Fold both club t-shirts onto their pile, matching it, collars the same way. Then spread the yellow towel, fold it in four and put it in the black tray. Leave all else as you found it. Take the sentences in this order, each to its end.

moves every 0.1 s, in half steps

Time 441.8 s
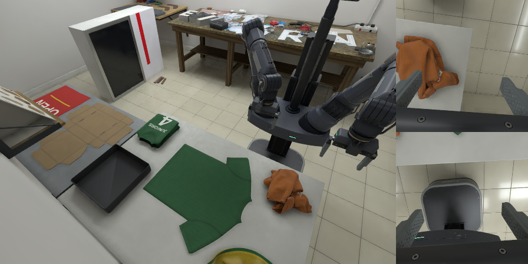C545 R571668428500600500415500553110e563582501 L624653356500600500585500447110e678586412

R500498502 L501498502
R483478508497508503500
R459446516496520507500
R442422524494530509500
R435414529493534511500
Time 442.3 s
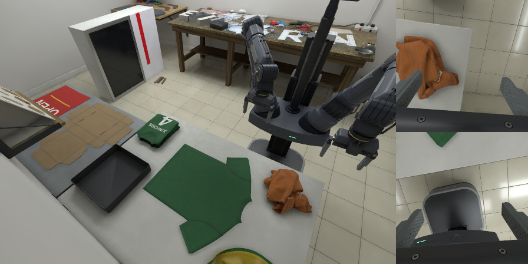C545 R562657431495600497424498565110e564582508 L624652356500600500585500447110e678586412

R433416528495534511500
R433414528495532513500
R433414526495532513500
R435416527493532511500
R435416527493534511500
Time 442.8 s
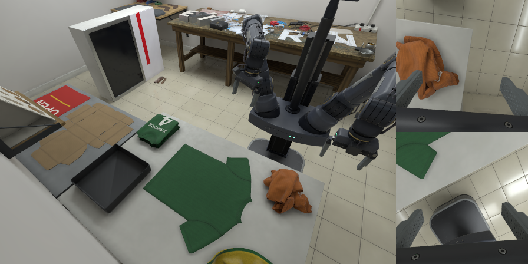C545 R544635438484599494447496585110e566582518 L624653356500600500585500447110e678586412

R435416529495532511500
R437416527495532511500
R435416527495532511500
R435416529495532513500
R435418529495532513500
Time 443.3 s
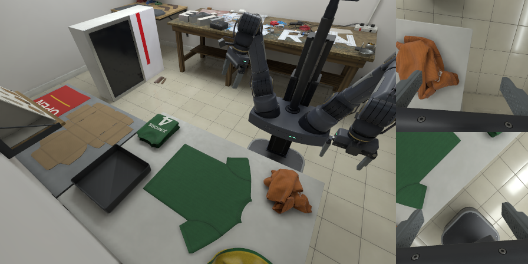C545 R527613445473596496474497597110e566582518 L624652356500600500585500447110e678586412

R435414529493534513500
R435414529493532511500
R453438521496524509500
R477470511
hold
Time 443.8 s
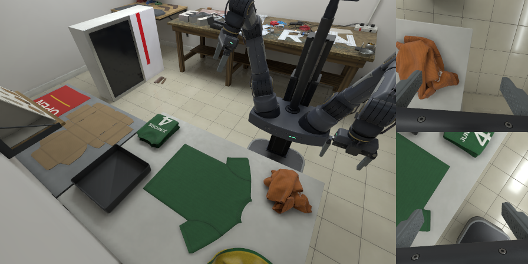C545 R516598450466594498494500600110e564582513 L624653356500600500585500447110e678586412

hold
hold
hold
R503498503
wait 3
R502498500
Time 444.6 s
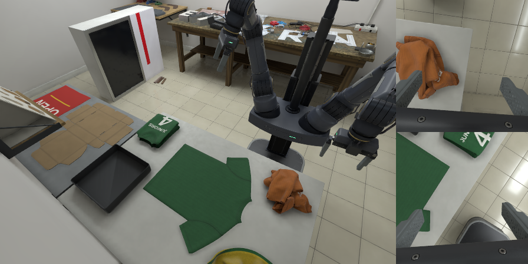C545 R516598450466594498494500600110e564582513 L624652356500600500585500447110e678586412

R502490500e500492498 L500492500e498494500
R501478502e500480500 L500480500e498480500
R501466502e500466500 L501466502e500466500
R501456502e499458498 L501456502e500460500
R501446502e498456493 L501446502e500456500
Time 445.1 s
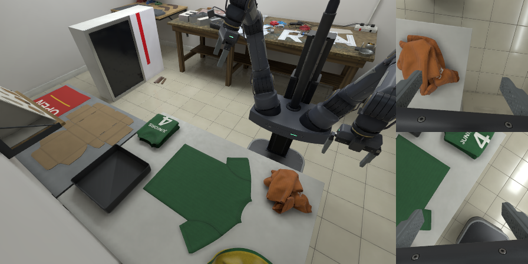C545 R516592450466594498494500600110e564576512 L624646356500600500585500447110e678580412

R501446502e498456493 L502444500e500456500
R501452502e499456496 L501450502e500456500
R502456500e500456498 L501456502e498458500
R502456500e500458498 L501458502e498458500
R502456500e499458498 L502456500e499458498
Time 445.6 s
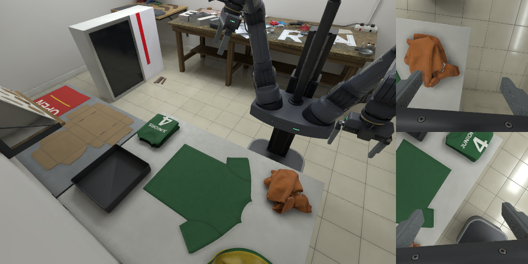C545 R516579450466594498494500600110e564565512 L624634356500600500585500447110e678569413

R501454502e500456500 L502454500e500458498
R501456502e500456500 L501456502e499458498
R501458502e500456500 L501458502e498458500
R502456500e500456500 L501456502e498456500
R501454502e500456500 L502454500e498456500
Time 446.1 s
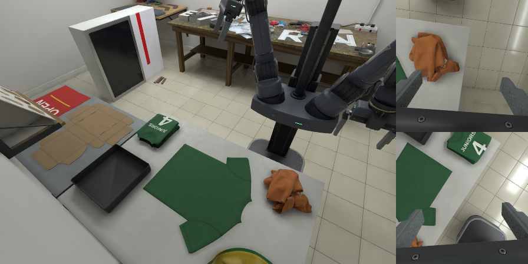C545 R516568450466594498494500600110e564553512 L624622356500600500585500447110e678558413

R503456503e500456500 L501456502e498456500
R501458502e500458500 L501458502e499458498
R502464500e501458502 L501464502e500458498
R502474500e500464506 L502476500e499466498
L502490500
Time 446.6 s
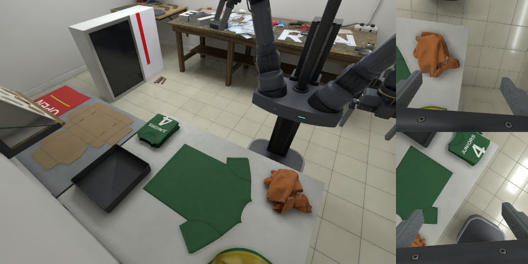C545 R516559449466594498494500600110e564542512 L624613356500600500585500447110e678547412

hold
hold
hold
hold
B502498500
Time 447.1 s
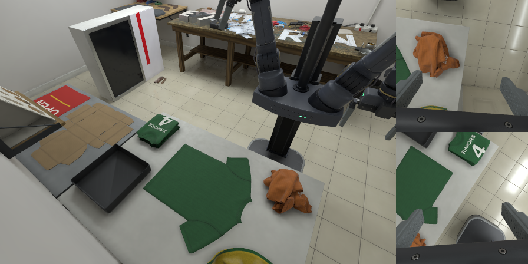C545 R516558449466594498494500600110e564542513 L624613356500600500585500447110e678547412

B506493499
B513484499
B520476498
L493498502 B527468497
B533462496
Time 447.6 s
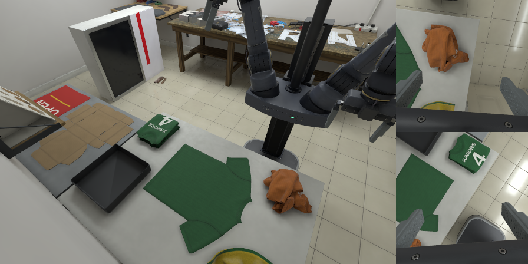C545 R504558449466594498494500600110e552542511 L611613355500600500584500446110e665547410

B537456496
B541451496
B543448495
B545447495
B546446495
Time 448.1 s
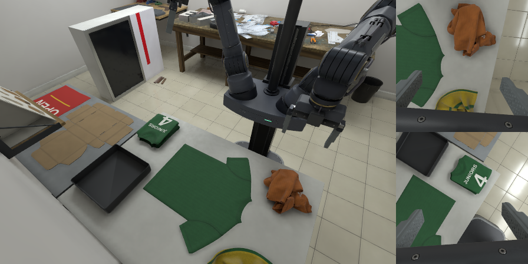C545 R466558446466594499496500600110e520542508 L572613350500600500583500445110e631547406

B544448495
B543449495
B540453496
B535459496
B529465497
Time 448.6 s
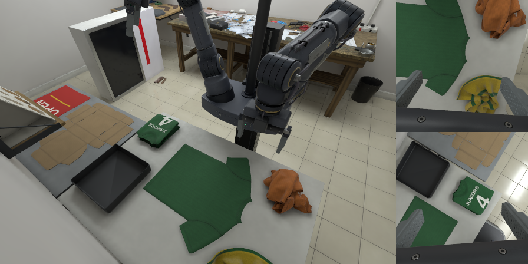C545 R436559445466594499498500600110e488542506 L540613347500600500583500444110e598547401

B524472497
B517480498
B509489499
hold
hold
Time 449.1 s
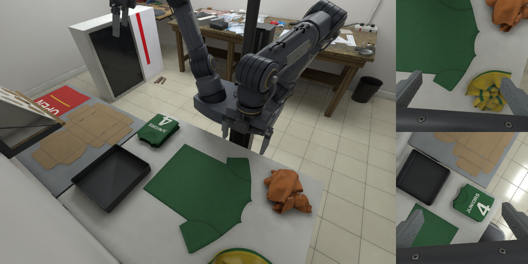C545 R425558444466594499498500600110e476542505 L529612346500600500582500443110e586546400

hold
hold
hold
hold
hold
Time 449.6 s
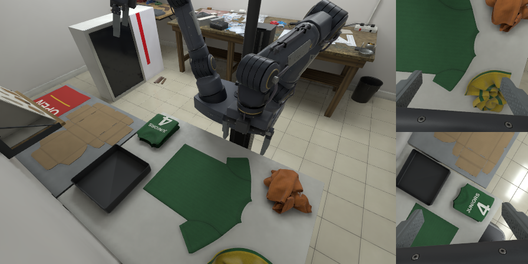C545 R425558444466594500498500600110e476542505 L529613346500600500582500443110e585547400

R511522497502486499496 L506510510500508500496
R519544490504472499493 L508524518500518500493
R523556489506466500500 L511530523500522500500
R525556490505466497500 L511528523500522500500
R526556488505466497497 L511530523500522500500
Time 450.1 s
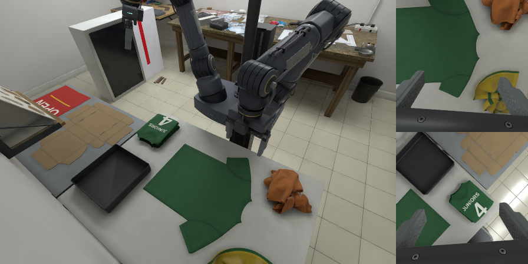C545 R430570441468595495474496596100e478542511 L530619351500600500572500431103e588546401

R524556488505464497493 L509530523500522500493
R523554489507464498500 L509528523500522500500
R523556489507466498497 L511530523500522500497
R523554489504466499500 L511530523500522502500
R525556490505466497496 L511530523500522500496
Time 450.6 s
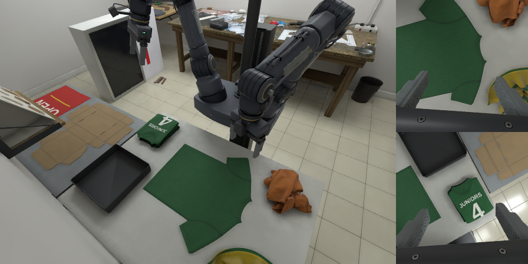C545 R435585438471595491445491583089e480543515 L532627356500600500557500418089e591545403

R525554492507466498500 L508528525500522500500
R523556489507466498496 L509528523500520500497
R523554489505466497500 L511528521500520500500
R525554490505466497497 L511530523500522500496
R525554490504466499500 L509530523500522500500
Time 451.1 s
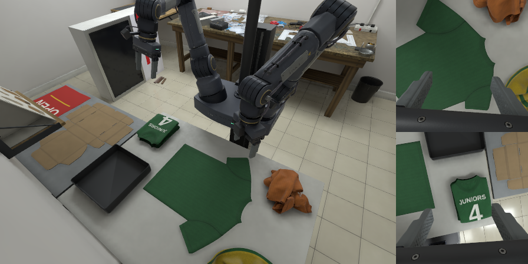C545 R441600435477597488422489562082e480543516 L535635362500600500540500408082e593545404

R525556490506466500497 L509530523500522500497
R523556489507464498500 L509528523500522500500
R523556489507464498496 L511528523500522500496
R523554491505466497500 L511528523500522500500
R525554492505468497497 L509528523500520500497
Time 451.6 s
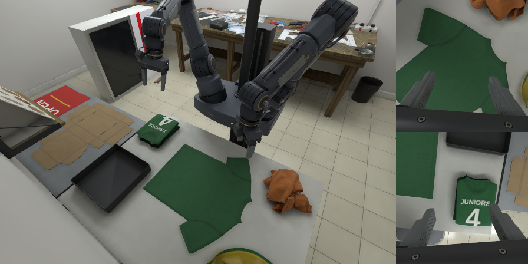C545 R447614432482598487407487535072e479542514 L537643367501600500521500402072e593545404

R525554490504466499500 L509530523500520500500
R525556490506464500496 L509530523500522502496
R523554491507466498500 L509528523500522502500
R523556491505466497496 L511528523500522500497
R523556489505466497500 L511530523500522500500
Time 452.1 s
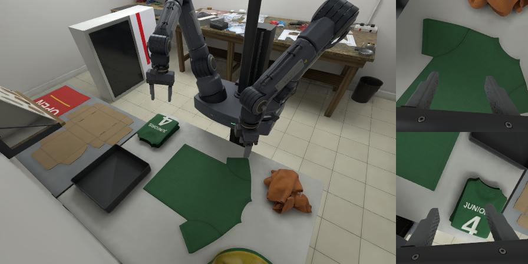C545 R453629429488598488401488504064e477542508 L539651373500600500502500400065e594545404

R525554492505466497497 L509530523500522500496
R525554492506466500500 L509530523500522500500
R525556492506466500497 L509530523500522500497
R525556490507466498500 L511530523500522500500
R523556491505466497496 L511528523500520500496
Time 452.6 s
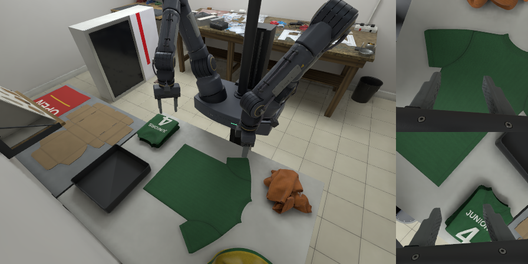C545 R459643427492599490404490476058e473543498 L540658378500600500484500401058e593546402

R523554491505466497500 L509528523500520500500
R525554492505464497497 L509530523500522500497
R523554491504466499500 L509530523500522500500
R523556491506466500496 L511530523500522500496
R523554491507466498500 L509528523500522500500
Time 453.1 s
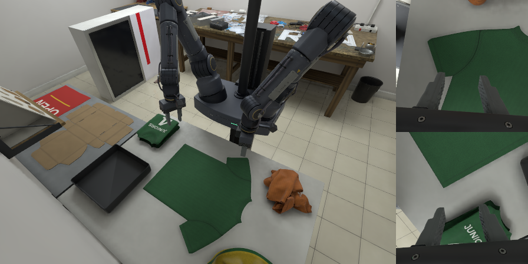C545 R465659424497600494417494444047e468545485 L543667384500600500464500407047e590547399

R523554491505466497496 L509528523500522500497
R523556491504466499500 L509530523500520500500
R524554494504466499497 L511528523500520500496
R525554492507466498500 L511528523500522500500
R520552493507468498500 L509526523500522500500
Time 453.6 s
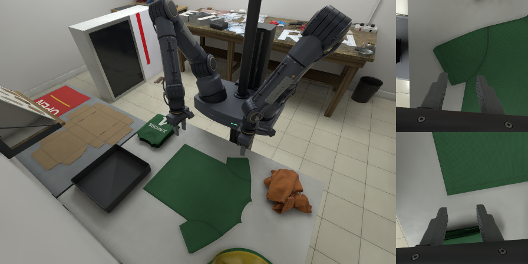C545 R471673421500600499438499421040e463552470 L545675390500600500446500416040e586549395

R514532495502480499500 L504518516
R504510499
hold
R501498502500500500500
R501498502
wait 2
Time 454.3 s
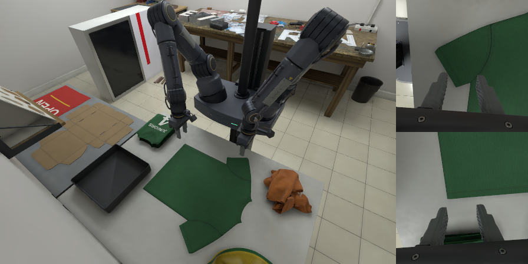C545 R472676421500600500443500418040e462554466 L545676391500600500444500417040e584550394

R500498502
hold
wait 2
R503530505 L502530509
R506560508 L501562519
R508576510 L500576525
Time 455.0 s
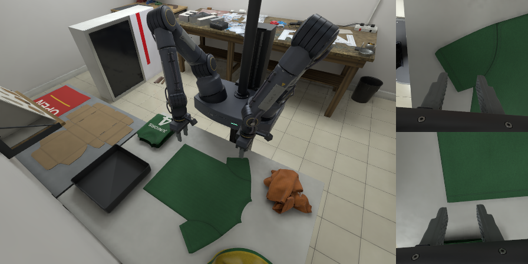C545 R472684421501600500443500418040e461557461 L545685393500600500444501417040e577553391

R508572510 L500572525
R508562510 L500560523
R507548506 L501550521
R507542506 L503544519500500500500
R503532505 L501530511
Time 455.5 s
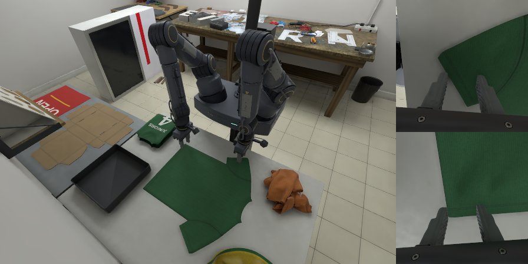C545 R474699423501600500443500418040e464565446 L545699398501600501443501418040e540562400

R501516504 L498512500498500501500
R504502501 Le479510517
hold
hold
hold
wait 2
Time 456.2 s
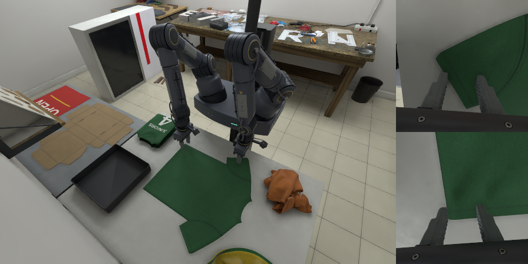C545 R474700423500600500443500418040e465566444 L545700398500600500444500417040e532565406

L503500503
hold
hold
L501498502
hold
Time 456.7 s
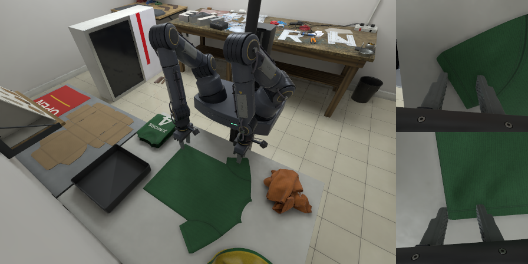C545 R474700423500600500443500418040e465566444 L545700398500600500443500418040e532565407

R500500500 L501500502
R500508500 L501508502
R500516500 L502516500
R500520500 L502520500
R500520500 L500520500
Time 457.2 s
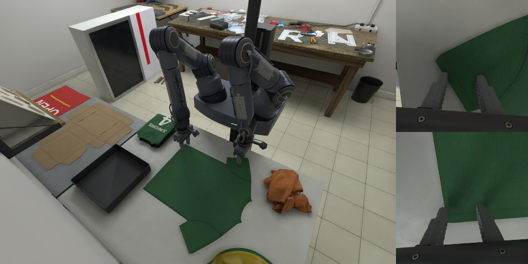C545 R474703423501600500443500418040e465569442 L545703398500600500444500417040e527569408

R502520500 L500520500
R502518500 L500520498
R500510500 L502512500
hold
hold
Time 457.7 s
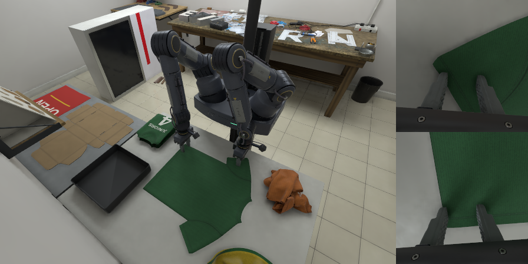C545 R474706423500600500443500418040e466571439 L545706398500600500443500418040e523573409

hold
hold
hold
hold
R500504500502500500495 L500504498500500500494
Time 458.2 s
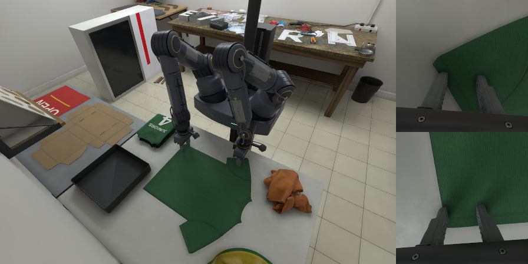C545 R474706423500600500443500418040e466571439 L545706398500600500443500417040e523573409

R499504498502500500490 L499504498500500500490
R497504495 L497504495
R497504495500500500490 L496504493500500500490
R499504498500500500493 L497504495500500500492
R497504497500500500490 L495504495498500501490
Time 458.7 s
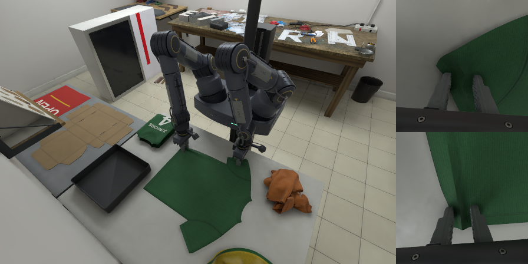C545 R473706421500600499443499418019e466571439 L545706397500600501443501418030e525572407

R497504497 L495504495498500501490
R497504497500500498492 L496504493500500500490
R497504497 L496504493500500500490
R499504498502500500497 L496502493500500500490
R497504497 L495502495500500500490
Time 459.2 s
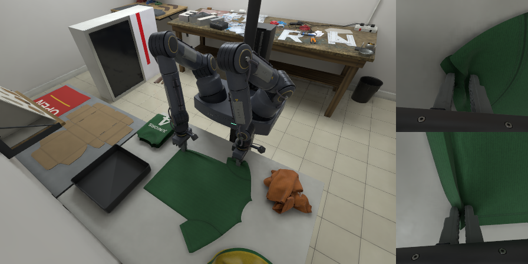C545 R472706420500600500443500418007e464572440 L543706395500600501443501418017e526571405

R497502497500500500495 L496504493
R497502497 L497502495498500501495
R497504497 L495502495498500501495
L497502497500500500495
hold
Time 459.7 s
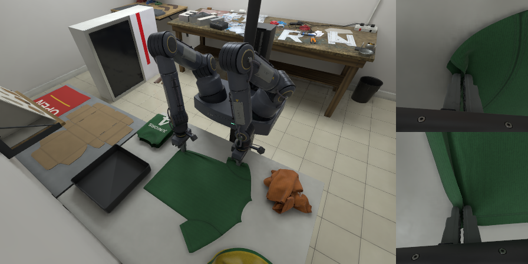C545 R471706419500600500443500418004e462572440 L543706394500600500443500418004e528571403

hold
R500502500
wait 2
R500496500 L500486498
R500490500 L500470498e553460478
R500486500 L498458493e545454501
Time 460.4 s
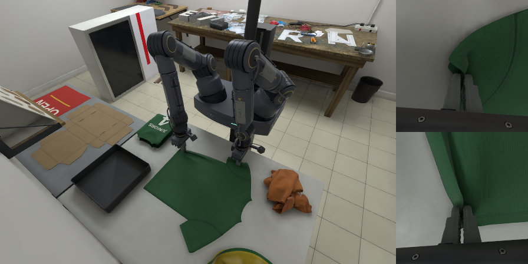C545 R471705419500600500443500418004e462572441 L542703394500600501443501418004e533567401

R500484500 L492454490e502464556
R497484497 L489452485e473474590
R497486497 L486454482e471484590
R496486493502500500500 L483454477e479490573
R496488493504500499500 L480460472502500499500
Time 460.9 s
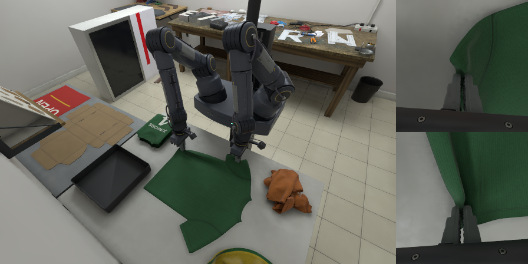C545 R470702418500600500443500418004e461570444 L540692390500600500443500418004e531560418

R494488490507500496500 L477464467507500496500
R494490490510500492500 L476468463510500492500
R494490490513500491500 L473472460513500491500
R494492490513500489500 L471476460513500491500
R492494490513500489500 L472482458513500491500
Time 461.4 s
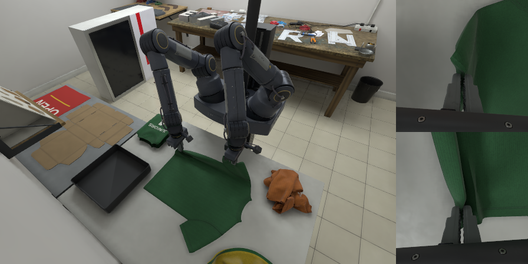C545 R468699415505600508443510418004e453573448 L533683381506599508444510418004e525565424

R492494490515500491500 L470486455513500491500
R493496488515500491500 L469494453515500491500
R493498488513500491500 L469498453515500491500
R493500488513500491500 L468504455515500491500
R495500488515500491500 L468508457513500491500
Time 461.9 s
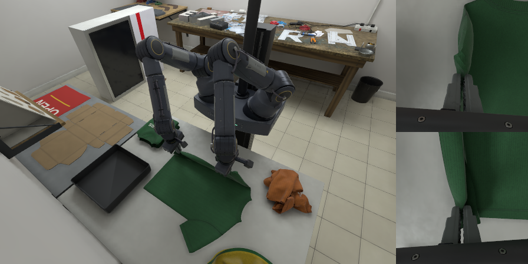C545 R466698412515597521445526420004e448580447 L524681367515596522446527420004e519575415

R494502490515500491500 L470514455513500491500
R492504490513500489500 L472520458513500491500
R494504490513500489500 L473524460513500491500
R494506492515500491500 L476528465515500491500
R496508493515500491500 L479532468515500491500
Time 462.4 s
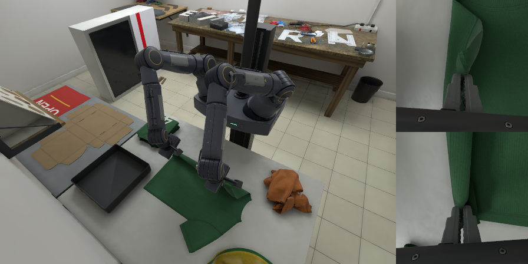C545 R464699409523591533448541425004e446588443 L516687356523591534448541425004e516591402

R496508493515500491500 L482536473513500491500
R498508493513500491500 L483538477512500493500
R499510496510500492500 L488540482510500494500
R499510498508500494500 L491544485507500496500
R500510500 L494544492
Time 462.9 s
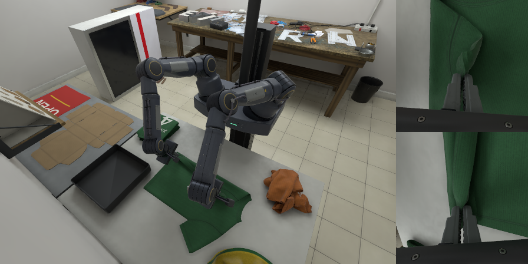C545 R463702407530585543452552430004e445597438 L512697350530585543452552430004e517608390

R500508500 L497538495
L500520500
hold
R501500502
hold
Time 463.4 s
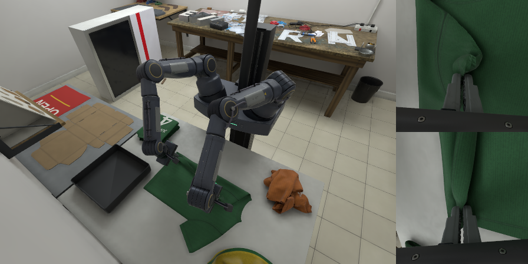C545 R463703407530585543452553430004e445599438 L512702350530585543452552430004e518613388

hold
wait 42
R500498498495500505510 L500500498495500503505
R499496496488500507513 L499498496490500508513
R499496496485500511500 L497496495485500511500
R497498497485500511513 L497498495485500511522
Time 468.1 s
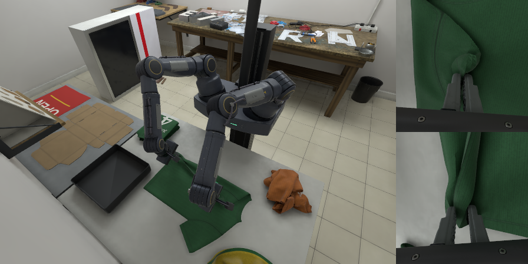C545 R462703406526589537450546427016e445595440 L511702349526589538450545427004e517609391

R497498495485500511500 L497498495485500511500
R495496495485500511509 L497498495485500509518
R497496495487500511500 L497496495485500509500
R497498495487500509500 L499496496487500509500
L500496498492500506500
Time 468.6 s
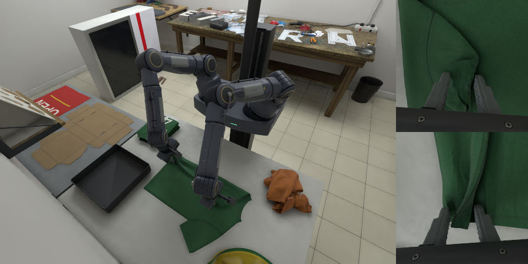C545 R461703405518595526446531422034e447588442 L510702347518595526446531422034e515602395

hold
R502498500
hold
hold
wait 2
R499500496490500508500 L500502494490500508500
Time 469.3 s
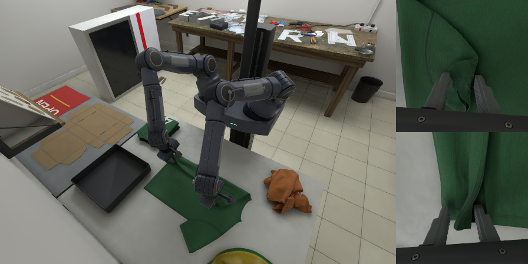C545 R461703404517595524446530421034e447588442 L510702347517596524446530421034e515602396

R494500490480500513500 L497504487480500513500
R492500490477500517500 L495502486477500517500
R490502489477500517500 L495502486478500515500
R493502488477500517500 L496504484477500517500
R493500488478500515500 L494504484478500515500
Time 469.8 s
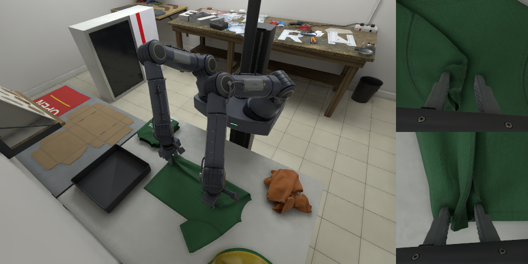C545 R459703401504600506444508418034e451581443 L509703343504600507444508418034e515595400

R491498485485500509500 L490500481485500509500
R486498482 L485498478e505506487
R483498477 L482500475e505516481
R485500478 L484500475e503520482
R487498478 L484498475e500524485
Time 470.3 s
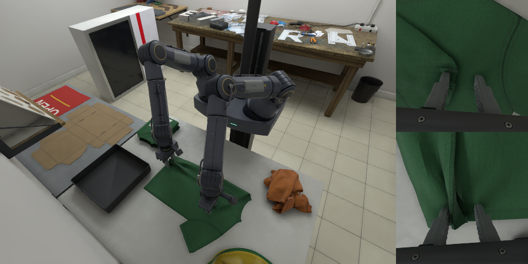C545 R455703396501600500443500418034e451581442 L504704337501600500443501418034e516596398

R487498480 L484498475500500502500
R485498478 L484498475
R485496480 L486494476
R488474482 L488474481
R489450485 L492450490
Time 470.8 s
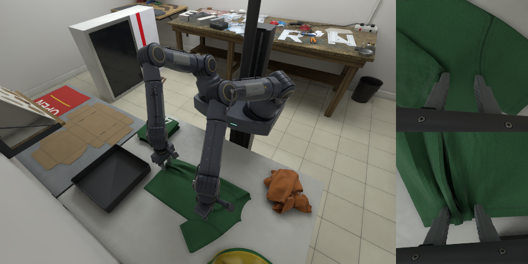C545 R451700390501600500443500418034e450583442 L500700330500600500443500418034e516600395

R491436485 L495434495
R493436488 L495432495
R491436485 L496436493
R493440486 L495442495
R496462493 L499462496
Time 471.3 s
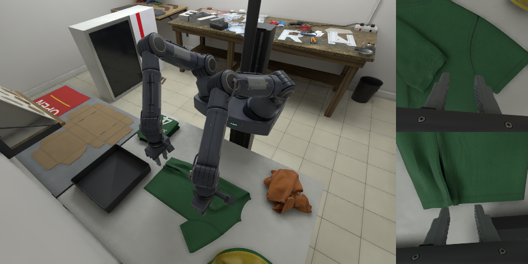C545 R449684387501600500443500418034e451576447 L499684329500600500443500418034e518592397

L500484500
hold
hold
hold
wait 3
R513512516500500502492
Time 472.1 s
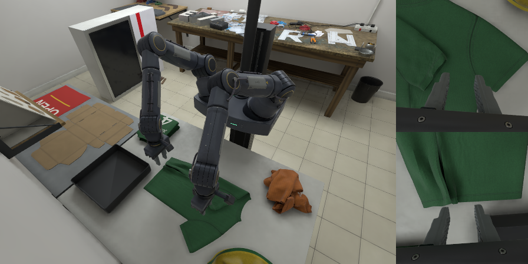C545 R449684387501600500443500418034e451575447 L499684329500600500443500418034e518591397

R523528531500500502485
R527536540500500500500
R525534541500500500477
R523534541
R525534539500500500496
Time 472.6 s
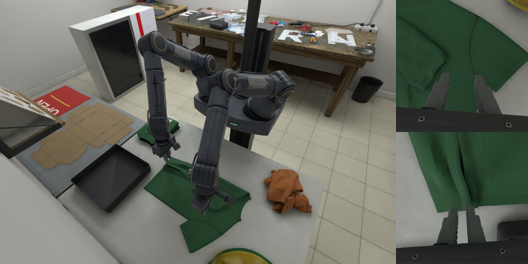C545 R454691394500600500443500417011e452575447 L499684329500600500443500418034e518591397

R525534539
R524534537
R516528525
R508524510
R501520502
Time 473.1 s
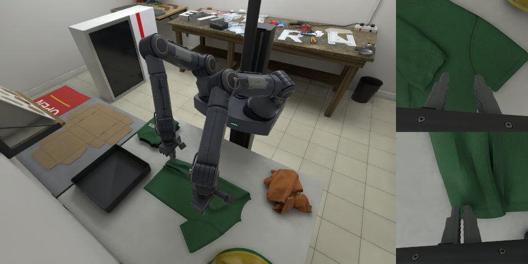C545 R459701403500600500443500418004e453576445 L499684329500600500443500418034e518591397

R502520500
R501520502
R503520503
R504512507
R509504513
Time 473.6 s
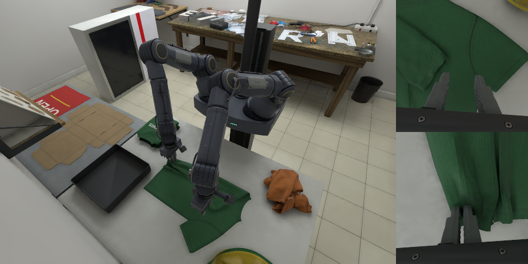C545 R459705403500600500443500418004e453579442 L499684329500600500443500418034e518591397

R511500515
R511500515
R511502515
R512500518
R512500518
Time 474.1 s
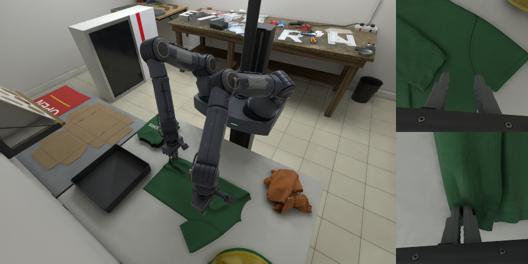C545 R461705406500600500443500418004e454577442 L499684329500600500443500418034e518591397

R513500516
R511500515
R511500515
hold
hold
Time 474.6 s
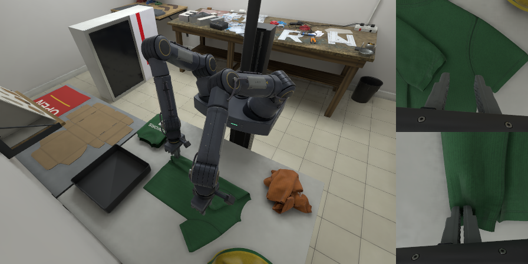C545 R463705409500600500443500418004e456576442 L499684329500600500443500418034e518591397

hold
R501482502
R501464502
R500454502
R497454497500500500508
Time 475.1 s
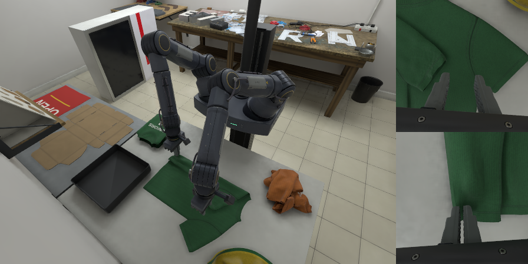C545 R463700409500600500443500418004e456572446 L499684329500600500443500418034e518591397

R484454481
R468458465500500500517
R460458455
R459458452500500500522
R460460453
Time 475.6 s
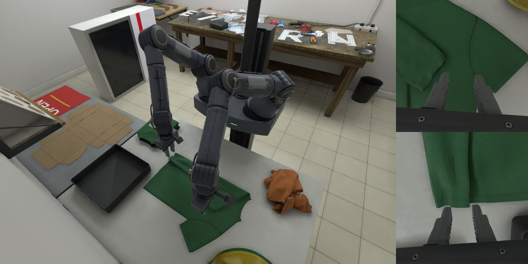C545 R456689401500600500443500417030e452570451 L499684329500600500443500418034e518591397

R459462457
R476476473
R492488490
hold
hold
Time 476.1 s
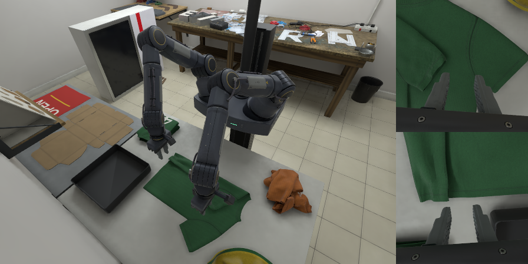C545 R450684395500600500443500418030e451571452 L499684329500600500443500418034e518591397

R501500502 B501500500
B509500500
B522500500
B534500500
B534500501
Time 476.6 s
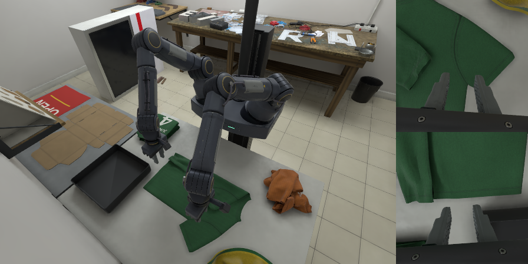C545 R444684386500600500443500418030e447571445 L493684320500600500443500418034e514592390

B524500501
hold
hold
hold
hold
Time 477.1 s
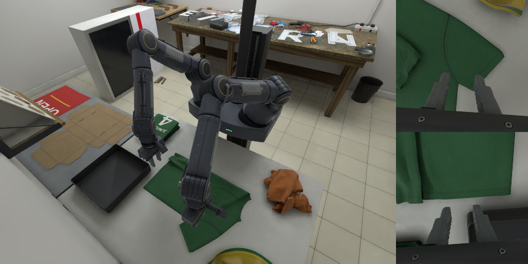C545 R443683384500600500444500417030e443571441 L491683318500600500444500417034e511591386

hold
hold
hold
hold
hold
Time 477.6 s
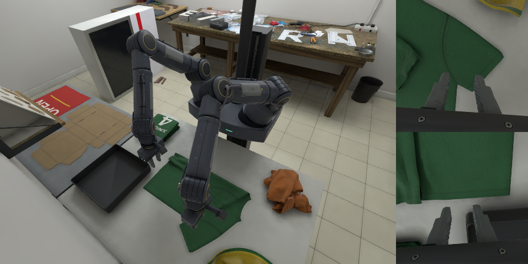C545 R442684383500600500444500417030e443571440 L491684317500600500444500417034e511591386

R490514481 L492516492
R479530460 L484532481500500500504
R472542447 L480542474
R472540447500500500503 L480538474500500500506
R474538448 L479538476
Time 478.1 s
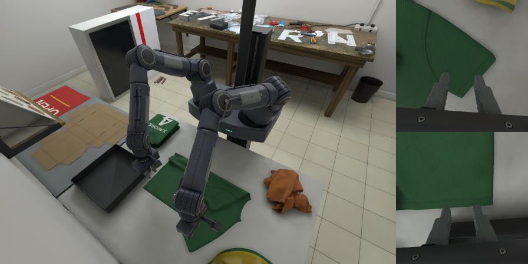C545 R437692372501600500444501417030e441581433 L487692312500600500444501417038e511600380

R477534453 L481536479
R485522469 L487524484
hold
R501498502
hold
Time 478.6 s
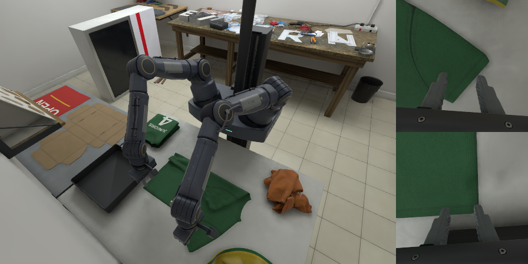C545 R434696367500600500444500417033e441589428 L484696309500600500444500417040e511607377

hold
hold
R500512500 L502512500
R500528500 L502526500
R500536502 L502536500
R498532501 L502534500
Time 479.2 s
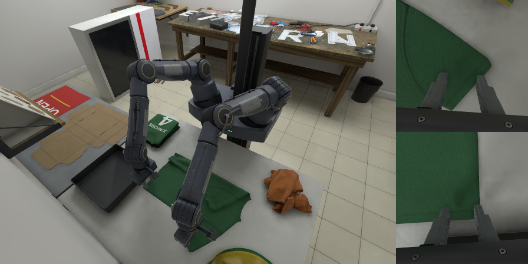C545 R434702367500600500444500417033e441592427 L484702309500600500444500417040e512611376

R500524502 L502524500
R501516502 L503516503
R502512500 L501510502
R501510502 L501510502
R500506502500500502497
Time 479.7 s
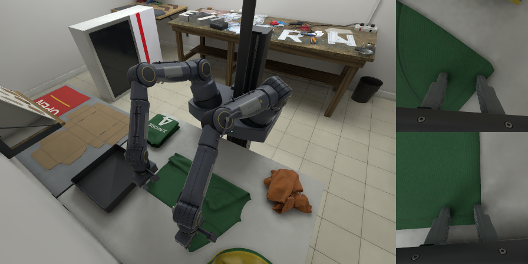C545 R433706367500600500443500417033e440595425 L484706309500600500444500417040e512614375

R501506502500500502494 L501504502500500500493
R503506503500500500500 L503504503
R503504505500500500490 L505504505500500500490
R504504507 L506504508
R504504507500500500493 L508504510500500500490
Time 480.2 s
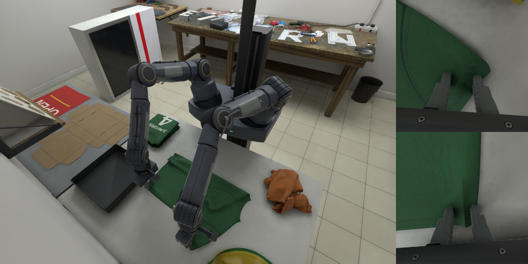C545 R434706367500600500444500417023e441595425 L485706309500600500444499417030e511613376

R504504509 L508504510500500500490
R504504507500500500494 L508504508500500498490
R506504510 L508504508
R504504507500500500497 L508504508500500500496
R506504510 L508504510
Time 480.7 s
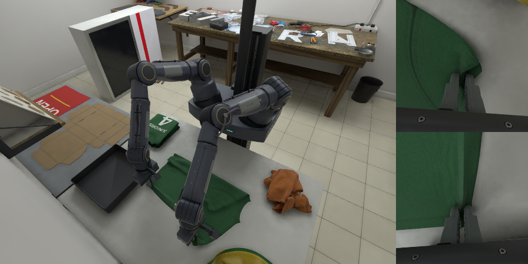C545 R434706368500600500443500417006e440594426 L486706311500600499443499418008e510611377

L508504510502500500495
R506504510502500500495 L508504510502500499500
R506504510 L508504508
hold
R503504505500500500500 L505504505
R503504505
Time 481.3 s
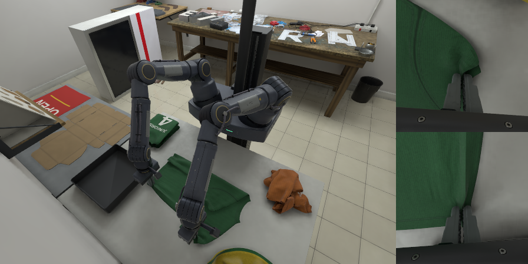C545 R435706369500600500443500418004e441593426 L487706312500600500443500418003e510610378

hold
hold
hold
R503496505 L505482505
R505488505 L506462508
R505484505 L507450512
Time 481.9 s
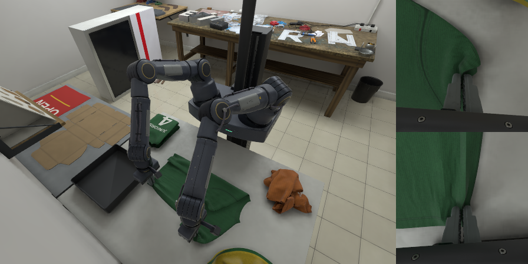C545 R435704370500600500443500418004e441592427 L487701313500600500443500418003e510607379

R505482505 L513452516
R506484508 L514454518
R506484510 L517458523
R506486510497500503500 L518460527495500503500
R508488510492500506500 L521466530492500506500
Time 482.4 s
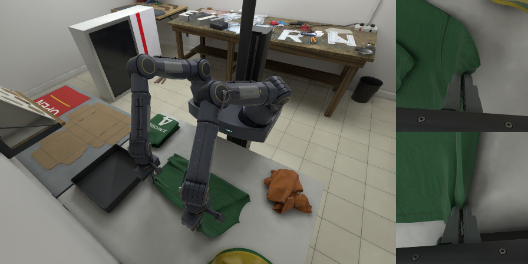C545 R437701372499600499443498418004e441588428 L491690318498600498443497418003e509595386

R511488513487500509500 L525468533488500507500e507436539
R511488513483500510500 L526470536485500511500e510434542
R509490513482500512500 L527476538482500512500e514436543
R509492515482500512500 L529482540482500512500
R511492515482500514500 L530486543482500512500
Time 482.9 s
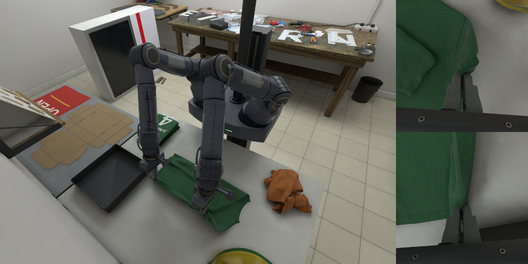C545 R439699375489598484444481419003e446578430 L498684328489598484444480419003e512578397

R511494515482500514500 L530488543482500512500
R513496514482500512500 L530494543484500513500
R511498515482500512500 L530500543485500511500
R511498513485500511500 L528504536485500511500
R510498511489500510500 L523510531488500507500
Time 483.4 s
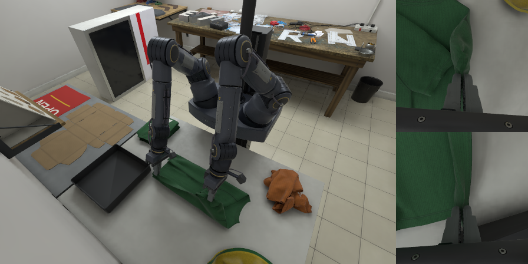C545 R441698378480593470447464423003e466571423 L505684338479593470447463423003e524564397

R508500510490500508500 L522510526490498508500
R506500510490500508500 L522512528493500504500e634488381
R506500508490500508500 L520502520490500506500e634508388
R504500507490500508500e578526470 L512502519490502508500e598524416
R504500509490500508500 L510504519487500509500e570530435
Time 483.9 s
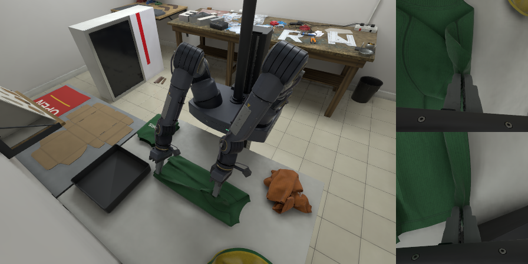C545 R443698380474589462450454427003e488575415 L509686344475589463449455427003e554562373

R506502510487500509500 L512514524485500511500
R506504510484500513500e590556471 L515522529482500512500
R506506510482500514500e587566473 L517528529482500514500
R504504509482500512500e576566478 L516530527484500513500
R504506509485500511500e558560484 L511532521485500511500
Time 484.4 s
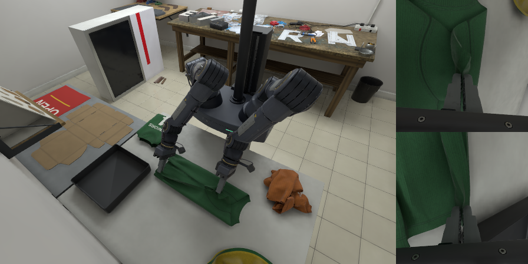C545 R444699382466581452454441433003e509588408 L513692350467581451455441433003e561574359

R502506507487500509500e542550490 L508534517487502509500
R500508506 L507538514
R500508506 L506536510498500501500
L501522504
hold
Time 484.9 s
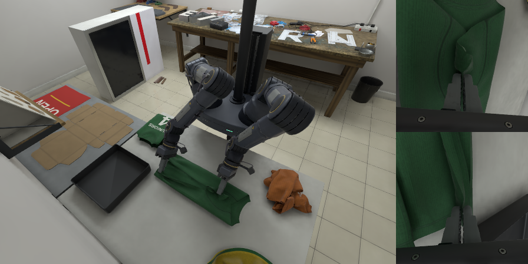C545 R445701383463577447457436437003e515595407 L514701352464577447457436437003e559588352

hold
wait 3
R498498501
L500498502
hold
hold
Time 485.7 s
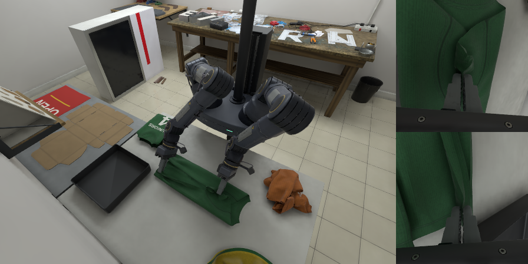C545 R444701383463577447457436437003e514595407 L514701352464577447457436437003e559588352

R501500504508500494510 L501498502507500496510
R503500505515500489500 L503498505515500489512
R501498504518500486500 L503496505518500486500
R502498507518500486516 L503498505518500486519
R502496507520500485500 L503496505520500485500
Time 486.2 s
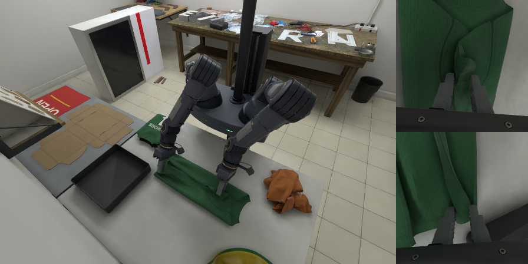C545 R445701384471585457452448430019e503584409 L515701353470585457452448430022e559580356

R503496505520500485506 L505498505520500485508
R503496505520500487500 L504496507520500487500
R502496507518500488500 L502496507518500488500
R501494502512500493500 L501496504512500493500
R498496501 L500498502505500497500
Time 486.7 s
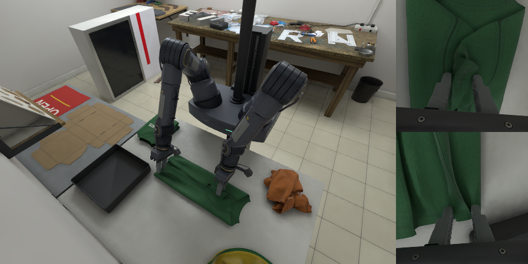C545 R445700385480594472447466423025e477572419 L515700354480594472447465423030e553572364

hold
hold
hold
hold
R503506503506500493500 L504502501506500493500
R500506498513500491500 L507508504516500487500e429480550
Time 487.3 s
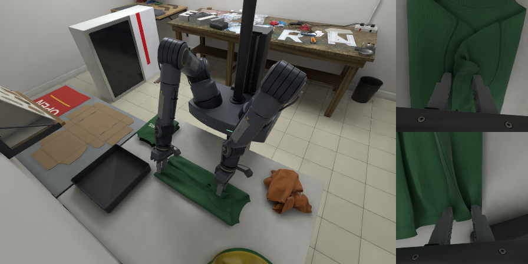C545 R446701385482595474447468422025e471572421 L516701354482595473446468422030e551571366

R491500496515500489500 L501506502518500488500e385478588
R493498496515500489500 L500508502517500492500
R497500497513500489500 L499502496513500491500e332528647
R501502496513500491500 L499494489510500492500e362544630
R500502498513500491500 L497490489510500492500
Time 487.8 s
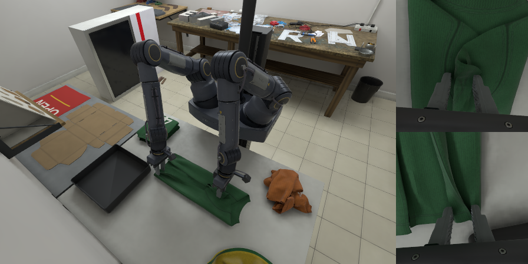C545 R444702383490599486444483419025e447577431 L516702353490599486444483419030e518573393

R499502496518500488500 L504498493516500487500
R500504494522500485500 L506502493523500483500
R504500501518500486500 L510500502518500486500
R509494513 L517498515
R513490520 L521498524
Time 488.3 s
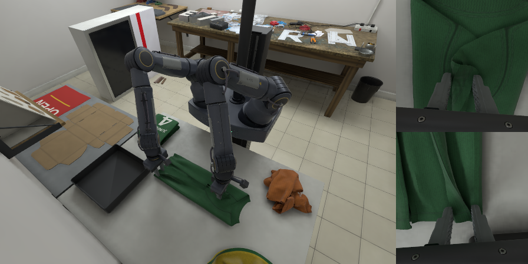C545 R444702383500600500443500418025e440583433 L517701352500600500443500418030e510580400

R513488520 L518496525
R512490518 L517498523
R512494519 L517498523
R513496520 L517500523
R513494520 L517498523
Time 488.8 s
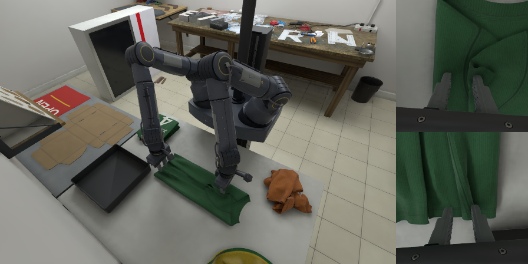C545 R447700388500600500443500418025e441579435 L521701358500600500443500418030e512577400

R513496520 L518498525
R513498520 L520500528
R513498520 L521500530
R513496520 L521498530
R511484515 L520482518
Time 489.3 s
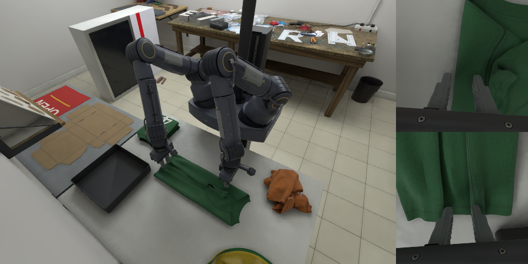C545 R450700393500600500443500418025e442576436 L526701365500600500443500418030e514573400

R504464509 L518460501
R500450506 L517446490
R499446506 L518444488
R499448506 L518444488
R499448504 L516444486
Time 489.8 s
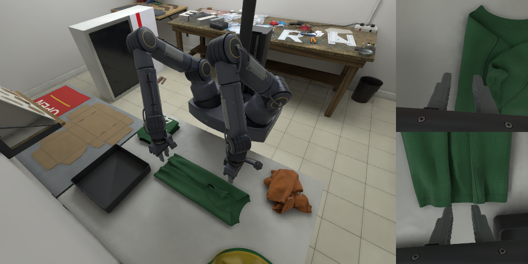C545 R450690395500600500443500418025e443569444 L530690364500600500443500418030e519565406

R501464504 L511460490
R501484502
L502496500
hold
hold
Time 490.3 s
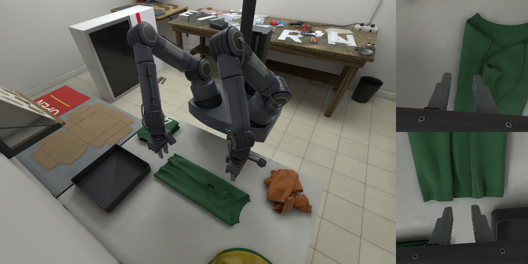C545 R450684395500600500443500418025e444566446 L532684362500600500443500418030e520563409

R501498502
L502500500
R502498500 L502500499
R504498501
hold
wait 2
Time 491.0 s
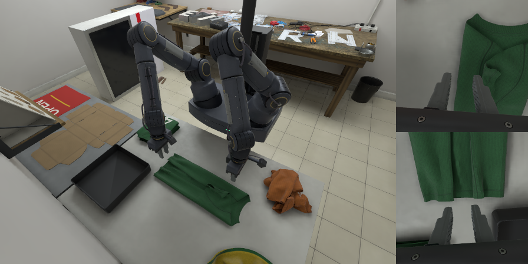C545 R451684395500600500443500418025e444566446 L532684362500600500443500418030e520563408

R523498491498514500500 L497500489502514500500
R546500481494526500503 L494500476502526500500
R560500474492532500500 L493500469501534502500
R558500476494534500500 L495500470501534502500
R558500476494534500500 L493500471503534503500
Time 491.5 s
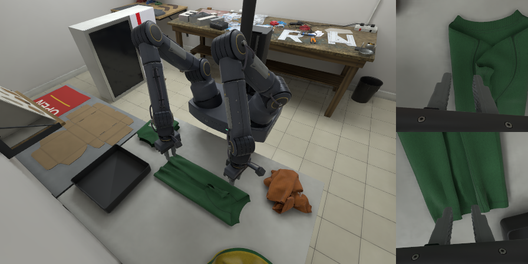C545 R459684391500600496430497429025e451564441 L530684357499600501429500429030e522563403

R556500475492532500500 L491500471504532501500
R556498475492532500500 L491500471502532500500
R558500476492534500500 L493500471501534502500
R558500476494534500500 L493500471501534502500
R556500475494534500500 L493498469501534502503
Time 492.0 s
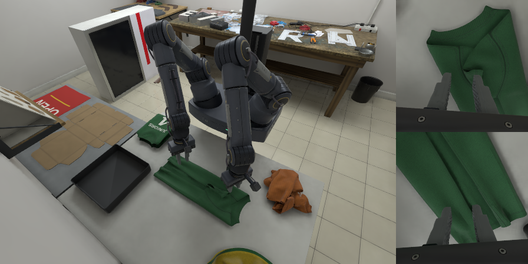C545 R476684384497599489410493456028e465562433 L528684348499600504410501457030e524565396

R553500477492532500500 L493500471503532503500
R555498477492532500503 L493500471503534503500
R555498477492532500500 L493500471502532500500
R558500476492534500500e561502479 L491498471502534500500
R555500477492534500500e561504480 L491500471501534502500
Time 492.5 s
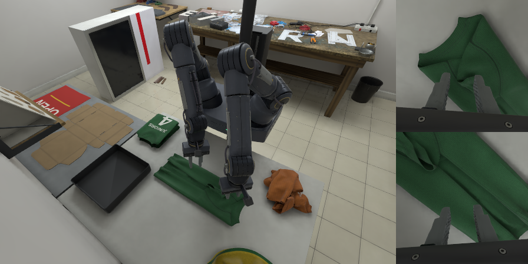C545 R490684377493598484402491485031e482561427 L526684340499600507401500486033e525568389

R555500477494532499500e564506483 L493500471501532502500
R556500475492534498500e571506487 L493500471501534502500
R555500477492534500500e571508489 L491498471503534503500
R555498479492532500500e568510493 L493498471501532502500e499520479
R555498477494532500500 L490500473501532502500e492524483
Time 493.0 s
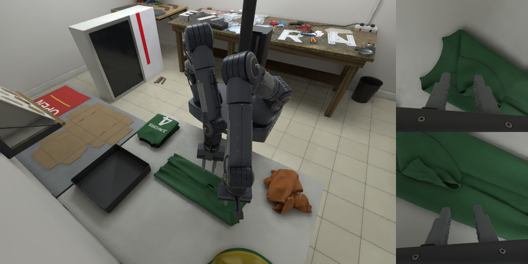C545 R503685372489598481401491512031e500562425 L524685333499600510401498512033e527571383

R555500477492534500500 L490500473502534500500e492524483
R551500480494532500500 L492498473502532500500e495522480
R532500488496520499500 L496498483502520500500e504512483
R511498497 Le517498484
R502498500498502500503 L498498501500502502500e525492484
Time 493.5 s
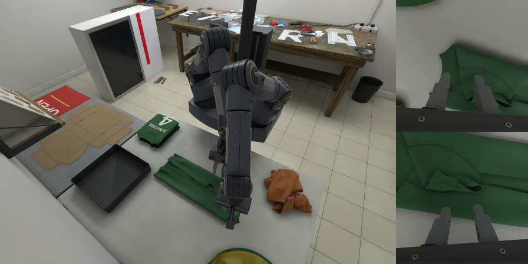C545 R514685366484597480407493536031e512565424 L522685327501599512407497536033e527574378

R520498495496512501500 L496498493500512502500e512502486
R536500487494522500500 L495498480502522500500
R535500486496518501500 L496500483502520500500
R514500495498508500500 Le521500483
Le534488480
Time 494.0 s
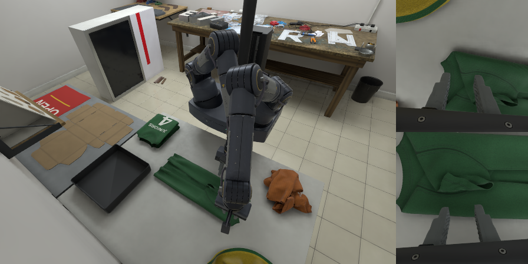C545 R520685364482596479412494547034e519568424 L522685324502599513412496547033e531575375

Le538488479
Re485500494 L500496502
Re464502487 Le515498491
Re449502483
Re443504481
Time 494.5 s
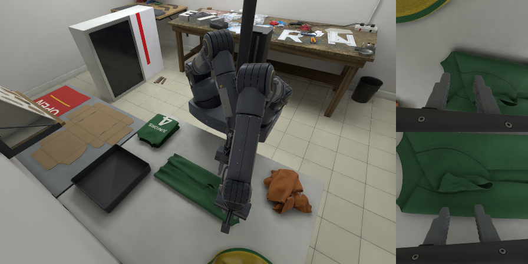C545 R520685364482596479412494547034e513567422 L521685324502599513412496546033e537573372

R500498502500500500500e441508481
Re439512478
Re437516480
Re435520479
R501500502e437526480 L500500502500502500500
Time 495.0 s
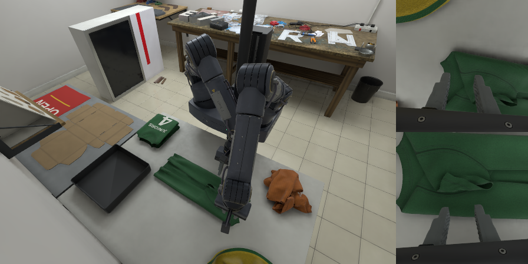C545 R520685364482596479412494547034e497571417 L521685324502599513412496546033e537573372

R518498494498510500500e474526481 L498498493500512500500e493510496
R539500485494524499500e520524485 L494500482500524500500e485520492
R551506478494522500500e544526482 L496506484501520502500e485522492
R550516476 L503514495502510500500e492518492
R544522474 L507520504500502500500e493514494
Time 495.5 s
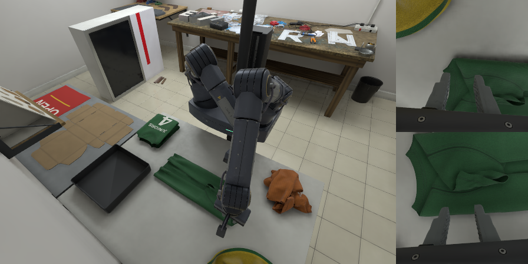C545 R529687360479595478418495557034e500577413 L521687321503599513418495557033e534577370

R541524475 L506524508e488516497
R541522475 L506524508e488516499
R544522474 L506522508e488516497
R542522474 L507522506e488516497
R541522475 L507522506e486518498
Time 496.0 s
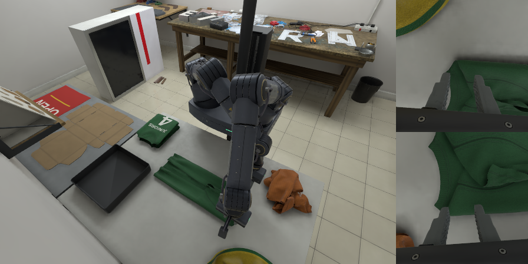C545 R540693352479595478418495557034e509588408 L523693322502599513418495557033e532580370

R529516483 L505514505
L501504504
hold
hold
hold
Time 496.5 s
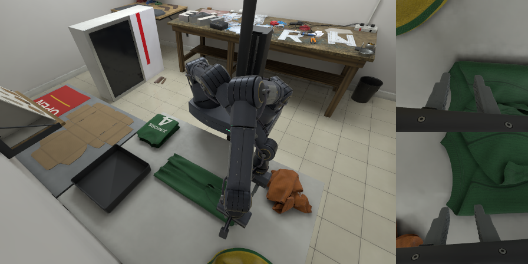C545 R543695350479595478418495557034e512592407 L523695322502599513418495557033e531581370

hold
R500498502
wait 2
R499512498 L501512504e490512499
R497526495 L504526507e482524499
R497534495 L506536508e483530496
R499530496 L507534506e484528496
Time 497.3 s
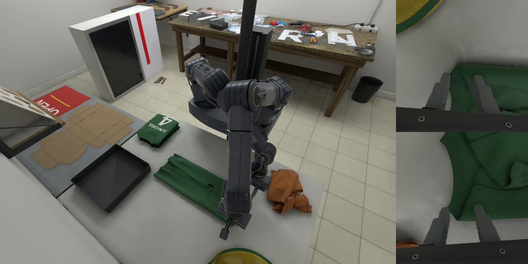C545 R543700348479595478418495557034e512596406 L524701323503599513418495557033e528585370

R499524498500500500500 L505526505e489522495
R498518500 L501516504
R500514502 L500512502
R500512502 L500512502
R500506502
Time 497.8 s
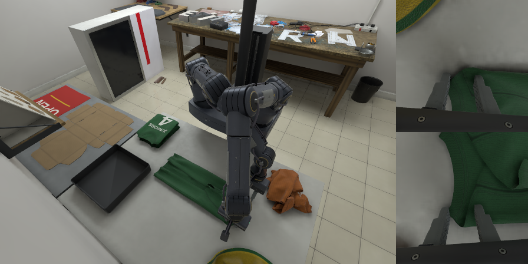C545 R543705348479595478418495557034e513600405 L525705323502599513418495557033e527589369

R500504502500500500497 L500502502
R499504504500500500496
R499504504500500498509
R501502502
hold
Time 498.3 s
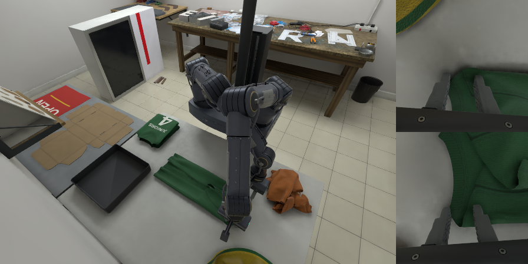C545 R543705348479595479418495557031e513600405 L525705323502599513418494557033e527589368

hold
hold
R500502502500500500495 L501500502498500500496
R501502502500500500490 L501500502498500500490
L502500500
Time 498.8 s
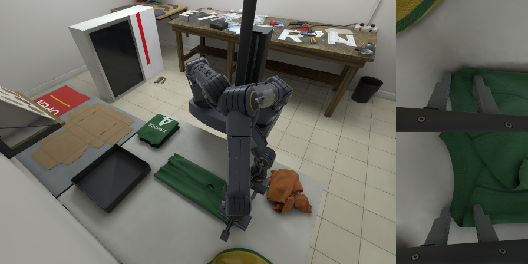C545 R543705348479595479418495557025e513600405 L525705323502599513418494557024e527589368

R504502501498500500490 L504500501500500498486
R504502501498500500493 L504502499
R504502501500500500490 L504502501500500500494
L504502501
R504502501500500498496 L506502501500500498496
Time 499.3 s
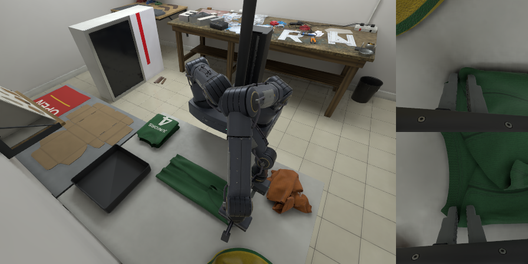C545 R544705347479595479418495557007e514601405 L525705322502599513418494557007e527589368

R504502501
R504502501500500500495 L506502501500500498495
R504502501500500500500
L504502499
hold
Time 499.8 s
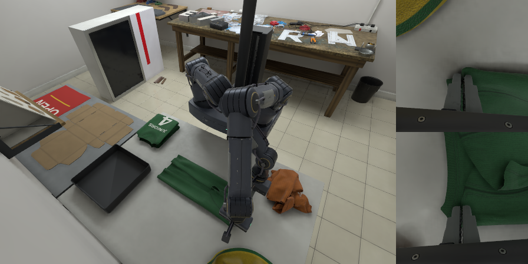C545 R544705347479595479418495557002e514601405 L526705322503599513418494557003e527589368

hold
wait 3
R506494500 L506492500
R511484499 L511482497
R513476497 L512476495
R511474497 L512474495
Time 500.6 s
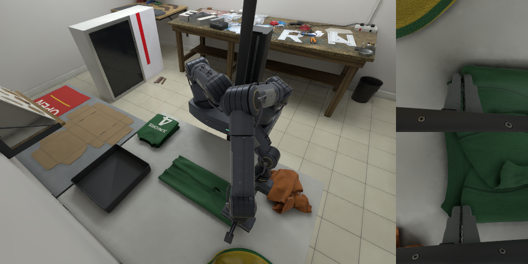C545 R546701346479595479418495557002e515600405 L528702321503599513418495557003e528587368

R510474494 L509474496
R510474494 L510474494
R510474494 L510474494
R509476496 L509476496e517484496
R507484498 L506484500
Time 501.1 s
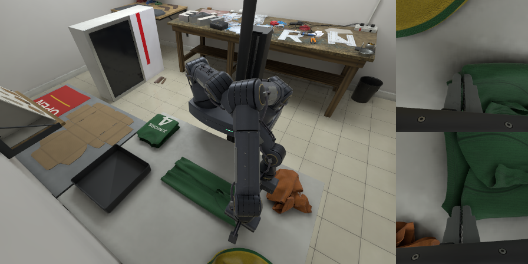C545 R549695344479595479418495557002e516599406 L530696319503599513418495557003e531583368

hold
R500498502
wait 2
R497488503 L497488503
R494478507 L495478505
R491474510 L492472508
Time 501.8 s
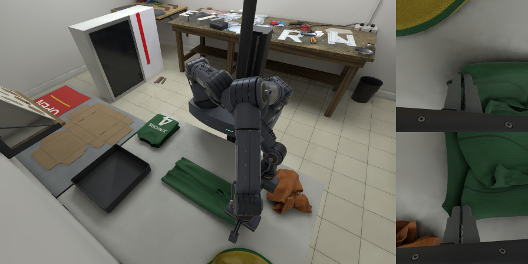C545 R549693344479595479418495557002e516597407 L530694319503599513418495557003e532581369

R486476513 L489474512
R482474514 L481474516
R477476517 L477476519
R472478522 L472476522
R469478525 L471478524
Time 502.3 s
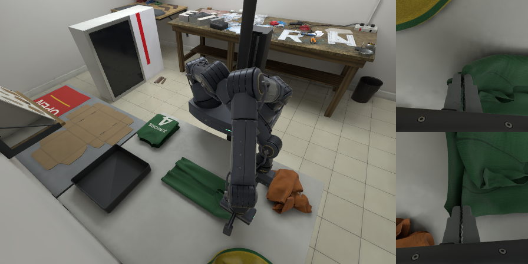C545 R544687348479595479418495557002e511589408 L525688323503599513418495557003e530577374

R466478526 L466478526
R462480529e464468511 L462480529
R459482533e460468512 L459482533e477494533
R456482536 L456484536
R451482537 L451484539
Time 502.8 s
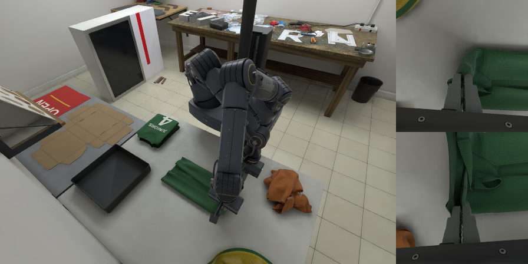C545 R534683355479595478418495557002e502579412 L515683330503599513418495557003e525574382

R449486539 L449486539
R448490540 L446488540e487492526
R444490541 L444490541500500502500
R442492543 L442490543
R441494545 L443494543
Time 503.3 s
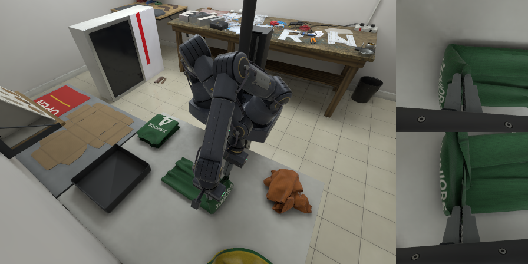C545 R520680365479595478418495557002e493570418 L502681340503599513418495557003e521572389

R439496546 L439496546
R441498547e459476525 L439498546
R441500545 L439500546
R441502545 L441502545
R439504544495500495500 L441504545495500495500
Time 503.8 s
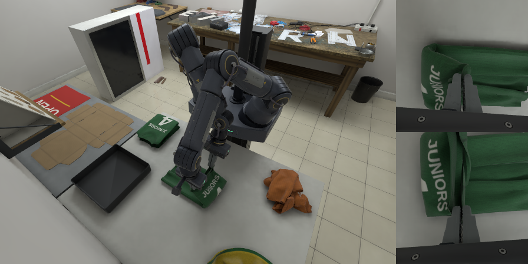C545 R504680376479595478418495557002e484563425 L485681351503599513418495557003e514574398

R442506543490500489500 L443506543490500489500e466524543
R442508543487500486500 L443508545487500484500e464530544
R443510543487502486500 L445510544487500484500e466534537
R448512540487502486500e481484526 L448512540489500485500e470536529
R453514538489500487500e455498522 L452514535489500487500e467546533
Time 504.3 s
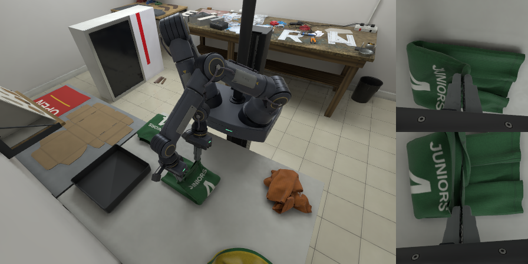C545 R489682386490594468419511558002e476557434 L471683362515599504419510557003e506581408

R453516538489500487500e409516524 L452516533489500487500e460560550
R454518536487500486500e375534530 L454518536487500484500e458574557
R457520532485500486500e368546539 L457518532487500484500e463578548
R464520528485500486500e372556548 L462520529489500485500e472578536
R467522525485500486500e373566560 L466522526489500487500e477580525
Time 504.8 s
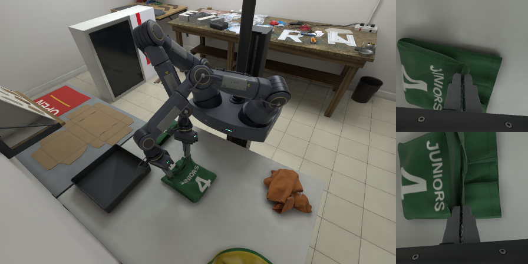C545 R477688395502591458421527556002e448565442 L459688370528596494421527555003e496599420

R469522523485500486500e383574569 L471522526489500487500e481580516
R472524522485502486500e392580576 L474524522487500484500e486580505
R477522517487502486500e408582578 L479524517489500485500e491578487
R480524513487502486500e420588581 L484526513489500485500e496576474
R485526511487500486500e432590582 L487526511489500487500e501574463
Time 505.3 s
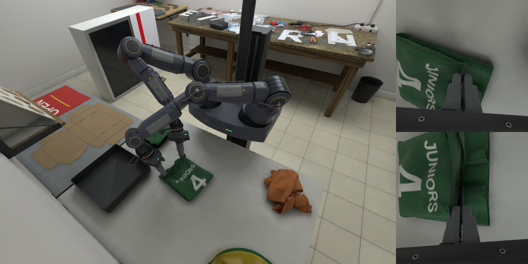C545 R471693400511585449426541553002e422585461 L452694375540591485425541552003e493619421

R492526508490500491500 L494526509492500492500
R496528507 L499526506
R501518504 L501516502
hold
hold
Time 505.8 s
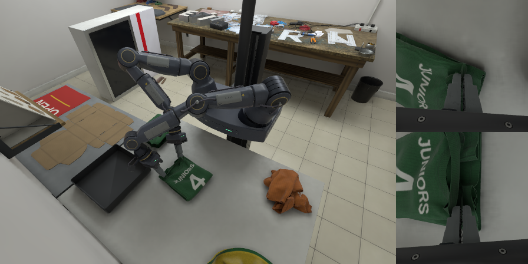C545 R469699401516581444428548550002e415597469 L450700376545587481428548550003e494627417

hold
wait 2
R502498499 L504498499
L505498497
R502500499
hold
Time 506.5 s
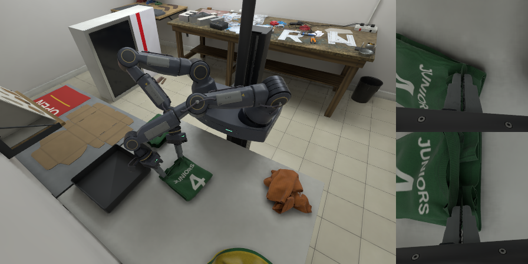C545 R469699401516582444428548550002e415597468 L450700376545588481428548550003e494627417

hold
R503498503501500502500e500502500 L501500504501500502500
R504498507503500505500e500502498 L496500507503502505500
R504500509505500505500e501502496 L494500509502502507500
R506502510505500505500e499502496 L494502507502500507500
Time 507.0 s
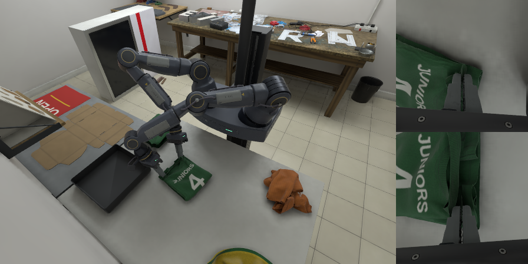C545 R469700402513583446427545551002e415598468 L449700377541589482427544551003e494626418

R504502509505500505500e501502494 L494502507502500507500
R504500509504500507510e501504494 L496500507502500507510
R502498507503500505507e497504503 L496498507503502505506
R500496506501500502513e495502511 L499498506501502502512
R497496505500500500500e496504516 L497496503
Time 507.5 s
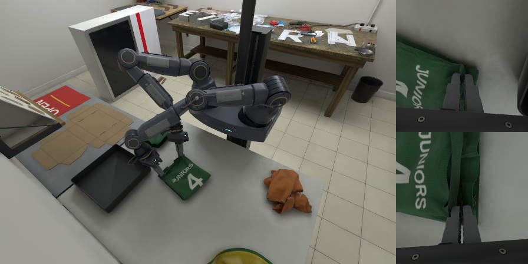C545 R469700404510585448425541552003e415599468 L447700378538591484425541553005e493624419

R499496506500500500519e496504516 L499496504500500500517
R499496504 L499496504
R500496502 L499498504
R500496502 L501496502
hold
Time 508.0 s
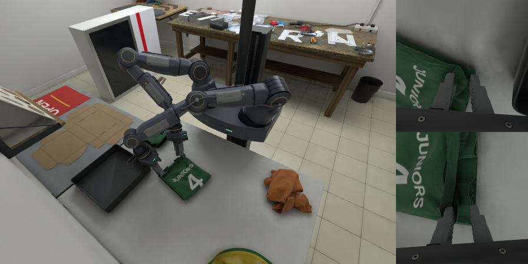C545 R468699405510585448425541552022e414599471 L446700379538591484425541553022e494625418

hold
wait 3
R501490502 L501490502
R501480504 L500480502
R501476504 L499474504
R499476504 L499474504
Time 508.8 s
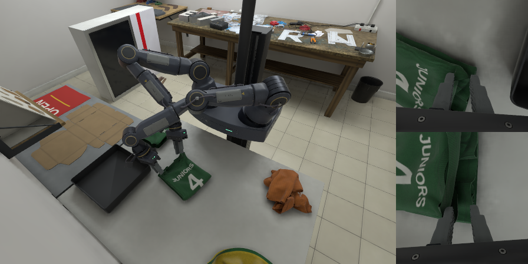C545 R468696406510585448425541552022e415595472 L446697380538591484425541553022e494623419

R499476506 L499474504
R501476504500500500507 L500474502500500502507
R503476503506502508500 L504474499508502510500
R506474501515504514514 L507474498516506519514
R508474500520506520500e555424431 L509472496519506523500
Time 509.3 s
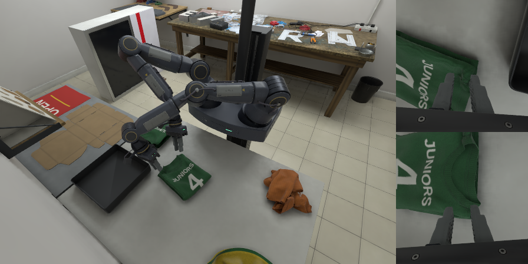C545 R467690406505588452424535555031e421584469 L445690380532594488424533556022e493614423

R510474501520506520512e560430435 L510472494519506523521
R510474502520506520500 L507470496519508523500
R508474502520506520507 L507470498519508523507
R508474502520508520500 L509470498519508521500
R508474502518506519500 L509472496517506521500
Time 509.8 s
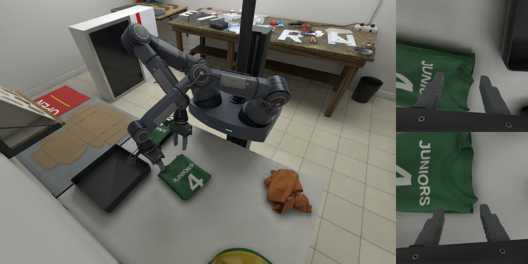C545 R469683407487594468424511564050e436569455 L447684379512599503424507564050e497597424

R506482501512504511500 L505480495511504513500
L504492499505502505500
hold
hold
R509520490502500500500 L509520498
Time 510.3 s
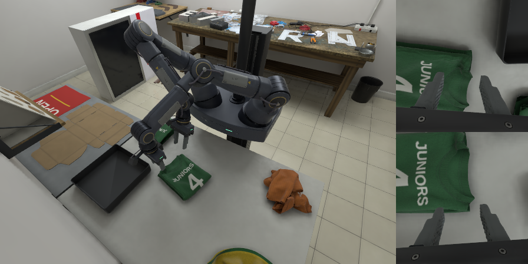C545 R469681407482595473425504565050e439567453 L447681378505599508425498566050e498593422

R514540479504500501500 L516540494500500498500
R516552471506502501500 L519554490
R513548472506502500500 L517550492500500498500
R513548474506500500500 L518550494
R512544476504500501500 L516546494500500498500
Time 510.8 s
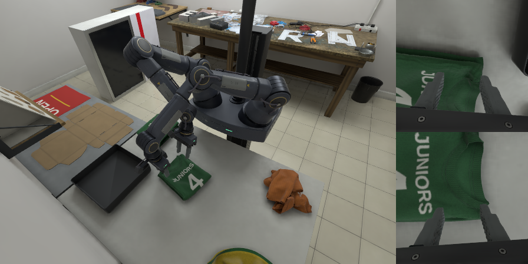C545 R472693400482596478425501566050e438578439 L451694376507599509425500566050e497599420

R510534484502500500500 L512536495
R506524493 L507524498
R502516499 L502516500
R502514500 L501514502
R502514500 L502514500
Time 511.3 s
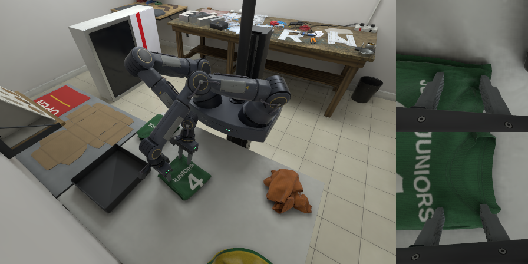C545 R473700398482596479425500566050e439585433 L452701376508599509425500566050e496603418

R501516502 L502514500
R502516500 L502516500
R502514500 L502514500
R502508500 L504508501
L504504501
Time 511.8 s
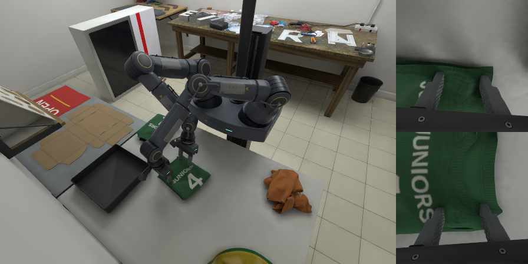C545 R473704398482596479425500566049e438588432 L452704375508599509425500566050e495605418

hold
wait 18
R503502503502500500494 L504502501500500500494
hold
hold
R502502500
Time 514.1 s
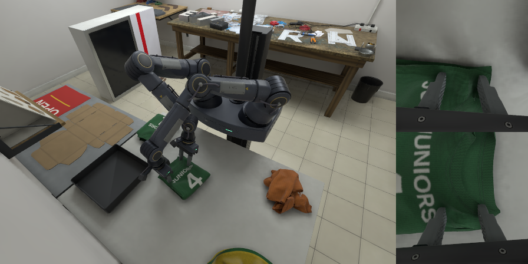C545 R473704398482596479425500566044e438588431 L452704375508599509425500566044e495605418

R502502500500500500494 L503502503500500500493
hold
R501502502500500500497
R501502502502500500493 L502504500502500500494
hold
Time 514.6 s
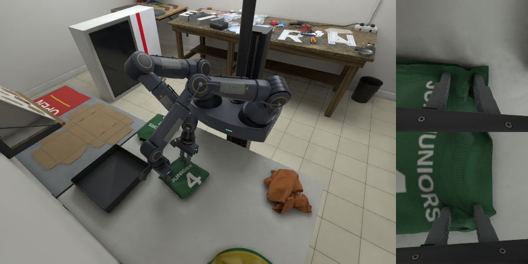C545 R473704398482596479425500566032e438588432 L452704375508599509425500566032e495605418

L504502501500500500497
hold
R502502500500500500493 L502504500500500500495
hold
hold
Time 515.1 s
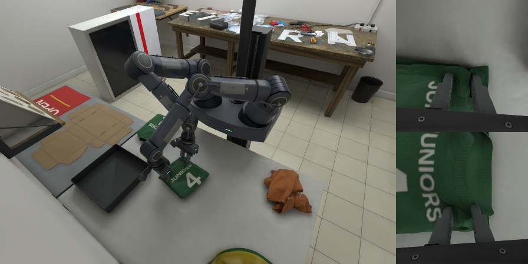C545 R473704398482596479425500566025e438588431 L452704375508599509425500566025e495605418

L503502503
R501502502500500500493 L503502503500500500493
hold
hold
hold
R502502500500500500493 L502504500500500500493
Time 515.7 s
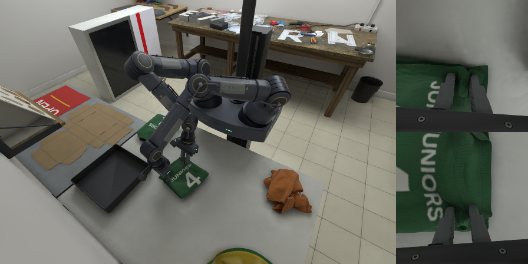C545 R473704398482596479425500566019e438588432 L452704375508599509425500566019e495605418

hold
hold
hold
R502504500500502500495 L504504501500500500494
hold
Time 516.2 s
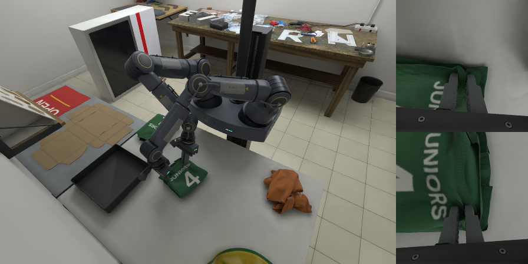C545 R473704398482596479425500567008e438588431 L452704375508599509425501566011e495605418

hold
hold
L502504500501502502495
hold
L504506501500500500500
hold
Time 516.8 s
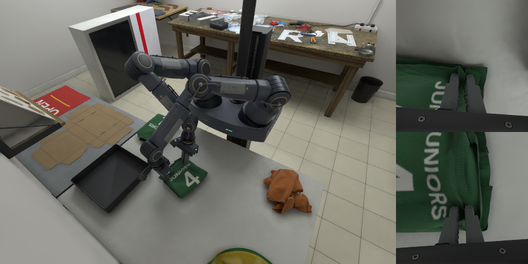C545 R473704398482596479425500567008e438588431 L452704375508599509425500566009e495605418

hold
hold
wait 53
R504494501 L504496499
R504484499 L506486500
R507478498 L507480498
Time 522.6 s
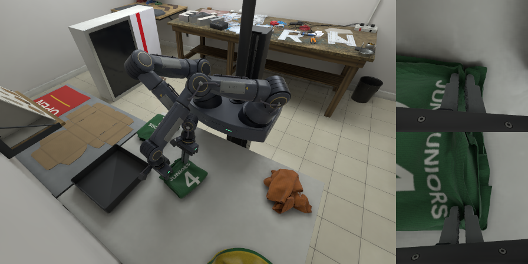C545 R473702398482596479425500567007e438587432 L453702375508599509425500566008e495604418

R507476498500500500495 L507476498
R507476498 L505476497e506478491
R507476498 L505474497e507476487
R507474498 L505474495
R507478498 L507476498
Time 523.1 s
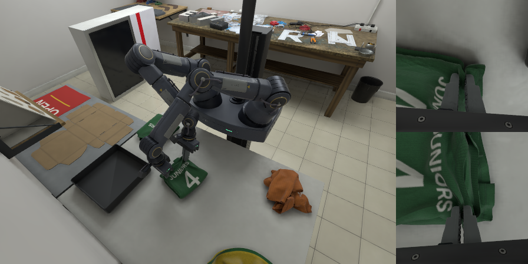C545 R475696397482596479425500567004e440582434 L454696374508599509425500566008e497599417

R504486499
L502494500
hold
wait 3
R504508501503500497500
R506516501503500495500
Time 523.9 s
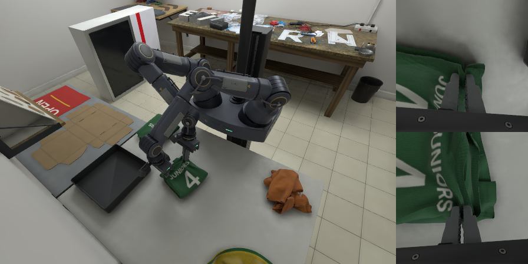C545 R475696397483597480426501567004e440581435 L454695374508599509425500566008e497598417

R506520501502500492500
R508520502502498492500
R508520502502498490500
R508520502502500490510
R503512505501500494509
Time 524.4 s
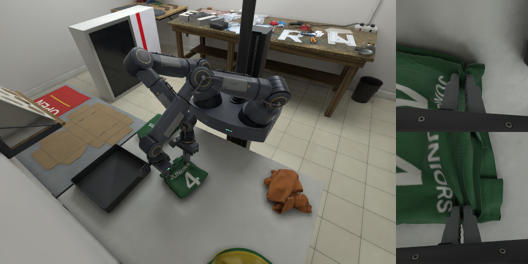C545 R476701397490598482425505566004e437585434 L454695374508599509425500566008e497598418

R499504506500500498521
R496500507
R494500509500500500530
R494498507
R494498507500500500522
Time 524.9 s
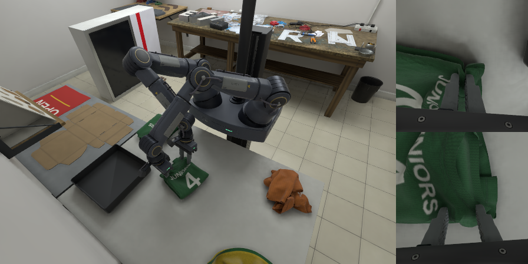C545 R474701399491598482425505566038e436585436 L454695374508599509425500566008e497598417

R494498507
R494498507500500500506
R500490502
R507482496500500500506
R510478492
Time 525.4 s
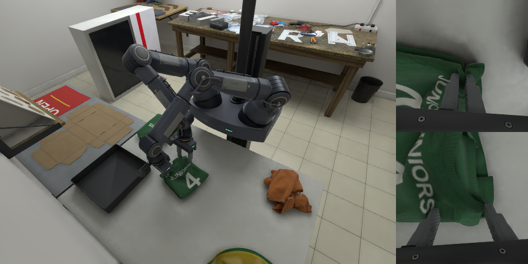C545 R474699399491598482425506566062e436583438 L454695374508599509425500566008e497598417

R510480492
R507488496
hold
R502498500
hold
R502500500
R502506500
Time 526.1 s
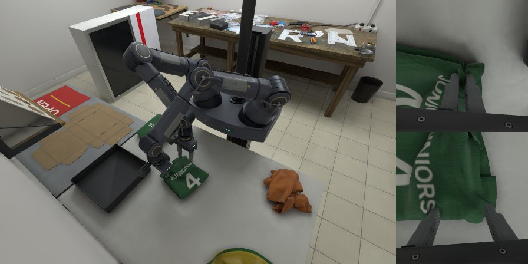C545 R475697398491598482425506566062e437581438 L454695374508599509425500566008e497598417

R502514499
R502518499
R502518499
R502518499
R502518499
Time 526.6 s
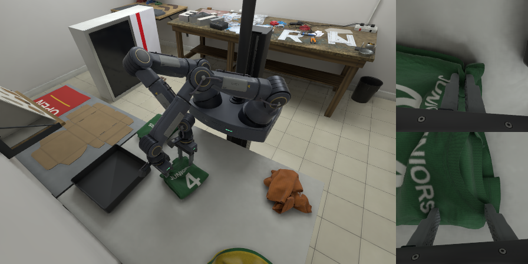C545 R475702397491598482425506566062e436585435 L454695374508599509425500566008e497598417

R502518499
R500516498500500502500
R502512499
hold
hold
R502502500500500500493
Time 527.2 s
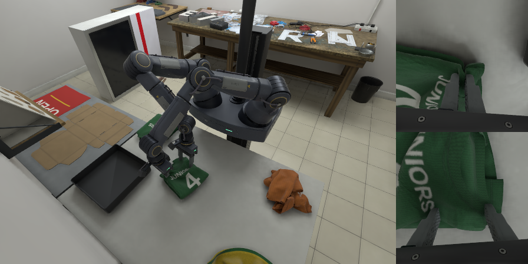C545 R475704397490598482425505566062e436588433 L454695374508599509425500566008e497598417

hold
R502502500500500500493
hold
R502502500500500500497
hold
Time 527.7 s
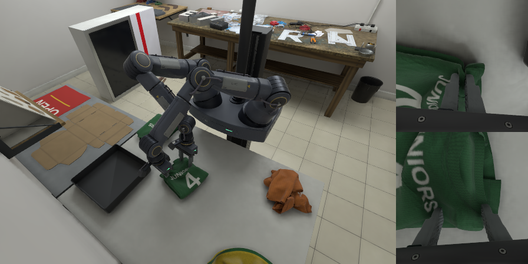C545 R475704397490598481425505566053e436588433 L454695374508599509425500566008e497598417

R502502500500500500495
hold
R504502499502500500493
hold
hold
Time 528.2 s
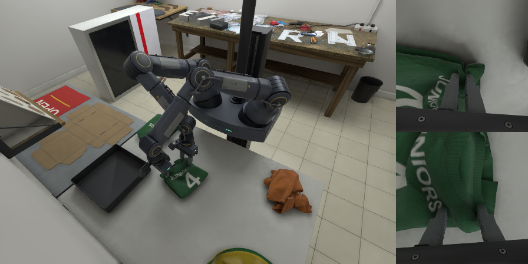C545 R475704397490598482425505566042e437588433 L454695374508599509425500566008e497598417

hold
R502502500500500500493
hold
R502502500
hold
R502502500500500500492
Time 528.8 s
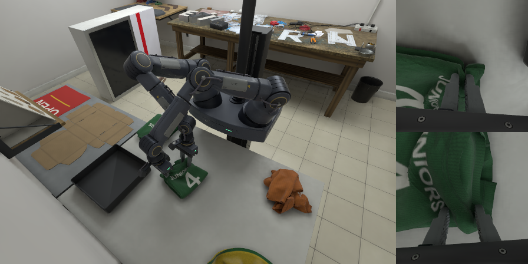C545 R475704397490598482425505566029e437588433 L454695374508599509425500566008e497598417

hold
R504504501
R504504501500500500492
hold
R502502500502500500492
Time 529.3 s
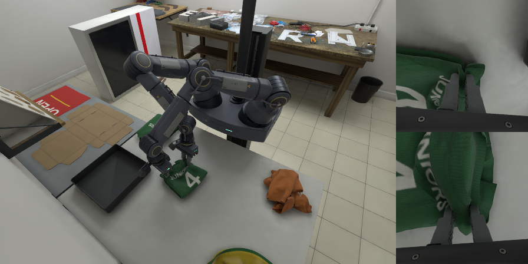C545 R475704396490598481425505566017e437588433 L454695374508599509425500566008e497598417

hold
R502504500500500500492
hold
R504504501
R504504501502500500494
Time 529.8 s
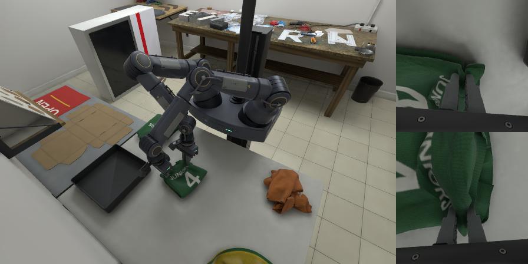C545 R476704396490598481425506566011e437588433 L454695374508599509425500566008e497598417

R504504501502500500494
hold
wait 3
R504490501500500502500 L504496499
R506478501499500506500 L507492498
R506470500498500510500 L507488496
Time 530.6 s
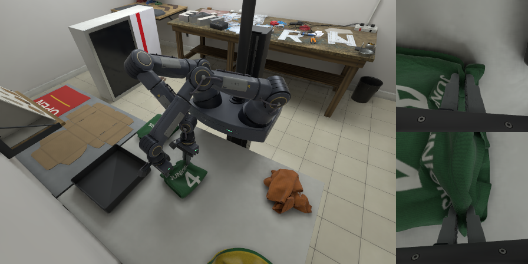C545 R476702396488597481425504566011e438587433 L454694374508599509425500566008e497597417

R506468500498500510500 L507488496
R504468499500500508500 L507490496
R504464499498500508500 L507488496
R509454496499500506500 L510474494
R512444493 L513458491
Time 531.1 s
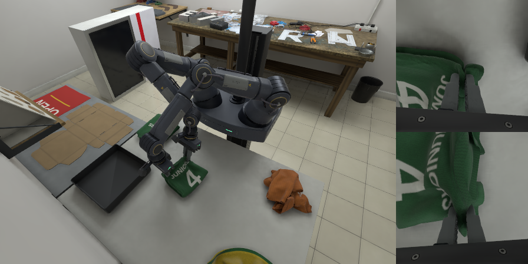C545 R477693395482596479425501566011e442579434 L456691373508599509425500566008e498594417

R513440491 L515446489e515462489
R513438491 L515446489e518460488
R513438491 L515446489e520460487
R513444491 L515452491
R510464494 L510468492
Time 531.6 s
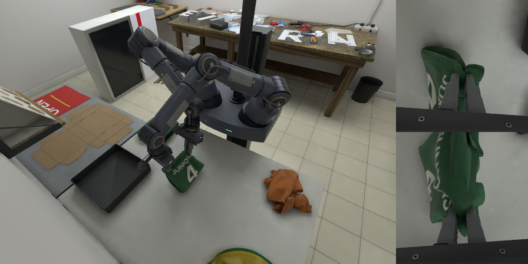C545 R480677393482596479425500566011e445569441 L459677370508599509425500566008e503584416

L505486497
R502498500
hold
hold
hold
L501500502
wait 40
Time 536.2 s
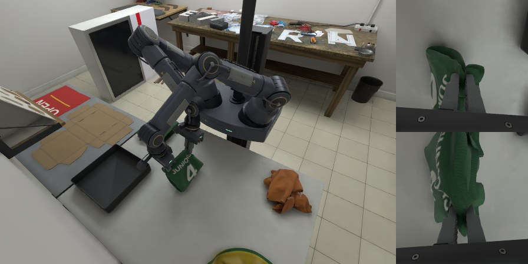C545 R480676392482596479425500566011e445568442 L459676370508599509425500566008e503583416

R499480506500488500500 L511480499500488500500
R497460514500474500500e484480546 L518460494500474500500
R496448517500468500500e483476558 L522448493500468502500
R494450515502468500500 L524450496500466500500
R495452511502468500500 L524452496500468500500
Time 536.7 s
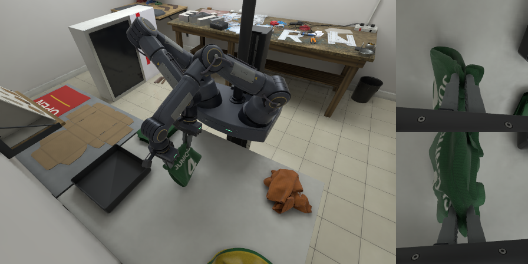C545 R479669395486596477415500552011e443563452 L462669369506599510415500552008e506577417

R493452511502468500500 L526450494500468500500
R493450513502468500500 L526450496500468500500
R493450511502466500500 L525450498500466500500
R493450511502466499500 L527452501500468500500
R492454508502466499500 L527454501500468500500
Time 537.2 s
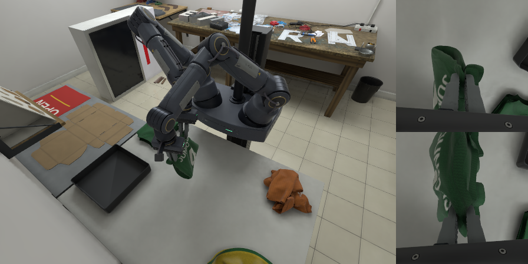C545 R477656398493597475403500526011e441558467 L468656368503599512403500525008e511569420

R492470506500468500500 L527468499500468500500
R493490504500468500500e482512522 L527488501500468500500
R493498504502466500500e477518517 L526498503500468500500
R491498504502466500500 L526500505500468500500
R493498504502466500500 L528498505500468500500
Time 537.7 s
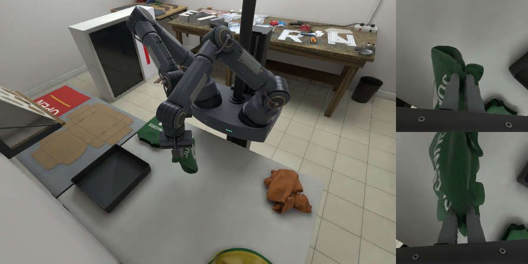C545 R474651399502597476400500494011e438560474 L475651368499599512400499494007e515566424

R493500504500466500500 L530498505500468498500
R493500502500468500500 L527500507500468498500
R492498500502468500500 L527500509500466500500
R492498498501466502500 L527498509498466500500
R492498498501466502500e476526498 L526498511500468500500
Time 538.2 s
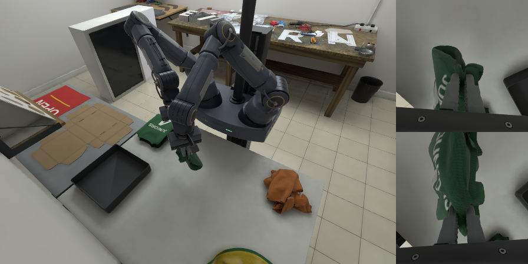C545 R471651399508597479406500466011e433565476 L482651370496599511406500465007e517563429

R494498499500468500500e476528498 L526498511500468500500
R495500497502468500500 L524498510500468500500
R495500495501466502500 L526498513500468500500
R495498495500468502500 L526500513500468500500
R495498495500468500500 L525500515500468500500
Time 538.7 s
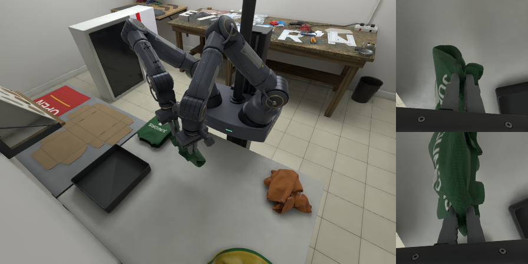C545 R469651398513598483420500440010e428571475 L487651373493599510420500440007e519561434

R497498495502468500500 L523498516500468500500
R498498491501466502500 L523498516500468500500
R498498491501466502500e484528483 L521498516500468500500
R498498491500468502500 L523500516500468500500
R498500491500470500500 L518500517500470500500
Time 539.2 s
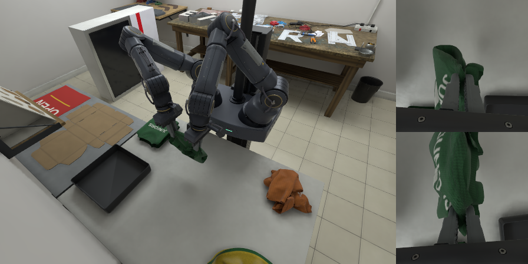C545 R467651396516598488440500420010e424577471 L492651377490599507440500420007e520561441

R501498494500480500500 L514498512500480500500
hold
R502498500
hold
hold
hold
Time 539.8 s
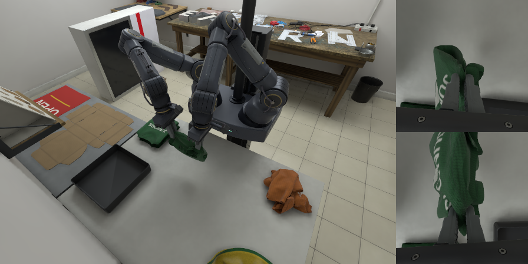C545 R467651395517598489447500415010e423579470 L494651378490599506447500415007e521561443

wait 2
B497499500
B486495500
B472489500
B458483500
B449480500
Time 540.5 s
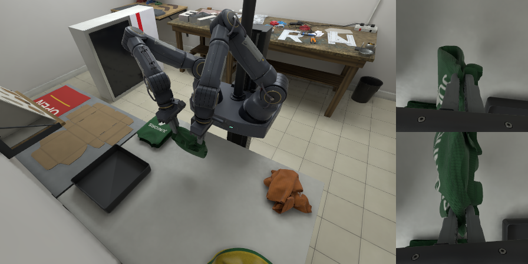C545 R470651405517598490447500415010e426578481 L496651388490599507447500415007e524561454

B445479500
B445479500
B451481499
B462485499
B476490500
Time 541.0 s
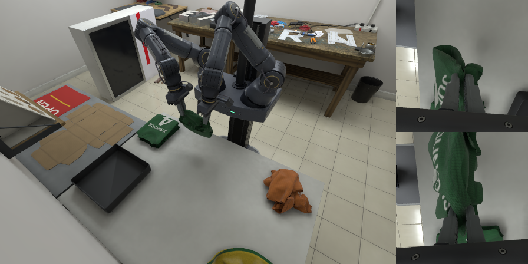C545 R476651432517598489447500415010e432579508 L502651415490599506447500415007e530561480

B490495500
B498492500
R501500496 B499482500
B496468500
B494456500
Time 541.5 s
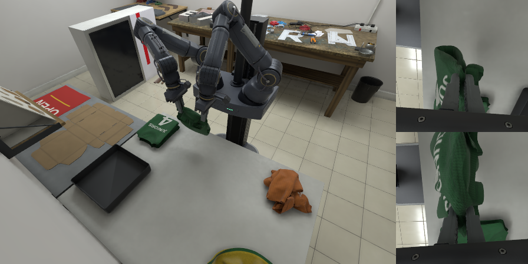C545 R472651439517598490447500415010e428579514 L498652422490599507447500415007e525561487

B493445500
B493439500
B492434500
B492434501
B493436501
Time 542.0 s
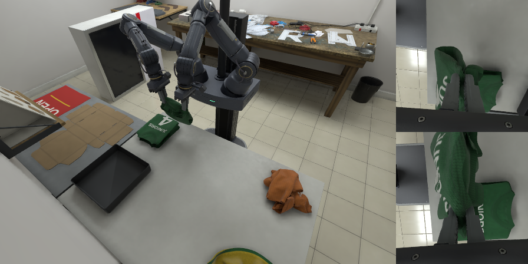C545 R448651461517598489447500415010e404579536 L474651444490599506447500415007e501561509

B493442500
B494449500
B495457500
B497469500
B498482500
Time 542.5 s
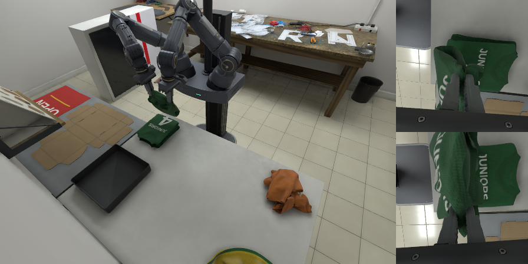C545 R430651476518598489447500415010e385579552 L456651460490599506447500415007e483561525

hold
hold
hold
hold
hold
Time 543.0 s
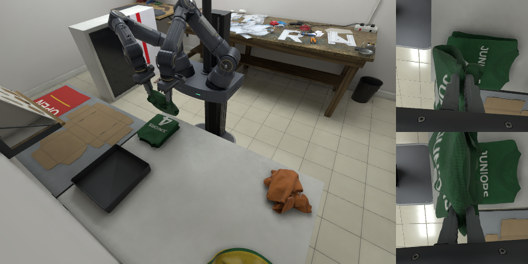C545 R428651478517598489447500415010e384579553 L455651461490599506448500415007e482561526

hold
hold
hold
R500512498 L499510496
R497528495 L496520493
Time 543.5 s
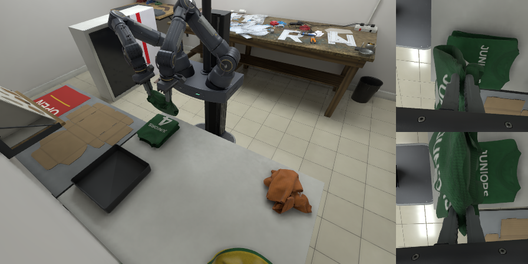C545 R428652478517598489447500415010e384579553 L454652461490599506447500415007e481561526

R494536492 L494526490
R494536492 L494528490
R496534491 L494526490
R496534493 L494526490
R496534493 L494526490
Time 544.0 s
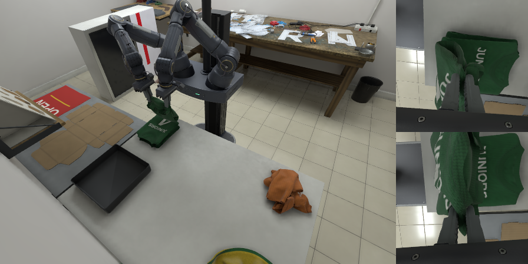C545 R426661476518598490447500415010e382584549 L452658459490599506447500415007e477565522

R496532493 L494524490
R499520496 L498514493
R500506498
Re496508499
hold
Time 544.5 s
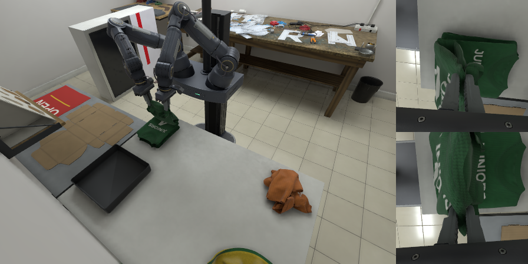C545 R425666474517598489447500415010e381586547 L451663457490599506447500415007e475567520

hold
hold
hold
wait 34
R499512496 L497514495
R494526490 L493528488
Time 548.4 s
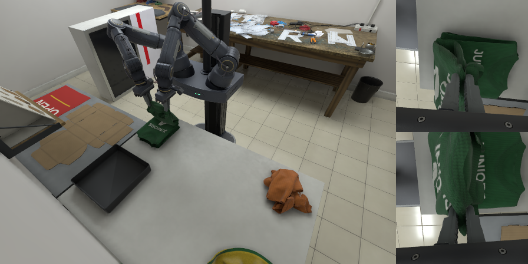C545 R425667474517598489447500415010e381587547 L451663457490599506447500415007e474567519

R493532488 L490536483
R495532488 L490534483
R495530488 L491532485
R493528488 L492530483
R493526486 L492530482
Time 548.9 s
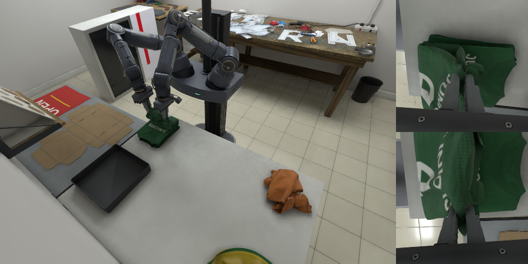C545 R422676470518598489447500415010e380593543 L447674452490599506447500415007e469573513

R493526486 L490530481
R493526486 L492532482
R495524488e495528488 L492530483
R498514493e496522493 L496516491
Re499508498 L499504498
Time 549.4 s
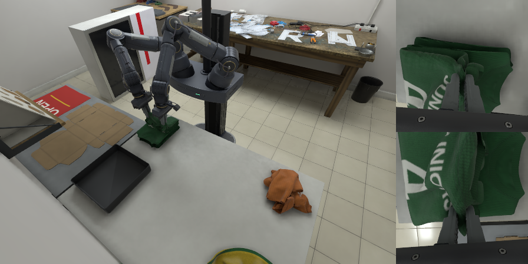C545 R420682467518598490447500415010e379598540 L445680448490599506447500415007e466578508

R502498500
hold
hold
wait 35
R498506493 L496508491
R491514485 L490518481
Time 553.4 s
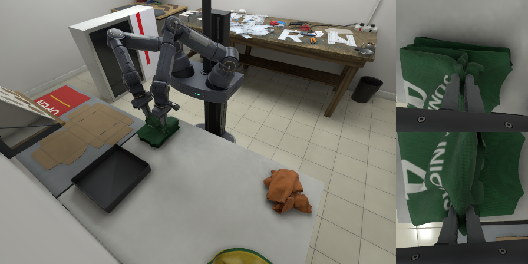C545 R420682467517598489447500415010e379598540 L444680447490599506447500415007e466579507

R488520481 L488526476
R490520483 L489524479
R491518485 L490522481
R493518488 L492524483
R494520490 L493526486
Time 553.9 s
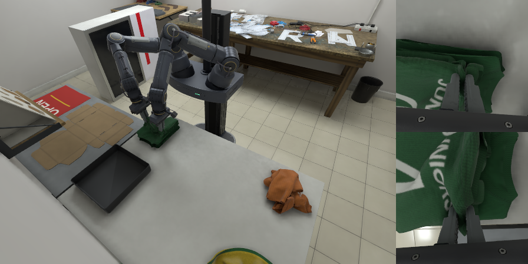C545 R417688462518598490447500415010e379603536 L441687442490599506447500415007e463585501

R496518491 L493524486
R500512494 L496514491
R500504498
L502500499
hold
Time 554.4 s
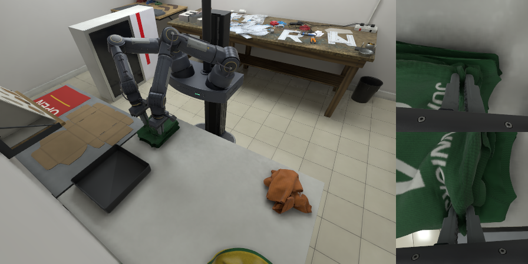C545 R416690461518598489448500415010e379604535 L440691440490599507447500415007e462587499

hold
R498502500 L502502500
R493504496 L502506499
R489508493 L502508499
R487508493500500502509 L504510499
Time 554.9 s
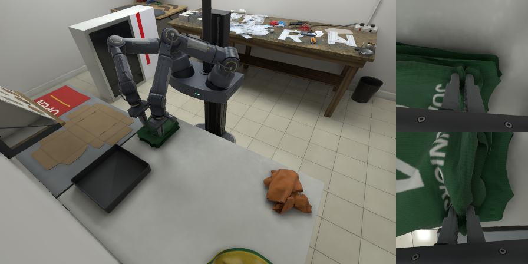C545 R414692460518598490447500415010e379605535 L440691440490599507447500415007e462588498

R490506491 L502508499500500500505
R492504492500500502510 L501506496500500500509
R494504492500500500507 L498506493
R496502493500500500507 L498506491498500500517
R496500493 L498506491
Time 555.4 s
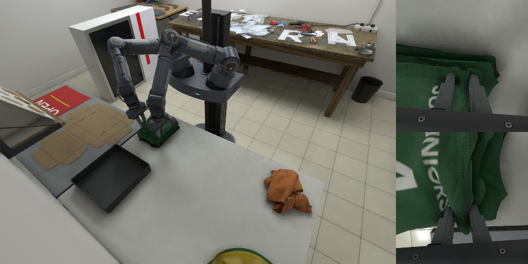C545 R412692458518598490447501415019e379607534 L439693438490599506447500415024e461589497

R498500493500500502515 L498504493500500500513
R498500493 L498500493500500500500
R498500493500500500509e499514498 L498500493500500500508
R496500493 L498500493
R498500493500500500508 L497500495500500500508
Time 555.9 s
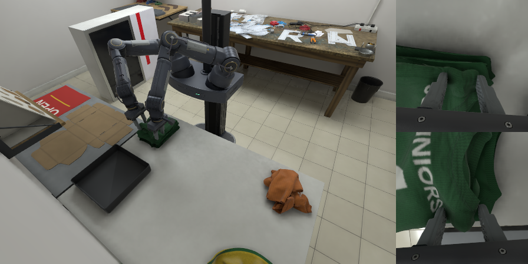C545 R411693456518598490447501415051e379609533 L438693436490599507448500415047e461591495

R498498491 L498500493
R498500491500500502509 L498500493500500502508
R498500493 L498500493
R498500493 L496500493
hold
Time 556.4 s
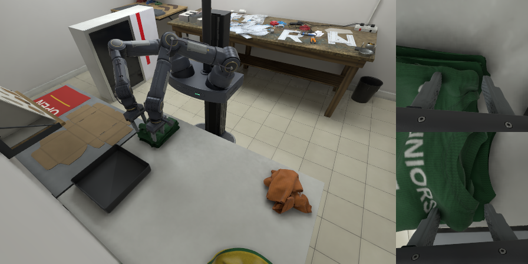C545 R410693454517598490447500415062e380609531 L437693434489599507447500415056e461591494

R499500496
hold
hold
hold
R501480502 L502480499
R501460502 L502460499
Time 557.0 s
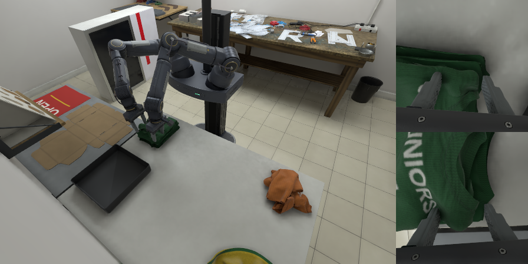C545 R409692454517598490447500415062e380609531 L437692434490599507448500415056e461591494

R500448502 L504448499
R503446505500500500513 L507448504499500498515
R507442520505502505500 L514442516497502495500
R515438539509504513526e509446515 L525438531496504493529
R517436548510504517500e512440518 L531434539494504492500
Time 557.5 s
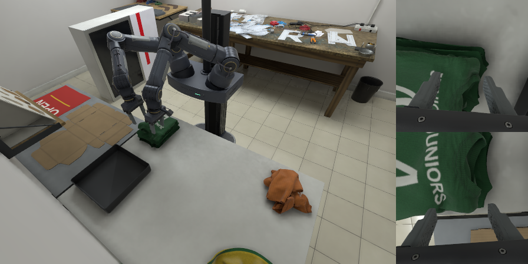C545 R410677458513599492446500416078e381598535 L439677437492600505446500416067e464582501

R516436550510504517522e516440519 L533436541494504490533
R518434550511504515500 L533436539494506490500
R517438548511504515500 L530438537494506490500
R511460530 L521460524
R505486512
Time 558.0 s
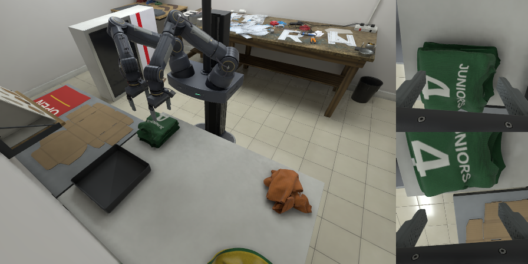C545 R414662469500600499443499418100e386583539 L446662446500600500443500418100e469573515

R502500500502500500500 L502500499
hold
hold
hold
hold
B504500500
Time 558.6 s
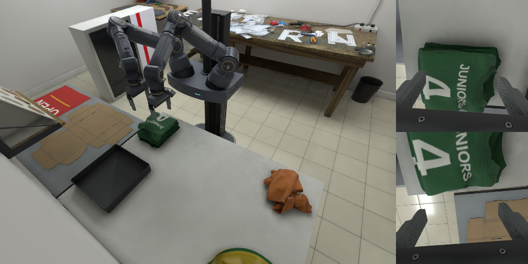C545 R414663469500600500443500418100e386583539 L446663446500600500443500418100e469574515

B516500500
B531500500
B539500500
B536500500
B522500500
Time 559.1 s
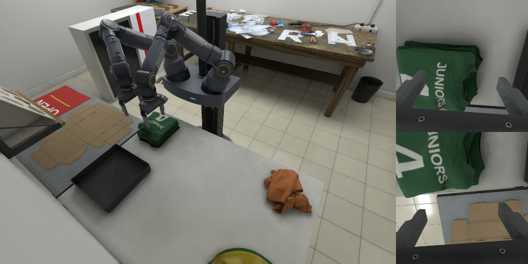C545 R405663457500600500443500418100e378583527 L438663433500600500443501418100e461574503

hold
hold
hold
hold
hold
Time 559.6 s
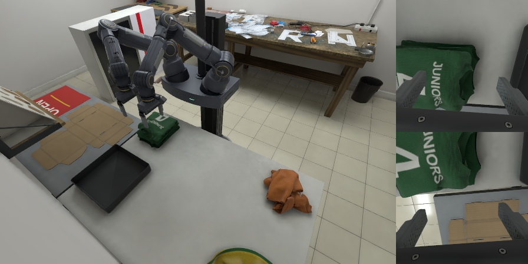C545 R405663456500600500443500418100e377583526 L437662433500600500443500418100e460574502

hold
hold
hold
R506502493501486496496 L514498495
R507504487502474490492 L525498490
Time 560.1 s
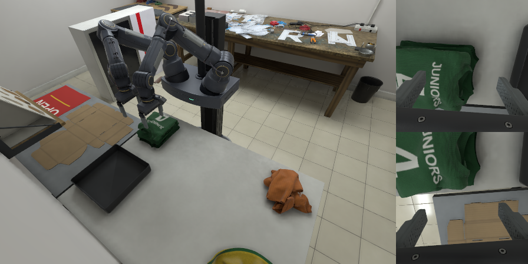C545 R405663456501600500446501416100e377584525 L438663433500600500443500418100e460573501

R508506484503468488500 L532498488
R508506484501466488489 L532498488
R510504484501466488500 L532498490
R508504485503466488496 L532498490
R508506485502466490500 L532498490
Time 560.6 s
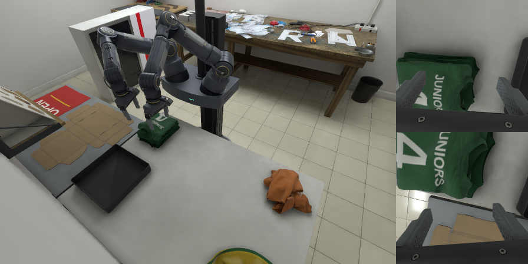C545 R406665451511599505474507404085e375591521 L445662429500600500443500418100e462571499

R508506484501466490496e496538476 L532498488
R508506484501468488500e498536477 L532498488
R508506485503468488496e500534477 L532498488
R507506487503466488500 L532498490
R508504485503466488496 L532496490
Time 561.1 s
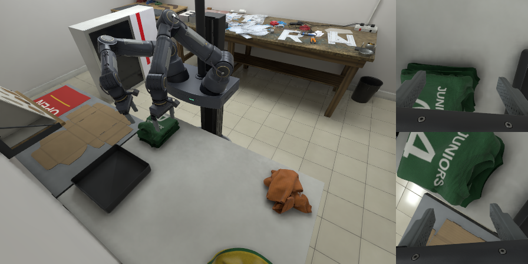C545 R408666447519598511505510401077e375599515 L453662426500600500443500418100e463569496

R508504485501466488500 L532498490
R510504486501468490497 L530498489
R508506485501466490500 L530498487
R508504485503466488496 L532498488
R506504485503468488500 L532498490
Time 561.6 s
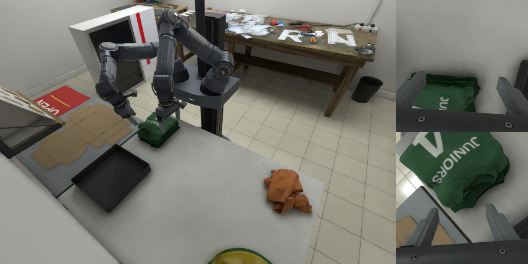C545 R409668443525595520536510407066e378605508 L461662423500600500443500418100e465567492

R507504487503468488496 L532498490
R505506487501466490500 L532498490
R505506487501466490496 L530498489
R505506487503466488500 L530496489
R505504487503466488496e528524462 L532498490
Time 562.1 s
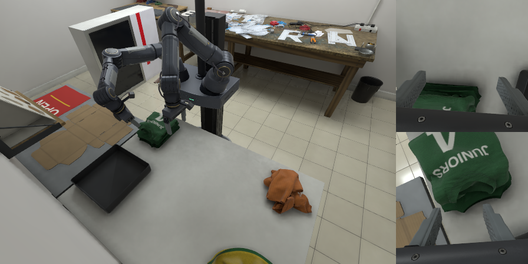C545 R410670440527592530563507422058e383610499 L468662420500600500443500418100e467565489

R505504487502468490500e527526466 L532498490
R505504487501468490496e532512463 L532498490
R505504487501466488500 L530498489
R505510487501468488500 L530498489
R512536486501480494500 L518496494
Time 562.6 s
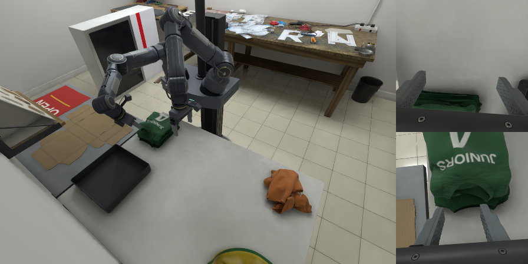C545 R411671436526588539583500444050e391614491 L476661417500600500443500418100e470564485

R518566488
R521582489 L501500502
R521578491
R514548495
R506518500
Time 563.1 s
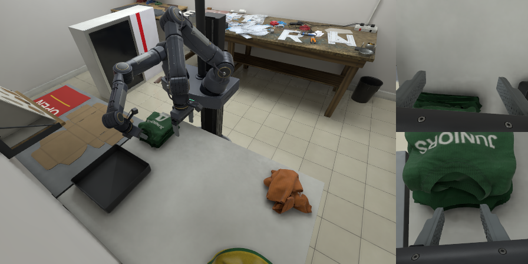C545 R416689433525588541585500447050e396623486 L477661417500600500443500418100e470564484

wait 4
R500498502
hold
hold
hold
R506478508500500500510
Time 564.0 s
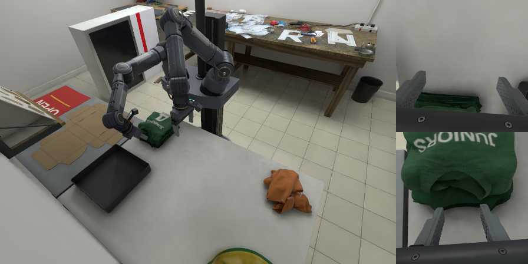C545 R416689433525588540584500447050e396623486 L476661417500600500443500418100e470564484

R509458515500500500520e485482511
R510448517e481478516
R513454520498500500527
R522472535490500506500
R534490552482500512512
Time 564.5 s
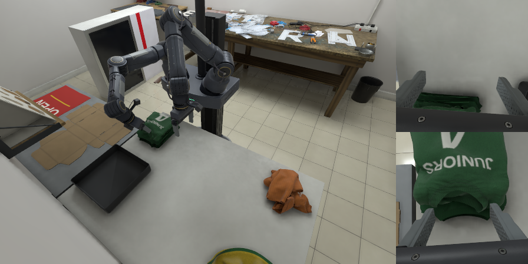C545 R419679439523590536585500447082e390616492 L476661417500600500443500418100e470563484

R542500569475500516500
R547502574473500518507e448464567
R547502574471500517500
R549502574471500517506
R549502574471500517500
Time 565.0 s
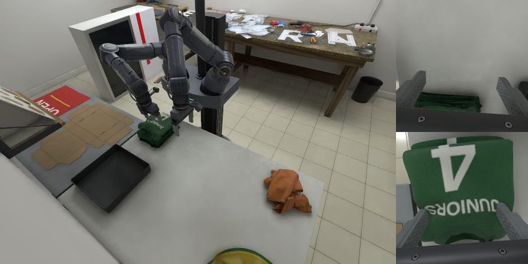C545 R431680457508599512584500446096e378605507 L476661417500600500443500418100e470563484

R549500576473500518500e493462529
R538512559480498513500e497480514
R521530532490498506500e498506500
R509544513
R505548505
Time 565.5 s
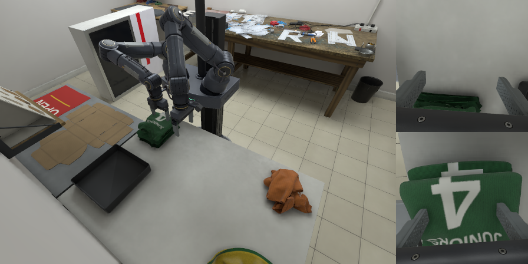C545 R437687467500600500585500447096e377602510 L476661417500600500443500418100e470563484

R505538505
R503522503
R501512502
R500510502
R501510502
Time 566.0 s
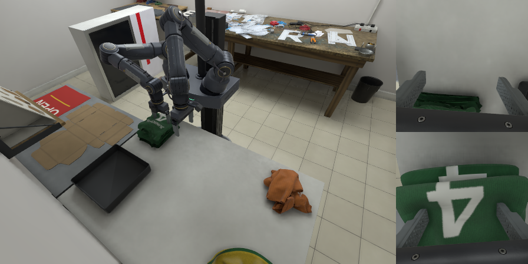C545 R437692468500600500585500447096e377605509 L476661417500600500443500418100e470563484

R502510500
R502508500
hold
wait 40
R503500505
R506500508
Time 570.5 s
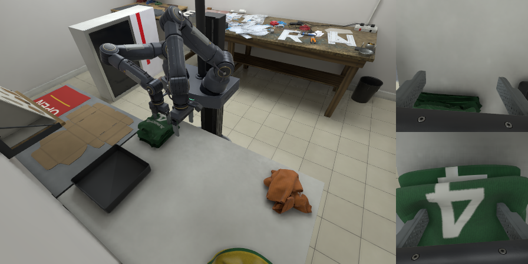C545 R438693468500600500585500447096e377606508 L476661417500600500443500418100e470563484

R508500510
R507502512
R507500512e498508501
R509500513
R509500513
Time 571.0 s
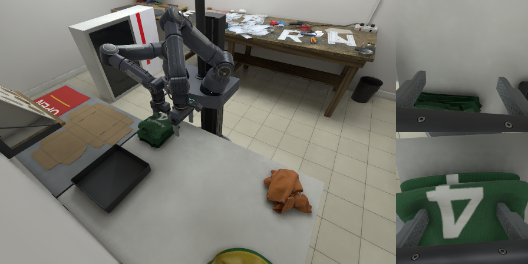C545 R439693470500600500585500447096e377607508 L476661417500600500443500418100e470563484

R507500512
hold
R503500505
hold
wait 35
R505500505
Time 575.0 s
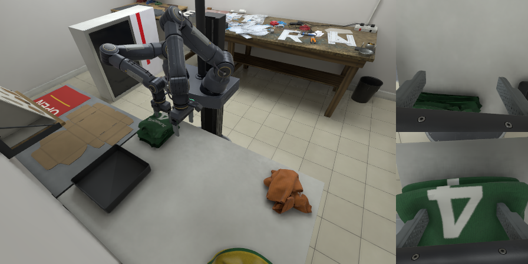C545 R440693472500600500585500447096e377606508 L476661417500600500443500418100e470563484

R508500510
R511500515
R511500515
R511500515
R509500515
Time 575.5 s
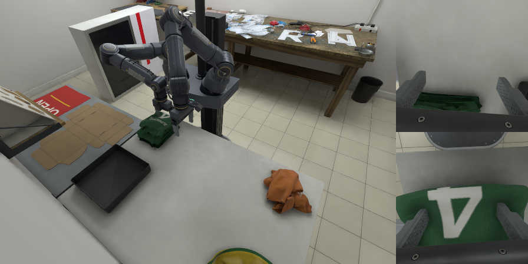C545 R442693475500600500585500447096e377606508 L476661417500600500443500418100e470563484

R509500515
R509496513
R506472508
R503446505e498472514
R502432500
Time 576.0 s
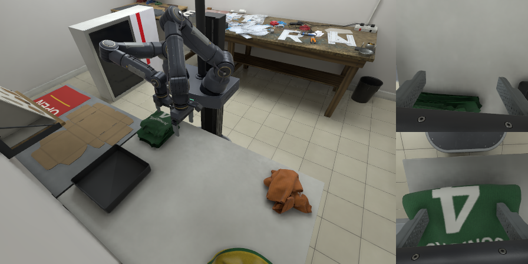C545 R443686477500600500585500447096e377602509 L476661417500600500443500418100e470563484

R497432495
R481454468505500497500
R462478439507502496500e495510505
R452494422508500494500e495526495
R450496421508500494500e502526486
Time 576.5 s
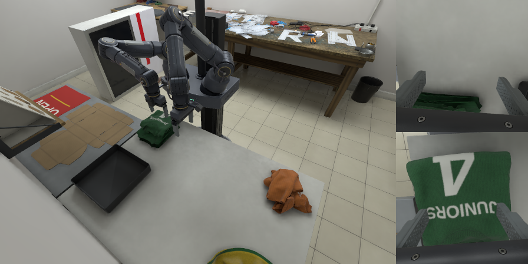C545 R435678464503600505585500447096e377599512 L476661417500600500443500418100e470563484

R450494421509500496500e505522481
R450492421509500496500e511524472
R451492424507500496500e514524469
R453494426507500496500
R472496456
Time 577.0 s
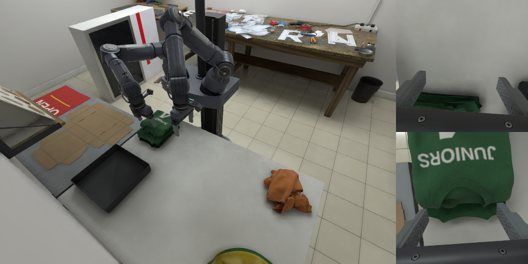C545 R423676444508599513585500447096e380605505 L476661417500600500443500418100e470563484

R492498483
hold
hold
hold
hold
R504514507495500503505
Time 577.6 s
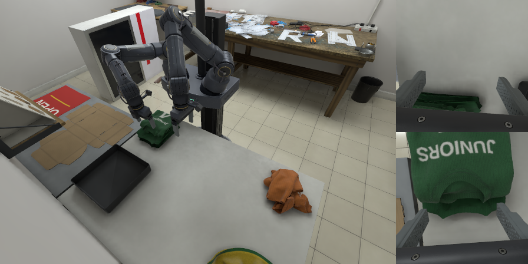C545 R422676443508599513585500447096e380606504 L476661417500600500443500418100e470563484

R509530515490500506510
R512538519488500507500
R512538519488500507514
R512538519488500507500e492514508
R512538518490500506500
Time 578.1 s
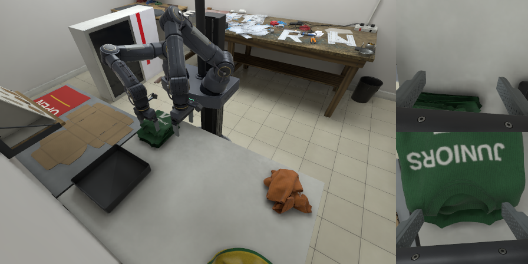C545 R424685447502600503585500447110e378607506 L476661417500600500443500418100e470563484

R509530513493500504500
R503518505
R501516502
R502514500
R502514500
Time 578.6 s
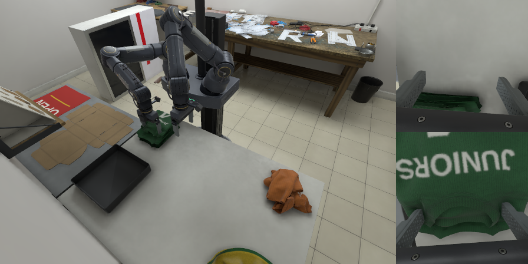C545 R425691449500600500585500447110e378609506 L476661417500600500443500418100e470563484

R502516500
R502516500
R502516500
R500514502
hold
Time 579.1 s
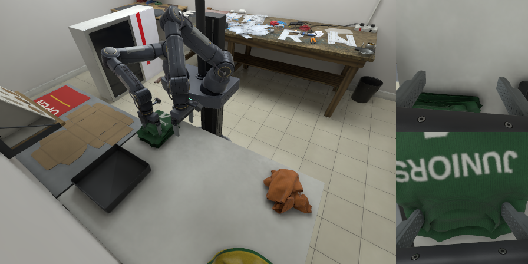C545 R425693449499600500585501447110e378610505 L477661417500600500443500418100e470563484

hold
R500506500
R500502498
R497502495
R496504493
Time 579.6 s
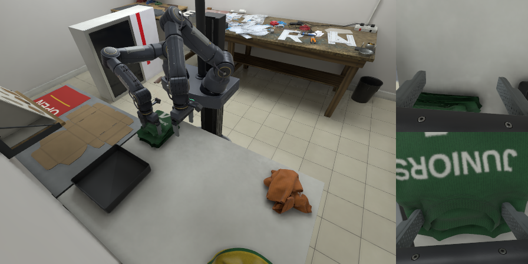C545 R425693448499600501585501447110e378610505 L476661417500600500443500418100e470564484

R494504492
R496504493
R494504492
R494504490
R494504490
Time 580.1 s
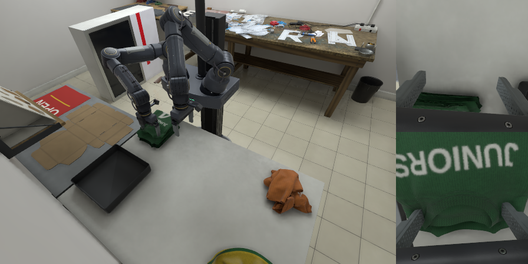C545 R424694446500600500585500447110e379610505 L476661417500600500443500418100e470563484

R496502493
R494502492
R494502492e498512500
hold
hold
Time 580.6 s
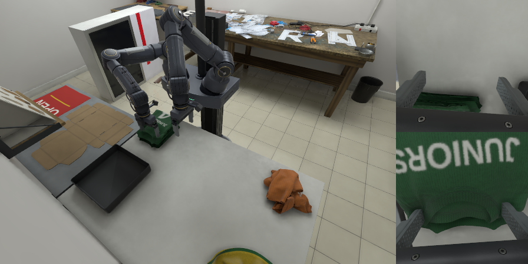C545 R423694444501600500585500447110e378612505 L476661417500600500443500418100e470563484

hold
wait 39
R501470502
R506444508
R515452522
R524478537
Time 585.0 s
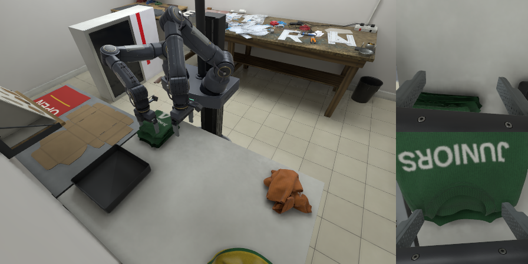C545 R424686446500600500585500447110e378606506 L476661417500600500443500418100e470563484

R527494546e492492515
R528498544e493500511
R518508527e497504503
R508516510e498508500
R501522502
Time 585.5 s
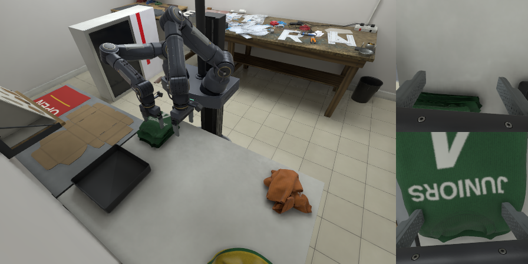C545 R429687454500600500585500447110e377606508 L476661417500600500443500418100e470563484

R502522500
R502522500
R502520500
R497514495
R494506490
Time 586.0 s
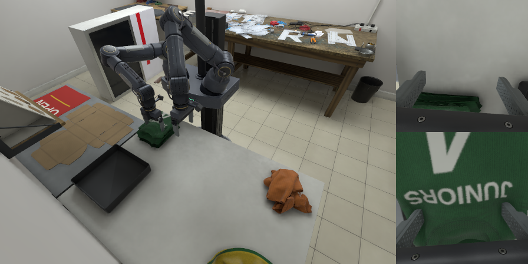C545 R429692454500600500585500447110e377608507 L476661417500600500443500418100e470563484

R493504488
R493504488
R493502488
R491502485
R491502485
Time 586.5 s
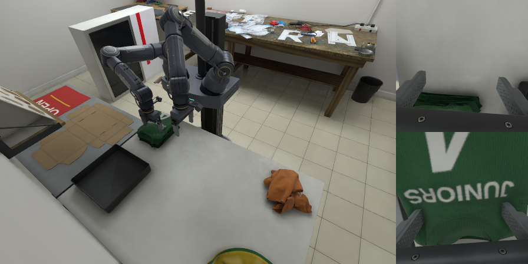C545 R426693451500600500585500447110e378609506 L476661417500600500443500418100e470563484

R491502485
R491502485e498510500
R493504486e499516498
R491504485e501510496
R491504485e500506498
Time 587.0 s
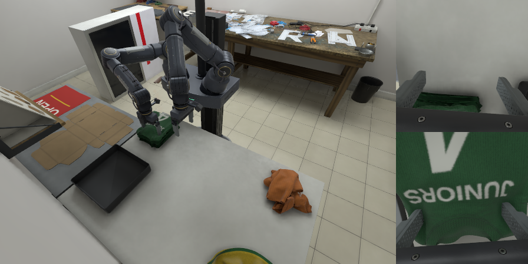C545 R424693447500600500585500447110e378611505 L476661417500600500443500418100e470563484

R491504485
R491504485
R491504485
R491504487
R494504492
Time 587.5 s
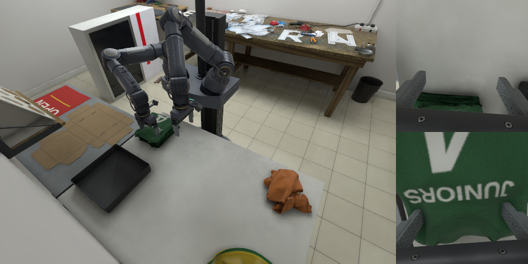C545 R422693444500600500585500447110e379611504 L476661417500600500443500418100e470563484

hold
R499504498
hold
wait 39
R500486502
R501470502
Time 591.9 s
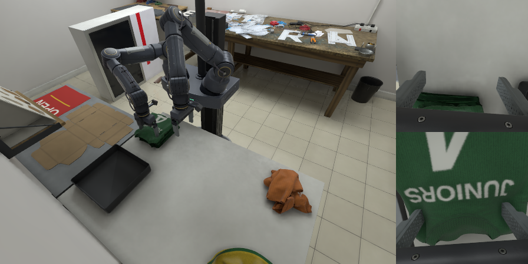C545 R422691444500600500585500447110e379611504 L476661417500600500443500418100e470563484

R503458503
R506454508
R515450522e494478515
R522448535e493474519
R526446542
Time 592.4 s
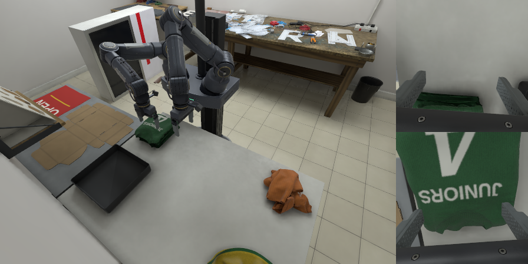C545 R425681448500600500585500447110e378604508 L476661417500600500443500418100e470563484

R528448542
R528448544
R526450542
R516468527
R508486510
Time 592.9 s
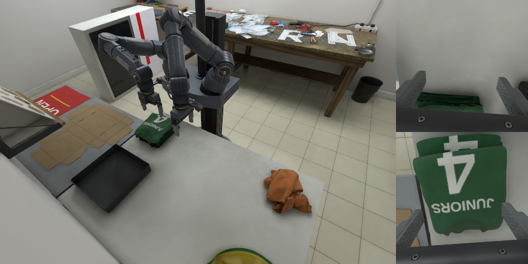C545 R430669457500600500585500447110e378594513 L476661417500600500443500418100e470563484

hold
hold
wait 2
R502500500
R502502500
hold
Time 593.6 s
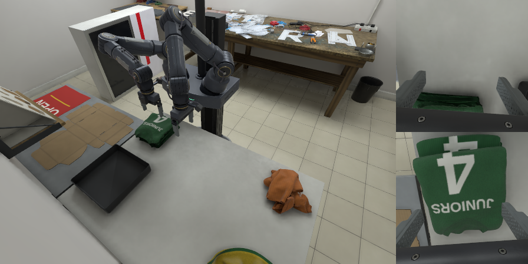C545 R431669457500600500585500447110e378594513 L476661417500600500443500418100e470563484

hold
hold
R513530516e495520495
R521560530e494534490
R526576537e495538488
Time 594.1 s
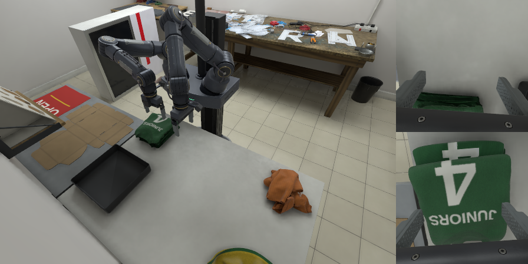C545 R433675460500600500585500447110e377598512 L476661417500600500443500418100e470563484

R522574535e497538487
R515558522
R506536510
R501526502
R501526502
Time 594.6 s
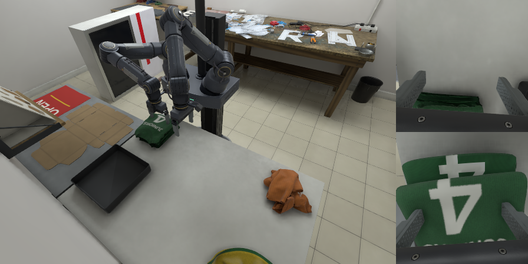C545 R435689465500600500585500447110e377604509 L476661417500600500443500418100e470563484

R502526500
R502524500
R503514505
R506504508
R506502510
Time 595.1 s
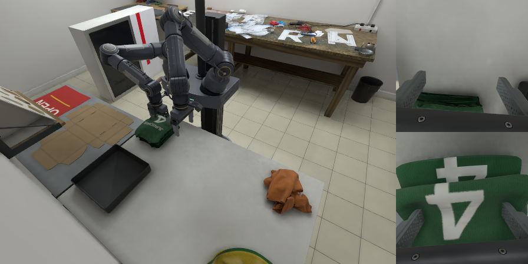C545 R436693465500600500585500447110e377607508 L476661417500600500443500418100e470563484

R507502512
R509502513
R509502513
R509502513
R509500515
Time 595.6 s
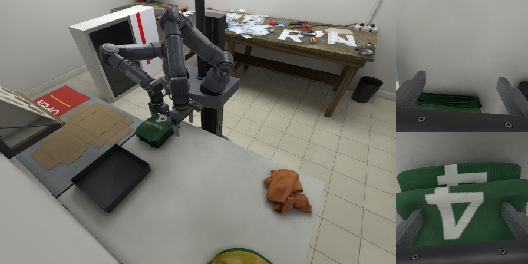C545 R437693467500600499585500447110e377606508 L476661417500600500443500418100e470563484

R509500515
R507502512e495508503
R507502512
R507498512
R506484510
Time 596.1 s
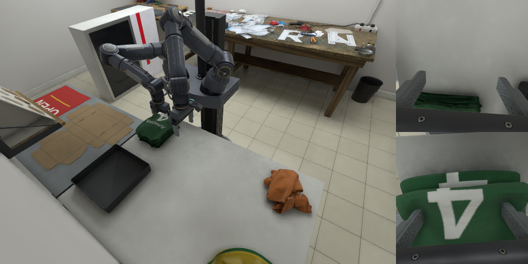C545 R438693470500600499585500447110e377606508 L476661417500600500443500418100e470563484

R505470505
R503460503
R500456498
R490450483e499478512
R478444465e499480512
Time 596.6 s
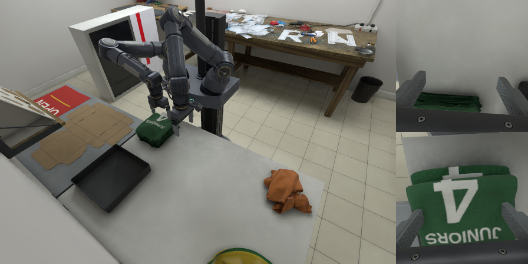C545 R437682468500600500585500447110e377600511 L476661417500600500443500418100e470563484

R472440456e499478512
R473438454e502480507
R472438456
R472440456
R471438453
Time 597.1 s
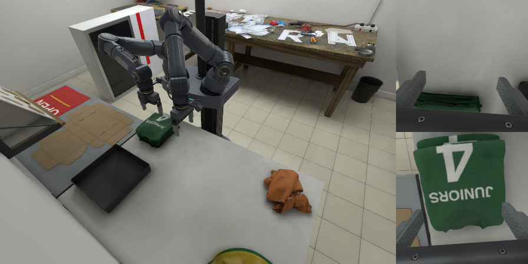C545 R430666456500600500585500447110e378594513 L476661417500600500443500418100e470563484

R475444459
R484462473
hold
hold
hold
hold
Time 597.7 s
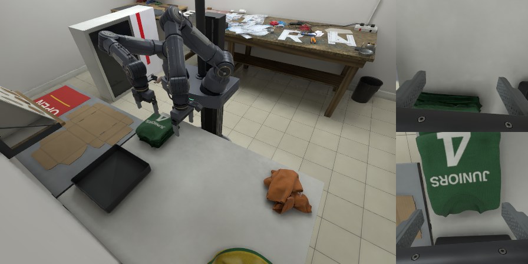C545 R427660451500600500585500447110e379592512 L476661417500600500443500418100e470563484

hold
B500504500
B499510500
B498518500
B498525500
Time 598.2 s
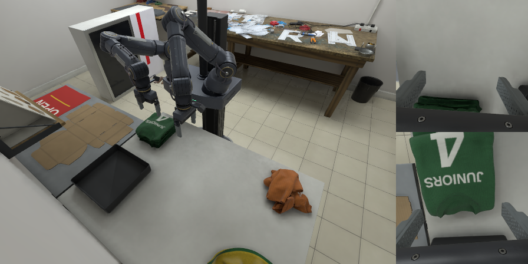C545 R431660449500600500585500447110e383592510 L481661414500600500443500418100e473563482

B497532500
B497539500
B496545500
B496551500
B495556500
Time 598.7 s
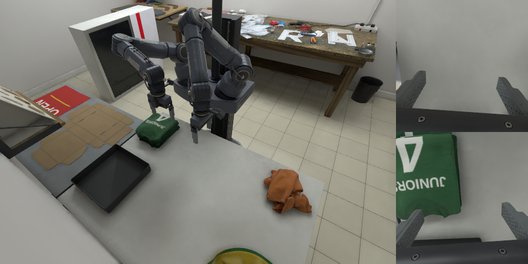C545 R451660437500600500585500447110e401592500 L501661403500600500443500418100e491563472

B494561501
B494565501
B494570500
B494570500
B493573500
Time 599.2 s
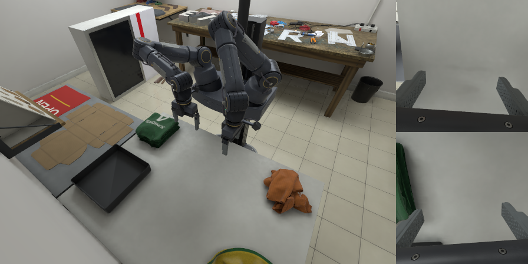C545 R479660422500600500585500447110e431592483 L528661387500600500443500418100e521563455

B493575500
B494575500
B494574501
B493573500
L500498502 B493573500
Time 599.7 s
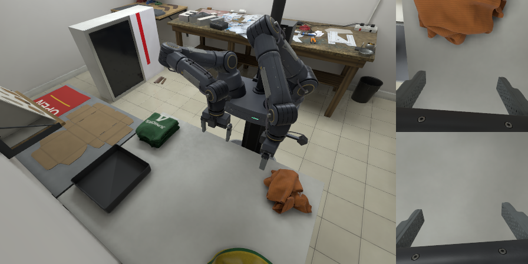C545 R516660401500600500585500447110e465592464 L566661366500600500443500418100e556563436

B494570500
B495566501
B495563500
B495558500
B495554500
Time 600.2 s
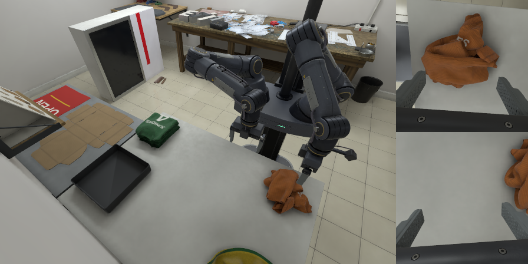C545 R545660384500600500585500447110e495592447 L595661350500600500443500418100e585563419

B495548501
R500498502 B496541500
B497534500
B498527500
B498520500
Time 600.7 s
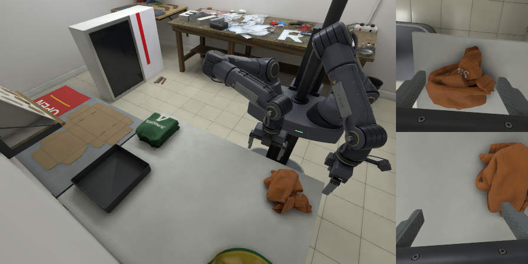C545 R561660375500600500585500447110e513592437 L611661341500600500443500418100e603563409

B499513500
hold
hold
hold
hold
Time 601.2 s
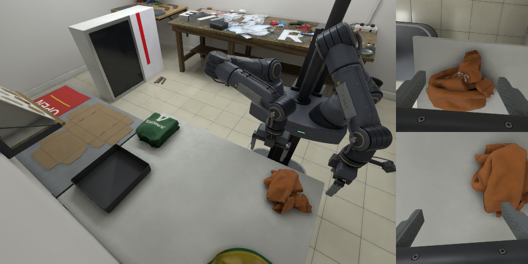C545 R563660374500600500585500447110e515592435 L613661340500600500443500418100e606563407

hold
R494498507500514500500 L498508500500500500496
R485498511500528500500 L492516498500500500492
R480498513500534500500 L488520497
R480498513500534500500 L488518497500500500488
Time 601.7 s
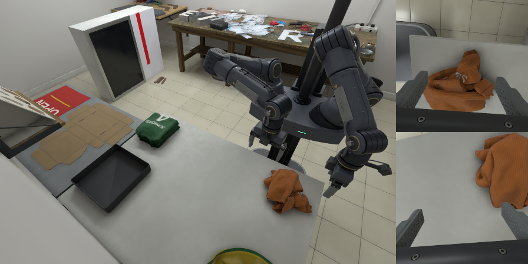C545 R560660376500600500574500432110e515590438 L611665339500600500443500418088e605565406

R482498514500534500500 L490518498
R484498514500534500500e494494517 L490518498500500500495
R482498514500534500500e494496517 L490518498
R482498514500536500500e496494516 L490520498500500502496
R482498514500536500500e495492519 L490520498
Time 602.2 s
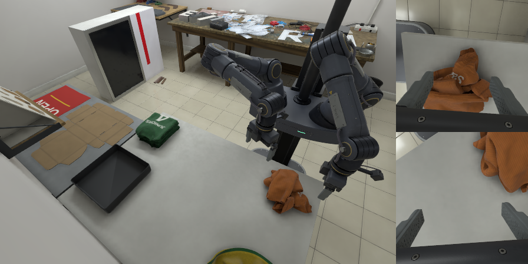C545 R555660379500600500549500413110e513587443 L608670338500600500443500418079e602568404

R482496512500534500500 L491518496498500500496
R482498514500534500500 L490520498
R482498514502534500500 L490520498500500500496
R480498513502534500500 L491520496
R482496512500534500500 L491518496500500502496
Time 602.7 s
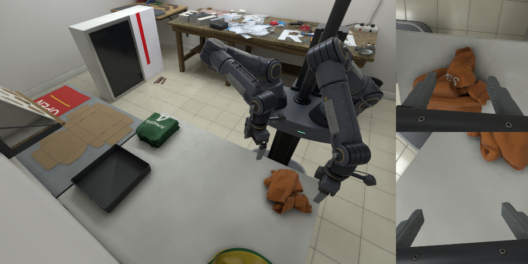C545 R549660382500600500520500402110e512584448 L605675337500600500443500418067e600572402

R482498514500534502500 L490518498
R482498514500534502500e497492518 L490518498500500500496
R482498514500534500500e496496517 L490518498
R482496512500534500500e497494518 L490520498500500500495
R482498514500534500500 L490520498
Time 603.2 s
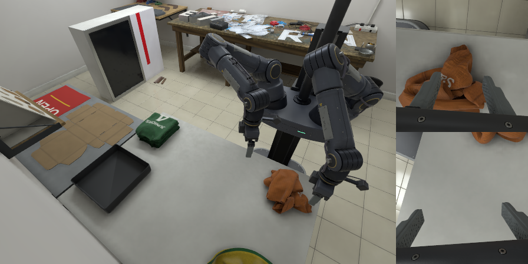C545 R544659385500600500489500401110e512581453 L602681336500600500443500418058e598576400

R484498513500532500500 L491518496500500500496
R482498514500534500500 L491518496
R482498514500534500500 L490520498500500500496
R482498514500534500500 L490518498
R482496512500534500500 L490518498500500502496
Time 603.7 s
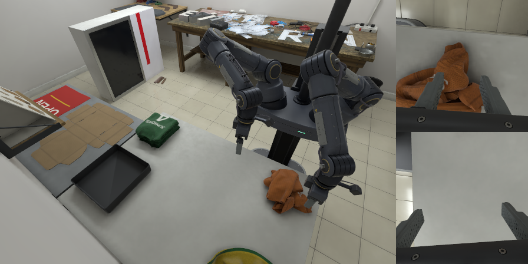C545 R540659388500600500462500407110e512578458 L599685335500600500443501418050e596580398

R482498512500534500500 L491520496
R482498512500532500500e499496512 L490518498
R490498508500520500500e499500506 L494510499
Re498502501
hold
hold
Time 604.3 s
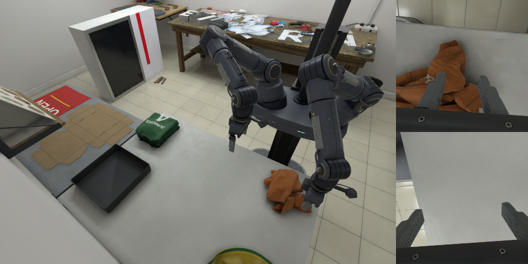C545 R536659390500600500443500418110e513577461 L597689334500600500443500418046e595582396

L510516502
L516532504
L517542504
L516540502
L512530503
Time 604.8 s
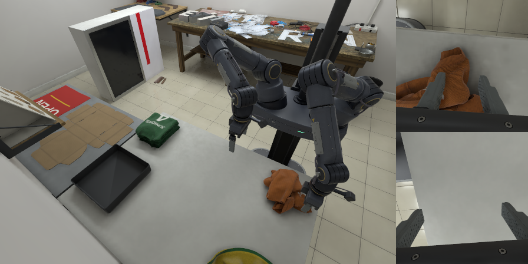C545 R536659390500600500444500417110e512577461 L600696335500600500443500418046e594586393

L506520501
L502512500
L502512500
L502512500
L502512500
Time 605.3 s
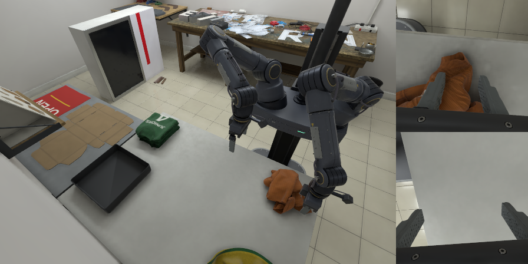C545 R536659390500600500444500417110e512577461 L600701335500600500443500418046e594588391

hold
hold
hold
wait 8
L501506502
L501512502
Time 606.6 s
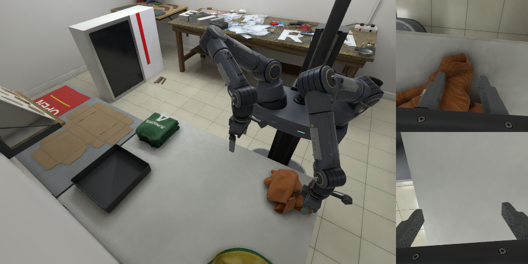C545 R536659390500600500444500417110e512577461 L600702335500600500443500418046e593589391

L501514502
L501512502
L500512502
L500512502
hold
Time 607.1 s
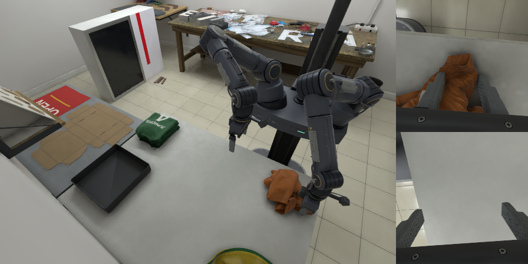C545 R536659390500600500444500417110e512577461 L600705335500600500443500418046e593591390

L501506502498500500493
hold
L500506500
hold
hold
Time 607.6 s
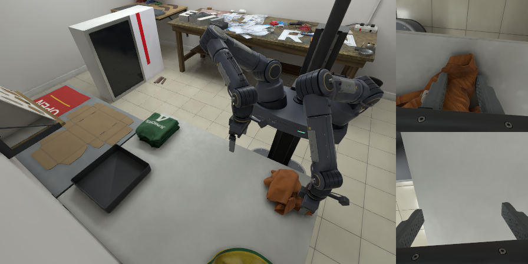C545 R536659390500600500444500417110e512577461 L600705335500600500443501418039e593591390

hold
L500506500500500502493
hold
L500506498498500501493
hold
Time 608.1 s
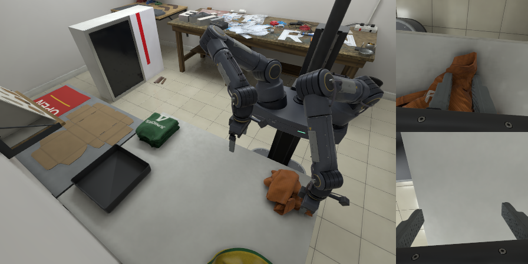C545 R536659390500600500444500417110e512577461 L600705335500600501443501418026e593591390

L499506498498500501493
hold
L499506498498500500492
hold
L500506498498500500495
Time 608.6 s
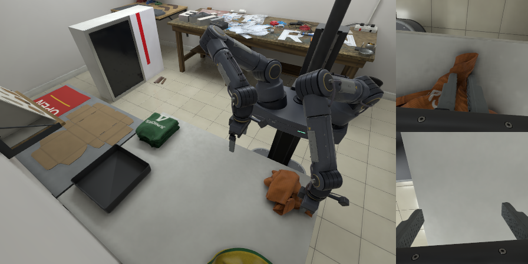C545 R536659390500600500444500417110e512577461 L600705335500600500443500418009e593591390

hold
L500506500500500502500
hold
L500506498
hold
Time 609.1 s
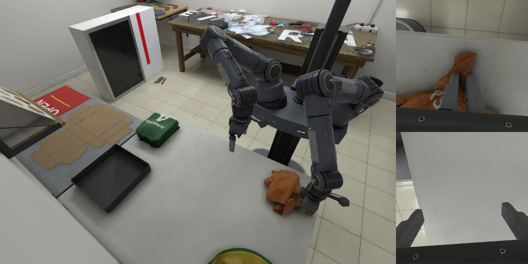C545 R536659390500600500444500417110e512577461 L599705335500600500443500418008e593591390

hold
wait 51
L498472508
L495440513
R503498503 L491420518498500500495
L493416519
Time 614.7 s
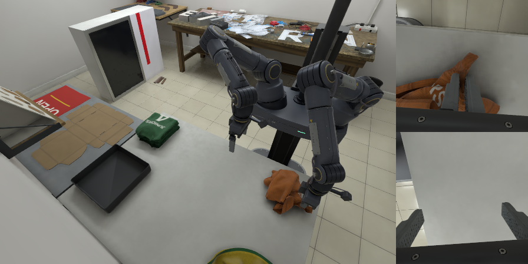C545 R536659390500600500444500417110e513577461 L598696337500600500443500418007e594585395

L493416519500500500500
L494420517
L494420517
L494420517
L494418517
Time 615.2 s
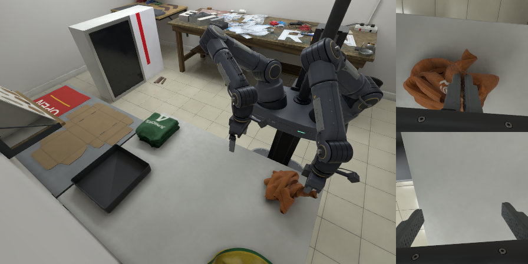C545 R536659391500600500444500417110e513577461 L596674341500600500443500418003e598573407

L492418516
L489418512495500505500
L483412508487500509500
L482410508485500511500
L482412508483500510500
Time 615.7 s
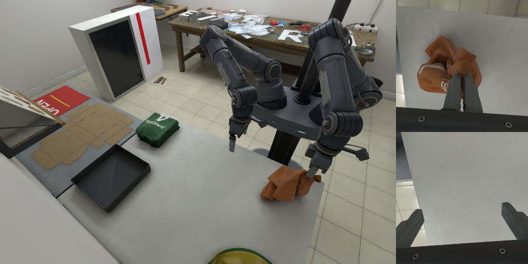C545 R536659391500600500444500417110e513577461 L592652344495600492443491418003e605563420

L480414507483500510500
L480414507485500511500
L480410507485500511500
L482410506483500510500
L482410508483500510500
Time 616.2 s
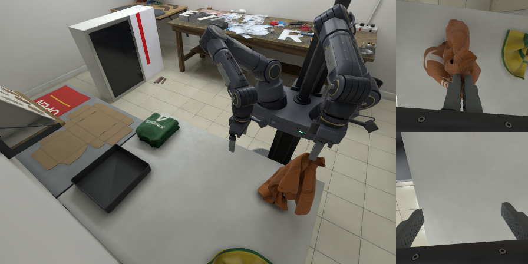C545 R536659391500600500444500417110e512577461 L586629346486597478445474421003e613557433

L482412508485500511500
L480410505482500512500
L482410506482500512500
L482412508483500510500
L482412508485500511500
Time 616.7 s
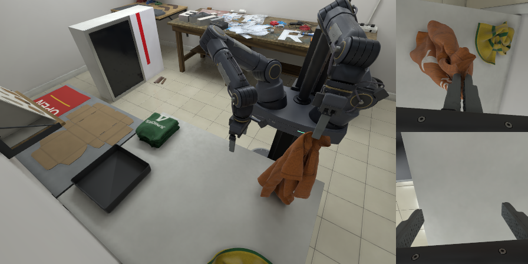C545 R536659391500600500444500417110e512577461 L581606347477590464448457426003e619555443

L482412506485500511500
L482408508482500512500
L482410508483500510500
L482408508483500510500
L482410506483500510500
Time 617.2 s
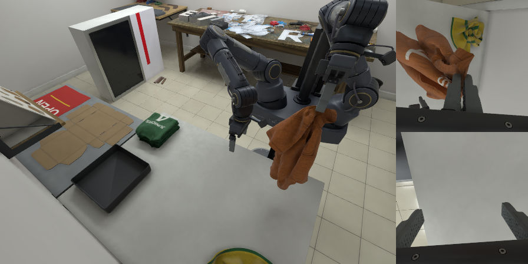C545 R536659391500600500444500417110e512577461 L575583349470582451453443433003e622554448

R502498500 L484416506485500511500
L491446504490500508500
L498480501
L502496500
hold
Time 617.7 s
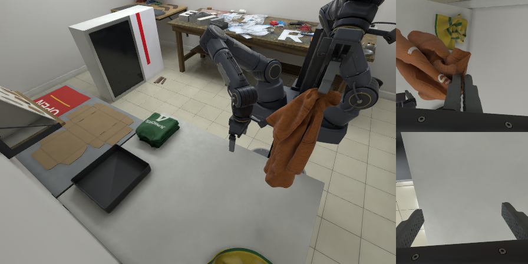C545 R536659391500600500444500417110e512577461 L572571350466576445456436438003e623554449

hold
L504500501
hold
hold
hold
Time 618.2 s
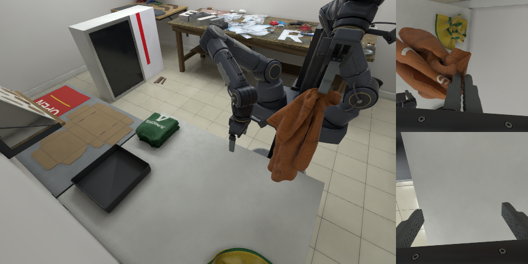C545 R536659391500600500444500417110e512577461 L572571350466577445456436438003e623554449

hold
hold
hold
hold
hold
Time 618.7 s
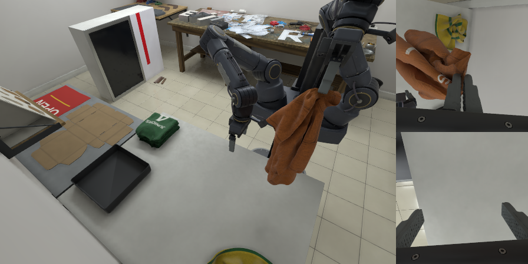C545 R536659391500600500444500417110e512577461 L572571350466577445456436438003e623554449

hold
hold
hold
hold
hold
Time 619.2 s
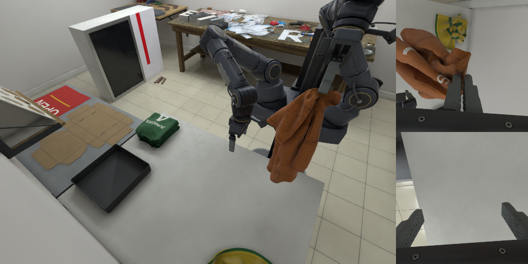C545 R536659391500600500444500417110e512577461 L572571350466577445456436438003e623554449

hold
hold
hold
hold
hold
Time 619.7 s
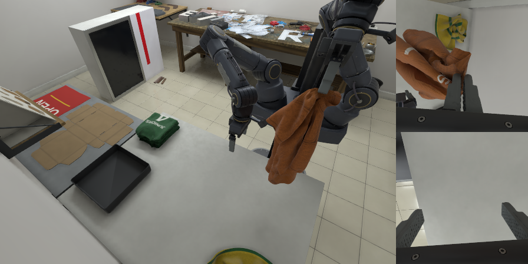C545 R536659391500600500444500417110e512577461 L572571350466577445456436438003e623554449

hold
hold
hold
hold
hold
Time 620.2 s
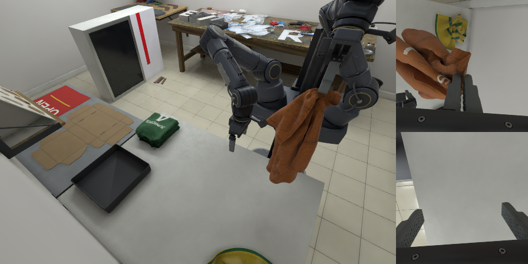C545 R536659391500600500444500417110e512577461 L572571350466577445456436438003e623554449

hold
hold
B502494500
B506484500
B510470500
R495502503500502500500 B514459500
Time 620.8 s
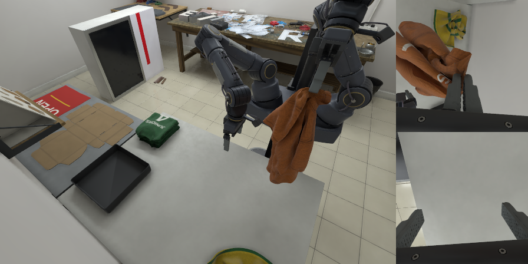C545 R530659392500600500444500417110e506577463 L567571351465576446456436437003e617554450

B517449500
R500498502500500500500 B520442499
R501498502 B521438499
B521438500
B520440500
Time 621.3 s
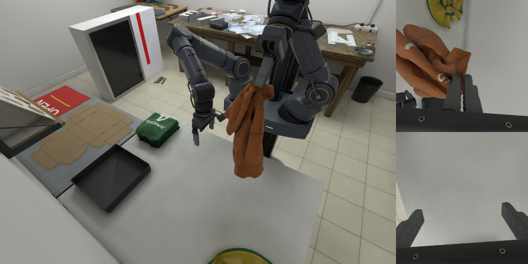C545 R497659402500600500443500418110e477577471 L533571361466577445456436438003e587554458

B519445500
B516452499
B513463500
B509475500
B504488500
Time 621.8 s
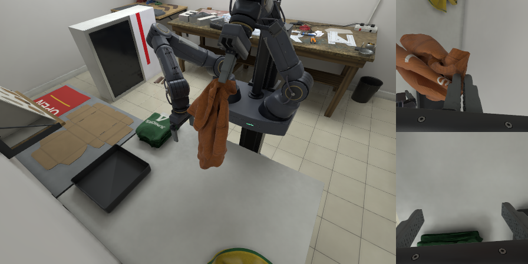C545 R476659407500600500443500418110e454576477 L512571367466577445456436438003e564554465

hold
hold
hold
hold
hold
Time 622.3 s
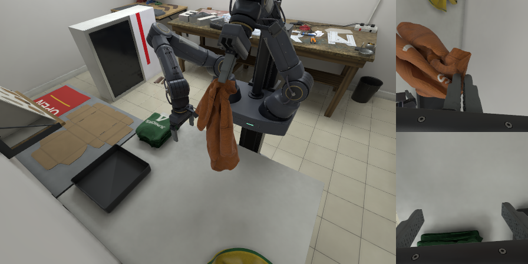C545 R476659407500600500443500418110e453577478 L513571367466577446456436438003e564554465

R502498500
hold
hold
hold
hold
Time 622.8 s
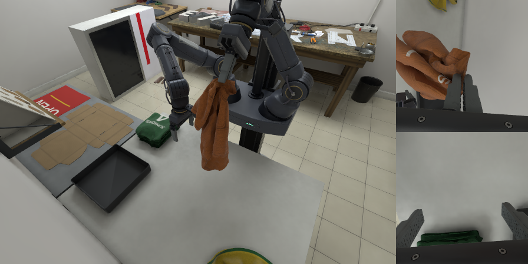C545 R476659407500600500443500418110e453577478 L512571367466577446456436438003e564554465

hold
hold
hold
hold
hold
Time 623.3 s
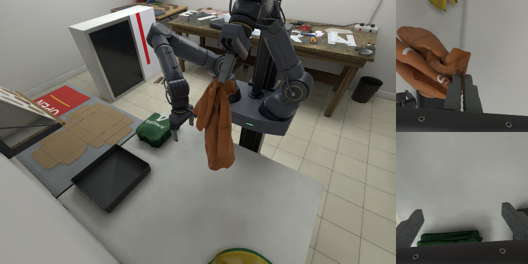C545 R476659407500600500443500418110e453577478 L512571367466577446456436438003e564554465

hold
hold
hold
hold
hold
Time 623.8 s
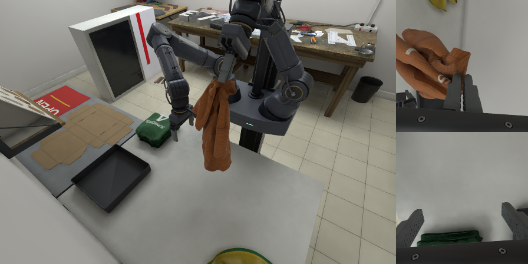C545 R476659407500600500443500418110e453577478 L512571367466577446456436438003e564554465

hold
hold
hold
hold
hold
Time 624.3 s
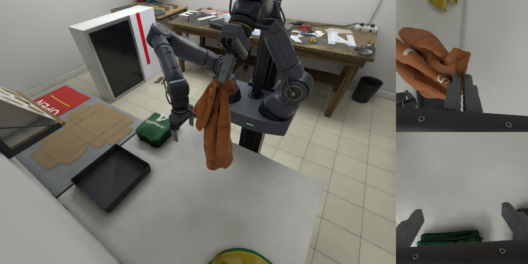C545 R476659407500600500443500418110e453577478 L512571367466577446456436438003e564554465

hold
hold
hold
hold
hold
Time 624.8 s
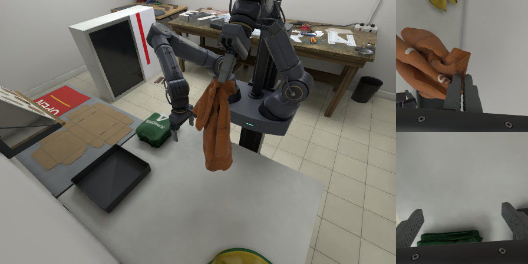C545 R476659407500600500443500418110e453577478 L512571367466577446456436438003e564554465

hold
hold
hold
hold
hold
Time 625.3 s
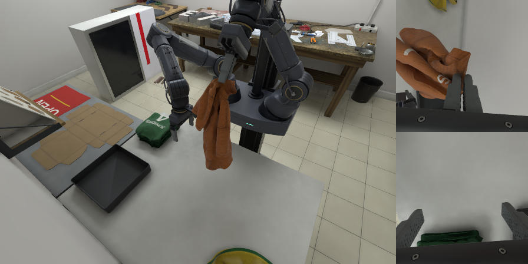C545 R476659407500600500443500418110e453577478 L512571367466577446456436438003e564554465

hold
hold
hold
hold
hold
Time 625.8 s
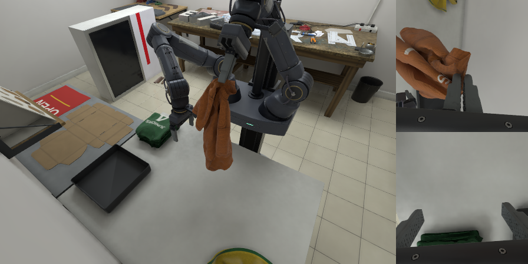C545 R476659407500600500443500418110e453577478 L512571367466577446456436438003e564554465

hold
hold
hold
hold
L491506477
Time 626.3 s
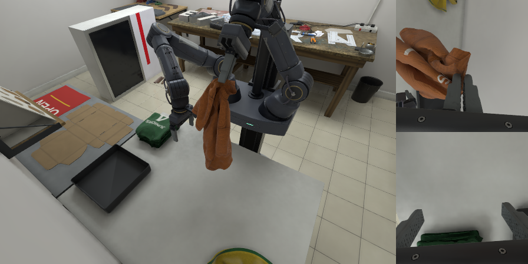C545 R476659407500600500443500418110e453577478 L512571366466576446456436438003e564554465

L477512453
L470516441
L469514443
L471514443
L471514443
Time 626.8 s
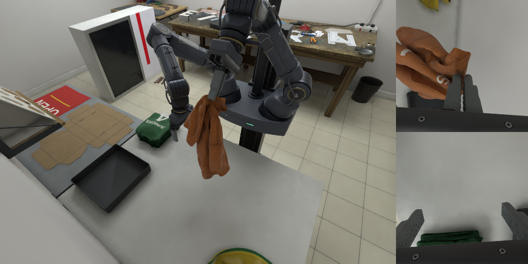C545 R476659407500600500443500418110e453576478 L504576351466577446455436437003e556555453

L470516441
L470514441
L471514443
L474518450
L488536474
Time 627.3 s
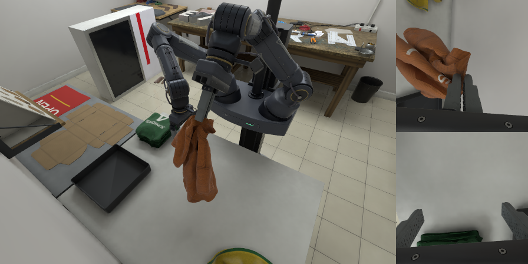C545 R476659407500600500443500418110e453576478 L496581337466577446455436437003e549559437

L505554503
L515562522
L516564525
L517566521
L517568521
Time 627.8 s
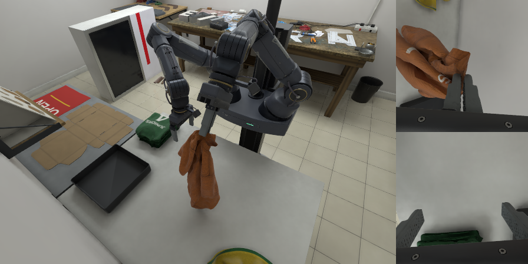C545 R476659407500600500443500418110e453576478 L499598341465576446456436438003e548561445

L519566523502500499500
L520564528505500497500e503502521
L521564530505500497500e503500519
L524564529505498497500e501504519
L522564528505500495500
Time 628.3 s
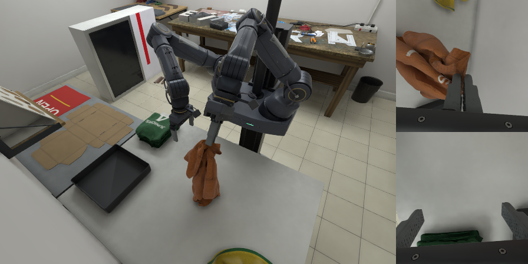C545 R476659407500600500443500418110e453576478 L503615348468579448454439435003e548562452

L522566528507500496500
L519566530507500498500
L521564530505500497500
L521564530505500495500
L522564528507500496500
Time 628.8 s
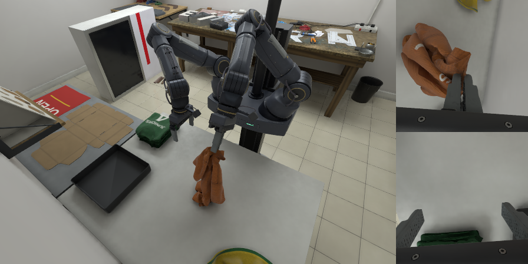C545 R476659407500600500443500418110e453577478 L507631355470583452452444433003e548563456

L520562528507500498500
L522564528507500498500
L522564528505500495500
L522564528505500495500
L520564528505500497500
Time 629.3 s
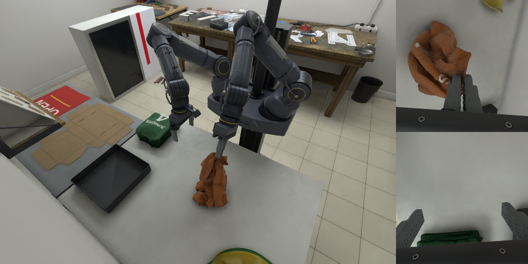C545 R476659407500600500443500418110e453577478 L512650363473586457450450429003e547565456

L521566530507500496500
L524562535512500493500
L529560540517500490500
L530558543519500488500
L532560545520500487500
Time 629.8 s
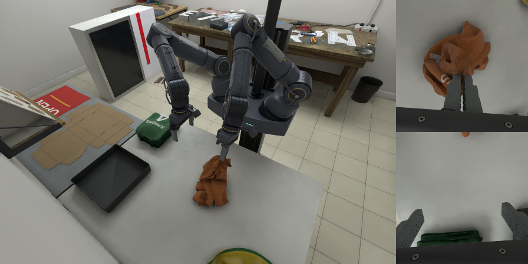C545 R476659407500600500443500418110e453577478 L518664371479592467447461424003e544567455

L532560545520500487500
L532558545520500487500
L530558545521500489500
L530556543519500488500
L530558543519500488500
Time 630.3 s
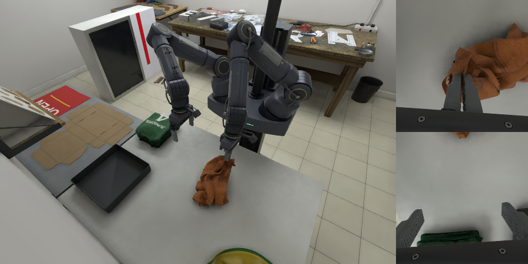C545 R476659407500600500443500418110e453577478 L526682384491599485444483419003e540571451

L532558545520500487500
L530556543519500488500
L530556543519500488500
L526550537512500493500
L521540530505500497500
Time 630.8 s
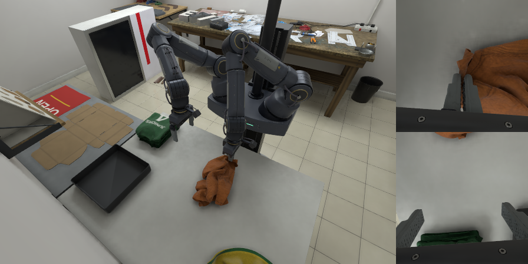C545 R476659407500600500443500418110e453577478 L532696395500600499443499418003e535577446

L520534528
L519532523
L513520516
hold
hold
L502500500
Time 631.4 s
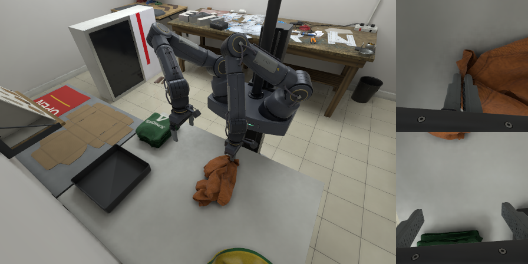C545 R476659407500600500443500418110e453577478 L535701399500600500443500418003e533579445

L502500500500500500512
L503500503
L505498503500500500527
L505496505
L505494505500500500522
L505474503
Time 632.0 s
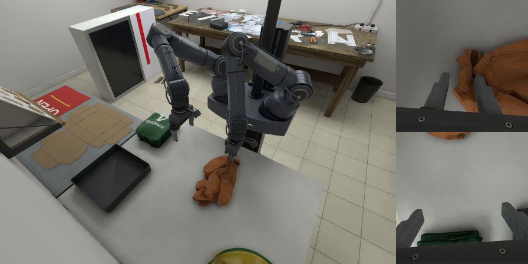C545 R476659407500600500443500418110e453577478 L536700400500600500443500418035e534579446

L506448500500500500505
L507432498
R504498501500500500483 L509430496
R521504497 L515438473
R543512494500500500465 L524450446
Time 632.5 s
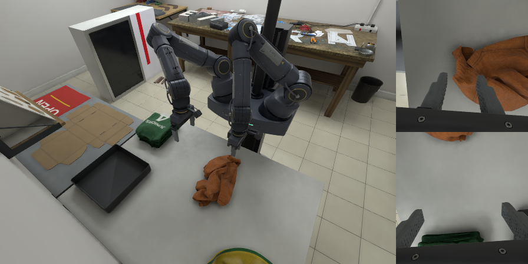C545 R477659407500600500443500418110e453577477 L537686398500600499443500418040e541569451

R558516492 L529456427e504486453
R560516493500500500460 L530458425e502488451
R560516493500500502470 L530458425e505488450
R559518495500500500467 L529458427500500500500e507490448
R559516495 L529458427e509492451
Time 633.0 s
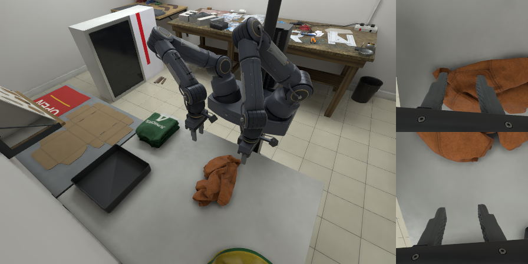C545 R493664405500600500443500418040e456578468 L545673377500600500443500418040e543565438

R557514494 L529460429
R543510494 L521470450
L511488480
hold
hold
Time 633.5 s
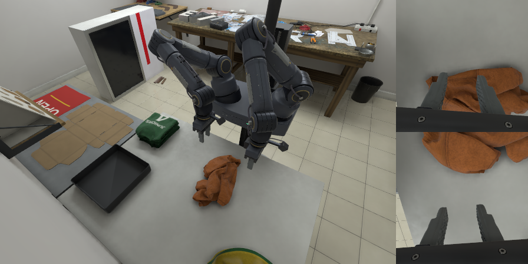C545 R500666404500600500443500418040e457578463 L548669368500600500443500418040e545564431

hold
hold
R511504497500486502500 L503500495500514500500
R522510493500474502500 L507500487500528500500
R527512490500468500500 L508502484500534500500
R527512492500468500500e498522475 L510502484500534500500
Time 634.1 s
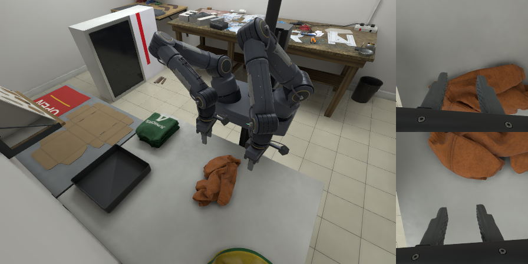C545 R503668403500600500456500410040e458580459 L549669366500600500431500427040e546563428

R527510492500466500500 L510500486500534502500
R525510492500466500500 L510500486500534502500
R527512490500468500500 L508502484500536500500
R525512492498468500500 L508502484500536500500
R525512492498468500500 L508500485500534500500
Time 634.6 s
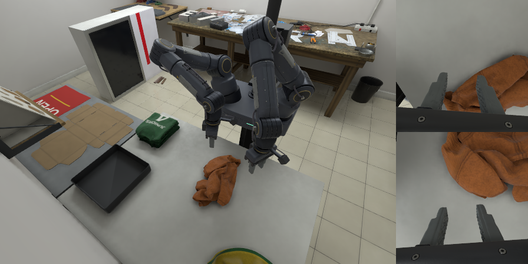C545 R510671400500600500484500401040e459585453 L551670361500600500412500452040e549561422

R525512492500468500497 L510500486500534500497
R525512492500470500500e506522475 L510500484500532500500
R525510492500468500497e504522478 L510502484500534500500
R526510494500468500497e506522477 L510502486500534500500
R525510492500468500500 L508500485500534500500
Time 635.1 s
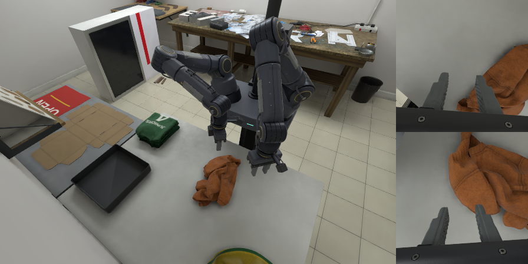C545 R516674398500600500513500401037e461590447 L553670357500600501402500481037e553559416

R527512492500468500500 L508500484498534500500
R525512492500468500500 L508500485498534501500
R525512492498468500500 L510502486500534502500
R525512492498468500500 L510500486500532500500
R524512494500468500500 L508502485500534500500
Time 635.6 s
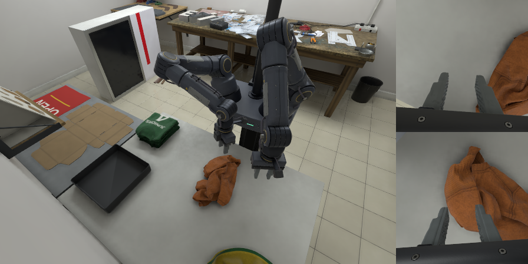C545 R521678396500600500538500408037e464593441 L555671353500600500400500509037e557558410

R524510494500468500500 L508500485500534500500e504504483
R525512492500468500500 L510500484500534500500e496508484
R523516491500470500500 L508500485500532500500e497508487
R516540496500482500500e507534479 L504500491500520500500
R506560500e503542482
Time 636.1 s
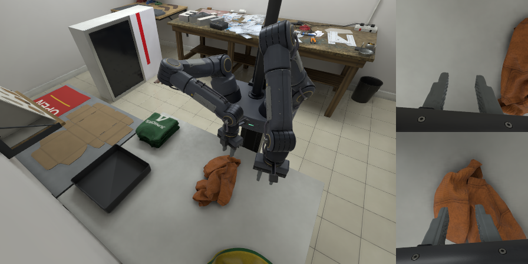C545 R527683394500600500563500422037e467598435 L557671349500600500408500538037e558559407

R501548502e499532489
hold
hold
R501498502
hold
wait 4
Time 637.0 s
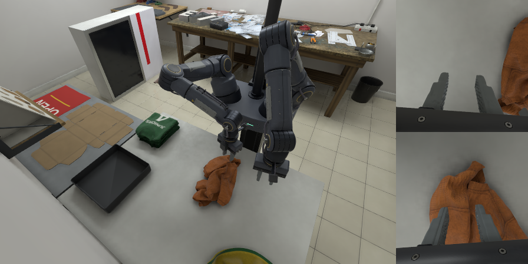C545 R528689394500600500562500422037e467602434 L557671349500600500408500538037e558559407

R498516501
R496534501
R495544503
R495540503498500500493
R498526501
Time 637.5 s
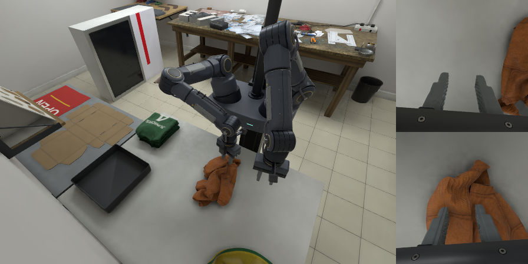C545 R527697394500600500562500422037e467606433 L557671349500600500408500538037e558559407

R502508499500500500487
R505498497
R505498497500498502494
R505498497
R504498499500500500494
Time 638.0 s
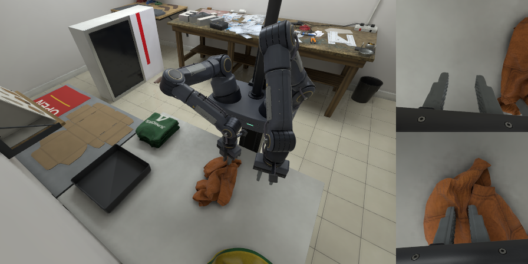C545 R527699393500600500563500422018e468607431 L557671349500600500408500538037e558559407

R502498499
R503500497500500500496
R505500497
R505498497500500500495
R505498497
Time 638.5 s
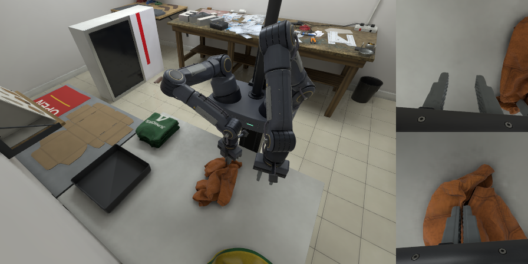C545 R528699392500600500563500422003e469607431 L557671349500600500408500538037e558559407

hold
R502498499
Re498510500
hold
R500498502
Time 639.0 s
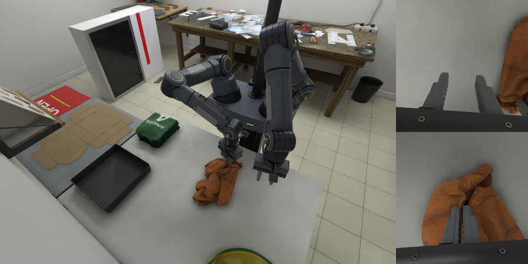C545 R528698391500600500563500422003e469608430 L557671349500600500408500538037e558559407

hold
hold
hold
R488478507500514500500 L489506510
R476458512500528500500 L480514515
R467446514498536500500 L474516520
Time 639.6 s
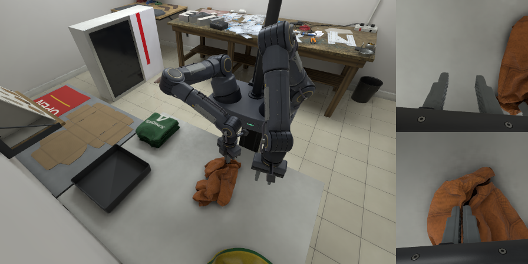C545 R526694392500600500555500417003e467605433 L555673350500600500408500538037e557560407

R467450516500536500500 L474516520
R464466518500534500500 L474518522
R460482521500534500500 L471520526
R457494524500532500500e472492536 L470520529
R457494522502530500500e475494535 L470520529
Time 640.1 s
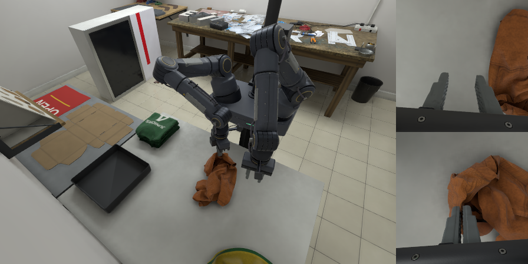C545 R517687396500600500530500405003e460598442 L548677355500600500408500538037e552562410

R459494523502530500500e477492535 L472522530
R459494523500530500500e478488538 L470520527
R457494522500530502500e478488538 L470518529
R455494524500532502500 L470520529
R457494522500532500500 L470520527
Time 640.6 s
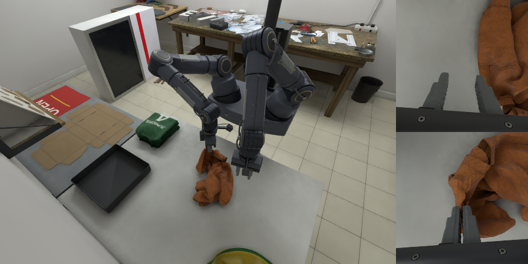C545 R505686402500600500500500400003e454595452 L539684363500600500408500538037e547565414

R462494521500528500500 L473518526
R476496512500518500500 L483512518
R493498504
hold
hold
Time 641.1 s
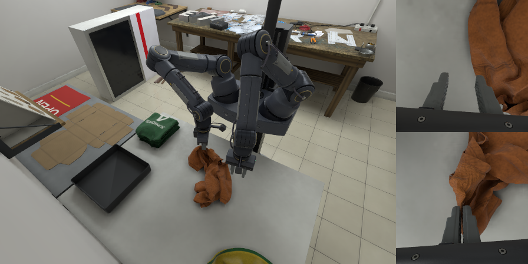C545 R499685405500600500487500401003e452593458 L535686367500600500408500538037e545567416

hold
hold
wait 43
L489516510500486500497
L476532521500472500495
L468542527500466500500
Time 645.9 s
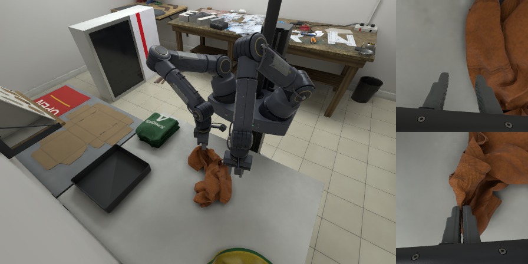C545 R499685405500600500487500401003e452593457 L532691369500600500404500526037e542570417

L469540525500466502500
L471540526500466502500
L473540524500468500500
L482534514500480500500
L494532507
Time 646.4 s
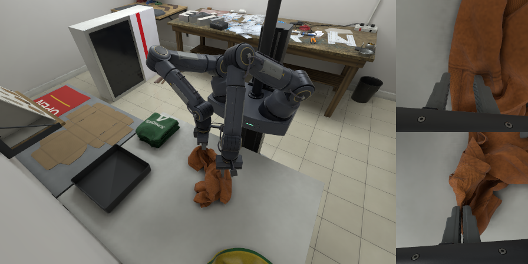C545 R499685405500600500487500401003e452593457 L525701374500600500400500502032e534580422

L502528500
L502526500500500500497
L502516500
hold
hold
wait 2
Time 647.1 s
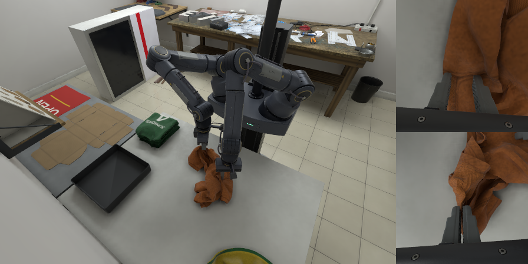C545 R499685405500600500487500401003e452593457 L525705374499600500400499502029e533583419

hold
L504502501500500498496
hold
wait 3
L506502501500500500497
hold
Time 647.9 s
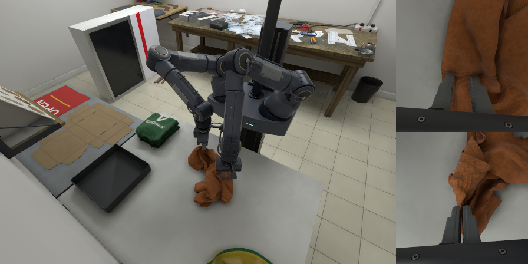C545 R499685405500600500487500401003e452593457 L525705374500600500400500502022e533583419

hold
hold
L504502501500500498497
hold
hold
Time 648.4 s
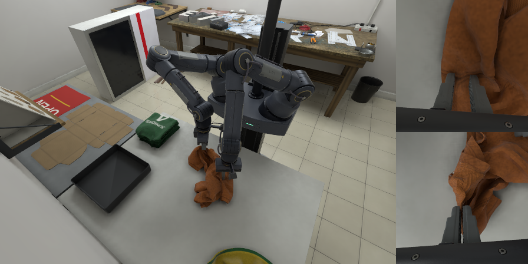C545 R499685405500600500487500401003e452593457 L525705374499600500400499501020e533583419

L506500500
L506500500500500500495
hold
hold
hold
L502500500500502498495
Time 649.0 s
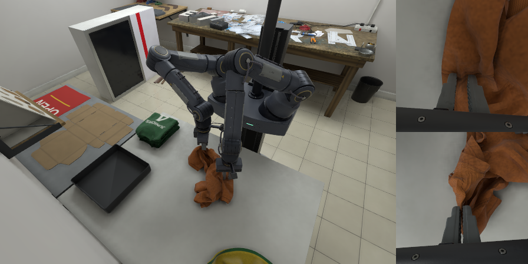C545 R499685405500600500487500401003e452593457 L525705374499600500400499501015e533582419

hold
L502500500500500500500
L504500501
L504500501500500500497
hold
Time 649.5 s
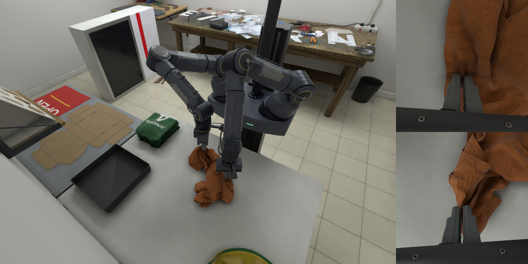C545 R499685405500600500487500401003e452593457 L525705374500600500400500502004e533583419

L502498500
hold
L502498500500500500495
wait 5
L502498500
hold
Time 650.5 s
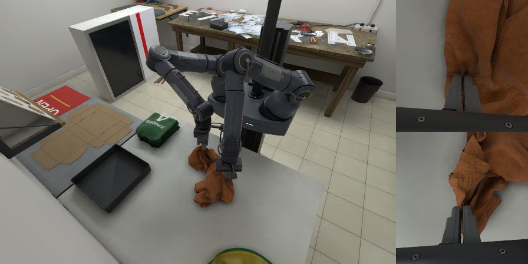C545 R499685405500600500487500401003e452593457 L525705374500600500400500502002e533583419

hold
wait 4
L504498499
hold
hold
hold
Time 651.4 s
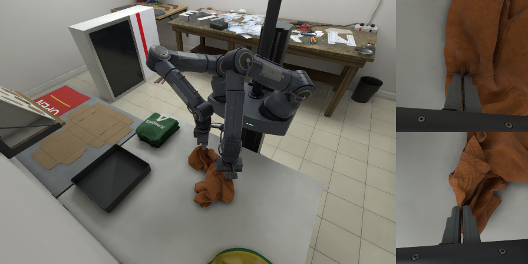C545 R499685405500600500487500401003e452593457 L526705374500600500400500502002e533582419

R498492501500506500500 L509480496500488500500
R494486500500512500500 L518460492500478500500
R494482499500514500500 L523446491500472500500
R494484499500514500500 L523448491500472500500
R494484499500514500500 L521448489500472500500
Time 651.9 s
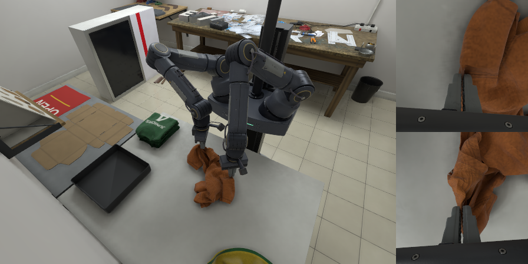C545 R497682405500600500477500403003e452590459 L530694372500600500402500482002e536577422

R492484498500514502500 L521450489500472500500
R494484499500514502500 L521448489500472500500
R494482499500514500500 L523448491500472500500
R491468496498516501500 L519442490498470501500
R487454493495516503500e503476521 L515440489495468505500
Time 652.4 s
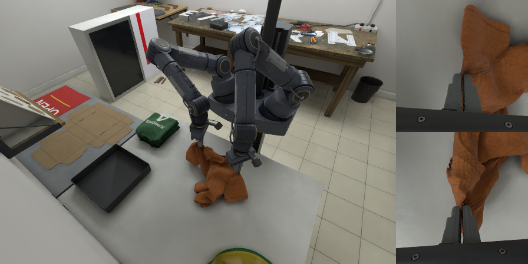C545 R495677404500600499466499406003e453587462 L535682369499600499408499460002e540570427

R487446493493514504500e504474524 L511438488494468507500
R485446492493514504500 L511438488496468507500
R488446491493516504500 L511438488496468507500
R488448491493516504500 L511438488494468507500
R486446490493516504500 L511436488494468507500
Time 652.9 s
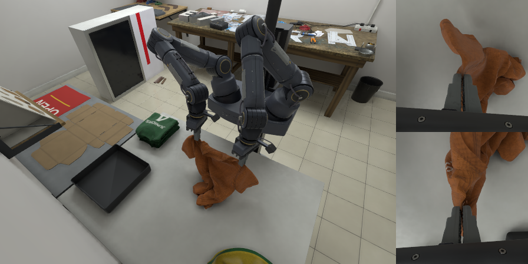C545 R491662401495600492453491412003e455578468 L537664366493600493426490433002e545563434

R485446492493516504500 L513436489495468505500
R486446490493516504500 L514438487495468505500
R486442490493514504500e511476521 L510434486494470507500
R487426486490508508500e512472524 L502422484491480510500
R487410484485504509500e519466530 L494408482487492511500
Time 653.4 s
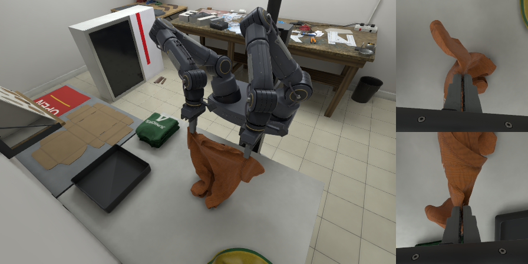C545 R487646398490598485444482419003e459571474 L539646362489598485444481419002e550559442

R488400481485500511500e525460531 L490400481485498511500
R488400481485500511500e526464527 L490402481485500509500
R488400481484500513500e525466523 L491402479485500511500
R488398481484500513500e525470523 L491400479485500511500
R488400481485500511500e524474519 L491400479485500511500
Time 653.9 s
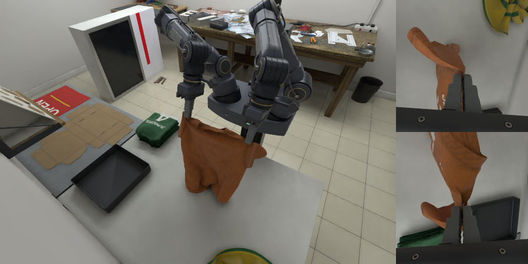C545 R483620393481594472447466423003e465561481 L536620357480594472447466422002e558553449

R488398481485500511500e525476517 L489396479483500510500
R486398482484500513500e522478512 L489398479484500513500
R488400482484500513500 L490400481485500511500
R488400481484500513500 L490400481485500511500
R490406483485502511500 L490406481485500511500
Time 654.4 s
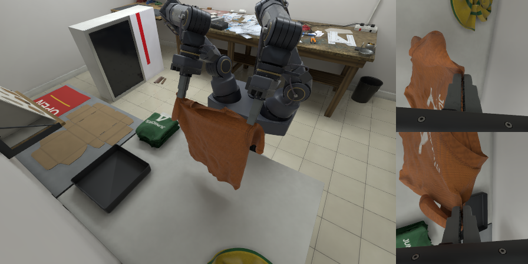C545 R480597388473588461450452427003e471556484 L533597352473588461450453428002e563550452

R494436490 L495438488490500508500
L501478496
R500498500500500502500
hold
hold
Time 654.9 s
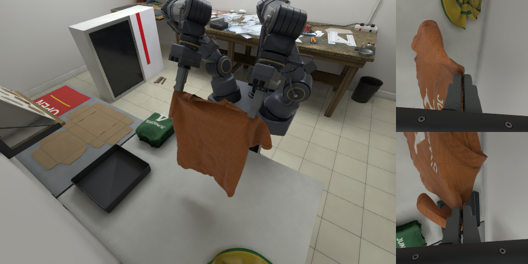C545 R479589386470585457452448430003e473554484 L532589350470585457452448430002e565549451

hold
hold
hold
hold
hold
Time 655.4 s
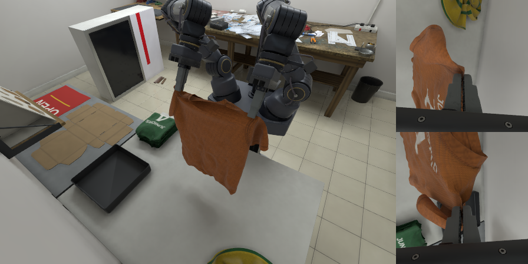C545 R479589387470585457452448430003e473554484 L532589350470585457452448430002e565549451

hold
hold
hold
hold
hold
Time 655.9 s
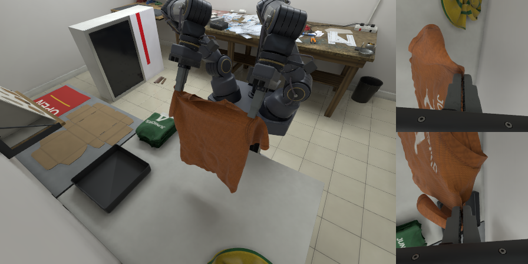C545 R479589387470585457452448430003e473554484 L532589350470585457452448430002e565549451

hold
hold
hold
hold
hold
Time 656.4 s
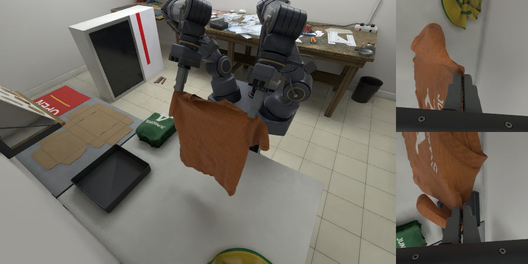C545 R479589387470585457451448430003e473554484 L532589350470585457452448430002e565549451

hold
hold
hold
hold
hold
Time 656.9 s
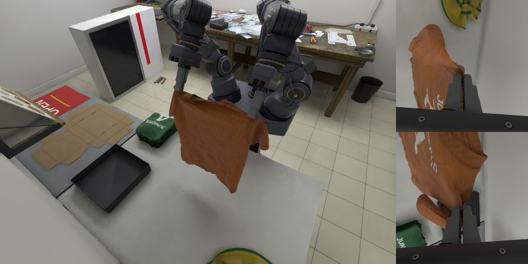C545 R479589387470585457451448430003e473554484 L532589350470585457452448430002e565549451

hold
hold
hold
hold
hold
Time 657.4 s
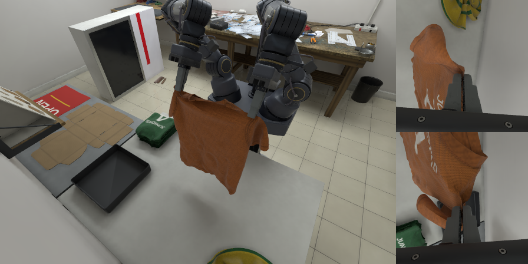C545 R479589387470585457452448430003e473554484 L532589350470585457452448430002e565549451

hold
hold
hold
hold
hold
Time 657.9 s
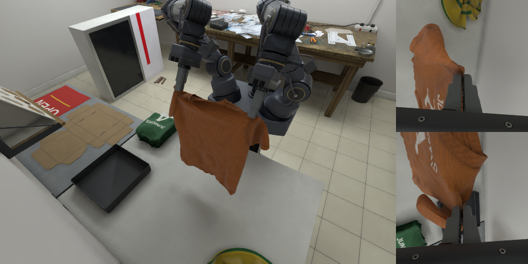C545 R479589387470585457452448430003e473554484 L532589350470585457452448430002e565549451

hold
hold
hold
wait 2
R502498500 L502498500
R499498496 L499498496
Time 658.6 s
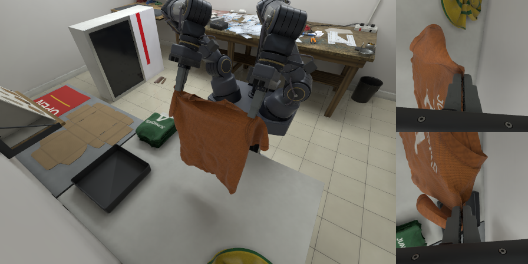C545 R479589386470585457451448430003e473554484 L532589350470585457452448430002e565549451

R494500490498500501500 L494500490498500501500
R484502481 L488502481
R478502474497500503500 L480504472496500501500
R471504462495500503500e483520469 L471504460495500503500
R463506451495500505500 L465506452495500505500
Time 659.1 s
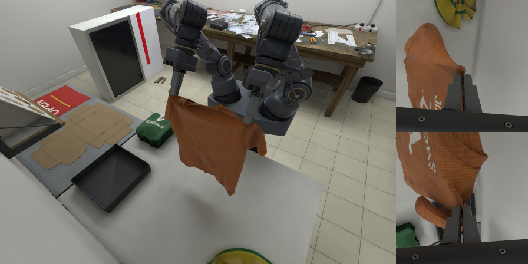C545 R474590380469584456452446431003e471557480 L527590344469584455452446431002e561551446

R456506445493500504500 L461506443493500504500
R453506441492500506500 L456506437493500504500
R448508435492500506500 L451506432492500506500
R445508432492500506500e487534445 L450508429492500506500
R446508430492500506500e488536443 L448508427492498506500
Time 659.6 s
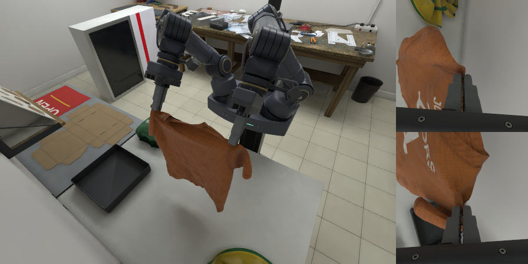C545 R463592366466581451454441433003e468564468 L516592329466581452454441434002e554556431

R446508430492500506500e494536443 L450508429492498506500
R447508435492502506500 L449508431492500506500
R450508438492502506500 L453508434490500506500
R455506443493500504500 L458504440492500506500
R459504450493500504500 L462504447493500504500
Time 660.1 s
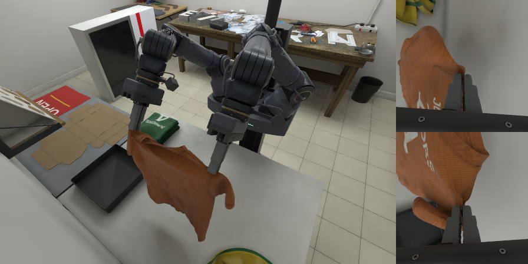C545 R448595347463576447457435437003e468572453 L502595309463576446457435437002e548565415

R465502460495500505500 L470504455495500503500
R473502468 L476502465495500503500
R483500477497500503500 L485500478
R489500487 L491500485
R495498497 L500498494498500501500
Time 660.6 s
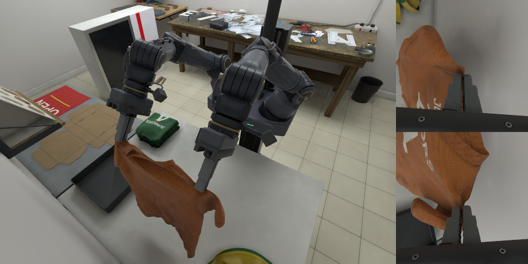C545 R441596338462573444459432439003e470576446 L495596301462574444458432439002e547571405

hold
L503496503
hold
hold
hold
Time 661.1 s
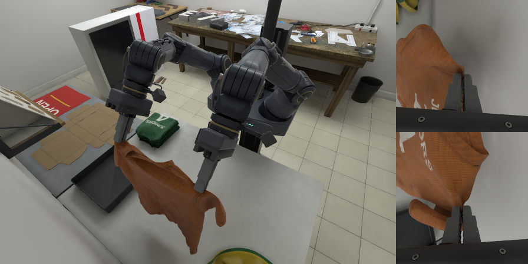C545 R441596338461573444459432439003e470576446 L495596300461573444458432440002e547571405

hold
hold
hold
hold
hold
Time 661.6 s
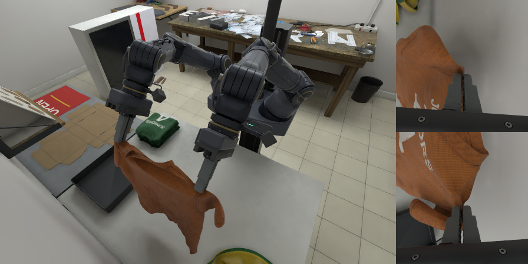C545 R441596338461573444459432439003e470576446 L495596300461573444458432440002e547571405

hold
hold
hold
hold
hold
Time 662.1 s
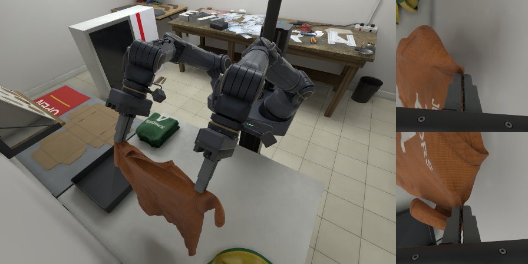C545 R441596338461573444459432439003e470576446 L495596300461573444458432440002e547571405

hold
hold
hold
hold
hold
hold
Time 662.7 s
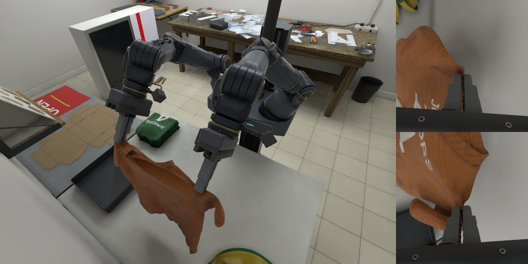C545 R441596338461573444459432439003e470576446 L495596300461573444458432440002e547571405

R503500505 L505500503
R509508513 L511508513
R518518525e478498529 L518516525
R526528536 L526528536
R529534540 L531536539
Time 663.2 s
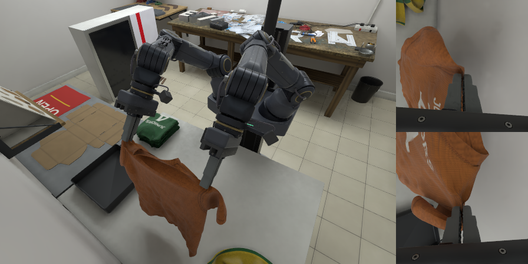C545 R444601343461573444459432440003e467575451 L499601306461573444459432440002e546568412

R531540541 L533542539
R530542543 L531542541
R534546546 L534546544e509478544
R537552551 L539550549502498499500
R540554554502500499500e486492540 L542554552
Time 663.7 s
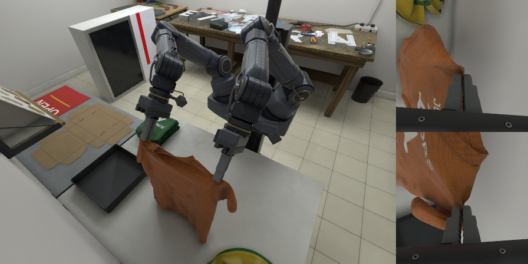C545 R452613355461573444459432439003e462571464 L507613317461574444459432439002e548561425

R539554556e489494536 L540554554
R538552553e494492533 L539552551500500498500
R540554554502502499500e497490528 L539554551
R540554552 L540554552502500499500
R539554551502500499500 L540554552
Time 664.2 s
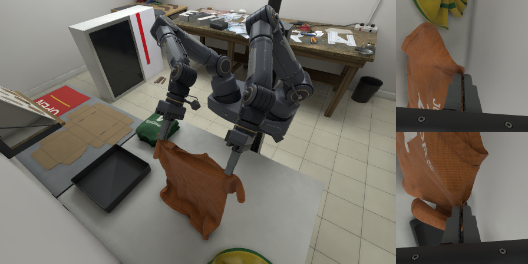C545 R461626367462574445458433439003e461568473 L516626329462574445458433439002e553556434

R537554551502500499500 L539552549503500497500
R535550548505500497500 L536548546503500497500
R536548546 L534548544503500497500
R534548546504500499500e496504507 L536550544
R536550546502500499500 L536550544503498497500
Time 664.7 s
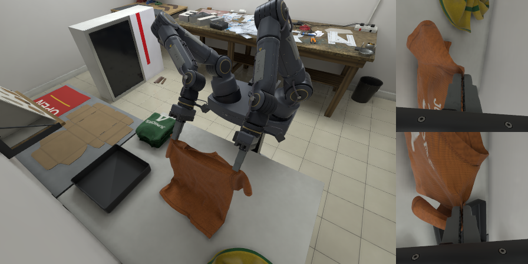C545 R471641380464577447457436437003e461567477 L526641342463576447456435437002e560551436

R536550546503500497500 L536550546505498497500
R533548548 L534548546
R534550546504500499500 L536550546504500499500e537480470
R536550546504500499500 L538552547505500497500e500500492
R534550546505502497500 L538552547
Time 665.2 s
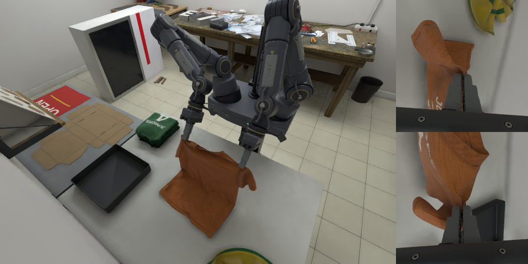C545 R479652391465579449456438435003e460568476 L533652353465579450456439434002e567547433

R535552550505502497500 L537554549503500497500
R535554550505500497500e484526481 L536554546503500497500
R537556549507500498500 L536556546505500495500
R537556549507500496500 L538556547505500495500
R537554549507500496500 L538554547507500496500
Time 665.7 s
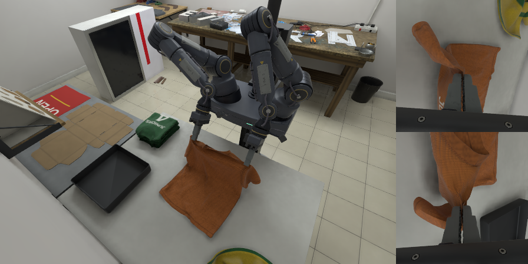C545 R488668404468582453453443432003e457574471 L543668366468582453453443432002e550558441

R535556548505500495500 L537554549
R535556548505500497500 L537556549505500497500e445560515
R535556548507500498500 L538556547505500495500e448564511
R532552543507500498500 L533554541507500496500e453560505
R529550538507500496500 L529552538507500496500e458562502
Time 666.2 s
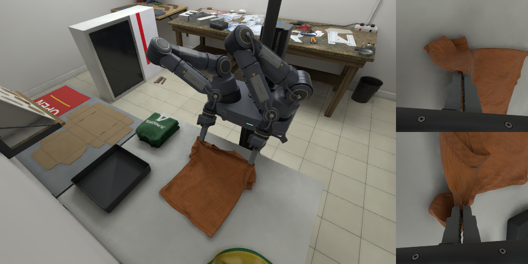C545 R497683416471586457452448429003e454586461 L551683378471585457451448430002e537573445

R526548536 L528552536507500496500
R525548533505502497500 L526550536507500496500
R526550534507502498500 L526552536
R526548536507500496500e497564472 L526550536505500497500
R526544536507500496500e493560480 L526546534507500496500
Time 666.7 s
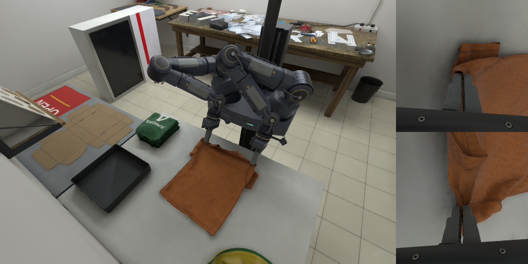C545 R503696425474589462450454427003e452601452 L557695387473588461450453428002e528590446

R523538533508500494500 L525540533510498494500
R523536531510500494500 L523536531510498492500
R522532528510500494500 L522532528510500492500
R514520518 L516520517e493526494
L509508506
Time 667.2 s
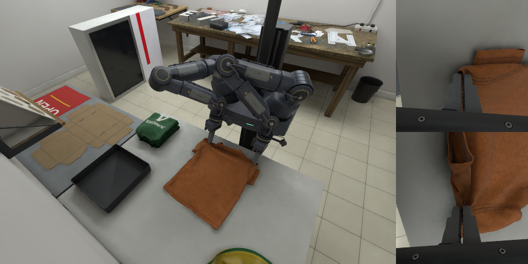C545 R507703431478592467448460424003e452612449 L562703393478592468448461424002e525599444

R501500502
hold
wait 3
R501500502502500500510 L502500500500500500510
R503500505505500497504 L503500503505500497505
R503502505507500496506 L507502504507500496507
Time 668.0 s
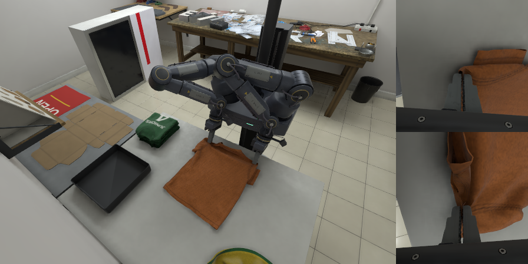C545 R507703431479593469447463424003e452612449 L562703393479593470447463423002e525598444

R502502507508500494500 L509502504507500496500
R504502509510500494511 L509502506508500494510
R505500512510500494500 L506500508508500494500
R506500508510500494517 L506498508510500494506
R506500508510500494500 L506498508510500492500
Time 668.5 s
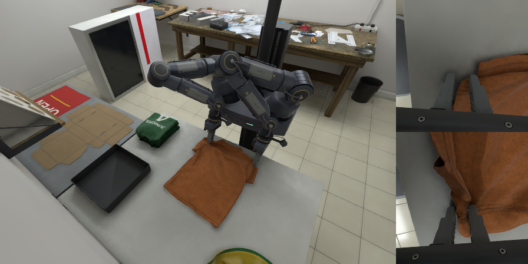C545 R508704433484596476446471421020e451608452 L564704395484596477446472421020e526593439

R505498505510500494509 L505498505510500492506
R506496508510500492500 L506498508510500494500
R506494508510500492500 L506496508510500494500
R505486505510500494500 L504486507510500494500
R505478505510500494504 L503478505510500492504
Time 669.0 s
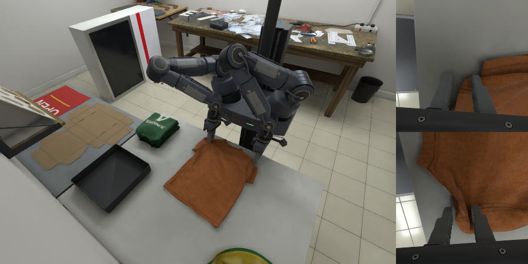C545 R509702435489598484444481419026e450603455 L564702397489598485444481419026e530584433

R505472505510500494500 L505472505510500494500
R503470505510500494500 L505470503508500494503e546434475
R496464499510500494500 L505464495508500492500e561424464
R487456495510500492500 L503458486510500492500e583412449
R481452493510500492506 L502452478510500494503e582424461
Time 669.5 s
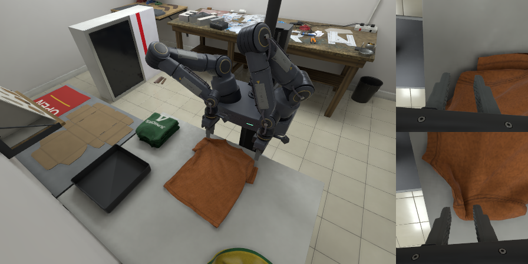C545 R507692435495600494444493418036e451591461 L565693395495600494444493418036e545564424

R481450493510500492500 L502450476510500494500e551450503
R481450493510500494500 L502450476510500492500
R486462497507500496500 L506462485
R494480499503500497500 L506480493503500495500
hold
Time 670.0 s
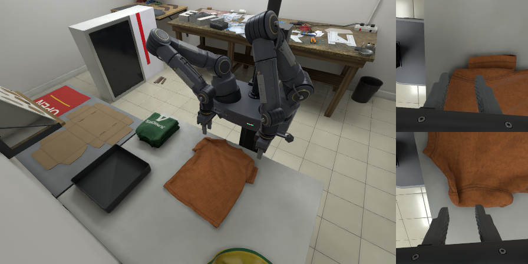C545 R504684433500600500444500417036e452581472 L565684391500600500444500417036e552557428

hold
R498500500500498502500
R486502482499488506500
R470502463499476510500e497514487
R464504454499470512500
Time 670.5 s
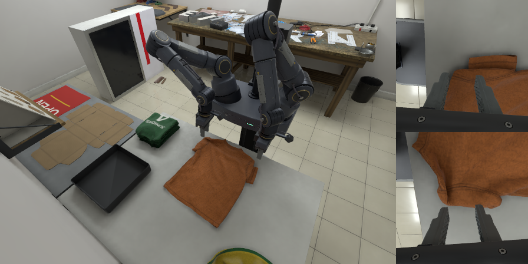C545 R499684428496600499453497412036e452582470 L565684391500600500443500417036e551558428

R463504451497468512500
R465502452497468512500
R463502451499466512497
R463502451499468512500
R463504451497468512500e498514485
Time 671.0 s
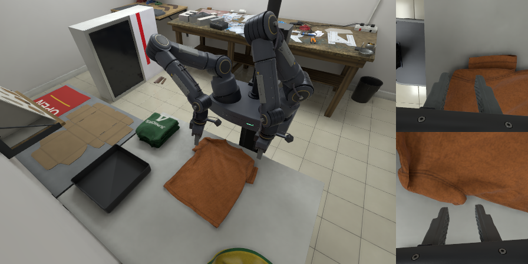C545 R490685415487599495481493402036e453584466 L565684391500600500443500418036e551558429

R463502451497468512500e497516487
R463502451497468512500
R465502452497468514500
R463502449497468514500
R463502449497468512500
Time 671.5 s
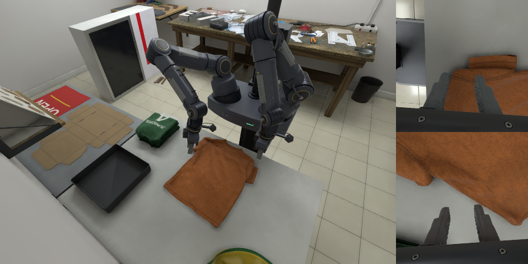C545 R481686403479597489508490401033e453587462 L565684391500600500443500418036e551558429

R465502452497470512500e497516489
R465502452497468512500
R465502450497468512500
R463502449497468512500
R463500449497468514497
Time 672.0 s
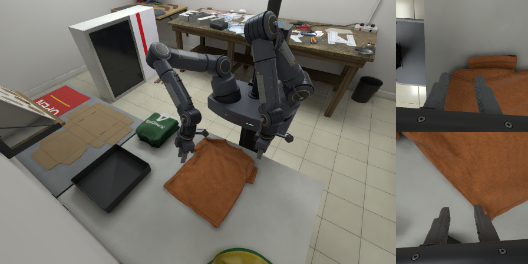C545 R470687389474594479539491409033e453590459 L565684391500600500443500417036e551558428

R465502450497468514500e499518487
R465502450497468512500e496520491
R465502450497468512500e496520493
R463500449497468512500
R467502450497468512500
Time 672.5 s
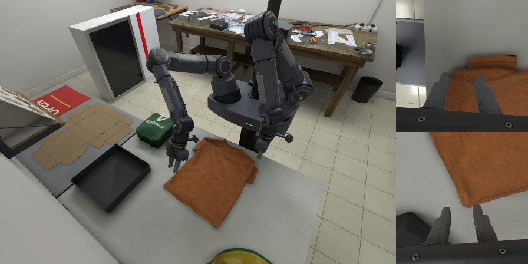C545 R461688376471591469565495424030e452595456 L565684391500600500443500418036e551558428

R465500450497468512500
R465502450499468512500
R469500453497470512500
R481500470498480508500
hold
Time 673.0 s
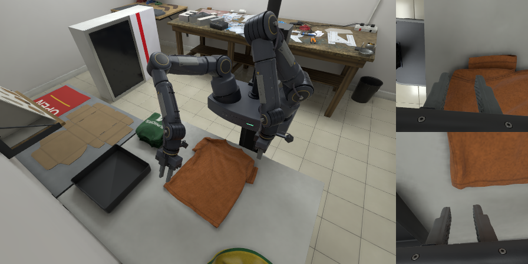C545 R453689365472588462581500441030e452598453 L565684391500600500443500418036e551558429

hold
hold
hold
hold
L500500502500504502500
L494502500498510501500
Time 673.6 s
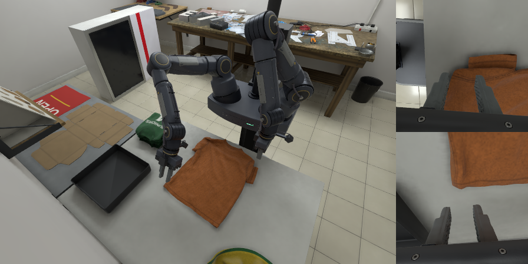C545 R453689365472588461581500441030e452598453 L565684391500600500443500418036e552558428

L484506500496520499500
L473508501496532499500
L462512505494544499500
L450514508492554500500
L439516511491564502500
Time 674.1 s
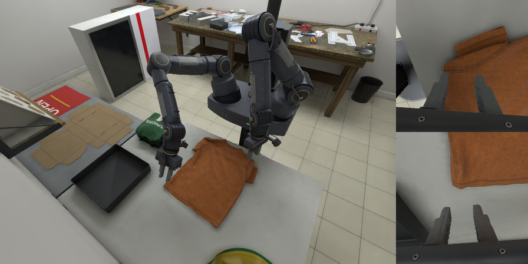C545 R453689365472588461581500441030e452598453 L557687391500600495420497440036e550559430

L425518518489572501500
L412520529487582503500
L400518543486590505500
L391516557486594507500
L383514571483596510500
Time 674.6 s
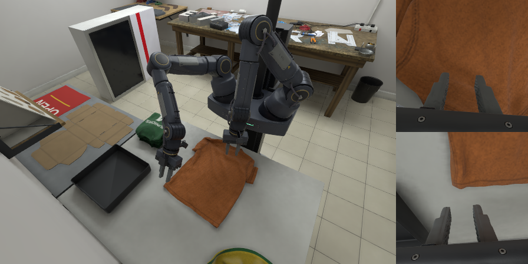C545 R453689365472588461581500441030e452598453 L533692400491599487401492512036e548560434

L383512579480588513500
L388508566481564518500
L412504523487516519500e491516440
L445504472494472517500e500518397
L485506436498444510500e510522372
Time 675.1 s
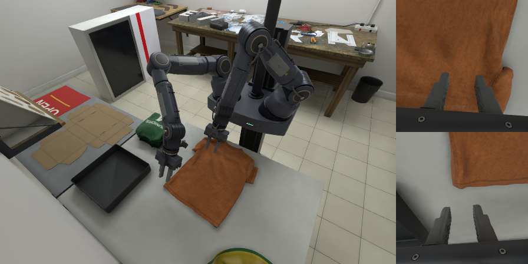C545 R453689365472588461581500441030e452598453 L508694409473594479413485547036e546564424

L513504427499434504500e519524377
L530504431501432496500e525528385
L544504449505438487500e533532389
Re498508501 L541504484509458480500e532538401
L518500527512490478500e522542423
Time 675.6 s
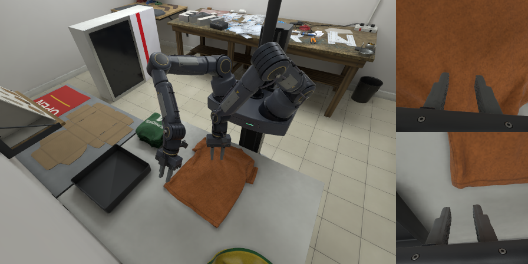C545 R453689365472588461581500441030e452599454 L514696396493596471400492497036e553571395

L491494566516522479500e508546444
L474488584517542484500e498546460
L468482585515548489500e493542469
L469476581517546492500e493542471
L473472572516542494500e496538474
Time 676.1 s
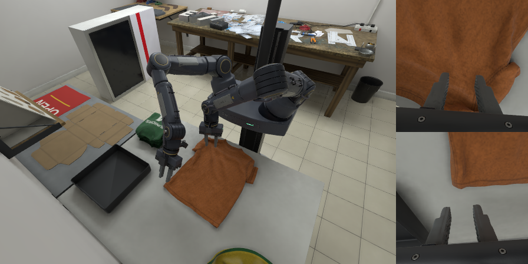C545 R453689365472588461581500441030e452599454 L508691416500599487405504531036e553582385

R502498500 L480470561516538496500e497536479
L484470554513534497500e499532479
L485470544511528499500e501526482
L489476534510522501500e500524485
L493480527508518500500e501520488
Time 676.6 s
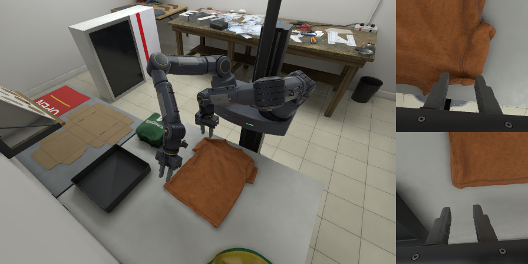C545 R453689365472588461581500441030e452599454 L504685427500600497416502553036e552589380

L496484517506512500500e500516492
L497488512504508501500
L500494506502504500500
hold
hold
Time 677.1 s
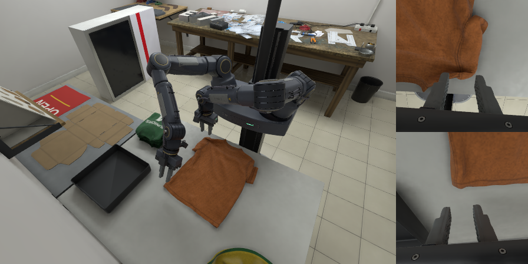C545 R453689365472588461581500441030e452599454 L503683430500600500419500559036e552591379

R504522499 L503532505
R505546497 L502566509
R505558497 L501584511
R503554497e500542485 L501578511e472552505
R502540499 L504558509
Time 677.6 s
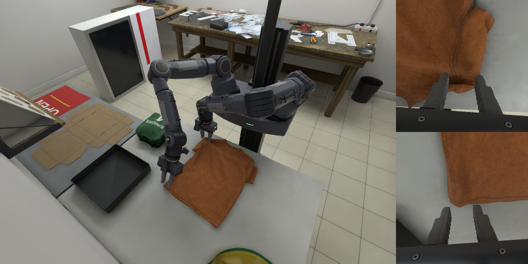C545 R454699364472588461581500441030e452606450 L503698432500600500419500559036e547600381

R502530500 L503538503
R502520500 L502524500
R504518501 L502522500
R502510500 L502514500
hold
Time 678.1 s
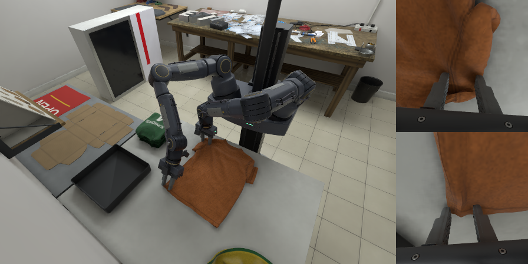C545 R454705364472588461581500441030e452609449 L503705432500600500419500559036e545604382

hold
L502502500
R503504503500500500495 L502504500500500500494
hold
R504504501 L502502499
hold
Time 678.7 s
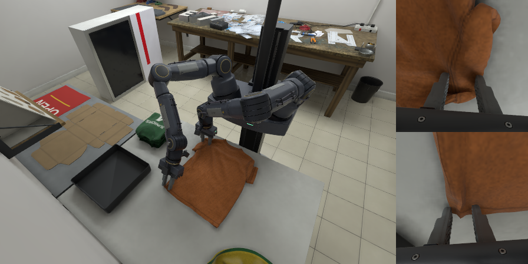C545 R454705364472587460581499441025e452609449 L503706432500600500419500559034e545605381

hold
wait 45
R503504503502500500495 L504502499500500500494
hold
R504504501
hold
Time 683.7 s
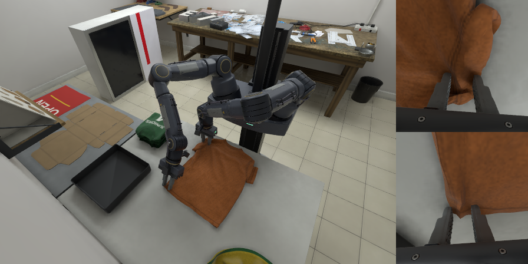C545 R454705364471588461581500441025e452609449 L503706432500600500419500559030e545605381

hold
hold
hold
hold
hold
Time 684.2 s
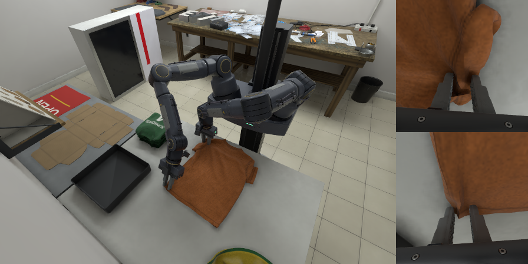C545 R454705364472588461581500441020e452609449 L503706432500600500419500559024e545605381

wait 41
R503504503500500500494 L504502499498500500494
hold
R504504501
L504502499500500500497
hold
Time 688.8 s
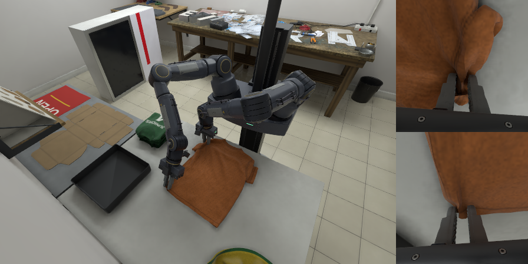C545 R454705364472587461581500441015e452609449 L503706432500600500419500559016e545604381

hold
R501504502502500500496 L504502501500500498496
hold
R503504503502500500497 L504502501500500500500
hold
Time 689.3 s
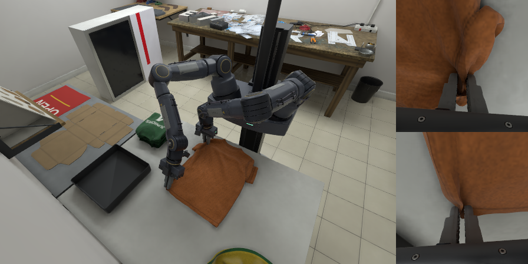C545 R454704364471587461581500441007e453609449 L503706432500600500419500559012e545604381

R504504501500500500503
hold
R503504503500500498497 L504502499500500500496
R504504501
R504504501502500500497 L506502500500500498496
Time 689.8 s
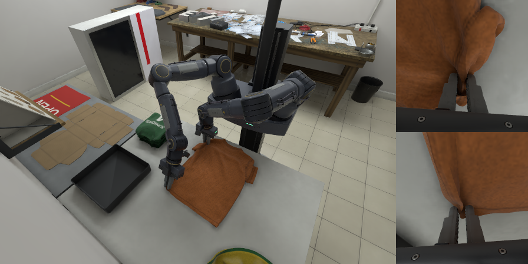C545 R454705364472588461581499441009e452609449 L503706432499600500419500559012e545604381

hold
R501504502502500500505 L504502501500500500497
hold
R504504501500500500495
hold
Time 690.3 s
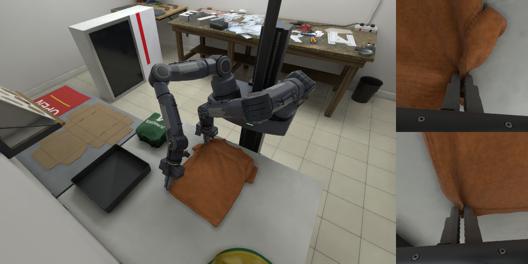C545 R454705364471587461581500441006e453609448 L504706432500600500419500559005e545604381

L504502499
L504502499500500500490
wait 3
R504502501 L502500500
R504500501 L502498500
hold
R504498501 L502498500
hold
hold
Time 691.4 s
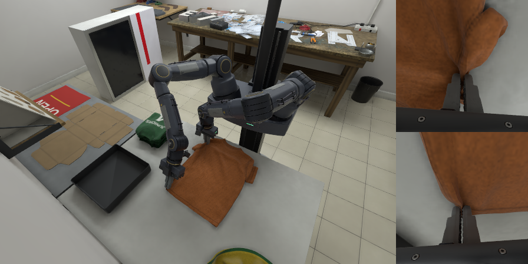C545 R455704363471588461581500441002e453609448 L504705432500600500419500559004e545604381

hold
R504486501 L504482501
R504472499 L506466500
R507464496e501484504 L509460496
R512468493502500500500e502492500 L512464493
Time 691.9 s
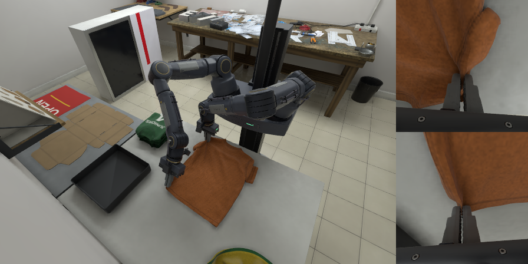C545 R456699363472588461581500441002e453606449 L505699431500600500419500559004e547600380

R515472491507500506500e512490485 L515466489506500508500
R518472488510500511500 L518468488511500515500
R520476485513502514500 L522474485514500518500e562490452
R520482485515502514500 L523478483516500519500
R523486483515500514500 L523484481516500519500
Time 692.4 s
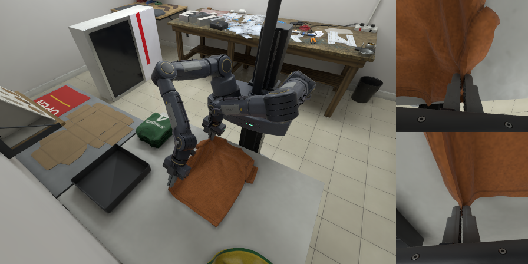C545 R460694359463588471580514441002e459603442 L510692427486599510421483558004e560596371

R523490483514500516500 L523490481513500520500
R525496484514502516500 L523496483513498520500
R525500484515502514500 L525500482514498518500
R522506485515500514500 L523506483514500518500
R520510487513500514500 L522512485515500520500
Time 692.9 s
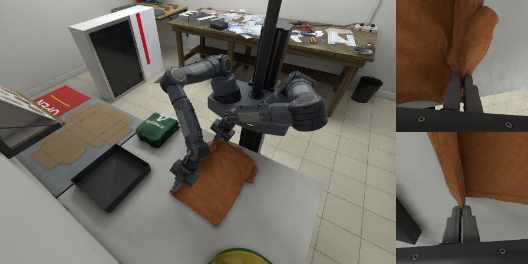C545 R466694355451586482576532444002e470605431 L515692422470593522425463555004e577596362

R520514487513500516500 L520518485515500520500
R518518488514500516500 L520522487515500520500
R515522489514502516500 L515526489513500520500
R510524492513502514500 L512528493512500518500e555562479
R507526496508500508500 L509530496508500510500
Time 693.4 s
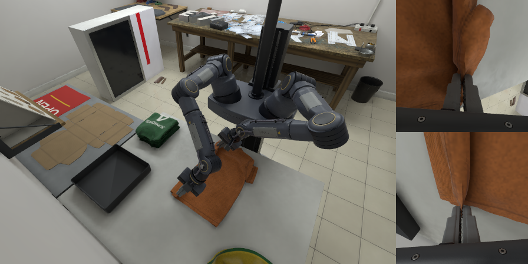C545 R470699352441580493571548448002e482612421 L519699419455583533433444549004e593608355

R504524499 L507530498
R502514500 L502520500
hold
hold
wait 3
R497498503 L499500504
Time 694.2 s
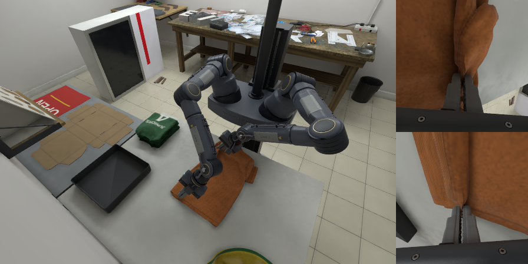C545 R470702351441580493571548448002e484615419 L520702418455583533433444549004e595613354

hold
hold
hold
R509496498497500497500
R518496492493498494500
R521494489489498493500e493502502
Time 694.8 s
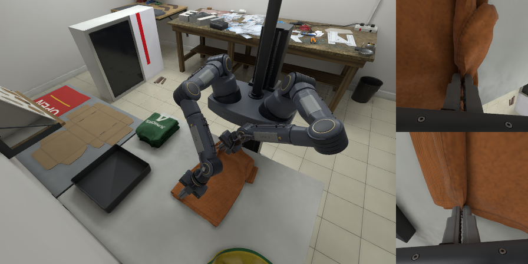C545 R471702350442581491572545448002e483614420 L520702419455583533433444549004e595613354

R521496491489498493500
R521498491
R521502489
R522504487
R518504488
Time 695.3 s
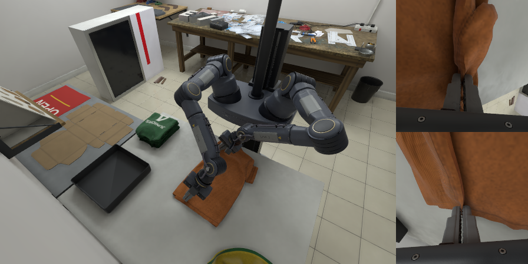C545 R476702348445582487574541446002e485615419 L520702419455583533433444549004e595613354

R512500493
hold
hold
hold
R501498502500500500510 L502498500500500500510
R504496501500500500512 L502496500500500500512
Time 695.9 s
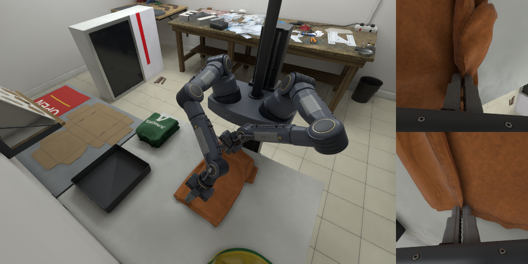C545 R478702346445582487574541446002e486616418 L520702419455583533433444549004e595613354

R506494500 L504496499
R505494497500500500520 L506496500500500500520
R505496497 L506496500
R506494500498500500500 L506494500
R510482501492500490500 L512486495
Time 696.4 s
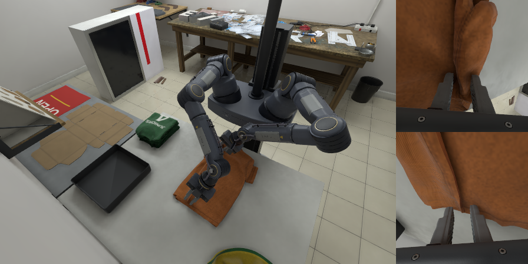C545 R479702345445582487574541446022e487616418 L521701418455583533433444549024e597611354

R513470499484500481504 L519476490500500502504
R515464500481500477500 L524472488
R516466504484502475500 L524472488500498498500
R504470524487512478500e452478533 L520476485500492492500
R492474546490522481500 L517480482498482485500
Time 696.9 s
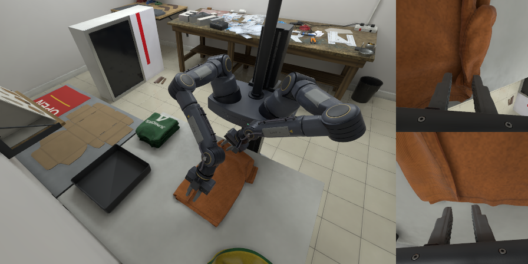C545 R483694346460589476578519440026e477608425 L526695414455583532431445547028e602600356

R485478558494528484500 L515482481496478483500
R487478561496528484503 L515484483496478483500
R487476561496528484500 L515484481496478483500
R487476561496530484500 L516484479497476481503
R487478561496530484500 L516484479497476481500e499470512
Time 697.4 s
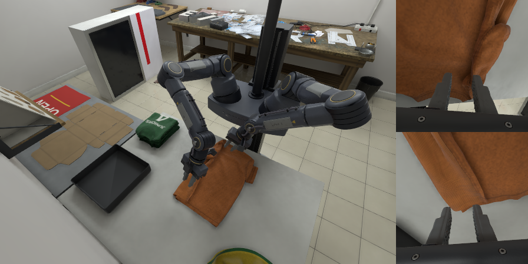C545 R479688361468593481561505421029e466600436 L530690408464591522415459533028e602590359

R487478559496528484500 L518482480497478481500e501474513
R487478559496528483500 L517482482496478483500
R487476561496528483500e463482555 L517482482496476483500
R487476561496528484500e467482556 L517484482497476481500
R489476559496530484503e471480559 L518482480497478481500
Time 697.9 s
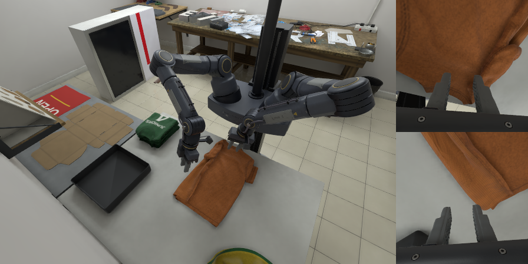C545 R475682376477596484540494408029e457593449 L535686403476596513404474514031e602583362

R490476557496528484500 L518482480496478483500
R487476559494528484500 L518482480496478483500
R487476559494528484500 L517482482497478481500
R488480555496526484500 L517482484496478483500
R494486533499516489500 L511490490497486489500
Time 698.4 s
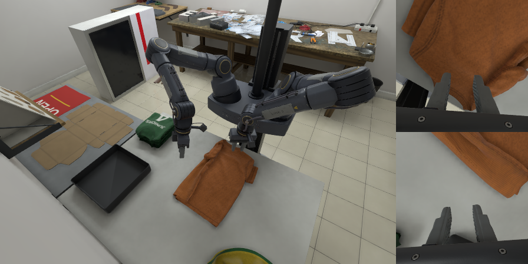C545 R472677391487598484514485402030e451587466 L539682398490599507401490495031e601577366

hold
hold
L502498500
hold
hold
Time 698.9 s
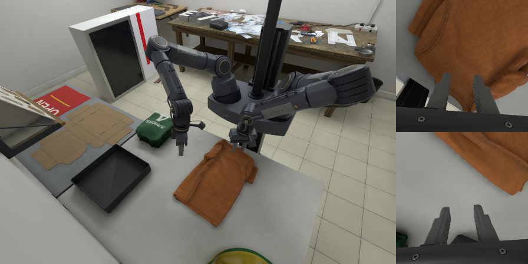C545 R472676392489598484511485402032e451586468 L540681397492600506401492493031e601576366

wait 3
L502500500
R504500501
L502500500
hold
hold
R516506517500510492500
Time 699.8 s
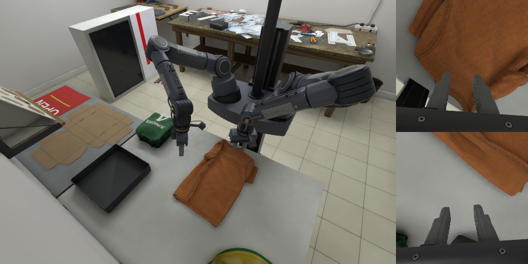C545 R472676392489598484511485402032e451586467 L540681397492600506401492493031e601576366

R531514531500520484503
R538518537499524479500e486512521
R539518535499524479504e483516525
R539518535499522479500
R540518537499524479500
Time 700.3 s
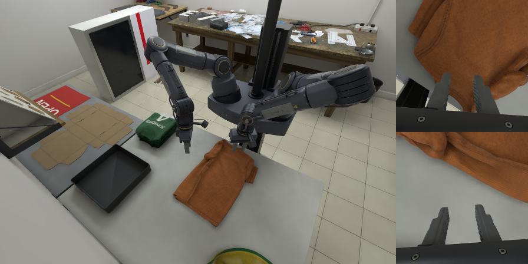C545 R481681400502599485489485402036e448589472 L540681397492600506401492493031e601576366

R540516537499524479500
R539516535500524477503
R539518535500522477500
R539518533499522479500
R539518535499522479500e487518526
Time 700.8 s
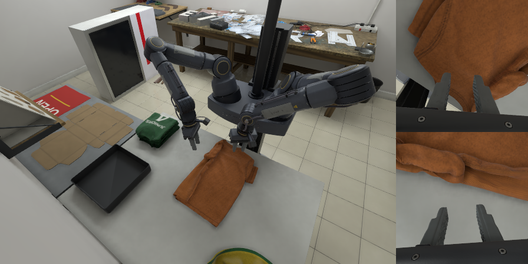C545 R490686409518597482466489406039e446591479 L540681397492600506401492493031e601576366

R539516535499524479503e487522528
R537516534499524479500e489520528
R537516532499522479500
R539518533500522477500
R535516532501522480500
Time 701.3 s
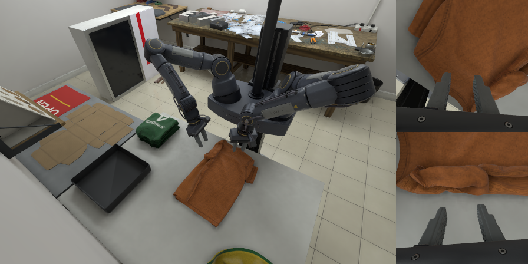C545 R500690418531592476446497416042e443595486 L540681397492600506401492493031e601576366

R524510521501514488500
hold
hold
hold
R500498498499486504500 L502498476496506501500
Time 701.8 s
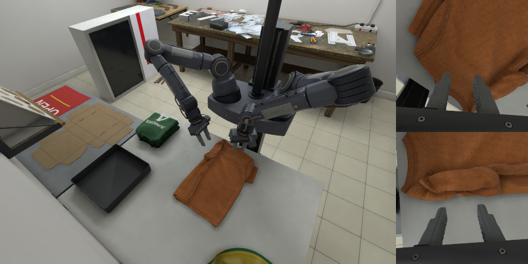C545 R503692420535590475441500419042e442596487 L540681397492600506401492493031e601576366

R501498496499474510500 L502496451489514501500
R502498492499468512500 L504496437485516502500
R502498492499468512497 L501494438485516502500
R501498494499468512500 L501494438485516502500
R501498494501468513500e503506472 L501496440485516502500e519504499
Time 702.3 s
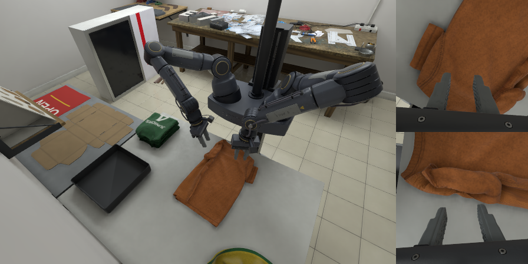C545 R503692419532593482461495408042e443597481 L540681384491600497401491506031e605575367

R502498492501468513500 L501496438485518502500e521504497
R502498492499468512497 L501494440485518502500e517502498
R500498492499468512500 L501494438485516502500
R500498494499468512500 L501494438485516502500
R500498494501468513500 L501494440485516502500
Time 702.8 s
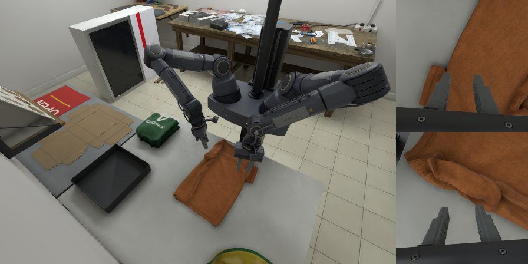C545 R503691416525596491493493401036e444597474 L540680366487598485403491523031e610576367

R500498492499468512500 L501494440484516504500
R500498492499468512500 L501494440484516504500
R500498494499468512496 L501494438485516502500
R500498494501468513500e509502471 L499494440485516502500
R498498491500468515495 L499494438485516502500
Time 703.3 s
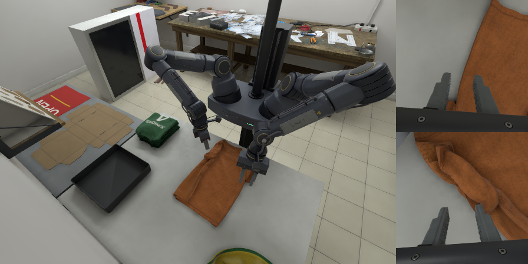C545 R502691414516599497523493403033e447596467 L540678350482595474408493539031e613576367

R500498492499468512500 L501494440485518502500
R500498492499468512500 L500494442485518502500e514512493
R500498492499468512500 L500494442485516502500e515516491
R498498491499468512497 L498492442485516502500
R498498491499468512500 L499492440485516502500
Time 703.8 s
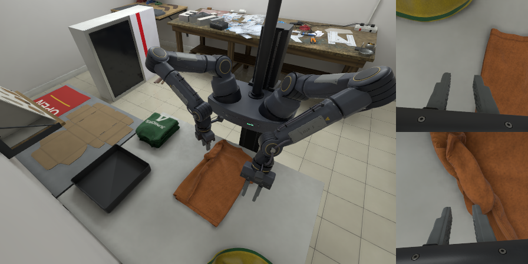C545 R502691412507600500548496413028e450595460 L540677335476591466414497552031e617578366

R498500491499470512500 L499492446487516503500
R502510490500480508500e506514477 L501496463491510502500
R504522493
R503518497
L499498504
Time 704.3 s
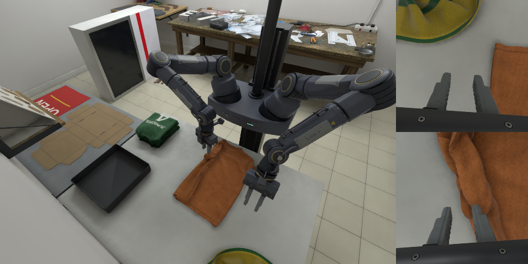C545 R502694409500600500563500422028e452598455 L540677326472588462419500559031e618580365

hold
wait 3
L499498504
hold
hold
hold
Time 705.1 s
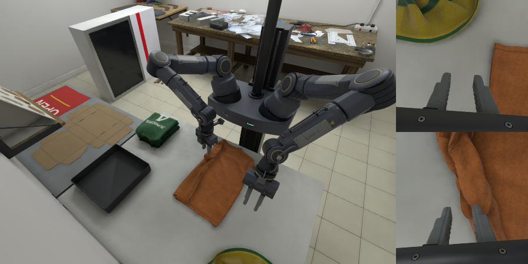C545 R502694409500600500563500422028e452598455 L539676326472588462419500559031e618580365

R501514502
R503528503
R505536503
R505534503500500500493
R504522501
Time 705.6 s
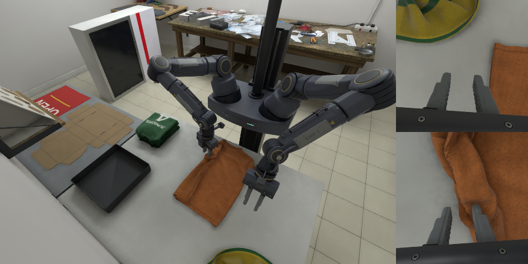C545 R503701409500600500563500422028e452602452 L539676326472588462419500559031e618580365

R502506500500500500486
R502498499
R504498499500500500493
hold
R502498499500500500495
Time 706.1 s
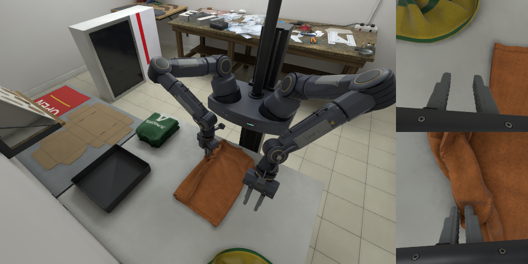C545 R504702409500600500563500422002e452603451 L539676326472588462419500559031e618580365

R502498499
hold
R502498500
R500494500
R500492500
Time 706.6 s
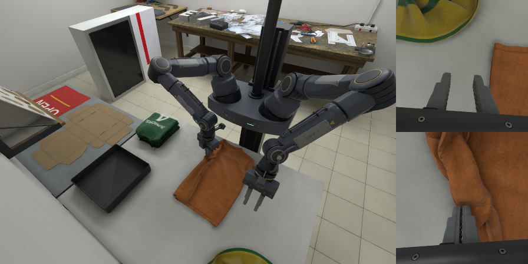C545 R504701408500600500563500422001e453602451 L539676326472588462419500559031e618580365

R500492502
R501496502
hold
hold
R502484499
R505468495e498486508
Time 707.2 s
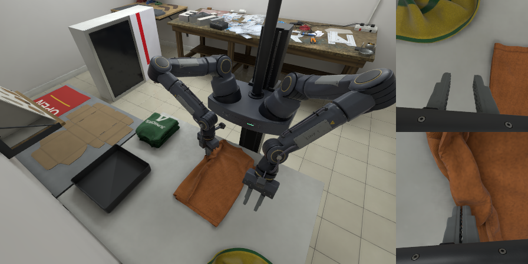C545 R504700408500600500563500422001e453601451 L539676326472588462419500559031e618580365

R506458493
R506460493500500502500
R511462488506500510500
R515462483512500518500
R518462478515500520500
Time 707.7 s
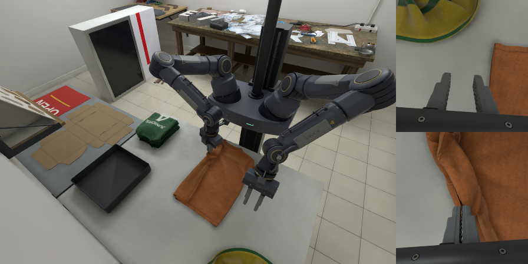C545 R506689405494600504562507422001e458595447 L539676326472588461419500559031e618580365

R518464480515500520500
R513478489511500515500
R505492497
R500498502
hold
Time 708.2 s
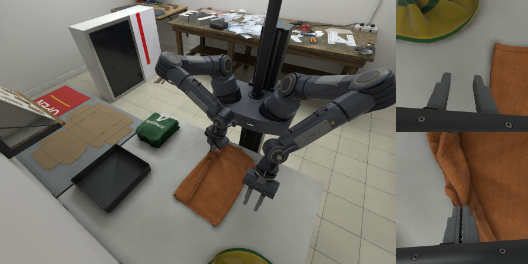C545 R509685402484598512561519423001e465592440 L539676326472588462419500559031e618580365

hold
hold
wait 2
R512498495503500503500
R524496486506500508500
R532494479509500513500e543512453
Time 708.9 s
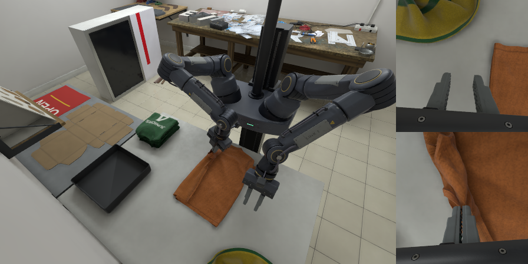C545 R511684400481597514561522424001e468593437 L539676326472588461419500559031e618580365

R530496479509500513500
R532506479513500516500
R532518479513500520500
R535526478515500522500
R534528480515500522500
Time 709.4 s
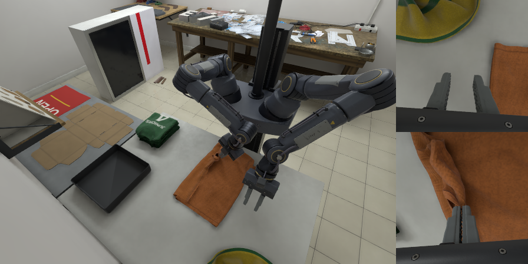C545 R520688393465590526555542428001e484598423 L540676326472588462419500559031e618580365

R531534483
R527544484503500505500
R520548485e528546478
R522546487
R514528493
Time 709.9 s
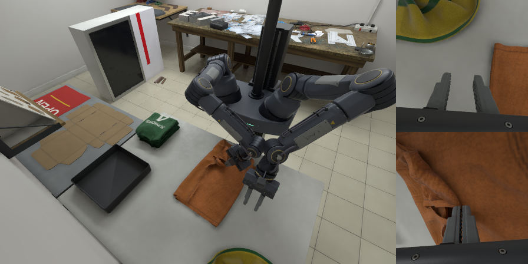C545 R527699389461588529553546429001e496609415 L539676326472588462419500559031e618580365

hold
hold
hold
hold
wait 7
R502500500500500500507
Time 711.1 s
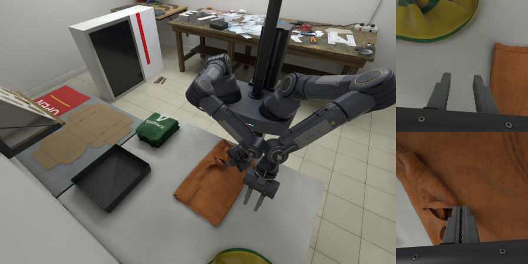C545 R527700389462588528553546429001e497610415 L540676326472588462419500559031e618580365

R504500499500500500513
R505498497
R503498497500500500521
R503498497
R504496499498500500510
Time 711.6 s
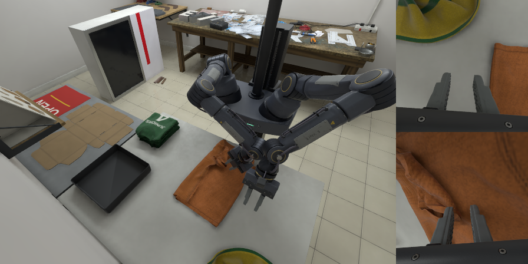C545 R528700387462588528553546429025e498610414 L540677326472588462419500559031e618580365

R507482498494500492500
R509468496488500482503
R509458496483500477500
R504458501483500477500
R479470519483502479500e423474544
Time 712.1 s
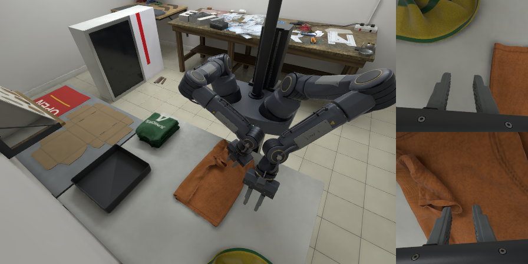C545 R530691387476595518559529425028e490603419 L540676326472588462419500559031e618580365

R452484541483504477500
R436492556483506477500
R436492558483506477500
R436490556483506479500
R439490553485504480500e414488602
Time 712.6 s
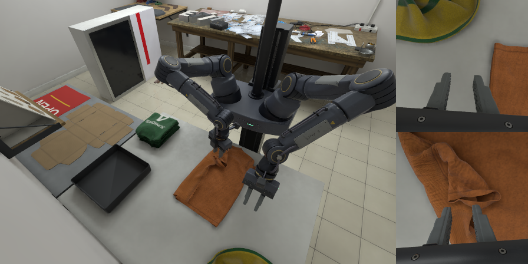C545 R514689400496600503558505419028e464596439 L539676326472588462419500559031e618580365

R462494536491502487500
R486498515
R502498500500500500500
hold
R501504502
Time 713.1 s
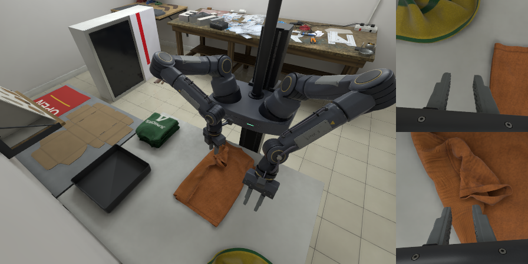C545 R511689403500600500558500419028e457596448 L539676326472588462419500559031e618580365

R503522503
R509544504
R513554505
R513554505500500500493
R507534504
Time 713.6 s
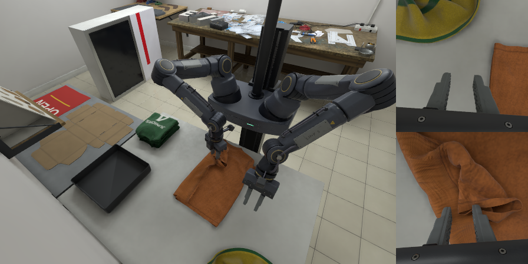C545 R513700404500600501558500419028e458601443 L539676326472588462419500559031e618580365

R503510503498500500486e499514498
R500496500
R500494500500500500494
R500494500
R502496500500500500495
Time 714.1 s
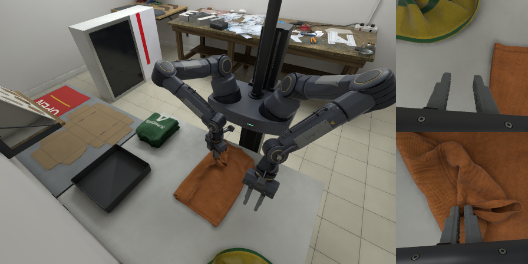C545 R513700403500600500558500419002e458603443 L539676326472588462419500559031e618580365

R501496502
R502496500
R502494500
R500494500
R500494502
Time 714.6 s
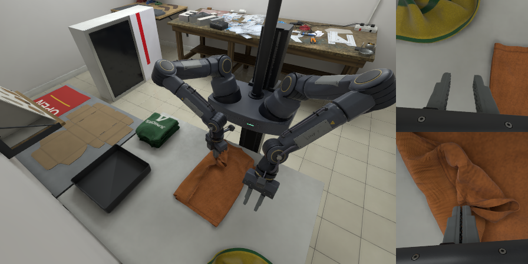C545 R514699403500600500558500419001e458602443 L539676326472588462419500559031e618580365

R501494502
hold
hold
hold
R504492501500498500500
R508484500501494502500
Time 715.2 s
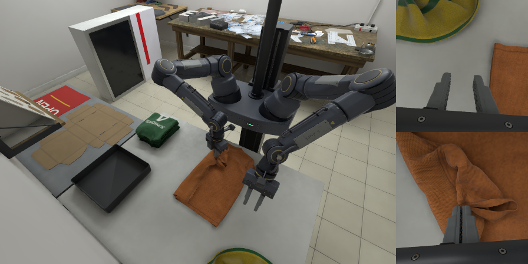C545 R514698403500600500559500419001e459601443 L539676326472588462419500559031e618580365

R517480498505484503500
R526482496509474506500
R534486496513468507500
R540488496513468507500e538508456
R543494494511468507500
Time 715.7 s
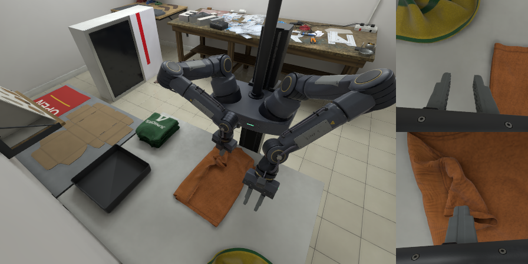C545 R522694402493599508576511436000e466600435 L540676326472588462419500559031e618580365

R536498495507474506500
hold
R503498503502498500500
hold
hold
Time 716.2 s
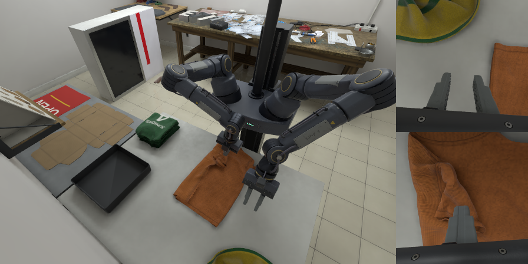C545 R526694401490599511581514443000e471601431 L539676326472588462419500559031e618580365

R493500504497510497510
R483500508493522496518
R477502509491528496500
R477502509491528496527
R477502509491528496500
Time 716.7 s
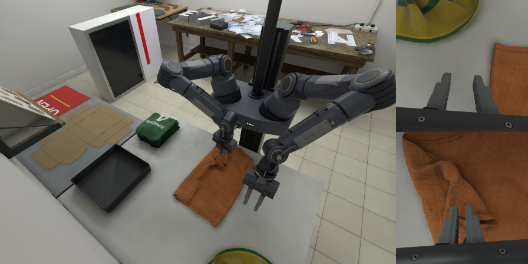C545 R521694402496600506569507428016e466600435 L539676326472588462419500559031e618580365

R479502509491526496527
R479502509491526494500
R480502507491526494500e474502530
R483512508495516497500e481512518
R488522507498506500500
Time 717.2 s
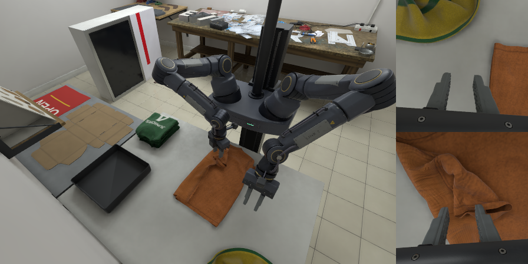C545 R516696404500600500554500416036e460599442 L539676326472588461419500559031e618580365

R495528505
R500530502
R501530502
R500528502
R500518502
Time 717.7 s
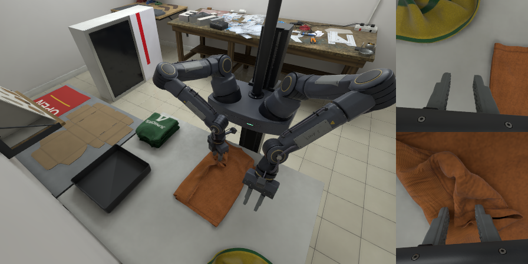C545 R516704404500600500554500416036e460604440 L539676326472588462419500559031e618580365

hold
hold
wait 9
R499498504500500500493
R499498504500500500490
R499500506500500500490
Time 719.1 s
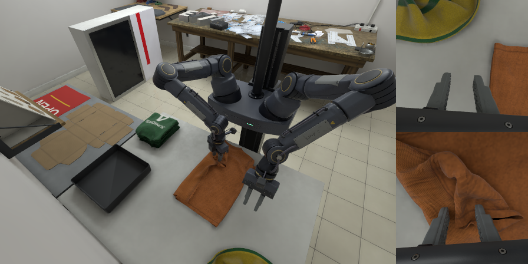C545 R516704404500600500554500416032e460604440 L539676326472588462419500559031e618580365

R499500506500500500490
R497500505500500500490
R497498503500500500490
R497500505500500500490
R499500506500500500492
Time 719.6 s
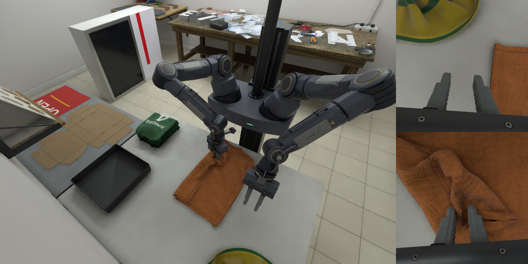C545 R515704405500600500554500416016e459604441 L539676326472588462419500559031e618580365

R499500506500500500492
R499498504500500500492
R499494504500500500495
R499492504
R500490502
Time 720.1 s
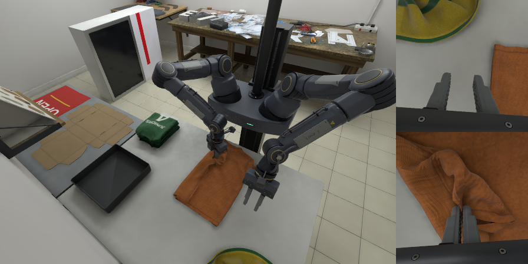C545 R514703406500600500554500416003e459603442 L539676326472588462419500559031e618580365

R501490502
hold
hold
hold
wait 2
R504482501500498502500e500496502
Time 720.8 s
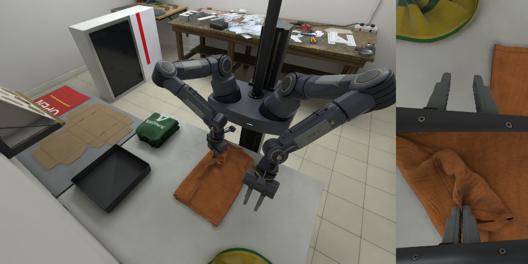C545 R515702406500600500554500416003e459603442 L539676326472588462419500559031e618580365

R508466500501494502500
R515460498507484504500
R522464495511476507500
R531470493512470509500
R537474493512470509500
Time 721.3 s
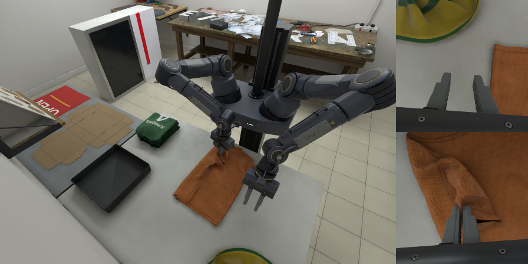C545 R519694404495600506566508425003e464598438 L539676326472588461419500559031e618580365

R541484494515470508500
R541490492515470508500
R542496490512470509500
R542502490512470509500e553518456
R541512492512470509500e555526456
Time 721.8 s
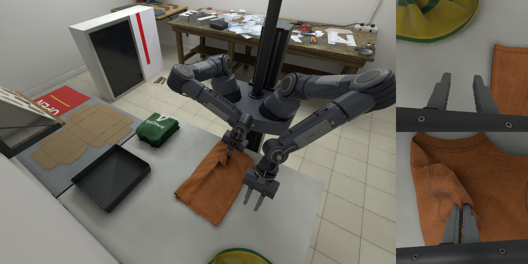C545 R531692402483597516584523450003e478600426 L540677326472588462419500559031e618580365

R539518493513470507500
R533524494513470507500
R526530496513472507500
R517534498507480506500
R511532499503488503500
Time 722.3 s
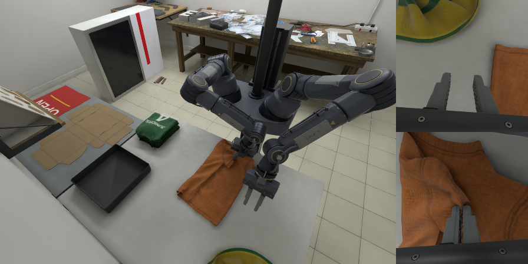C545 R538700400473594520591532473003e491607417 L540676326472588462419500559031e618580365

R504520499
hold
R500500502
hold
hold
hold
R499498504
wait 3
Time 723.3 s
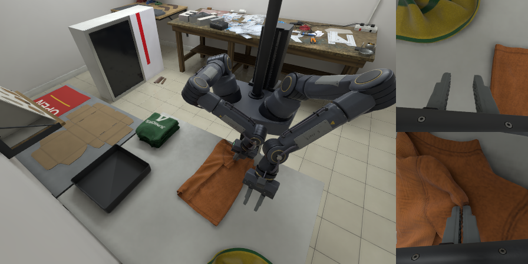C545 R538702400473594520591532474003e492609416 L540676326472588462419500559031e618580365

R492500500
R484502498
R478502498
R478502498
R478502496
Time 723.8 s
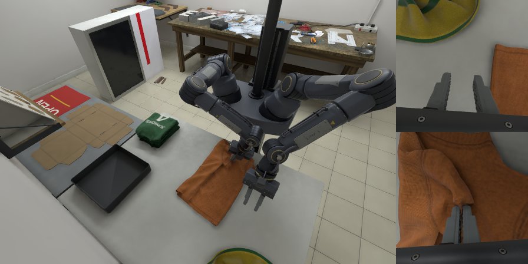C545 R534702399473594520591532474003e490608417 L539676326472588462419500559031e618580365

R480502497e486508505
R488500499
hold
hold
R515498506
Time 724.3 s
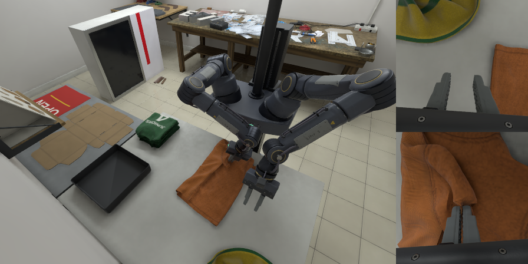C545 R532702398473594520591532474003e488609418 L540677326472588462419500559031e618580365

R529496509500500500506
R529496507
R516496504500500500511
R508496502
R506496501500500500506
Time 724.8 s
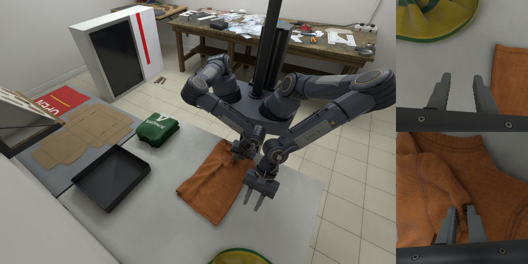C545 R537702399473594520591532474019e491609417 L540676326472588462419500559031e618580365

R506498500
R506494500500500500504
R511480497
R516464494498500500504
R520456493
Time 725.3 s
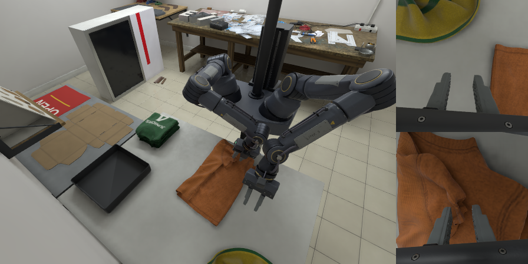C545 R540697398473594520591532474028e493607416 L540676326472588462419500559031e618580365

R520458495500502500500e511486499
R516474496498514500500 L491502502
R513490497497526497500 L483504502
R511498497495532495500 L479506503
R509498496493534494500 L479504501
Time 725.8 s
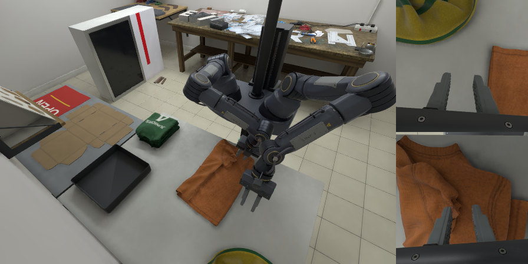C545 R544693396479595522585529457028e494605416 L536678326472588462419500559031e616581364

R511498499493534496500 L479504501
R511498499495532497500 L479506501
R511500497495532495500e489506503 L481506501
R510500494495534495500e484510504 L479506501
R509498496493534494500 L479506503
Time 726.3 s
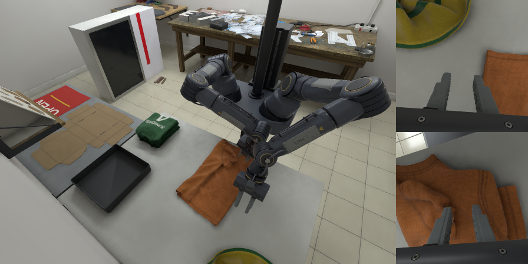C545 R547692395489597522569523432028e491605417 L531680326472588462419500559031e611584362

R511498497493534496500 L479506501
R511498497495532497500 L479504501
R512498495495532495500 L481506501
R510498494495532495500 L481506501
R509498496493532494500 L479504501
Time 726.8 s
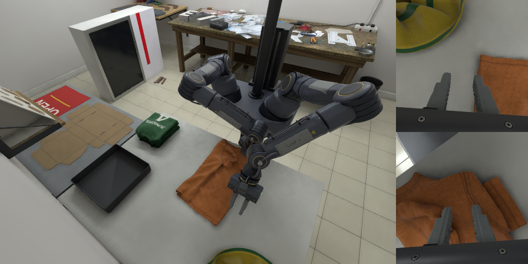C545 R550692393499598519547517414028e489604419 L526682325472588462419500559031e607586360

R509498496493532496500 L479504503
R510498494495534497500e488502505 L481506501
R512498495495534495500 L481506501
R510498494495532495500 L479506501
R510498494493532494500 L479504501
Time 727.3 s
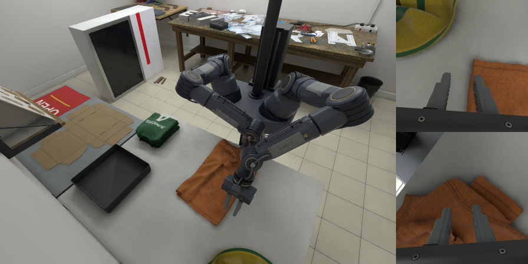C545 R552692391508599514523512403028e486604420 L521683325472588462419500559031e602589359

R510498494493532496500 L481504501
R510498494495534497500 L479506503
R510498494495532495500 L479506501
R510498494495534495500 L479506501
R510496494493534494500e493498504 L479504501
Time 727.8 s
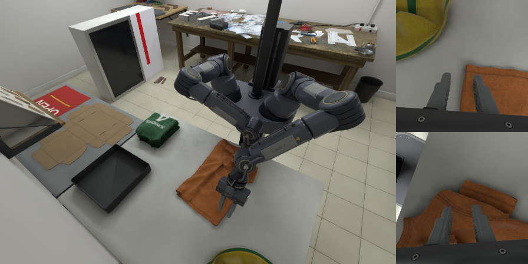C545 R555692389515599504490506401028e485601421 L515686324472588462419500559031e598592359

R510496494493532494500 L479506501e485520494
R508498492493532494503 L481506501
R508498492495532497500 L481506501
R510498494495532497500 L481504501
R508498494495534495500 L481506501
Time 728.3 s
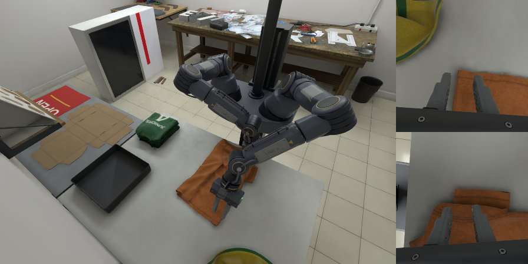C545 R558692387519598495465502406028e485598422 L511687324472588462419500559031e594595358

R508498494495534495503 L479506501
R508496494495532497500 L480504499
R510496494495530497500 L481504501
R505498497497520497500 L489502503
L495500503
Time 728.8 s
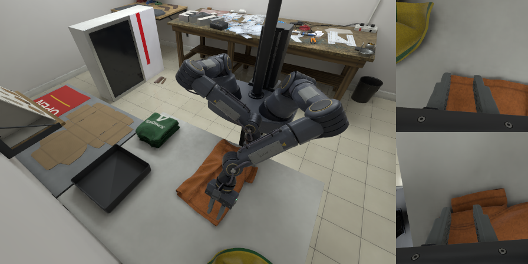C545 R559691385520597486441500419031e488594422 L506689324472588462419500559031e589598358

hold
hold
R504518501503500505500 L501520502
R506538500506500510500 L504544501
R508550500507500512500e534536474 L506558501
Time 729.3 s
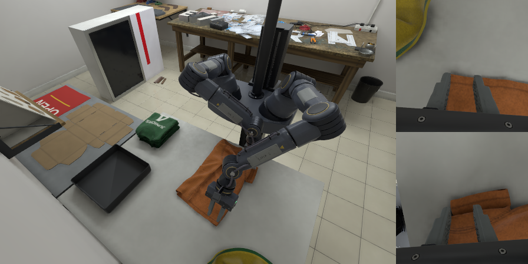C545 R560697384516598489441500419031e491596420 L506695324472588462419500559031e588600357

R508548500508500510500 L506554500
R506536501 L503540503
R501526502501500502500 L501528502e497528495
R500520502 L499520504
R500518502 L500518502
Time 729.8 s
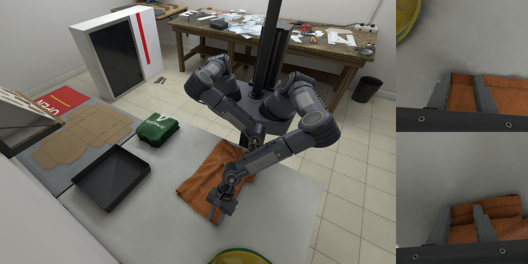C545 R561705384512599492441500419031e496602416 L507704324472588462419500559031e587607356

R500510502 L501510502
R500504502498500500497 L501502502500500500497
hold
R500504502500500500500
L501502502500500500509
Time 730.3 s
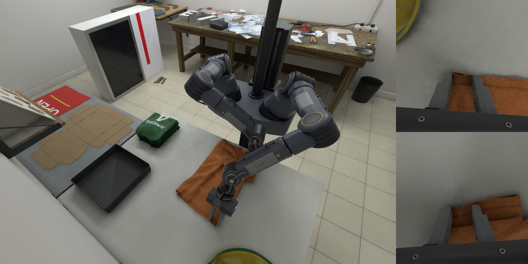C545 R561705384512599491441500419028e496603416 L507705324471588462419500559028e587608356

hold
hold
hold
R499504504500500500503
hold
hold
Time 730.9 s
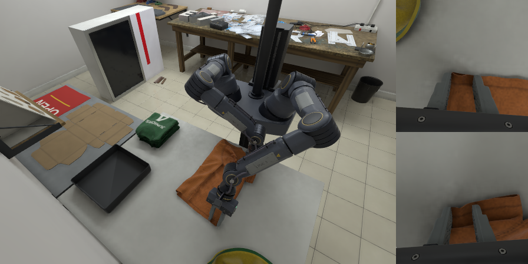C545 R561705384512599491441499419029e496602416 L507705324471588461419499559030e587608356

R500504502502500499496 L500502502500500498494
R500504500502500499490 L499504504500500498490
R500504498500500500490 L499504504500500498490
R500504498500500500490 L497504505500500500490
R500504500500500500490 L499504504500500500490
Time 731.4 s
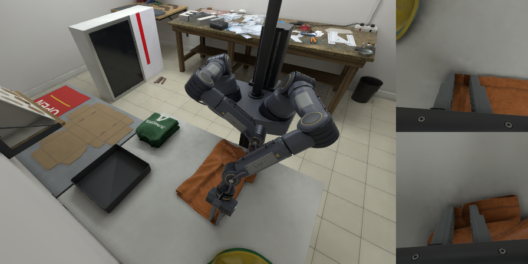C545 R561705383512599491441500419021e496603416 L507705324471588462419500559020e587608356

R502504500500500500490 L499504504500500498490
R502504500500500500490 L497504503500500498490
R502504499500500498490 L499504504499500498495
R502504499500500498491 L499504504500500500495
R502502500500500500495 L499504504
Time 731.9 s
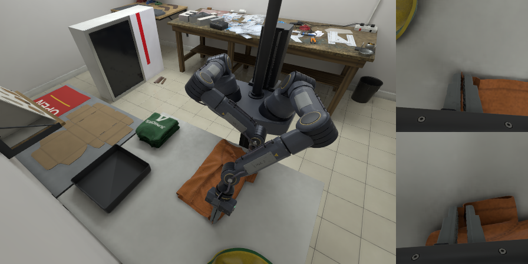C545 R561705383512599492441500419011e497603416 L506705324472588461419500559003e586608356

R502502500500500500495 L499502504
R502500499500500500495 L499498504
R504496499 L499496504
L499494504
R503496503
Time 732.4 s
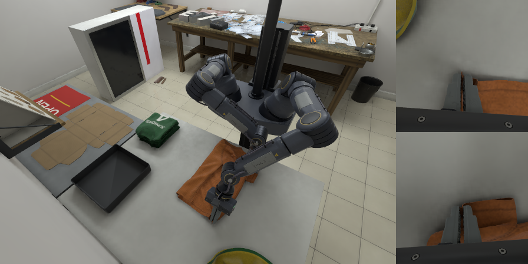C545 R562705382511599492441500419004e497603416 L506704324472588462419500559003e586608356

hold
hold
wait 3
R506496491499506496500
R513492483498514493500
R516490477498518491500
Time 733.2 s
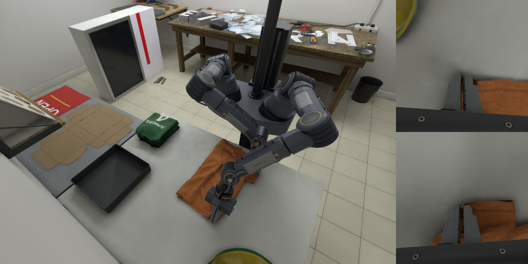C545 R564704380514599490436501423004e498603416 L506704324472588462419500559003e586607356

R516490477498516491500
R516490477498516493500
R516490477498518493500
R516490477498518493500e503510497
R516492479498516491500
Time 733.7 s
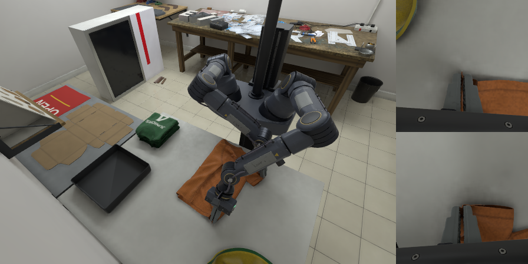C545 R568702373519597486425505434004e499604415 L506704324472588462419500559003e586607356

R509494488
R503496497
R500498502500500500500
hold
R500496502 L501496502
R497478503 L499490504
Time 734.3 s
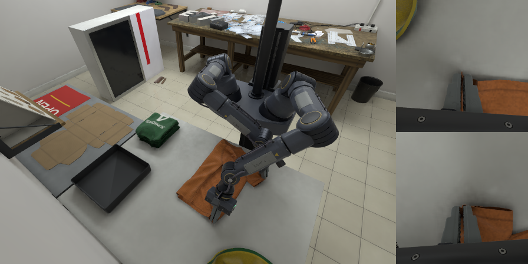C545 R569701372520597486424506436004e499605415 L506704324472588462419500559003e586607356

R494454507 L499482504
R484442513 L497480505
R477444517 L494480507498500500500
R469446523498498500500 L492480508497500495500
R464448528495496497500 L491480510496500493500
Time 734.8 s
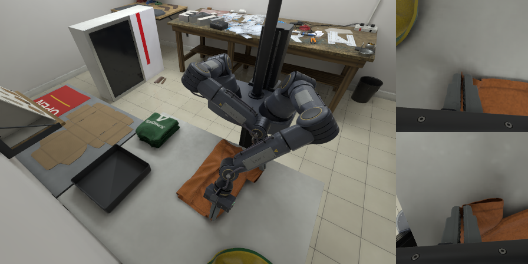C545 R564687376520597485424506435004e493595419 L505699325474588461419502559003e585604357

R457456532493494496500e438470540 L489482510494500490500
R452460535491490494500 L489486512493500488500
R447468538489488493500 L486488513491500485500
R442472541489490493500 L486490513492498483500
R439480544489490493500 L484490513492498483500
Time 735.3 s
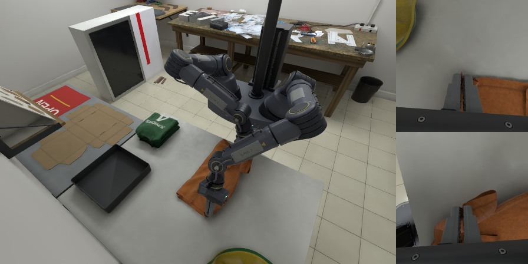C545 R550678385527594478430504428004e477587432 L501696328485588455420515558003e577602360

R439488544489490493500 L486494513491498485500
R437496544489490495500e433500568 L486496515491500485500e464512513
R437502544489490495500 L486498515491500485500e463512515
R439510544489488493500 L486502513493500486500
R442516543489488493500 L486504513493500486500
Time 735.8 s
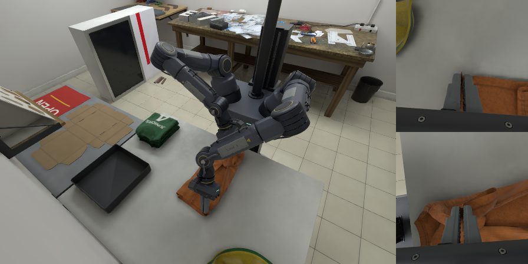C545 R534679396535589472438500422004e460586449 L497696331496586449423529556003e567603364

R444526541491490494500 L487506511492500483500
R449530537491490496500 L489508512491498485500
R455536532491490496500 L491510510491498485500
R460540529489490493500 L492510508491500485500
R469546525489490493500e461558546 L492512508493500486500
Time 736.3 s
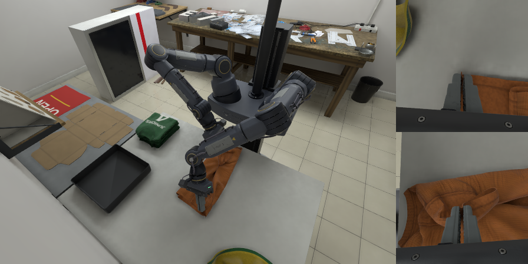C545 R521688404543584468445496416004e449594465 L494699333508582443428544553003e556608370

R474550520491492496500 L494514507493500488500
R484552513494494499500 L499514506
R490552508 L501514502
R497534505 L502508500
L502504500
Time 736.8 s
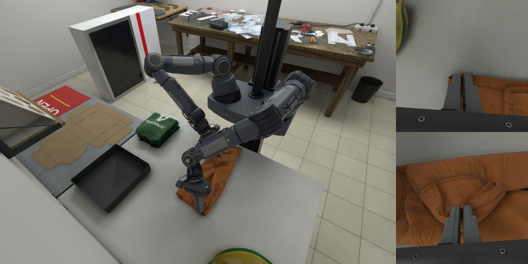C545 R517699406546582467448494415004e444605468 L493702334511580441429548552003e552611373

hold
hold
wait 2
R504500499 L504500499
hold
R504500499
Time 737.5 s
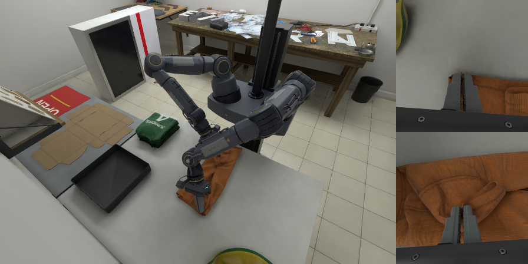C545 R518699406545583467448494415004e444605468 L494703334511580441429548552003e552612373

hold
hold
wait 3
R517478490 L502494499
R532456479 L505488497
R542444474e517472473 L507486496
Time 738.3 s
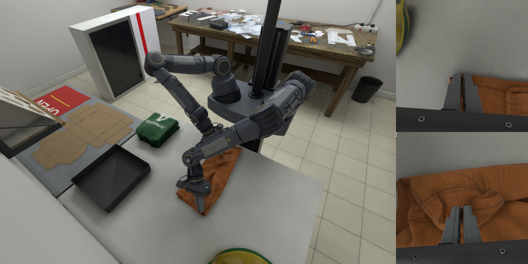C545 R522694403545583467448494415004e446602465 L494701333511580441429548552003e553611372

R541448475 L510486494
R539464477 L509490496
R536480478 L507494496
R535490478 L507498496
R535492478 L507496496
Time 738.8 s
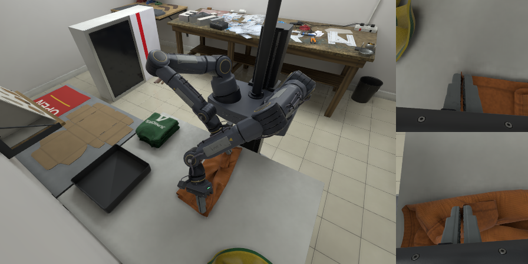C545 R531687397545583467448494415004e451597457 L496700332511580441429548552003e554609371

R536492478 L509496496
R534494482 L507496496
R514510493497500497500 L505500497
R494526507496500493500 L501506502
R484536514494500492500e474544522 L499508504
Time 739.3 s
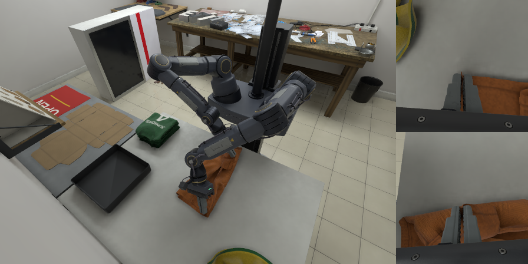C545 R534690395548581465448494415004e453600452 L496701332511580441429548552003e555609371

R484536514494500492500 L499506504
R484536514494500492500 L499506504
R484534513496500493500 L501508504
R491522510
R499508504498500500500
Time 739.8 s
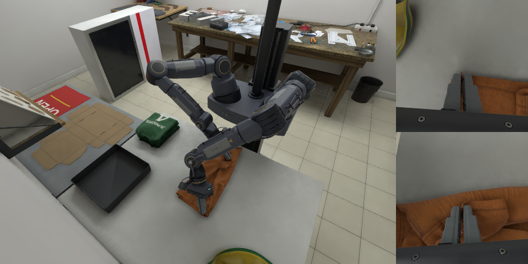C545 R530698398552576462448494415004e447609458 L496702332511580441429548552003e554610371

hold
hold
R509478498503504503500 L502496499508500510500e523498483
R514456493509506504500 L505494497513500522500
R517446490511506505500 L510492494516500527500
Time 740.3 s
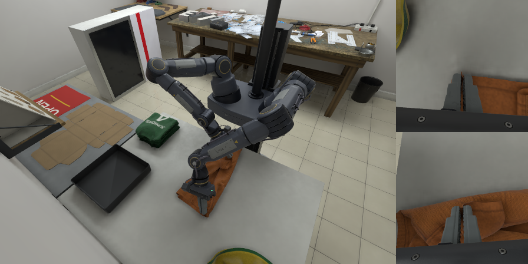C545 R532692397550579464445496416004e449606457 L496702332503584446425538555003e558609368

R517448490509506504500 L507492498518500527500
R517450492509508504500 L505490497518500527500
R517448490509508504500 L505490497516500527500
R524462488506504501500 L509492496510502517500e542496480
R529476485 L509492496e526500488
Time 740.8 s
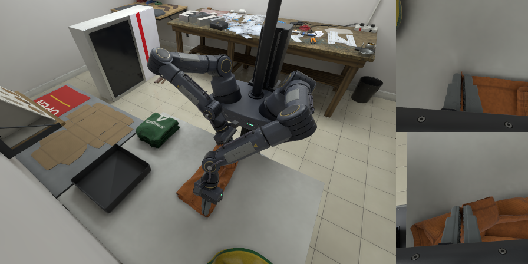C545 R536681394545583466441500419004e454594453 L498700331486589457420516558003e572605362

R532486481 L507492496e514504493
R532486481 L507494496e507500498
R532486481 L510494494
R532488481 L510494494
R532500481 L509496496
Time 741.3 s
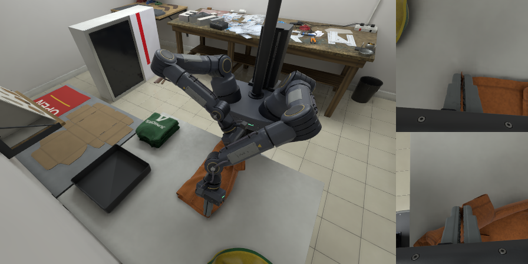C545 R544678389546582467441500419004e460593446 L500699329486589457420515559003e574604361

R534510480e522516464 L507498498
R534518480e522522462 L504498499
R532520479e524520463 L504498499
R532520479e528516464 L507498498
R532516481e525520467 L507498498
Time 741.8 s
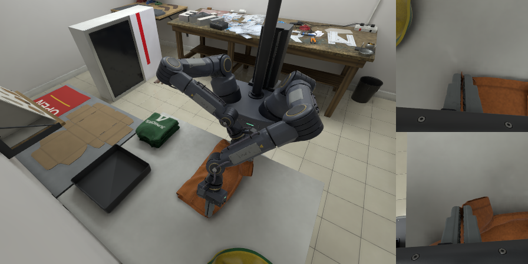C545 R553682382546582467441500419004e466596437 L501699328486589457420515559003e575604360

R521510489e516514479
hold
hold
hold
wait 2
R499498504
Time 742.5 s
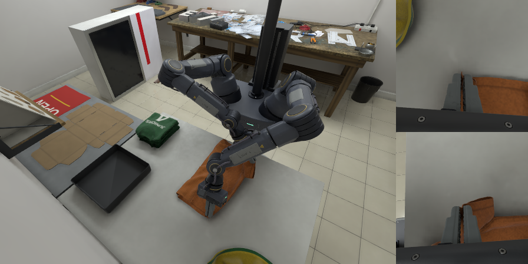C545 R555683381546582467441500419004e468598434 L502699328486589457420515559003e576604360

hold
hold
hold
R487498511 L497498503
R474496520 L495498505
R467494525 L494498509
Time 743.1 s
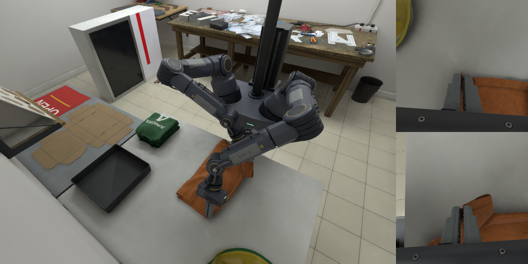C545 R552683383546582466441500419004e466597437 L501698328486589457420515559003e575604360

R467494525 L494498509
R467494525 L494498507
R469496523 L494498507
R472502522494496499500e471512532 L494500507497500495500
R474510520489492495500e466522535 L494502507493498488500
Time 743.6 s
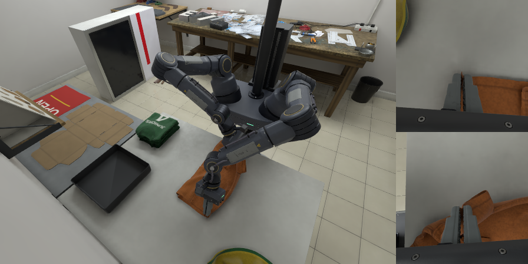C545 R544682389546582466442499419004e459595445 L499698329487589456421517559003e573604361

R477514519485490494500e466526535 L494504507489498485500
R477516519485488494500 L494504507489500485500
R479516519485488494500 L496502507489500485500
R477516517487490495500 L496502507492500483500
R479520517490494498500 L495502505491500485500
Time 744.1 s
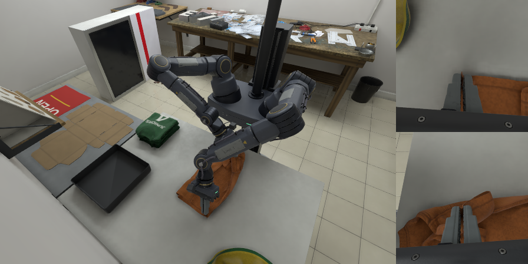C545 R537686393554574461450491414004e451601454 L498700331500586449424533556003e563606366

R481526516496498499500 L497506505491500487500
R483530516 L497506505490498489500
R482530514 L496506507492498490500
R484530514 L497504505493500488500
R484528514 L499504504493500488500
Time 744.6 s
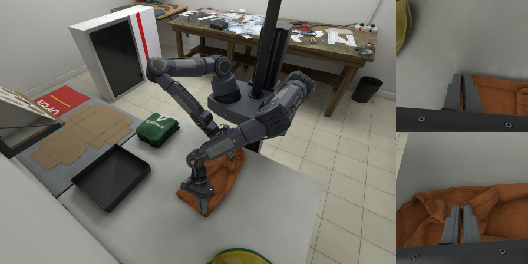C545 R532693396555573460451490414004e448606458 L496701332508582444427543553003e556609370

R489518510 L499502504
hold
hold
hold
hold
hold
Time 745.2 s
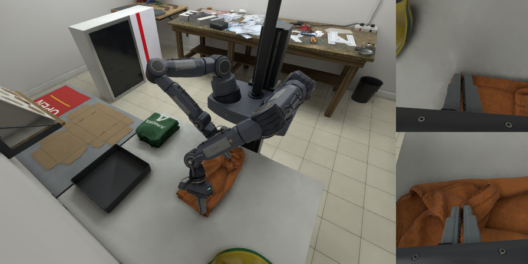C545 R530696397555573460451490414004e447607459 L496702332512580442429548552003e554610372

R506500501
hold
hold
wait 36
R500502508 L500500502
R495504513 L498500501
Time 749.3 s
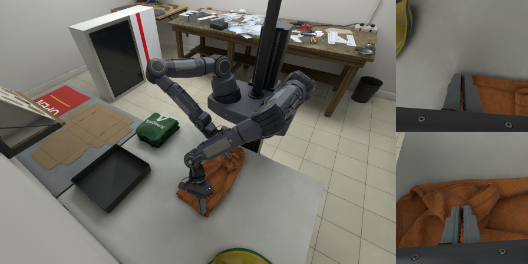C545 R530696398555573460451490414004e447608459 L496702332512580442429548552003e554610372

R492506515 L495500503
R492506515 L495498503
R494506515 L495498503
R495506513 L498498501
R496504509 L500500502
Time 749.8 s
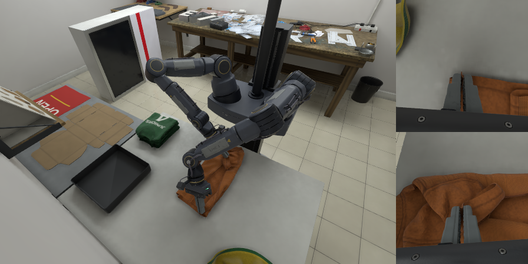C545 R528698401555573460451490414004e446608462 L494702333512580442429548552003e553611372

hold
hold
hold
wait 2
R501498502500500500504 L500496502500500500505
R501498502500500500510 L497496503500500500510
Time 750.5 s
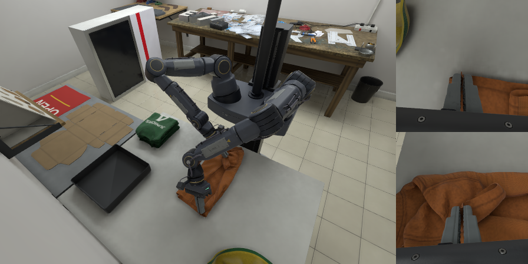C545 R527698402555573460450490414004e446608462 L494702333512580442429548552003e552611373

R501498504 L497496503
R499500504500500500518 L497496503500500500517
R499498504
R497498505500500502500 L497496503500500502500
R486500515506502508500 L496492507504500509500e513498489
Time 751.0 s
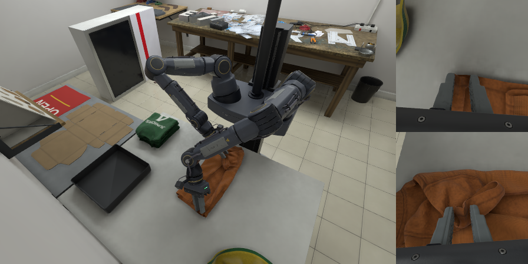C545 R526698402555573460451490414022e446606463 L493702333511580442429548552020e552611373

R471502524514504516500 L491488510509502515500
R464502526519504521500 L492484508512502519500
R462502527519502521500 L491486510511500521500
R460502529519502521500 L491486510511500521500
R460498529517504521504 L491482512512502519506
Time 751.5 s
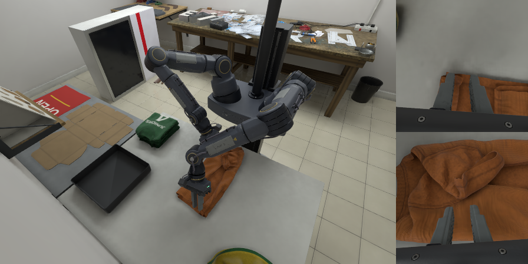C545 R516699408541586471449494414022e449594463 L490699336497586449423531556020e559607369

R464486528511502513500 L502468509
R466472528505500505508 L515454508503500505510
R465464530 L521444505
R468466527 L525448506502498500500e533466492
R478474521503502505500 L536464511505490503500
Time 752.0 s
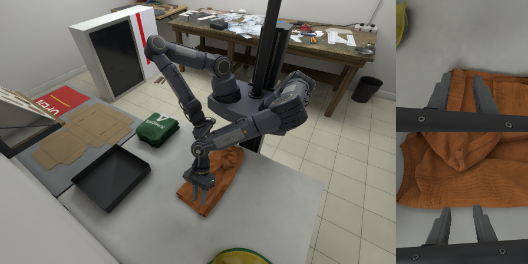C545 R507692416535590475449496414030e448587474 L493688338492587452421524557030e566598366

R484484514508502510500 L550480515511480507500
R491486512509502513500 L560488517514472510500
R493488513509502513500 L559492519516472510503
R492488516509502513503 L557492521514472510500
R490488514509502513500e512480495 L557490519514472512500
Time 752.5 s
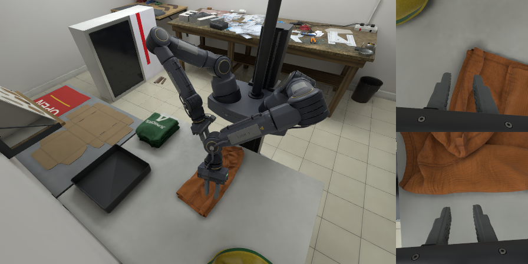C545 R503689419525595481448497415030e452579474 L507684342495592461409512540032e578591363

R490488514510504511500 L555490520514474512500
R490488514510504511500 L555490518514474510500e554486489
R490486514511502513500 L557490521516472510500
R490486514511502513504 L555490518516472510500
R492486515509502513500 L557490521514472510500
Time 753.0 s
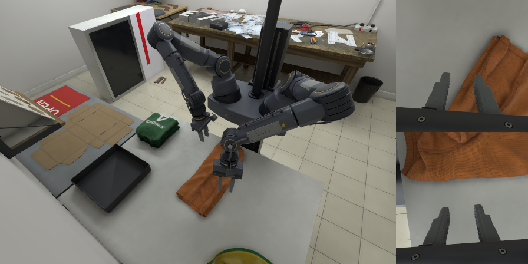C545 R500685422514598489446499416034e456574473 L521682347493596471402498517033e592586362

R492488516509502513500 L557490521514472510503
R490488516509502513500 L555490520514474510500
R490486516511502513500 L555488518514474512500
R490486514511502513500 L555490520514474512500
R491488512510502511500 L551490519514474510500e558488509
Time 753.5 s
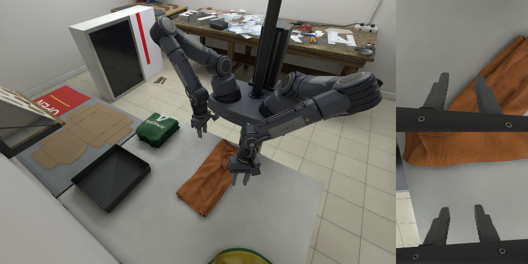C545 R497682426503600498444500417034e460569471 L535680352490598481401488492036e607580364

R496492509504502507500 L532494512509484506500
L511496505504494501500
L501498502
R500500502
hold
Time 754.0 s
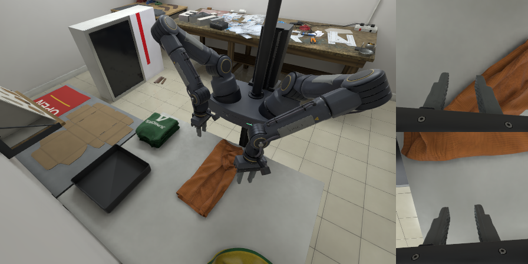C545 R497681427500600500443500418034e462568471 L539679353489598484402486484036e612579364

hold
R500500502
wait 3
R514504503500500498503 L508504533504488501500
R526508505499500498500 L513510563508474502500
R533510506499500498500 L517512579510468501500
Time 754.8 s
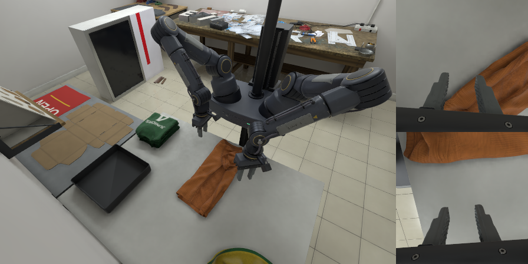C545 R499682427501600499443500418037e462569470 L540680359489598486404486476036e611578365

R533508506497500497500 L517512579513468499500
R533508506497500495500 L516514576513470499500e490498499
R534510505 L515514578512470501500e488500499
R534510505499500498500 L515512578512470501500e485498500
R533508506497500497500 L516512576512470501503e481498501
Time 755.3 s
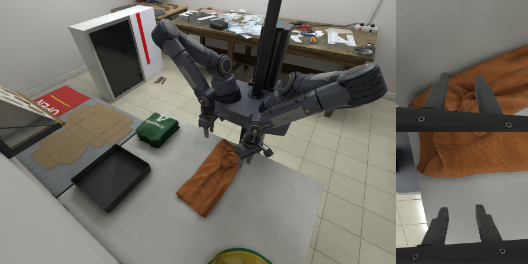C545 R506685428503600498443500418037e463570464 L543683377492599493413489452036e607576366

R533508506497500495500 L517512579513468499500e480500499
R532510504497500495503 L516512576511468499500e476504498
R534510505 L515514578510468501500
R533510506499500498500 L515514578512470501500
R533508506499500498500 L515512578512468501500
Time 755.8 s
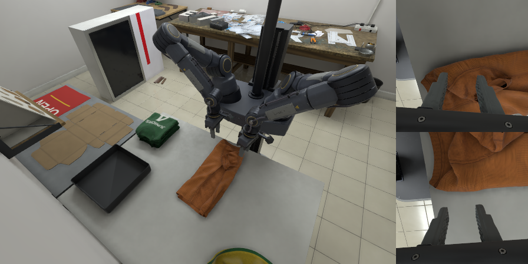C545 R516688430507600496443500418039e465572457 L547687399492600502432496427039e601576366

R530508505497500497500 L515512572512470501500
R520506503 L510506548508480500500
R510502502
hold
L500500500
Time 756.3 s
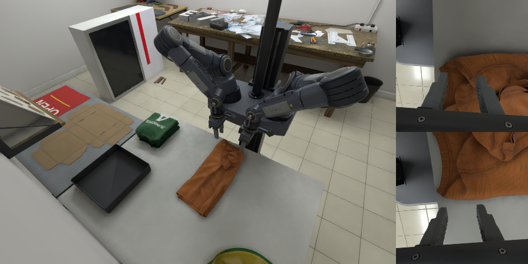C545 R520689430508600494443500418040e466573454 L549689409492599506443500418039e596577366

hold
hold
hold
R507520504e495524480 L502520507
R517540506500500500497 L503540513
R521552505 L502550515
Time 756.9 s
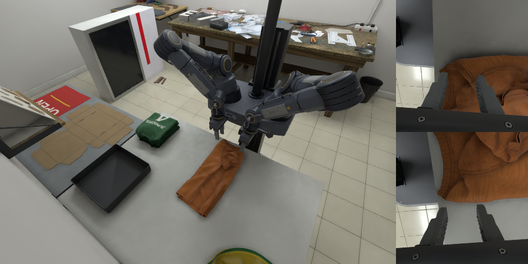C545 R521693431508600494443500418040e466578450 L549693410492599506443501418039e593581364

R521550505 L503548513
R515542506 L502542509
R507534504 L501534504
R500530502 L501530502
R500526502 L501526502
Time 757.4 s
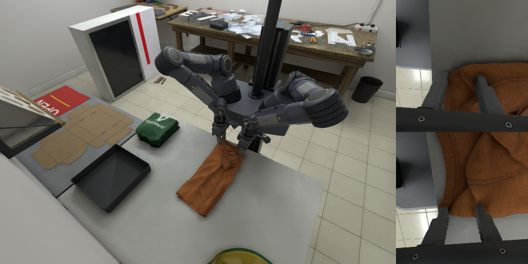C545 R524704431508600494443500418037e466589441 L550703411492599506443501418039e587592360

R500516502 L502518500
R501506502
L501502502500500500497
hold
hold
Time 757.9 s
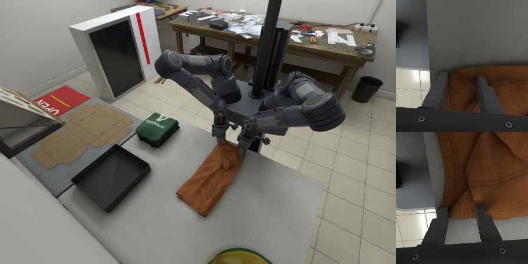C545 R524705431508600494443499418037e466591440 L550705411491599506443500418039e586594360

L501502502500500500509
L501502502
hold
hold
hold
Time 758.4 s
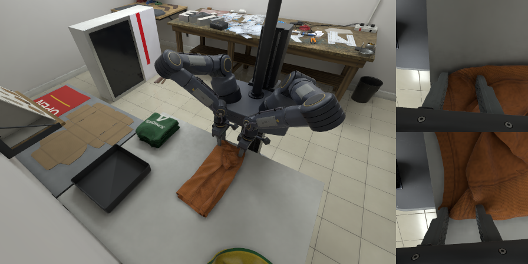C545 R524705431508600494443499418037e466591440 L550705411491599505443499418038e586594360

R500504502502500499494 L500502500500500498493
R498504500502500499490 L499502498500500498490
R498504500500500500490 L499502498500500500490
R499504498500500500490 L499502498502500500490
R500504500502500499490 L499502498502500500490
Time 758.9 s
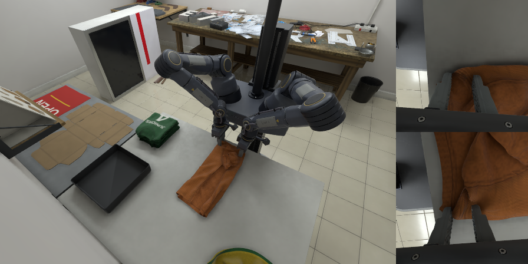C545 R524705430508599494443499418020e465591440 L549705411491599506443500418026e586594360

R500504500502500499490 L500502500500500498490e503510497
R500504502502500500494 L500504500500500498490e503508495
R500504500500500500491 L500504500500500500491e500504498
R500504500 L500502498500500500492
R498504500 L500504498500500500495
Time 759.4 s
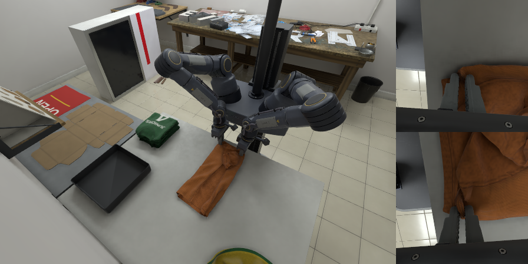C545 R523705430508599494443499418008e466590440 L549705410491599505443500418003e587594360

L499504498
R499504498
R499500498 L499500498
R499496498 L500496498
R498494500500500500495 L500492500
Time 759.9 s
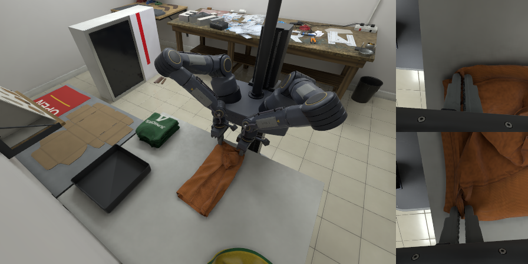C545 R523705429508599494443500418007e466590441 L548705410492599506443500418003e587593360

R500490500 L500490500
hold
L501496502
hold
hold
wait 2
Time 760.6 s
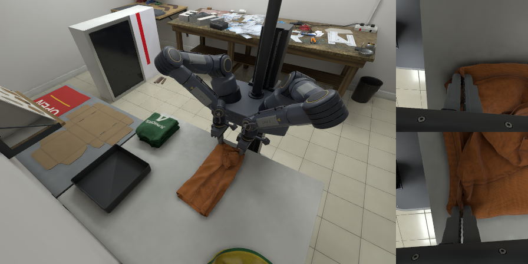C545 R523704429508599494443500418003e466588441 L548704410491599506443500418003e587592360

R498484500502500499500 L499484498502500499500
R497468497505500497500 L497470495505500497500
R496460493505500497500 L495462495505500495500
R494462490507500496500 L494462492507500496500
R487462484510500494500 L488462482508500494500
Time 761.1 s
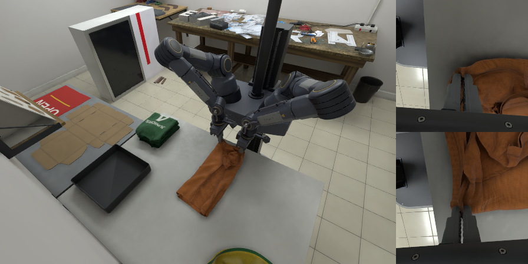C545 R522697428510599498443504418003e467580446 L547697408494599510443505418003e591584363

R481460477510500492500 L482460473510500492500
R479460470510500492500 L479460470510500492500
R479462470510500492500 L479462470512500493500
R479470470510500492500 L478470472510500492500
R477478467510500494500 L477478467508500494500
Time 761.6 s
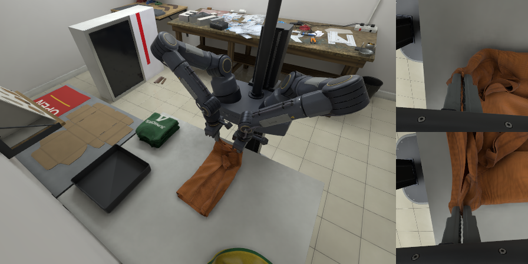C545 R517687420517598507444516419003e461579455 L542687400501598519444516419003e598582363

R476484465508500494500 L475484467507500496500
R476486465507500496500 L474484464507500496500e503524486
R475486467507500496500 L476484465508500494500
R475486467507500496500 L476486465507500496500
R475490467505500495500e489526495 L475490467505500495500
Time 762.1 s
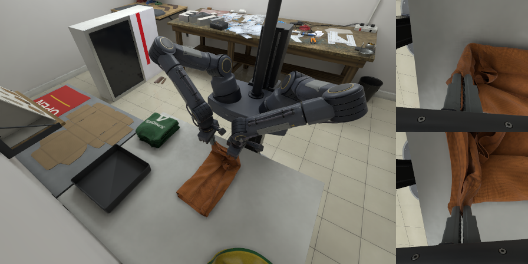C545 R510683411522597514445524420003e458584455 L535683391505596526445525420003e599587360

R475494467505500497500 L475494467503500497500
R474496464 L475496467503500497500
R476496465502500499500 L476496465502500499500
R477496467503500497500 L476496465502500499500
R477496467503500497500 L477496467502500499500
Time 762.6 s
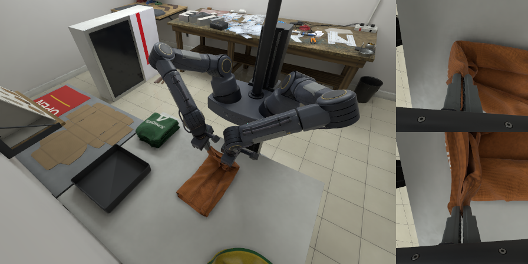C545 R503682401524595517446528421003e457589452 L529682381508595529446529421003e595591359

R487498480502500499500 L487498480
hold
hold
hold
B501500500
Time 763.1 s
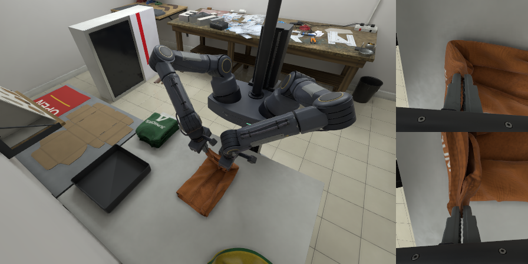C545 R502682399525595518446530421003e457590451 L527682379508595530446529421003e593592359

B509500500
B523500500
B538500500
L497502497502500499500 B548500501
B553500501
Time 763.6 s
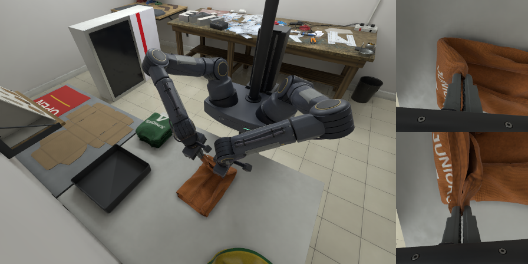C545 R494682387525595518446529421003e450591439 L519682367508595530446529421003e586593348

B549500501
B538500500
B524500500
hold
hold
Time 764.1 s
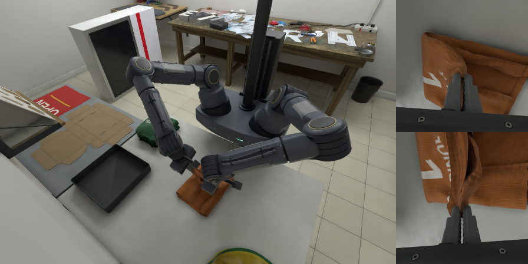C545 R484682373525595519446530421003e440590425 L510682353508595531446530421003e576592334

hold
hold
hold
hold
hold
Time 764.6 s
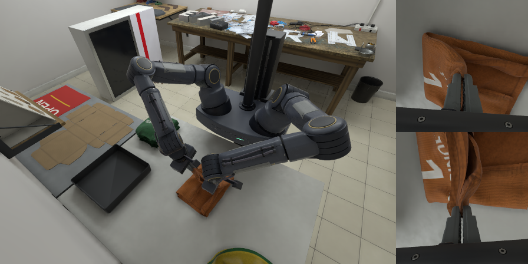C545 R485682373525595519446530421003e440590426 L510682353508595531446530421003e576593334

R491508487502500499500 L493508488502500499500
R483518471505500497500 L482518473505500497500
R476522463507500496500 L478524464505500495500
R478522464507500496500 L480524466505502495500
R481524470507500496500 L482524473505502495500
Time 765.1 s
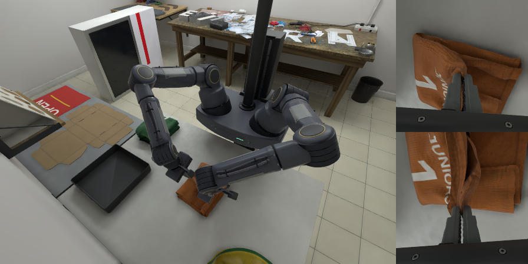C545 R480686366528593523447535423003e441597420 L506686347511593534447535423003e571599333

R484528475505500495500 L485528478505500495500
R485530478505500495500 L487530478505500495500
R487530478507502496500 L488530481505500495500
R490528483 L489526485505500497500
R493526488502500499500 L492524490503500497500
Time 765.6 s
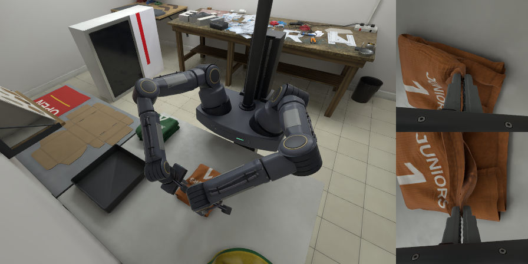C545 R476694360532591528448541425003e444607413 L502694341515591540448541425003e564609333

R494522492502500499500 L494524490502500499500
R496522493502500499500 L496522493502500499500
R497514495502500499500 L497514495
R500504500 L500504500
hold
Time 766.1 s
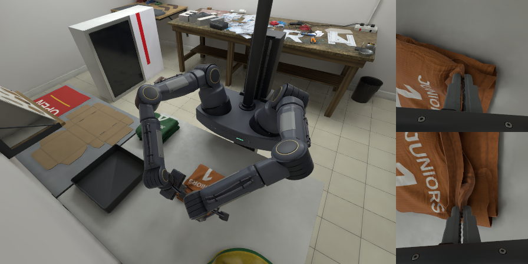C545 R475699358533590530449543426003e445612411 L501699339516590541449543426003e561613333

L502498500
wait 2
R500498500
hold
R502498500
hold
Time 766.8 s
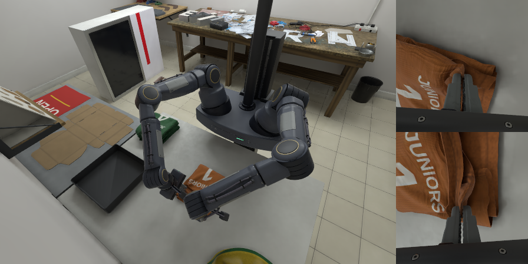C545 R475698358533590530449543426003e445612411 L501699339516590541449543426003e561613333

hold
hold
R497498503 L496498499
R495498503500500500510 L491498496500500500505
R494496500500500500505 L491498496
R497496497500500500510 L495496497500500500510
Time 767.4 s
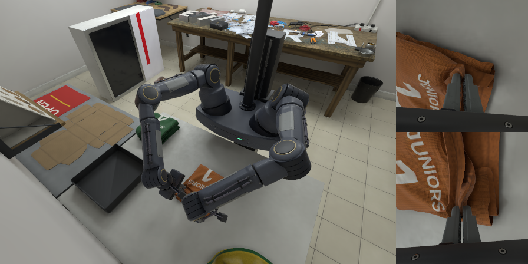C545 R474698358533590530449543426003e445612411 L500698338516590541449543426004e560614333

R499494498 L497494497
R499494498500500500511 L499494498500500500507
R497494497 L499494498
R497494495 L497494495
R495488488498500501500 L492488490498500501500
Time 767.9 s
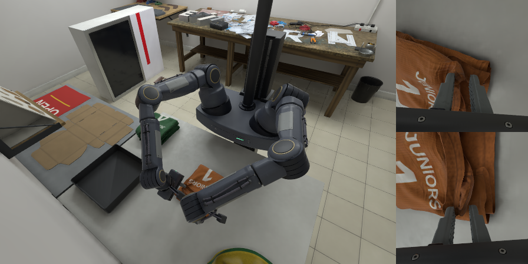C545 R473697356533590530449543426019e446612410 L499697337516590541449543426020e559614334

R490480483495500503500 L490480483495500503500
R487476480495500505500 L488476481495500505500
R486472482492500506503 L491472479493500504503
R484462498487500509500e486468521 L504460484487500509500e526470494
R482448514481500512504e472446546 L521446489480500513504
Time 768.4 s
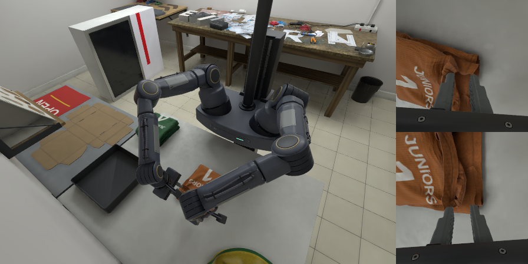C545 R469690353528593522446534423023e446607411 L497689332511593534447534423020e560609334

R481438524478500515500 L531440493478500515500
R483440525480500515500 L531442493478500515500
R490464516487500509500 L517464496487500509500
hold
R500498500 L500498502
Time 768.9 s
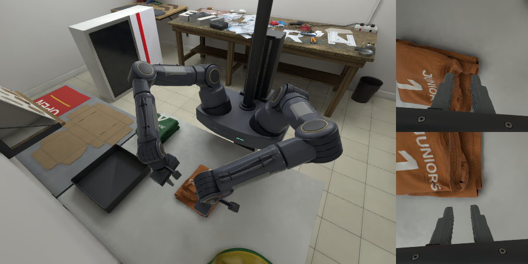C545 R466680357520597511444520419023e441594422 L502680330503598522445520419024e572596334

hold
R501498502
hold
hold
R515506508492500500495 L502506517498500508494
R531512514485500500488 L502510533494500515488
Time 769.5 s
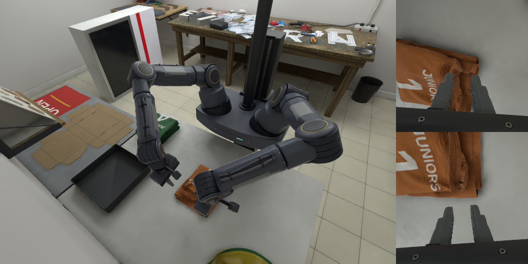C545 R466680357520597510444520419023e441593423 L502680331503598522444520419024e573595333

R538514520482502499500 L505512545494498517500
R539514518482502499484 L503512544496498517486
R539514518482502499500 L503514544496498517500
R541514519482500499487 L502512542496500517494
R539514518482500497500 L504512542496500517500
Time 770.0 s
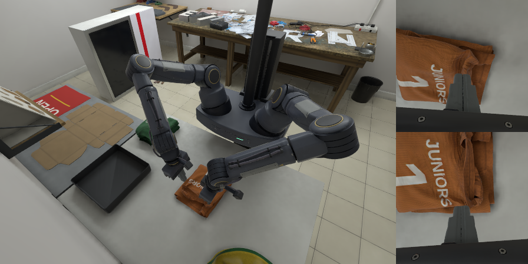C545 R477685361520598493444506418000e439589429 L502684342486598517443506418000e581591334

R537518518484500498500e495498511 L504514542496500516500e517498498
R528530513e497510497 L502526533498500510500e503510497
R520544509496500499500e498522483 L500538523e491520494
R515554508e499528479 L502546517
R511552505e502530476 L501546513
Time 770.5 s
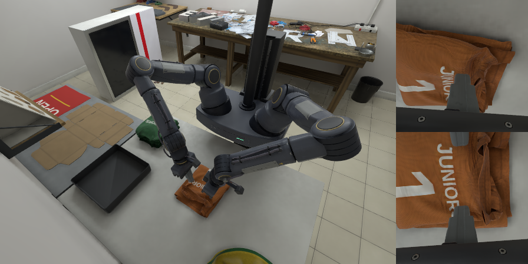C545 R484694364522597485444500417000e438591427 L503692350479597515443500418000e581593333

R497538487e499532481 L491534494
R482520466e498534483 L480518472
R476510463e497530487 L478508465
R479504468e499522489 L479504468
R478500472e501518490 L481502470
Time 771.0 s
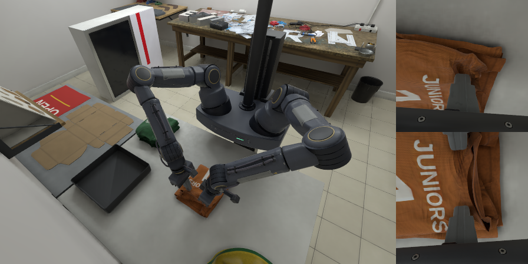C545 R480700357522597485444500417000e438599423 L498698344479597515443500418000e578600331

R480500472e500518492 L482502473
R482500473e500520492 L482502473
R484502473e501522490 L481504470
R484502475 L483504471
R482500475 L482504473
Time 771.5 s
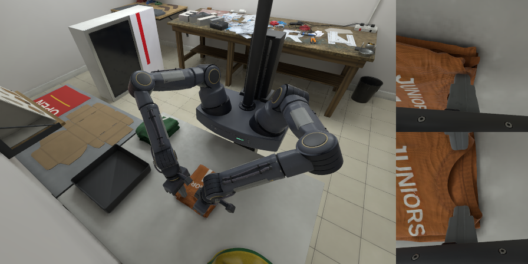C545 R476701351522597485444500417000e438603421 L494699337479597515443500418000e575605331

R483502477 L482504473
R483498477 L484500473
R481478485 L494480476
R479456495 L505458481
R477444502 L511446482
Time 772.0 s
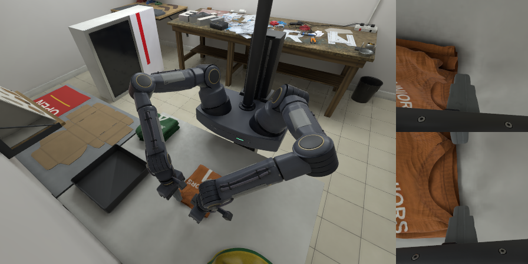C545 R470697345522597485444500417000e439604421 L491696329479597515443500418000e574605331

R481446503 L511448482
R487466503 L507466487
R496486501
hold
hold
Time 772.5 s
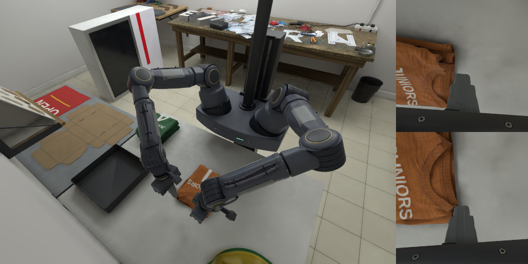C545 R467690345522597485444500417000e438600423 L492689327479597515443500418000e576601331

B499500500
B491500500
B478500500
B462500500
B449500500
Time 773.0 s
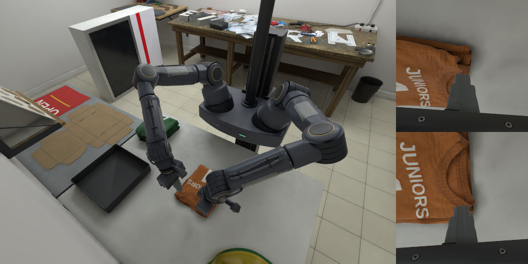C545 R472690352522597486444500417000e443599430 L497689333479597515443500418000e581601338

B441500500
B440500499
B446500499
B456500500
B469500500
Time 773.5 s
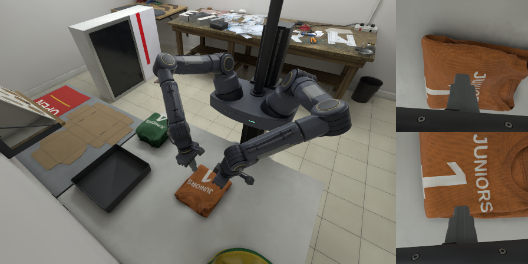C545 R489689377521597485443500418000e458600453 L514689358479597515443500418000e596602361

B484500500
hold
hold
hold
hold
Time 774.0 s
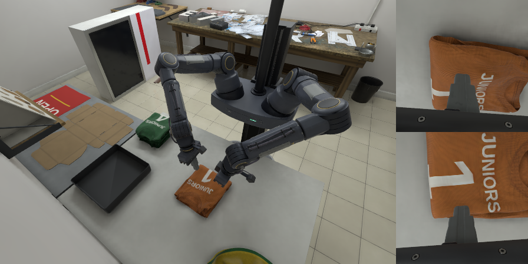C545 R490690378522597485443500418000e461600456 L515689360479597515443500418000e598602364

hold
hold
hold
R500514492503500505500 L498514493497500495500
R501530482506500510500 L495530486494500492500
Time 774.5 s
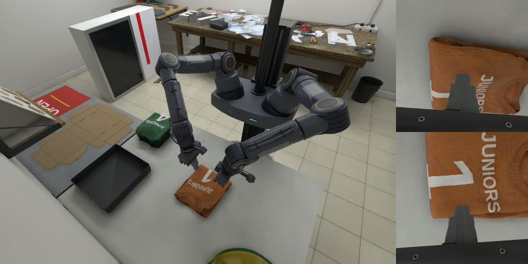C545 R490691377519597487444500417000e461600455 L515691359481597514443500418000e597602365

R503538474507500512500 L494538482492500490500
R502536478507500512500 L496536483490498489500
R501534488 L499534489
R501532496 L499532498497500497500
R500528500 L500530502
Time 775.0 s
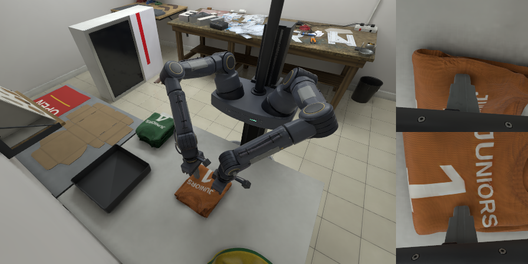C545 R490700373513599491444500417000e467606447 L514699356487599509444500417000e590606365

R501526502500500500500 L501526504
R501516502 L501516502
L502506500
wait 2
R500502502 L501502502
R501504502 L501504502
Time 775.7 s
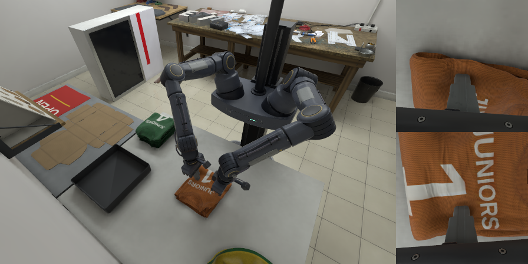C545 R490704373513599491444500417000e467608446 L514703356487599509443500418000e589608365

R504504507 L504504507
R507502514 L507502512
R510502517 L511502515
R512504518 L512502518
R512502518 L513502516
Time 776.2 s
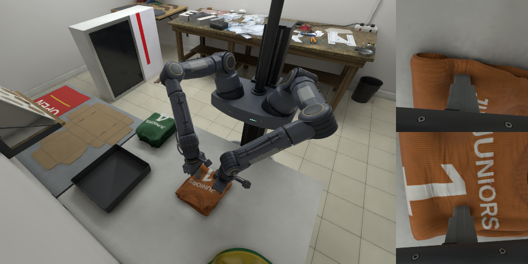C545 R491704375513599490443499418000e467606447 L515704358487599508443499418000e590607365

R510502517 L513502516
R507502514
hold
hold
hold
hold
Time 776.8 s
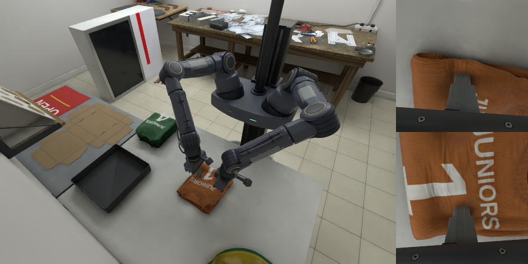C545 R492704377513599490444499417000e466605447 L516704360487599508443499418000e591606365

B499500500
B492500500
B480500500
L504500507 B466500500
R506502508 B455500500
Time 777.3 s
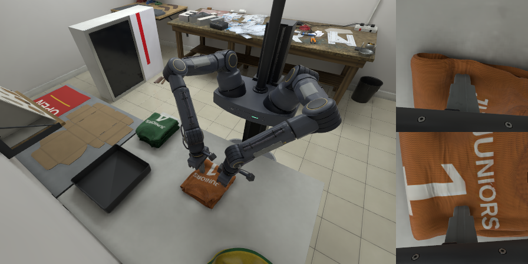C545 R498704385513599490443499418000e470605454 L522703368487599509443500418000e596606371

B447500500
B440500500
B434500500
B434500500
B434500500
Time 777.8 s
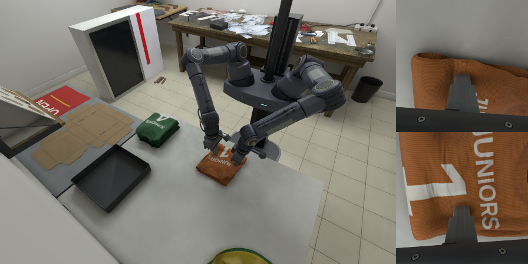C545 R516704412513599490443499417000e488605479 L540703395487599508443499418000e613606397

B438500500
B444500500
B452500500
B463500500
B475500500
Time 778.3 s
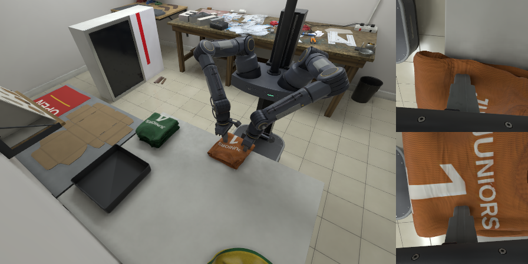C545 R531704433513599490444499417000e504605502 L555703416487599508443499418000e628606419

B488500500
hold
hold
hold
hold
hold
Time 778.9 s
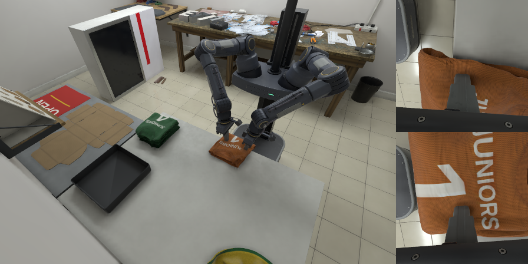C545 R531704434513599491444500417000e505605504 L555704417487599509443500418000e630606422

R501498502 L501498502
hold
hold
hold
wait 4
R502478500 L500478502
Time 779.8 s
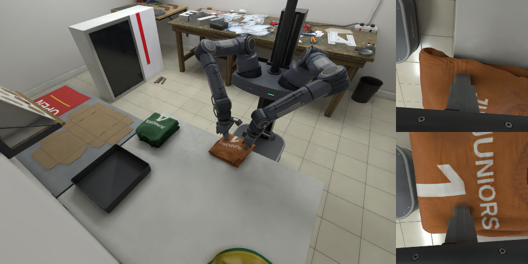C545 R531703434513599491444500417000e505605504 L555703417487599509443500418000e630606422

R502456500 L500456502
R501442502 L500442502
R499446504500500500517 L504444501500500500517
R489450510 L514450495
R481456518500500500535 L525456490500500500535
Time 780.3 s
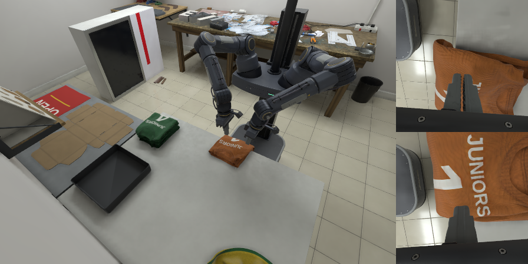C545 R531692435513599491444500417000e505597508 L556691417487599509443500418003e633598423

R475460525 L532462488
R475460525500500500540 L532460488500500500535
R473460524500500500531 L532460488
R475458525500500500534 L532460488500500500524e535484501
R475458525 L532462488
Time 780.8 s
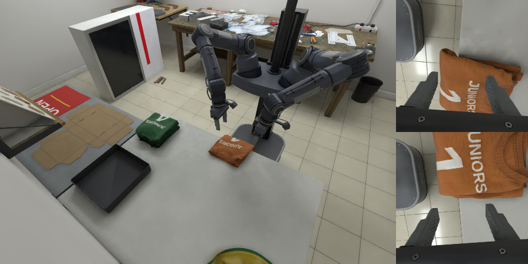C545 R524681441513599491443500418065e502590516 L564681413487599509443500418066e642591424

R478462523e491484527 L530464489
R486478515e492498516 L520476495
hold
R500498502
L500500500
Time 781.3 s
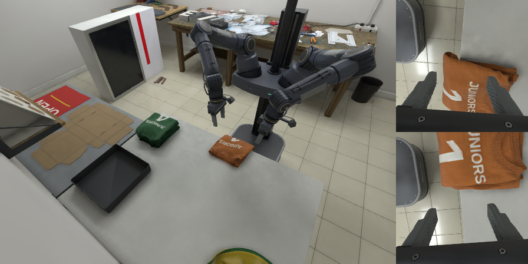C545 R521676444513599491443500418070e500588520 L568676411487599509443500418070e647589425

hold
hold
B496500500
B483500500
B467500500
B455500500
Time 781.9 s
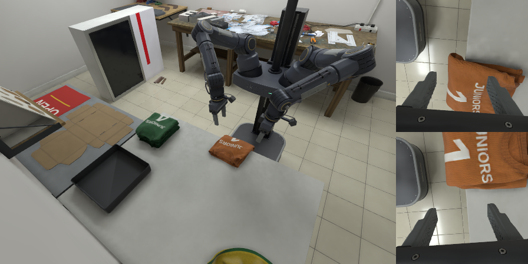C545 R524677448514599491443500418070e504587526 L572677416487599509443500418070e650588430

B452500500
B460500499
B476500499
hold
hold
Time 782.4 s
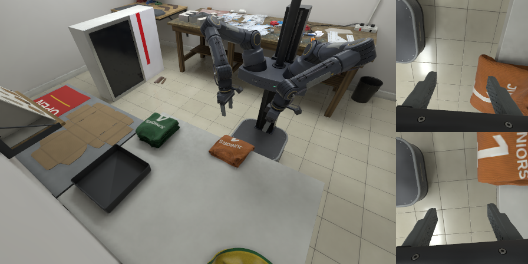C545 R534676463513599490443500418070e513588539 L581676431487599508443499418070e659589443

hold
hold
hold
hold
hold
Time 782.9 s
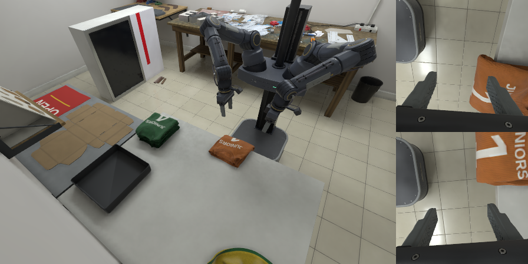C545 R533676462513599491443500418070e513588539 L581676430487599509443500418070e659589443

hold
hold
L499500504500502502500
L492506508500504506500
L485512511500504508500e494504499
L480516515499506512500e492500500
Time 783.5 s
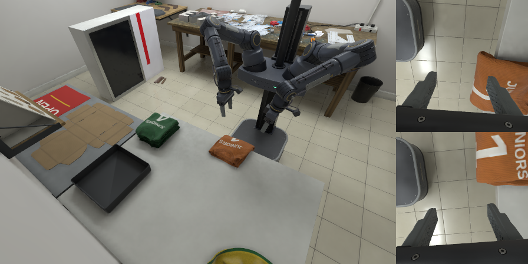C545 R533676462513599491443500418070e513588539 L579678431484598509442498419070e659589443

L474518520500510516500e494502500
L469524525501512521500e494506499
L466526526500512525500e492508498
L463526530497512528500e492506498
L461526531496512530500e492506498
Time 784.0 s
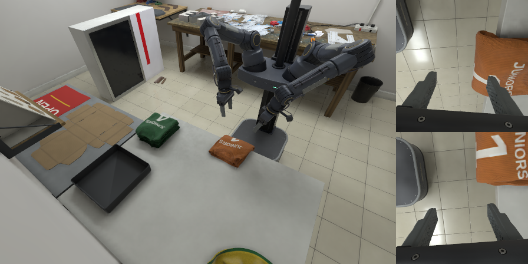C545 R533676462513599491443500418070e513588539 L571684437466594511435485425070e658590443

L461526533496512532500e490508498
L463524532494510533500e493510496
L466520526489506534500e490508498
L469516523487504536500e490510498
L476514521487502536500e488512497
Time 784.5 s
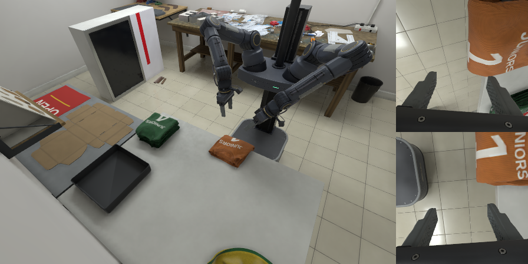C545 R533676462513599491443500418070e513588539 L561690444441581507438461432070e655591443

L484510514483498533500
L493506504479494532500
L500502500478492529500e493514496
L510498492475490527500
L518498486471486524500e490512498
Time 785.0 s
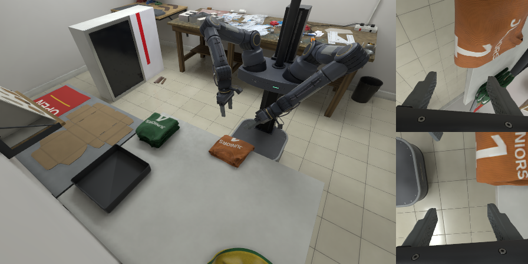C545 R533676462513599491443500418070e513588539 L560692445423564493453437438070e652593442

L525494482470484519500
L535492478469482517500
L541488475468482512500
L546488475469482509500
L548486475467482506500
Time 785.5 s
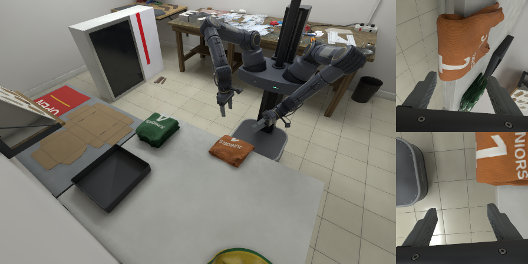C545 R533676462513599491443500418070e513588539 L569690439418545464472415456070e650595442

L549486477470482503500e488508499
L549484479473484501500e487504501
L546482481473484499500
L541484486478486498500
L534486488482488497500
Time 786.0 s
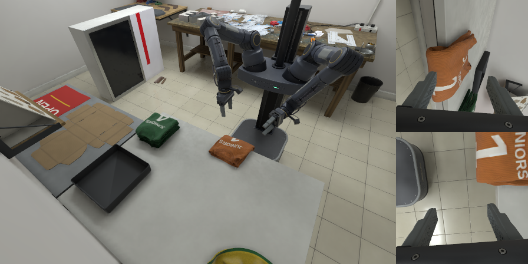C545 R533676462513599491443500418070e513588539 L581687434425534443478406474070e648596442

L529490491486492498500
L520492495490494499500
L511494499494496500500
L504496501
hold
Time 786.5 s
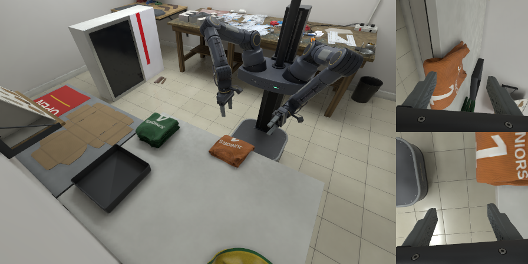C545 R533676462513599491443500418070e513588539 L586685432428529437478404480070e648597441

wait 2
R506500500498498500500
R514504495495496497500
R521510489491494496500e501504496
R529514485487492493500e502504492
R538516479482488491500e502504492
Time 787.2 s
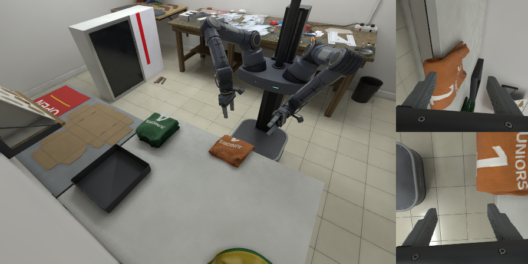C545 R537678460517598486447497415070e513588538 L586685432428529437478404480070e648597441

R545518476478486488500e500508492
R553520472474486487500e501510490
R555520471472486489500e501512490
R560518468468486488500e501514488
R559514470466488489500e501514488
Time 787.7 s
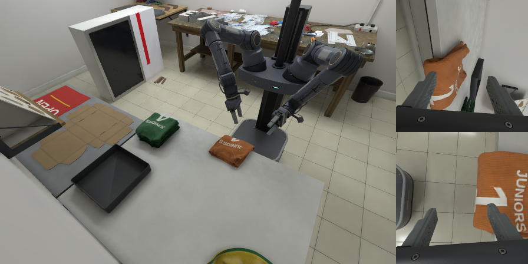C545 R550684453530590467457482412070e514590536 L586685432428529437478404480070e648597441

R557512471464492489500e501514488
R553512472461494492500e501514490
R546508473460496494500e501516488
R539504477459500498500e501516488
R527500482460504502500e501516488
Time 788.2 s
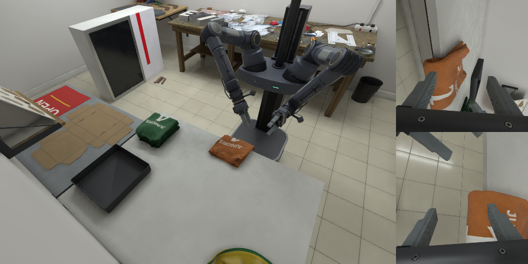C545 R562687446537574444459459419070e514593533 L586685432428529437478404480070e648597441

R518498488460508504500e503516486
R504500493463512509500e503518486
R496500499465514514500e503518486
R482500506468518519500e503518486
R472498513472522522500e503516486
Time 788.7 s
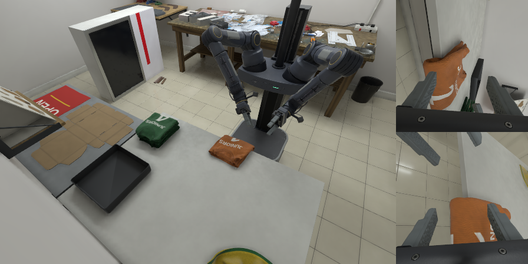C545 R564687444524552418458429443070e516597529 L586685432428529437478404480070e648597442

R466498520475522525500e503516486
R461498525480524528500e503514488
R459498531484524529500
R456498536486524530500
R457496539490520531500e505512489
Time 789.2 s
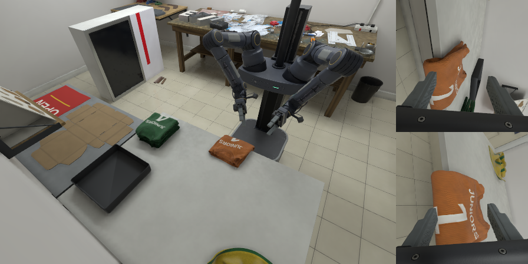C545 R554687450495539408468412464070e517600526 L586685432428529437478404480070e648597441

R459494541493520529500e502512492
R461492540495518528500e501510494
R466494535498516524500e504510493
R471494532498514522500
R481494526499512518500
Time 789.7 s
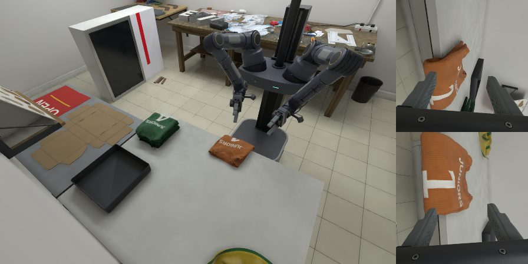C545 R544686460473532409485405471070e517603525 L586685432428529437478404480070e648597441

R484494521499508512500
R490494514500504508500
R496498507499502504500
R500498502
hold
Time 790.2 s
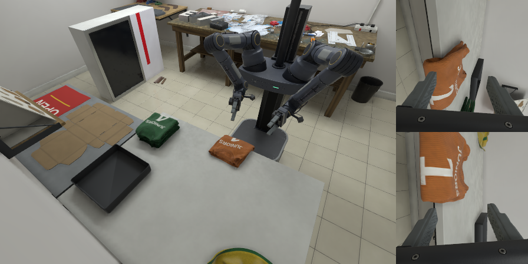C545 R542685463467529410490404472070e518603524 L586685432428529437478404480070e648597441

hold
R502502500500500500506 L500502502498500500506
R503518495495502503500 L488516505495500503500
R505534489491502504513 L475534508494498509513
R506542485486502505500e505574479 L468542510491498510500
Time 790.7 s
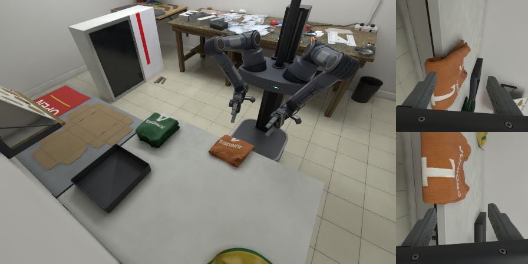C545 R542689461466526410491404475078e519609521 L583689433428526436481403483071e645604440

R506542485486502505511e509578482 L468544512491498510519
R507544487486502505500 L468544512491498510500
R507544487486502505507 L468544510491498512506
R507546487486502505500 L468544510489498512500
R506542483488502505500 L469542509489498510500
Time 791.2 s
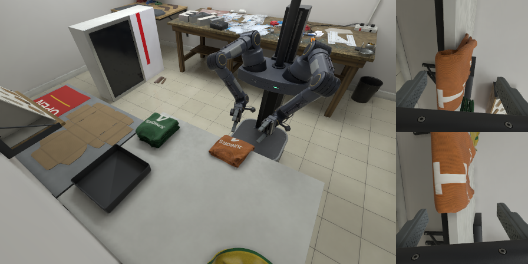C545 R543700457463514408495401487096e522627517 L575700435427513433490401491096e636624441

R497532472488502505500 L469532494492498508500
R487522462491500504500 L469522478494500509500
R485512463493500502500 L472510474
R485502469 L477502478
R489498472e500500500 L476498479
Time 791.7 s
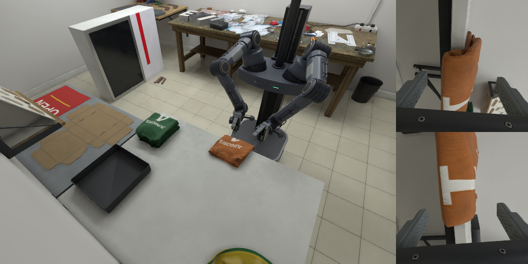C545 R541706448462505407498400495096e526635514 L567706430427506432496400495096e632632443

R489498472e498496501 L478498480
R487498472 L478498480
R487498472 L478498480
R488498474 L478498480
R489498477 L480498482
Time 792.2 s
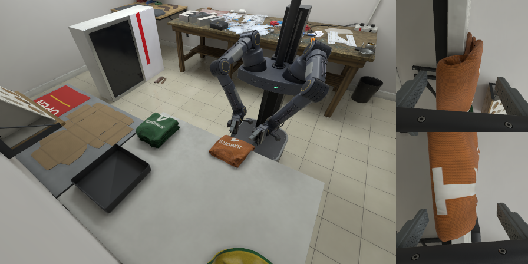C545 R538706441462506407498400495096e527634514 L561706425427506432496400495096e630631444

R494498484 L488498489
L497498497
hold
hold
R500494502500500500496 L500494502498500500496
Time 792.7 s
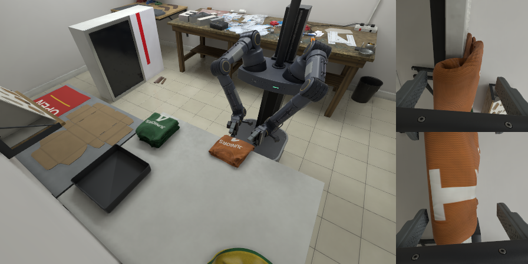C545 R537706439462506407498400495096e527634513 L559706423427506432496400495096e630631444

R500488502500500500492 L500488500498500500492
R500484500 L500484500
R500484500500500500494 L500484500500500500486
R500484500 L500484502
R501484502500500500494 L501484502500500500494
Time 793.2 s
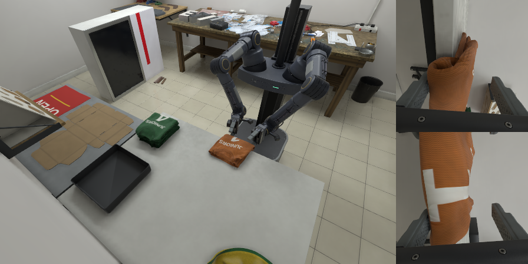C545 R536703438462506408498400494082e526631513 L559703423427506432495400496082e630628444

R501484502 L501484502
R501482502500500500494 L502484500500500502494
R500482502 L501482502
R501482502500500500494 L501482502500500500494
R501484502 L500482502
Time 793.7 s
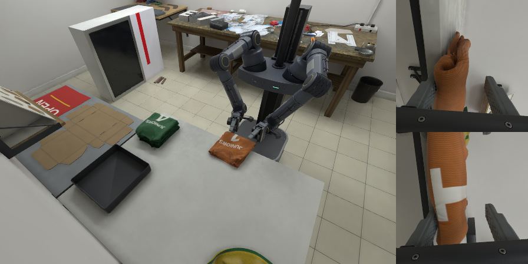C545 R537698439463507407498400494064e526627514 L559698423427506432495400496064e630625443

R500484500 L500486502
R500490500 L501490502e509498496
Re495502505 Le509502496
R501498502 L502498500
hold
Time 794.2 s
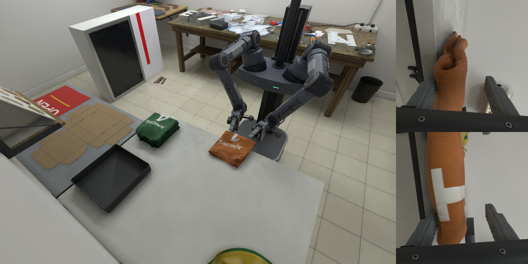C545 R536697439463506408498400494064e525626514 L559697423427506432495400496064e631623443

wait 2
R501502502500500500491 L502502500500500500491
R501506502500500500482 L500504500500500500482
R500508500 L500508502
R500506500500500502472 L500508502500500500476
R500506502 L501506502
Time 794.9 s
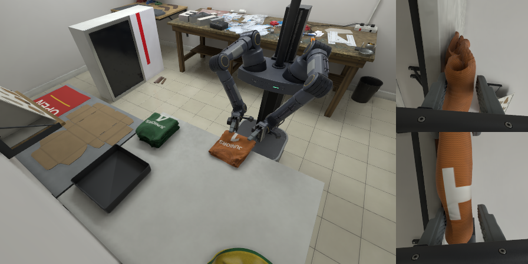C545 R536698438463506407498400494043e525627514 L559698423427506432495400496039e631625443

R501506502500500500491 L502506500500500500490
R500506502 L502506500
R500506500500500500490 L500506502500500500492
R502508500 L500506502
R502508500498500500491 L500506502500500500491
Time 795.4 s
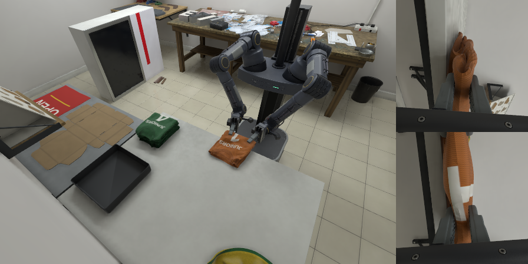C545 R536701438463506407498400494018e526629514 L559700423427506432495400496018e631626443

R501506502 L502506500
R500506502500500500495 L502508500500500500495
R500506500500500500495 L501508502500500500495
R500506500 L500506502
R501500502 L500500500
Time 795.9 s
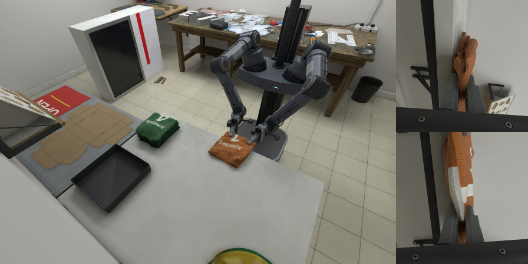C545 R536703438463506407498400495008e526631514 L559703423427506432495400496008e630628443

R501494502 L500494500
R500490502 L501490502
R500492502 L501490502
R501494502
R502496500
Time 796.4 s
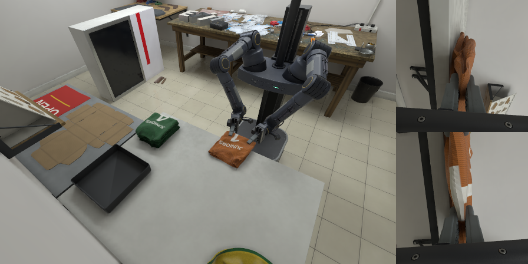C545 R536702439463506407498400495008e526630514 L559701423427507432495400496008e630627443

hold
hold
R498474500498500501500 L499474498497500503500
R495450495495500503500 L497450495494500507500
R496438493493500504500 L495436495494500507500
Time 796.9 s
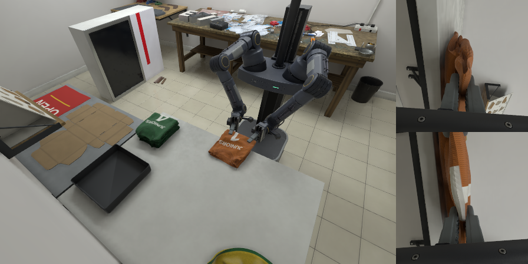C545 R536696438463504407499400496008e526626514 L559697422426504432497400497008e631624443

R496438493491500504500e490466506 L494438492494500507500
R491436487489500503500e492468506 L489434487492500508500
R486436482488500505500e492470508 L486434482491500510500
R485432480486500507500e497470503 L485432480489500510500
R485434480486500507500e500474502 L485436478491500510500
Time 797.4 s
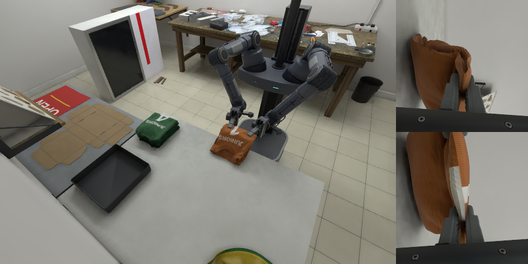C545 R533681434463494407502400506008e524618515 L556681418426494432504400504008e632615443

R485432480486500505500e497470505 L485432478489500512500
R485438480488500505500e499476504 L487438480491500512500
R486438482488500505500 L486438482491500510500
R488438482488500505500 L488440482492500508500
R489444485488500505500 L489444485492498508500
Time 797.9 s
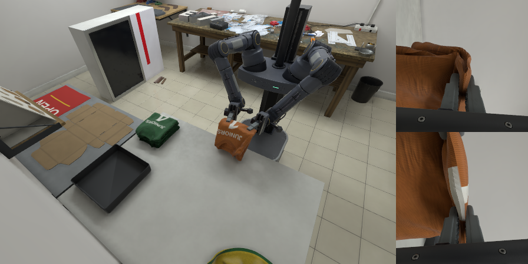C545 R529665428463483409507402516008e524610516 L552665413427483433513402512008e633607443

R487444484488500505500 L489444485492498508500e506482501
R489446485491500504500 L489444485492500508500
R490444483491500504500 L492444483492500508500
R489442485489500503500 L489442485492500508500
R489446487489500503500 L489448485494500509500
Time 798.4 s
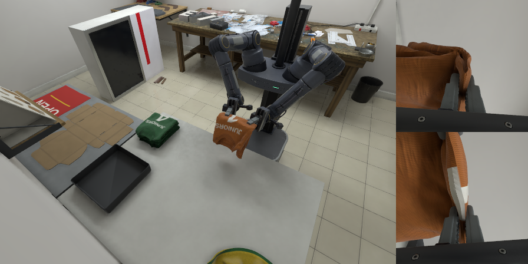C545 R527652424464474410510403524008e524603517 L549652408429474434519403518008e634601444

R494466492 L494466492
L499486498
hold
L501498502
hold
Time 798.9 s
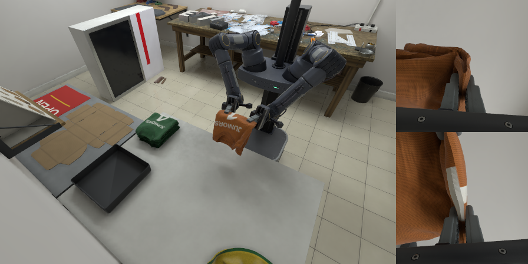C545 R525646422464471411511404527008e525602517 L548646407430471435522404520008e634599445

hold
hold
hold
hold
hold
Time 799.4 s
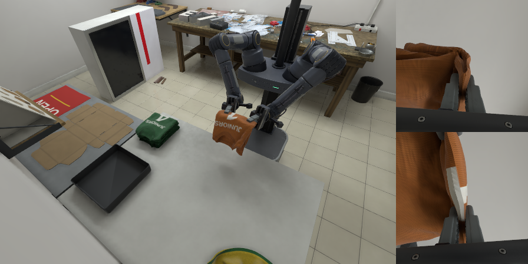C545 R525646422464471411511404527008e525602517 L548646407430471435522404520008e634599445

hold
hold
hold
hold
hold
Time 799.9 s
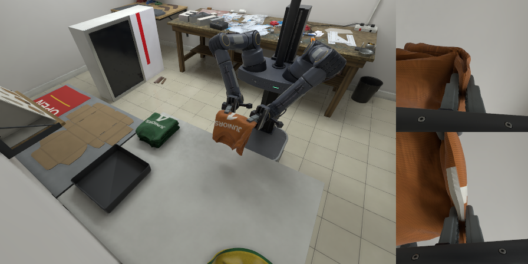C545 R525646422464471411511404527008e525602517 L548646407430471435522404520008e634599445

hold
hold
hold
hold
hold
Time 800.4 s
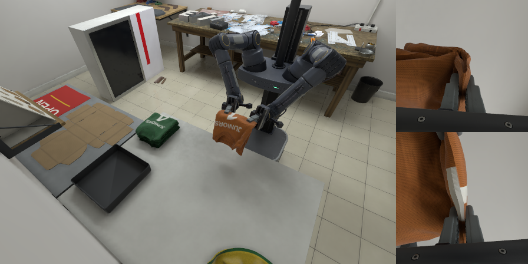C545 R525646422464471411511404527008e525602517 L548646407430471435522404520008e634599445

hold
hold
hold
hold
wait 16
B500499500
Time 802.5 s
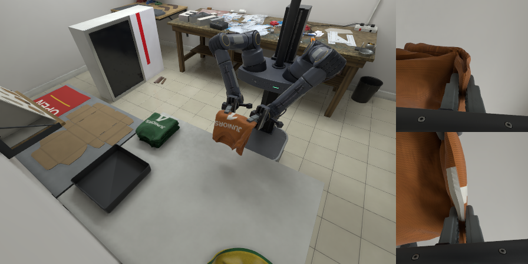C545 R525646422464471411511404527008e525602517 L548646407430471435522404520008e634599445

B501494500
B503486501
B504477502
B506469503
B507460504
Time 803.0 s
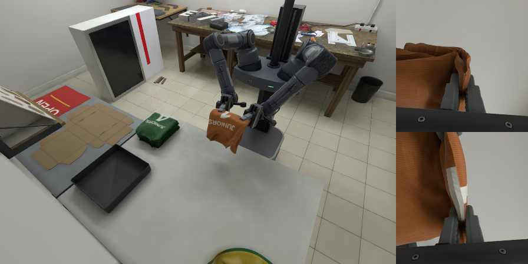C545 R517646426465471411511404527008e517602520 L539646411430471435522404520008e627599448

B509453504
B509447504
B511441505
B512435506
B512432506
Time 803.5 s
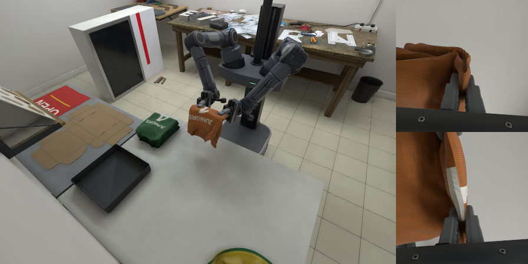C545 R491647436466471410510404527008e491602530 L514646421431471433521404520008e602599460

B512430506
B513428506
B514427506
B513429506
B512431506
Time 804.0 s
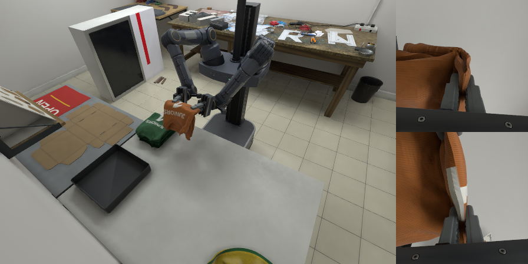C545 R462647447468471410509404528008e457602542 L485646433433471432521404520008e570599475

B512435505
B511439505
B510443505
B509450504
B508457503
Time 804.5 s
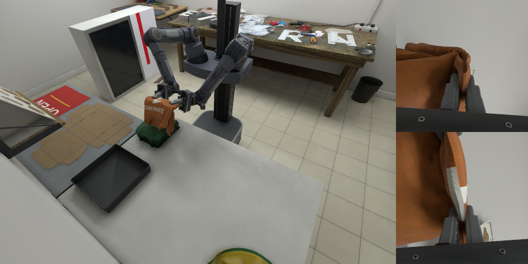C545 R435646457470471409509404528008e429602552 L459646443434471431520404521008e543599487

B507465503
B505473503
B503482502
B501491501
hold
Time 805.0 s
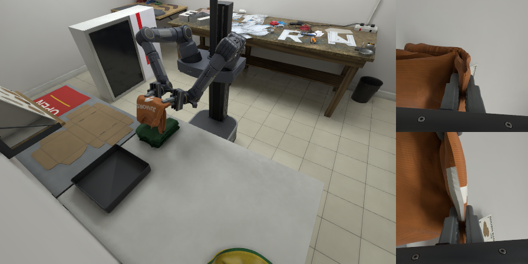C545 R425646461471471409509404528008e418602556 L448646447435471430520404521008e532599491

hold
hold
R500498502
hold
hold
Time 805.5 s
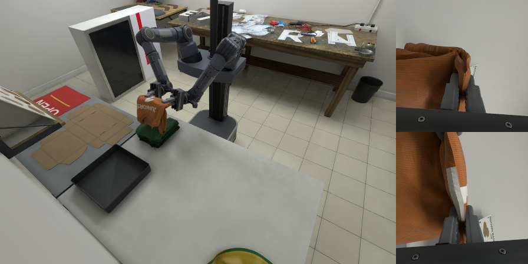C545 R425646461471471409509404528008e418602556 L449646447435471430520404521008e532599491

hold
hold
hold
hold
hold
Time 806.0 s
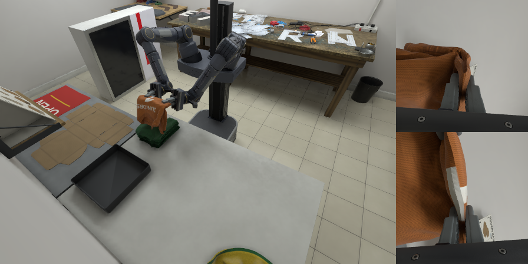C545 R425646461471471409509404528008e418602556 L449646447435471430520404521008e532599491

hold
hold
hold
hold
hold
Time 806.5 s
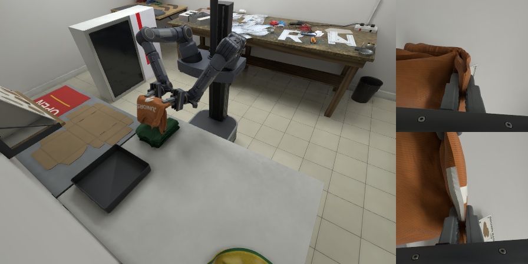C545 R425646461471471409509404528008e418602556 L449646447435471430520404521008e532599491

hold
hold
R491496494511500497500 L491496494508500492500
R483492487524500494500 L483492487517500482500
R479488486529502491500 L479488484522502479500
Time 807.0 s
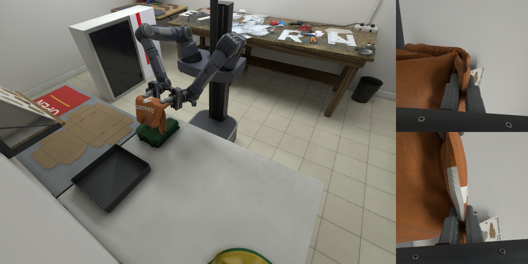C545 R423646459470479407507402520008e417598558 L447646445433479429514402515008e533595492

R481490487530502489500 L481492485524502479500
R481492485532500490500 L481492485524500477500
R479492484532500490500 L479490484522500477500
R481494485531500491500 L481492485522500477500
R482496483532500490500 L482496481522500477500
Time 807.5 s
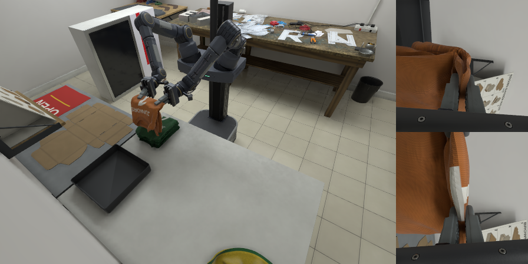C545 R417644454469510406497401490008e419584563 L441644440432510428493401492008e533582498

R482496481532500490500 L483496479522500477500
R482496481532500490500 L483498479524500477500
R482498481532500490500e532470498 L484496481524500477500
R484496483529500491500e539472491 L485498486522500479500
R492494490518500494500e531480491 L490494491514500487500
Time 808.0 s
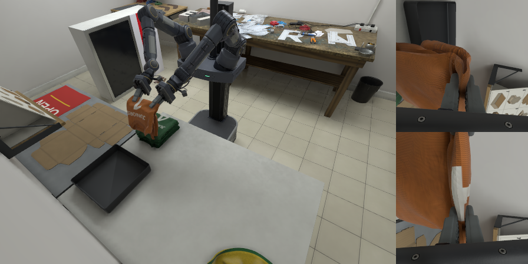C545 R413644449471537412489407465008e426575564 L436644435436537433475407473008e528574505

Re516492494
hold
L501500502500500498500
hold
hold
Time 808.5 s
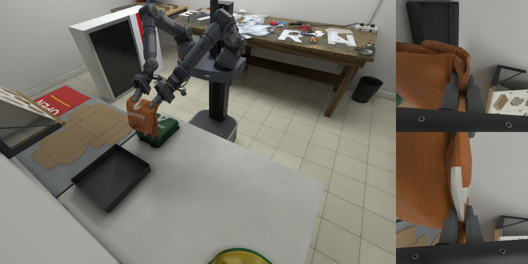C545 R413644449471538412488408464008e428574563 L436644435436539433473408472008e527573507

hold
hold
hold
R500498502502500500500
hold
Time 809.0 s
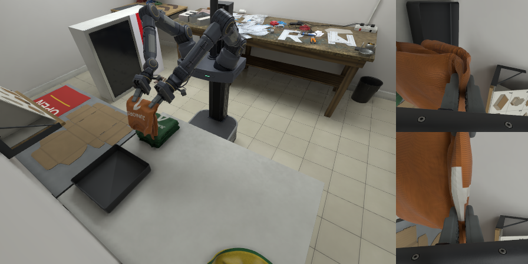C545 R413644449471539412488408463008e428574563 L436644435436539433473408472008e527573507

hold
hold
hold
hold
hold
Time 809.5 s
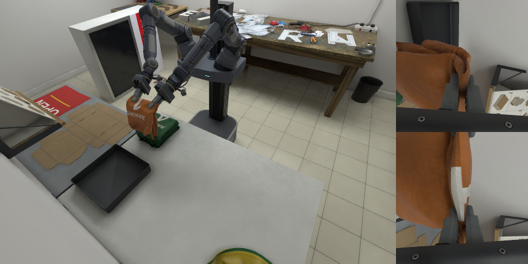C545 R413644449471539413488408463008e428574563 L436644435436539433473408472008e527573507

hold
hold
R497498495 L498498493
R493498486 L493498486
R491500479 L490500481
R490500481 L491498479
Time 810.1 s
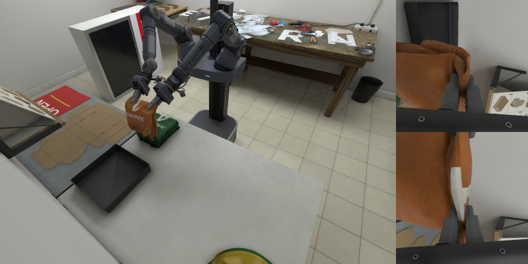C545 R411644446471539413488408463008e429575562 L435644432436539433473408472008e525574506

R487502480 L489500479
R486506482 L488506481
R491514487 L493514488
R499518498 L499520498
R504518507 L503516505
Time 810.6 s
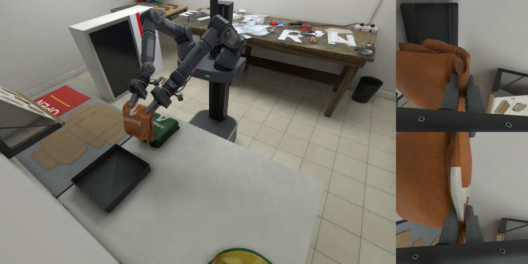C545 R409647442471539413488408463008e429580558 L432647428436539433473408472008e523579504

R505512512 L506514510e507512489
R507512512 L508512510
R508510510e487510503 L510512511
R507512514e484510504 L509512515
R508512517e487508503 L510510517
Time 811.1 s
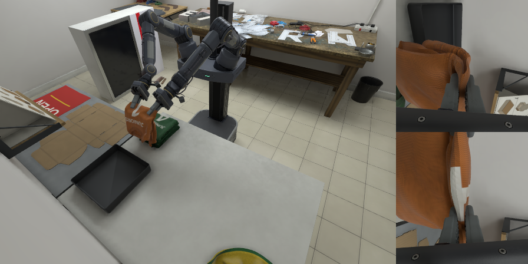C545 R410650444471539413488408463008e426581559 L434650430436539433473408472008e525580502

R512512519498500500500e491504504 L512510519
R512510519e493504502 L512510518
R512510519e493504502 L512512518500500502500
R512510518 L512510518
R512510518 L513512520
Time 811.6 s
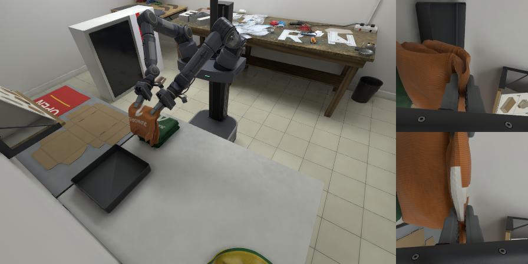C545 R413653448471538412488408464008e424581561 L436653434436538433474407472008e527580501

R512512518 L512510519
R512512519 L512510519
R512512519498500501500 L512512519
R512512519 L512512518
R512514519 L512512519498500501500
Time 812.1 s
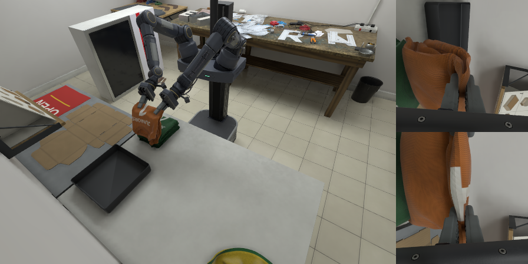C545 R416657453471537412489407465008e422582562 L439657439436538433474407472008e529580500

R513514520 L513514520
R515516522 L515516522
R513516522 L515516522
R511514521498500500500 L513514520
R509510515 L509510513
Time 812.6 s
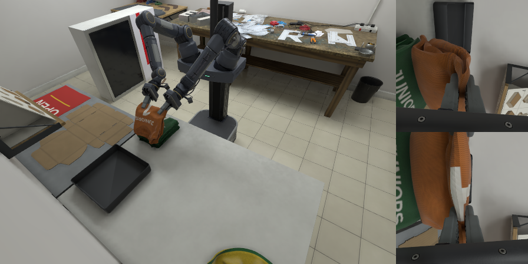C545 R419661458471536412489407465008e421583562 L443661444436537433475407473008e530581499

R504504507500500500500
hold
hold
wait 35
R506506510e492510500 L506508510500500502500e506512491
R510514517500500502500 L512516519e507516489
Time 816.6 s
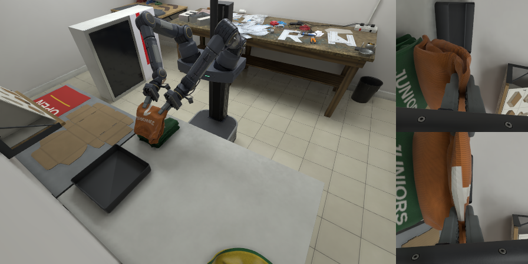C545 R420662459471536411489407466008e420584562 L443662445436536433475407474008e531582499

R515522522498500501500 L515522522498500501500
R513520522 L512520524
R512520524 L513520522
R513520522 L515520522500500502500
R513520522498500501500 L513520520
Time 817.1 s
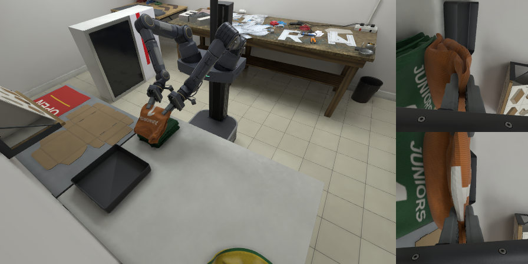C545 R423668465471535411489406467008e419587562 L446668450435534432476406475008e531585497

R513520522 L513522522
R513520522 L511520521498500500500
R512520519498500500500 L513520522498500501500
R513520520 L513518520
R512520519 L513520520
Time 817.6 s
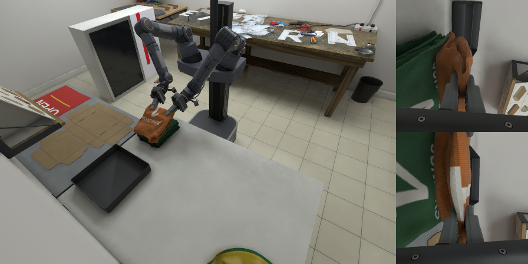C545 R426674470470533410490406469008e418591560 L450674456435533432478406476008e531589495

R510518519498500501500 L510518517
R510518517 L509516515498500501500e501522490
R509516515e493522496 L509516515
R509512513 L509516515
R509516513498500501500 L509514515500500502500
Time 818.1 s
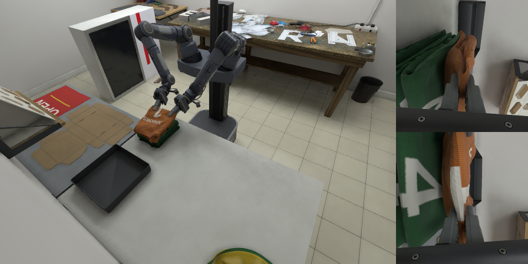C545 R428679473470532410490405470008e416595559 L452679459434532431478405477008e531593494

R509514513 L509512513
R506510510 L506510508
hold
hold
L501498502
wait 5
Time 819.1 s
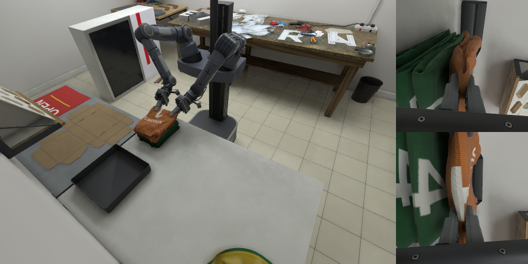C545 R429681475470530410491405471008e416598558 L453681461434531431479405477008e530595493

R501502502 L501502502498500500500
R503506505 L503506505
R502508507498500500500 L502510507
R502508507 L504510507500500502500
R503510505 L503510505
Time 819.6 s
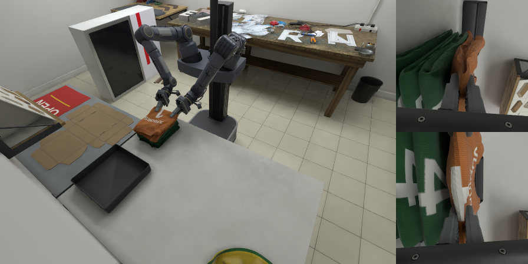C545 R430683476470530409490405472008e416599558 L453683462434530431480404478008e530597493

R503512503 L503510503
L501506502
hold
hold
hold
R501494502500500502513 L501494502500500500513
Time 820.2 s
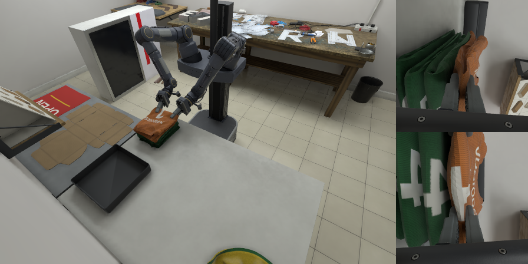C545 R430684476470530409491405472008e416601557 L454684462434529431480404478008e529599492

R501490502 L501490502
R501490502
hold
R507498512 L508498510
R512498519 L513496520
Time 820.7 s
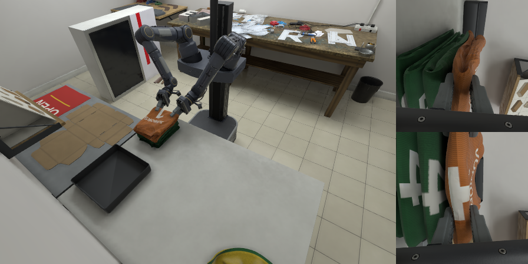C545 R431683477470529409491404472021e417600557 L454683463434530431480404478021e530598492

R515498522 L515496522
R512500519 L512498519
R510500517 L511500515
R510500517e495504503 L510500517
R512498518 L512498518
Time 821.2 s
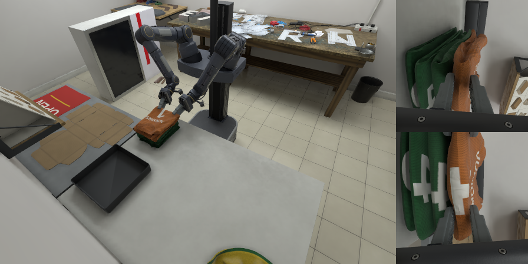C545 R434683482470529409491404472021e417600557 L457683468434530431480404478021e530597493

R512498519 L512498519e505504497
R513496520 L512498519e507504496
R513498520 L512498519
R513498522 L513496522
R513496522 L514496524
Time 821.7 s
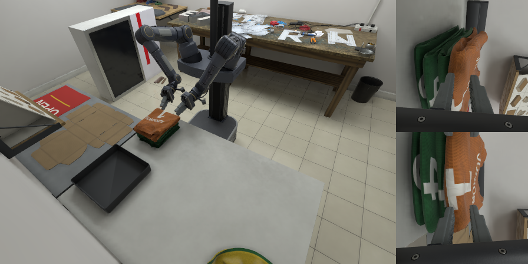C545 R437683487470529409491404472021e417600557 L460683473434530431480404478021e531597492

R515494522 L514494524
R515494522 L513494522
R509494515 L509496515
hold
hold
hold
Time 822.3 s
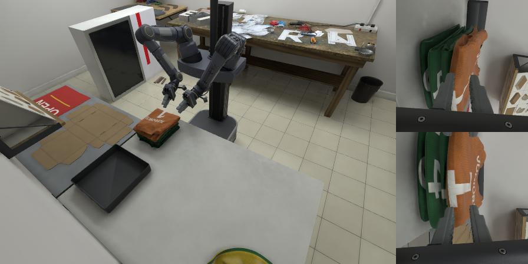C545 R439682490470529409491404472021e417599557 L462682476434530431480404478021e531597492

R501500502
hold
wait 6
R494470509505502497523e493468519 L511472497503502497523
R485444517512504495500e492430539 L521444491508504492500
R474424522516504494500e490400562 L529424483511504488500
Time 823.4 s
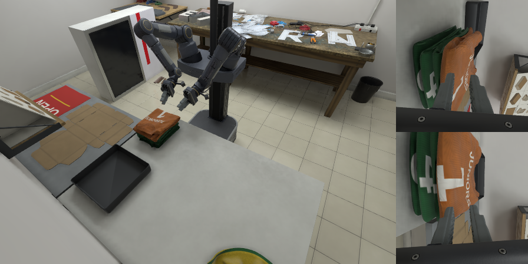C545 R437675492469535412489406467021e416592561 L465675475434534433476406475021e535589494

R465428524518500494500 L535426478514502487500
R457424524518500494500 L538424471514500485500
R457426524518500492500 L538426471514500485500
R464430518518500494500 L532432473514500487500
R468436512516500496500 L524436477511500488500
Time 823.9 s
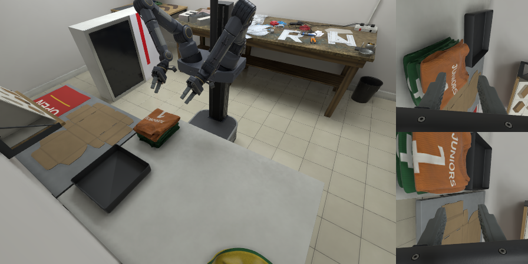C545 R427657497471550418484413453044e418566582 L474657467439550439465413464044e551563508

R469440507514500495500 L521438476511500490500
R471444507512500495500e527452556 L520444480509500490500
R484462506 L512464486
R495484505502500499500 L505486497
hold
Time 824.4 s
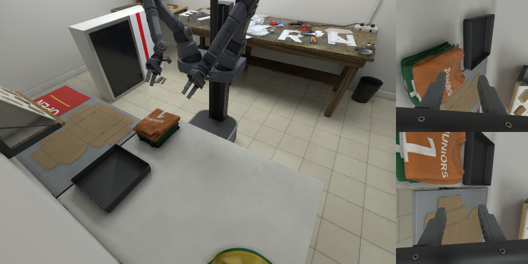C545 R422647498473556422481417447044e424555593 L477648464442556441460417460044e556554519

R500500500
L501498502500500500500
L501498502
hold
R501500502
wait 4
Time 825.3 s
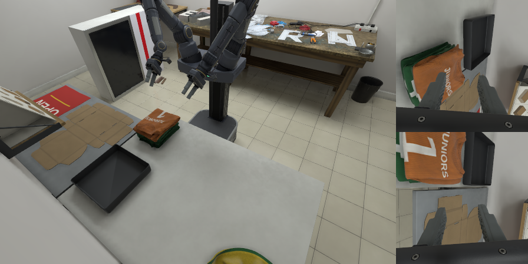C545 R422648498473556422481417447044e424555593 L477647464442556441460417460044e556553519

L500498502501498502500
L499498504505498503500
L497498505511498507500
L496498507516496510500
R501498502 L496498509519494513500e507502498
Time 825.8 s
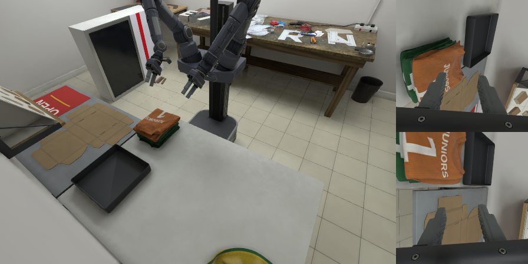C545 R422648498473556422481417447044e424555593 L476647464440558445466419452044e557554519

L495498511521492514500e504500501
L495498513527490515500e504500501
L497500514531488516500e506500500
L498500514533486517500e508500500
L503502513535484515500e510500501
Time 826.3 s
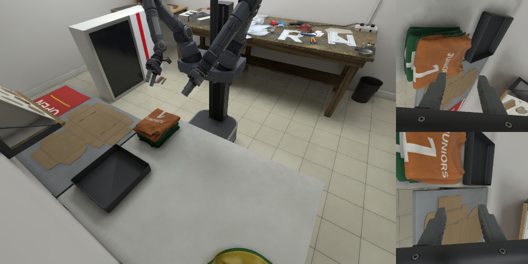C545 R422648498473556422481417447044e424555593 L475648467437562454483431430044e559554519

L507504514540482514500e510500501
L511504513543478511500e512500503
L515504512541476508500e512500503
L518506509542472507500e512500501
L525508506542468505500
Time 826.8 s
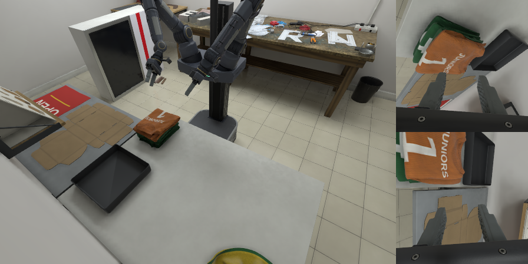C545 R422648498473556422481417447044e424555593 L478649470439571465505460409044e562553520

L531508502543464503500
L535506501541460500500e512500503
L537506499536462497500e512500501
L542506496532458496500e512500501
L543504492528456495500e510500502
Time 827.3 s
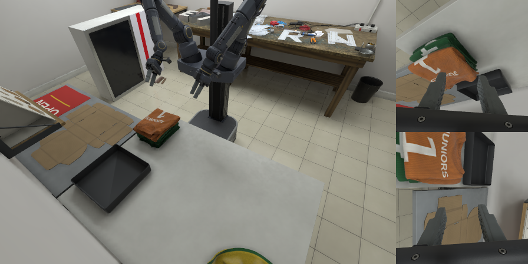C545 R422648498473556422481417447044e424555593 L487651469450582471535489407044e565553521

L544504491524456494500e508500502
L544502489522458493500e508500502
L545500487518458494500e508500502
L542498488514460495500e506500501
L538498489512464495500e506500501
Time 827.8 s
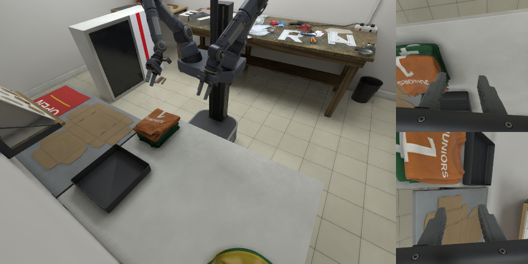C545 R422648498473556422481417447044e424555593 L499652466467590470570502428044e568553522

L534496490510468494500e504500501
L530496489505472495500e502500500
L525496492503476497500e502500500
L520498495503482497500e502500500
L513498497502488499500
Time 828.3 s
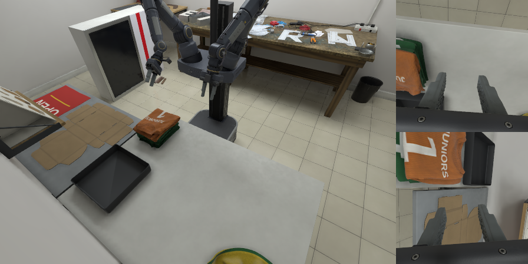C545 R422648498473556422481417447044e424555593 L506651463477592469584503445044e569552523

L506498500
L504498501500498500500
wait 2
L500498502
hold
R504498499499500498500
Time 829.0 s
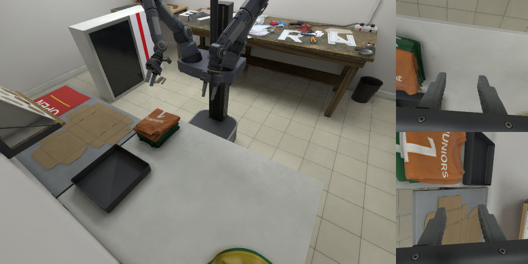C545 R422648498473556422481417447044e424555593 L506651463477592469584503446044e569552523

R510496494497500495500
R515496489496498491500e501500494
R522494485496496484500e504500493
R530494481495496480500e502502492
R537492476494496476500e501504490
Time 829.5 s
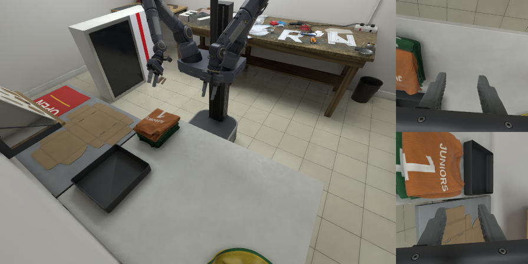C545 R427647494481556420472418449044e424555592 L506651463477592469584503446044e569552523

R544490472495496472500e501504490
R548490473496494468500e503504488
R552492474498494467500e503504488
R555494477501496463500e503504486
R559494478506496462500e504504484
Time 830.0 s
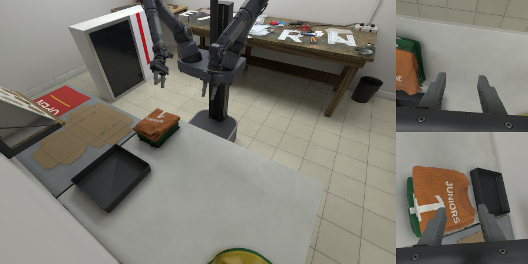C545 R439645488500557418453428449044e425556589 L506651463477592469584503446044e569552523

R556498483510498461500e504506484
R553500487514500462500e502506484
R551502493518502463500e504506484
R546506497523504467500e504506483
R539510502527508468500
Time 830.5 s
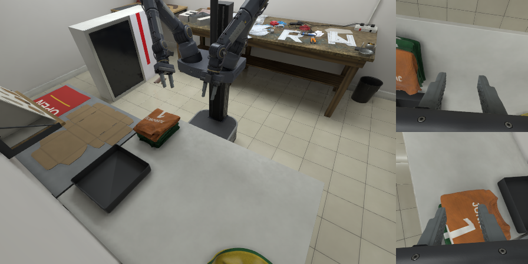C545 R453646484519565427433454441044e426557586 L506651463477592469584503446044e569552523

R530512504532512471500e505506481
R523512506533518475500e507506481
R513512507531522483500e507506481
R502512509532526488500e509506482
R492510508532530490500e509506482
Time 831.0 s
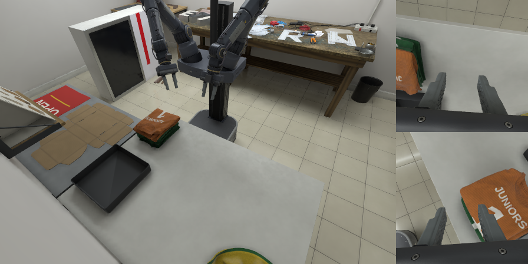C545 R457650486522581446416487447044e429558581 L506651463477592469584503446044e569552523

R483510508530534495500e508506484
R478506507527536499500e508506484
R472502505524540502500e508506484
R466498504519542505500e508504484
R466496504515542508500e510504484
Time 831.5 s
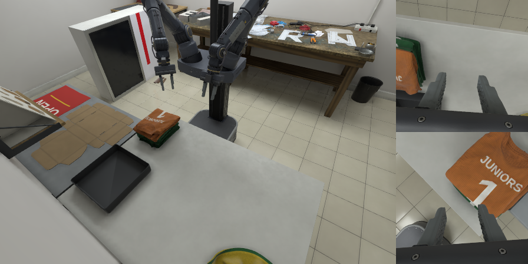C545 R450651486505591460403495477044e431559577 L506651463477592469584503446044e569552523

R464494503512540509500e510504486
R465490501508538508500e507506487
R465486499506536510500e507504489
R469486500504534509500e507504489
R473488499500528508500e507504489
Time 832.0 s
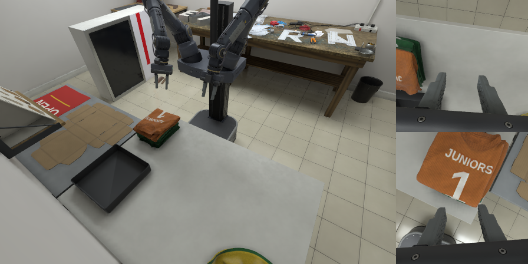C545 R442648486487593466401488506044e433560575 L506651463477592469584503446044e569552523

R477490500500524508500e504504493
R481490501499518506500e504504493
R487490501499512504500e501502494
R491492502499508504500e501502496
hold
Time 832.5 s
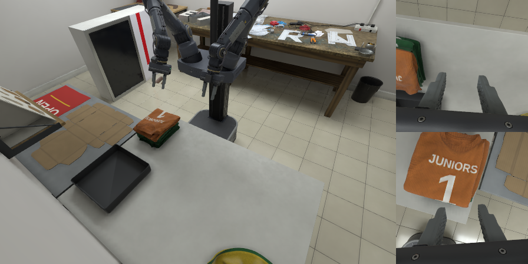C545 R437646486477592469404483521044e434560574 L506651463477592469584503446044e569552523

hold
hold
B501501500
B503505500
B506512499
B510519499
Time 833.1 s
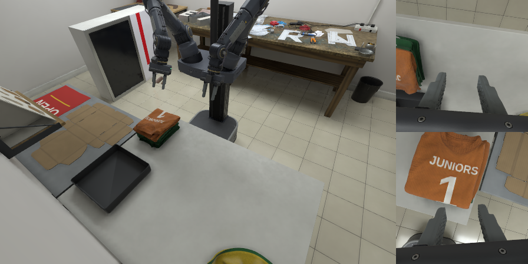C545 R438646484477592469404483521044e435560572 L507651461477592469584503446044e570552521

R504500499 B514526499
B518532499
L502500500 B520537499
B523543498
B526548498
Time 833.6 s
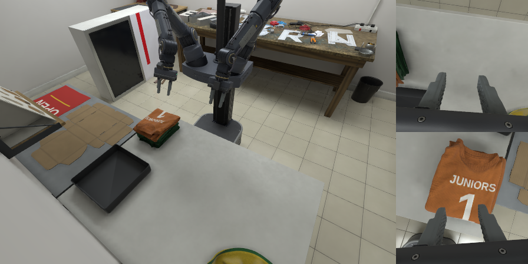C545 R448646467477592469404483521044e445561555 L516651444477592469584503446044e580552504

B529553498
B531556498
B532559498
B534563498
B535564497
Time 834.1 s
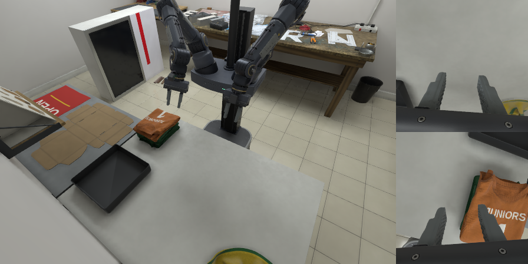C545 R464646439476592469404483522044e462561527 L533651415477592469584503445044e596552474

B536565497
B536566497
B535565498
B535564498
B534563498
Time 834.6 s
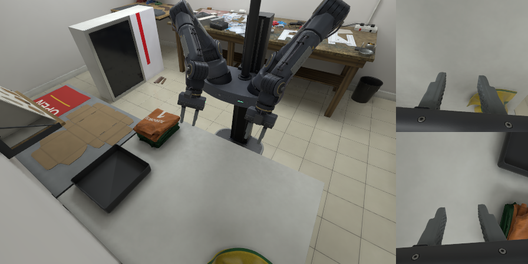C545 R483646406476592469404483523044e481560494 L551651381476592469583503444044e615552440

B533561497
B532558497
B531555498
B528551498
B524546498
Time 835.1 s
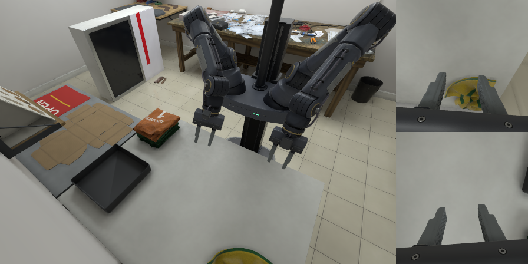C545 R499647376476592470404483524044e497560465 L566652352476592470583503444044e631552410

B521540498
B519535499
B516529499
B513524499
B509516500
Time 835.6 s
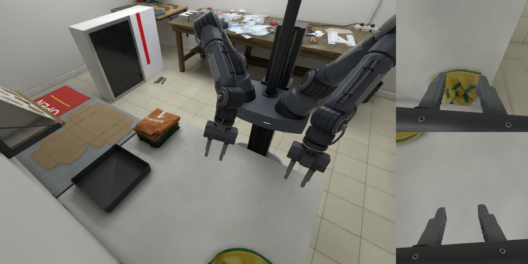C545 R507647361476592470405483524044e507560448 L575651336476592470582503443044e640552393

B505509500
B504503500
B511500500
B524500500
B539500500
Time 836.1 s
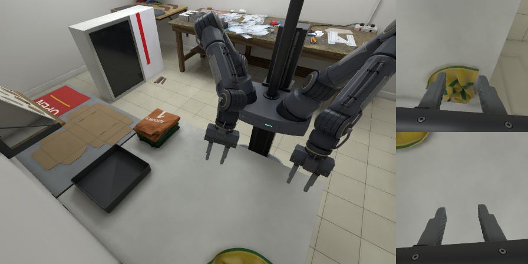C545 R508646356476592469405483524044e506561442 L575651331476592469582503443044e639552387

B550500500
B558500500
B559500500
B558500500
B553500500
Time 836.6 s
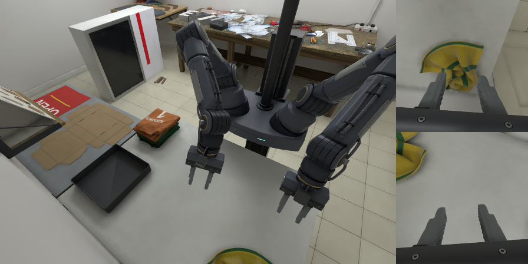C545 R493647332476592470405483524044e490561418 L560651307476592470582503443044e624552363

B542500500
B529500500
B515500500
hold
hold
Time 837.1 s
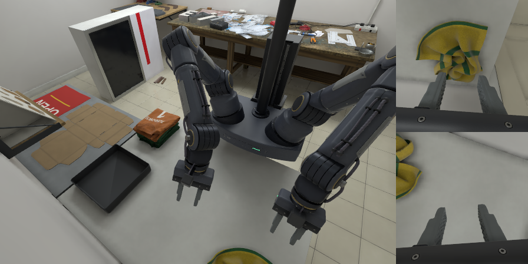C545 R484646319476592470405483524044e483560407 L551651294476592470582503443044e617552352

hold
hold
hold
hold
hold
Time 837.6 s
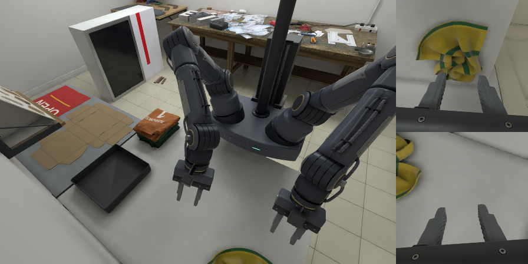C545 R484647319476592470405483524044e483560407 L551651294476592470582503443044e616552351

R505512495500504494500 L500510498499514496500
R512526486497508487497 L500524494500530492503
R515536483496510484500 L500532492501538490500
R515534483496510484500 L500530492501536490500
R514532485498510485500 L501528494499536489500
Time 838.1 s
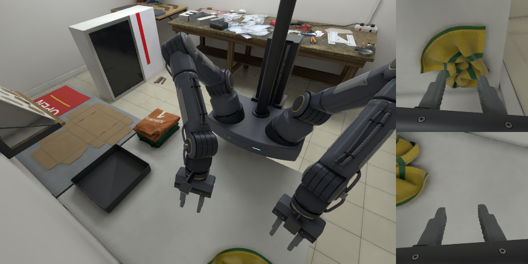C545 R487653315483594469405493530044e482564403 L551657292476594476567498426046e617557345

R514530485498510485500 L502528492499538489503
R514532485498510485500 L502528492499538489500
R515532483496512484500 L502530492501536490500
R515532483496510484500 L502528492501536490500
R512532485496510484497 L502530492499536489500
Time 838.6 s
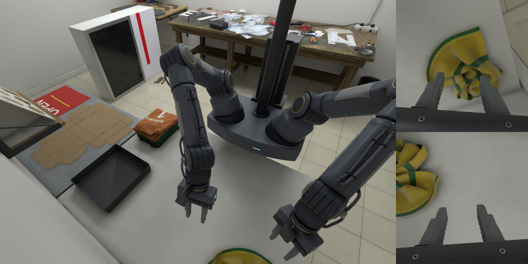C545 R490662310493594468408506539041e480571398 L552665289478596483539493408049e617564338

R512532485498510485500 L502530492499536489500
R514532485498510485500 L502528492499536489503
R515530483496510484500 L502528492501536490500
R515530483496510484500 L502528492500536492504
R515532483498510485500 L502528492501538490500
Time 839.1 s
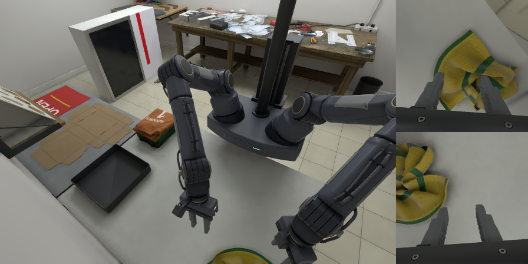C545 R493669306502594466413518547038e478578393 L552672287482598490509491401050e616572331

R515530483496510484497 L502528492499538489500
R512530485496510484500 L502528492499536489500
R512530485496510484500 L502528492499536489503e494538476
R512530485498510485500 L502528490499536489500
R515532483498510485495 L504530491499536489500
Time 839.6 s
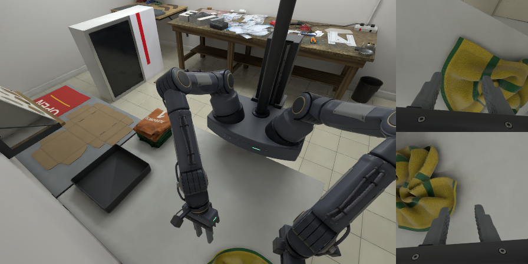C545 R497679301513592463422532554035e476586389 L553681284489599495472492404056e615581325

R515532483496510484500 L502528490501536490500
R513530483496510484500 L502528492501536490500
R513530483496510484500 L502528490498536491500
R514528485498510485500 L504526493498534491503
R508518492 L501516494500522494500
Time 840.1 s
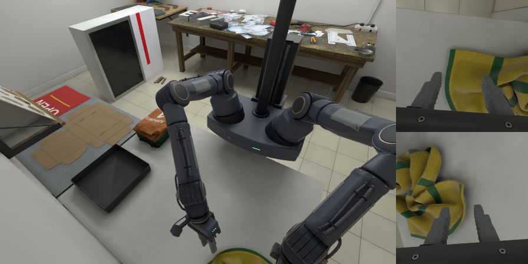C545 R501687296522589459433544560033e474596386 L554689281496600497442495419056e611588321

hold
R500498502498500500500
hold
hold
hold
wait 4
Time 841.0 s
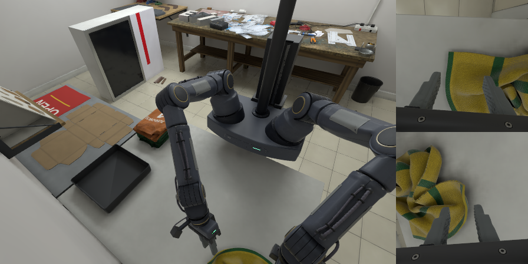C545 R501688295522588459434545560033e474597386 L554690280497600497439496421059e610589320

R506518491 L501522504500504500500
R513538481e512544478 L502548507500508500500
R519550476e515556475 L504562507500508498500
R516546477 L505556505500508500500
R515538483 L501542504
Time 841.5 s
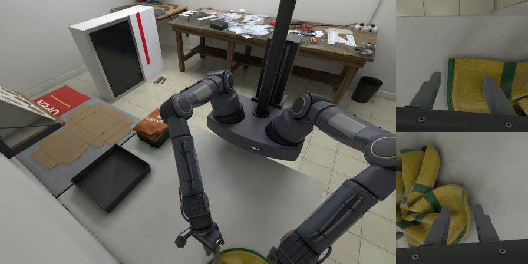C545 R504697290523588459434545560033e477606381 L554701281498600498435497424059e609596318

R509528488 L501530504498502500500
R506518491 L499518504
R503512497500500500494 L500510502500500500491
R502506499 L500504500
R502500500500500500490 L498500500500500500483
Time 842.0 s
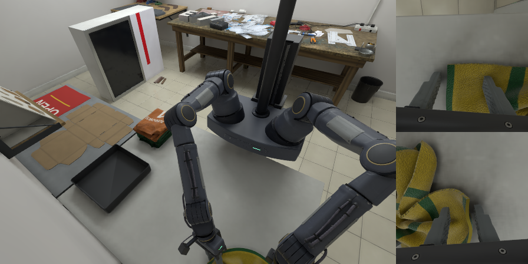C545 R506702288523588459434545560033e479611379 L555706281498600497434496425059e608599317

R502498500 L498500500
R502500500500500500492 L498500501500500498490
L498500501
R501500502500500500495 L498502501500500500492
R503500503 L498500500
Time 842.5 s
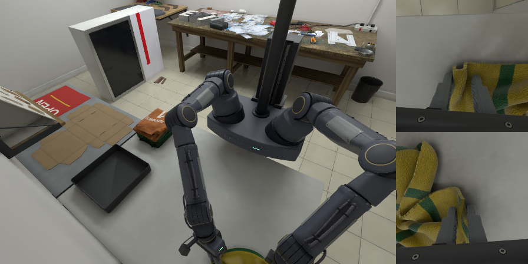C545 R506703287523588459434545560013e480612378 L554706280498600497434496425025e607599317

R504500501500500500496 L498500500500500500492
hold
R502498500498500500497 L498502501500500498493
L496502501
R502500500 L496502499500500500494
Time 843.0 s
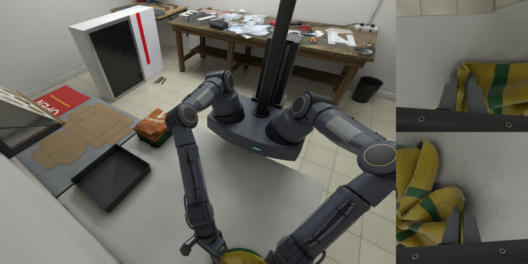C545 R507703287523588458434545560003e480612378 L553706280498600497434497425011e607600317

L496502499500500502494
R504500501 L498502500
L498502501500500500500
hold
hold
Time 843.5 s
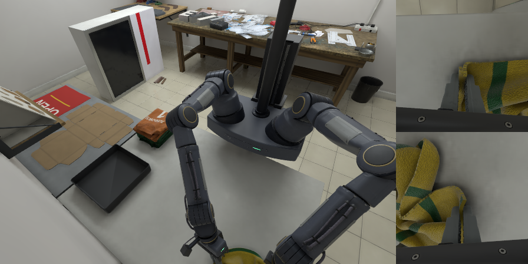C545 R508703287523588458434545560003e481612378 L553706280498600497434496425008e606600317

hold
R500486502 L498490501
R500474502 L499478504500498500500
R500466502 L499468506500496500500
R498462501498502500500 L498462508498494501500
R498460501 L498458510498494501500
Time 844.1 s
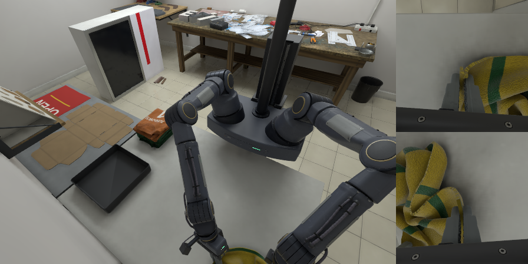C545 R507697287523588458435546560003e480608379 L553700280498600496436496423006e607596318

R497460503499502498500 L497456512498492500500
R497456503497502497500 L497454514498490500500e505470512
R495452503497502497500 L496452516496488501500e507470512
R496450501497502497500 L497450518496486501500
R496448501495502497500 L495446519496484501500
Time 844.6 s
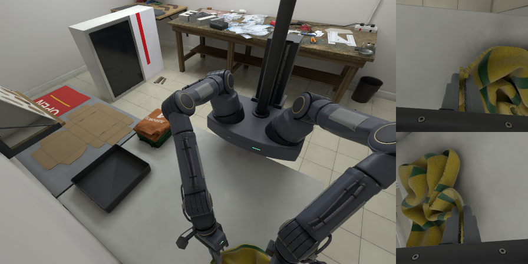C545 R507686287524586456437548560003e478600382 L552689283498600493444493417006e609587321

R496446501495502497500 L495444519496482499500
R494444500495502497500 L495442521494482499500
R494442500495502497500 L496440524494480500500
R493440502495502497500 L494438525494478500500
R493438502495504497500 L494436525494478500490
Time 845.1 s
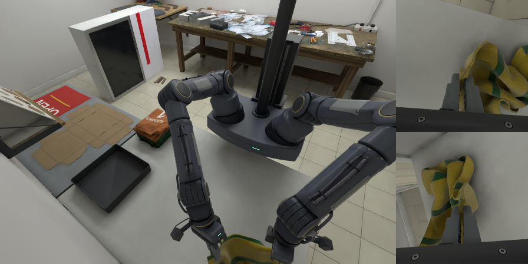C545 R505672286525584451439553559003e476592386 L551674288499599488459489409006e609574328

R493436502493504494500 L493434527494478500500
R494434500493504494500e487480519 L495434528494476500500
R494434500493504496500 L495434528492474500500
R494434500493504496500 L493434529492474500500
R494432500493504496500 L495430530492474500500
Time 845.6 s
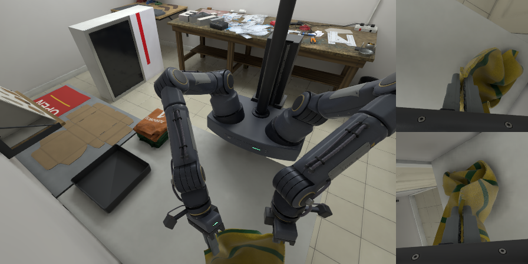C545 R504655286527580445444559558003e474585392 L549657295502598482480483404005e609562338

R491432502493504494500 L494430531494474500500
R493432502493504494500 L493430529493472502500
R494432500493504496500 L493430529492472500500e503476530
R492430500491504496500 L494430531492472500500
R492430500491504496500 L494430531492474500500
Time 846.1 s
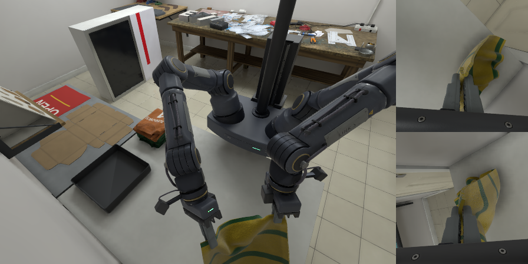C545 R502640286528575440448564557003e473578397 L547641301506597477501477403005e610554348

R491434502493504494500 L493432529492474500500
R494432500493502494500 L493432527492474500500
R494436500493502496500 L493434527494474500500
R494434500493504496500 L495434530494474500500
R496436501493504496500e499488510 L495436528494476500500
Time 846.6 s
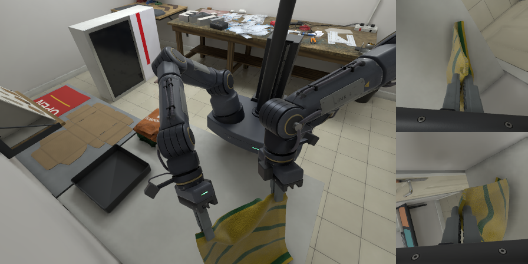C545 R499621285529570434453570554003e473573401 L545622309512595472525470408005e609549355

R496438501493504496500e498492510 L495438526494478500500
R494442500495504497500 L496438524494478500500
R493442502495502497500 L496440524494478500500
R496440501495502497500 L496442522494480500500
R496444501495502497500 L496444522494482500500
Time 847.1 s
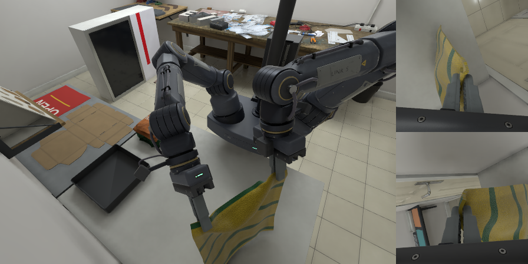C545 R498606285529565430457574551003e473570404 L544607315517594470542465416005e607547359

R498446501495502497500 L497446520494482500500
R498450501495502497500 L498450516496484501500
R498450501 L496452516496486499500
R498454501497502497500 L497454514496488499500
R498458501 L499456512496490499500
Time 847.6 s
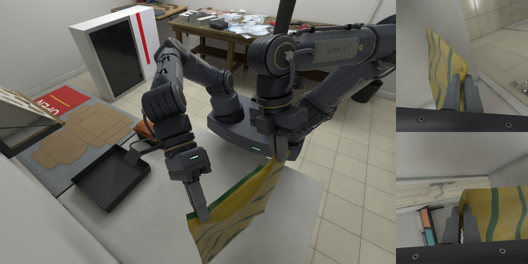C545 R497593285530562428459577549003e475568405 L543594319521593469553462424005e605546361

R500460502498502500500 L499460510498492501500
R501464502498502500500 L500464508498492500500
R500466502 L500466506498494500500
R500470502 L501470504
R501480502 L501480504
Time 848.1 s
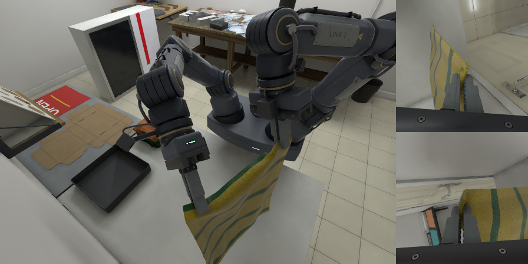C545 R496584285529561427461578549003e478566404 L542584320523592469557461427005e603545362

hold
hold
R500498502
hold
hold
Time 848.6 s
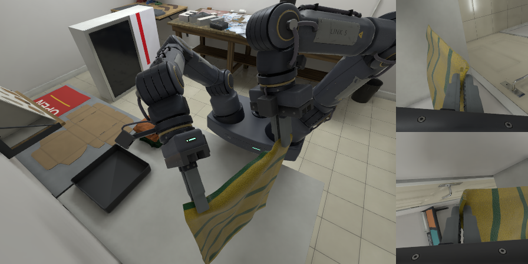C545 R497584285529561427461578549003e478566404 L542584320523592469556461427005e602545362

hold
hold
hold
hold
hold
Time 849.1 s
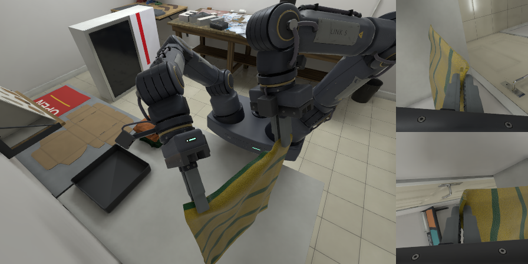C545 R497584285529561427461578549003e478566404 L542584320523592469556461427005e602545362

hold
hold
hold
hold
hold
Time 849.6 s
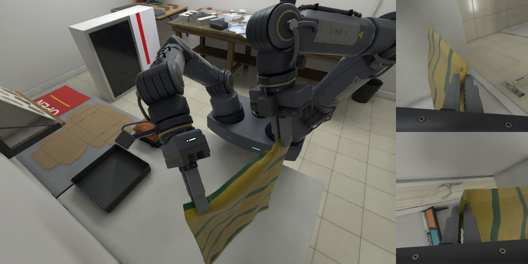C545 R497584285529561427461578549003e478566404 L542584320523592469556461427005e602545362

hold
hold
hold
hold
hold
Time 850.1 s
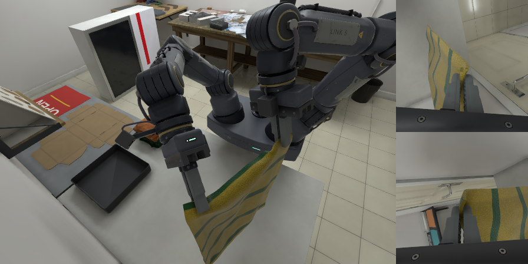C545 R497584285529561427461578549003e478566404 L542584320523592469556461427005e602545362

hold
hold
hold
hold
hold
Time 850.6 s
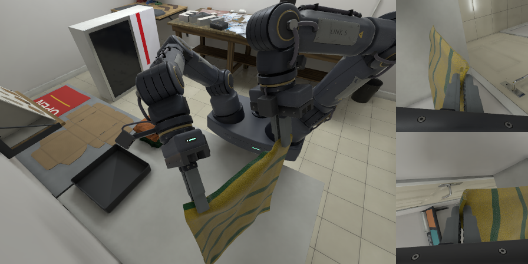C545 R497584285529561427461578549003e478566404 L542584320523592469556461427005e602545362

B496501503
B486502511
B472504522
L508496508498498501500 B459506532
B448507541
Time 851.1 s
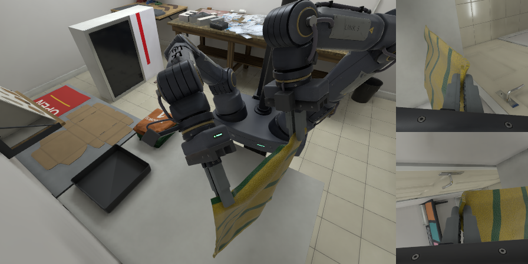C545 R512584288534561428458578547003e487566407 L556584327525592470561461431005e614545372

B441508546
B436508550
B436508550
B440507547
L496500499 B446507543
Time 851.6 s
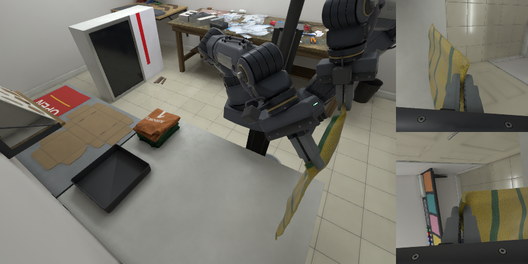C545 R558584306545561435450578539003e513566418 L595584352529592474572461442005e643545406

B457506534
B470504524
B485502513
hold
hold
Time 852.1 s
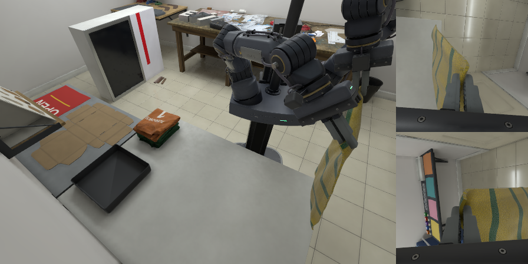C545 R577583316550561439448578535003e524566424 L610584364531592477576461448005e654545422

hold
hold
R502496507 L502496507
R501502502 L501502502
R502516500 L502518500
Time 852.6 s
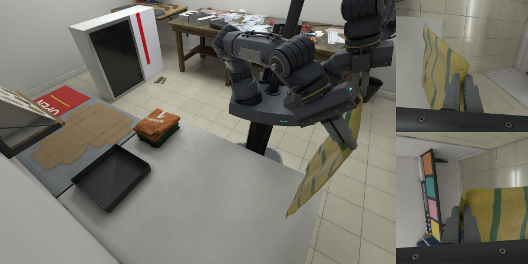C545 R577584316550561439448578535003e523566424 L610584364531592477576461448005e654545422

R504530501 L506532500
R508538502 L510538501
R508540502 L510538502
R506538501 L505538503
R501540502 L501538502
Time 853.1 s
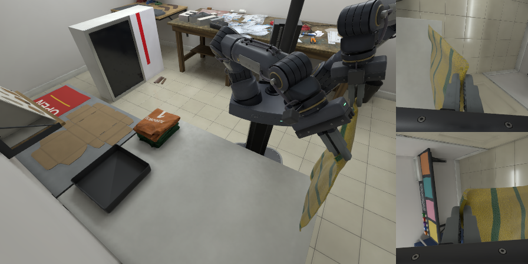C545 R578592316550561439448578535003e521567424 L611593363532592477576461448005e657545422

R499540504 L500540502
R499542504 L499542504
R494544507 L494544507
R487548511 L489546512
R481538516 L482540514
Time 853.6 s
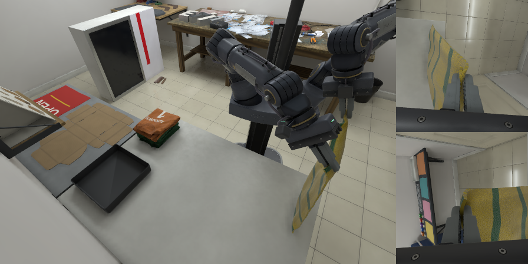C545 R577605316550561439448578535003e517569425 L610605364532592477576461448005e657546421

R479530517 L479532517
R479526517 L479526519
R479526519 L477526519
R471532524500500502500 L472532522
R466538526501500502500 L466540526
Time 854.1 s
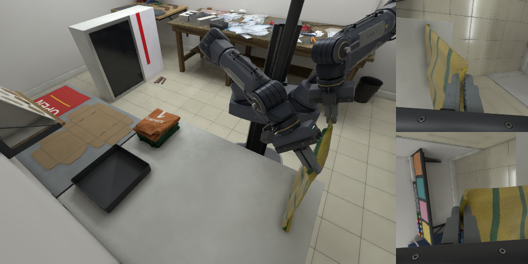C545 R571614321550561439447578535003e511569429 L604614368532592477576461448005e654546419

R462544529501500502500 L462544529
R462542529501500502500 L462542529
R462542529501500502500e467512516 L463542530
R463544530503500503500e467514516 L463544530
R464544528503500503500 L464542528
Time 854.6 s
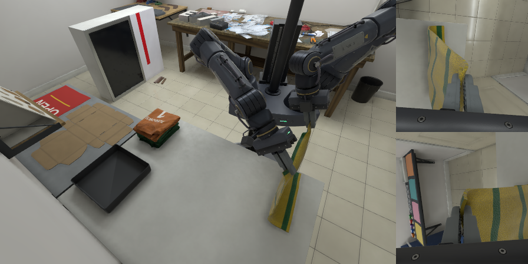C545 R562624327549563439446576536003e502571434 L595624375532592477576461448005e646548415

R463544530501500504500 L462544529
R464542528501500504500 L463544530
R464542528 L464542528
R464540528 L466540526e464518478
R464542528501500502500 L464540528
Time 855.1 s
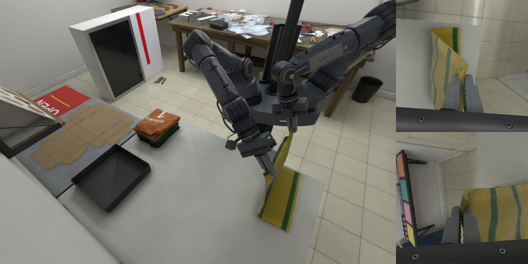C545 R551637335547565440444574537003e495573438 L584637382532592477576461448005e637552410

R466540526 L466542528
R466540526501500502500 L466542528
R466540528501500502500 L466540526
R466540528 L466540526
R466540526501500502500 L466540526
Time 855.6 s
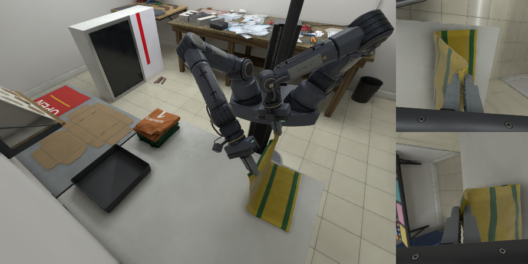C545 R542648341546567441443573538003e489577443 L575648389532592477576461448005e625556407

R466540526503500503500 L466540526
R466540526 L466540526
R466540526 L466540526
R466538526 L466538528
R466536526 L466536526
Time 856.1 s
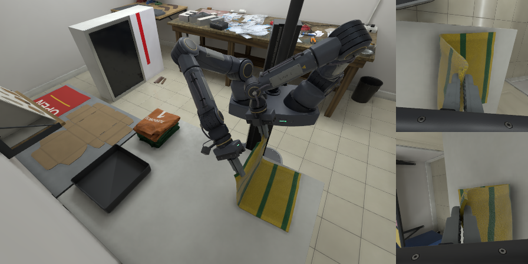C545 R532658348545568442442572539003e482583447 L565659395532592477576461448005e613562406

R468536527 L468536527
R466538526 L468538527
R466536526 L466538526e457532497
R466538526 L466538526
R469536525 L467536525
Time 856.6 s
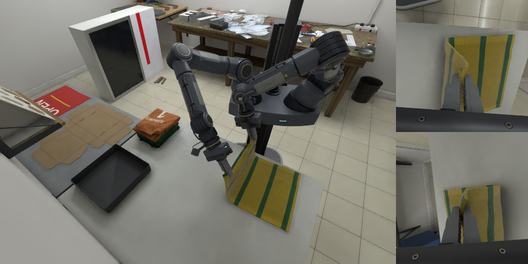C545 R523668354545568442442572539003e476590453 L556669402532592477576461448005e601570407

R469536525e477538525 L469536525
R468536527e477540527 L468536527
R466536526 L468536527500500502500
R466536526 L466536526501500502500
R466534526 L466534526501500504500
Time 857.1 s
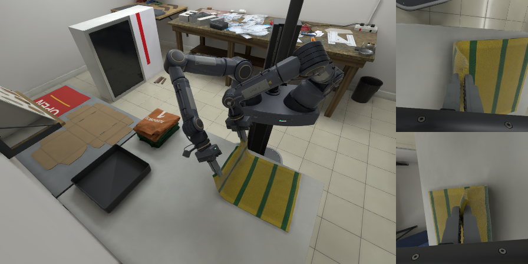C545 R514678361545568442442572539003e470600460 L547678408531592477576461448005e591578410

R466532526 L466532526503500505500
R466532526 L466532526503500505500
R466532526 L466534528503500505500
R466532526 L466534528
R462534529 L462534529501500502500
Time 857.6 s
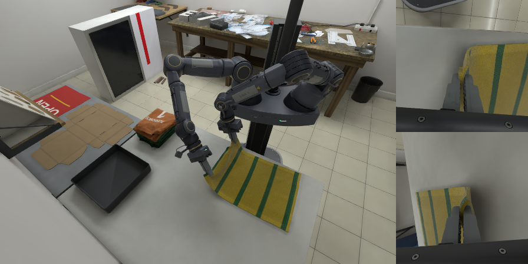C545 R505686366545568442442572539003e466608468 L539686414528593479577464447005e583586413

R462534529 L462532529
R474520520 L476520521
L494508509
R502498500
hold
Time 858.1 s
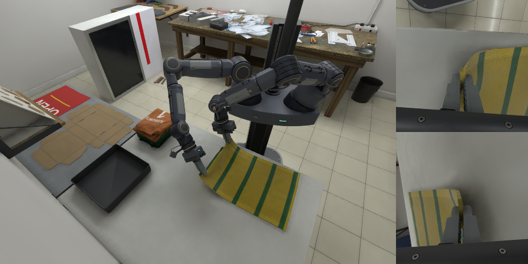C545 R499692371545568442442572539003e465612472 L532692419528594479577465447005e578591417

hold
hold
R504498501
hold
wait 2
R499508504500498502500 L499506504501498504500
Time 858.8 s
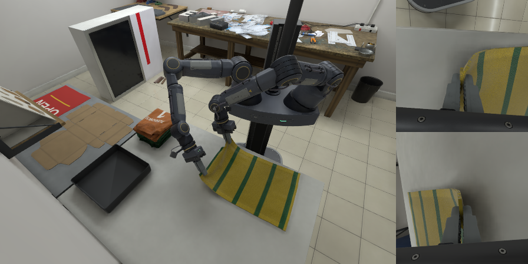C545 R499692371545568442442572539003e465612472 L532692419528594479577465447005e578591417

R495516505 L494516509502496507500e498516491
R490522508500498502500 L491520510504496507500
R490522508 L489520510504496507500
R494520507498500501500 L492518506
R497520505 L497520505
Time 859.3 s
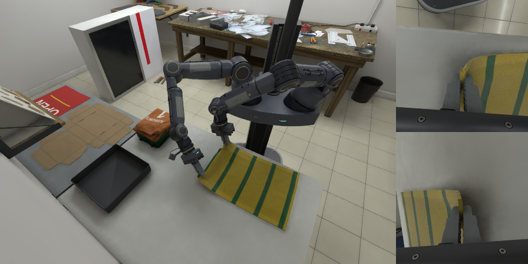C545 R496698372545568442441571538003e464617473 L530698421524595482580470448005e577595415

R497518503 L497518505
R498518501 L497516505
L499510504
hold
hold
R502498500 L502498500
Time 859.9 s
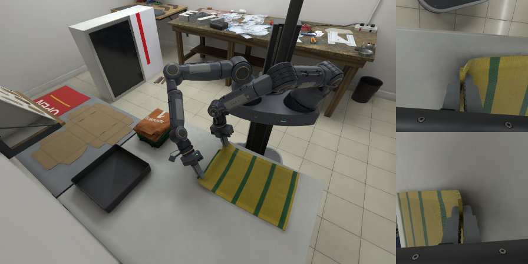C545 R496701373545568442441571538003e464620473 L529701421524595482580470448005e576597416

R502498500500500500512 L502498500500500500525
R501496502 L500496502
R500492502500500500516 L497494505500500500540
R494492507 L497490505500500500536
R486492513500500502515 L495488505500500500525
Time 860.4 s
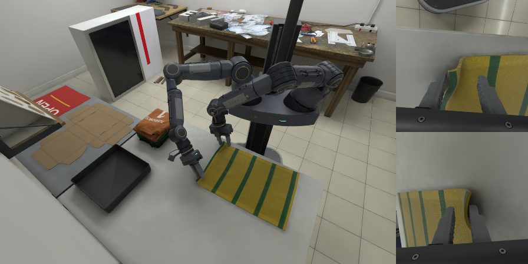C545 R495700373545568442441571538020e464620474 L528700422524595482580470448043e575597417

R481490518 L495482505
R479488519 L497478505500500500504
R479486519e498506522 L499476506
R478486521502500500510 L499476504
R483478516505500505500 L500474500
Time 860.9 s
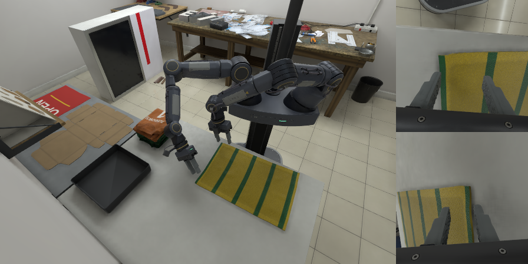C545 R489698378544569442440570538032e464619480 L527694423524595482580470448058e576595418

R489468510508500510509 L501468494
R495462505509500513500 L502466492
R495462505511500515509 L501464490
R494462507511500515500 L502466490
R494460507511500515500 L501464490
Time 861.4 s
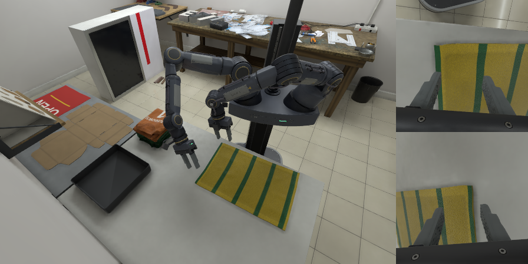C545 R486688379535578449432559544050e466602476 L526686420524595482580470448058e578590417

R497472505508500510500 L501476496
hold
L502498500
hold
hold
hold
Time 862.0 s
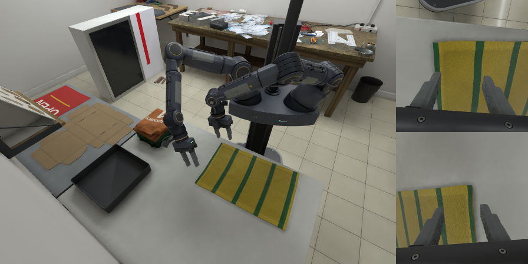C545 R486686380533581451430556545050e468596475 L526684419524595482580470448058e579588417

R512498493500484506500 L523500475501510502500
R522498485501470511500 L544500449505520503500e542484449
R530498479500462515500 L558500434508524502500
R528498480500462515500 L555500438508524502500
R525498484500462515500 L555500438506524501500
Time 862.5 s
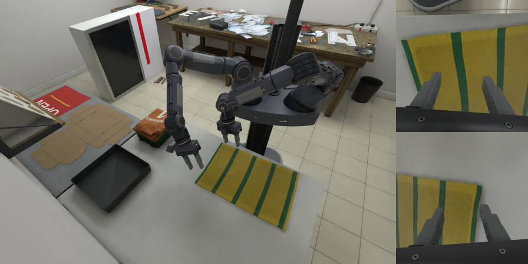C545 R490686376536584460417549527050e469598468 L536684408520597483571474434058e589584406

R525498484500462515500 L553500437506524501500
R525498482500462515500 L555502438508524502500
R527498482501462513500e506516462 L555500438507524504500
R525500484501464513500 L553500437505524503500
R523498483498464514500 L553500439506524501500e562502458
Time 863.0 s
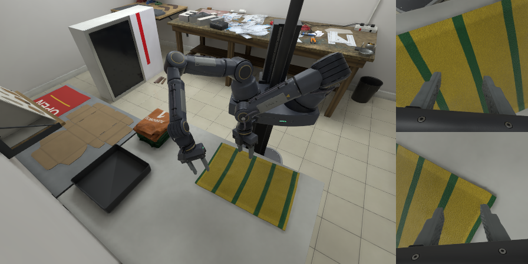C545 R496686372538588471408539500050e470601458 L548684393514598485557480421058e605581395

R525498482500464515500 L555500440506524501500
R525498482500462515500 L555500438506524501500
R525498482500462515500 L553500437508524502500
R523498483500462515500 L553500437508524502497
R523498481501464513500 L553500437506524501500
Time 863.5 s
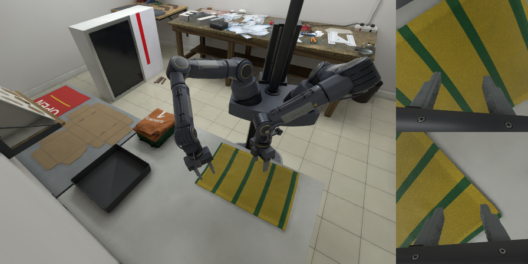C545 R502686366533593485410526465050e475601447 L563685375509599489537487408058e622582386

R523498483501464513500 L555500440506524501500
R523500483500462515500 L555500438506524501500e564518475
R521498481500462515500 L555500438505524503500
R521498481498464514500 L553500439507524504500
R521498483498464514500e522510462 L553500439508524502500
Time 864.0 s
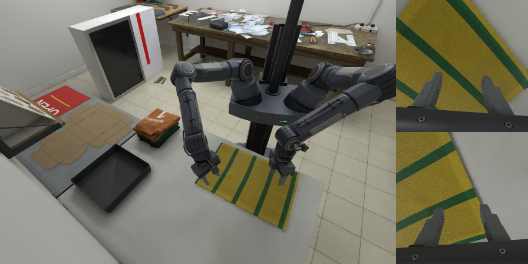C545 R508686361525597495424516437050e480602437 L577685359505600493516493402055e638585381

R523498483500462515500 L555500438506524501500
R522498479500462515503 L555502440506526501500
R522498479500464515500 L555500440505526503500
R521498481500464515500 L555500440507524504500
R521496481500462515500 L555500438506524501500
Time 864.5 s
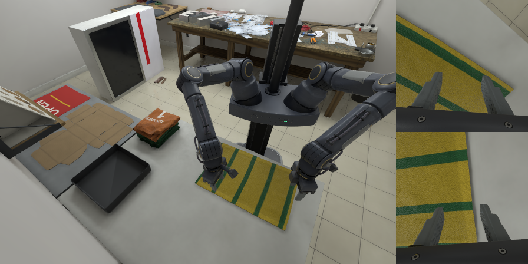C545 R513686356513599502447508415053e488603427 L591686342502600499494499400055e650591378

R521498481501462513500 L555502440506524501500
R520498480501462513500 L552500441506524501500
R517498482499466512500 L549500444506522501500e519542488
R511498488498478508500 L532500465504516501500e510530492
R505498497499492504500
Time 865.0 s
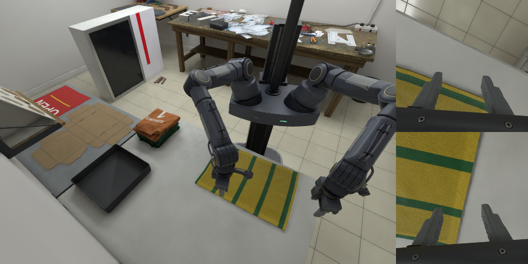C545 R517686351502600504474504403053e495603420 L603686328501600504475504403055e656599376

hold
hold
hold
hold
B501502496
B503507482
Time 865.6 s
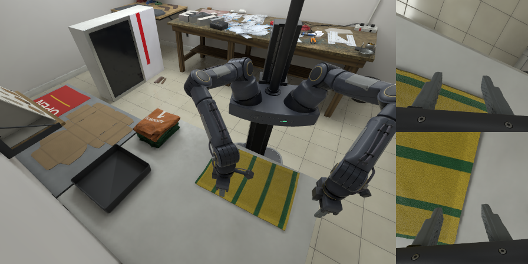C545 R517686351501600504475504403053e495603420 L603686328501600504474504403055e656599376

B505514464
B507520448
B509524439
B509525437
L502498500 B508523443
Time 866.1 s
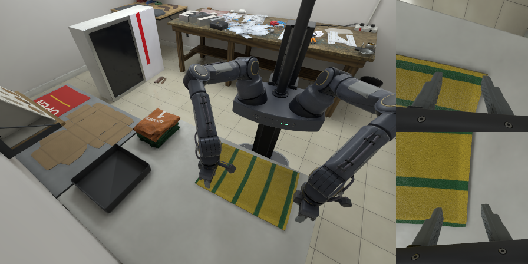C545 R503686361502600504457504410053e494603434 L583686323502600504457504410055e644599361

B506518455
B505512469
hold
hold
hold
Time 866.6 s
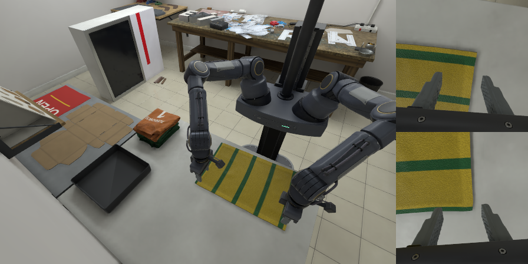C545 R497686367502600503449504414053e494603440 L573686322502600504449504414055e637598354

hold
hold
R501530504 L500530502
R500562508 L497560503
R498578510500502500500 L495578503
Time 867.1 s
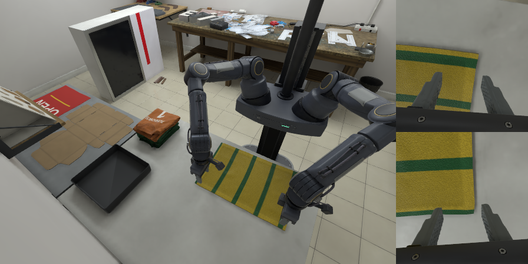C545 R497692368502600504449504414053e494606440 L573692323502600504449504414055e636602354

R498572508 L494572500
R499554506 L497556503
R501536504 L500536502
R501520502 L501518502
R501512502500500500492 L501512502500502500491
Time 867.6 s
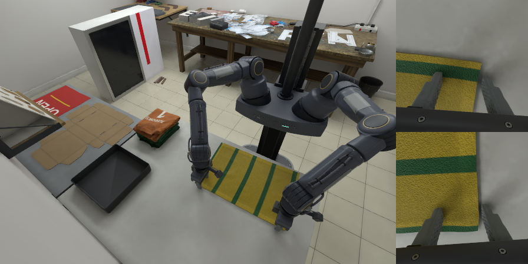C545 R496705369502600503448504414053e493613438 L572705323502600504449504414055e632610353

hold
R501502504500500502484 L503500503500500500483
R503502505
R504502507500500500490e497506505 L505500503498500500490
R502502507500500500490e497506505 L505502505
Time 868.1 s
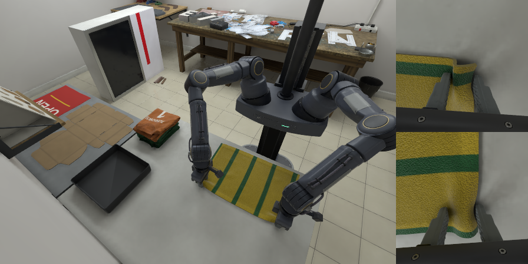C545 R497706370502600503448504414038e493613439 L572706323502600504448504414031e632610353

R504502507500500500490e497506503 L504502507500500500492
R506502510500500500490 L506500510
R506502510500500500490 L506502508500500502492
R504502507500500502490 L506502508
R506502508500500500490 L506500508500500500494
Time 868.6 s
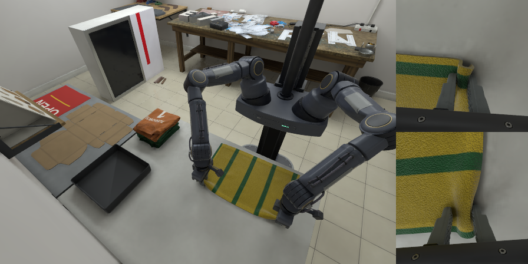C545 R497706371502600504448504415031e493613440 L573706324502600503448504415015e634609353

R506502510500500500490 L506502510
R506502510500500500490 L506502510500500500495
R504502507500500502491 L506502510500500500495
R506502510500500500490 L506502510
R506502510498500500493 L506502510
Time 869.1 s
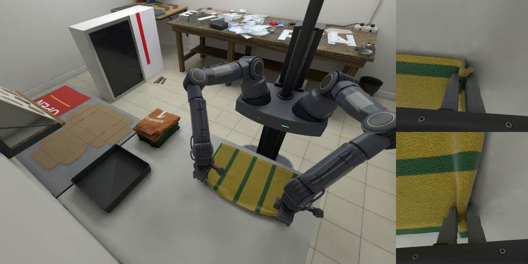C545 R498705373502600504448504415011e492612441 L574706326502600503448504415008e635607353

R504502509500500500494 L506502510
R504502507500500500494
R503502505500500500494
hold
hold
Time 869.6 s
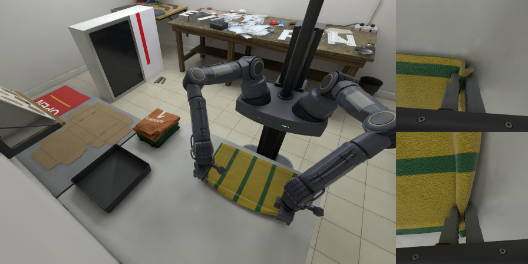C545 R499705374502600503448504415008e492611442 L575706327502600503448504415008e635607353

hold
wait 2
Le488488505
Le470474511
Le461464517
Le458464520
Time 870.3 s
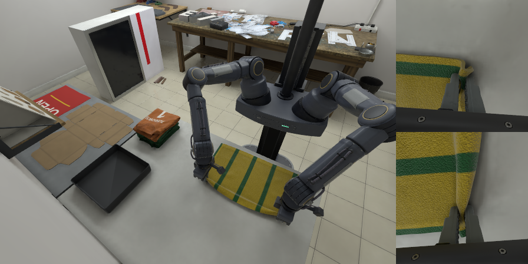C545 R499705374502600503448504415008e492611442 L575706327502600503448504415008e631602355

Le458470520
Le460474521
Le460478521
Le459480523
Re510488486
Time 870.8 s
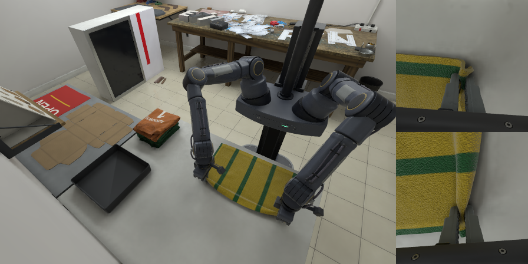C545 R499705374502600503448504415008e492611442 L575706327502600503448504415008e621594360

Re522462477
Re531454469
Re536456466
Re538460466
Re540464465
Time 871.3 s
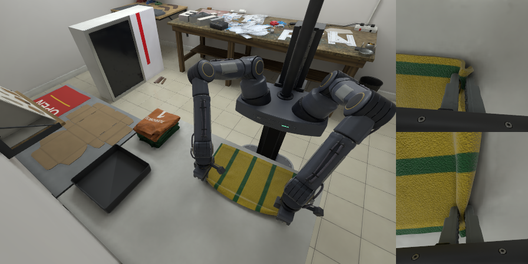C545 R499705374502600503448504415008e499600435 L575706327502600503448504415008e620594361

Re542468465
Re542474465
Re543478468
Re543482468
Re546486466
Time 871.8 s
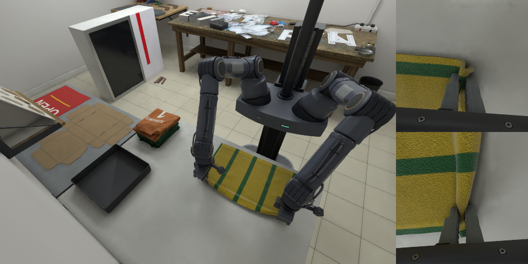C545 R499705374502600503448504415008e510592427 L575706327502600503448504415008e620594361

Re546490466
Re545492468
R503494505e536490478 L503492505e492492506
R504480507 L506480508e493480511
R505470512 L507468512
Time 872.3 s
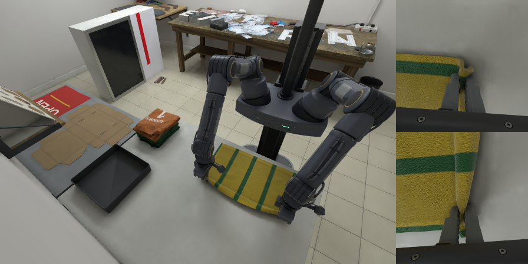C545 R499703374502600503448504415008e519588422 L575703328502600504448504415008e619592362

R509464513 L507462514
R511464515 L509462515
R511466515 L509466515
R510466519498498501500 L510468517498500501500
R512468519495498505500 L512468519493500504500
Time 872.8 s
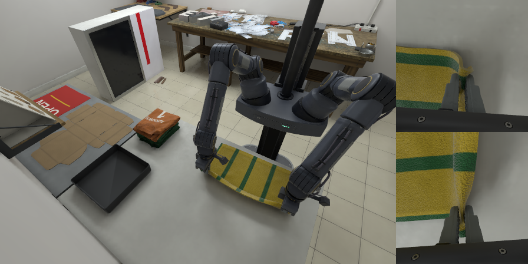C545 R502694378501600502449502414007e521579426 L577695331501600502448502415008e622583365

R513470522490500506500 L515470522490500506500
R514472524488500507500 L514472524488500507500
R514474526483500510500 L514476524483500510500
R516476527481500512500 L514476524481500512500
R518478527478500513500 L516478527478500513500
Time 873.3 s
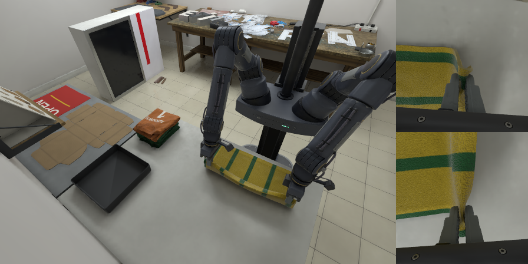C545 R505688384493599488449486415008e525567434 L581688337493599488449486415008e626570372

R517480529478500515500 L518480527476500514500
R517484529475500516500 L519484530475500516500
R517486529473500518500 L519486532473500516500
R519488532471500517500 L518490534473500516500
R519490532473500518500 L516494535473500516500
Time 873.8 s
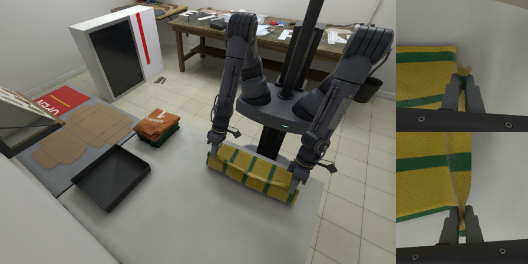C545 R510684392479591465453460422008e536558437 L586685345479592466452461422008e616559389

R521494532473500516500 L518494534473498518500
R521496532473500516500 L519492530473498518500
R519500532475500516500 L520494526473500516500
R519502530476500514500e522528462 L520500528476500514500
R519504530478500513500e503532464 L519504530478500513500
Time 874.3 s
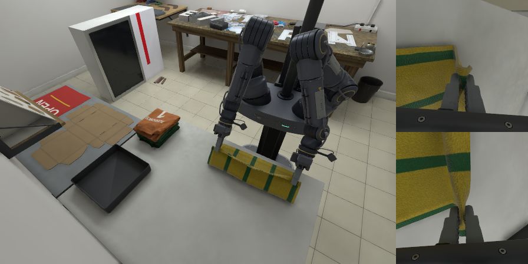C545 R515684400468578446460438433008e549561429 L590684353468578447460438433008e588568412

R519506532482500512500 L517508529481500510500
R519510532485500509500 L518512527485500509500
R519512530488500507500e491546463 L519514530488500507500
R518516527e476542473 L519516530493500504500
R516518527495500503500e464538480 L516518527
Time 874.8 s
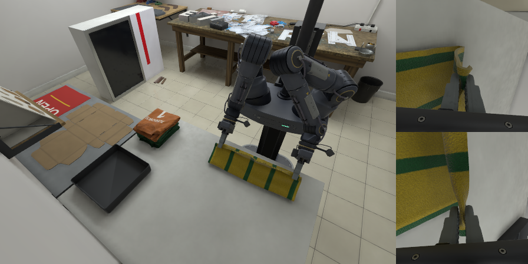C545 R519687407463570439464429440008e547571420 L594687360464570439464429440008e576582418

R516520527e456538485 L516522527500500502500
R516522525e465542483 L516524525
R517524523 L516524525
R515528522e479552476 L515526522
R512522518e477538486 L510520517
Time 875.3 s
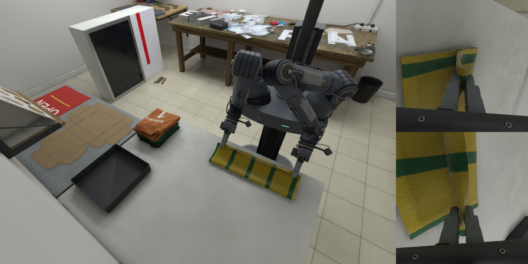C545 R523694414463569439464428440008e540583415 L598694366463570439464429440008e571593417

Re484516496
hold
L502500500
L502500500
hold
hold
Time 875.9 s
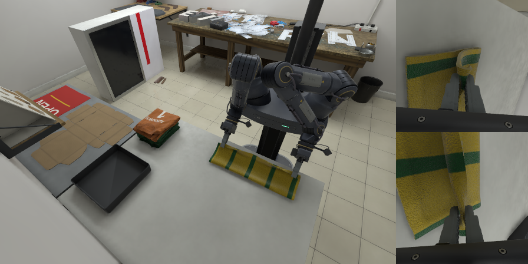C545 R523695414463569438464428440008e538585414 L598695367463570439464429440008e571595417

R500500502 L501500502
hold
hold
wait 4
R503504505502500499500 L503506505500500498500
R506510510505500497500 L504512507503500497500
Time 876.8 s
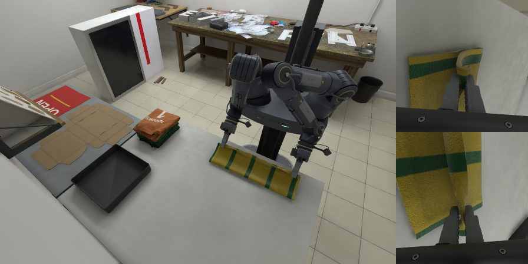C545 R523696415463570439464429440008e538585414 L599696367464571439463429440008e570596418

R505514512505500495500 L504514509505500497500
R506516510505500495500 L506514510507500498500
R506516510507500498500 L506514510507500498500
R506514508507500498500 L506514508507500496500
R508512508507500498500 L504514507505500495500
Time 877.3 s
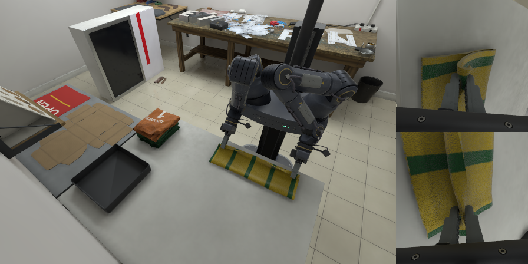C545 R524700417466575443462434436008e537587414 L600700369466575443461434436008e571597416

R506512508505500495500 L504512507505500497500
R504508507
hold
L502500500
hold
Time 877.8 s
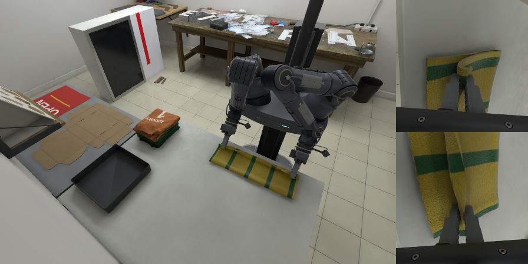C545 R525701418467576445460436435008e537588413 L600701370467576445461435435008e570597415

R502498500500500500514 L502500500500500500514
R502496500 L501496502
R501492502500500500528 L503492503500500500528
R503488505502500500500 L503488505502500499500
R504484507504500499532 L505484505502500499532
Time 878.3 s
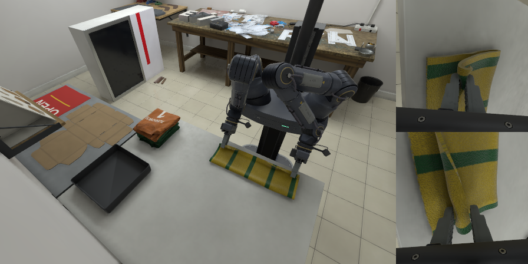C545 R525700418467577445460436434029e537586414 L600700370467577446460436434008e571595416

R508480510507500496500 L506480510507500496500
R509476513510500492500 L509476513512500493500
R508476510512500493500 L507476512512500493500
R506478508512500493500 L506478508512500493500
R505480505512500493500 L503480505512500493500
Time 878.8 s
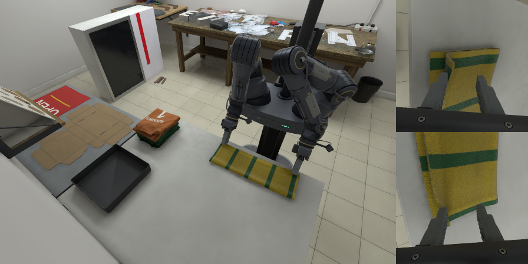C545 R527694420472584453457445428040e539573422 L602694373472584453457446428040e577581416

R503478505512500493500 L503478503512500493500
R502478500510500494500 L501480502510500494500
R499476498507500496500 L500478498507500496500
R497478495505500497500 L497478495505500497500
R497478495504500499500 L497478495505500497500
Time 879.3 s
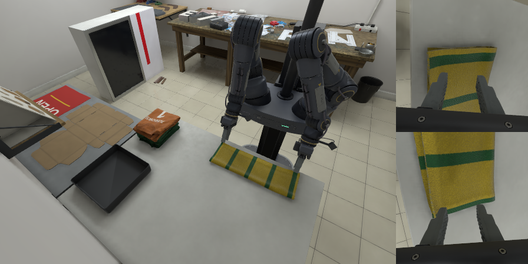C545 R526689420476588459455453425040e541560433 L601689372475588460454453424040e588567415

R499484496502500499500 L499484498
hold
hold
hold
L498466493490500506512e510482527
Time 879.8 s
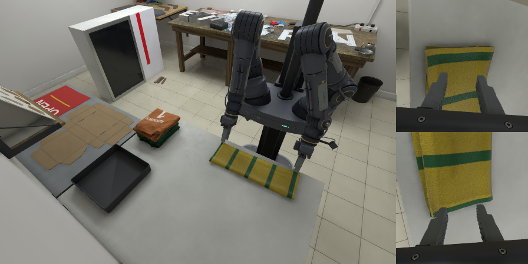C545 R526687419476589460454454424040e541558436 L601687372476589461454454424040e591564415

L493432486483500510524e526460552
L489414485478500513500e542448562
L489422485480500513500e544454555
L494450490487500509500e530474537
Le511492515
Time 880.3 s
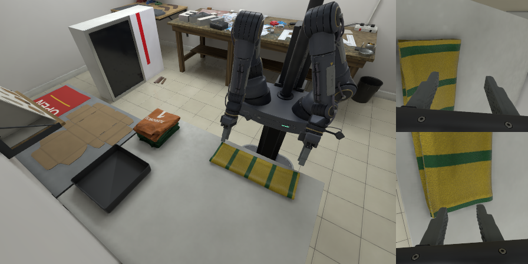C545 R526687419476589460454454424040e541558436 L599670368468579448459439432064e600553427

hold
hold
R501498502
hold
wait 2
B497498495
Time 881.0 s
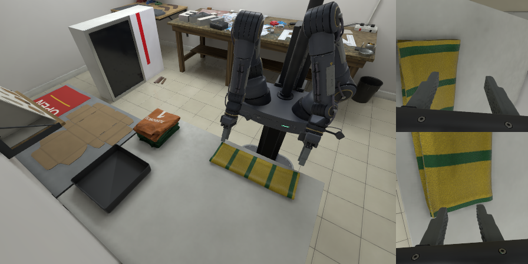C545 R526687419476589460454454424040e541558436 L599670368468579448459439432064e600553428

B490492482
B479484465
R500498508500500500500 L498496508498500500500 B469478449
B461474437
R501498504 B460473434
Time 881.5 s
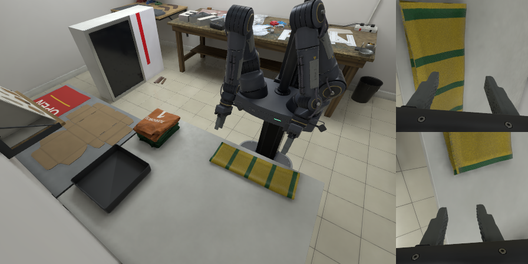C545 R519687447471589464444454431040e537557460 L584670386461579452450439439064e593554445

B461473436
B468477446
R500500498 B477484462
B488492479
hold
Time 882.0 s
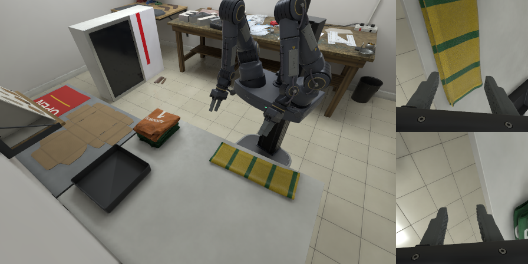C545 R515687481465589469433454441040e535558491 L569670410454579459441439448064e588554467

hold
hold
hold
hold
hold
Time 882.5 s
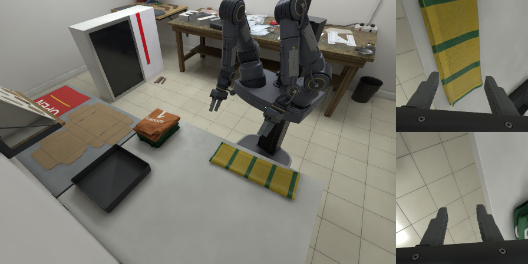C545 R515687480465589469433454441040e535558491 L569670409454579460441439448064e588554467

hold
hold
L500502500502498500500
L494508500504496499500
L487514501511492499500
L480522499515486498500e490504481
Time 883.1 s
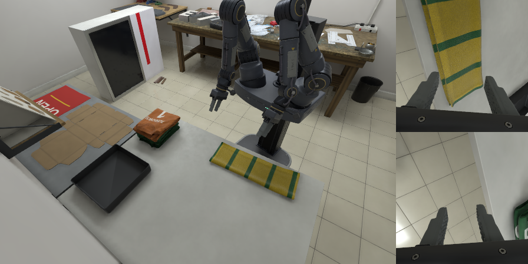C545 R515687480465589469433454441040e535558491 L568671409455580460441440445064e587554465

L473528499519480499500e485508478
L465534499521476497500e485510471
L459536500523470498500e486510459
L452536500523466498500e485510453
L444536500525460498500e485512447
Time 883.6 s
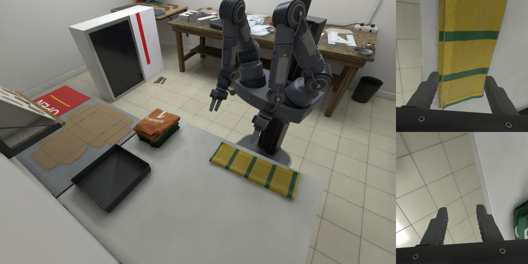C545 R515687480465589469434454441040e535558491 L559680409464587467454453424064e583556457

L438534501525454498500e486516441
L433526497523450500500
L427516496522444502500e493518432
L424506491519440505500e496520429
L424498489517436506500e498524425
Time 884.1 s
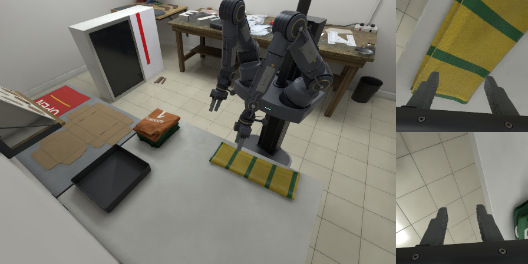C545 R515687480465589469433454441040e535558491 L541687408478594474493472404064e581561441

L433496495517434504500e501528422
L455500513519442499500e503532422
L475502527520450495500e506532427
L480498530522454495500e510534428
L481490524519458497500e513532431
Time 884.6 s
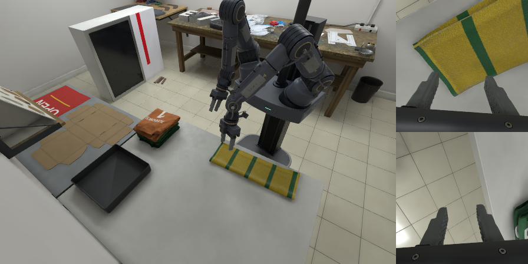C545 R515687480465589469433454441040e535558491 L527687411492598482546488412064e582569422

L483480516517458498500e517532434
L485474511515460498500e519530441
L486470505515462498500e520530447
L488468499513464497500e518528453
L493470494511468499500e519524459
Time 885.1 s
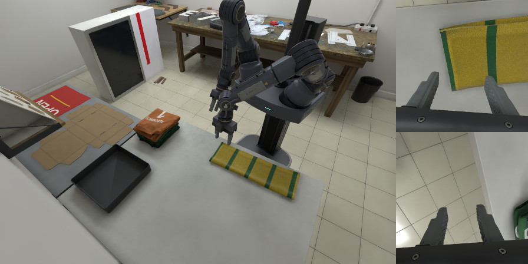C545 R515687480465589469434454441040e535558491 L523681413498600494574497433064e587576407

L496472493509472498500e517522467
L498476491507478498500e513518474
L498482493506484500500e509514480
L499488496504490501500e505510487
L502494499e501506494
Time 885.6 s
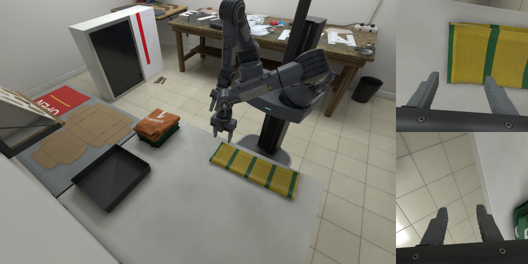C545 R515687480465589469433454441040e535558491 L522675410500600500585500447064e591580401

hold
L502498500500500500500
hold
hold
L499532504499500498500
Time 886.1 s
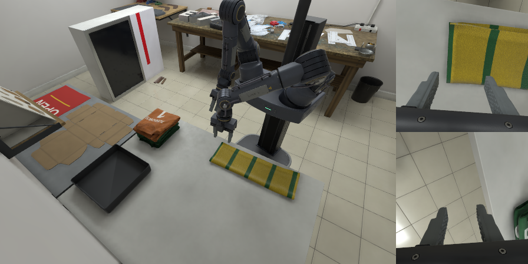C545 R515687480465589469433454441040e535558491 L522675410500600500586500448064e591580401

L497564505495500495500
L496582507495500495500
L496578507495500495500
L498580508495500495500e461552507
L497574505495500495500e466554506
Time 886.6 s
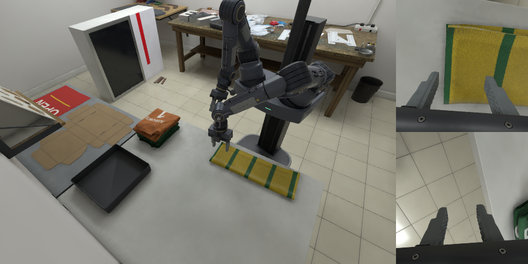C545 R515687480465589469434454441040e535558491 L521696412506600496585493449064e581590403

L499562504
L500542502
L502524500
L502514500500500500492
hold
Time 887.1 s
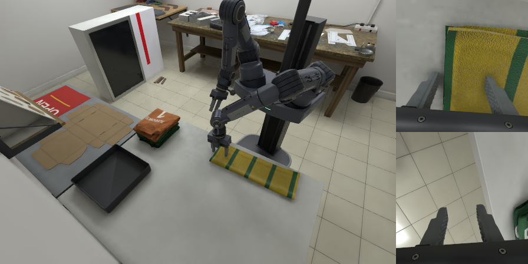C545 R515687480465589469433454441040e535558491 L520705412507600495585492449064e577598403

L504502499498500500484
L505500497
L504500499500502500492
L507500498500500498500
L509500496499500498492
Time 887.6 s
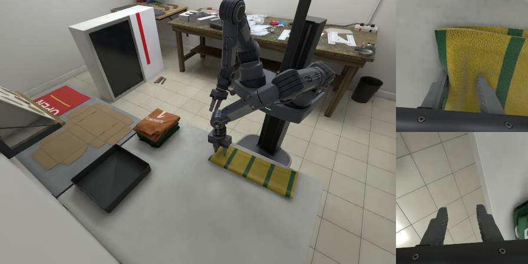C545 R515687480465589469433454441040e535558491 L521705411508600495585491448040e577598403

L510500494
L509500496498500500492
L509500496499500498500
L509500496499500498492
L509502496499500498500
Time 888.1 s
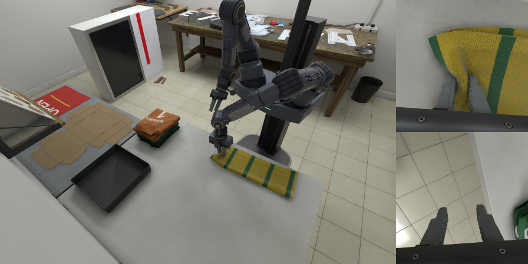C545 R515687480465589469433454441040e535558491 L523705410510599493585488448016e577597403

L509502496499500498493
L509502496499500498500
L509502496499500498494
L510502494499500498494
L509502496499500498500
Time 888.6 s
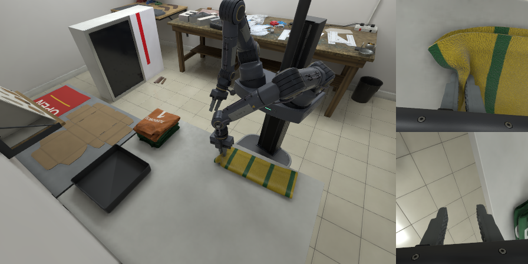C545 R515687480465589469433454441040e535558491 L525705409512599492584485449008e577597404

hold
L504502499499500498500
hold
L502502500498500500500
hold
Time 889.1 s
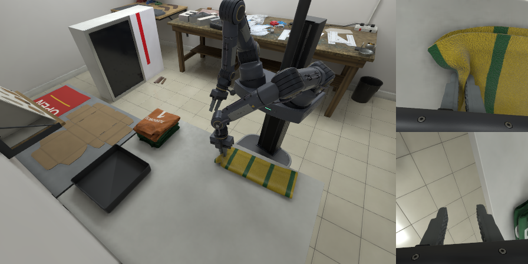C545 R515687480465589469433454441040e535558491 L525705409513599490584484449008e577597404

hold
L504490499
L506476500
L509462498
L509458498
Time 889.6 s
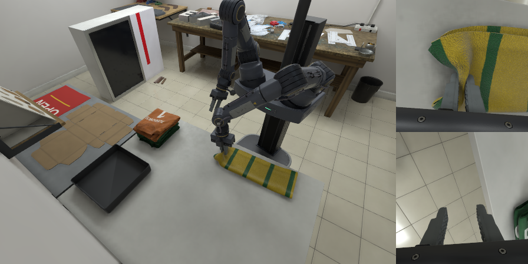C545 R515687480465589469433454441040e535558491 L526700408513599490584484449008e578593404

L509462496
L510470494
L512474495e515490489
L509476496
L507484498
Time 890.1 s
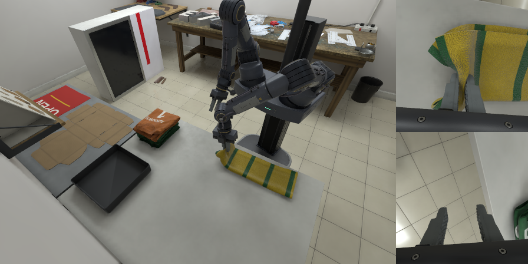C545 R515687480465589469433454441040e535558491 L528693407513599490584484449008e582588403

hold
hold
hold
L509484498
L517470492501500502500
L522462487503500505500
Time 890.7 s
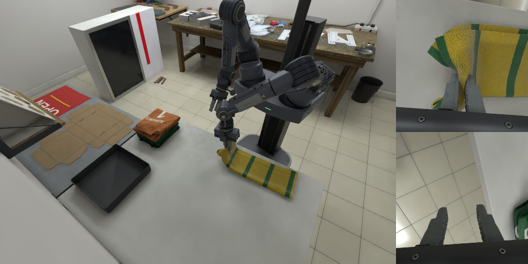C545 R515687480465589469433454441040e535558491 L530689406512599491584485449008e585585402

L524464486505500505500
L526466486506500508500
L529468485508500510500
L531470483509500513500
L532472481509500513500
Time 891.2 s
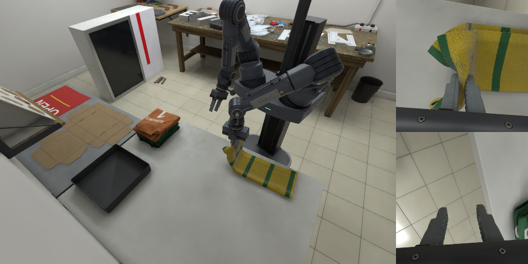C545 R515687480465589469433454441040e535558491 L537681402504600497585495448008e597578398

L532474479511500513500
L534476480513500516500
L536478480514500518500
L536480478513500520500
L537484476515498520500
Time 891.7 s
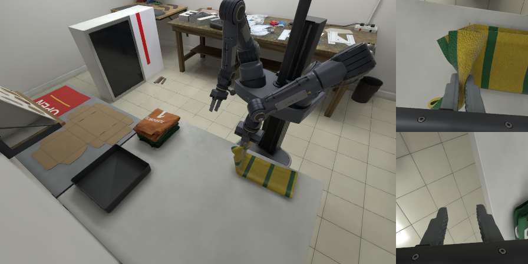C545 R515687480465589469433454441040e535558491 L546675396489599508584514448008e615573392

L539486477515498520500e583506474
L541490477515500520500
L541492477515502520500
L539494477515500520500
L541496477515500520500
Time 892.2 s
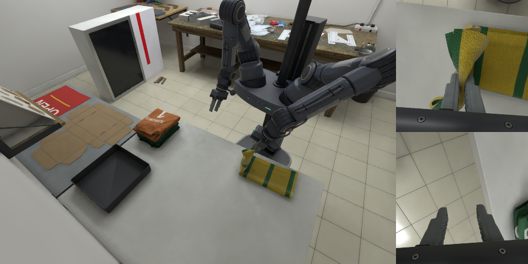C545 R515687480465589469434454441040e535558491 L556673389471593521580535452007e636575387

L541498475515500520500
L541502475515500520500
L539506477515500520500
L538508479514500518500
L536510478513500516500
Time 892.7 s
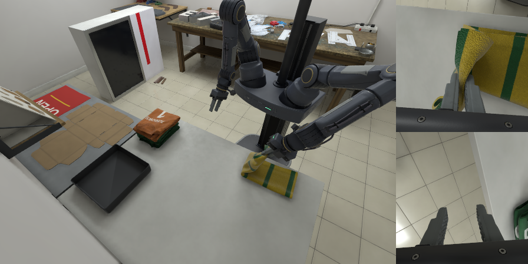C545 R515687480465589470434454441040e535558491 L567675383456584532572554458007e655584384

L536512478513500516500
L536516480511500515500
L536518480509500513500e548548498
L536520482508500510500e542548498
L532522481506500508500
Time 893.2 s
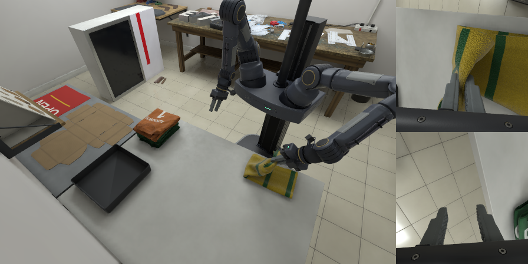C545 R515687480465589470434454441040e535558491 L576680377447575539566565463007e668596384

L531524483504500507500
L529526485503500505500
L529528485
L526530486
L523532489
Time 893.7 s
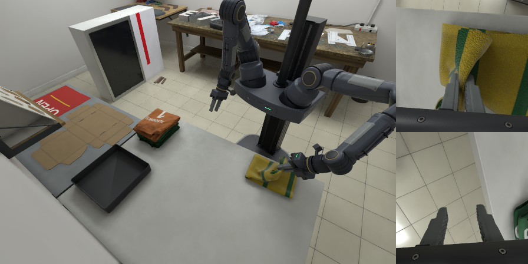C545 R515687480465589470434454441040e535558491 L583687373445573540564568464007e673603384

L519530488
L512520495
hold
hold
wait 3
L500496502
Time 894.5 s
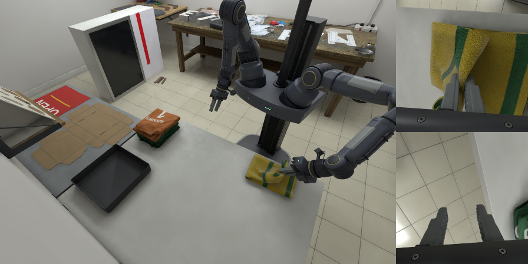C545 R515687480465589470434454441040e535558491 L585691371445573540564568464007e673606383

hold
L499496504
hold
hold
L505504497503500505500
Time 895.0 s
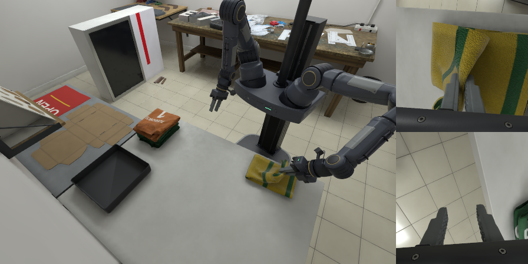C545 R515687480465589470434454441040e535558491 L585691371445573540564568464007e673606383

L512510495504500507500
L514514495506500508500
L514512495506500508500
L511512497506500508500
L510512494506500508500
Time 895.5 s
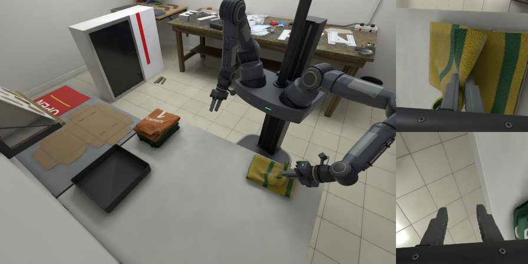C545 R515687480465589470434454441040e535558491 L588694370441568544560573467007e676613384

L509512496504500507500
L509512496504500507500
L509512498504500507500
L506512500
L502506500501500502500
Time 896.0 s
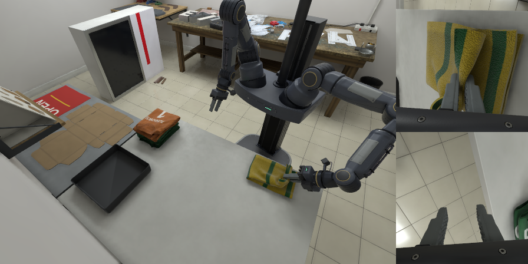C545 R515687480465589470434454441040e535558491 L590698368437563546555578470007e678620384

hold
L500498502
hold
L501498502500500500515
L501494502
L502490500500500500529e507504504
L504484499e507502504
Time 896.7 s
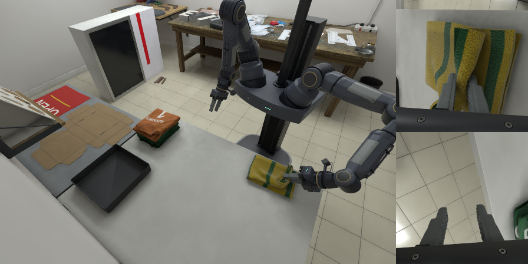C545 R515687480465589470434454441040e535558491 L590698368437563546555578470022e678620384

L507484498500500500518e505494503
L512486495e503486503
L519488490497500497500e503482503
L524490488495500495500e503482503
L521494489494500492500e503484503
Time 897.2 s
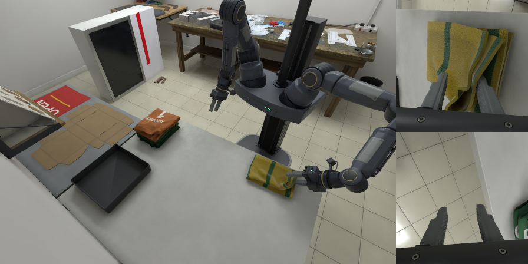C545 R515687480465589470434454441040e535558491 L594695366438564545557576469040e680617385

L521496489494500490500e501484502
L519494488492500490500e500478502
L519490490492500490500e498474501
L519486490490500489500e497464503
L519486490490500489500
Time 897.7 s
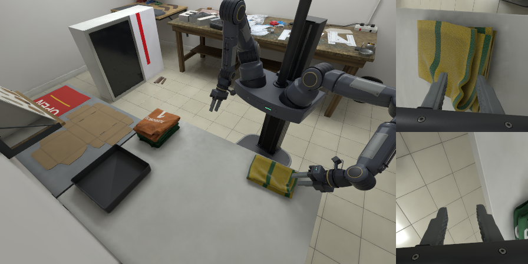C545 R515687480465589470434454441040e535558491 L599693362445573541563569464040e680610386

L517484492492500490500
L509480496492500490500
L502476500492500490500
L499474504490500489500
L499474504491500487500
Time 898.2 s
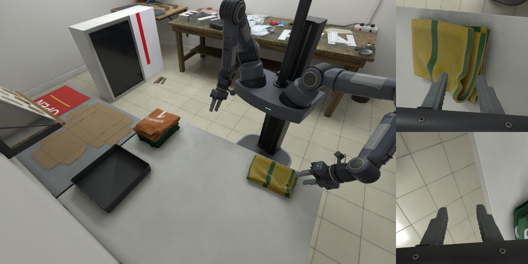C545 R515687480465589470434454441040e535558491 L601688361452580535570559459040e678601387

L499474504491500487500
L499474504492500490500
L499474504492500490500
L500476502492500490500
L500484502
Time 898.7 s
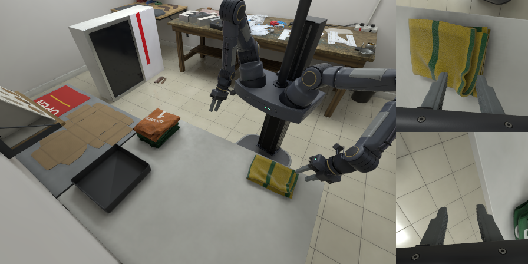C545 R515687480465589470434454441040e535558491 L601682361460587529575549456040e674590389

hold
L501498502500500500500
hold
L497498503499500498508
L483502508492500490500
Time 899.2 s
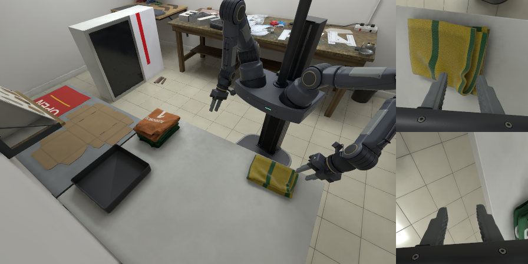C545 R515687480465589470434454441040e535558491 L601682361462588528576547455040e674589389

L468506512486500484516
L460508512483502479500
L460508512483502477508e439476489
L462508513483500477500
L462510513483500479508
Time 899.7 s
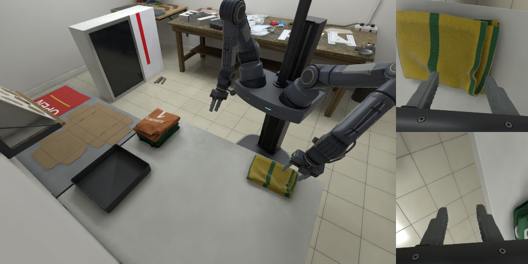C545 R515687480465589470434454441040e535558491 L591684364481597515583524449070e660582387

L462508513483502479500
L462508511483502479500
L469516509486500482500
L476524504489500487500
L484530500492500490500
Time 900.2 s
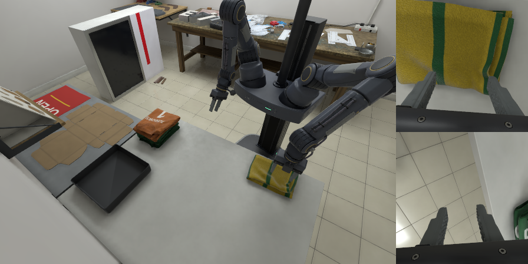C545 R515687480465589470434454441040e535558491 L582689365496600503585505447072e643580385

L484532498492500490500
L489534495
L496534493497500497500
L501534494
L500532494
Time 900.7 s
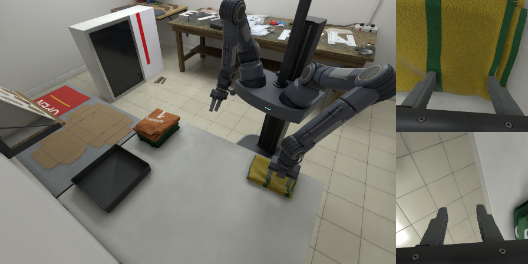C545 R515687480465589470434454441040e535558491 L581698364500600500585500447072e635585382

L501524496
L500518498e501520490
L500512500
L500508500
L500504502
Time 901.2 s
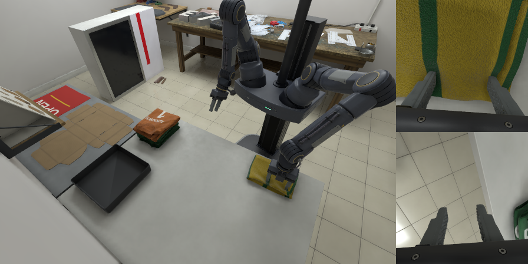C545 R515687480465589469434454441040e535558491 L580702363500600500585500447072e634589380

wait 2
L501502504
L502502507
L505502512
L510502517
L513502520
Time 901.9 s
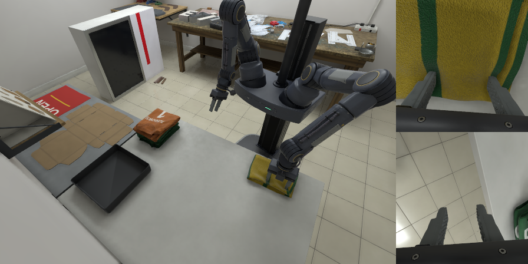C545 R515687480465589470434454441040e535558491 L581703364500600499585500447072e635588380

L513500520
L513500522502502500500
L513502522
L513502520
L513502520500500498500
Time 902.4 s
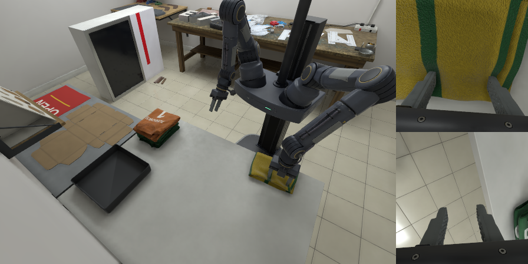C545 R515687480465589470434454441040e535558491 L584703368499600500584500446072e636586381

hold
hold
L503500505
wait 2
L506502510500502500500
L509502515
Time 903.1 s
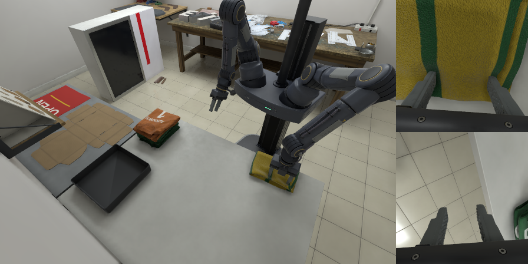C545 R515687480465589470434454441040e535558491 L585703370500600499584500446072e636585382

L512500519
L512500519502502499500
L512502519502504499500
L512502518500504500500
L512502518
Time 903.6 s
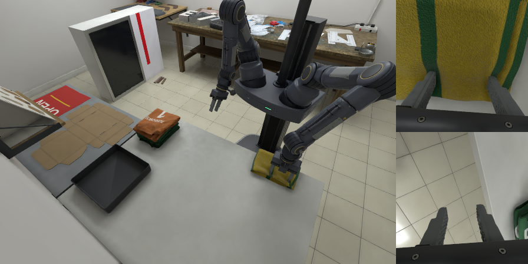C545 R515687480465589470434454441040e535558491 L587703374500600500583500444072e637583382

L512502519500502500500
L512500519500504498500
L512500519
L512502519
L512502518502502500500
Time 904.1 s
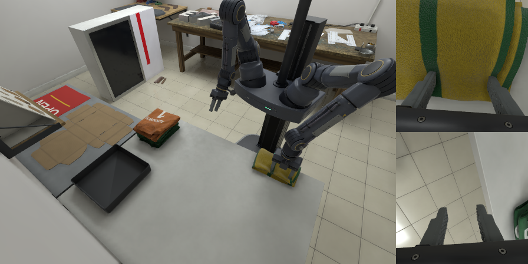C545 R515687480465589470434454441040e535558491 L590703377500600499582499442072e637582383

hold
L504502507
hold
hold
L503482505e511494505
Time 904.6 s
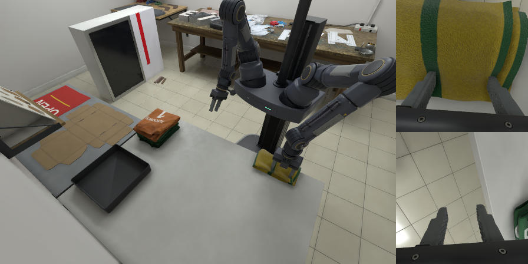C545 R515687480465589470434454441040e535558491 L590703379500600500581500442072e637581384

L503462505e519480513
L510448509e523466522
L517440513e527456530
L521436514e532452535
L521434516e532452537
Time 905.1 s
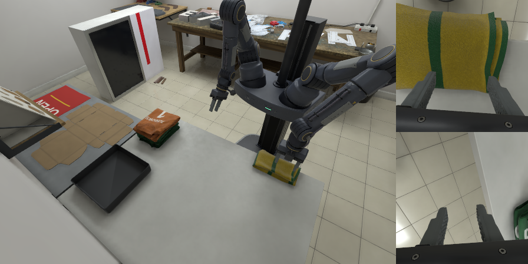C545 R515687480465589470434454441040e535558491 L593690381500600500581500442072e644572390

L521436516e531454541
L519442513e527460540
L512464509e518476525
L505484505
hold
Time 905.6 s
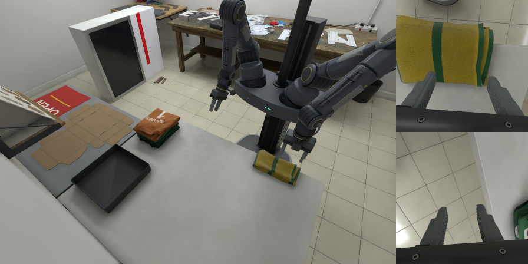C545 R515687480465589470434454441040e535558491 L597679383500600500581500442072e649564398

hold
hold
hold
L502500500
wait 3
B497502502
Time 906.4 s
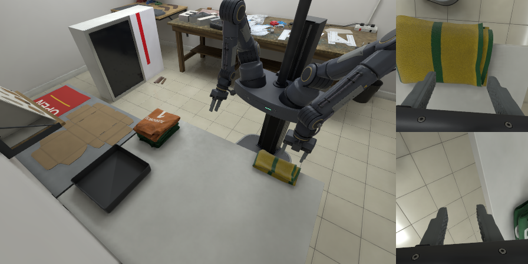C545 R515687480465589470434454441040e535558491 L597679383500600500581500442072e649564398

B489507507
B477513515
B465520524
B455526531
B448530535
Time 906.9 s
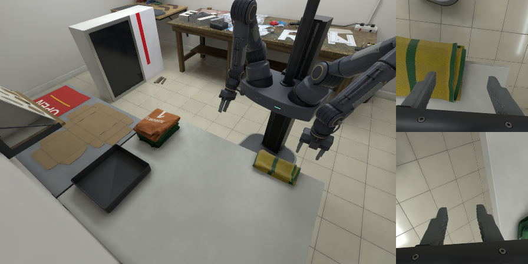C545 R531687477467589467437454437040e551557489 L620679385500600500585500447072e671563404

B443531537
B444531537
B446530537
B452527533
B461522527
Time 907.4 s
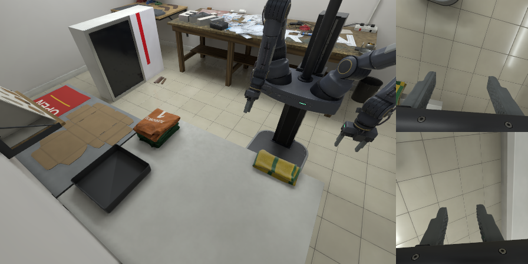C545 R568687475472589463446454430040e585558489 L667679395500600500591500458072e715564420

B472516519
B484510511
hold
hold
hold
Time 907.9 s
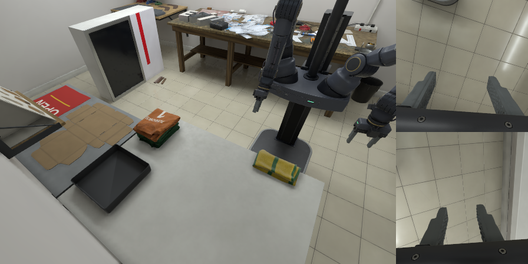C545 R578687475473589462449454428040e594558490 L680679399500600500592500462072e727564425

hold
hold
hold
hold
hold
L498500501500502502500
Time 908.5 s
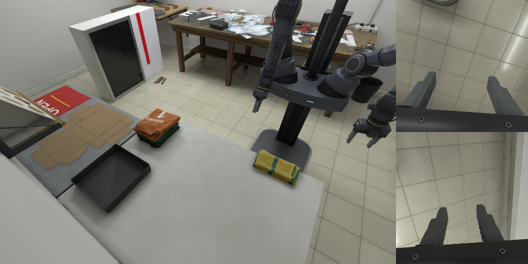C545 R577687475473589462449454428040e594558490 L680679399500600500592500462072e727564425

L491504504499504504500
L478510505500510508500
L466516504500516515500e491512485
L453520505499522520500e488514481
L443524506496526524500e488520476
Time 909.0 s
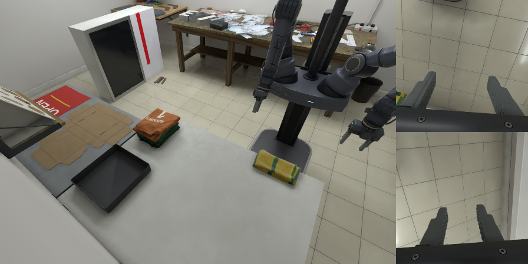C545 R577687475473589462449454428040e594558490 L671683399488599501586511450072e726566422

L432526507495530528500e487526472
L424528507492534531500e483530469
L417528510489538534500e480534466
L413528511484540537500e476538463
L409526510477540540500e473542462
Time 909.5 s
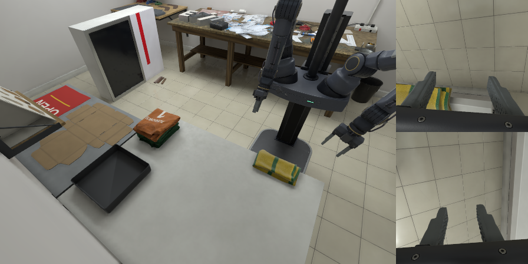C545 R577687475473589462449454428040e594558490 L650691401459591500559526423072e721574414

L409522508471538540500e468546463
L411520508467536539500e466548464
L416520507461534538500e460552463
L420518504454532534500e453556465
L432516501449526530500e455556468
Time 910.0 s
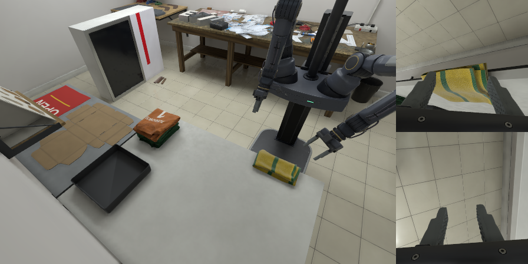C545 R577687475473589462449454428040e594558490 L630696402433574491528513405072e712587405

L439514503444524527500e452560471
L452512500441520522500e448558476
L463512499436516515500e447558480
L473512499435512510500e444558484
L484512500433508504500e441560489
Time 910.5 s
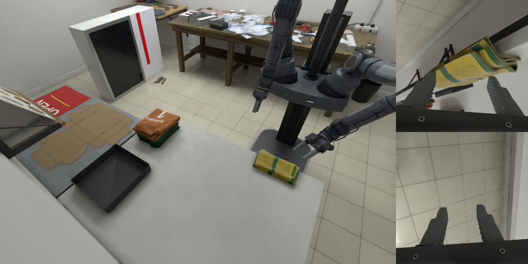C545 R577687475473589462449454428040e594557490 L618700401419549468511459409072e698602399

L492510500434504500500e442560493
L501508502436502494500e447554497
L508504502437502490500
L513502505437500488500
L517500506441498487500
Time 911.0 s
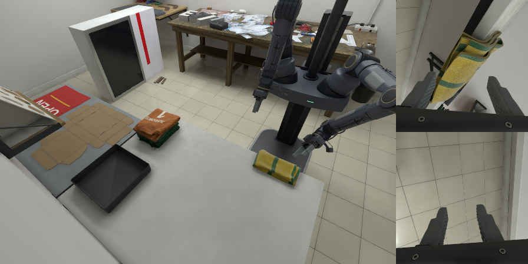C545 R577687475473589462449454428040e594558490 L619702402421532448505419441072e684616398

L519498507448496485500
L519498507453496484500
L518496509458496485500
L516494508464498489500
L516494508470498488500
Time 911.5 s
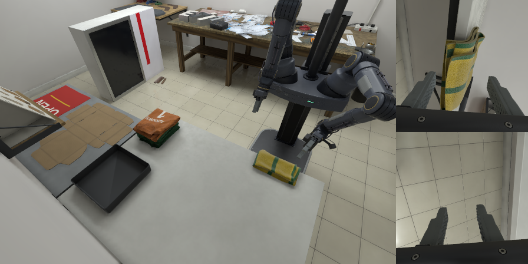C545 R577687475473589462449454428040e594558490 L623702403426519436494403478072e675624400

L513496507478498490500
L509496506485498494500e497518503
L505498503492498498500e502512500
hold
L500498502
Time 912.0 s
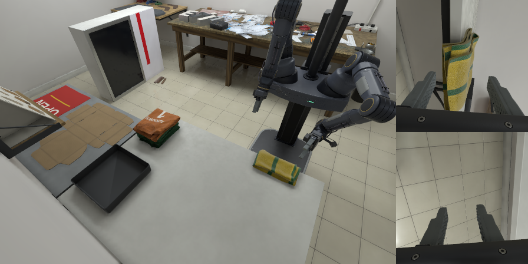C545 R577687475473589462449454428040e594558490 L625701404427515433489401490072e673627401

hold
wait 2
R500502494498496501500
R499508481495490505500
R497516462492482508500e480530474
R498526442487476511500e467546467
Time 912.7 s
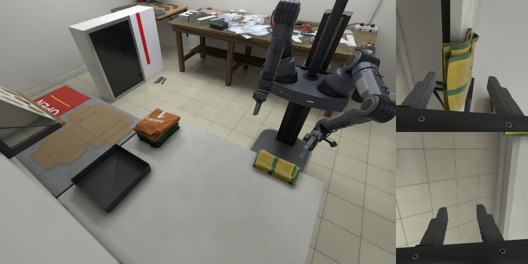C545 R577690469473586456457449425040e592561486 L625701404427515433489401489072e673627401

R504534429481470512500e455564458
R513538419474466512500e448582454
R522540413466466512500e437598455
R531542411460468512500e429614461
R536536414456474511500e426628475
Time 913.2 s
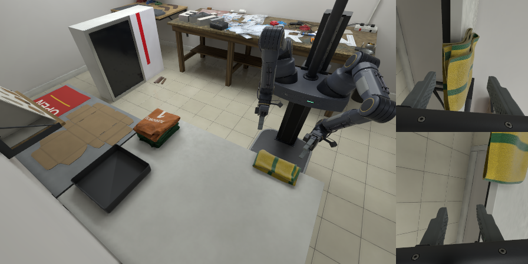C545 R582700447481567428485426435040e579583475 L625701404427515433489401489072e673627401

R536526423452484510500e429632486
R531512436450494510500e434634500
R521504450449504512500e440636509
R509496465454512511500e450622518
R501492480461516509500e463608524 Le500500500
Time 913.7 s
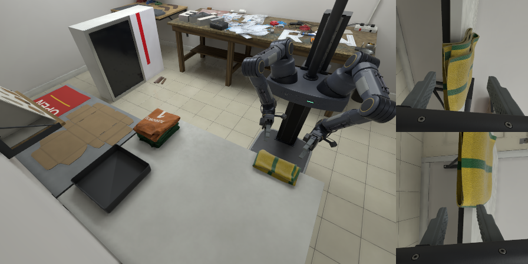C545 R587703433477535409493406466040e563616475 L625701404427515433489401489072e673627401

R494490490467520508500e468592527
R490490498475518508500e480568522
R491492502484514504500e490546516
R495496503491508502500
R500498502
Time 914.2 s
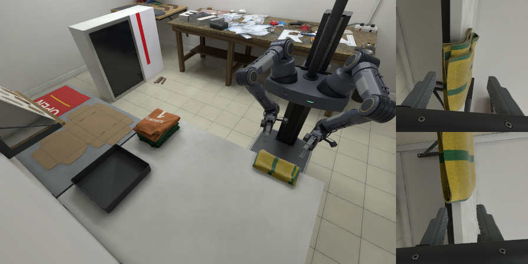C545 R585701432463515408494401486040e559632480 L625701404427515433489401489072e673627401

hold
hold
R505504487498500501519 L485504500498500501509
R511510474495500503539 L469510498495500503517
R513512466495500503500 L462512496495500505500
R513510466495498503540 L464512497495500505525
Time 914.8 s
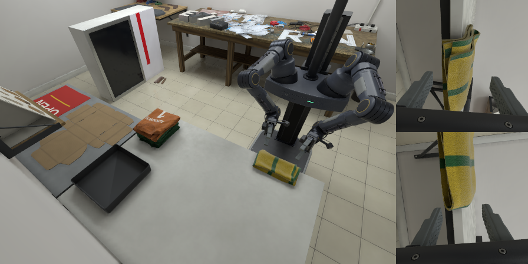C545 R587703427463512408496401489062e561634478 L620703404427512433491401492087e671630402

R513510466495498503536 L464510497495500505500
R511512466495500503500 L464510497497500505500
R502508469496500501500 L470506486497500503500
R489504470 L477504478
R482502473498500501500e495496503 L481502470
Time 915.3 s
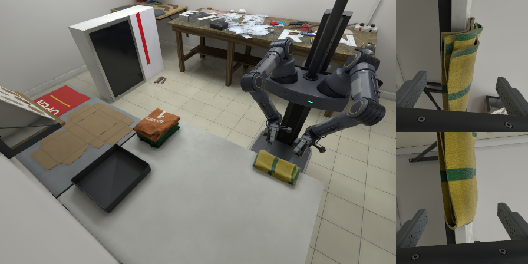C545 R587706419463508407497400493098e565637475 L612706400427507432494400495097e667633404

R480502472e495500505 L483502471500500502500
R482502473 L483502471
R482500475498500500500 L482502473498500501500
R489500485 L488500482
hold
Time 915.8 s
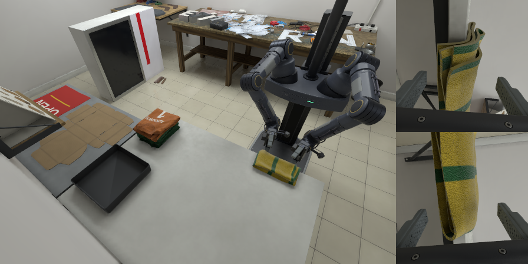C545 R583706412463506407498400494098e564637476 L607706393427506432496400496097e667632404

hold
R501498502
R500498500 L500498500
R497498495 L497498495
R494496492 L494496490
R494496490 L492496490
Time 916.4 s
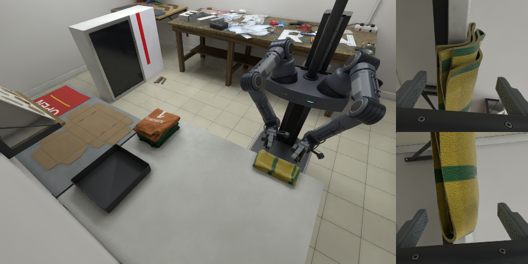C545 R582706411463506407498400494098e564636476 L607706392427506432496400496097e667632404

R492496490 L492498490
R493496488 L493498488
R493496488 L491496487
R493496488 L491496485
R491496487 L489498485
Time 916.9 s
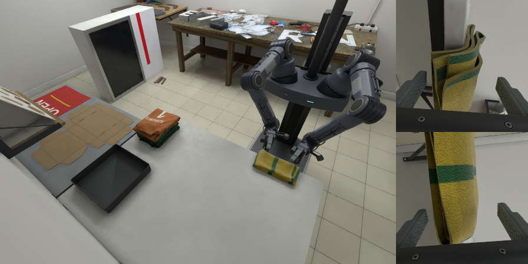C545 R580706407463506407498400494098e564635475 L604706389427506432495400496097e666631404

R489496485 L490498483e505496497
R489494485 L489496485e505496497
R494490492 L494492490e505494497
R500488498 L499488498
R503488503 L505488505
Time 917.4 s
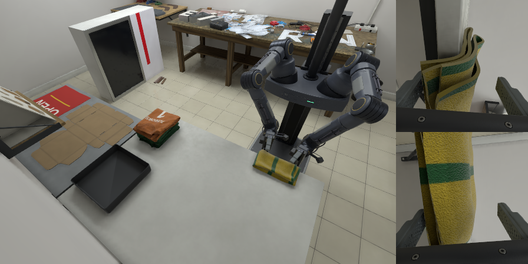C545 R578704404463506407498400494098e564633475 L602705385427506432496400496097e667629404

R503490505 L506490510
R502492507 L507490512
R502492507 L507490512
R504490507 L507490512
R506488508 L507488512
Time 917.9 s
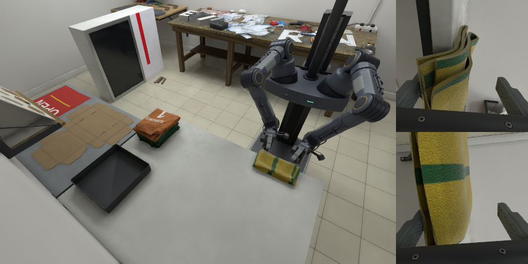C545 R579702406463506407498400494098e564631475 L604703388427506432495400496097e667628403

R506488508 L508488510
R504488507 L506488510
R503488505 L504488507
R503488505 L502486507
R503486505 L503486505
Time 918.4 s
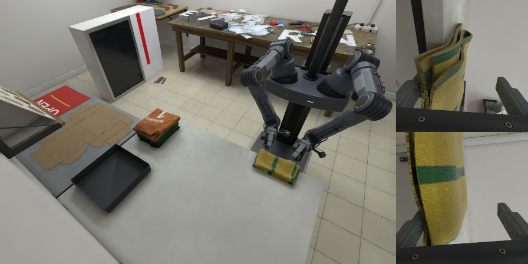C545 R580699407463506407498400494098e563629475 L605700390427506432495400496097e668625403

R503486505 L503486505
R503486503 L503486505
R501486502 L503486505
R501486502 L501486502
R501486504 L501484502
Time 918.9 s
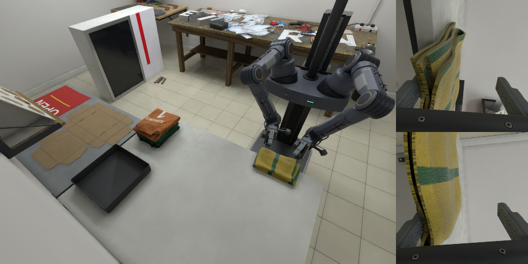C545 R580696407463506407498400494098e563626475 L605697390427506432495400496097e668622403

R501486502 L501484502
R501486502e495494505 L501484502
R501490502
hold
hold
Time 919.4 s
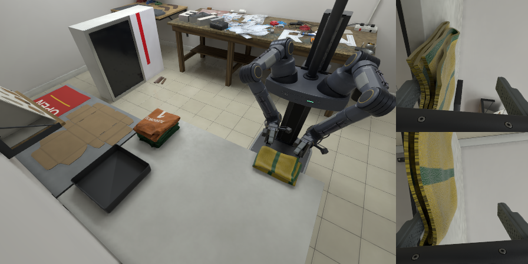C545 R580694408463506407498400494098e562625476 L606694390427506432495400496097e668620403

hold
R500500500500500502483 L501498502500500500484
R500502500500500502467 L500500502500500500468
R500506500500500500500 L500506500
R500512502500500500460 L500512500500500500460
R500516502500500500460 L500516500500500500464
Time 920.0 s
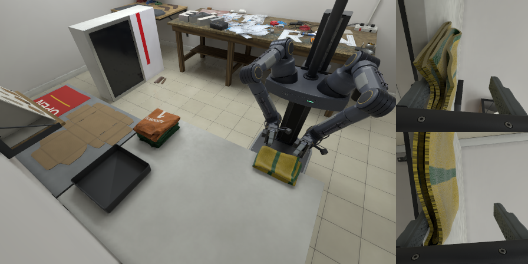C545 R580695408463506407498400494080e562626476 L605695390427506432495400496071e668621403

R500518500500500500460 L500518502500500500462
R502516500500500500467 L501518502
R500516500500500500465 L502516500500500500474
R500518500 L500516500
R500518502500500500477 L500518500500500500491
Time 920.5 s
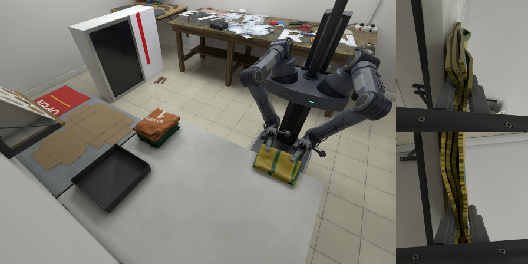C545 R580700407463506407498400494017e563630475 L605700390427506432495400496016e667626403

R500516502 L500518500500500500492
R500516500 L502516500500500500494
R502512500 L500512500500500500494e504516499
R500506500 L500506500500500500495
L500502502500500500495
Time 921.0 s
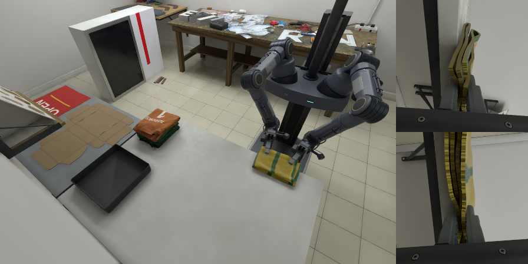C545 R580704407463506407498400494009e564634475 L605704390427506432496400496010e667630403

hold
R501500502
hold
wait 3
R500484500502500499500 L502484500502500499500
R498470500505500497500 L500470498503500497500
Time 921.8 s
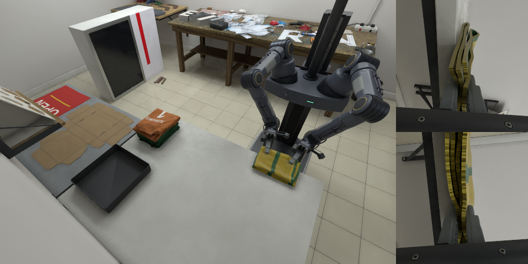C545 R580702407463507408498400493009e564633475 L605702390427507432495400495010e668629403

R495458495507500496500 L496458493506500493500
R492456490511500497500e485444509 L492456490509500490500
R491454485514500495500 L491454487509500490500
R489454485514500493500 L491454487509500490500
R490454483512500495500 L490454483511500490500
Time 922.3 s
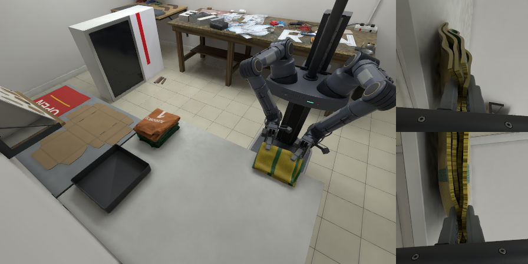C545 R578691404463518409494402483009e561618477 L603691386428517433487401489010e669613403

R488452481512500495500 L487452480511500490500
R487454480512500495500 L485454480509500490500
R485456480512500495500e496444517 L487456480507500489500e518440509
R487456480512500495500 L487454480508500492500e518444511
R485454478512500495500 L487454478508500492500
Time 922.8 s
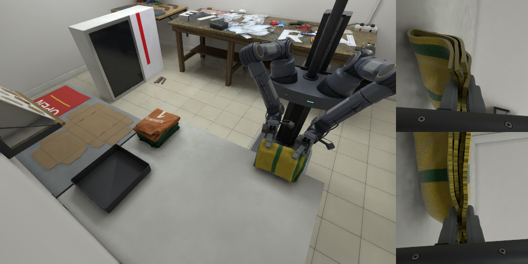C545 R574680398464528411490404474009e560602481 L599680381429527435480404481010e673595405

R487454478509500496500 L487454480508500492500
R488454481509500498500 L488454481506500493500
R488454482509500498500 L488454481506500493500
R488454482507500496500 L488454482506500493500
R488456482507500496500e506462518 L488454482506500493500
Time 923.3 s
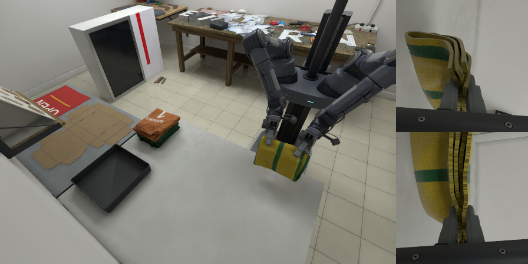C545 R571668392465535413487406468009e563589484 L596668375431535436474406476010e676582411

R488454482507500498500 L488454482505500495500
R491458487507500498500 L491458485503500495500
R494458492 L494460490
R496458493 L496458493
R494458492502500499500 L496458493502500499500e515476512
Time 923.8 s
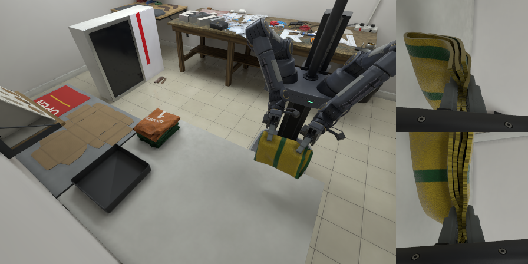C545 R569657389466538414486408465009e566580488 L594657372432538437472407475010e679572416

R496460493 L496460493
R495460495 L496460493502500499500
R499474498502500500500 L499474498
L500488502500500498500
hold
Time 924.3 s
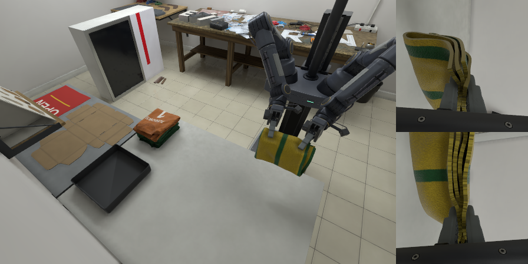C545 R568651387466539415486408464009e568574491 L593651370432539437471408474010e681568419

R500500502
L502500500
hold
hold
hold
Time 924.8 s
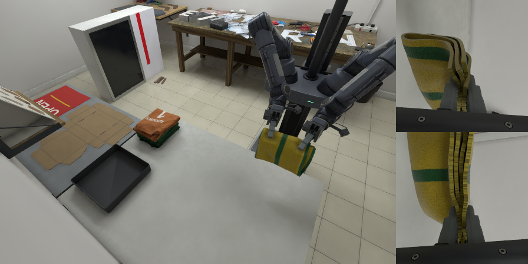C545 R568651387466539415486408464009e568574491 L593651370432539437471408474010e681568419

hold
hold
hold
hold
L501498502
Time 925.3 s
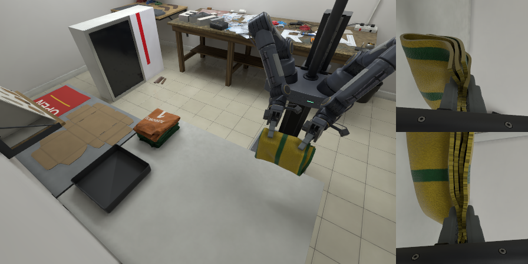C545 R568651387466539415486408464009e568574491 L593651370432539437471408474010e681568419

hold
hold
hold
hold
hold
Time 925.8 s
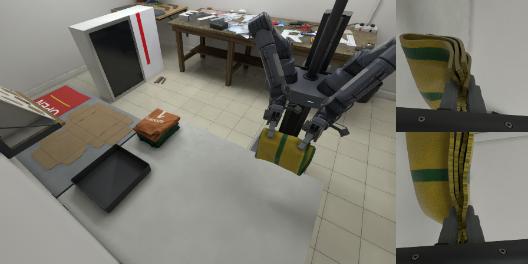C545 R568651387466539415486408464009e568574491 L593651370432539437471408474010e681568419

hold
hold
B502496500
B505491500
B509485500
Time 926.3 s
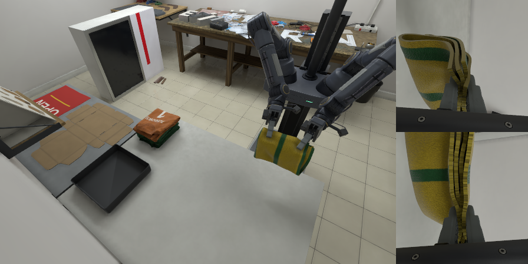C545 R565651388466539415486408464009e566574491 L590651370432539437472408474010e679568419

B512479500
B515474500
B518469499
B521464499
B523459499
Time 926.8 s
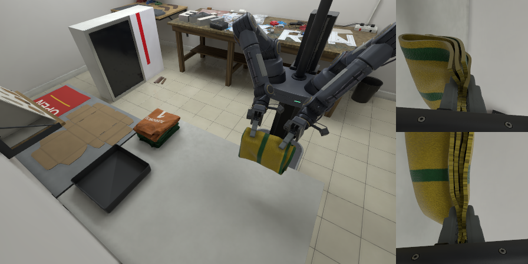C545 R547651389465539415486408464009e550574492 L572651372432539438471408474010e663568420

B526453500
B528450499
B530446499
B533442499
B534440499
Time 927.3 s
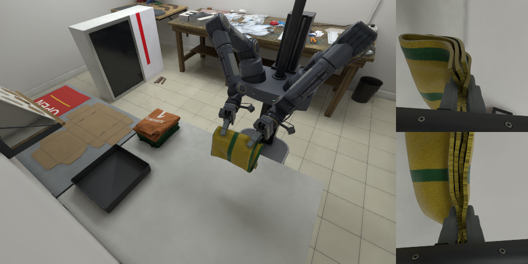C545 R519651393465539415486408464009e520574496 L544651375432539438471408474010e632568424

B535438499
B536437499
B537435499
B538433499
B539432499
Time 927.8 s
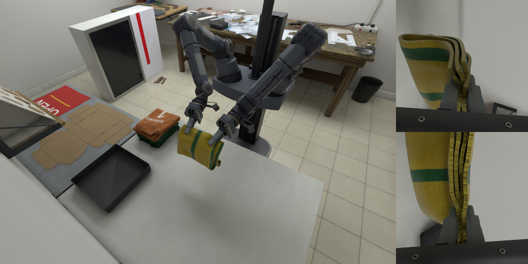C545 R476651397465539415486408464009e482574500 L501651380432539438471408474010e594568428

B538433499
B537434499
B537435499
B536438499
B535439499
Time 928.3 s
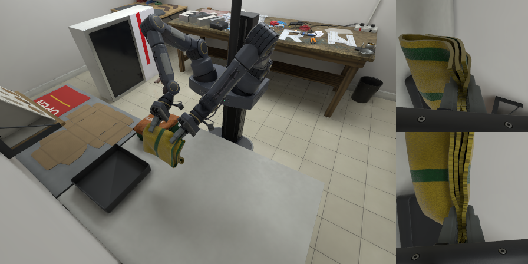C545 R437651402465539415486408464009e442574505 L462651384432539438471408474010e554568432

B533441499
B531444499
B529447499
B527452499
B525457500
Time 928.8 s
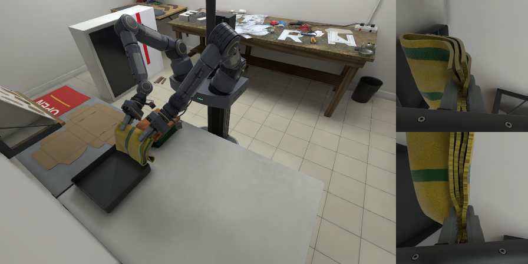C545 R405651406464539415485408464009e410574509 L429651388432539438471408474010e521568435

B523461500
B520465500
B516471499
B513476499
B511481500
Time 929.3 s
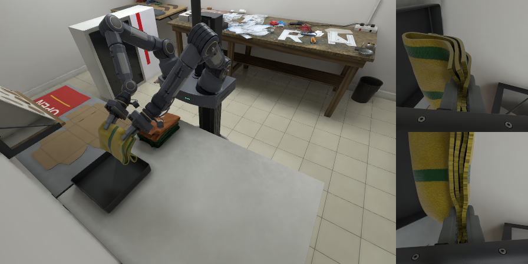C545 R388651408464539415485408464009e390574511 L412651390431539438471408474010e502568438

B508487500
B504493500
hold
hold
hold
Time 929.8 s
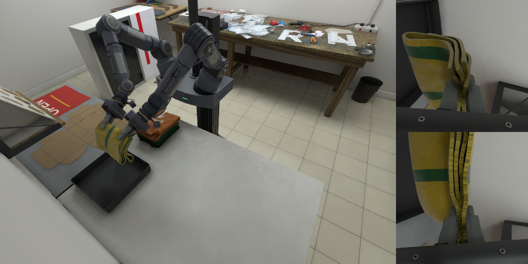C545 R384651408464539415486408464009e386574512 L409651391431539438471408474010e498568438

hold
hold
hold
hold
hold
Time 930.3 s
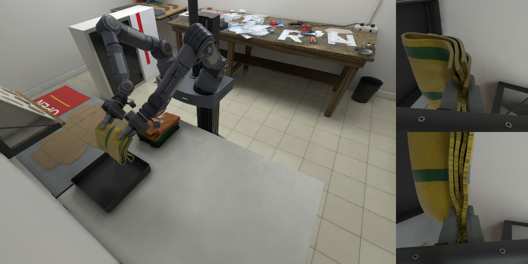C545 R384651408464539415486408464009e386574511 L409651391431539439471408474010e498568438

hold
hold
hold
hold
hold
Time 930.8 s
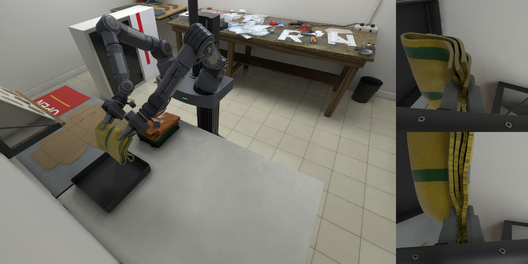C545 R384651408464539415486408464009e386574511 L409651391431539439471408474010e498568438

hold
hold
hold
hold
hold
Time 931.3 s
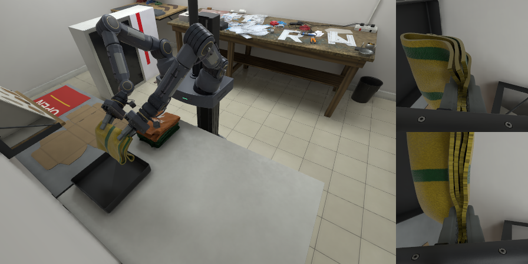C545 R384651408464539415486408464009e386574511 L409651391431539439471408474010e498568438

hold
R493502486 L493502486
R485506469500500500500 L487506472500498500500
R481508462500498500500 L483510463
R481508462 L483508463
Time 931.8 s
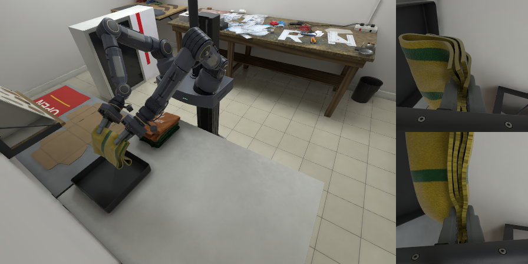C545 R381653402465538415486408464009e386577509 L405653384432539438472408474010e496571436

R482506464500498500500 L484506465500500500500
R482508464 L484506465500498502500
R482508464498500500500e495534480 L484508465
R480508464e493536480 L482508464
R479512468e497534479 L482512466498500500500
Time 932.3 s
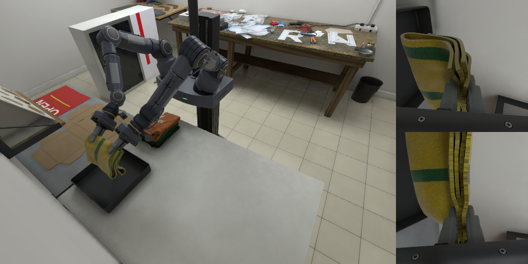C545 R376655392465537414486407466009e386584504 L401655375432537437473407474010e493577433

R483516471500498500500e502532478 L483516471
R482520473e502534478 L484520473
R482520473e502536478 L482518473
R482520473498500501500e502538478 L481518470500498502500
R482520473 L482520473
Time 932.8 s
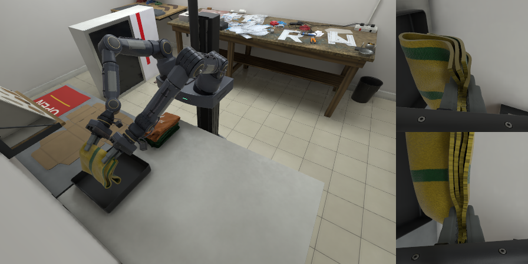C545 R371661384466536413487407467009e386592499 L396661367432536436474407475010e489585430

R480518472 L482518473
R482518473 L482518473
R487522480 L485522478500500500500
R491528485 L489528485
R492528490 L492528490
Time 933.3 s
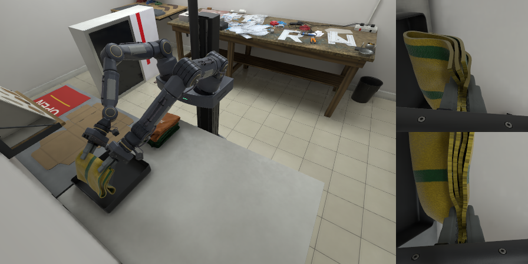C545 R367666378465536413487407467009e387601494 L392666361432536436474407476010e485594427

R490528489 L493528488
R490530489500500500500 L493528488
R492530490 L494530490e497544489
R497532497502500499500 L497534497500500498500e499542489
R501536504504500499500 L503536503503500497500e495530495
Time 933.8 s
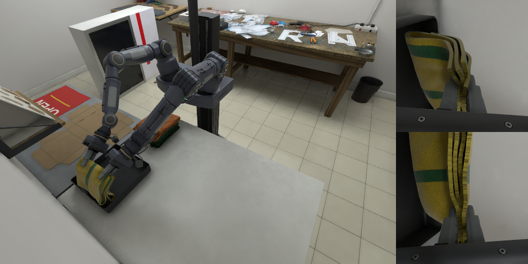C545 R365675375466536413487407466009e388610491 L390676358432536436474407475010e484603425

R507532512507500498500 L507530512505500495500e494512500
R512524519507500498500 L512524518506500493500e495500503
R515518522509500496500 L515518520506500493500e495492505
R513518522509500496500 L515514520506500493500e495490505
R513514520511500497500 L513516522508500492500e492488506
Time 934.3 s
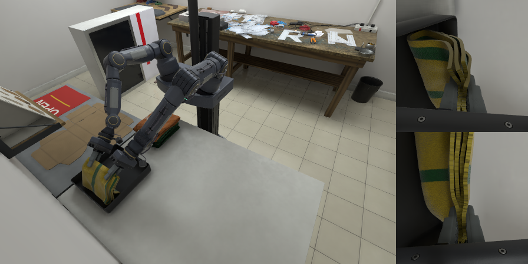C545 R368682379467542416485409460009e388610491 L393682362434542438469409471010e483603425

R515514522512500495500 L513514522509500490500e490486508
R515512522512500495500 L515512522509500490500e487484509
R512514524512500495500 L515512520508500492500e492486508
R509506515 L509506515e492492506
R504502507 Le493498504
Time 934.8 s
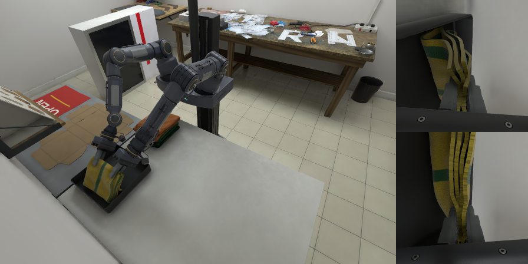C545 R371685383468550419482413454009e390605491 L396685366436549441464413466010e482599427

L501498502500500498500
L502498500
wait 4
R501498504
hold
hold
hold
R507506512505500497500 L507504512503500495500
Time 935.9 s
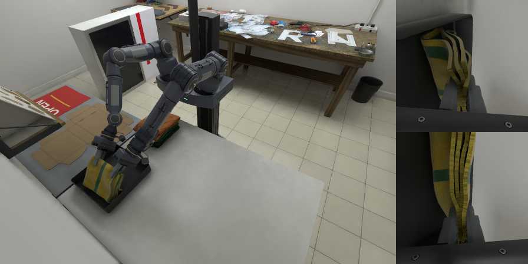C545 R371685383468550419482413454009e390605491 L396685366437550441464413466010e481599427

R513512522509500496500e504490499 L513510520506500491500
R518512527511500497500 L516512527508500492500
R514512526511500497500 L516514525508500492500
R513512522511500497500 L515512520508500492500
R509510521512500495500 L512508518508500492500
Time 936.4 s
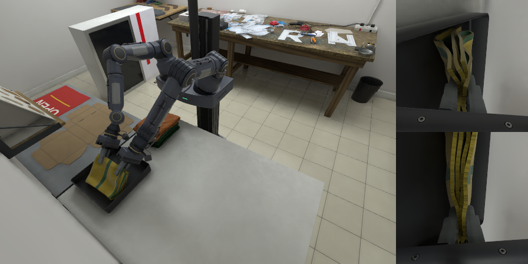C545 R374688389470557424479418446009e391601491 L399688372440558444458418460010e480595429

R510506519509502496500 L510506517506500491500
R510506519509500496500 L512508518506500491500
R513510520511500497500 L512510519506500491500
R512510519511500497500 L512510519508500492500
R509506515 L509504513
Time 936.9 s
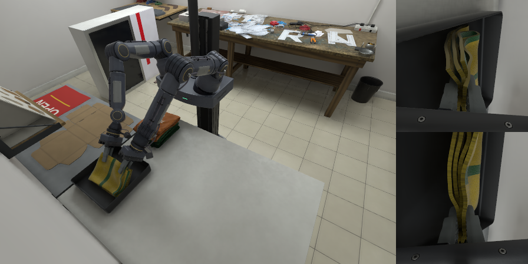C545 R377690393472564429477423440009e396596489 L402691376444564448453423456010e477592432

hold
hold
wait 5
R501500504500500500515 L501500502500500500514
R503500505500500500533 L503500505500500500532
R502500507
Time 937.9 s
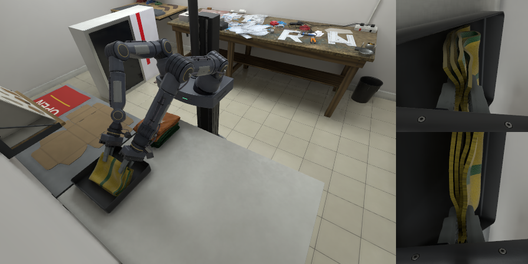C545 R377691393471564429477423440009e396596489 L402691376444564448453423456022e477592432

R504498509 L504496507
R508496517 L509496515
R515496522 L515494522
R516496525 L516494525
R515496522 L515496522
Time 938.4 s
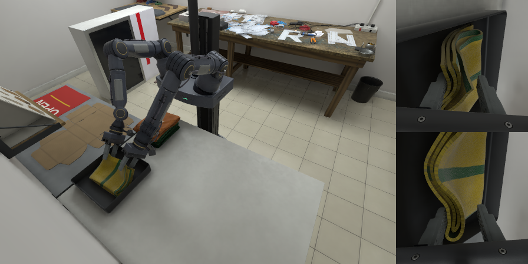C545 R379690397471564429477423440042e395594491 L405690380444564448453424456042e479589433

R513494520 L512496519
R513494520 L512494519
R511492521 L511492521
R511492521 L512492519
R512492519 L513492520
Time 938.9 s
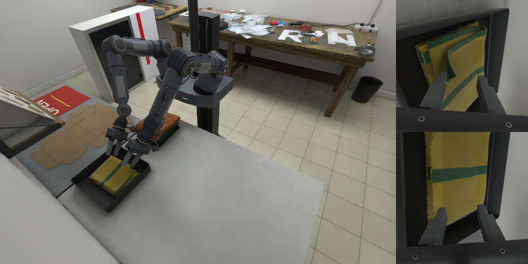C545 R382689402471564429477423440042e393591494 L407689384444564448453424456042e480586433

R512490519 L513490520
R512480518 L512480519e512484503
R510472517498500500500 L510470517498500501500
R511466515498500501500 L511466515497500503500
R508466517498500501503 L511464515497500503504
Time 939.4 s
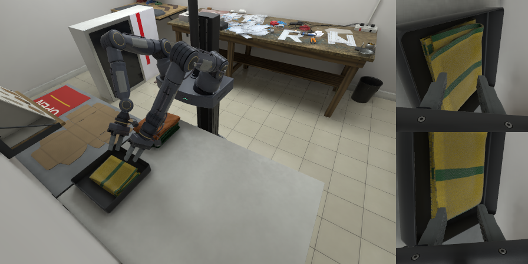C545 R385685406472564428477423441042e393585497 L410685389444564447453423457042e484580435

R506466516496500501500 L510466511
R502468515496500501507 L511466507498500501508
R500466515 L513468505498500501500
R501466513498500501503e496480517 L513468505497500503510
R500468515498500501500 L511468505
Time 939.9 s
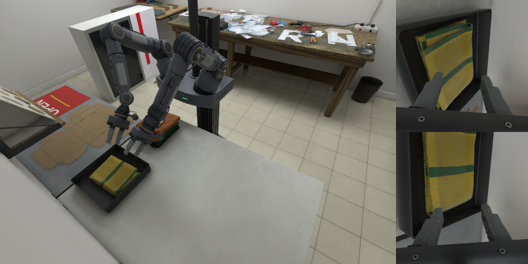C545 R386675410471561427478421443052e392579501 L413676391442561446455421458052e488574437

R498468514496500501504 L511468507498500501504
R500468515 L513466507498500501500
R500466515498500501503 L513466507497500503504
R502466515498500501500 L513466505
R500468515496502501504 L513468505497500503503
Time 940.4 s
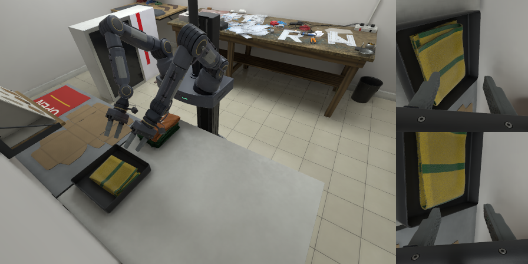C545 R386668413470559425478419445059e392573507 L416668392441559445457419460060e492568440

R498468516 L515468506
R496468517500500502503 L516468502500500500503
R495466519 L518466503
R493464519500500500503e501476527 L518466503500500500504
R495466519 L520466503
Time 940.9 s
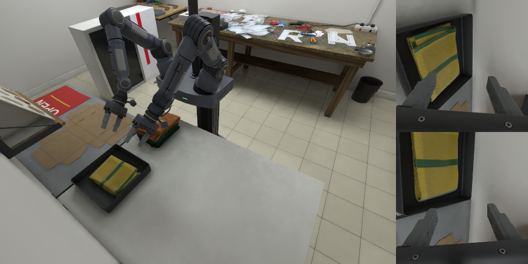C545 R385659417469558424479419446069e393566513 L420659393441558444457419460070e498562444

R494468517 L518468503
R497480512 L510478502
L504490501
hold
hold
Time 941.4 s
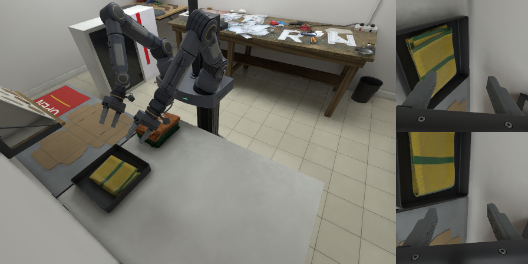C545 R384655419470558425478419446069e394563516 L422655393441558444457419460070e501559446

hold
hold
B498500500
B491500500
B480500500
B469500500
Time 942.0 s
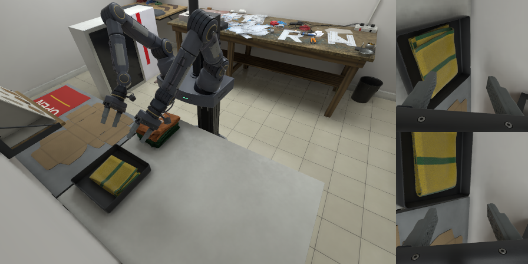C545 R385656422470558425478419446069e396563519 L424655395441558445457419460070e503559449

B460500500
B451500499
B443500499
L501500502 B437500499
B434500500
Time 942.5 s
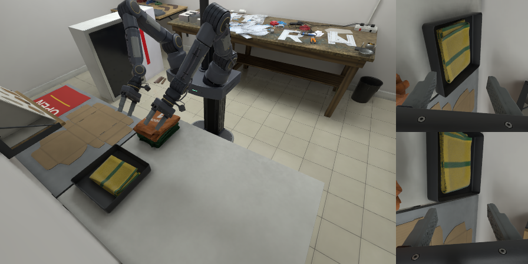C545 R401655444469558425478419446069e411563540 L440655417440558444457419461070e518558470

B430500500
B428500500
B428500499
B430500499
B434500499
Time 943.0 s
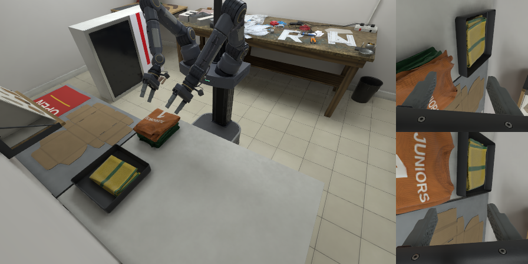C545 R422655473469558425478419446069e433563570 L461655447440558445457419461070e539559499

B440500500
B445500500
B455500500
B463500500
B472500500
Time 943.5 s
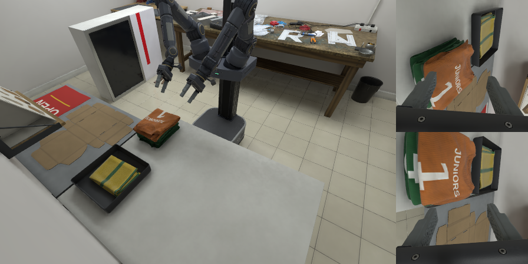C545 R438655494469558425478419446069e448563591 L476655468440558445457419461070e554559520

B482500500
hold
hold
hold
hold
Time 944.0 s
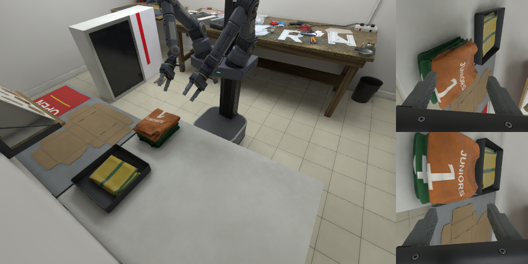C545 R440655498469558425478419446069e451563594 L479655471440558445457419461070e557559524

hold
hold
hold
hold
hold
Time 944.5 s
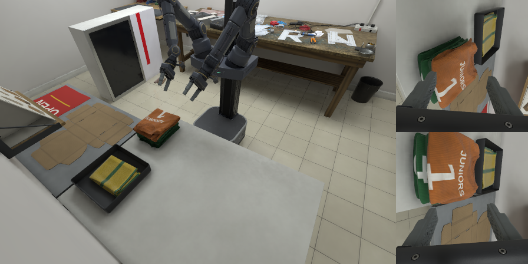C545 R440655498469558425478419446069e451563595 L479655471440558445457419461070e557559524

R501498502
hold
hold
hold
hold
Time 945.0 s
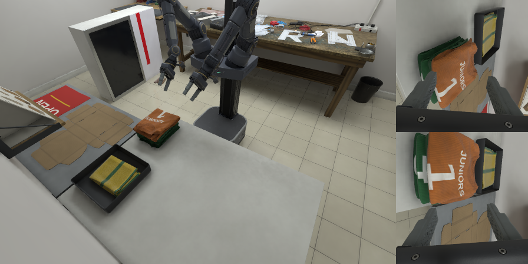C545 R440655498469558425478419446069e451563595 L479655471440558445457419461070e557559524

done
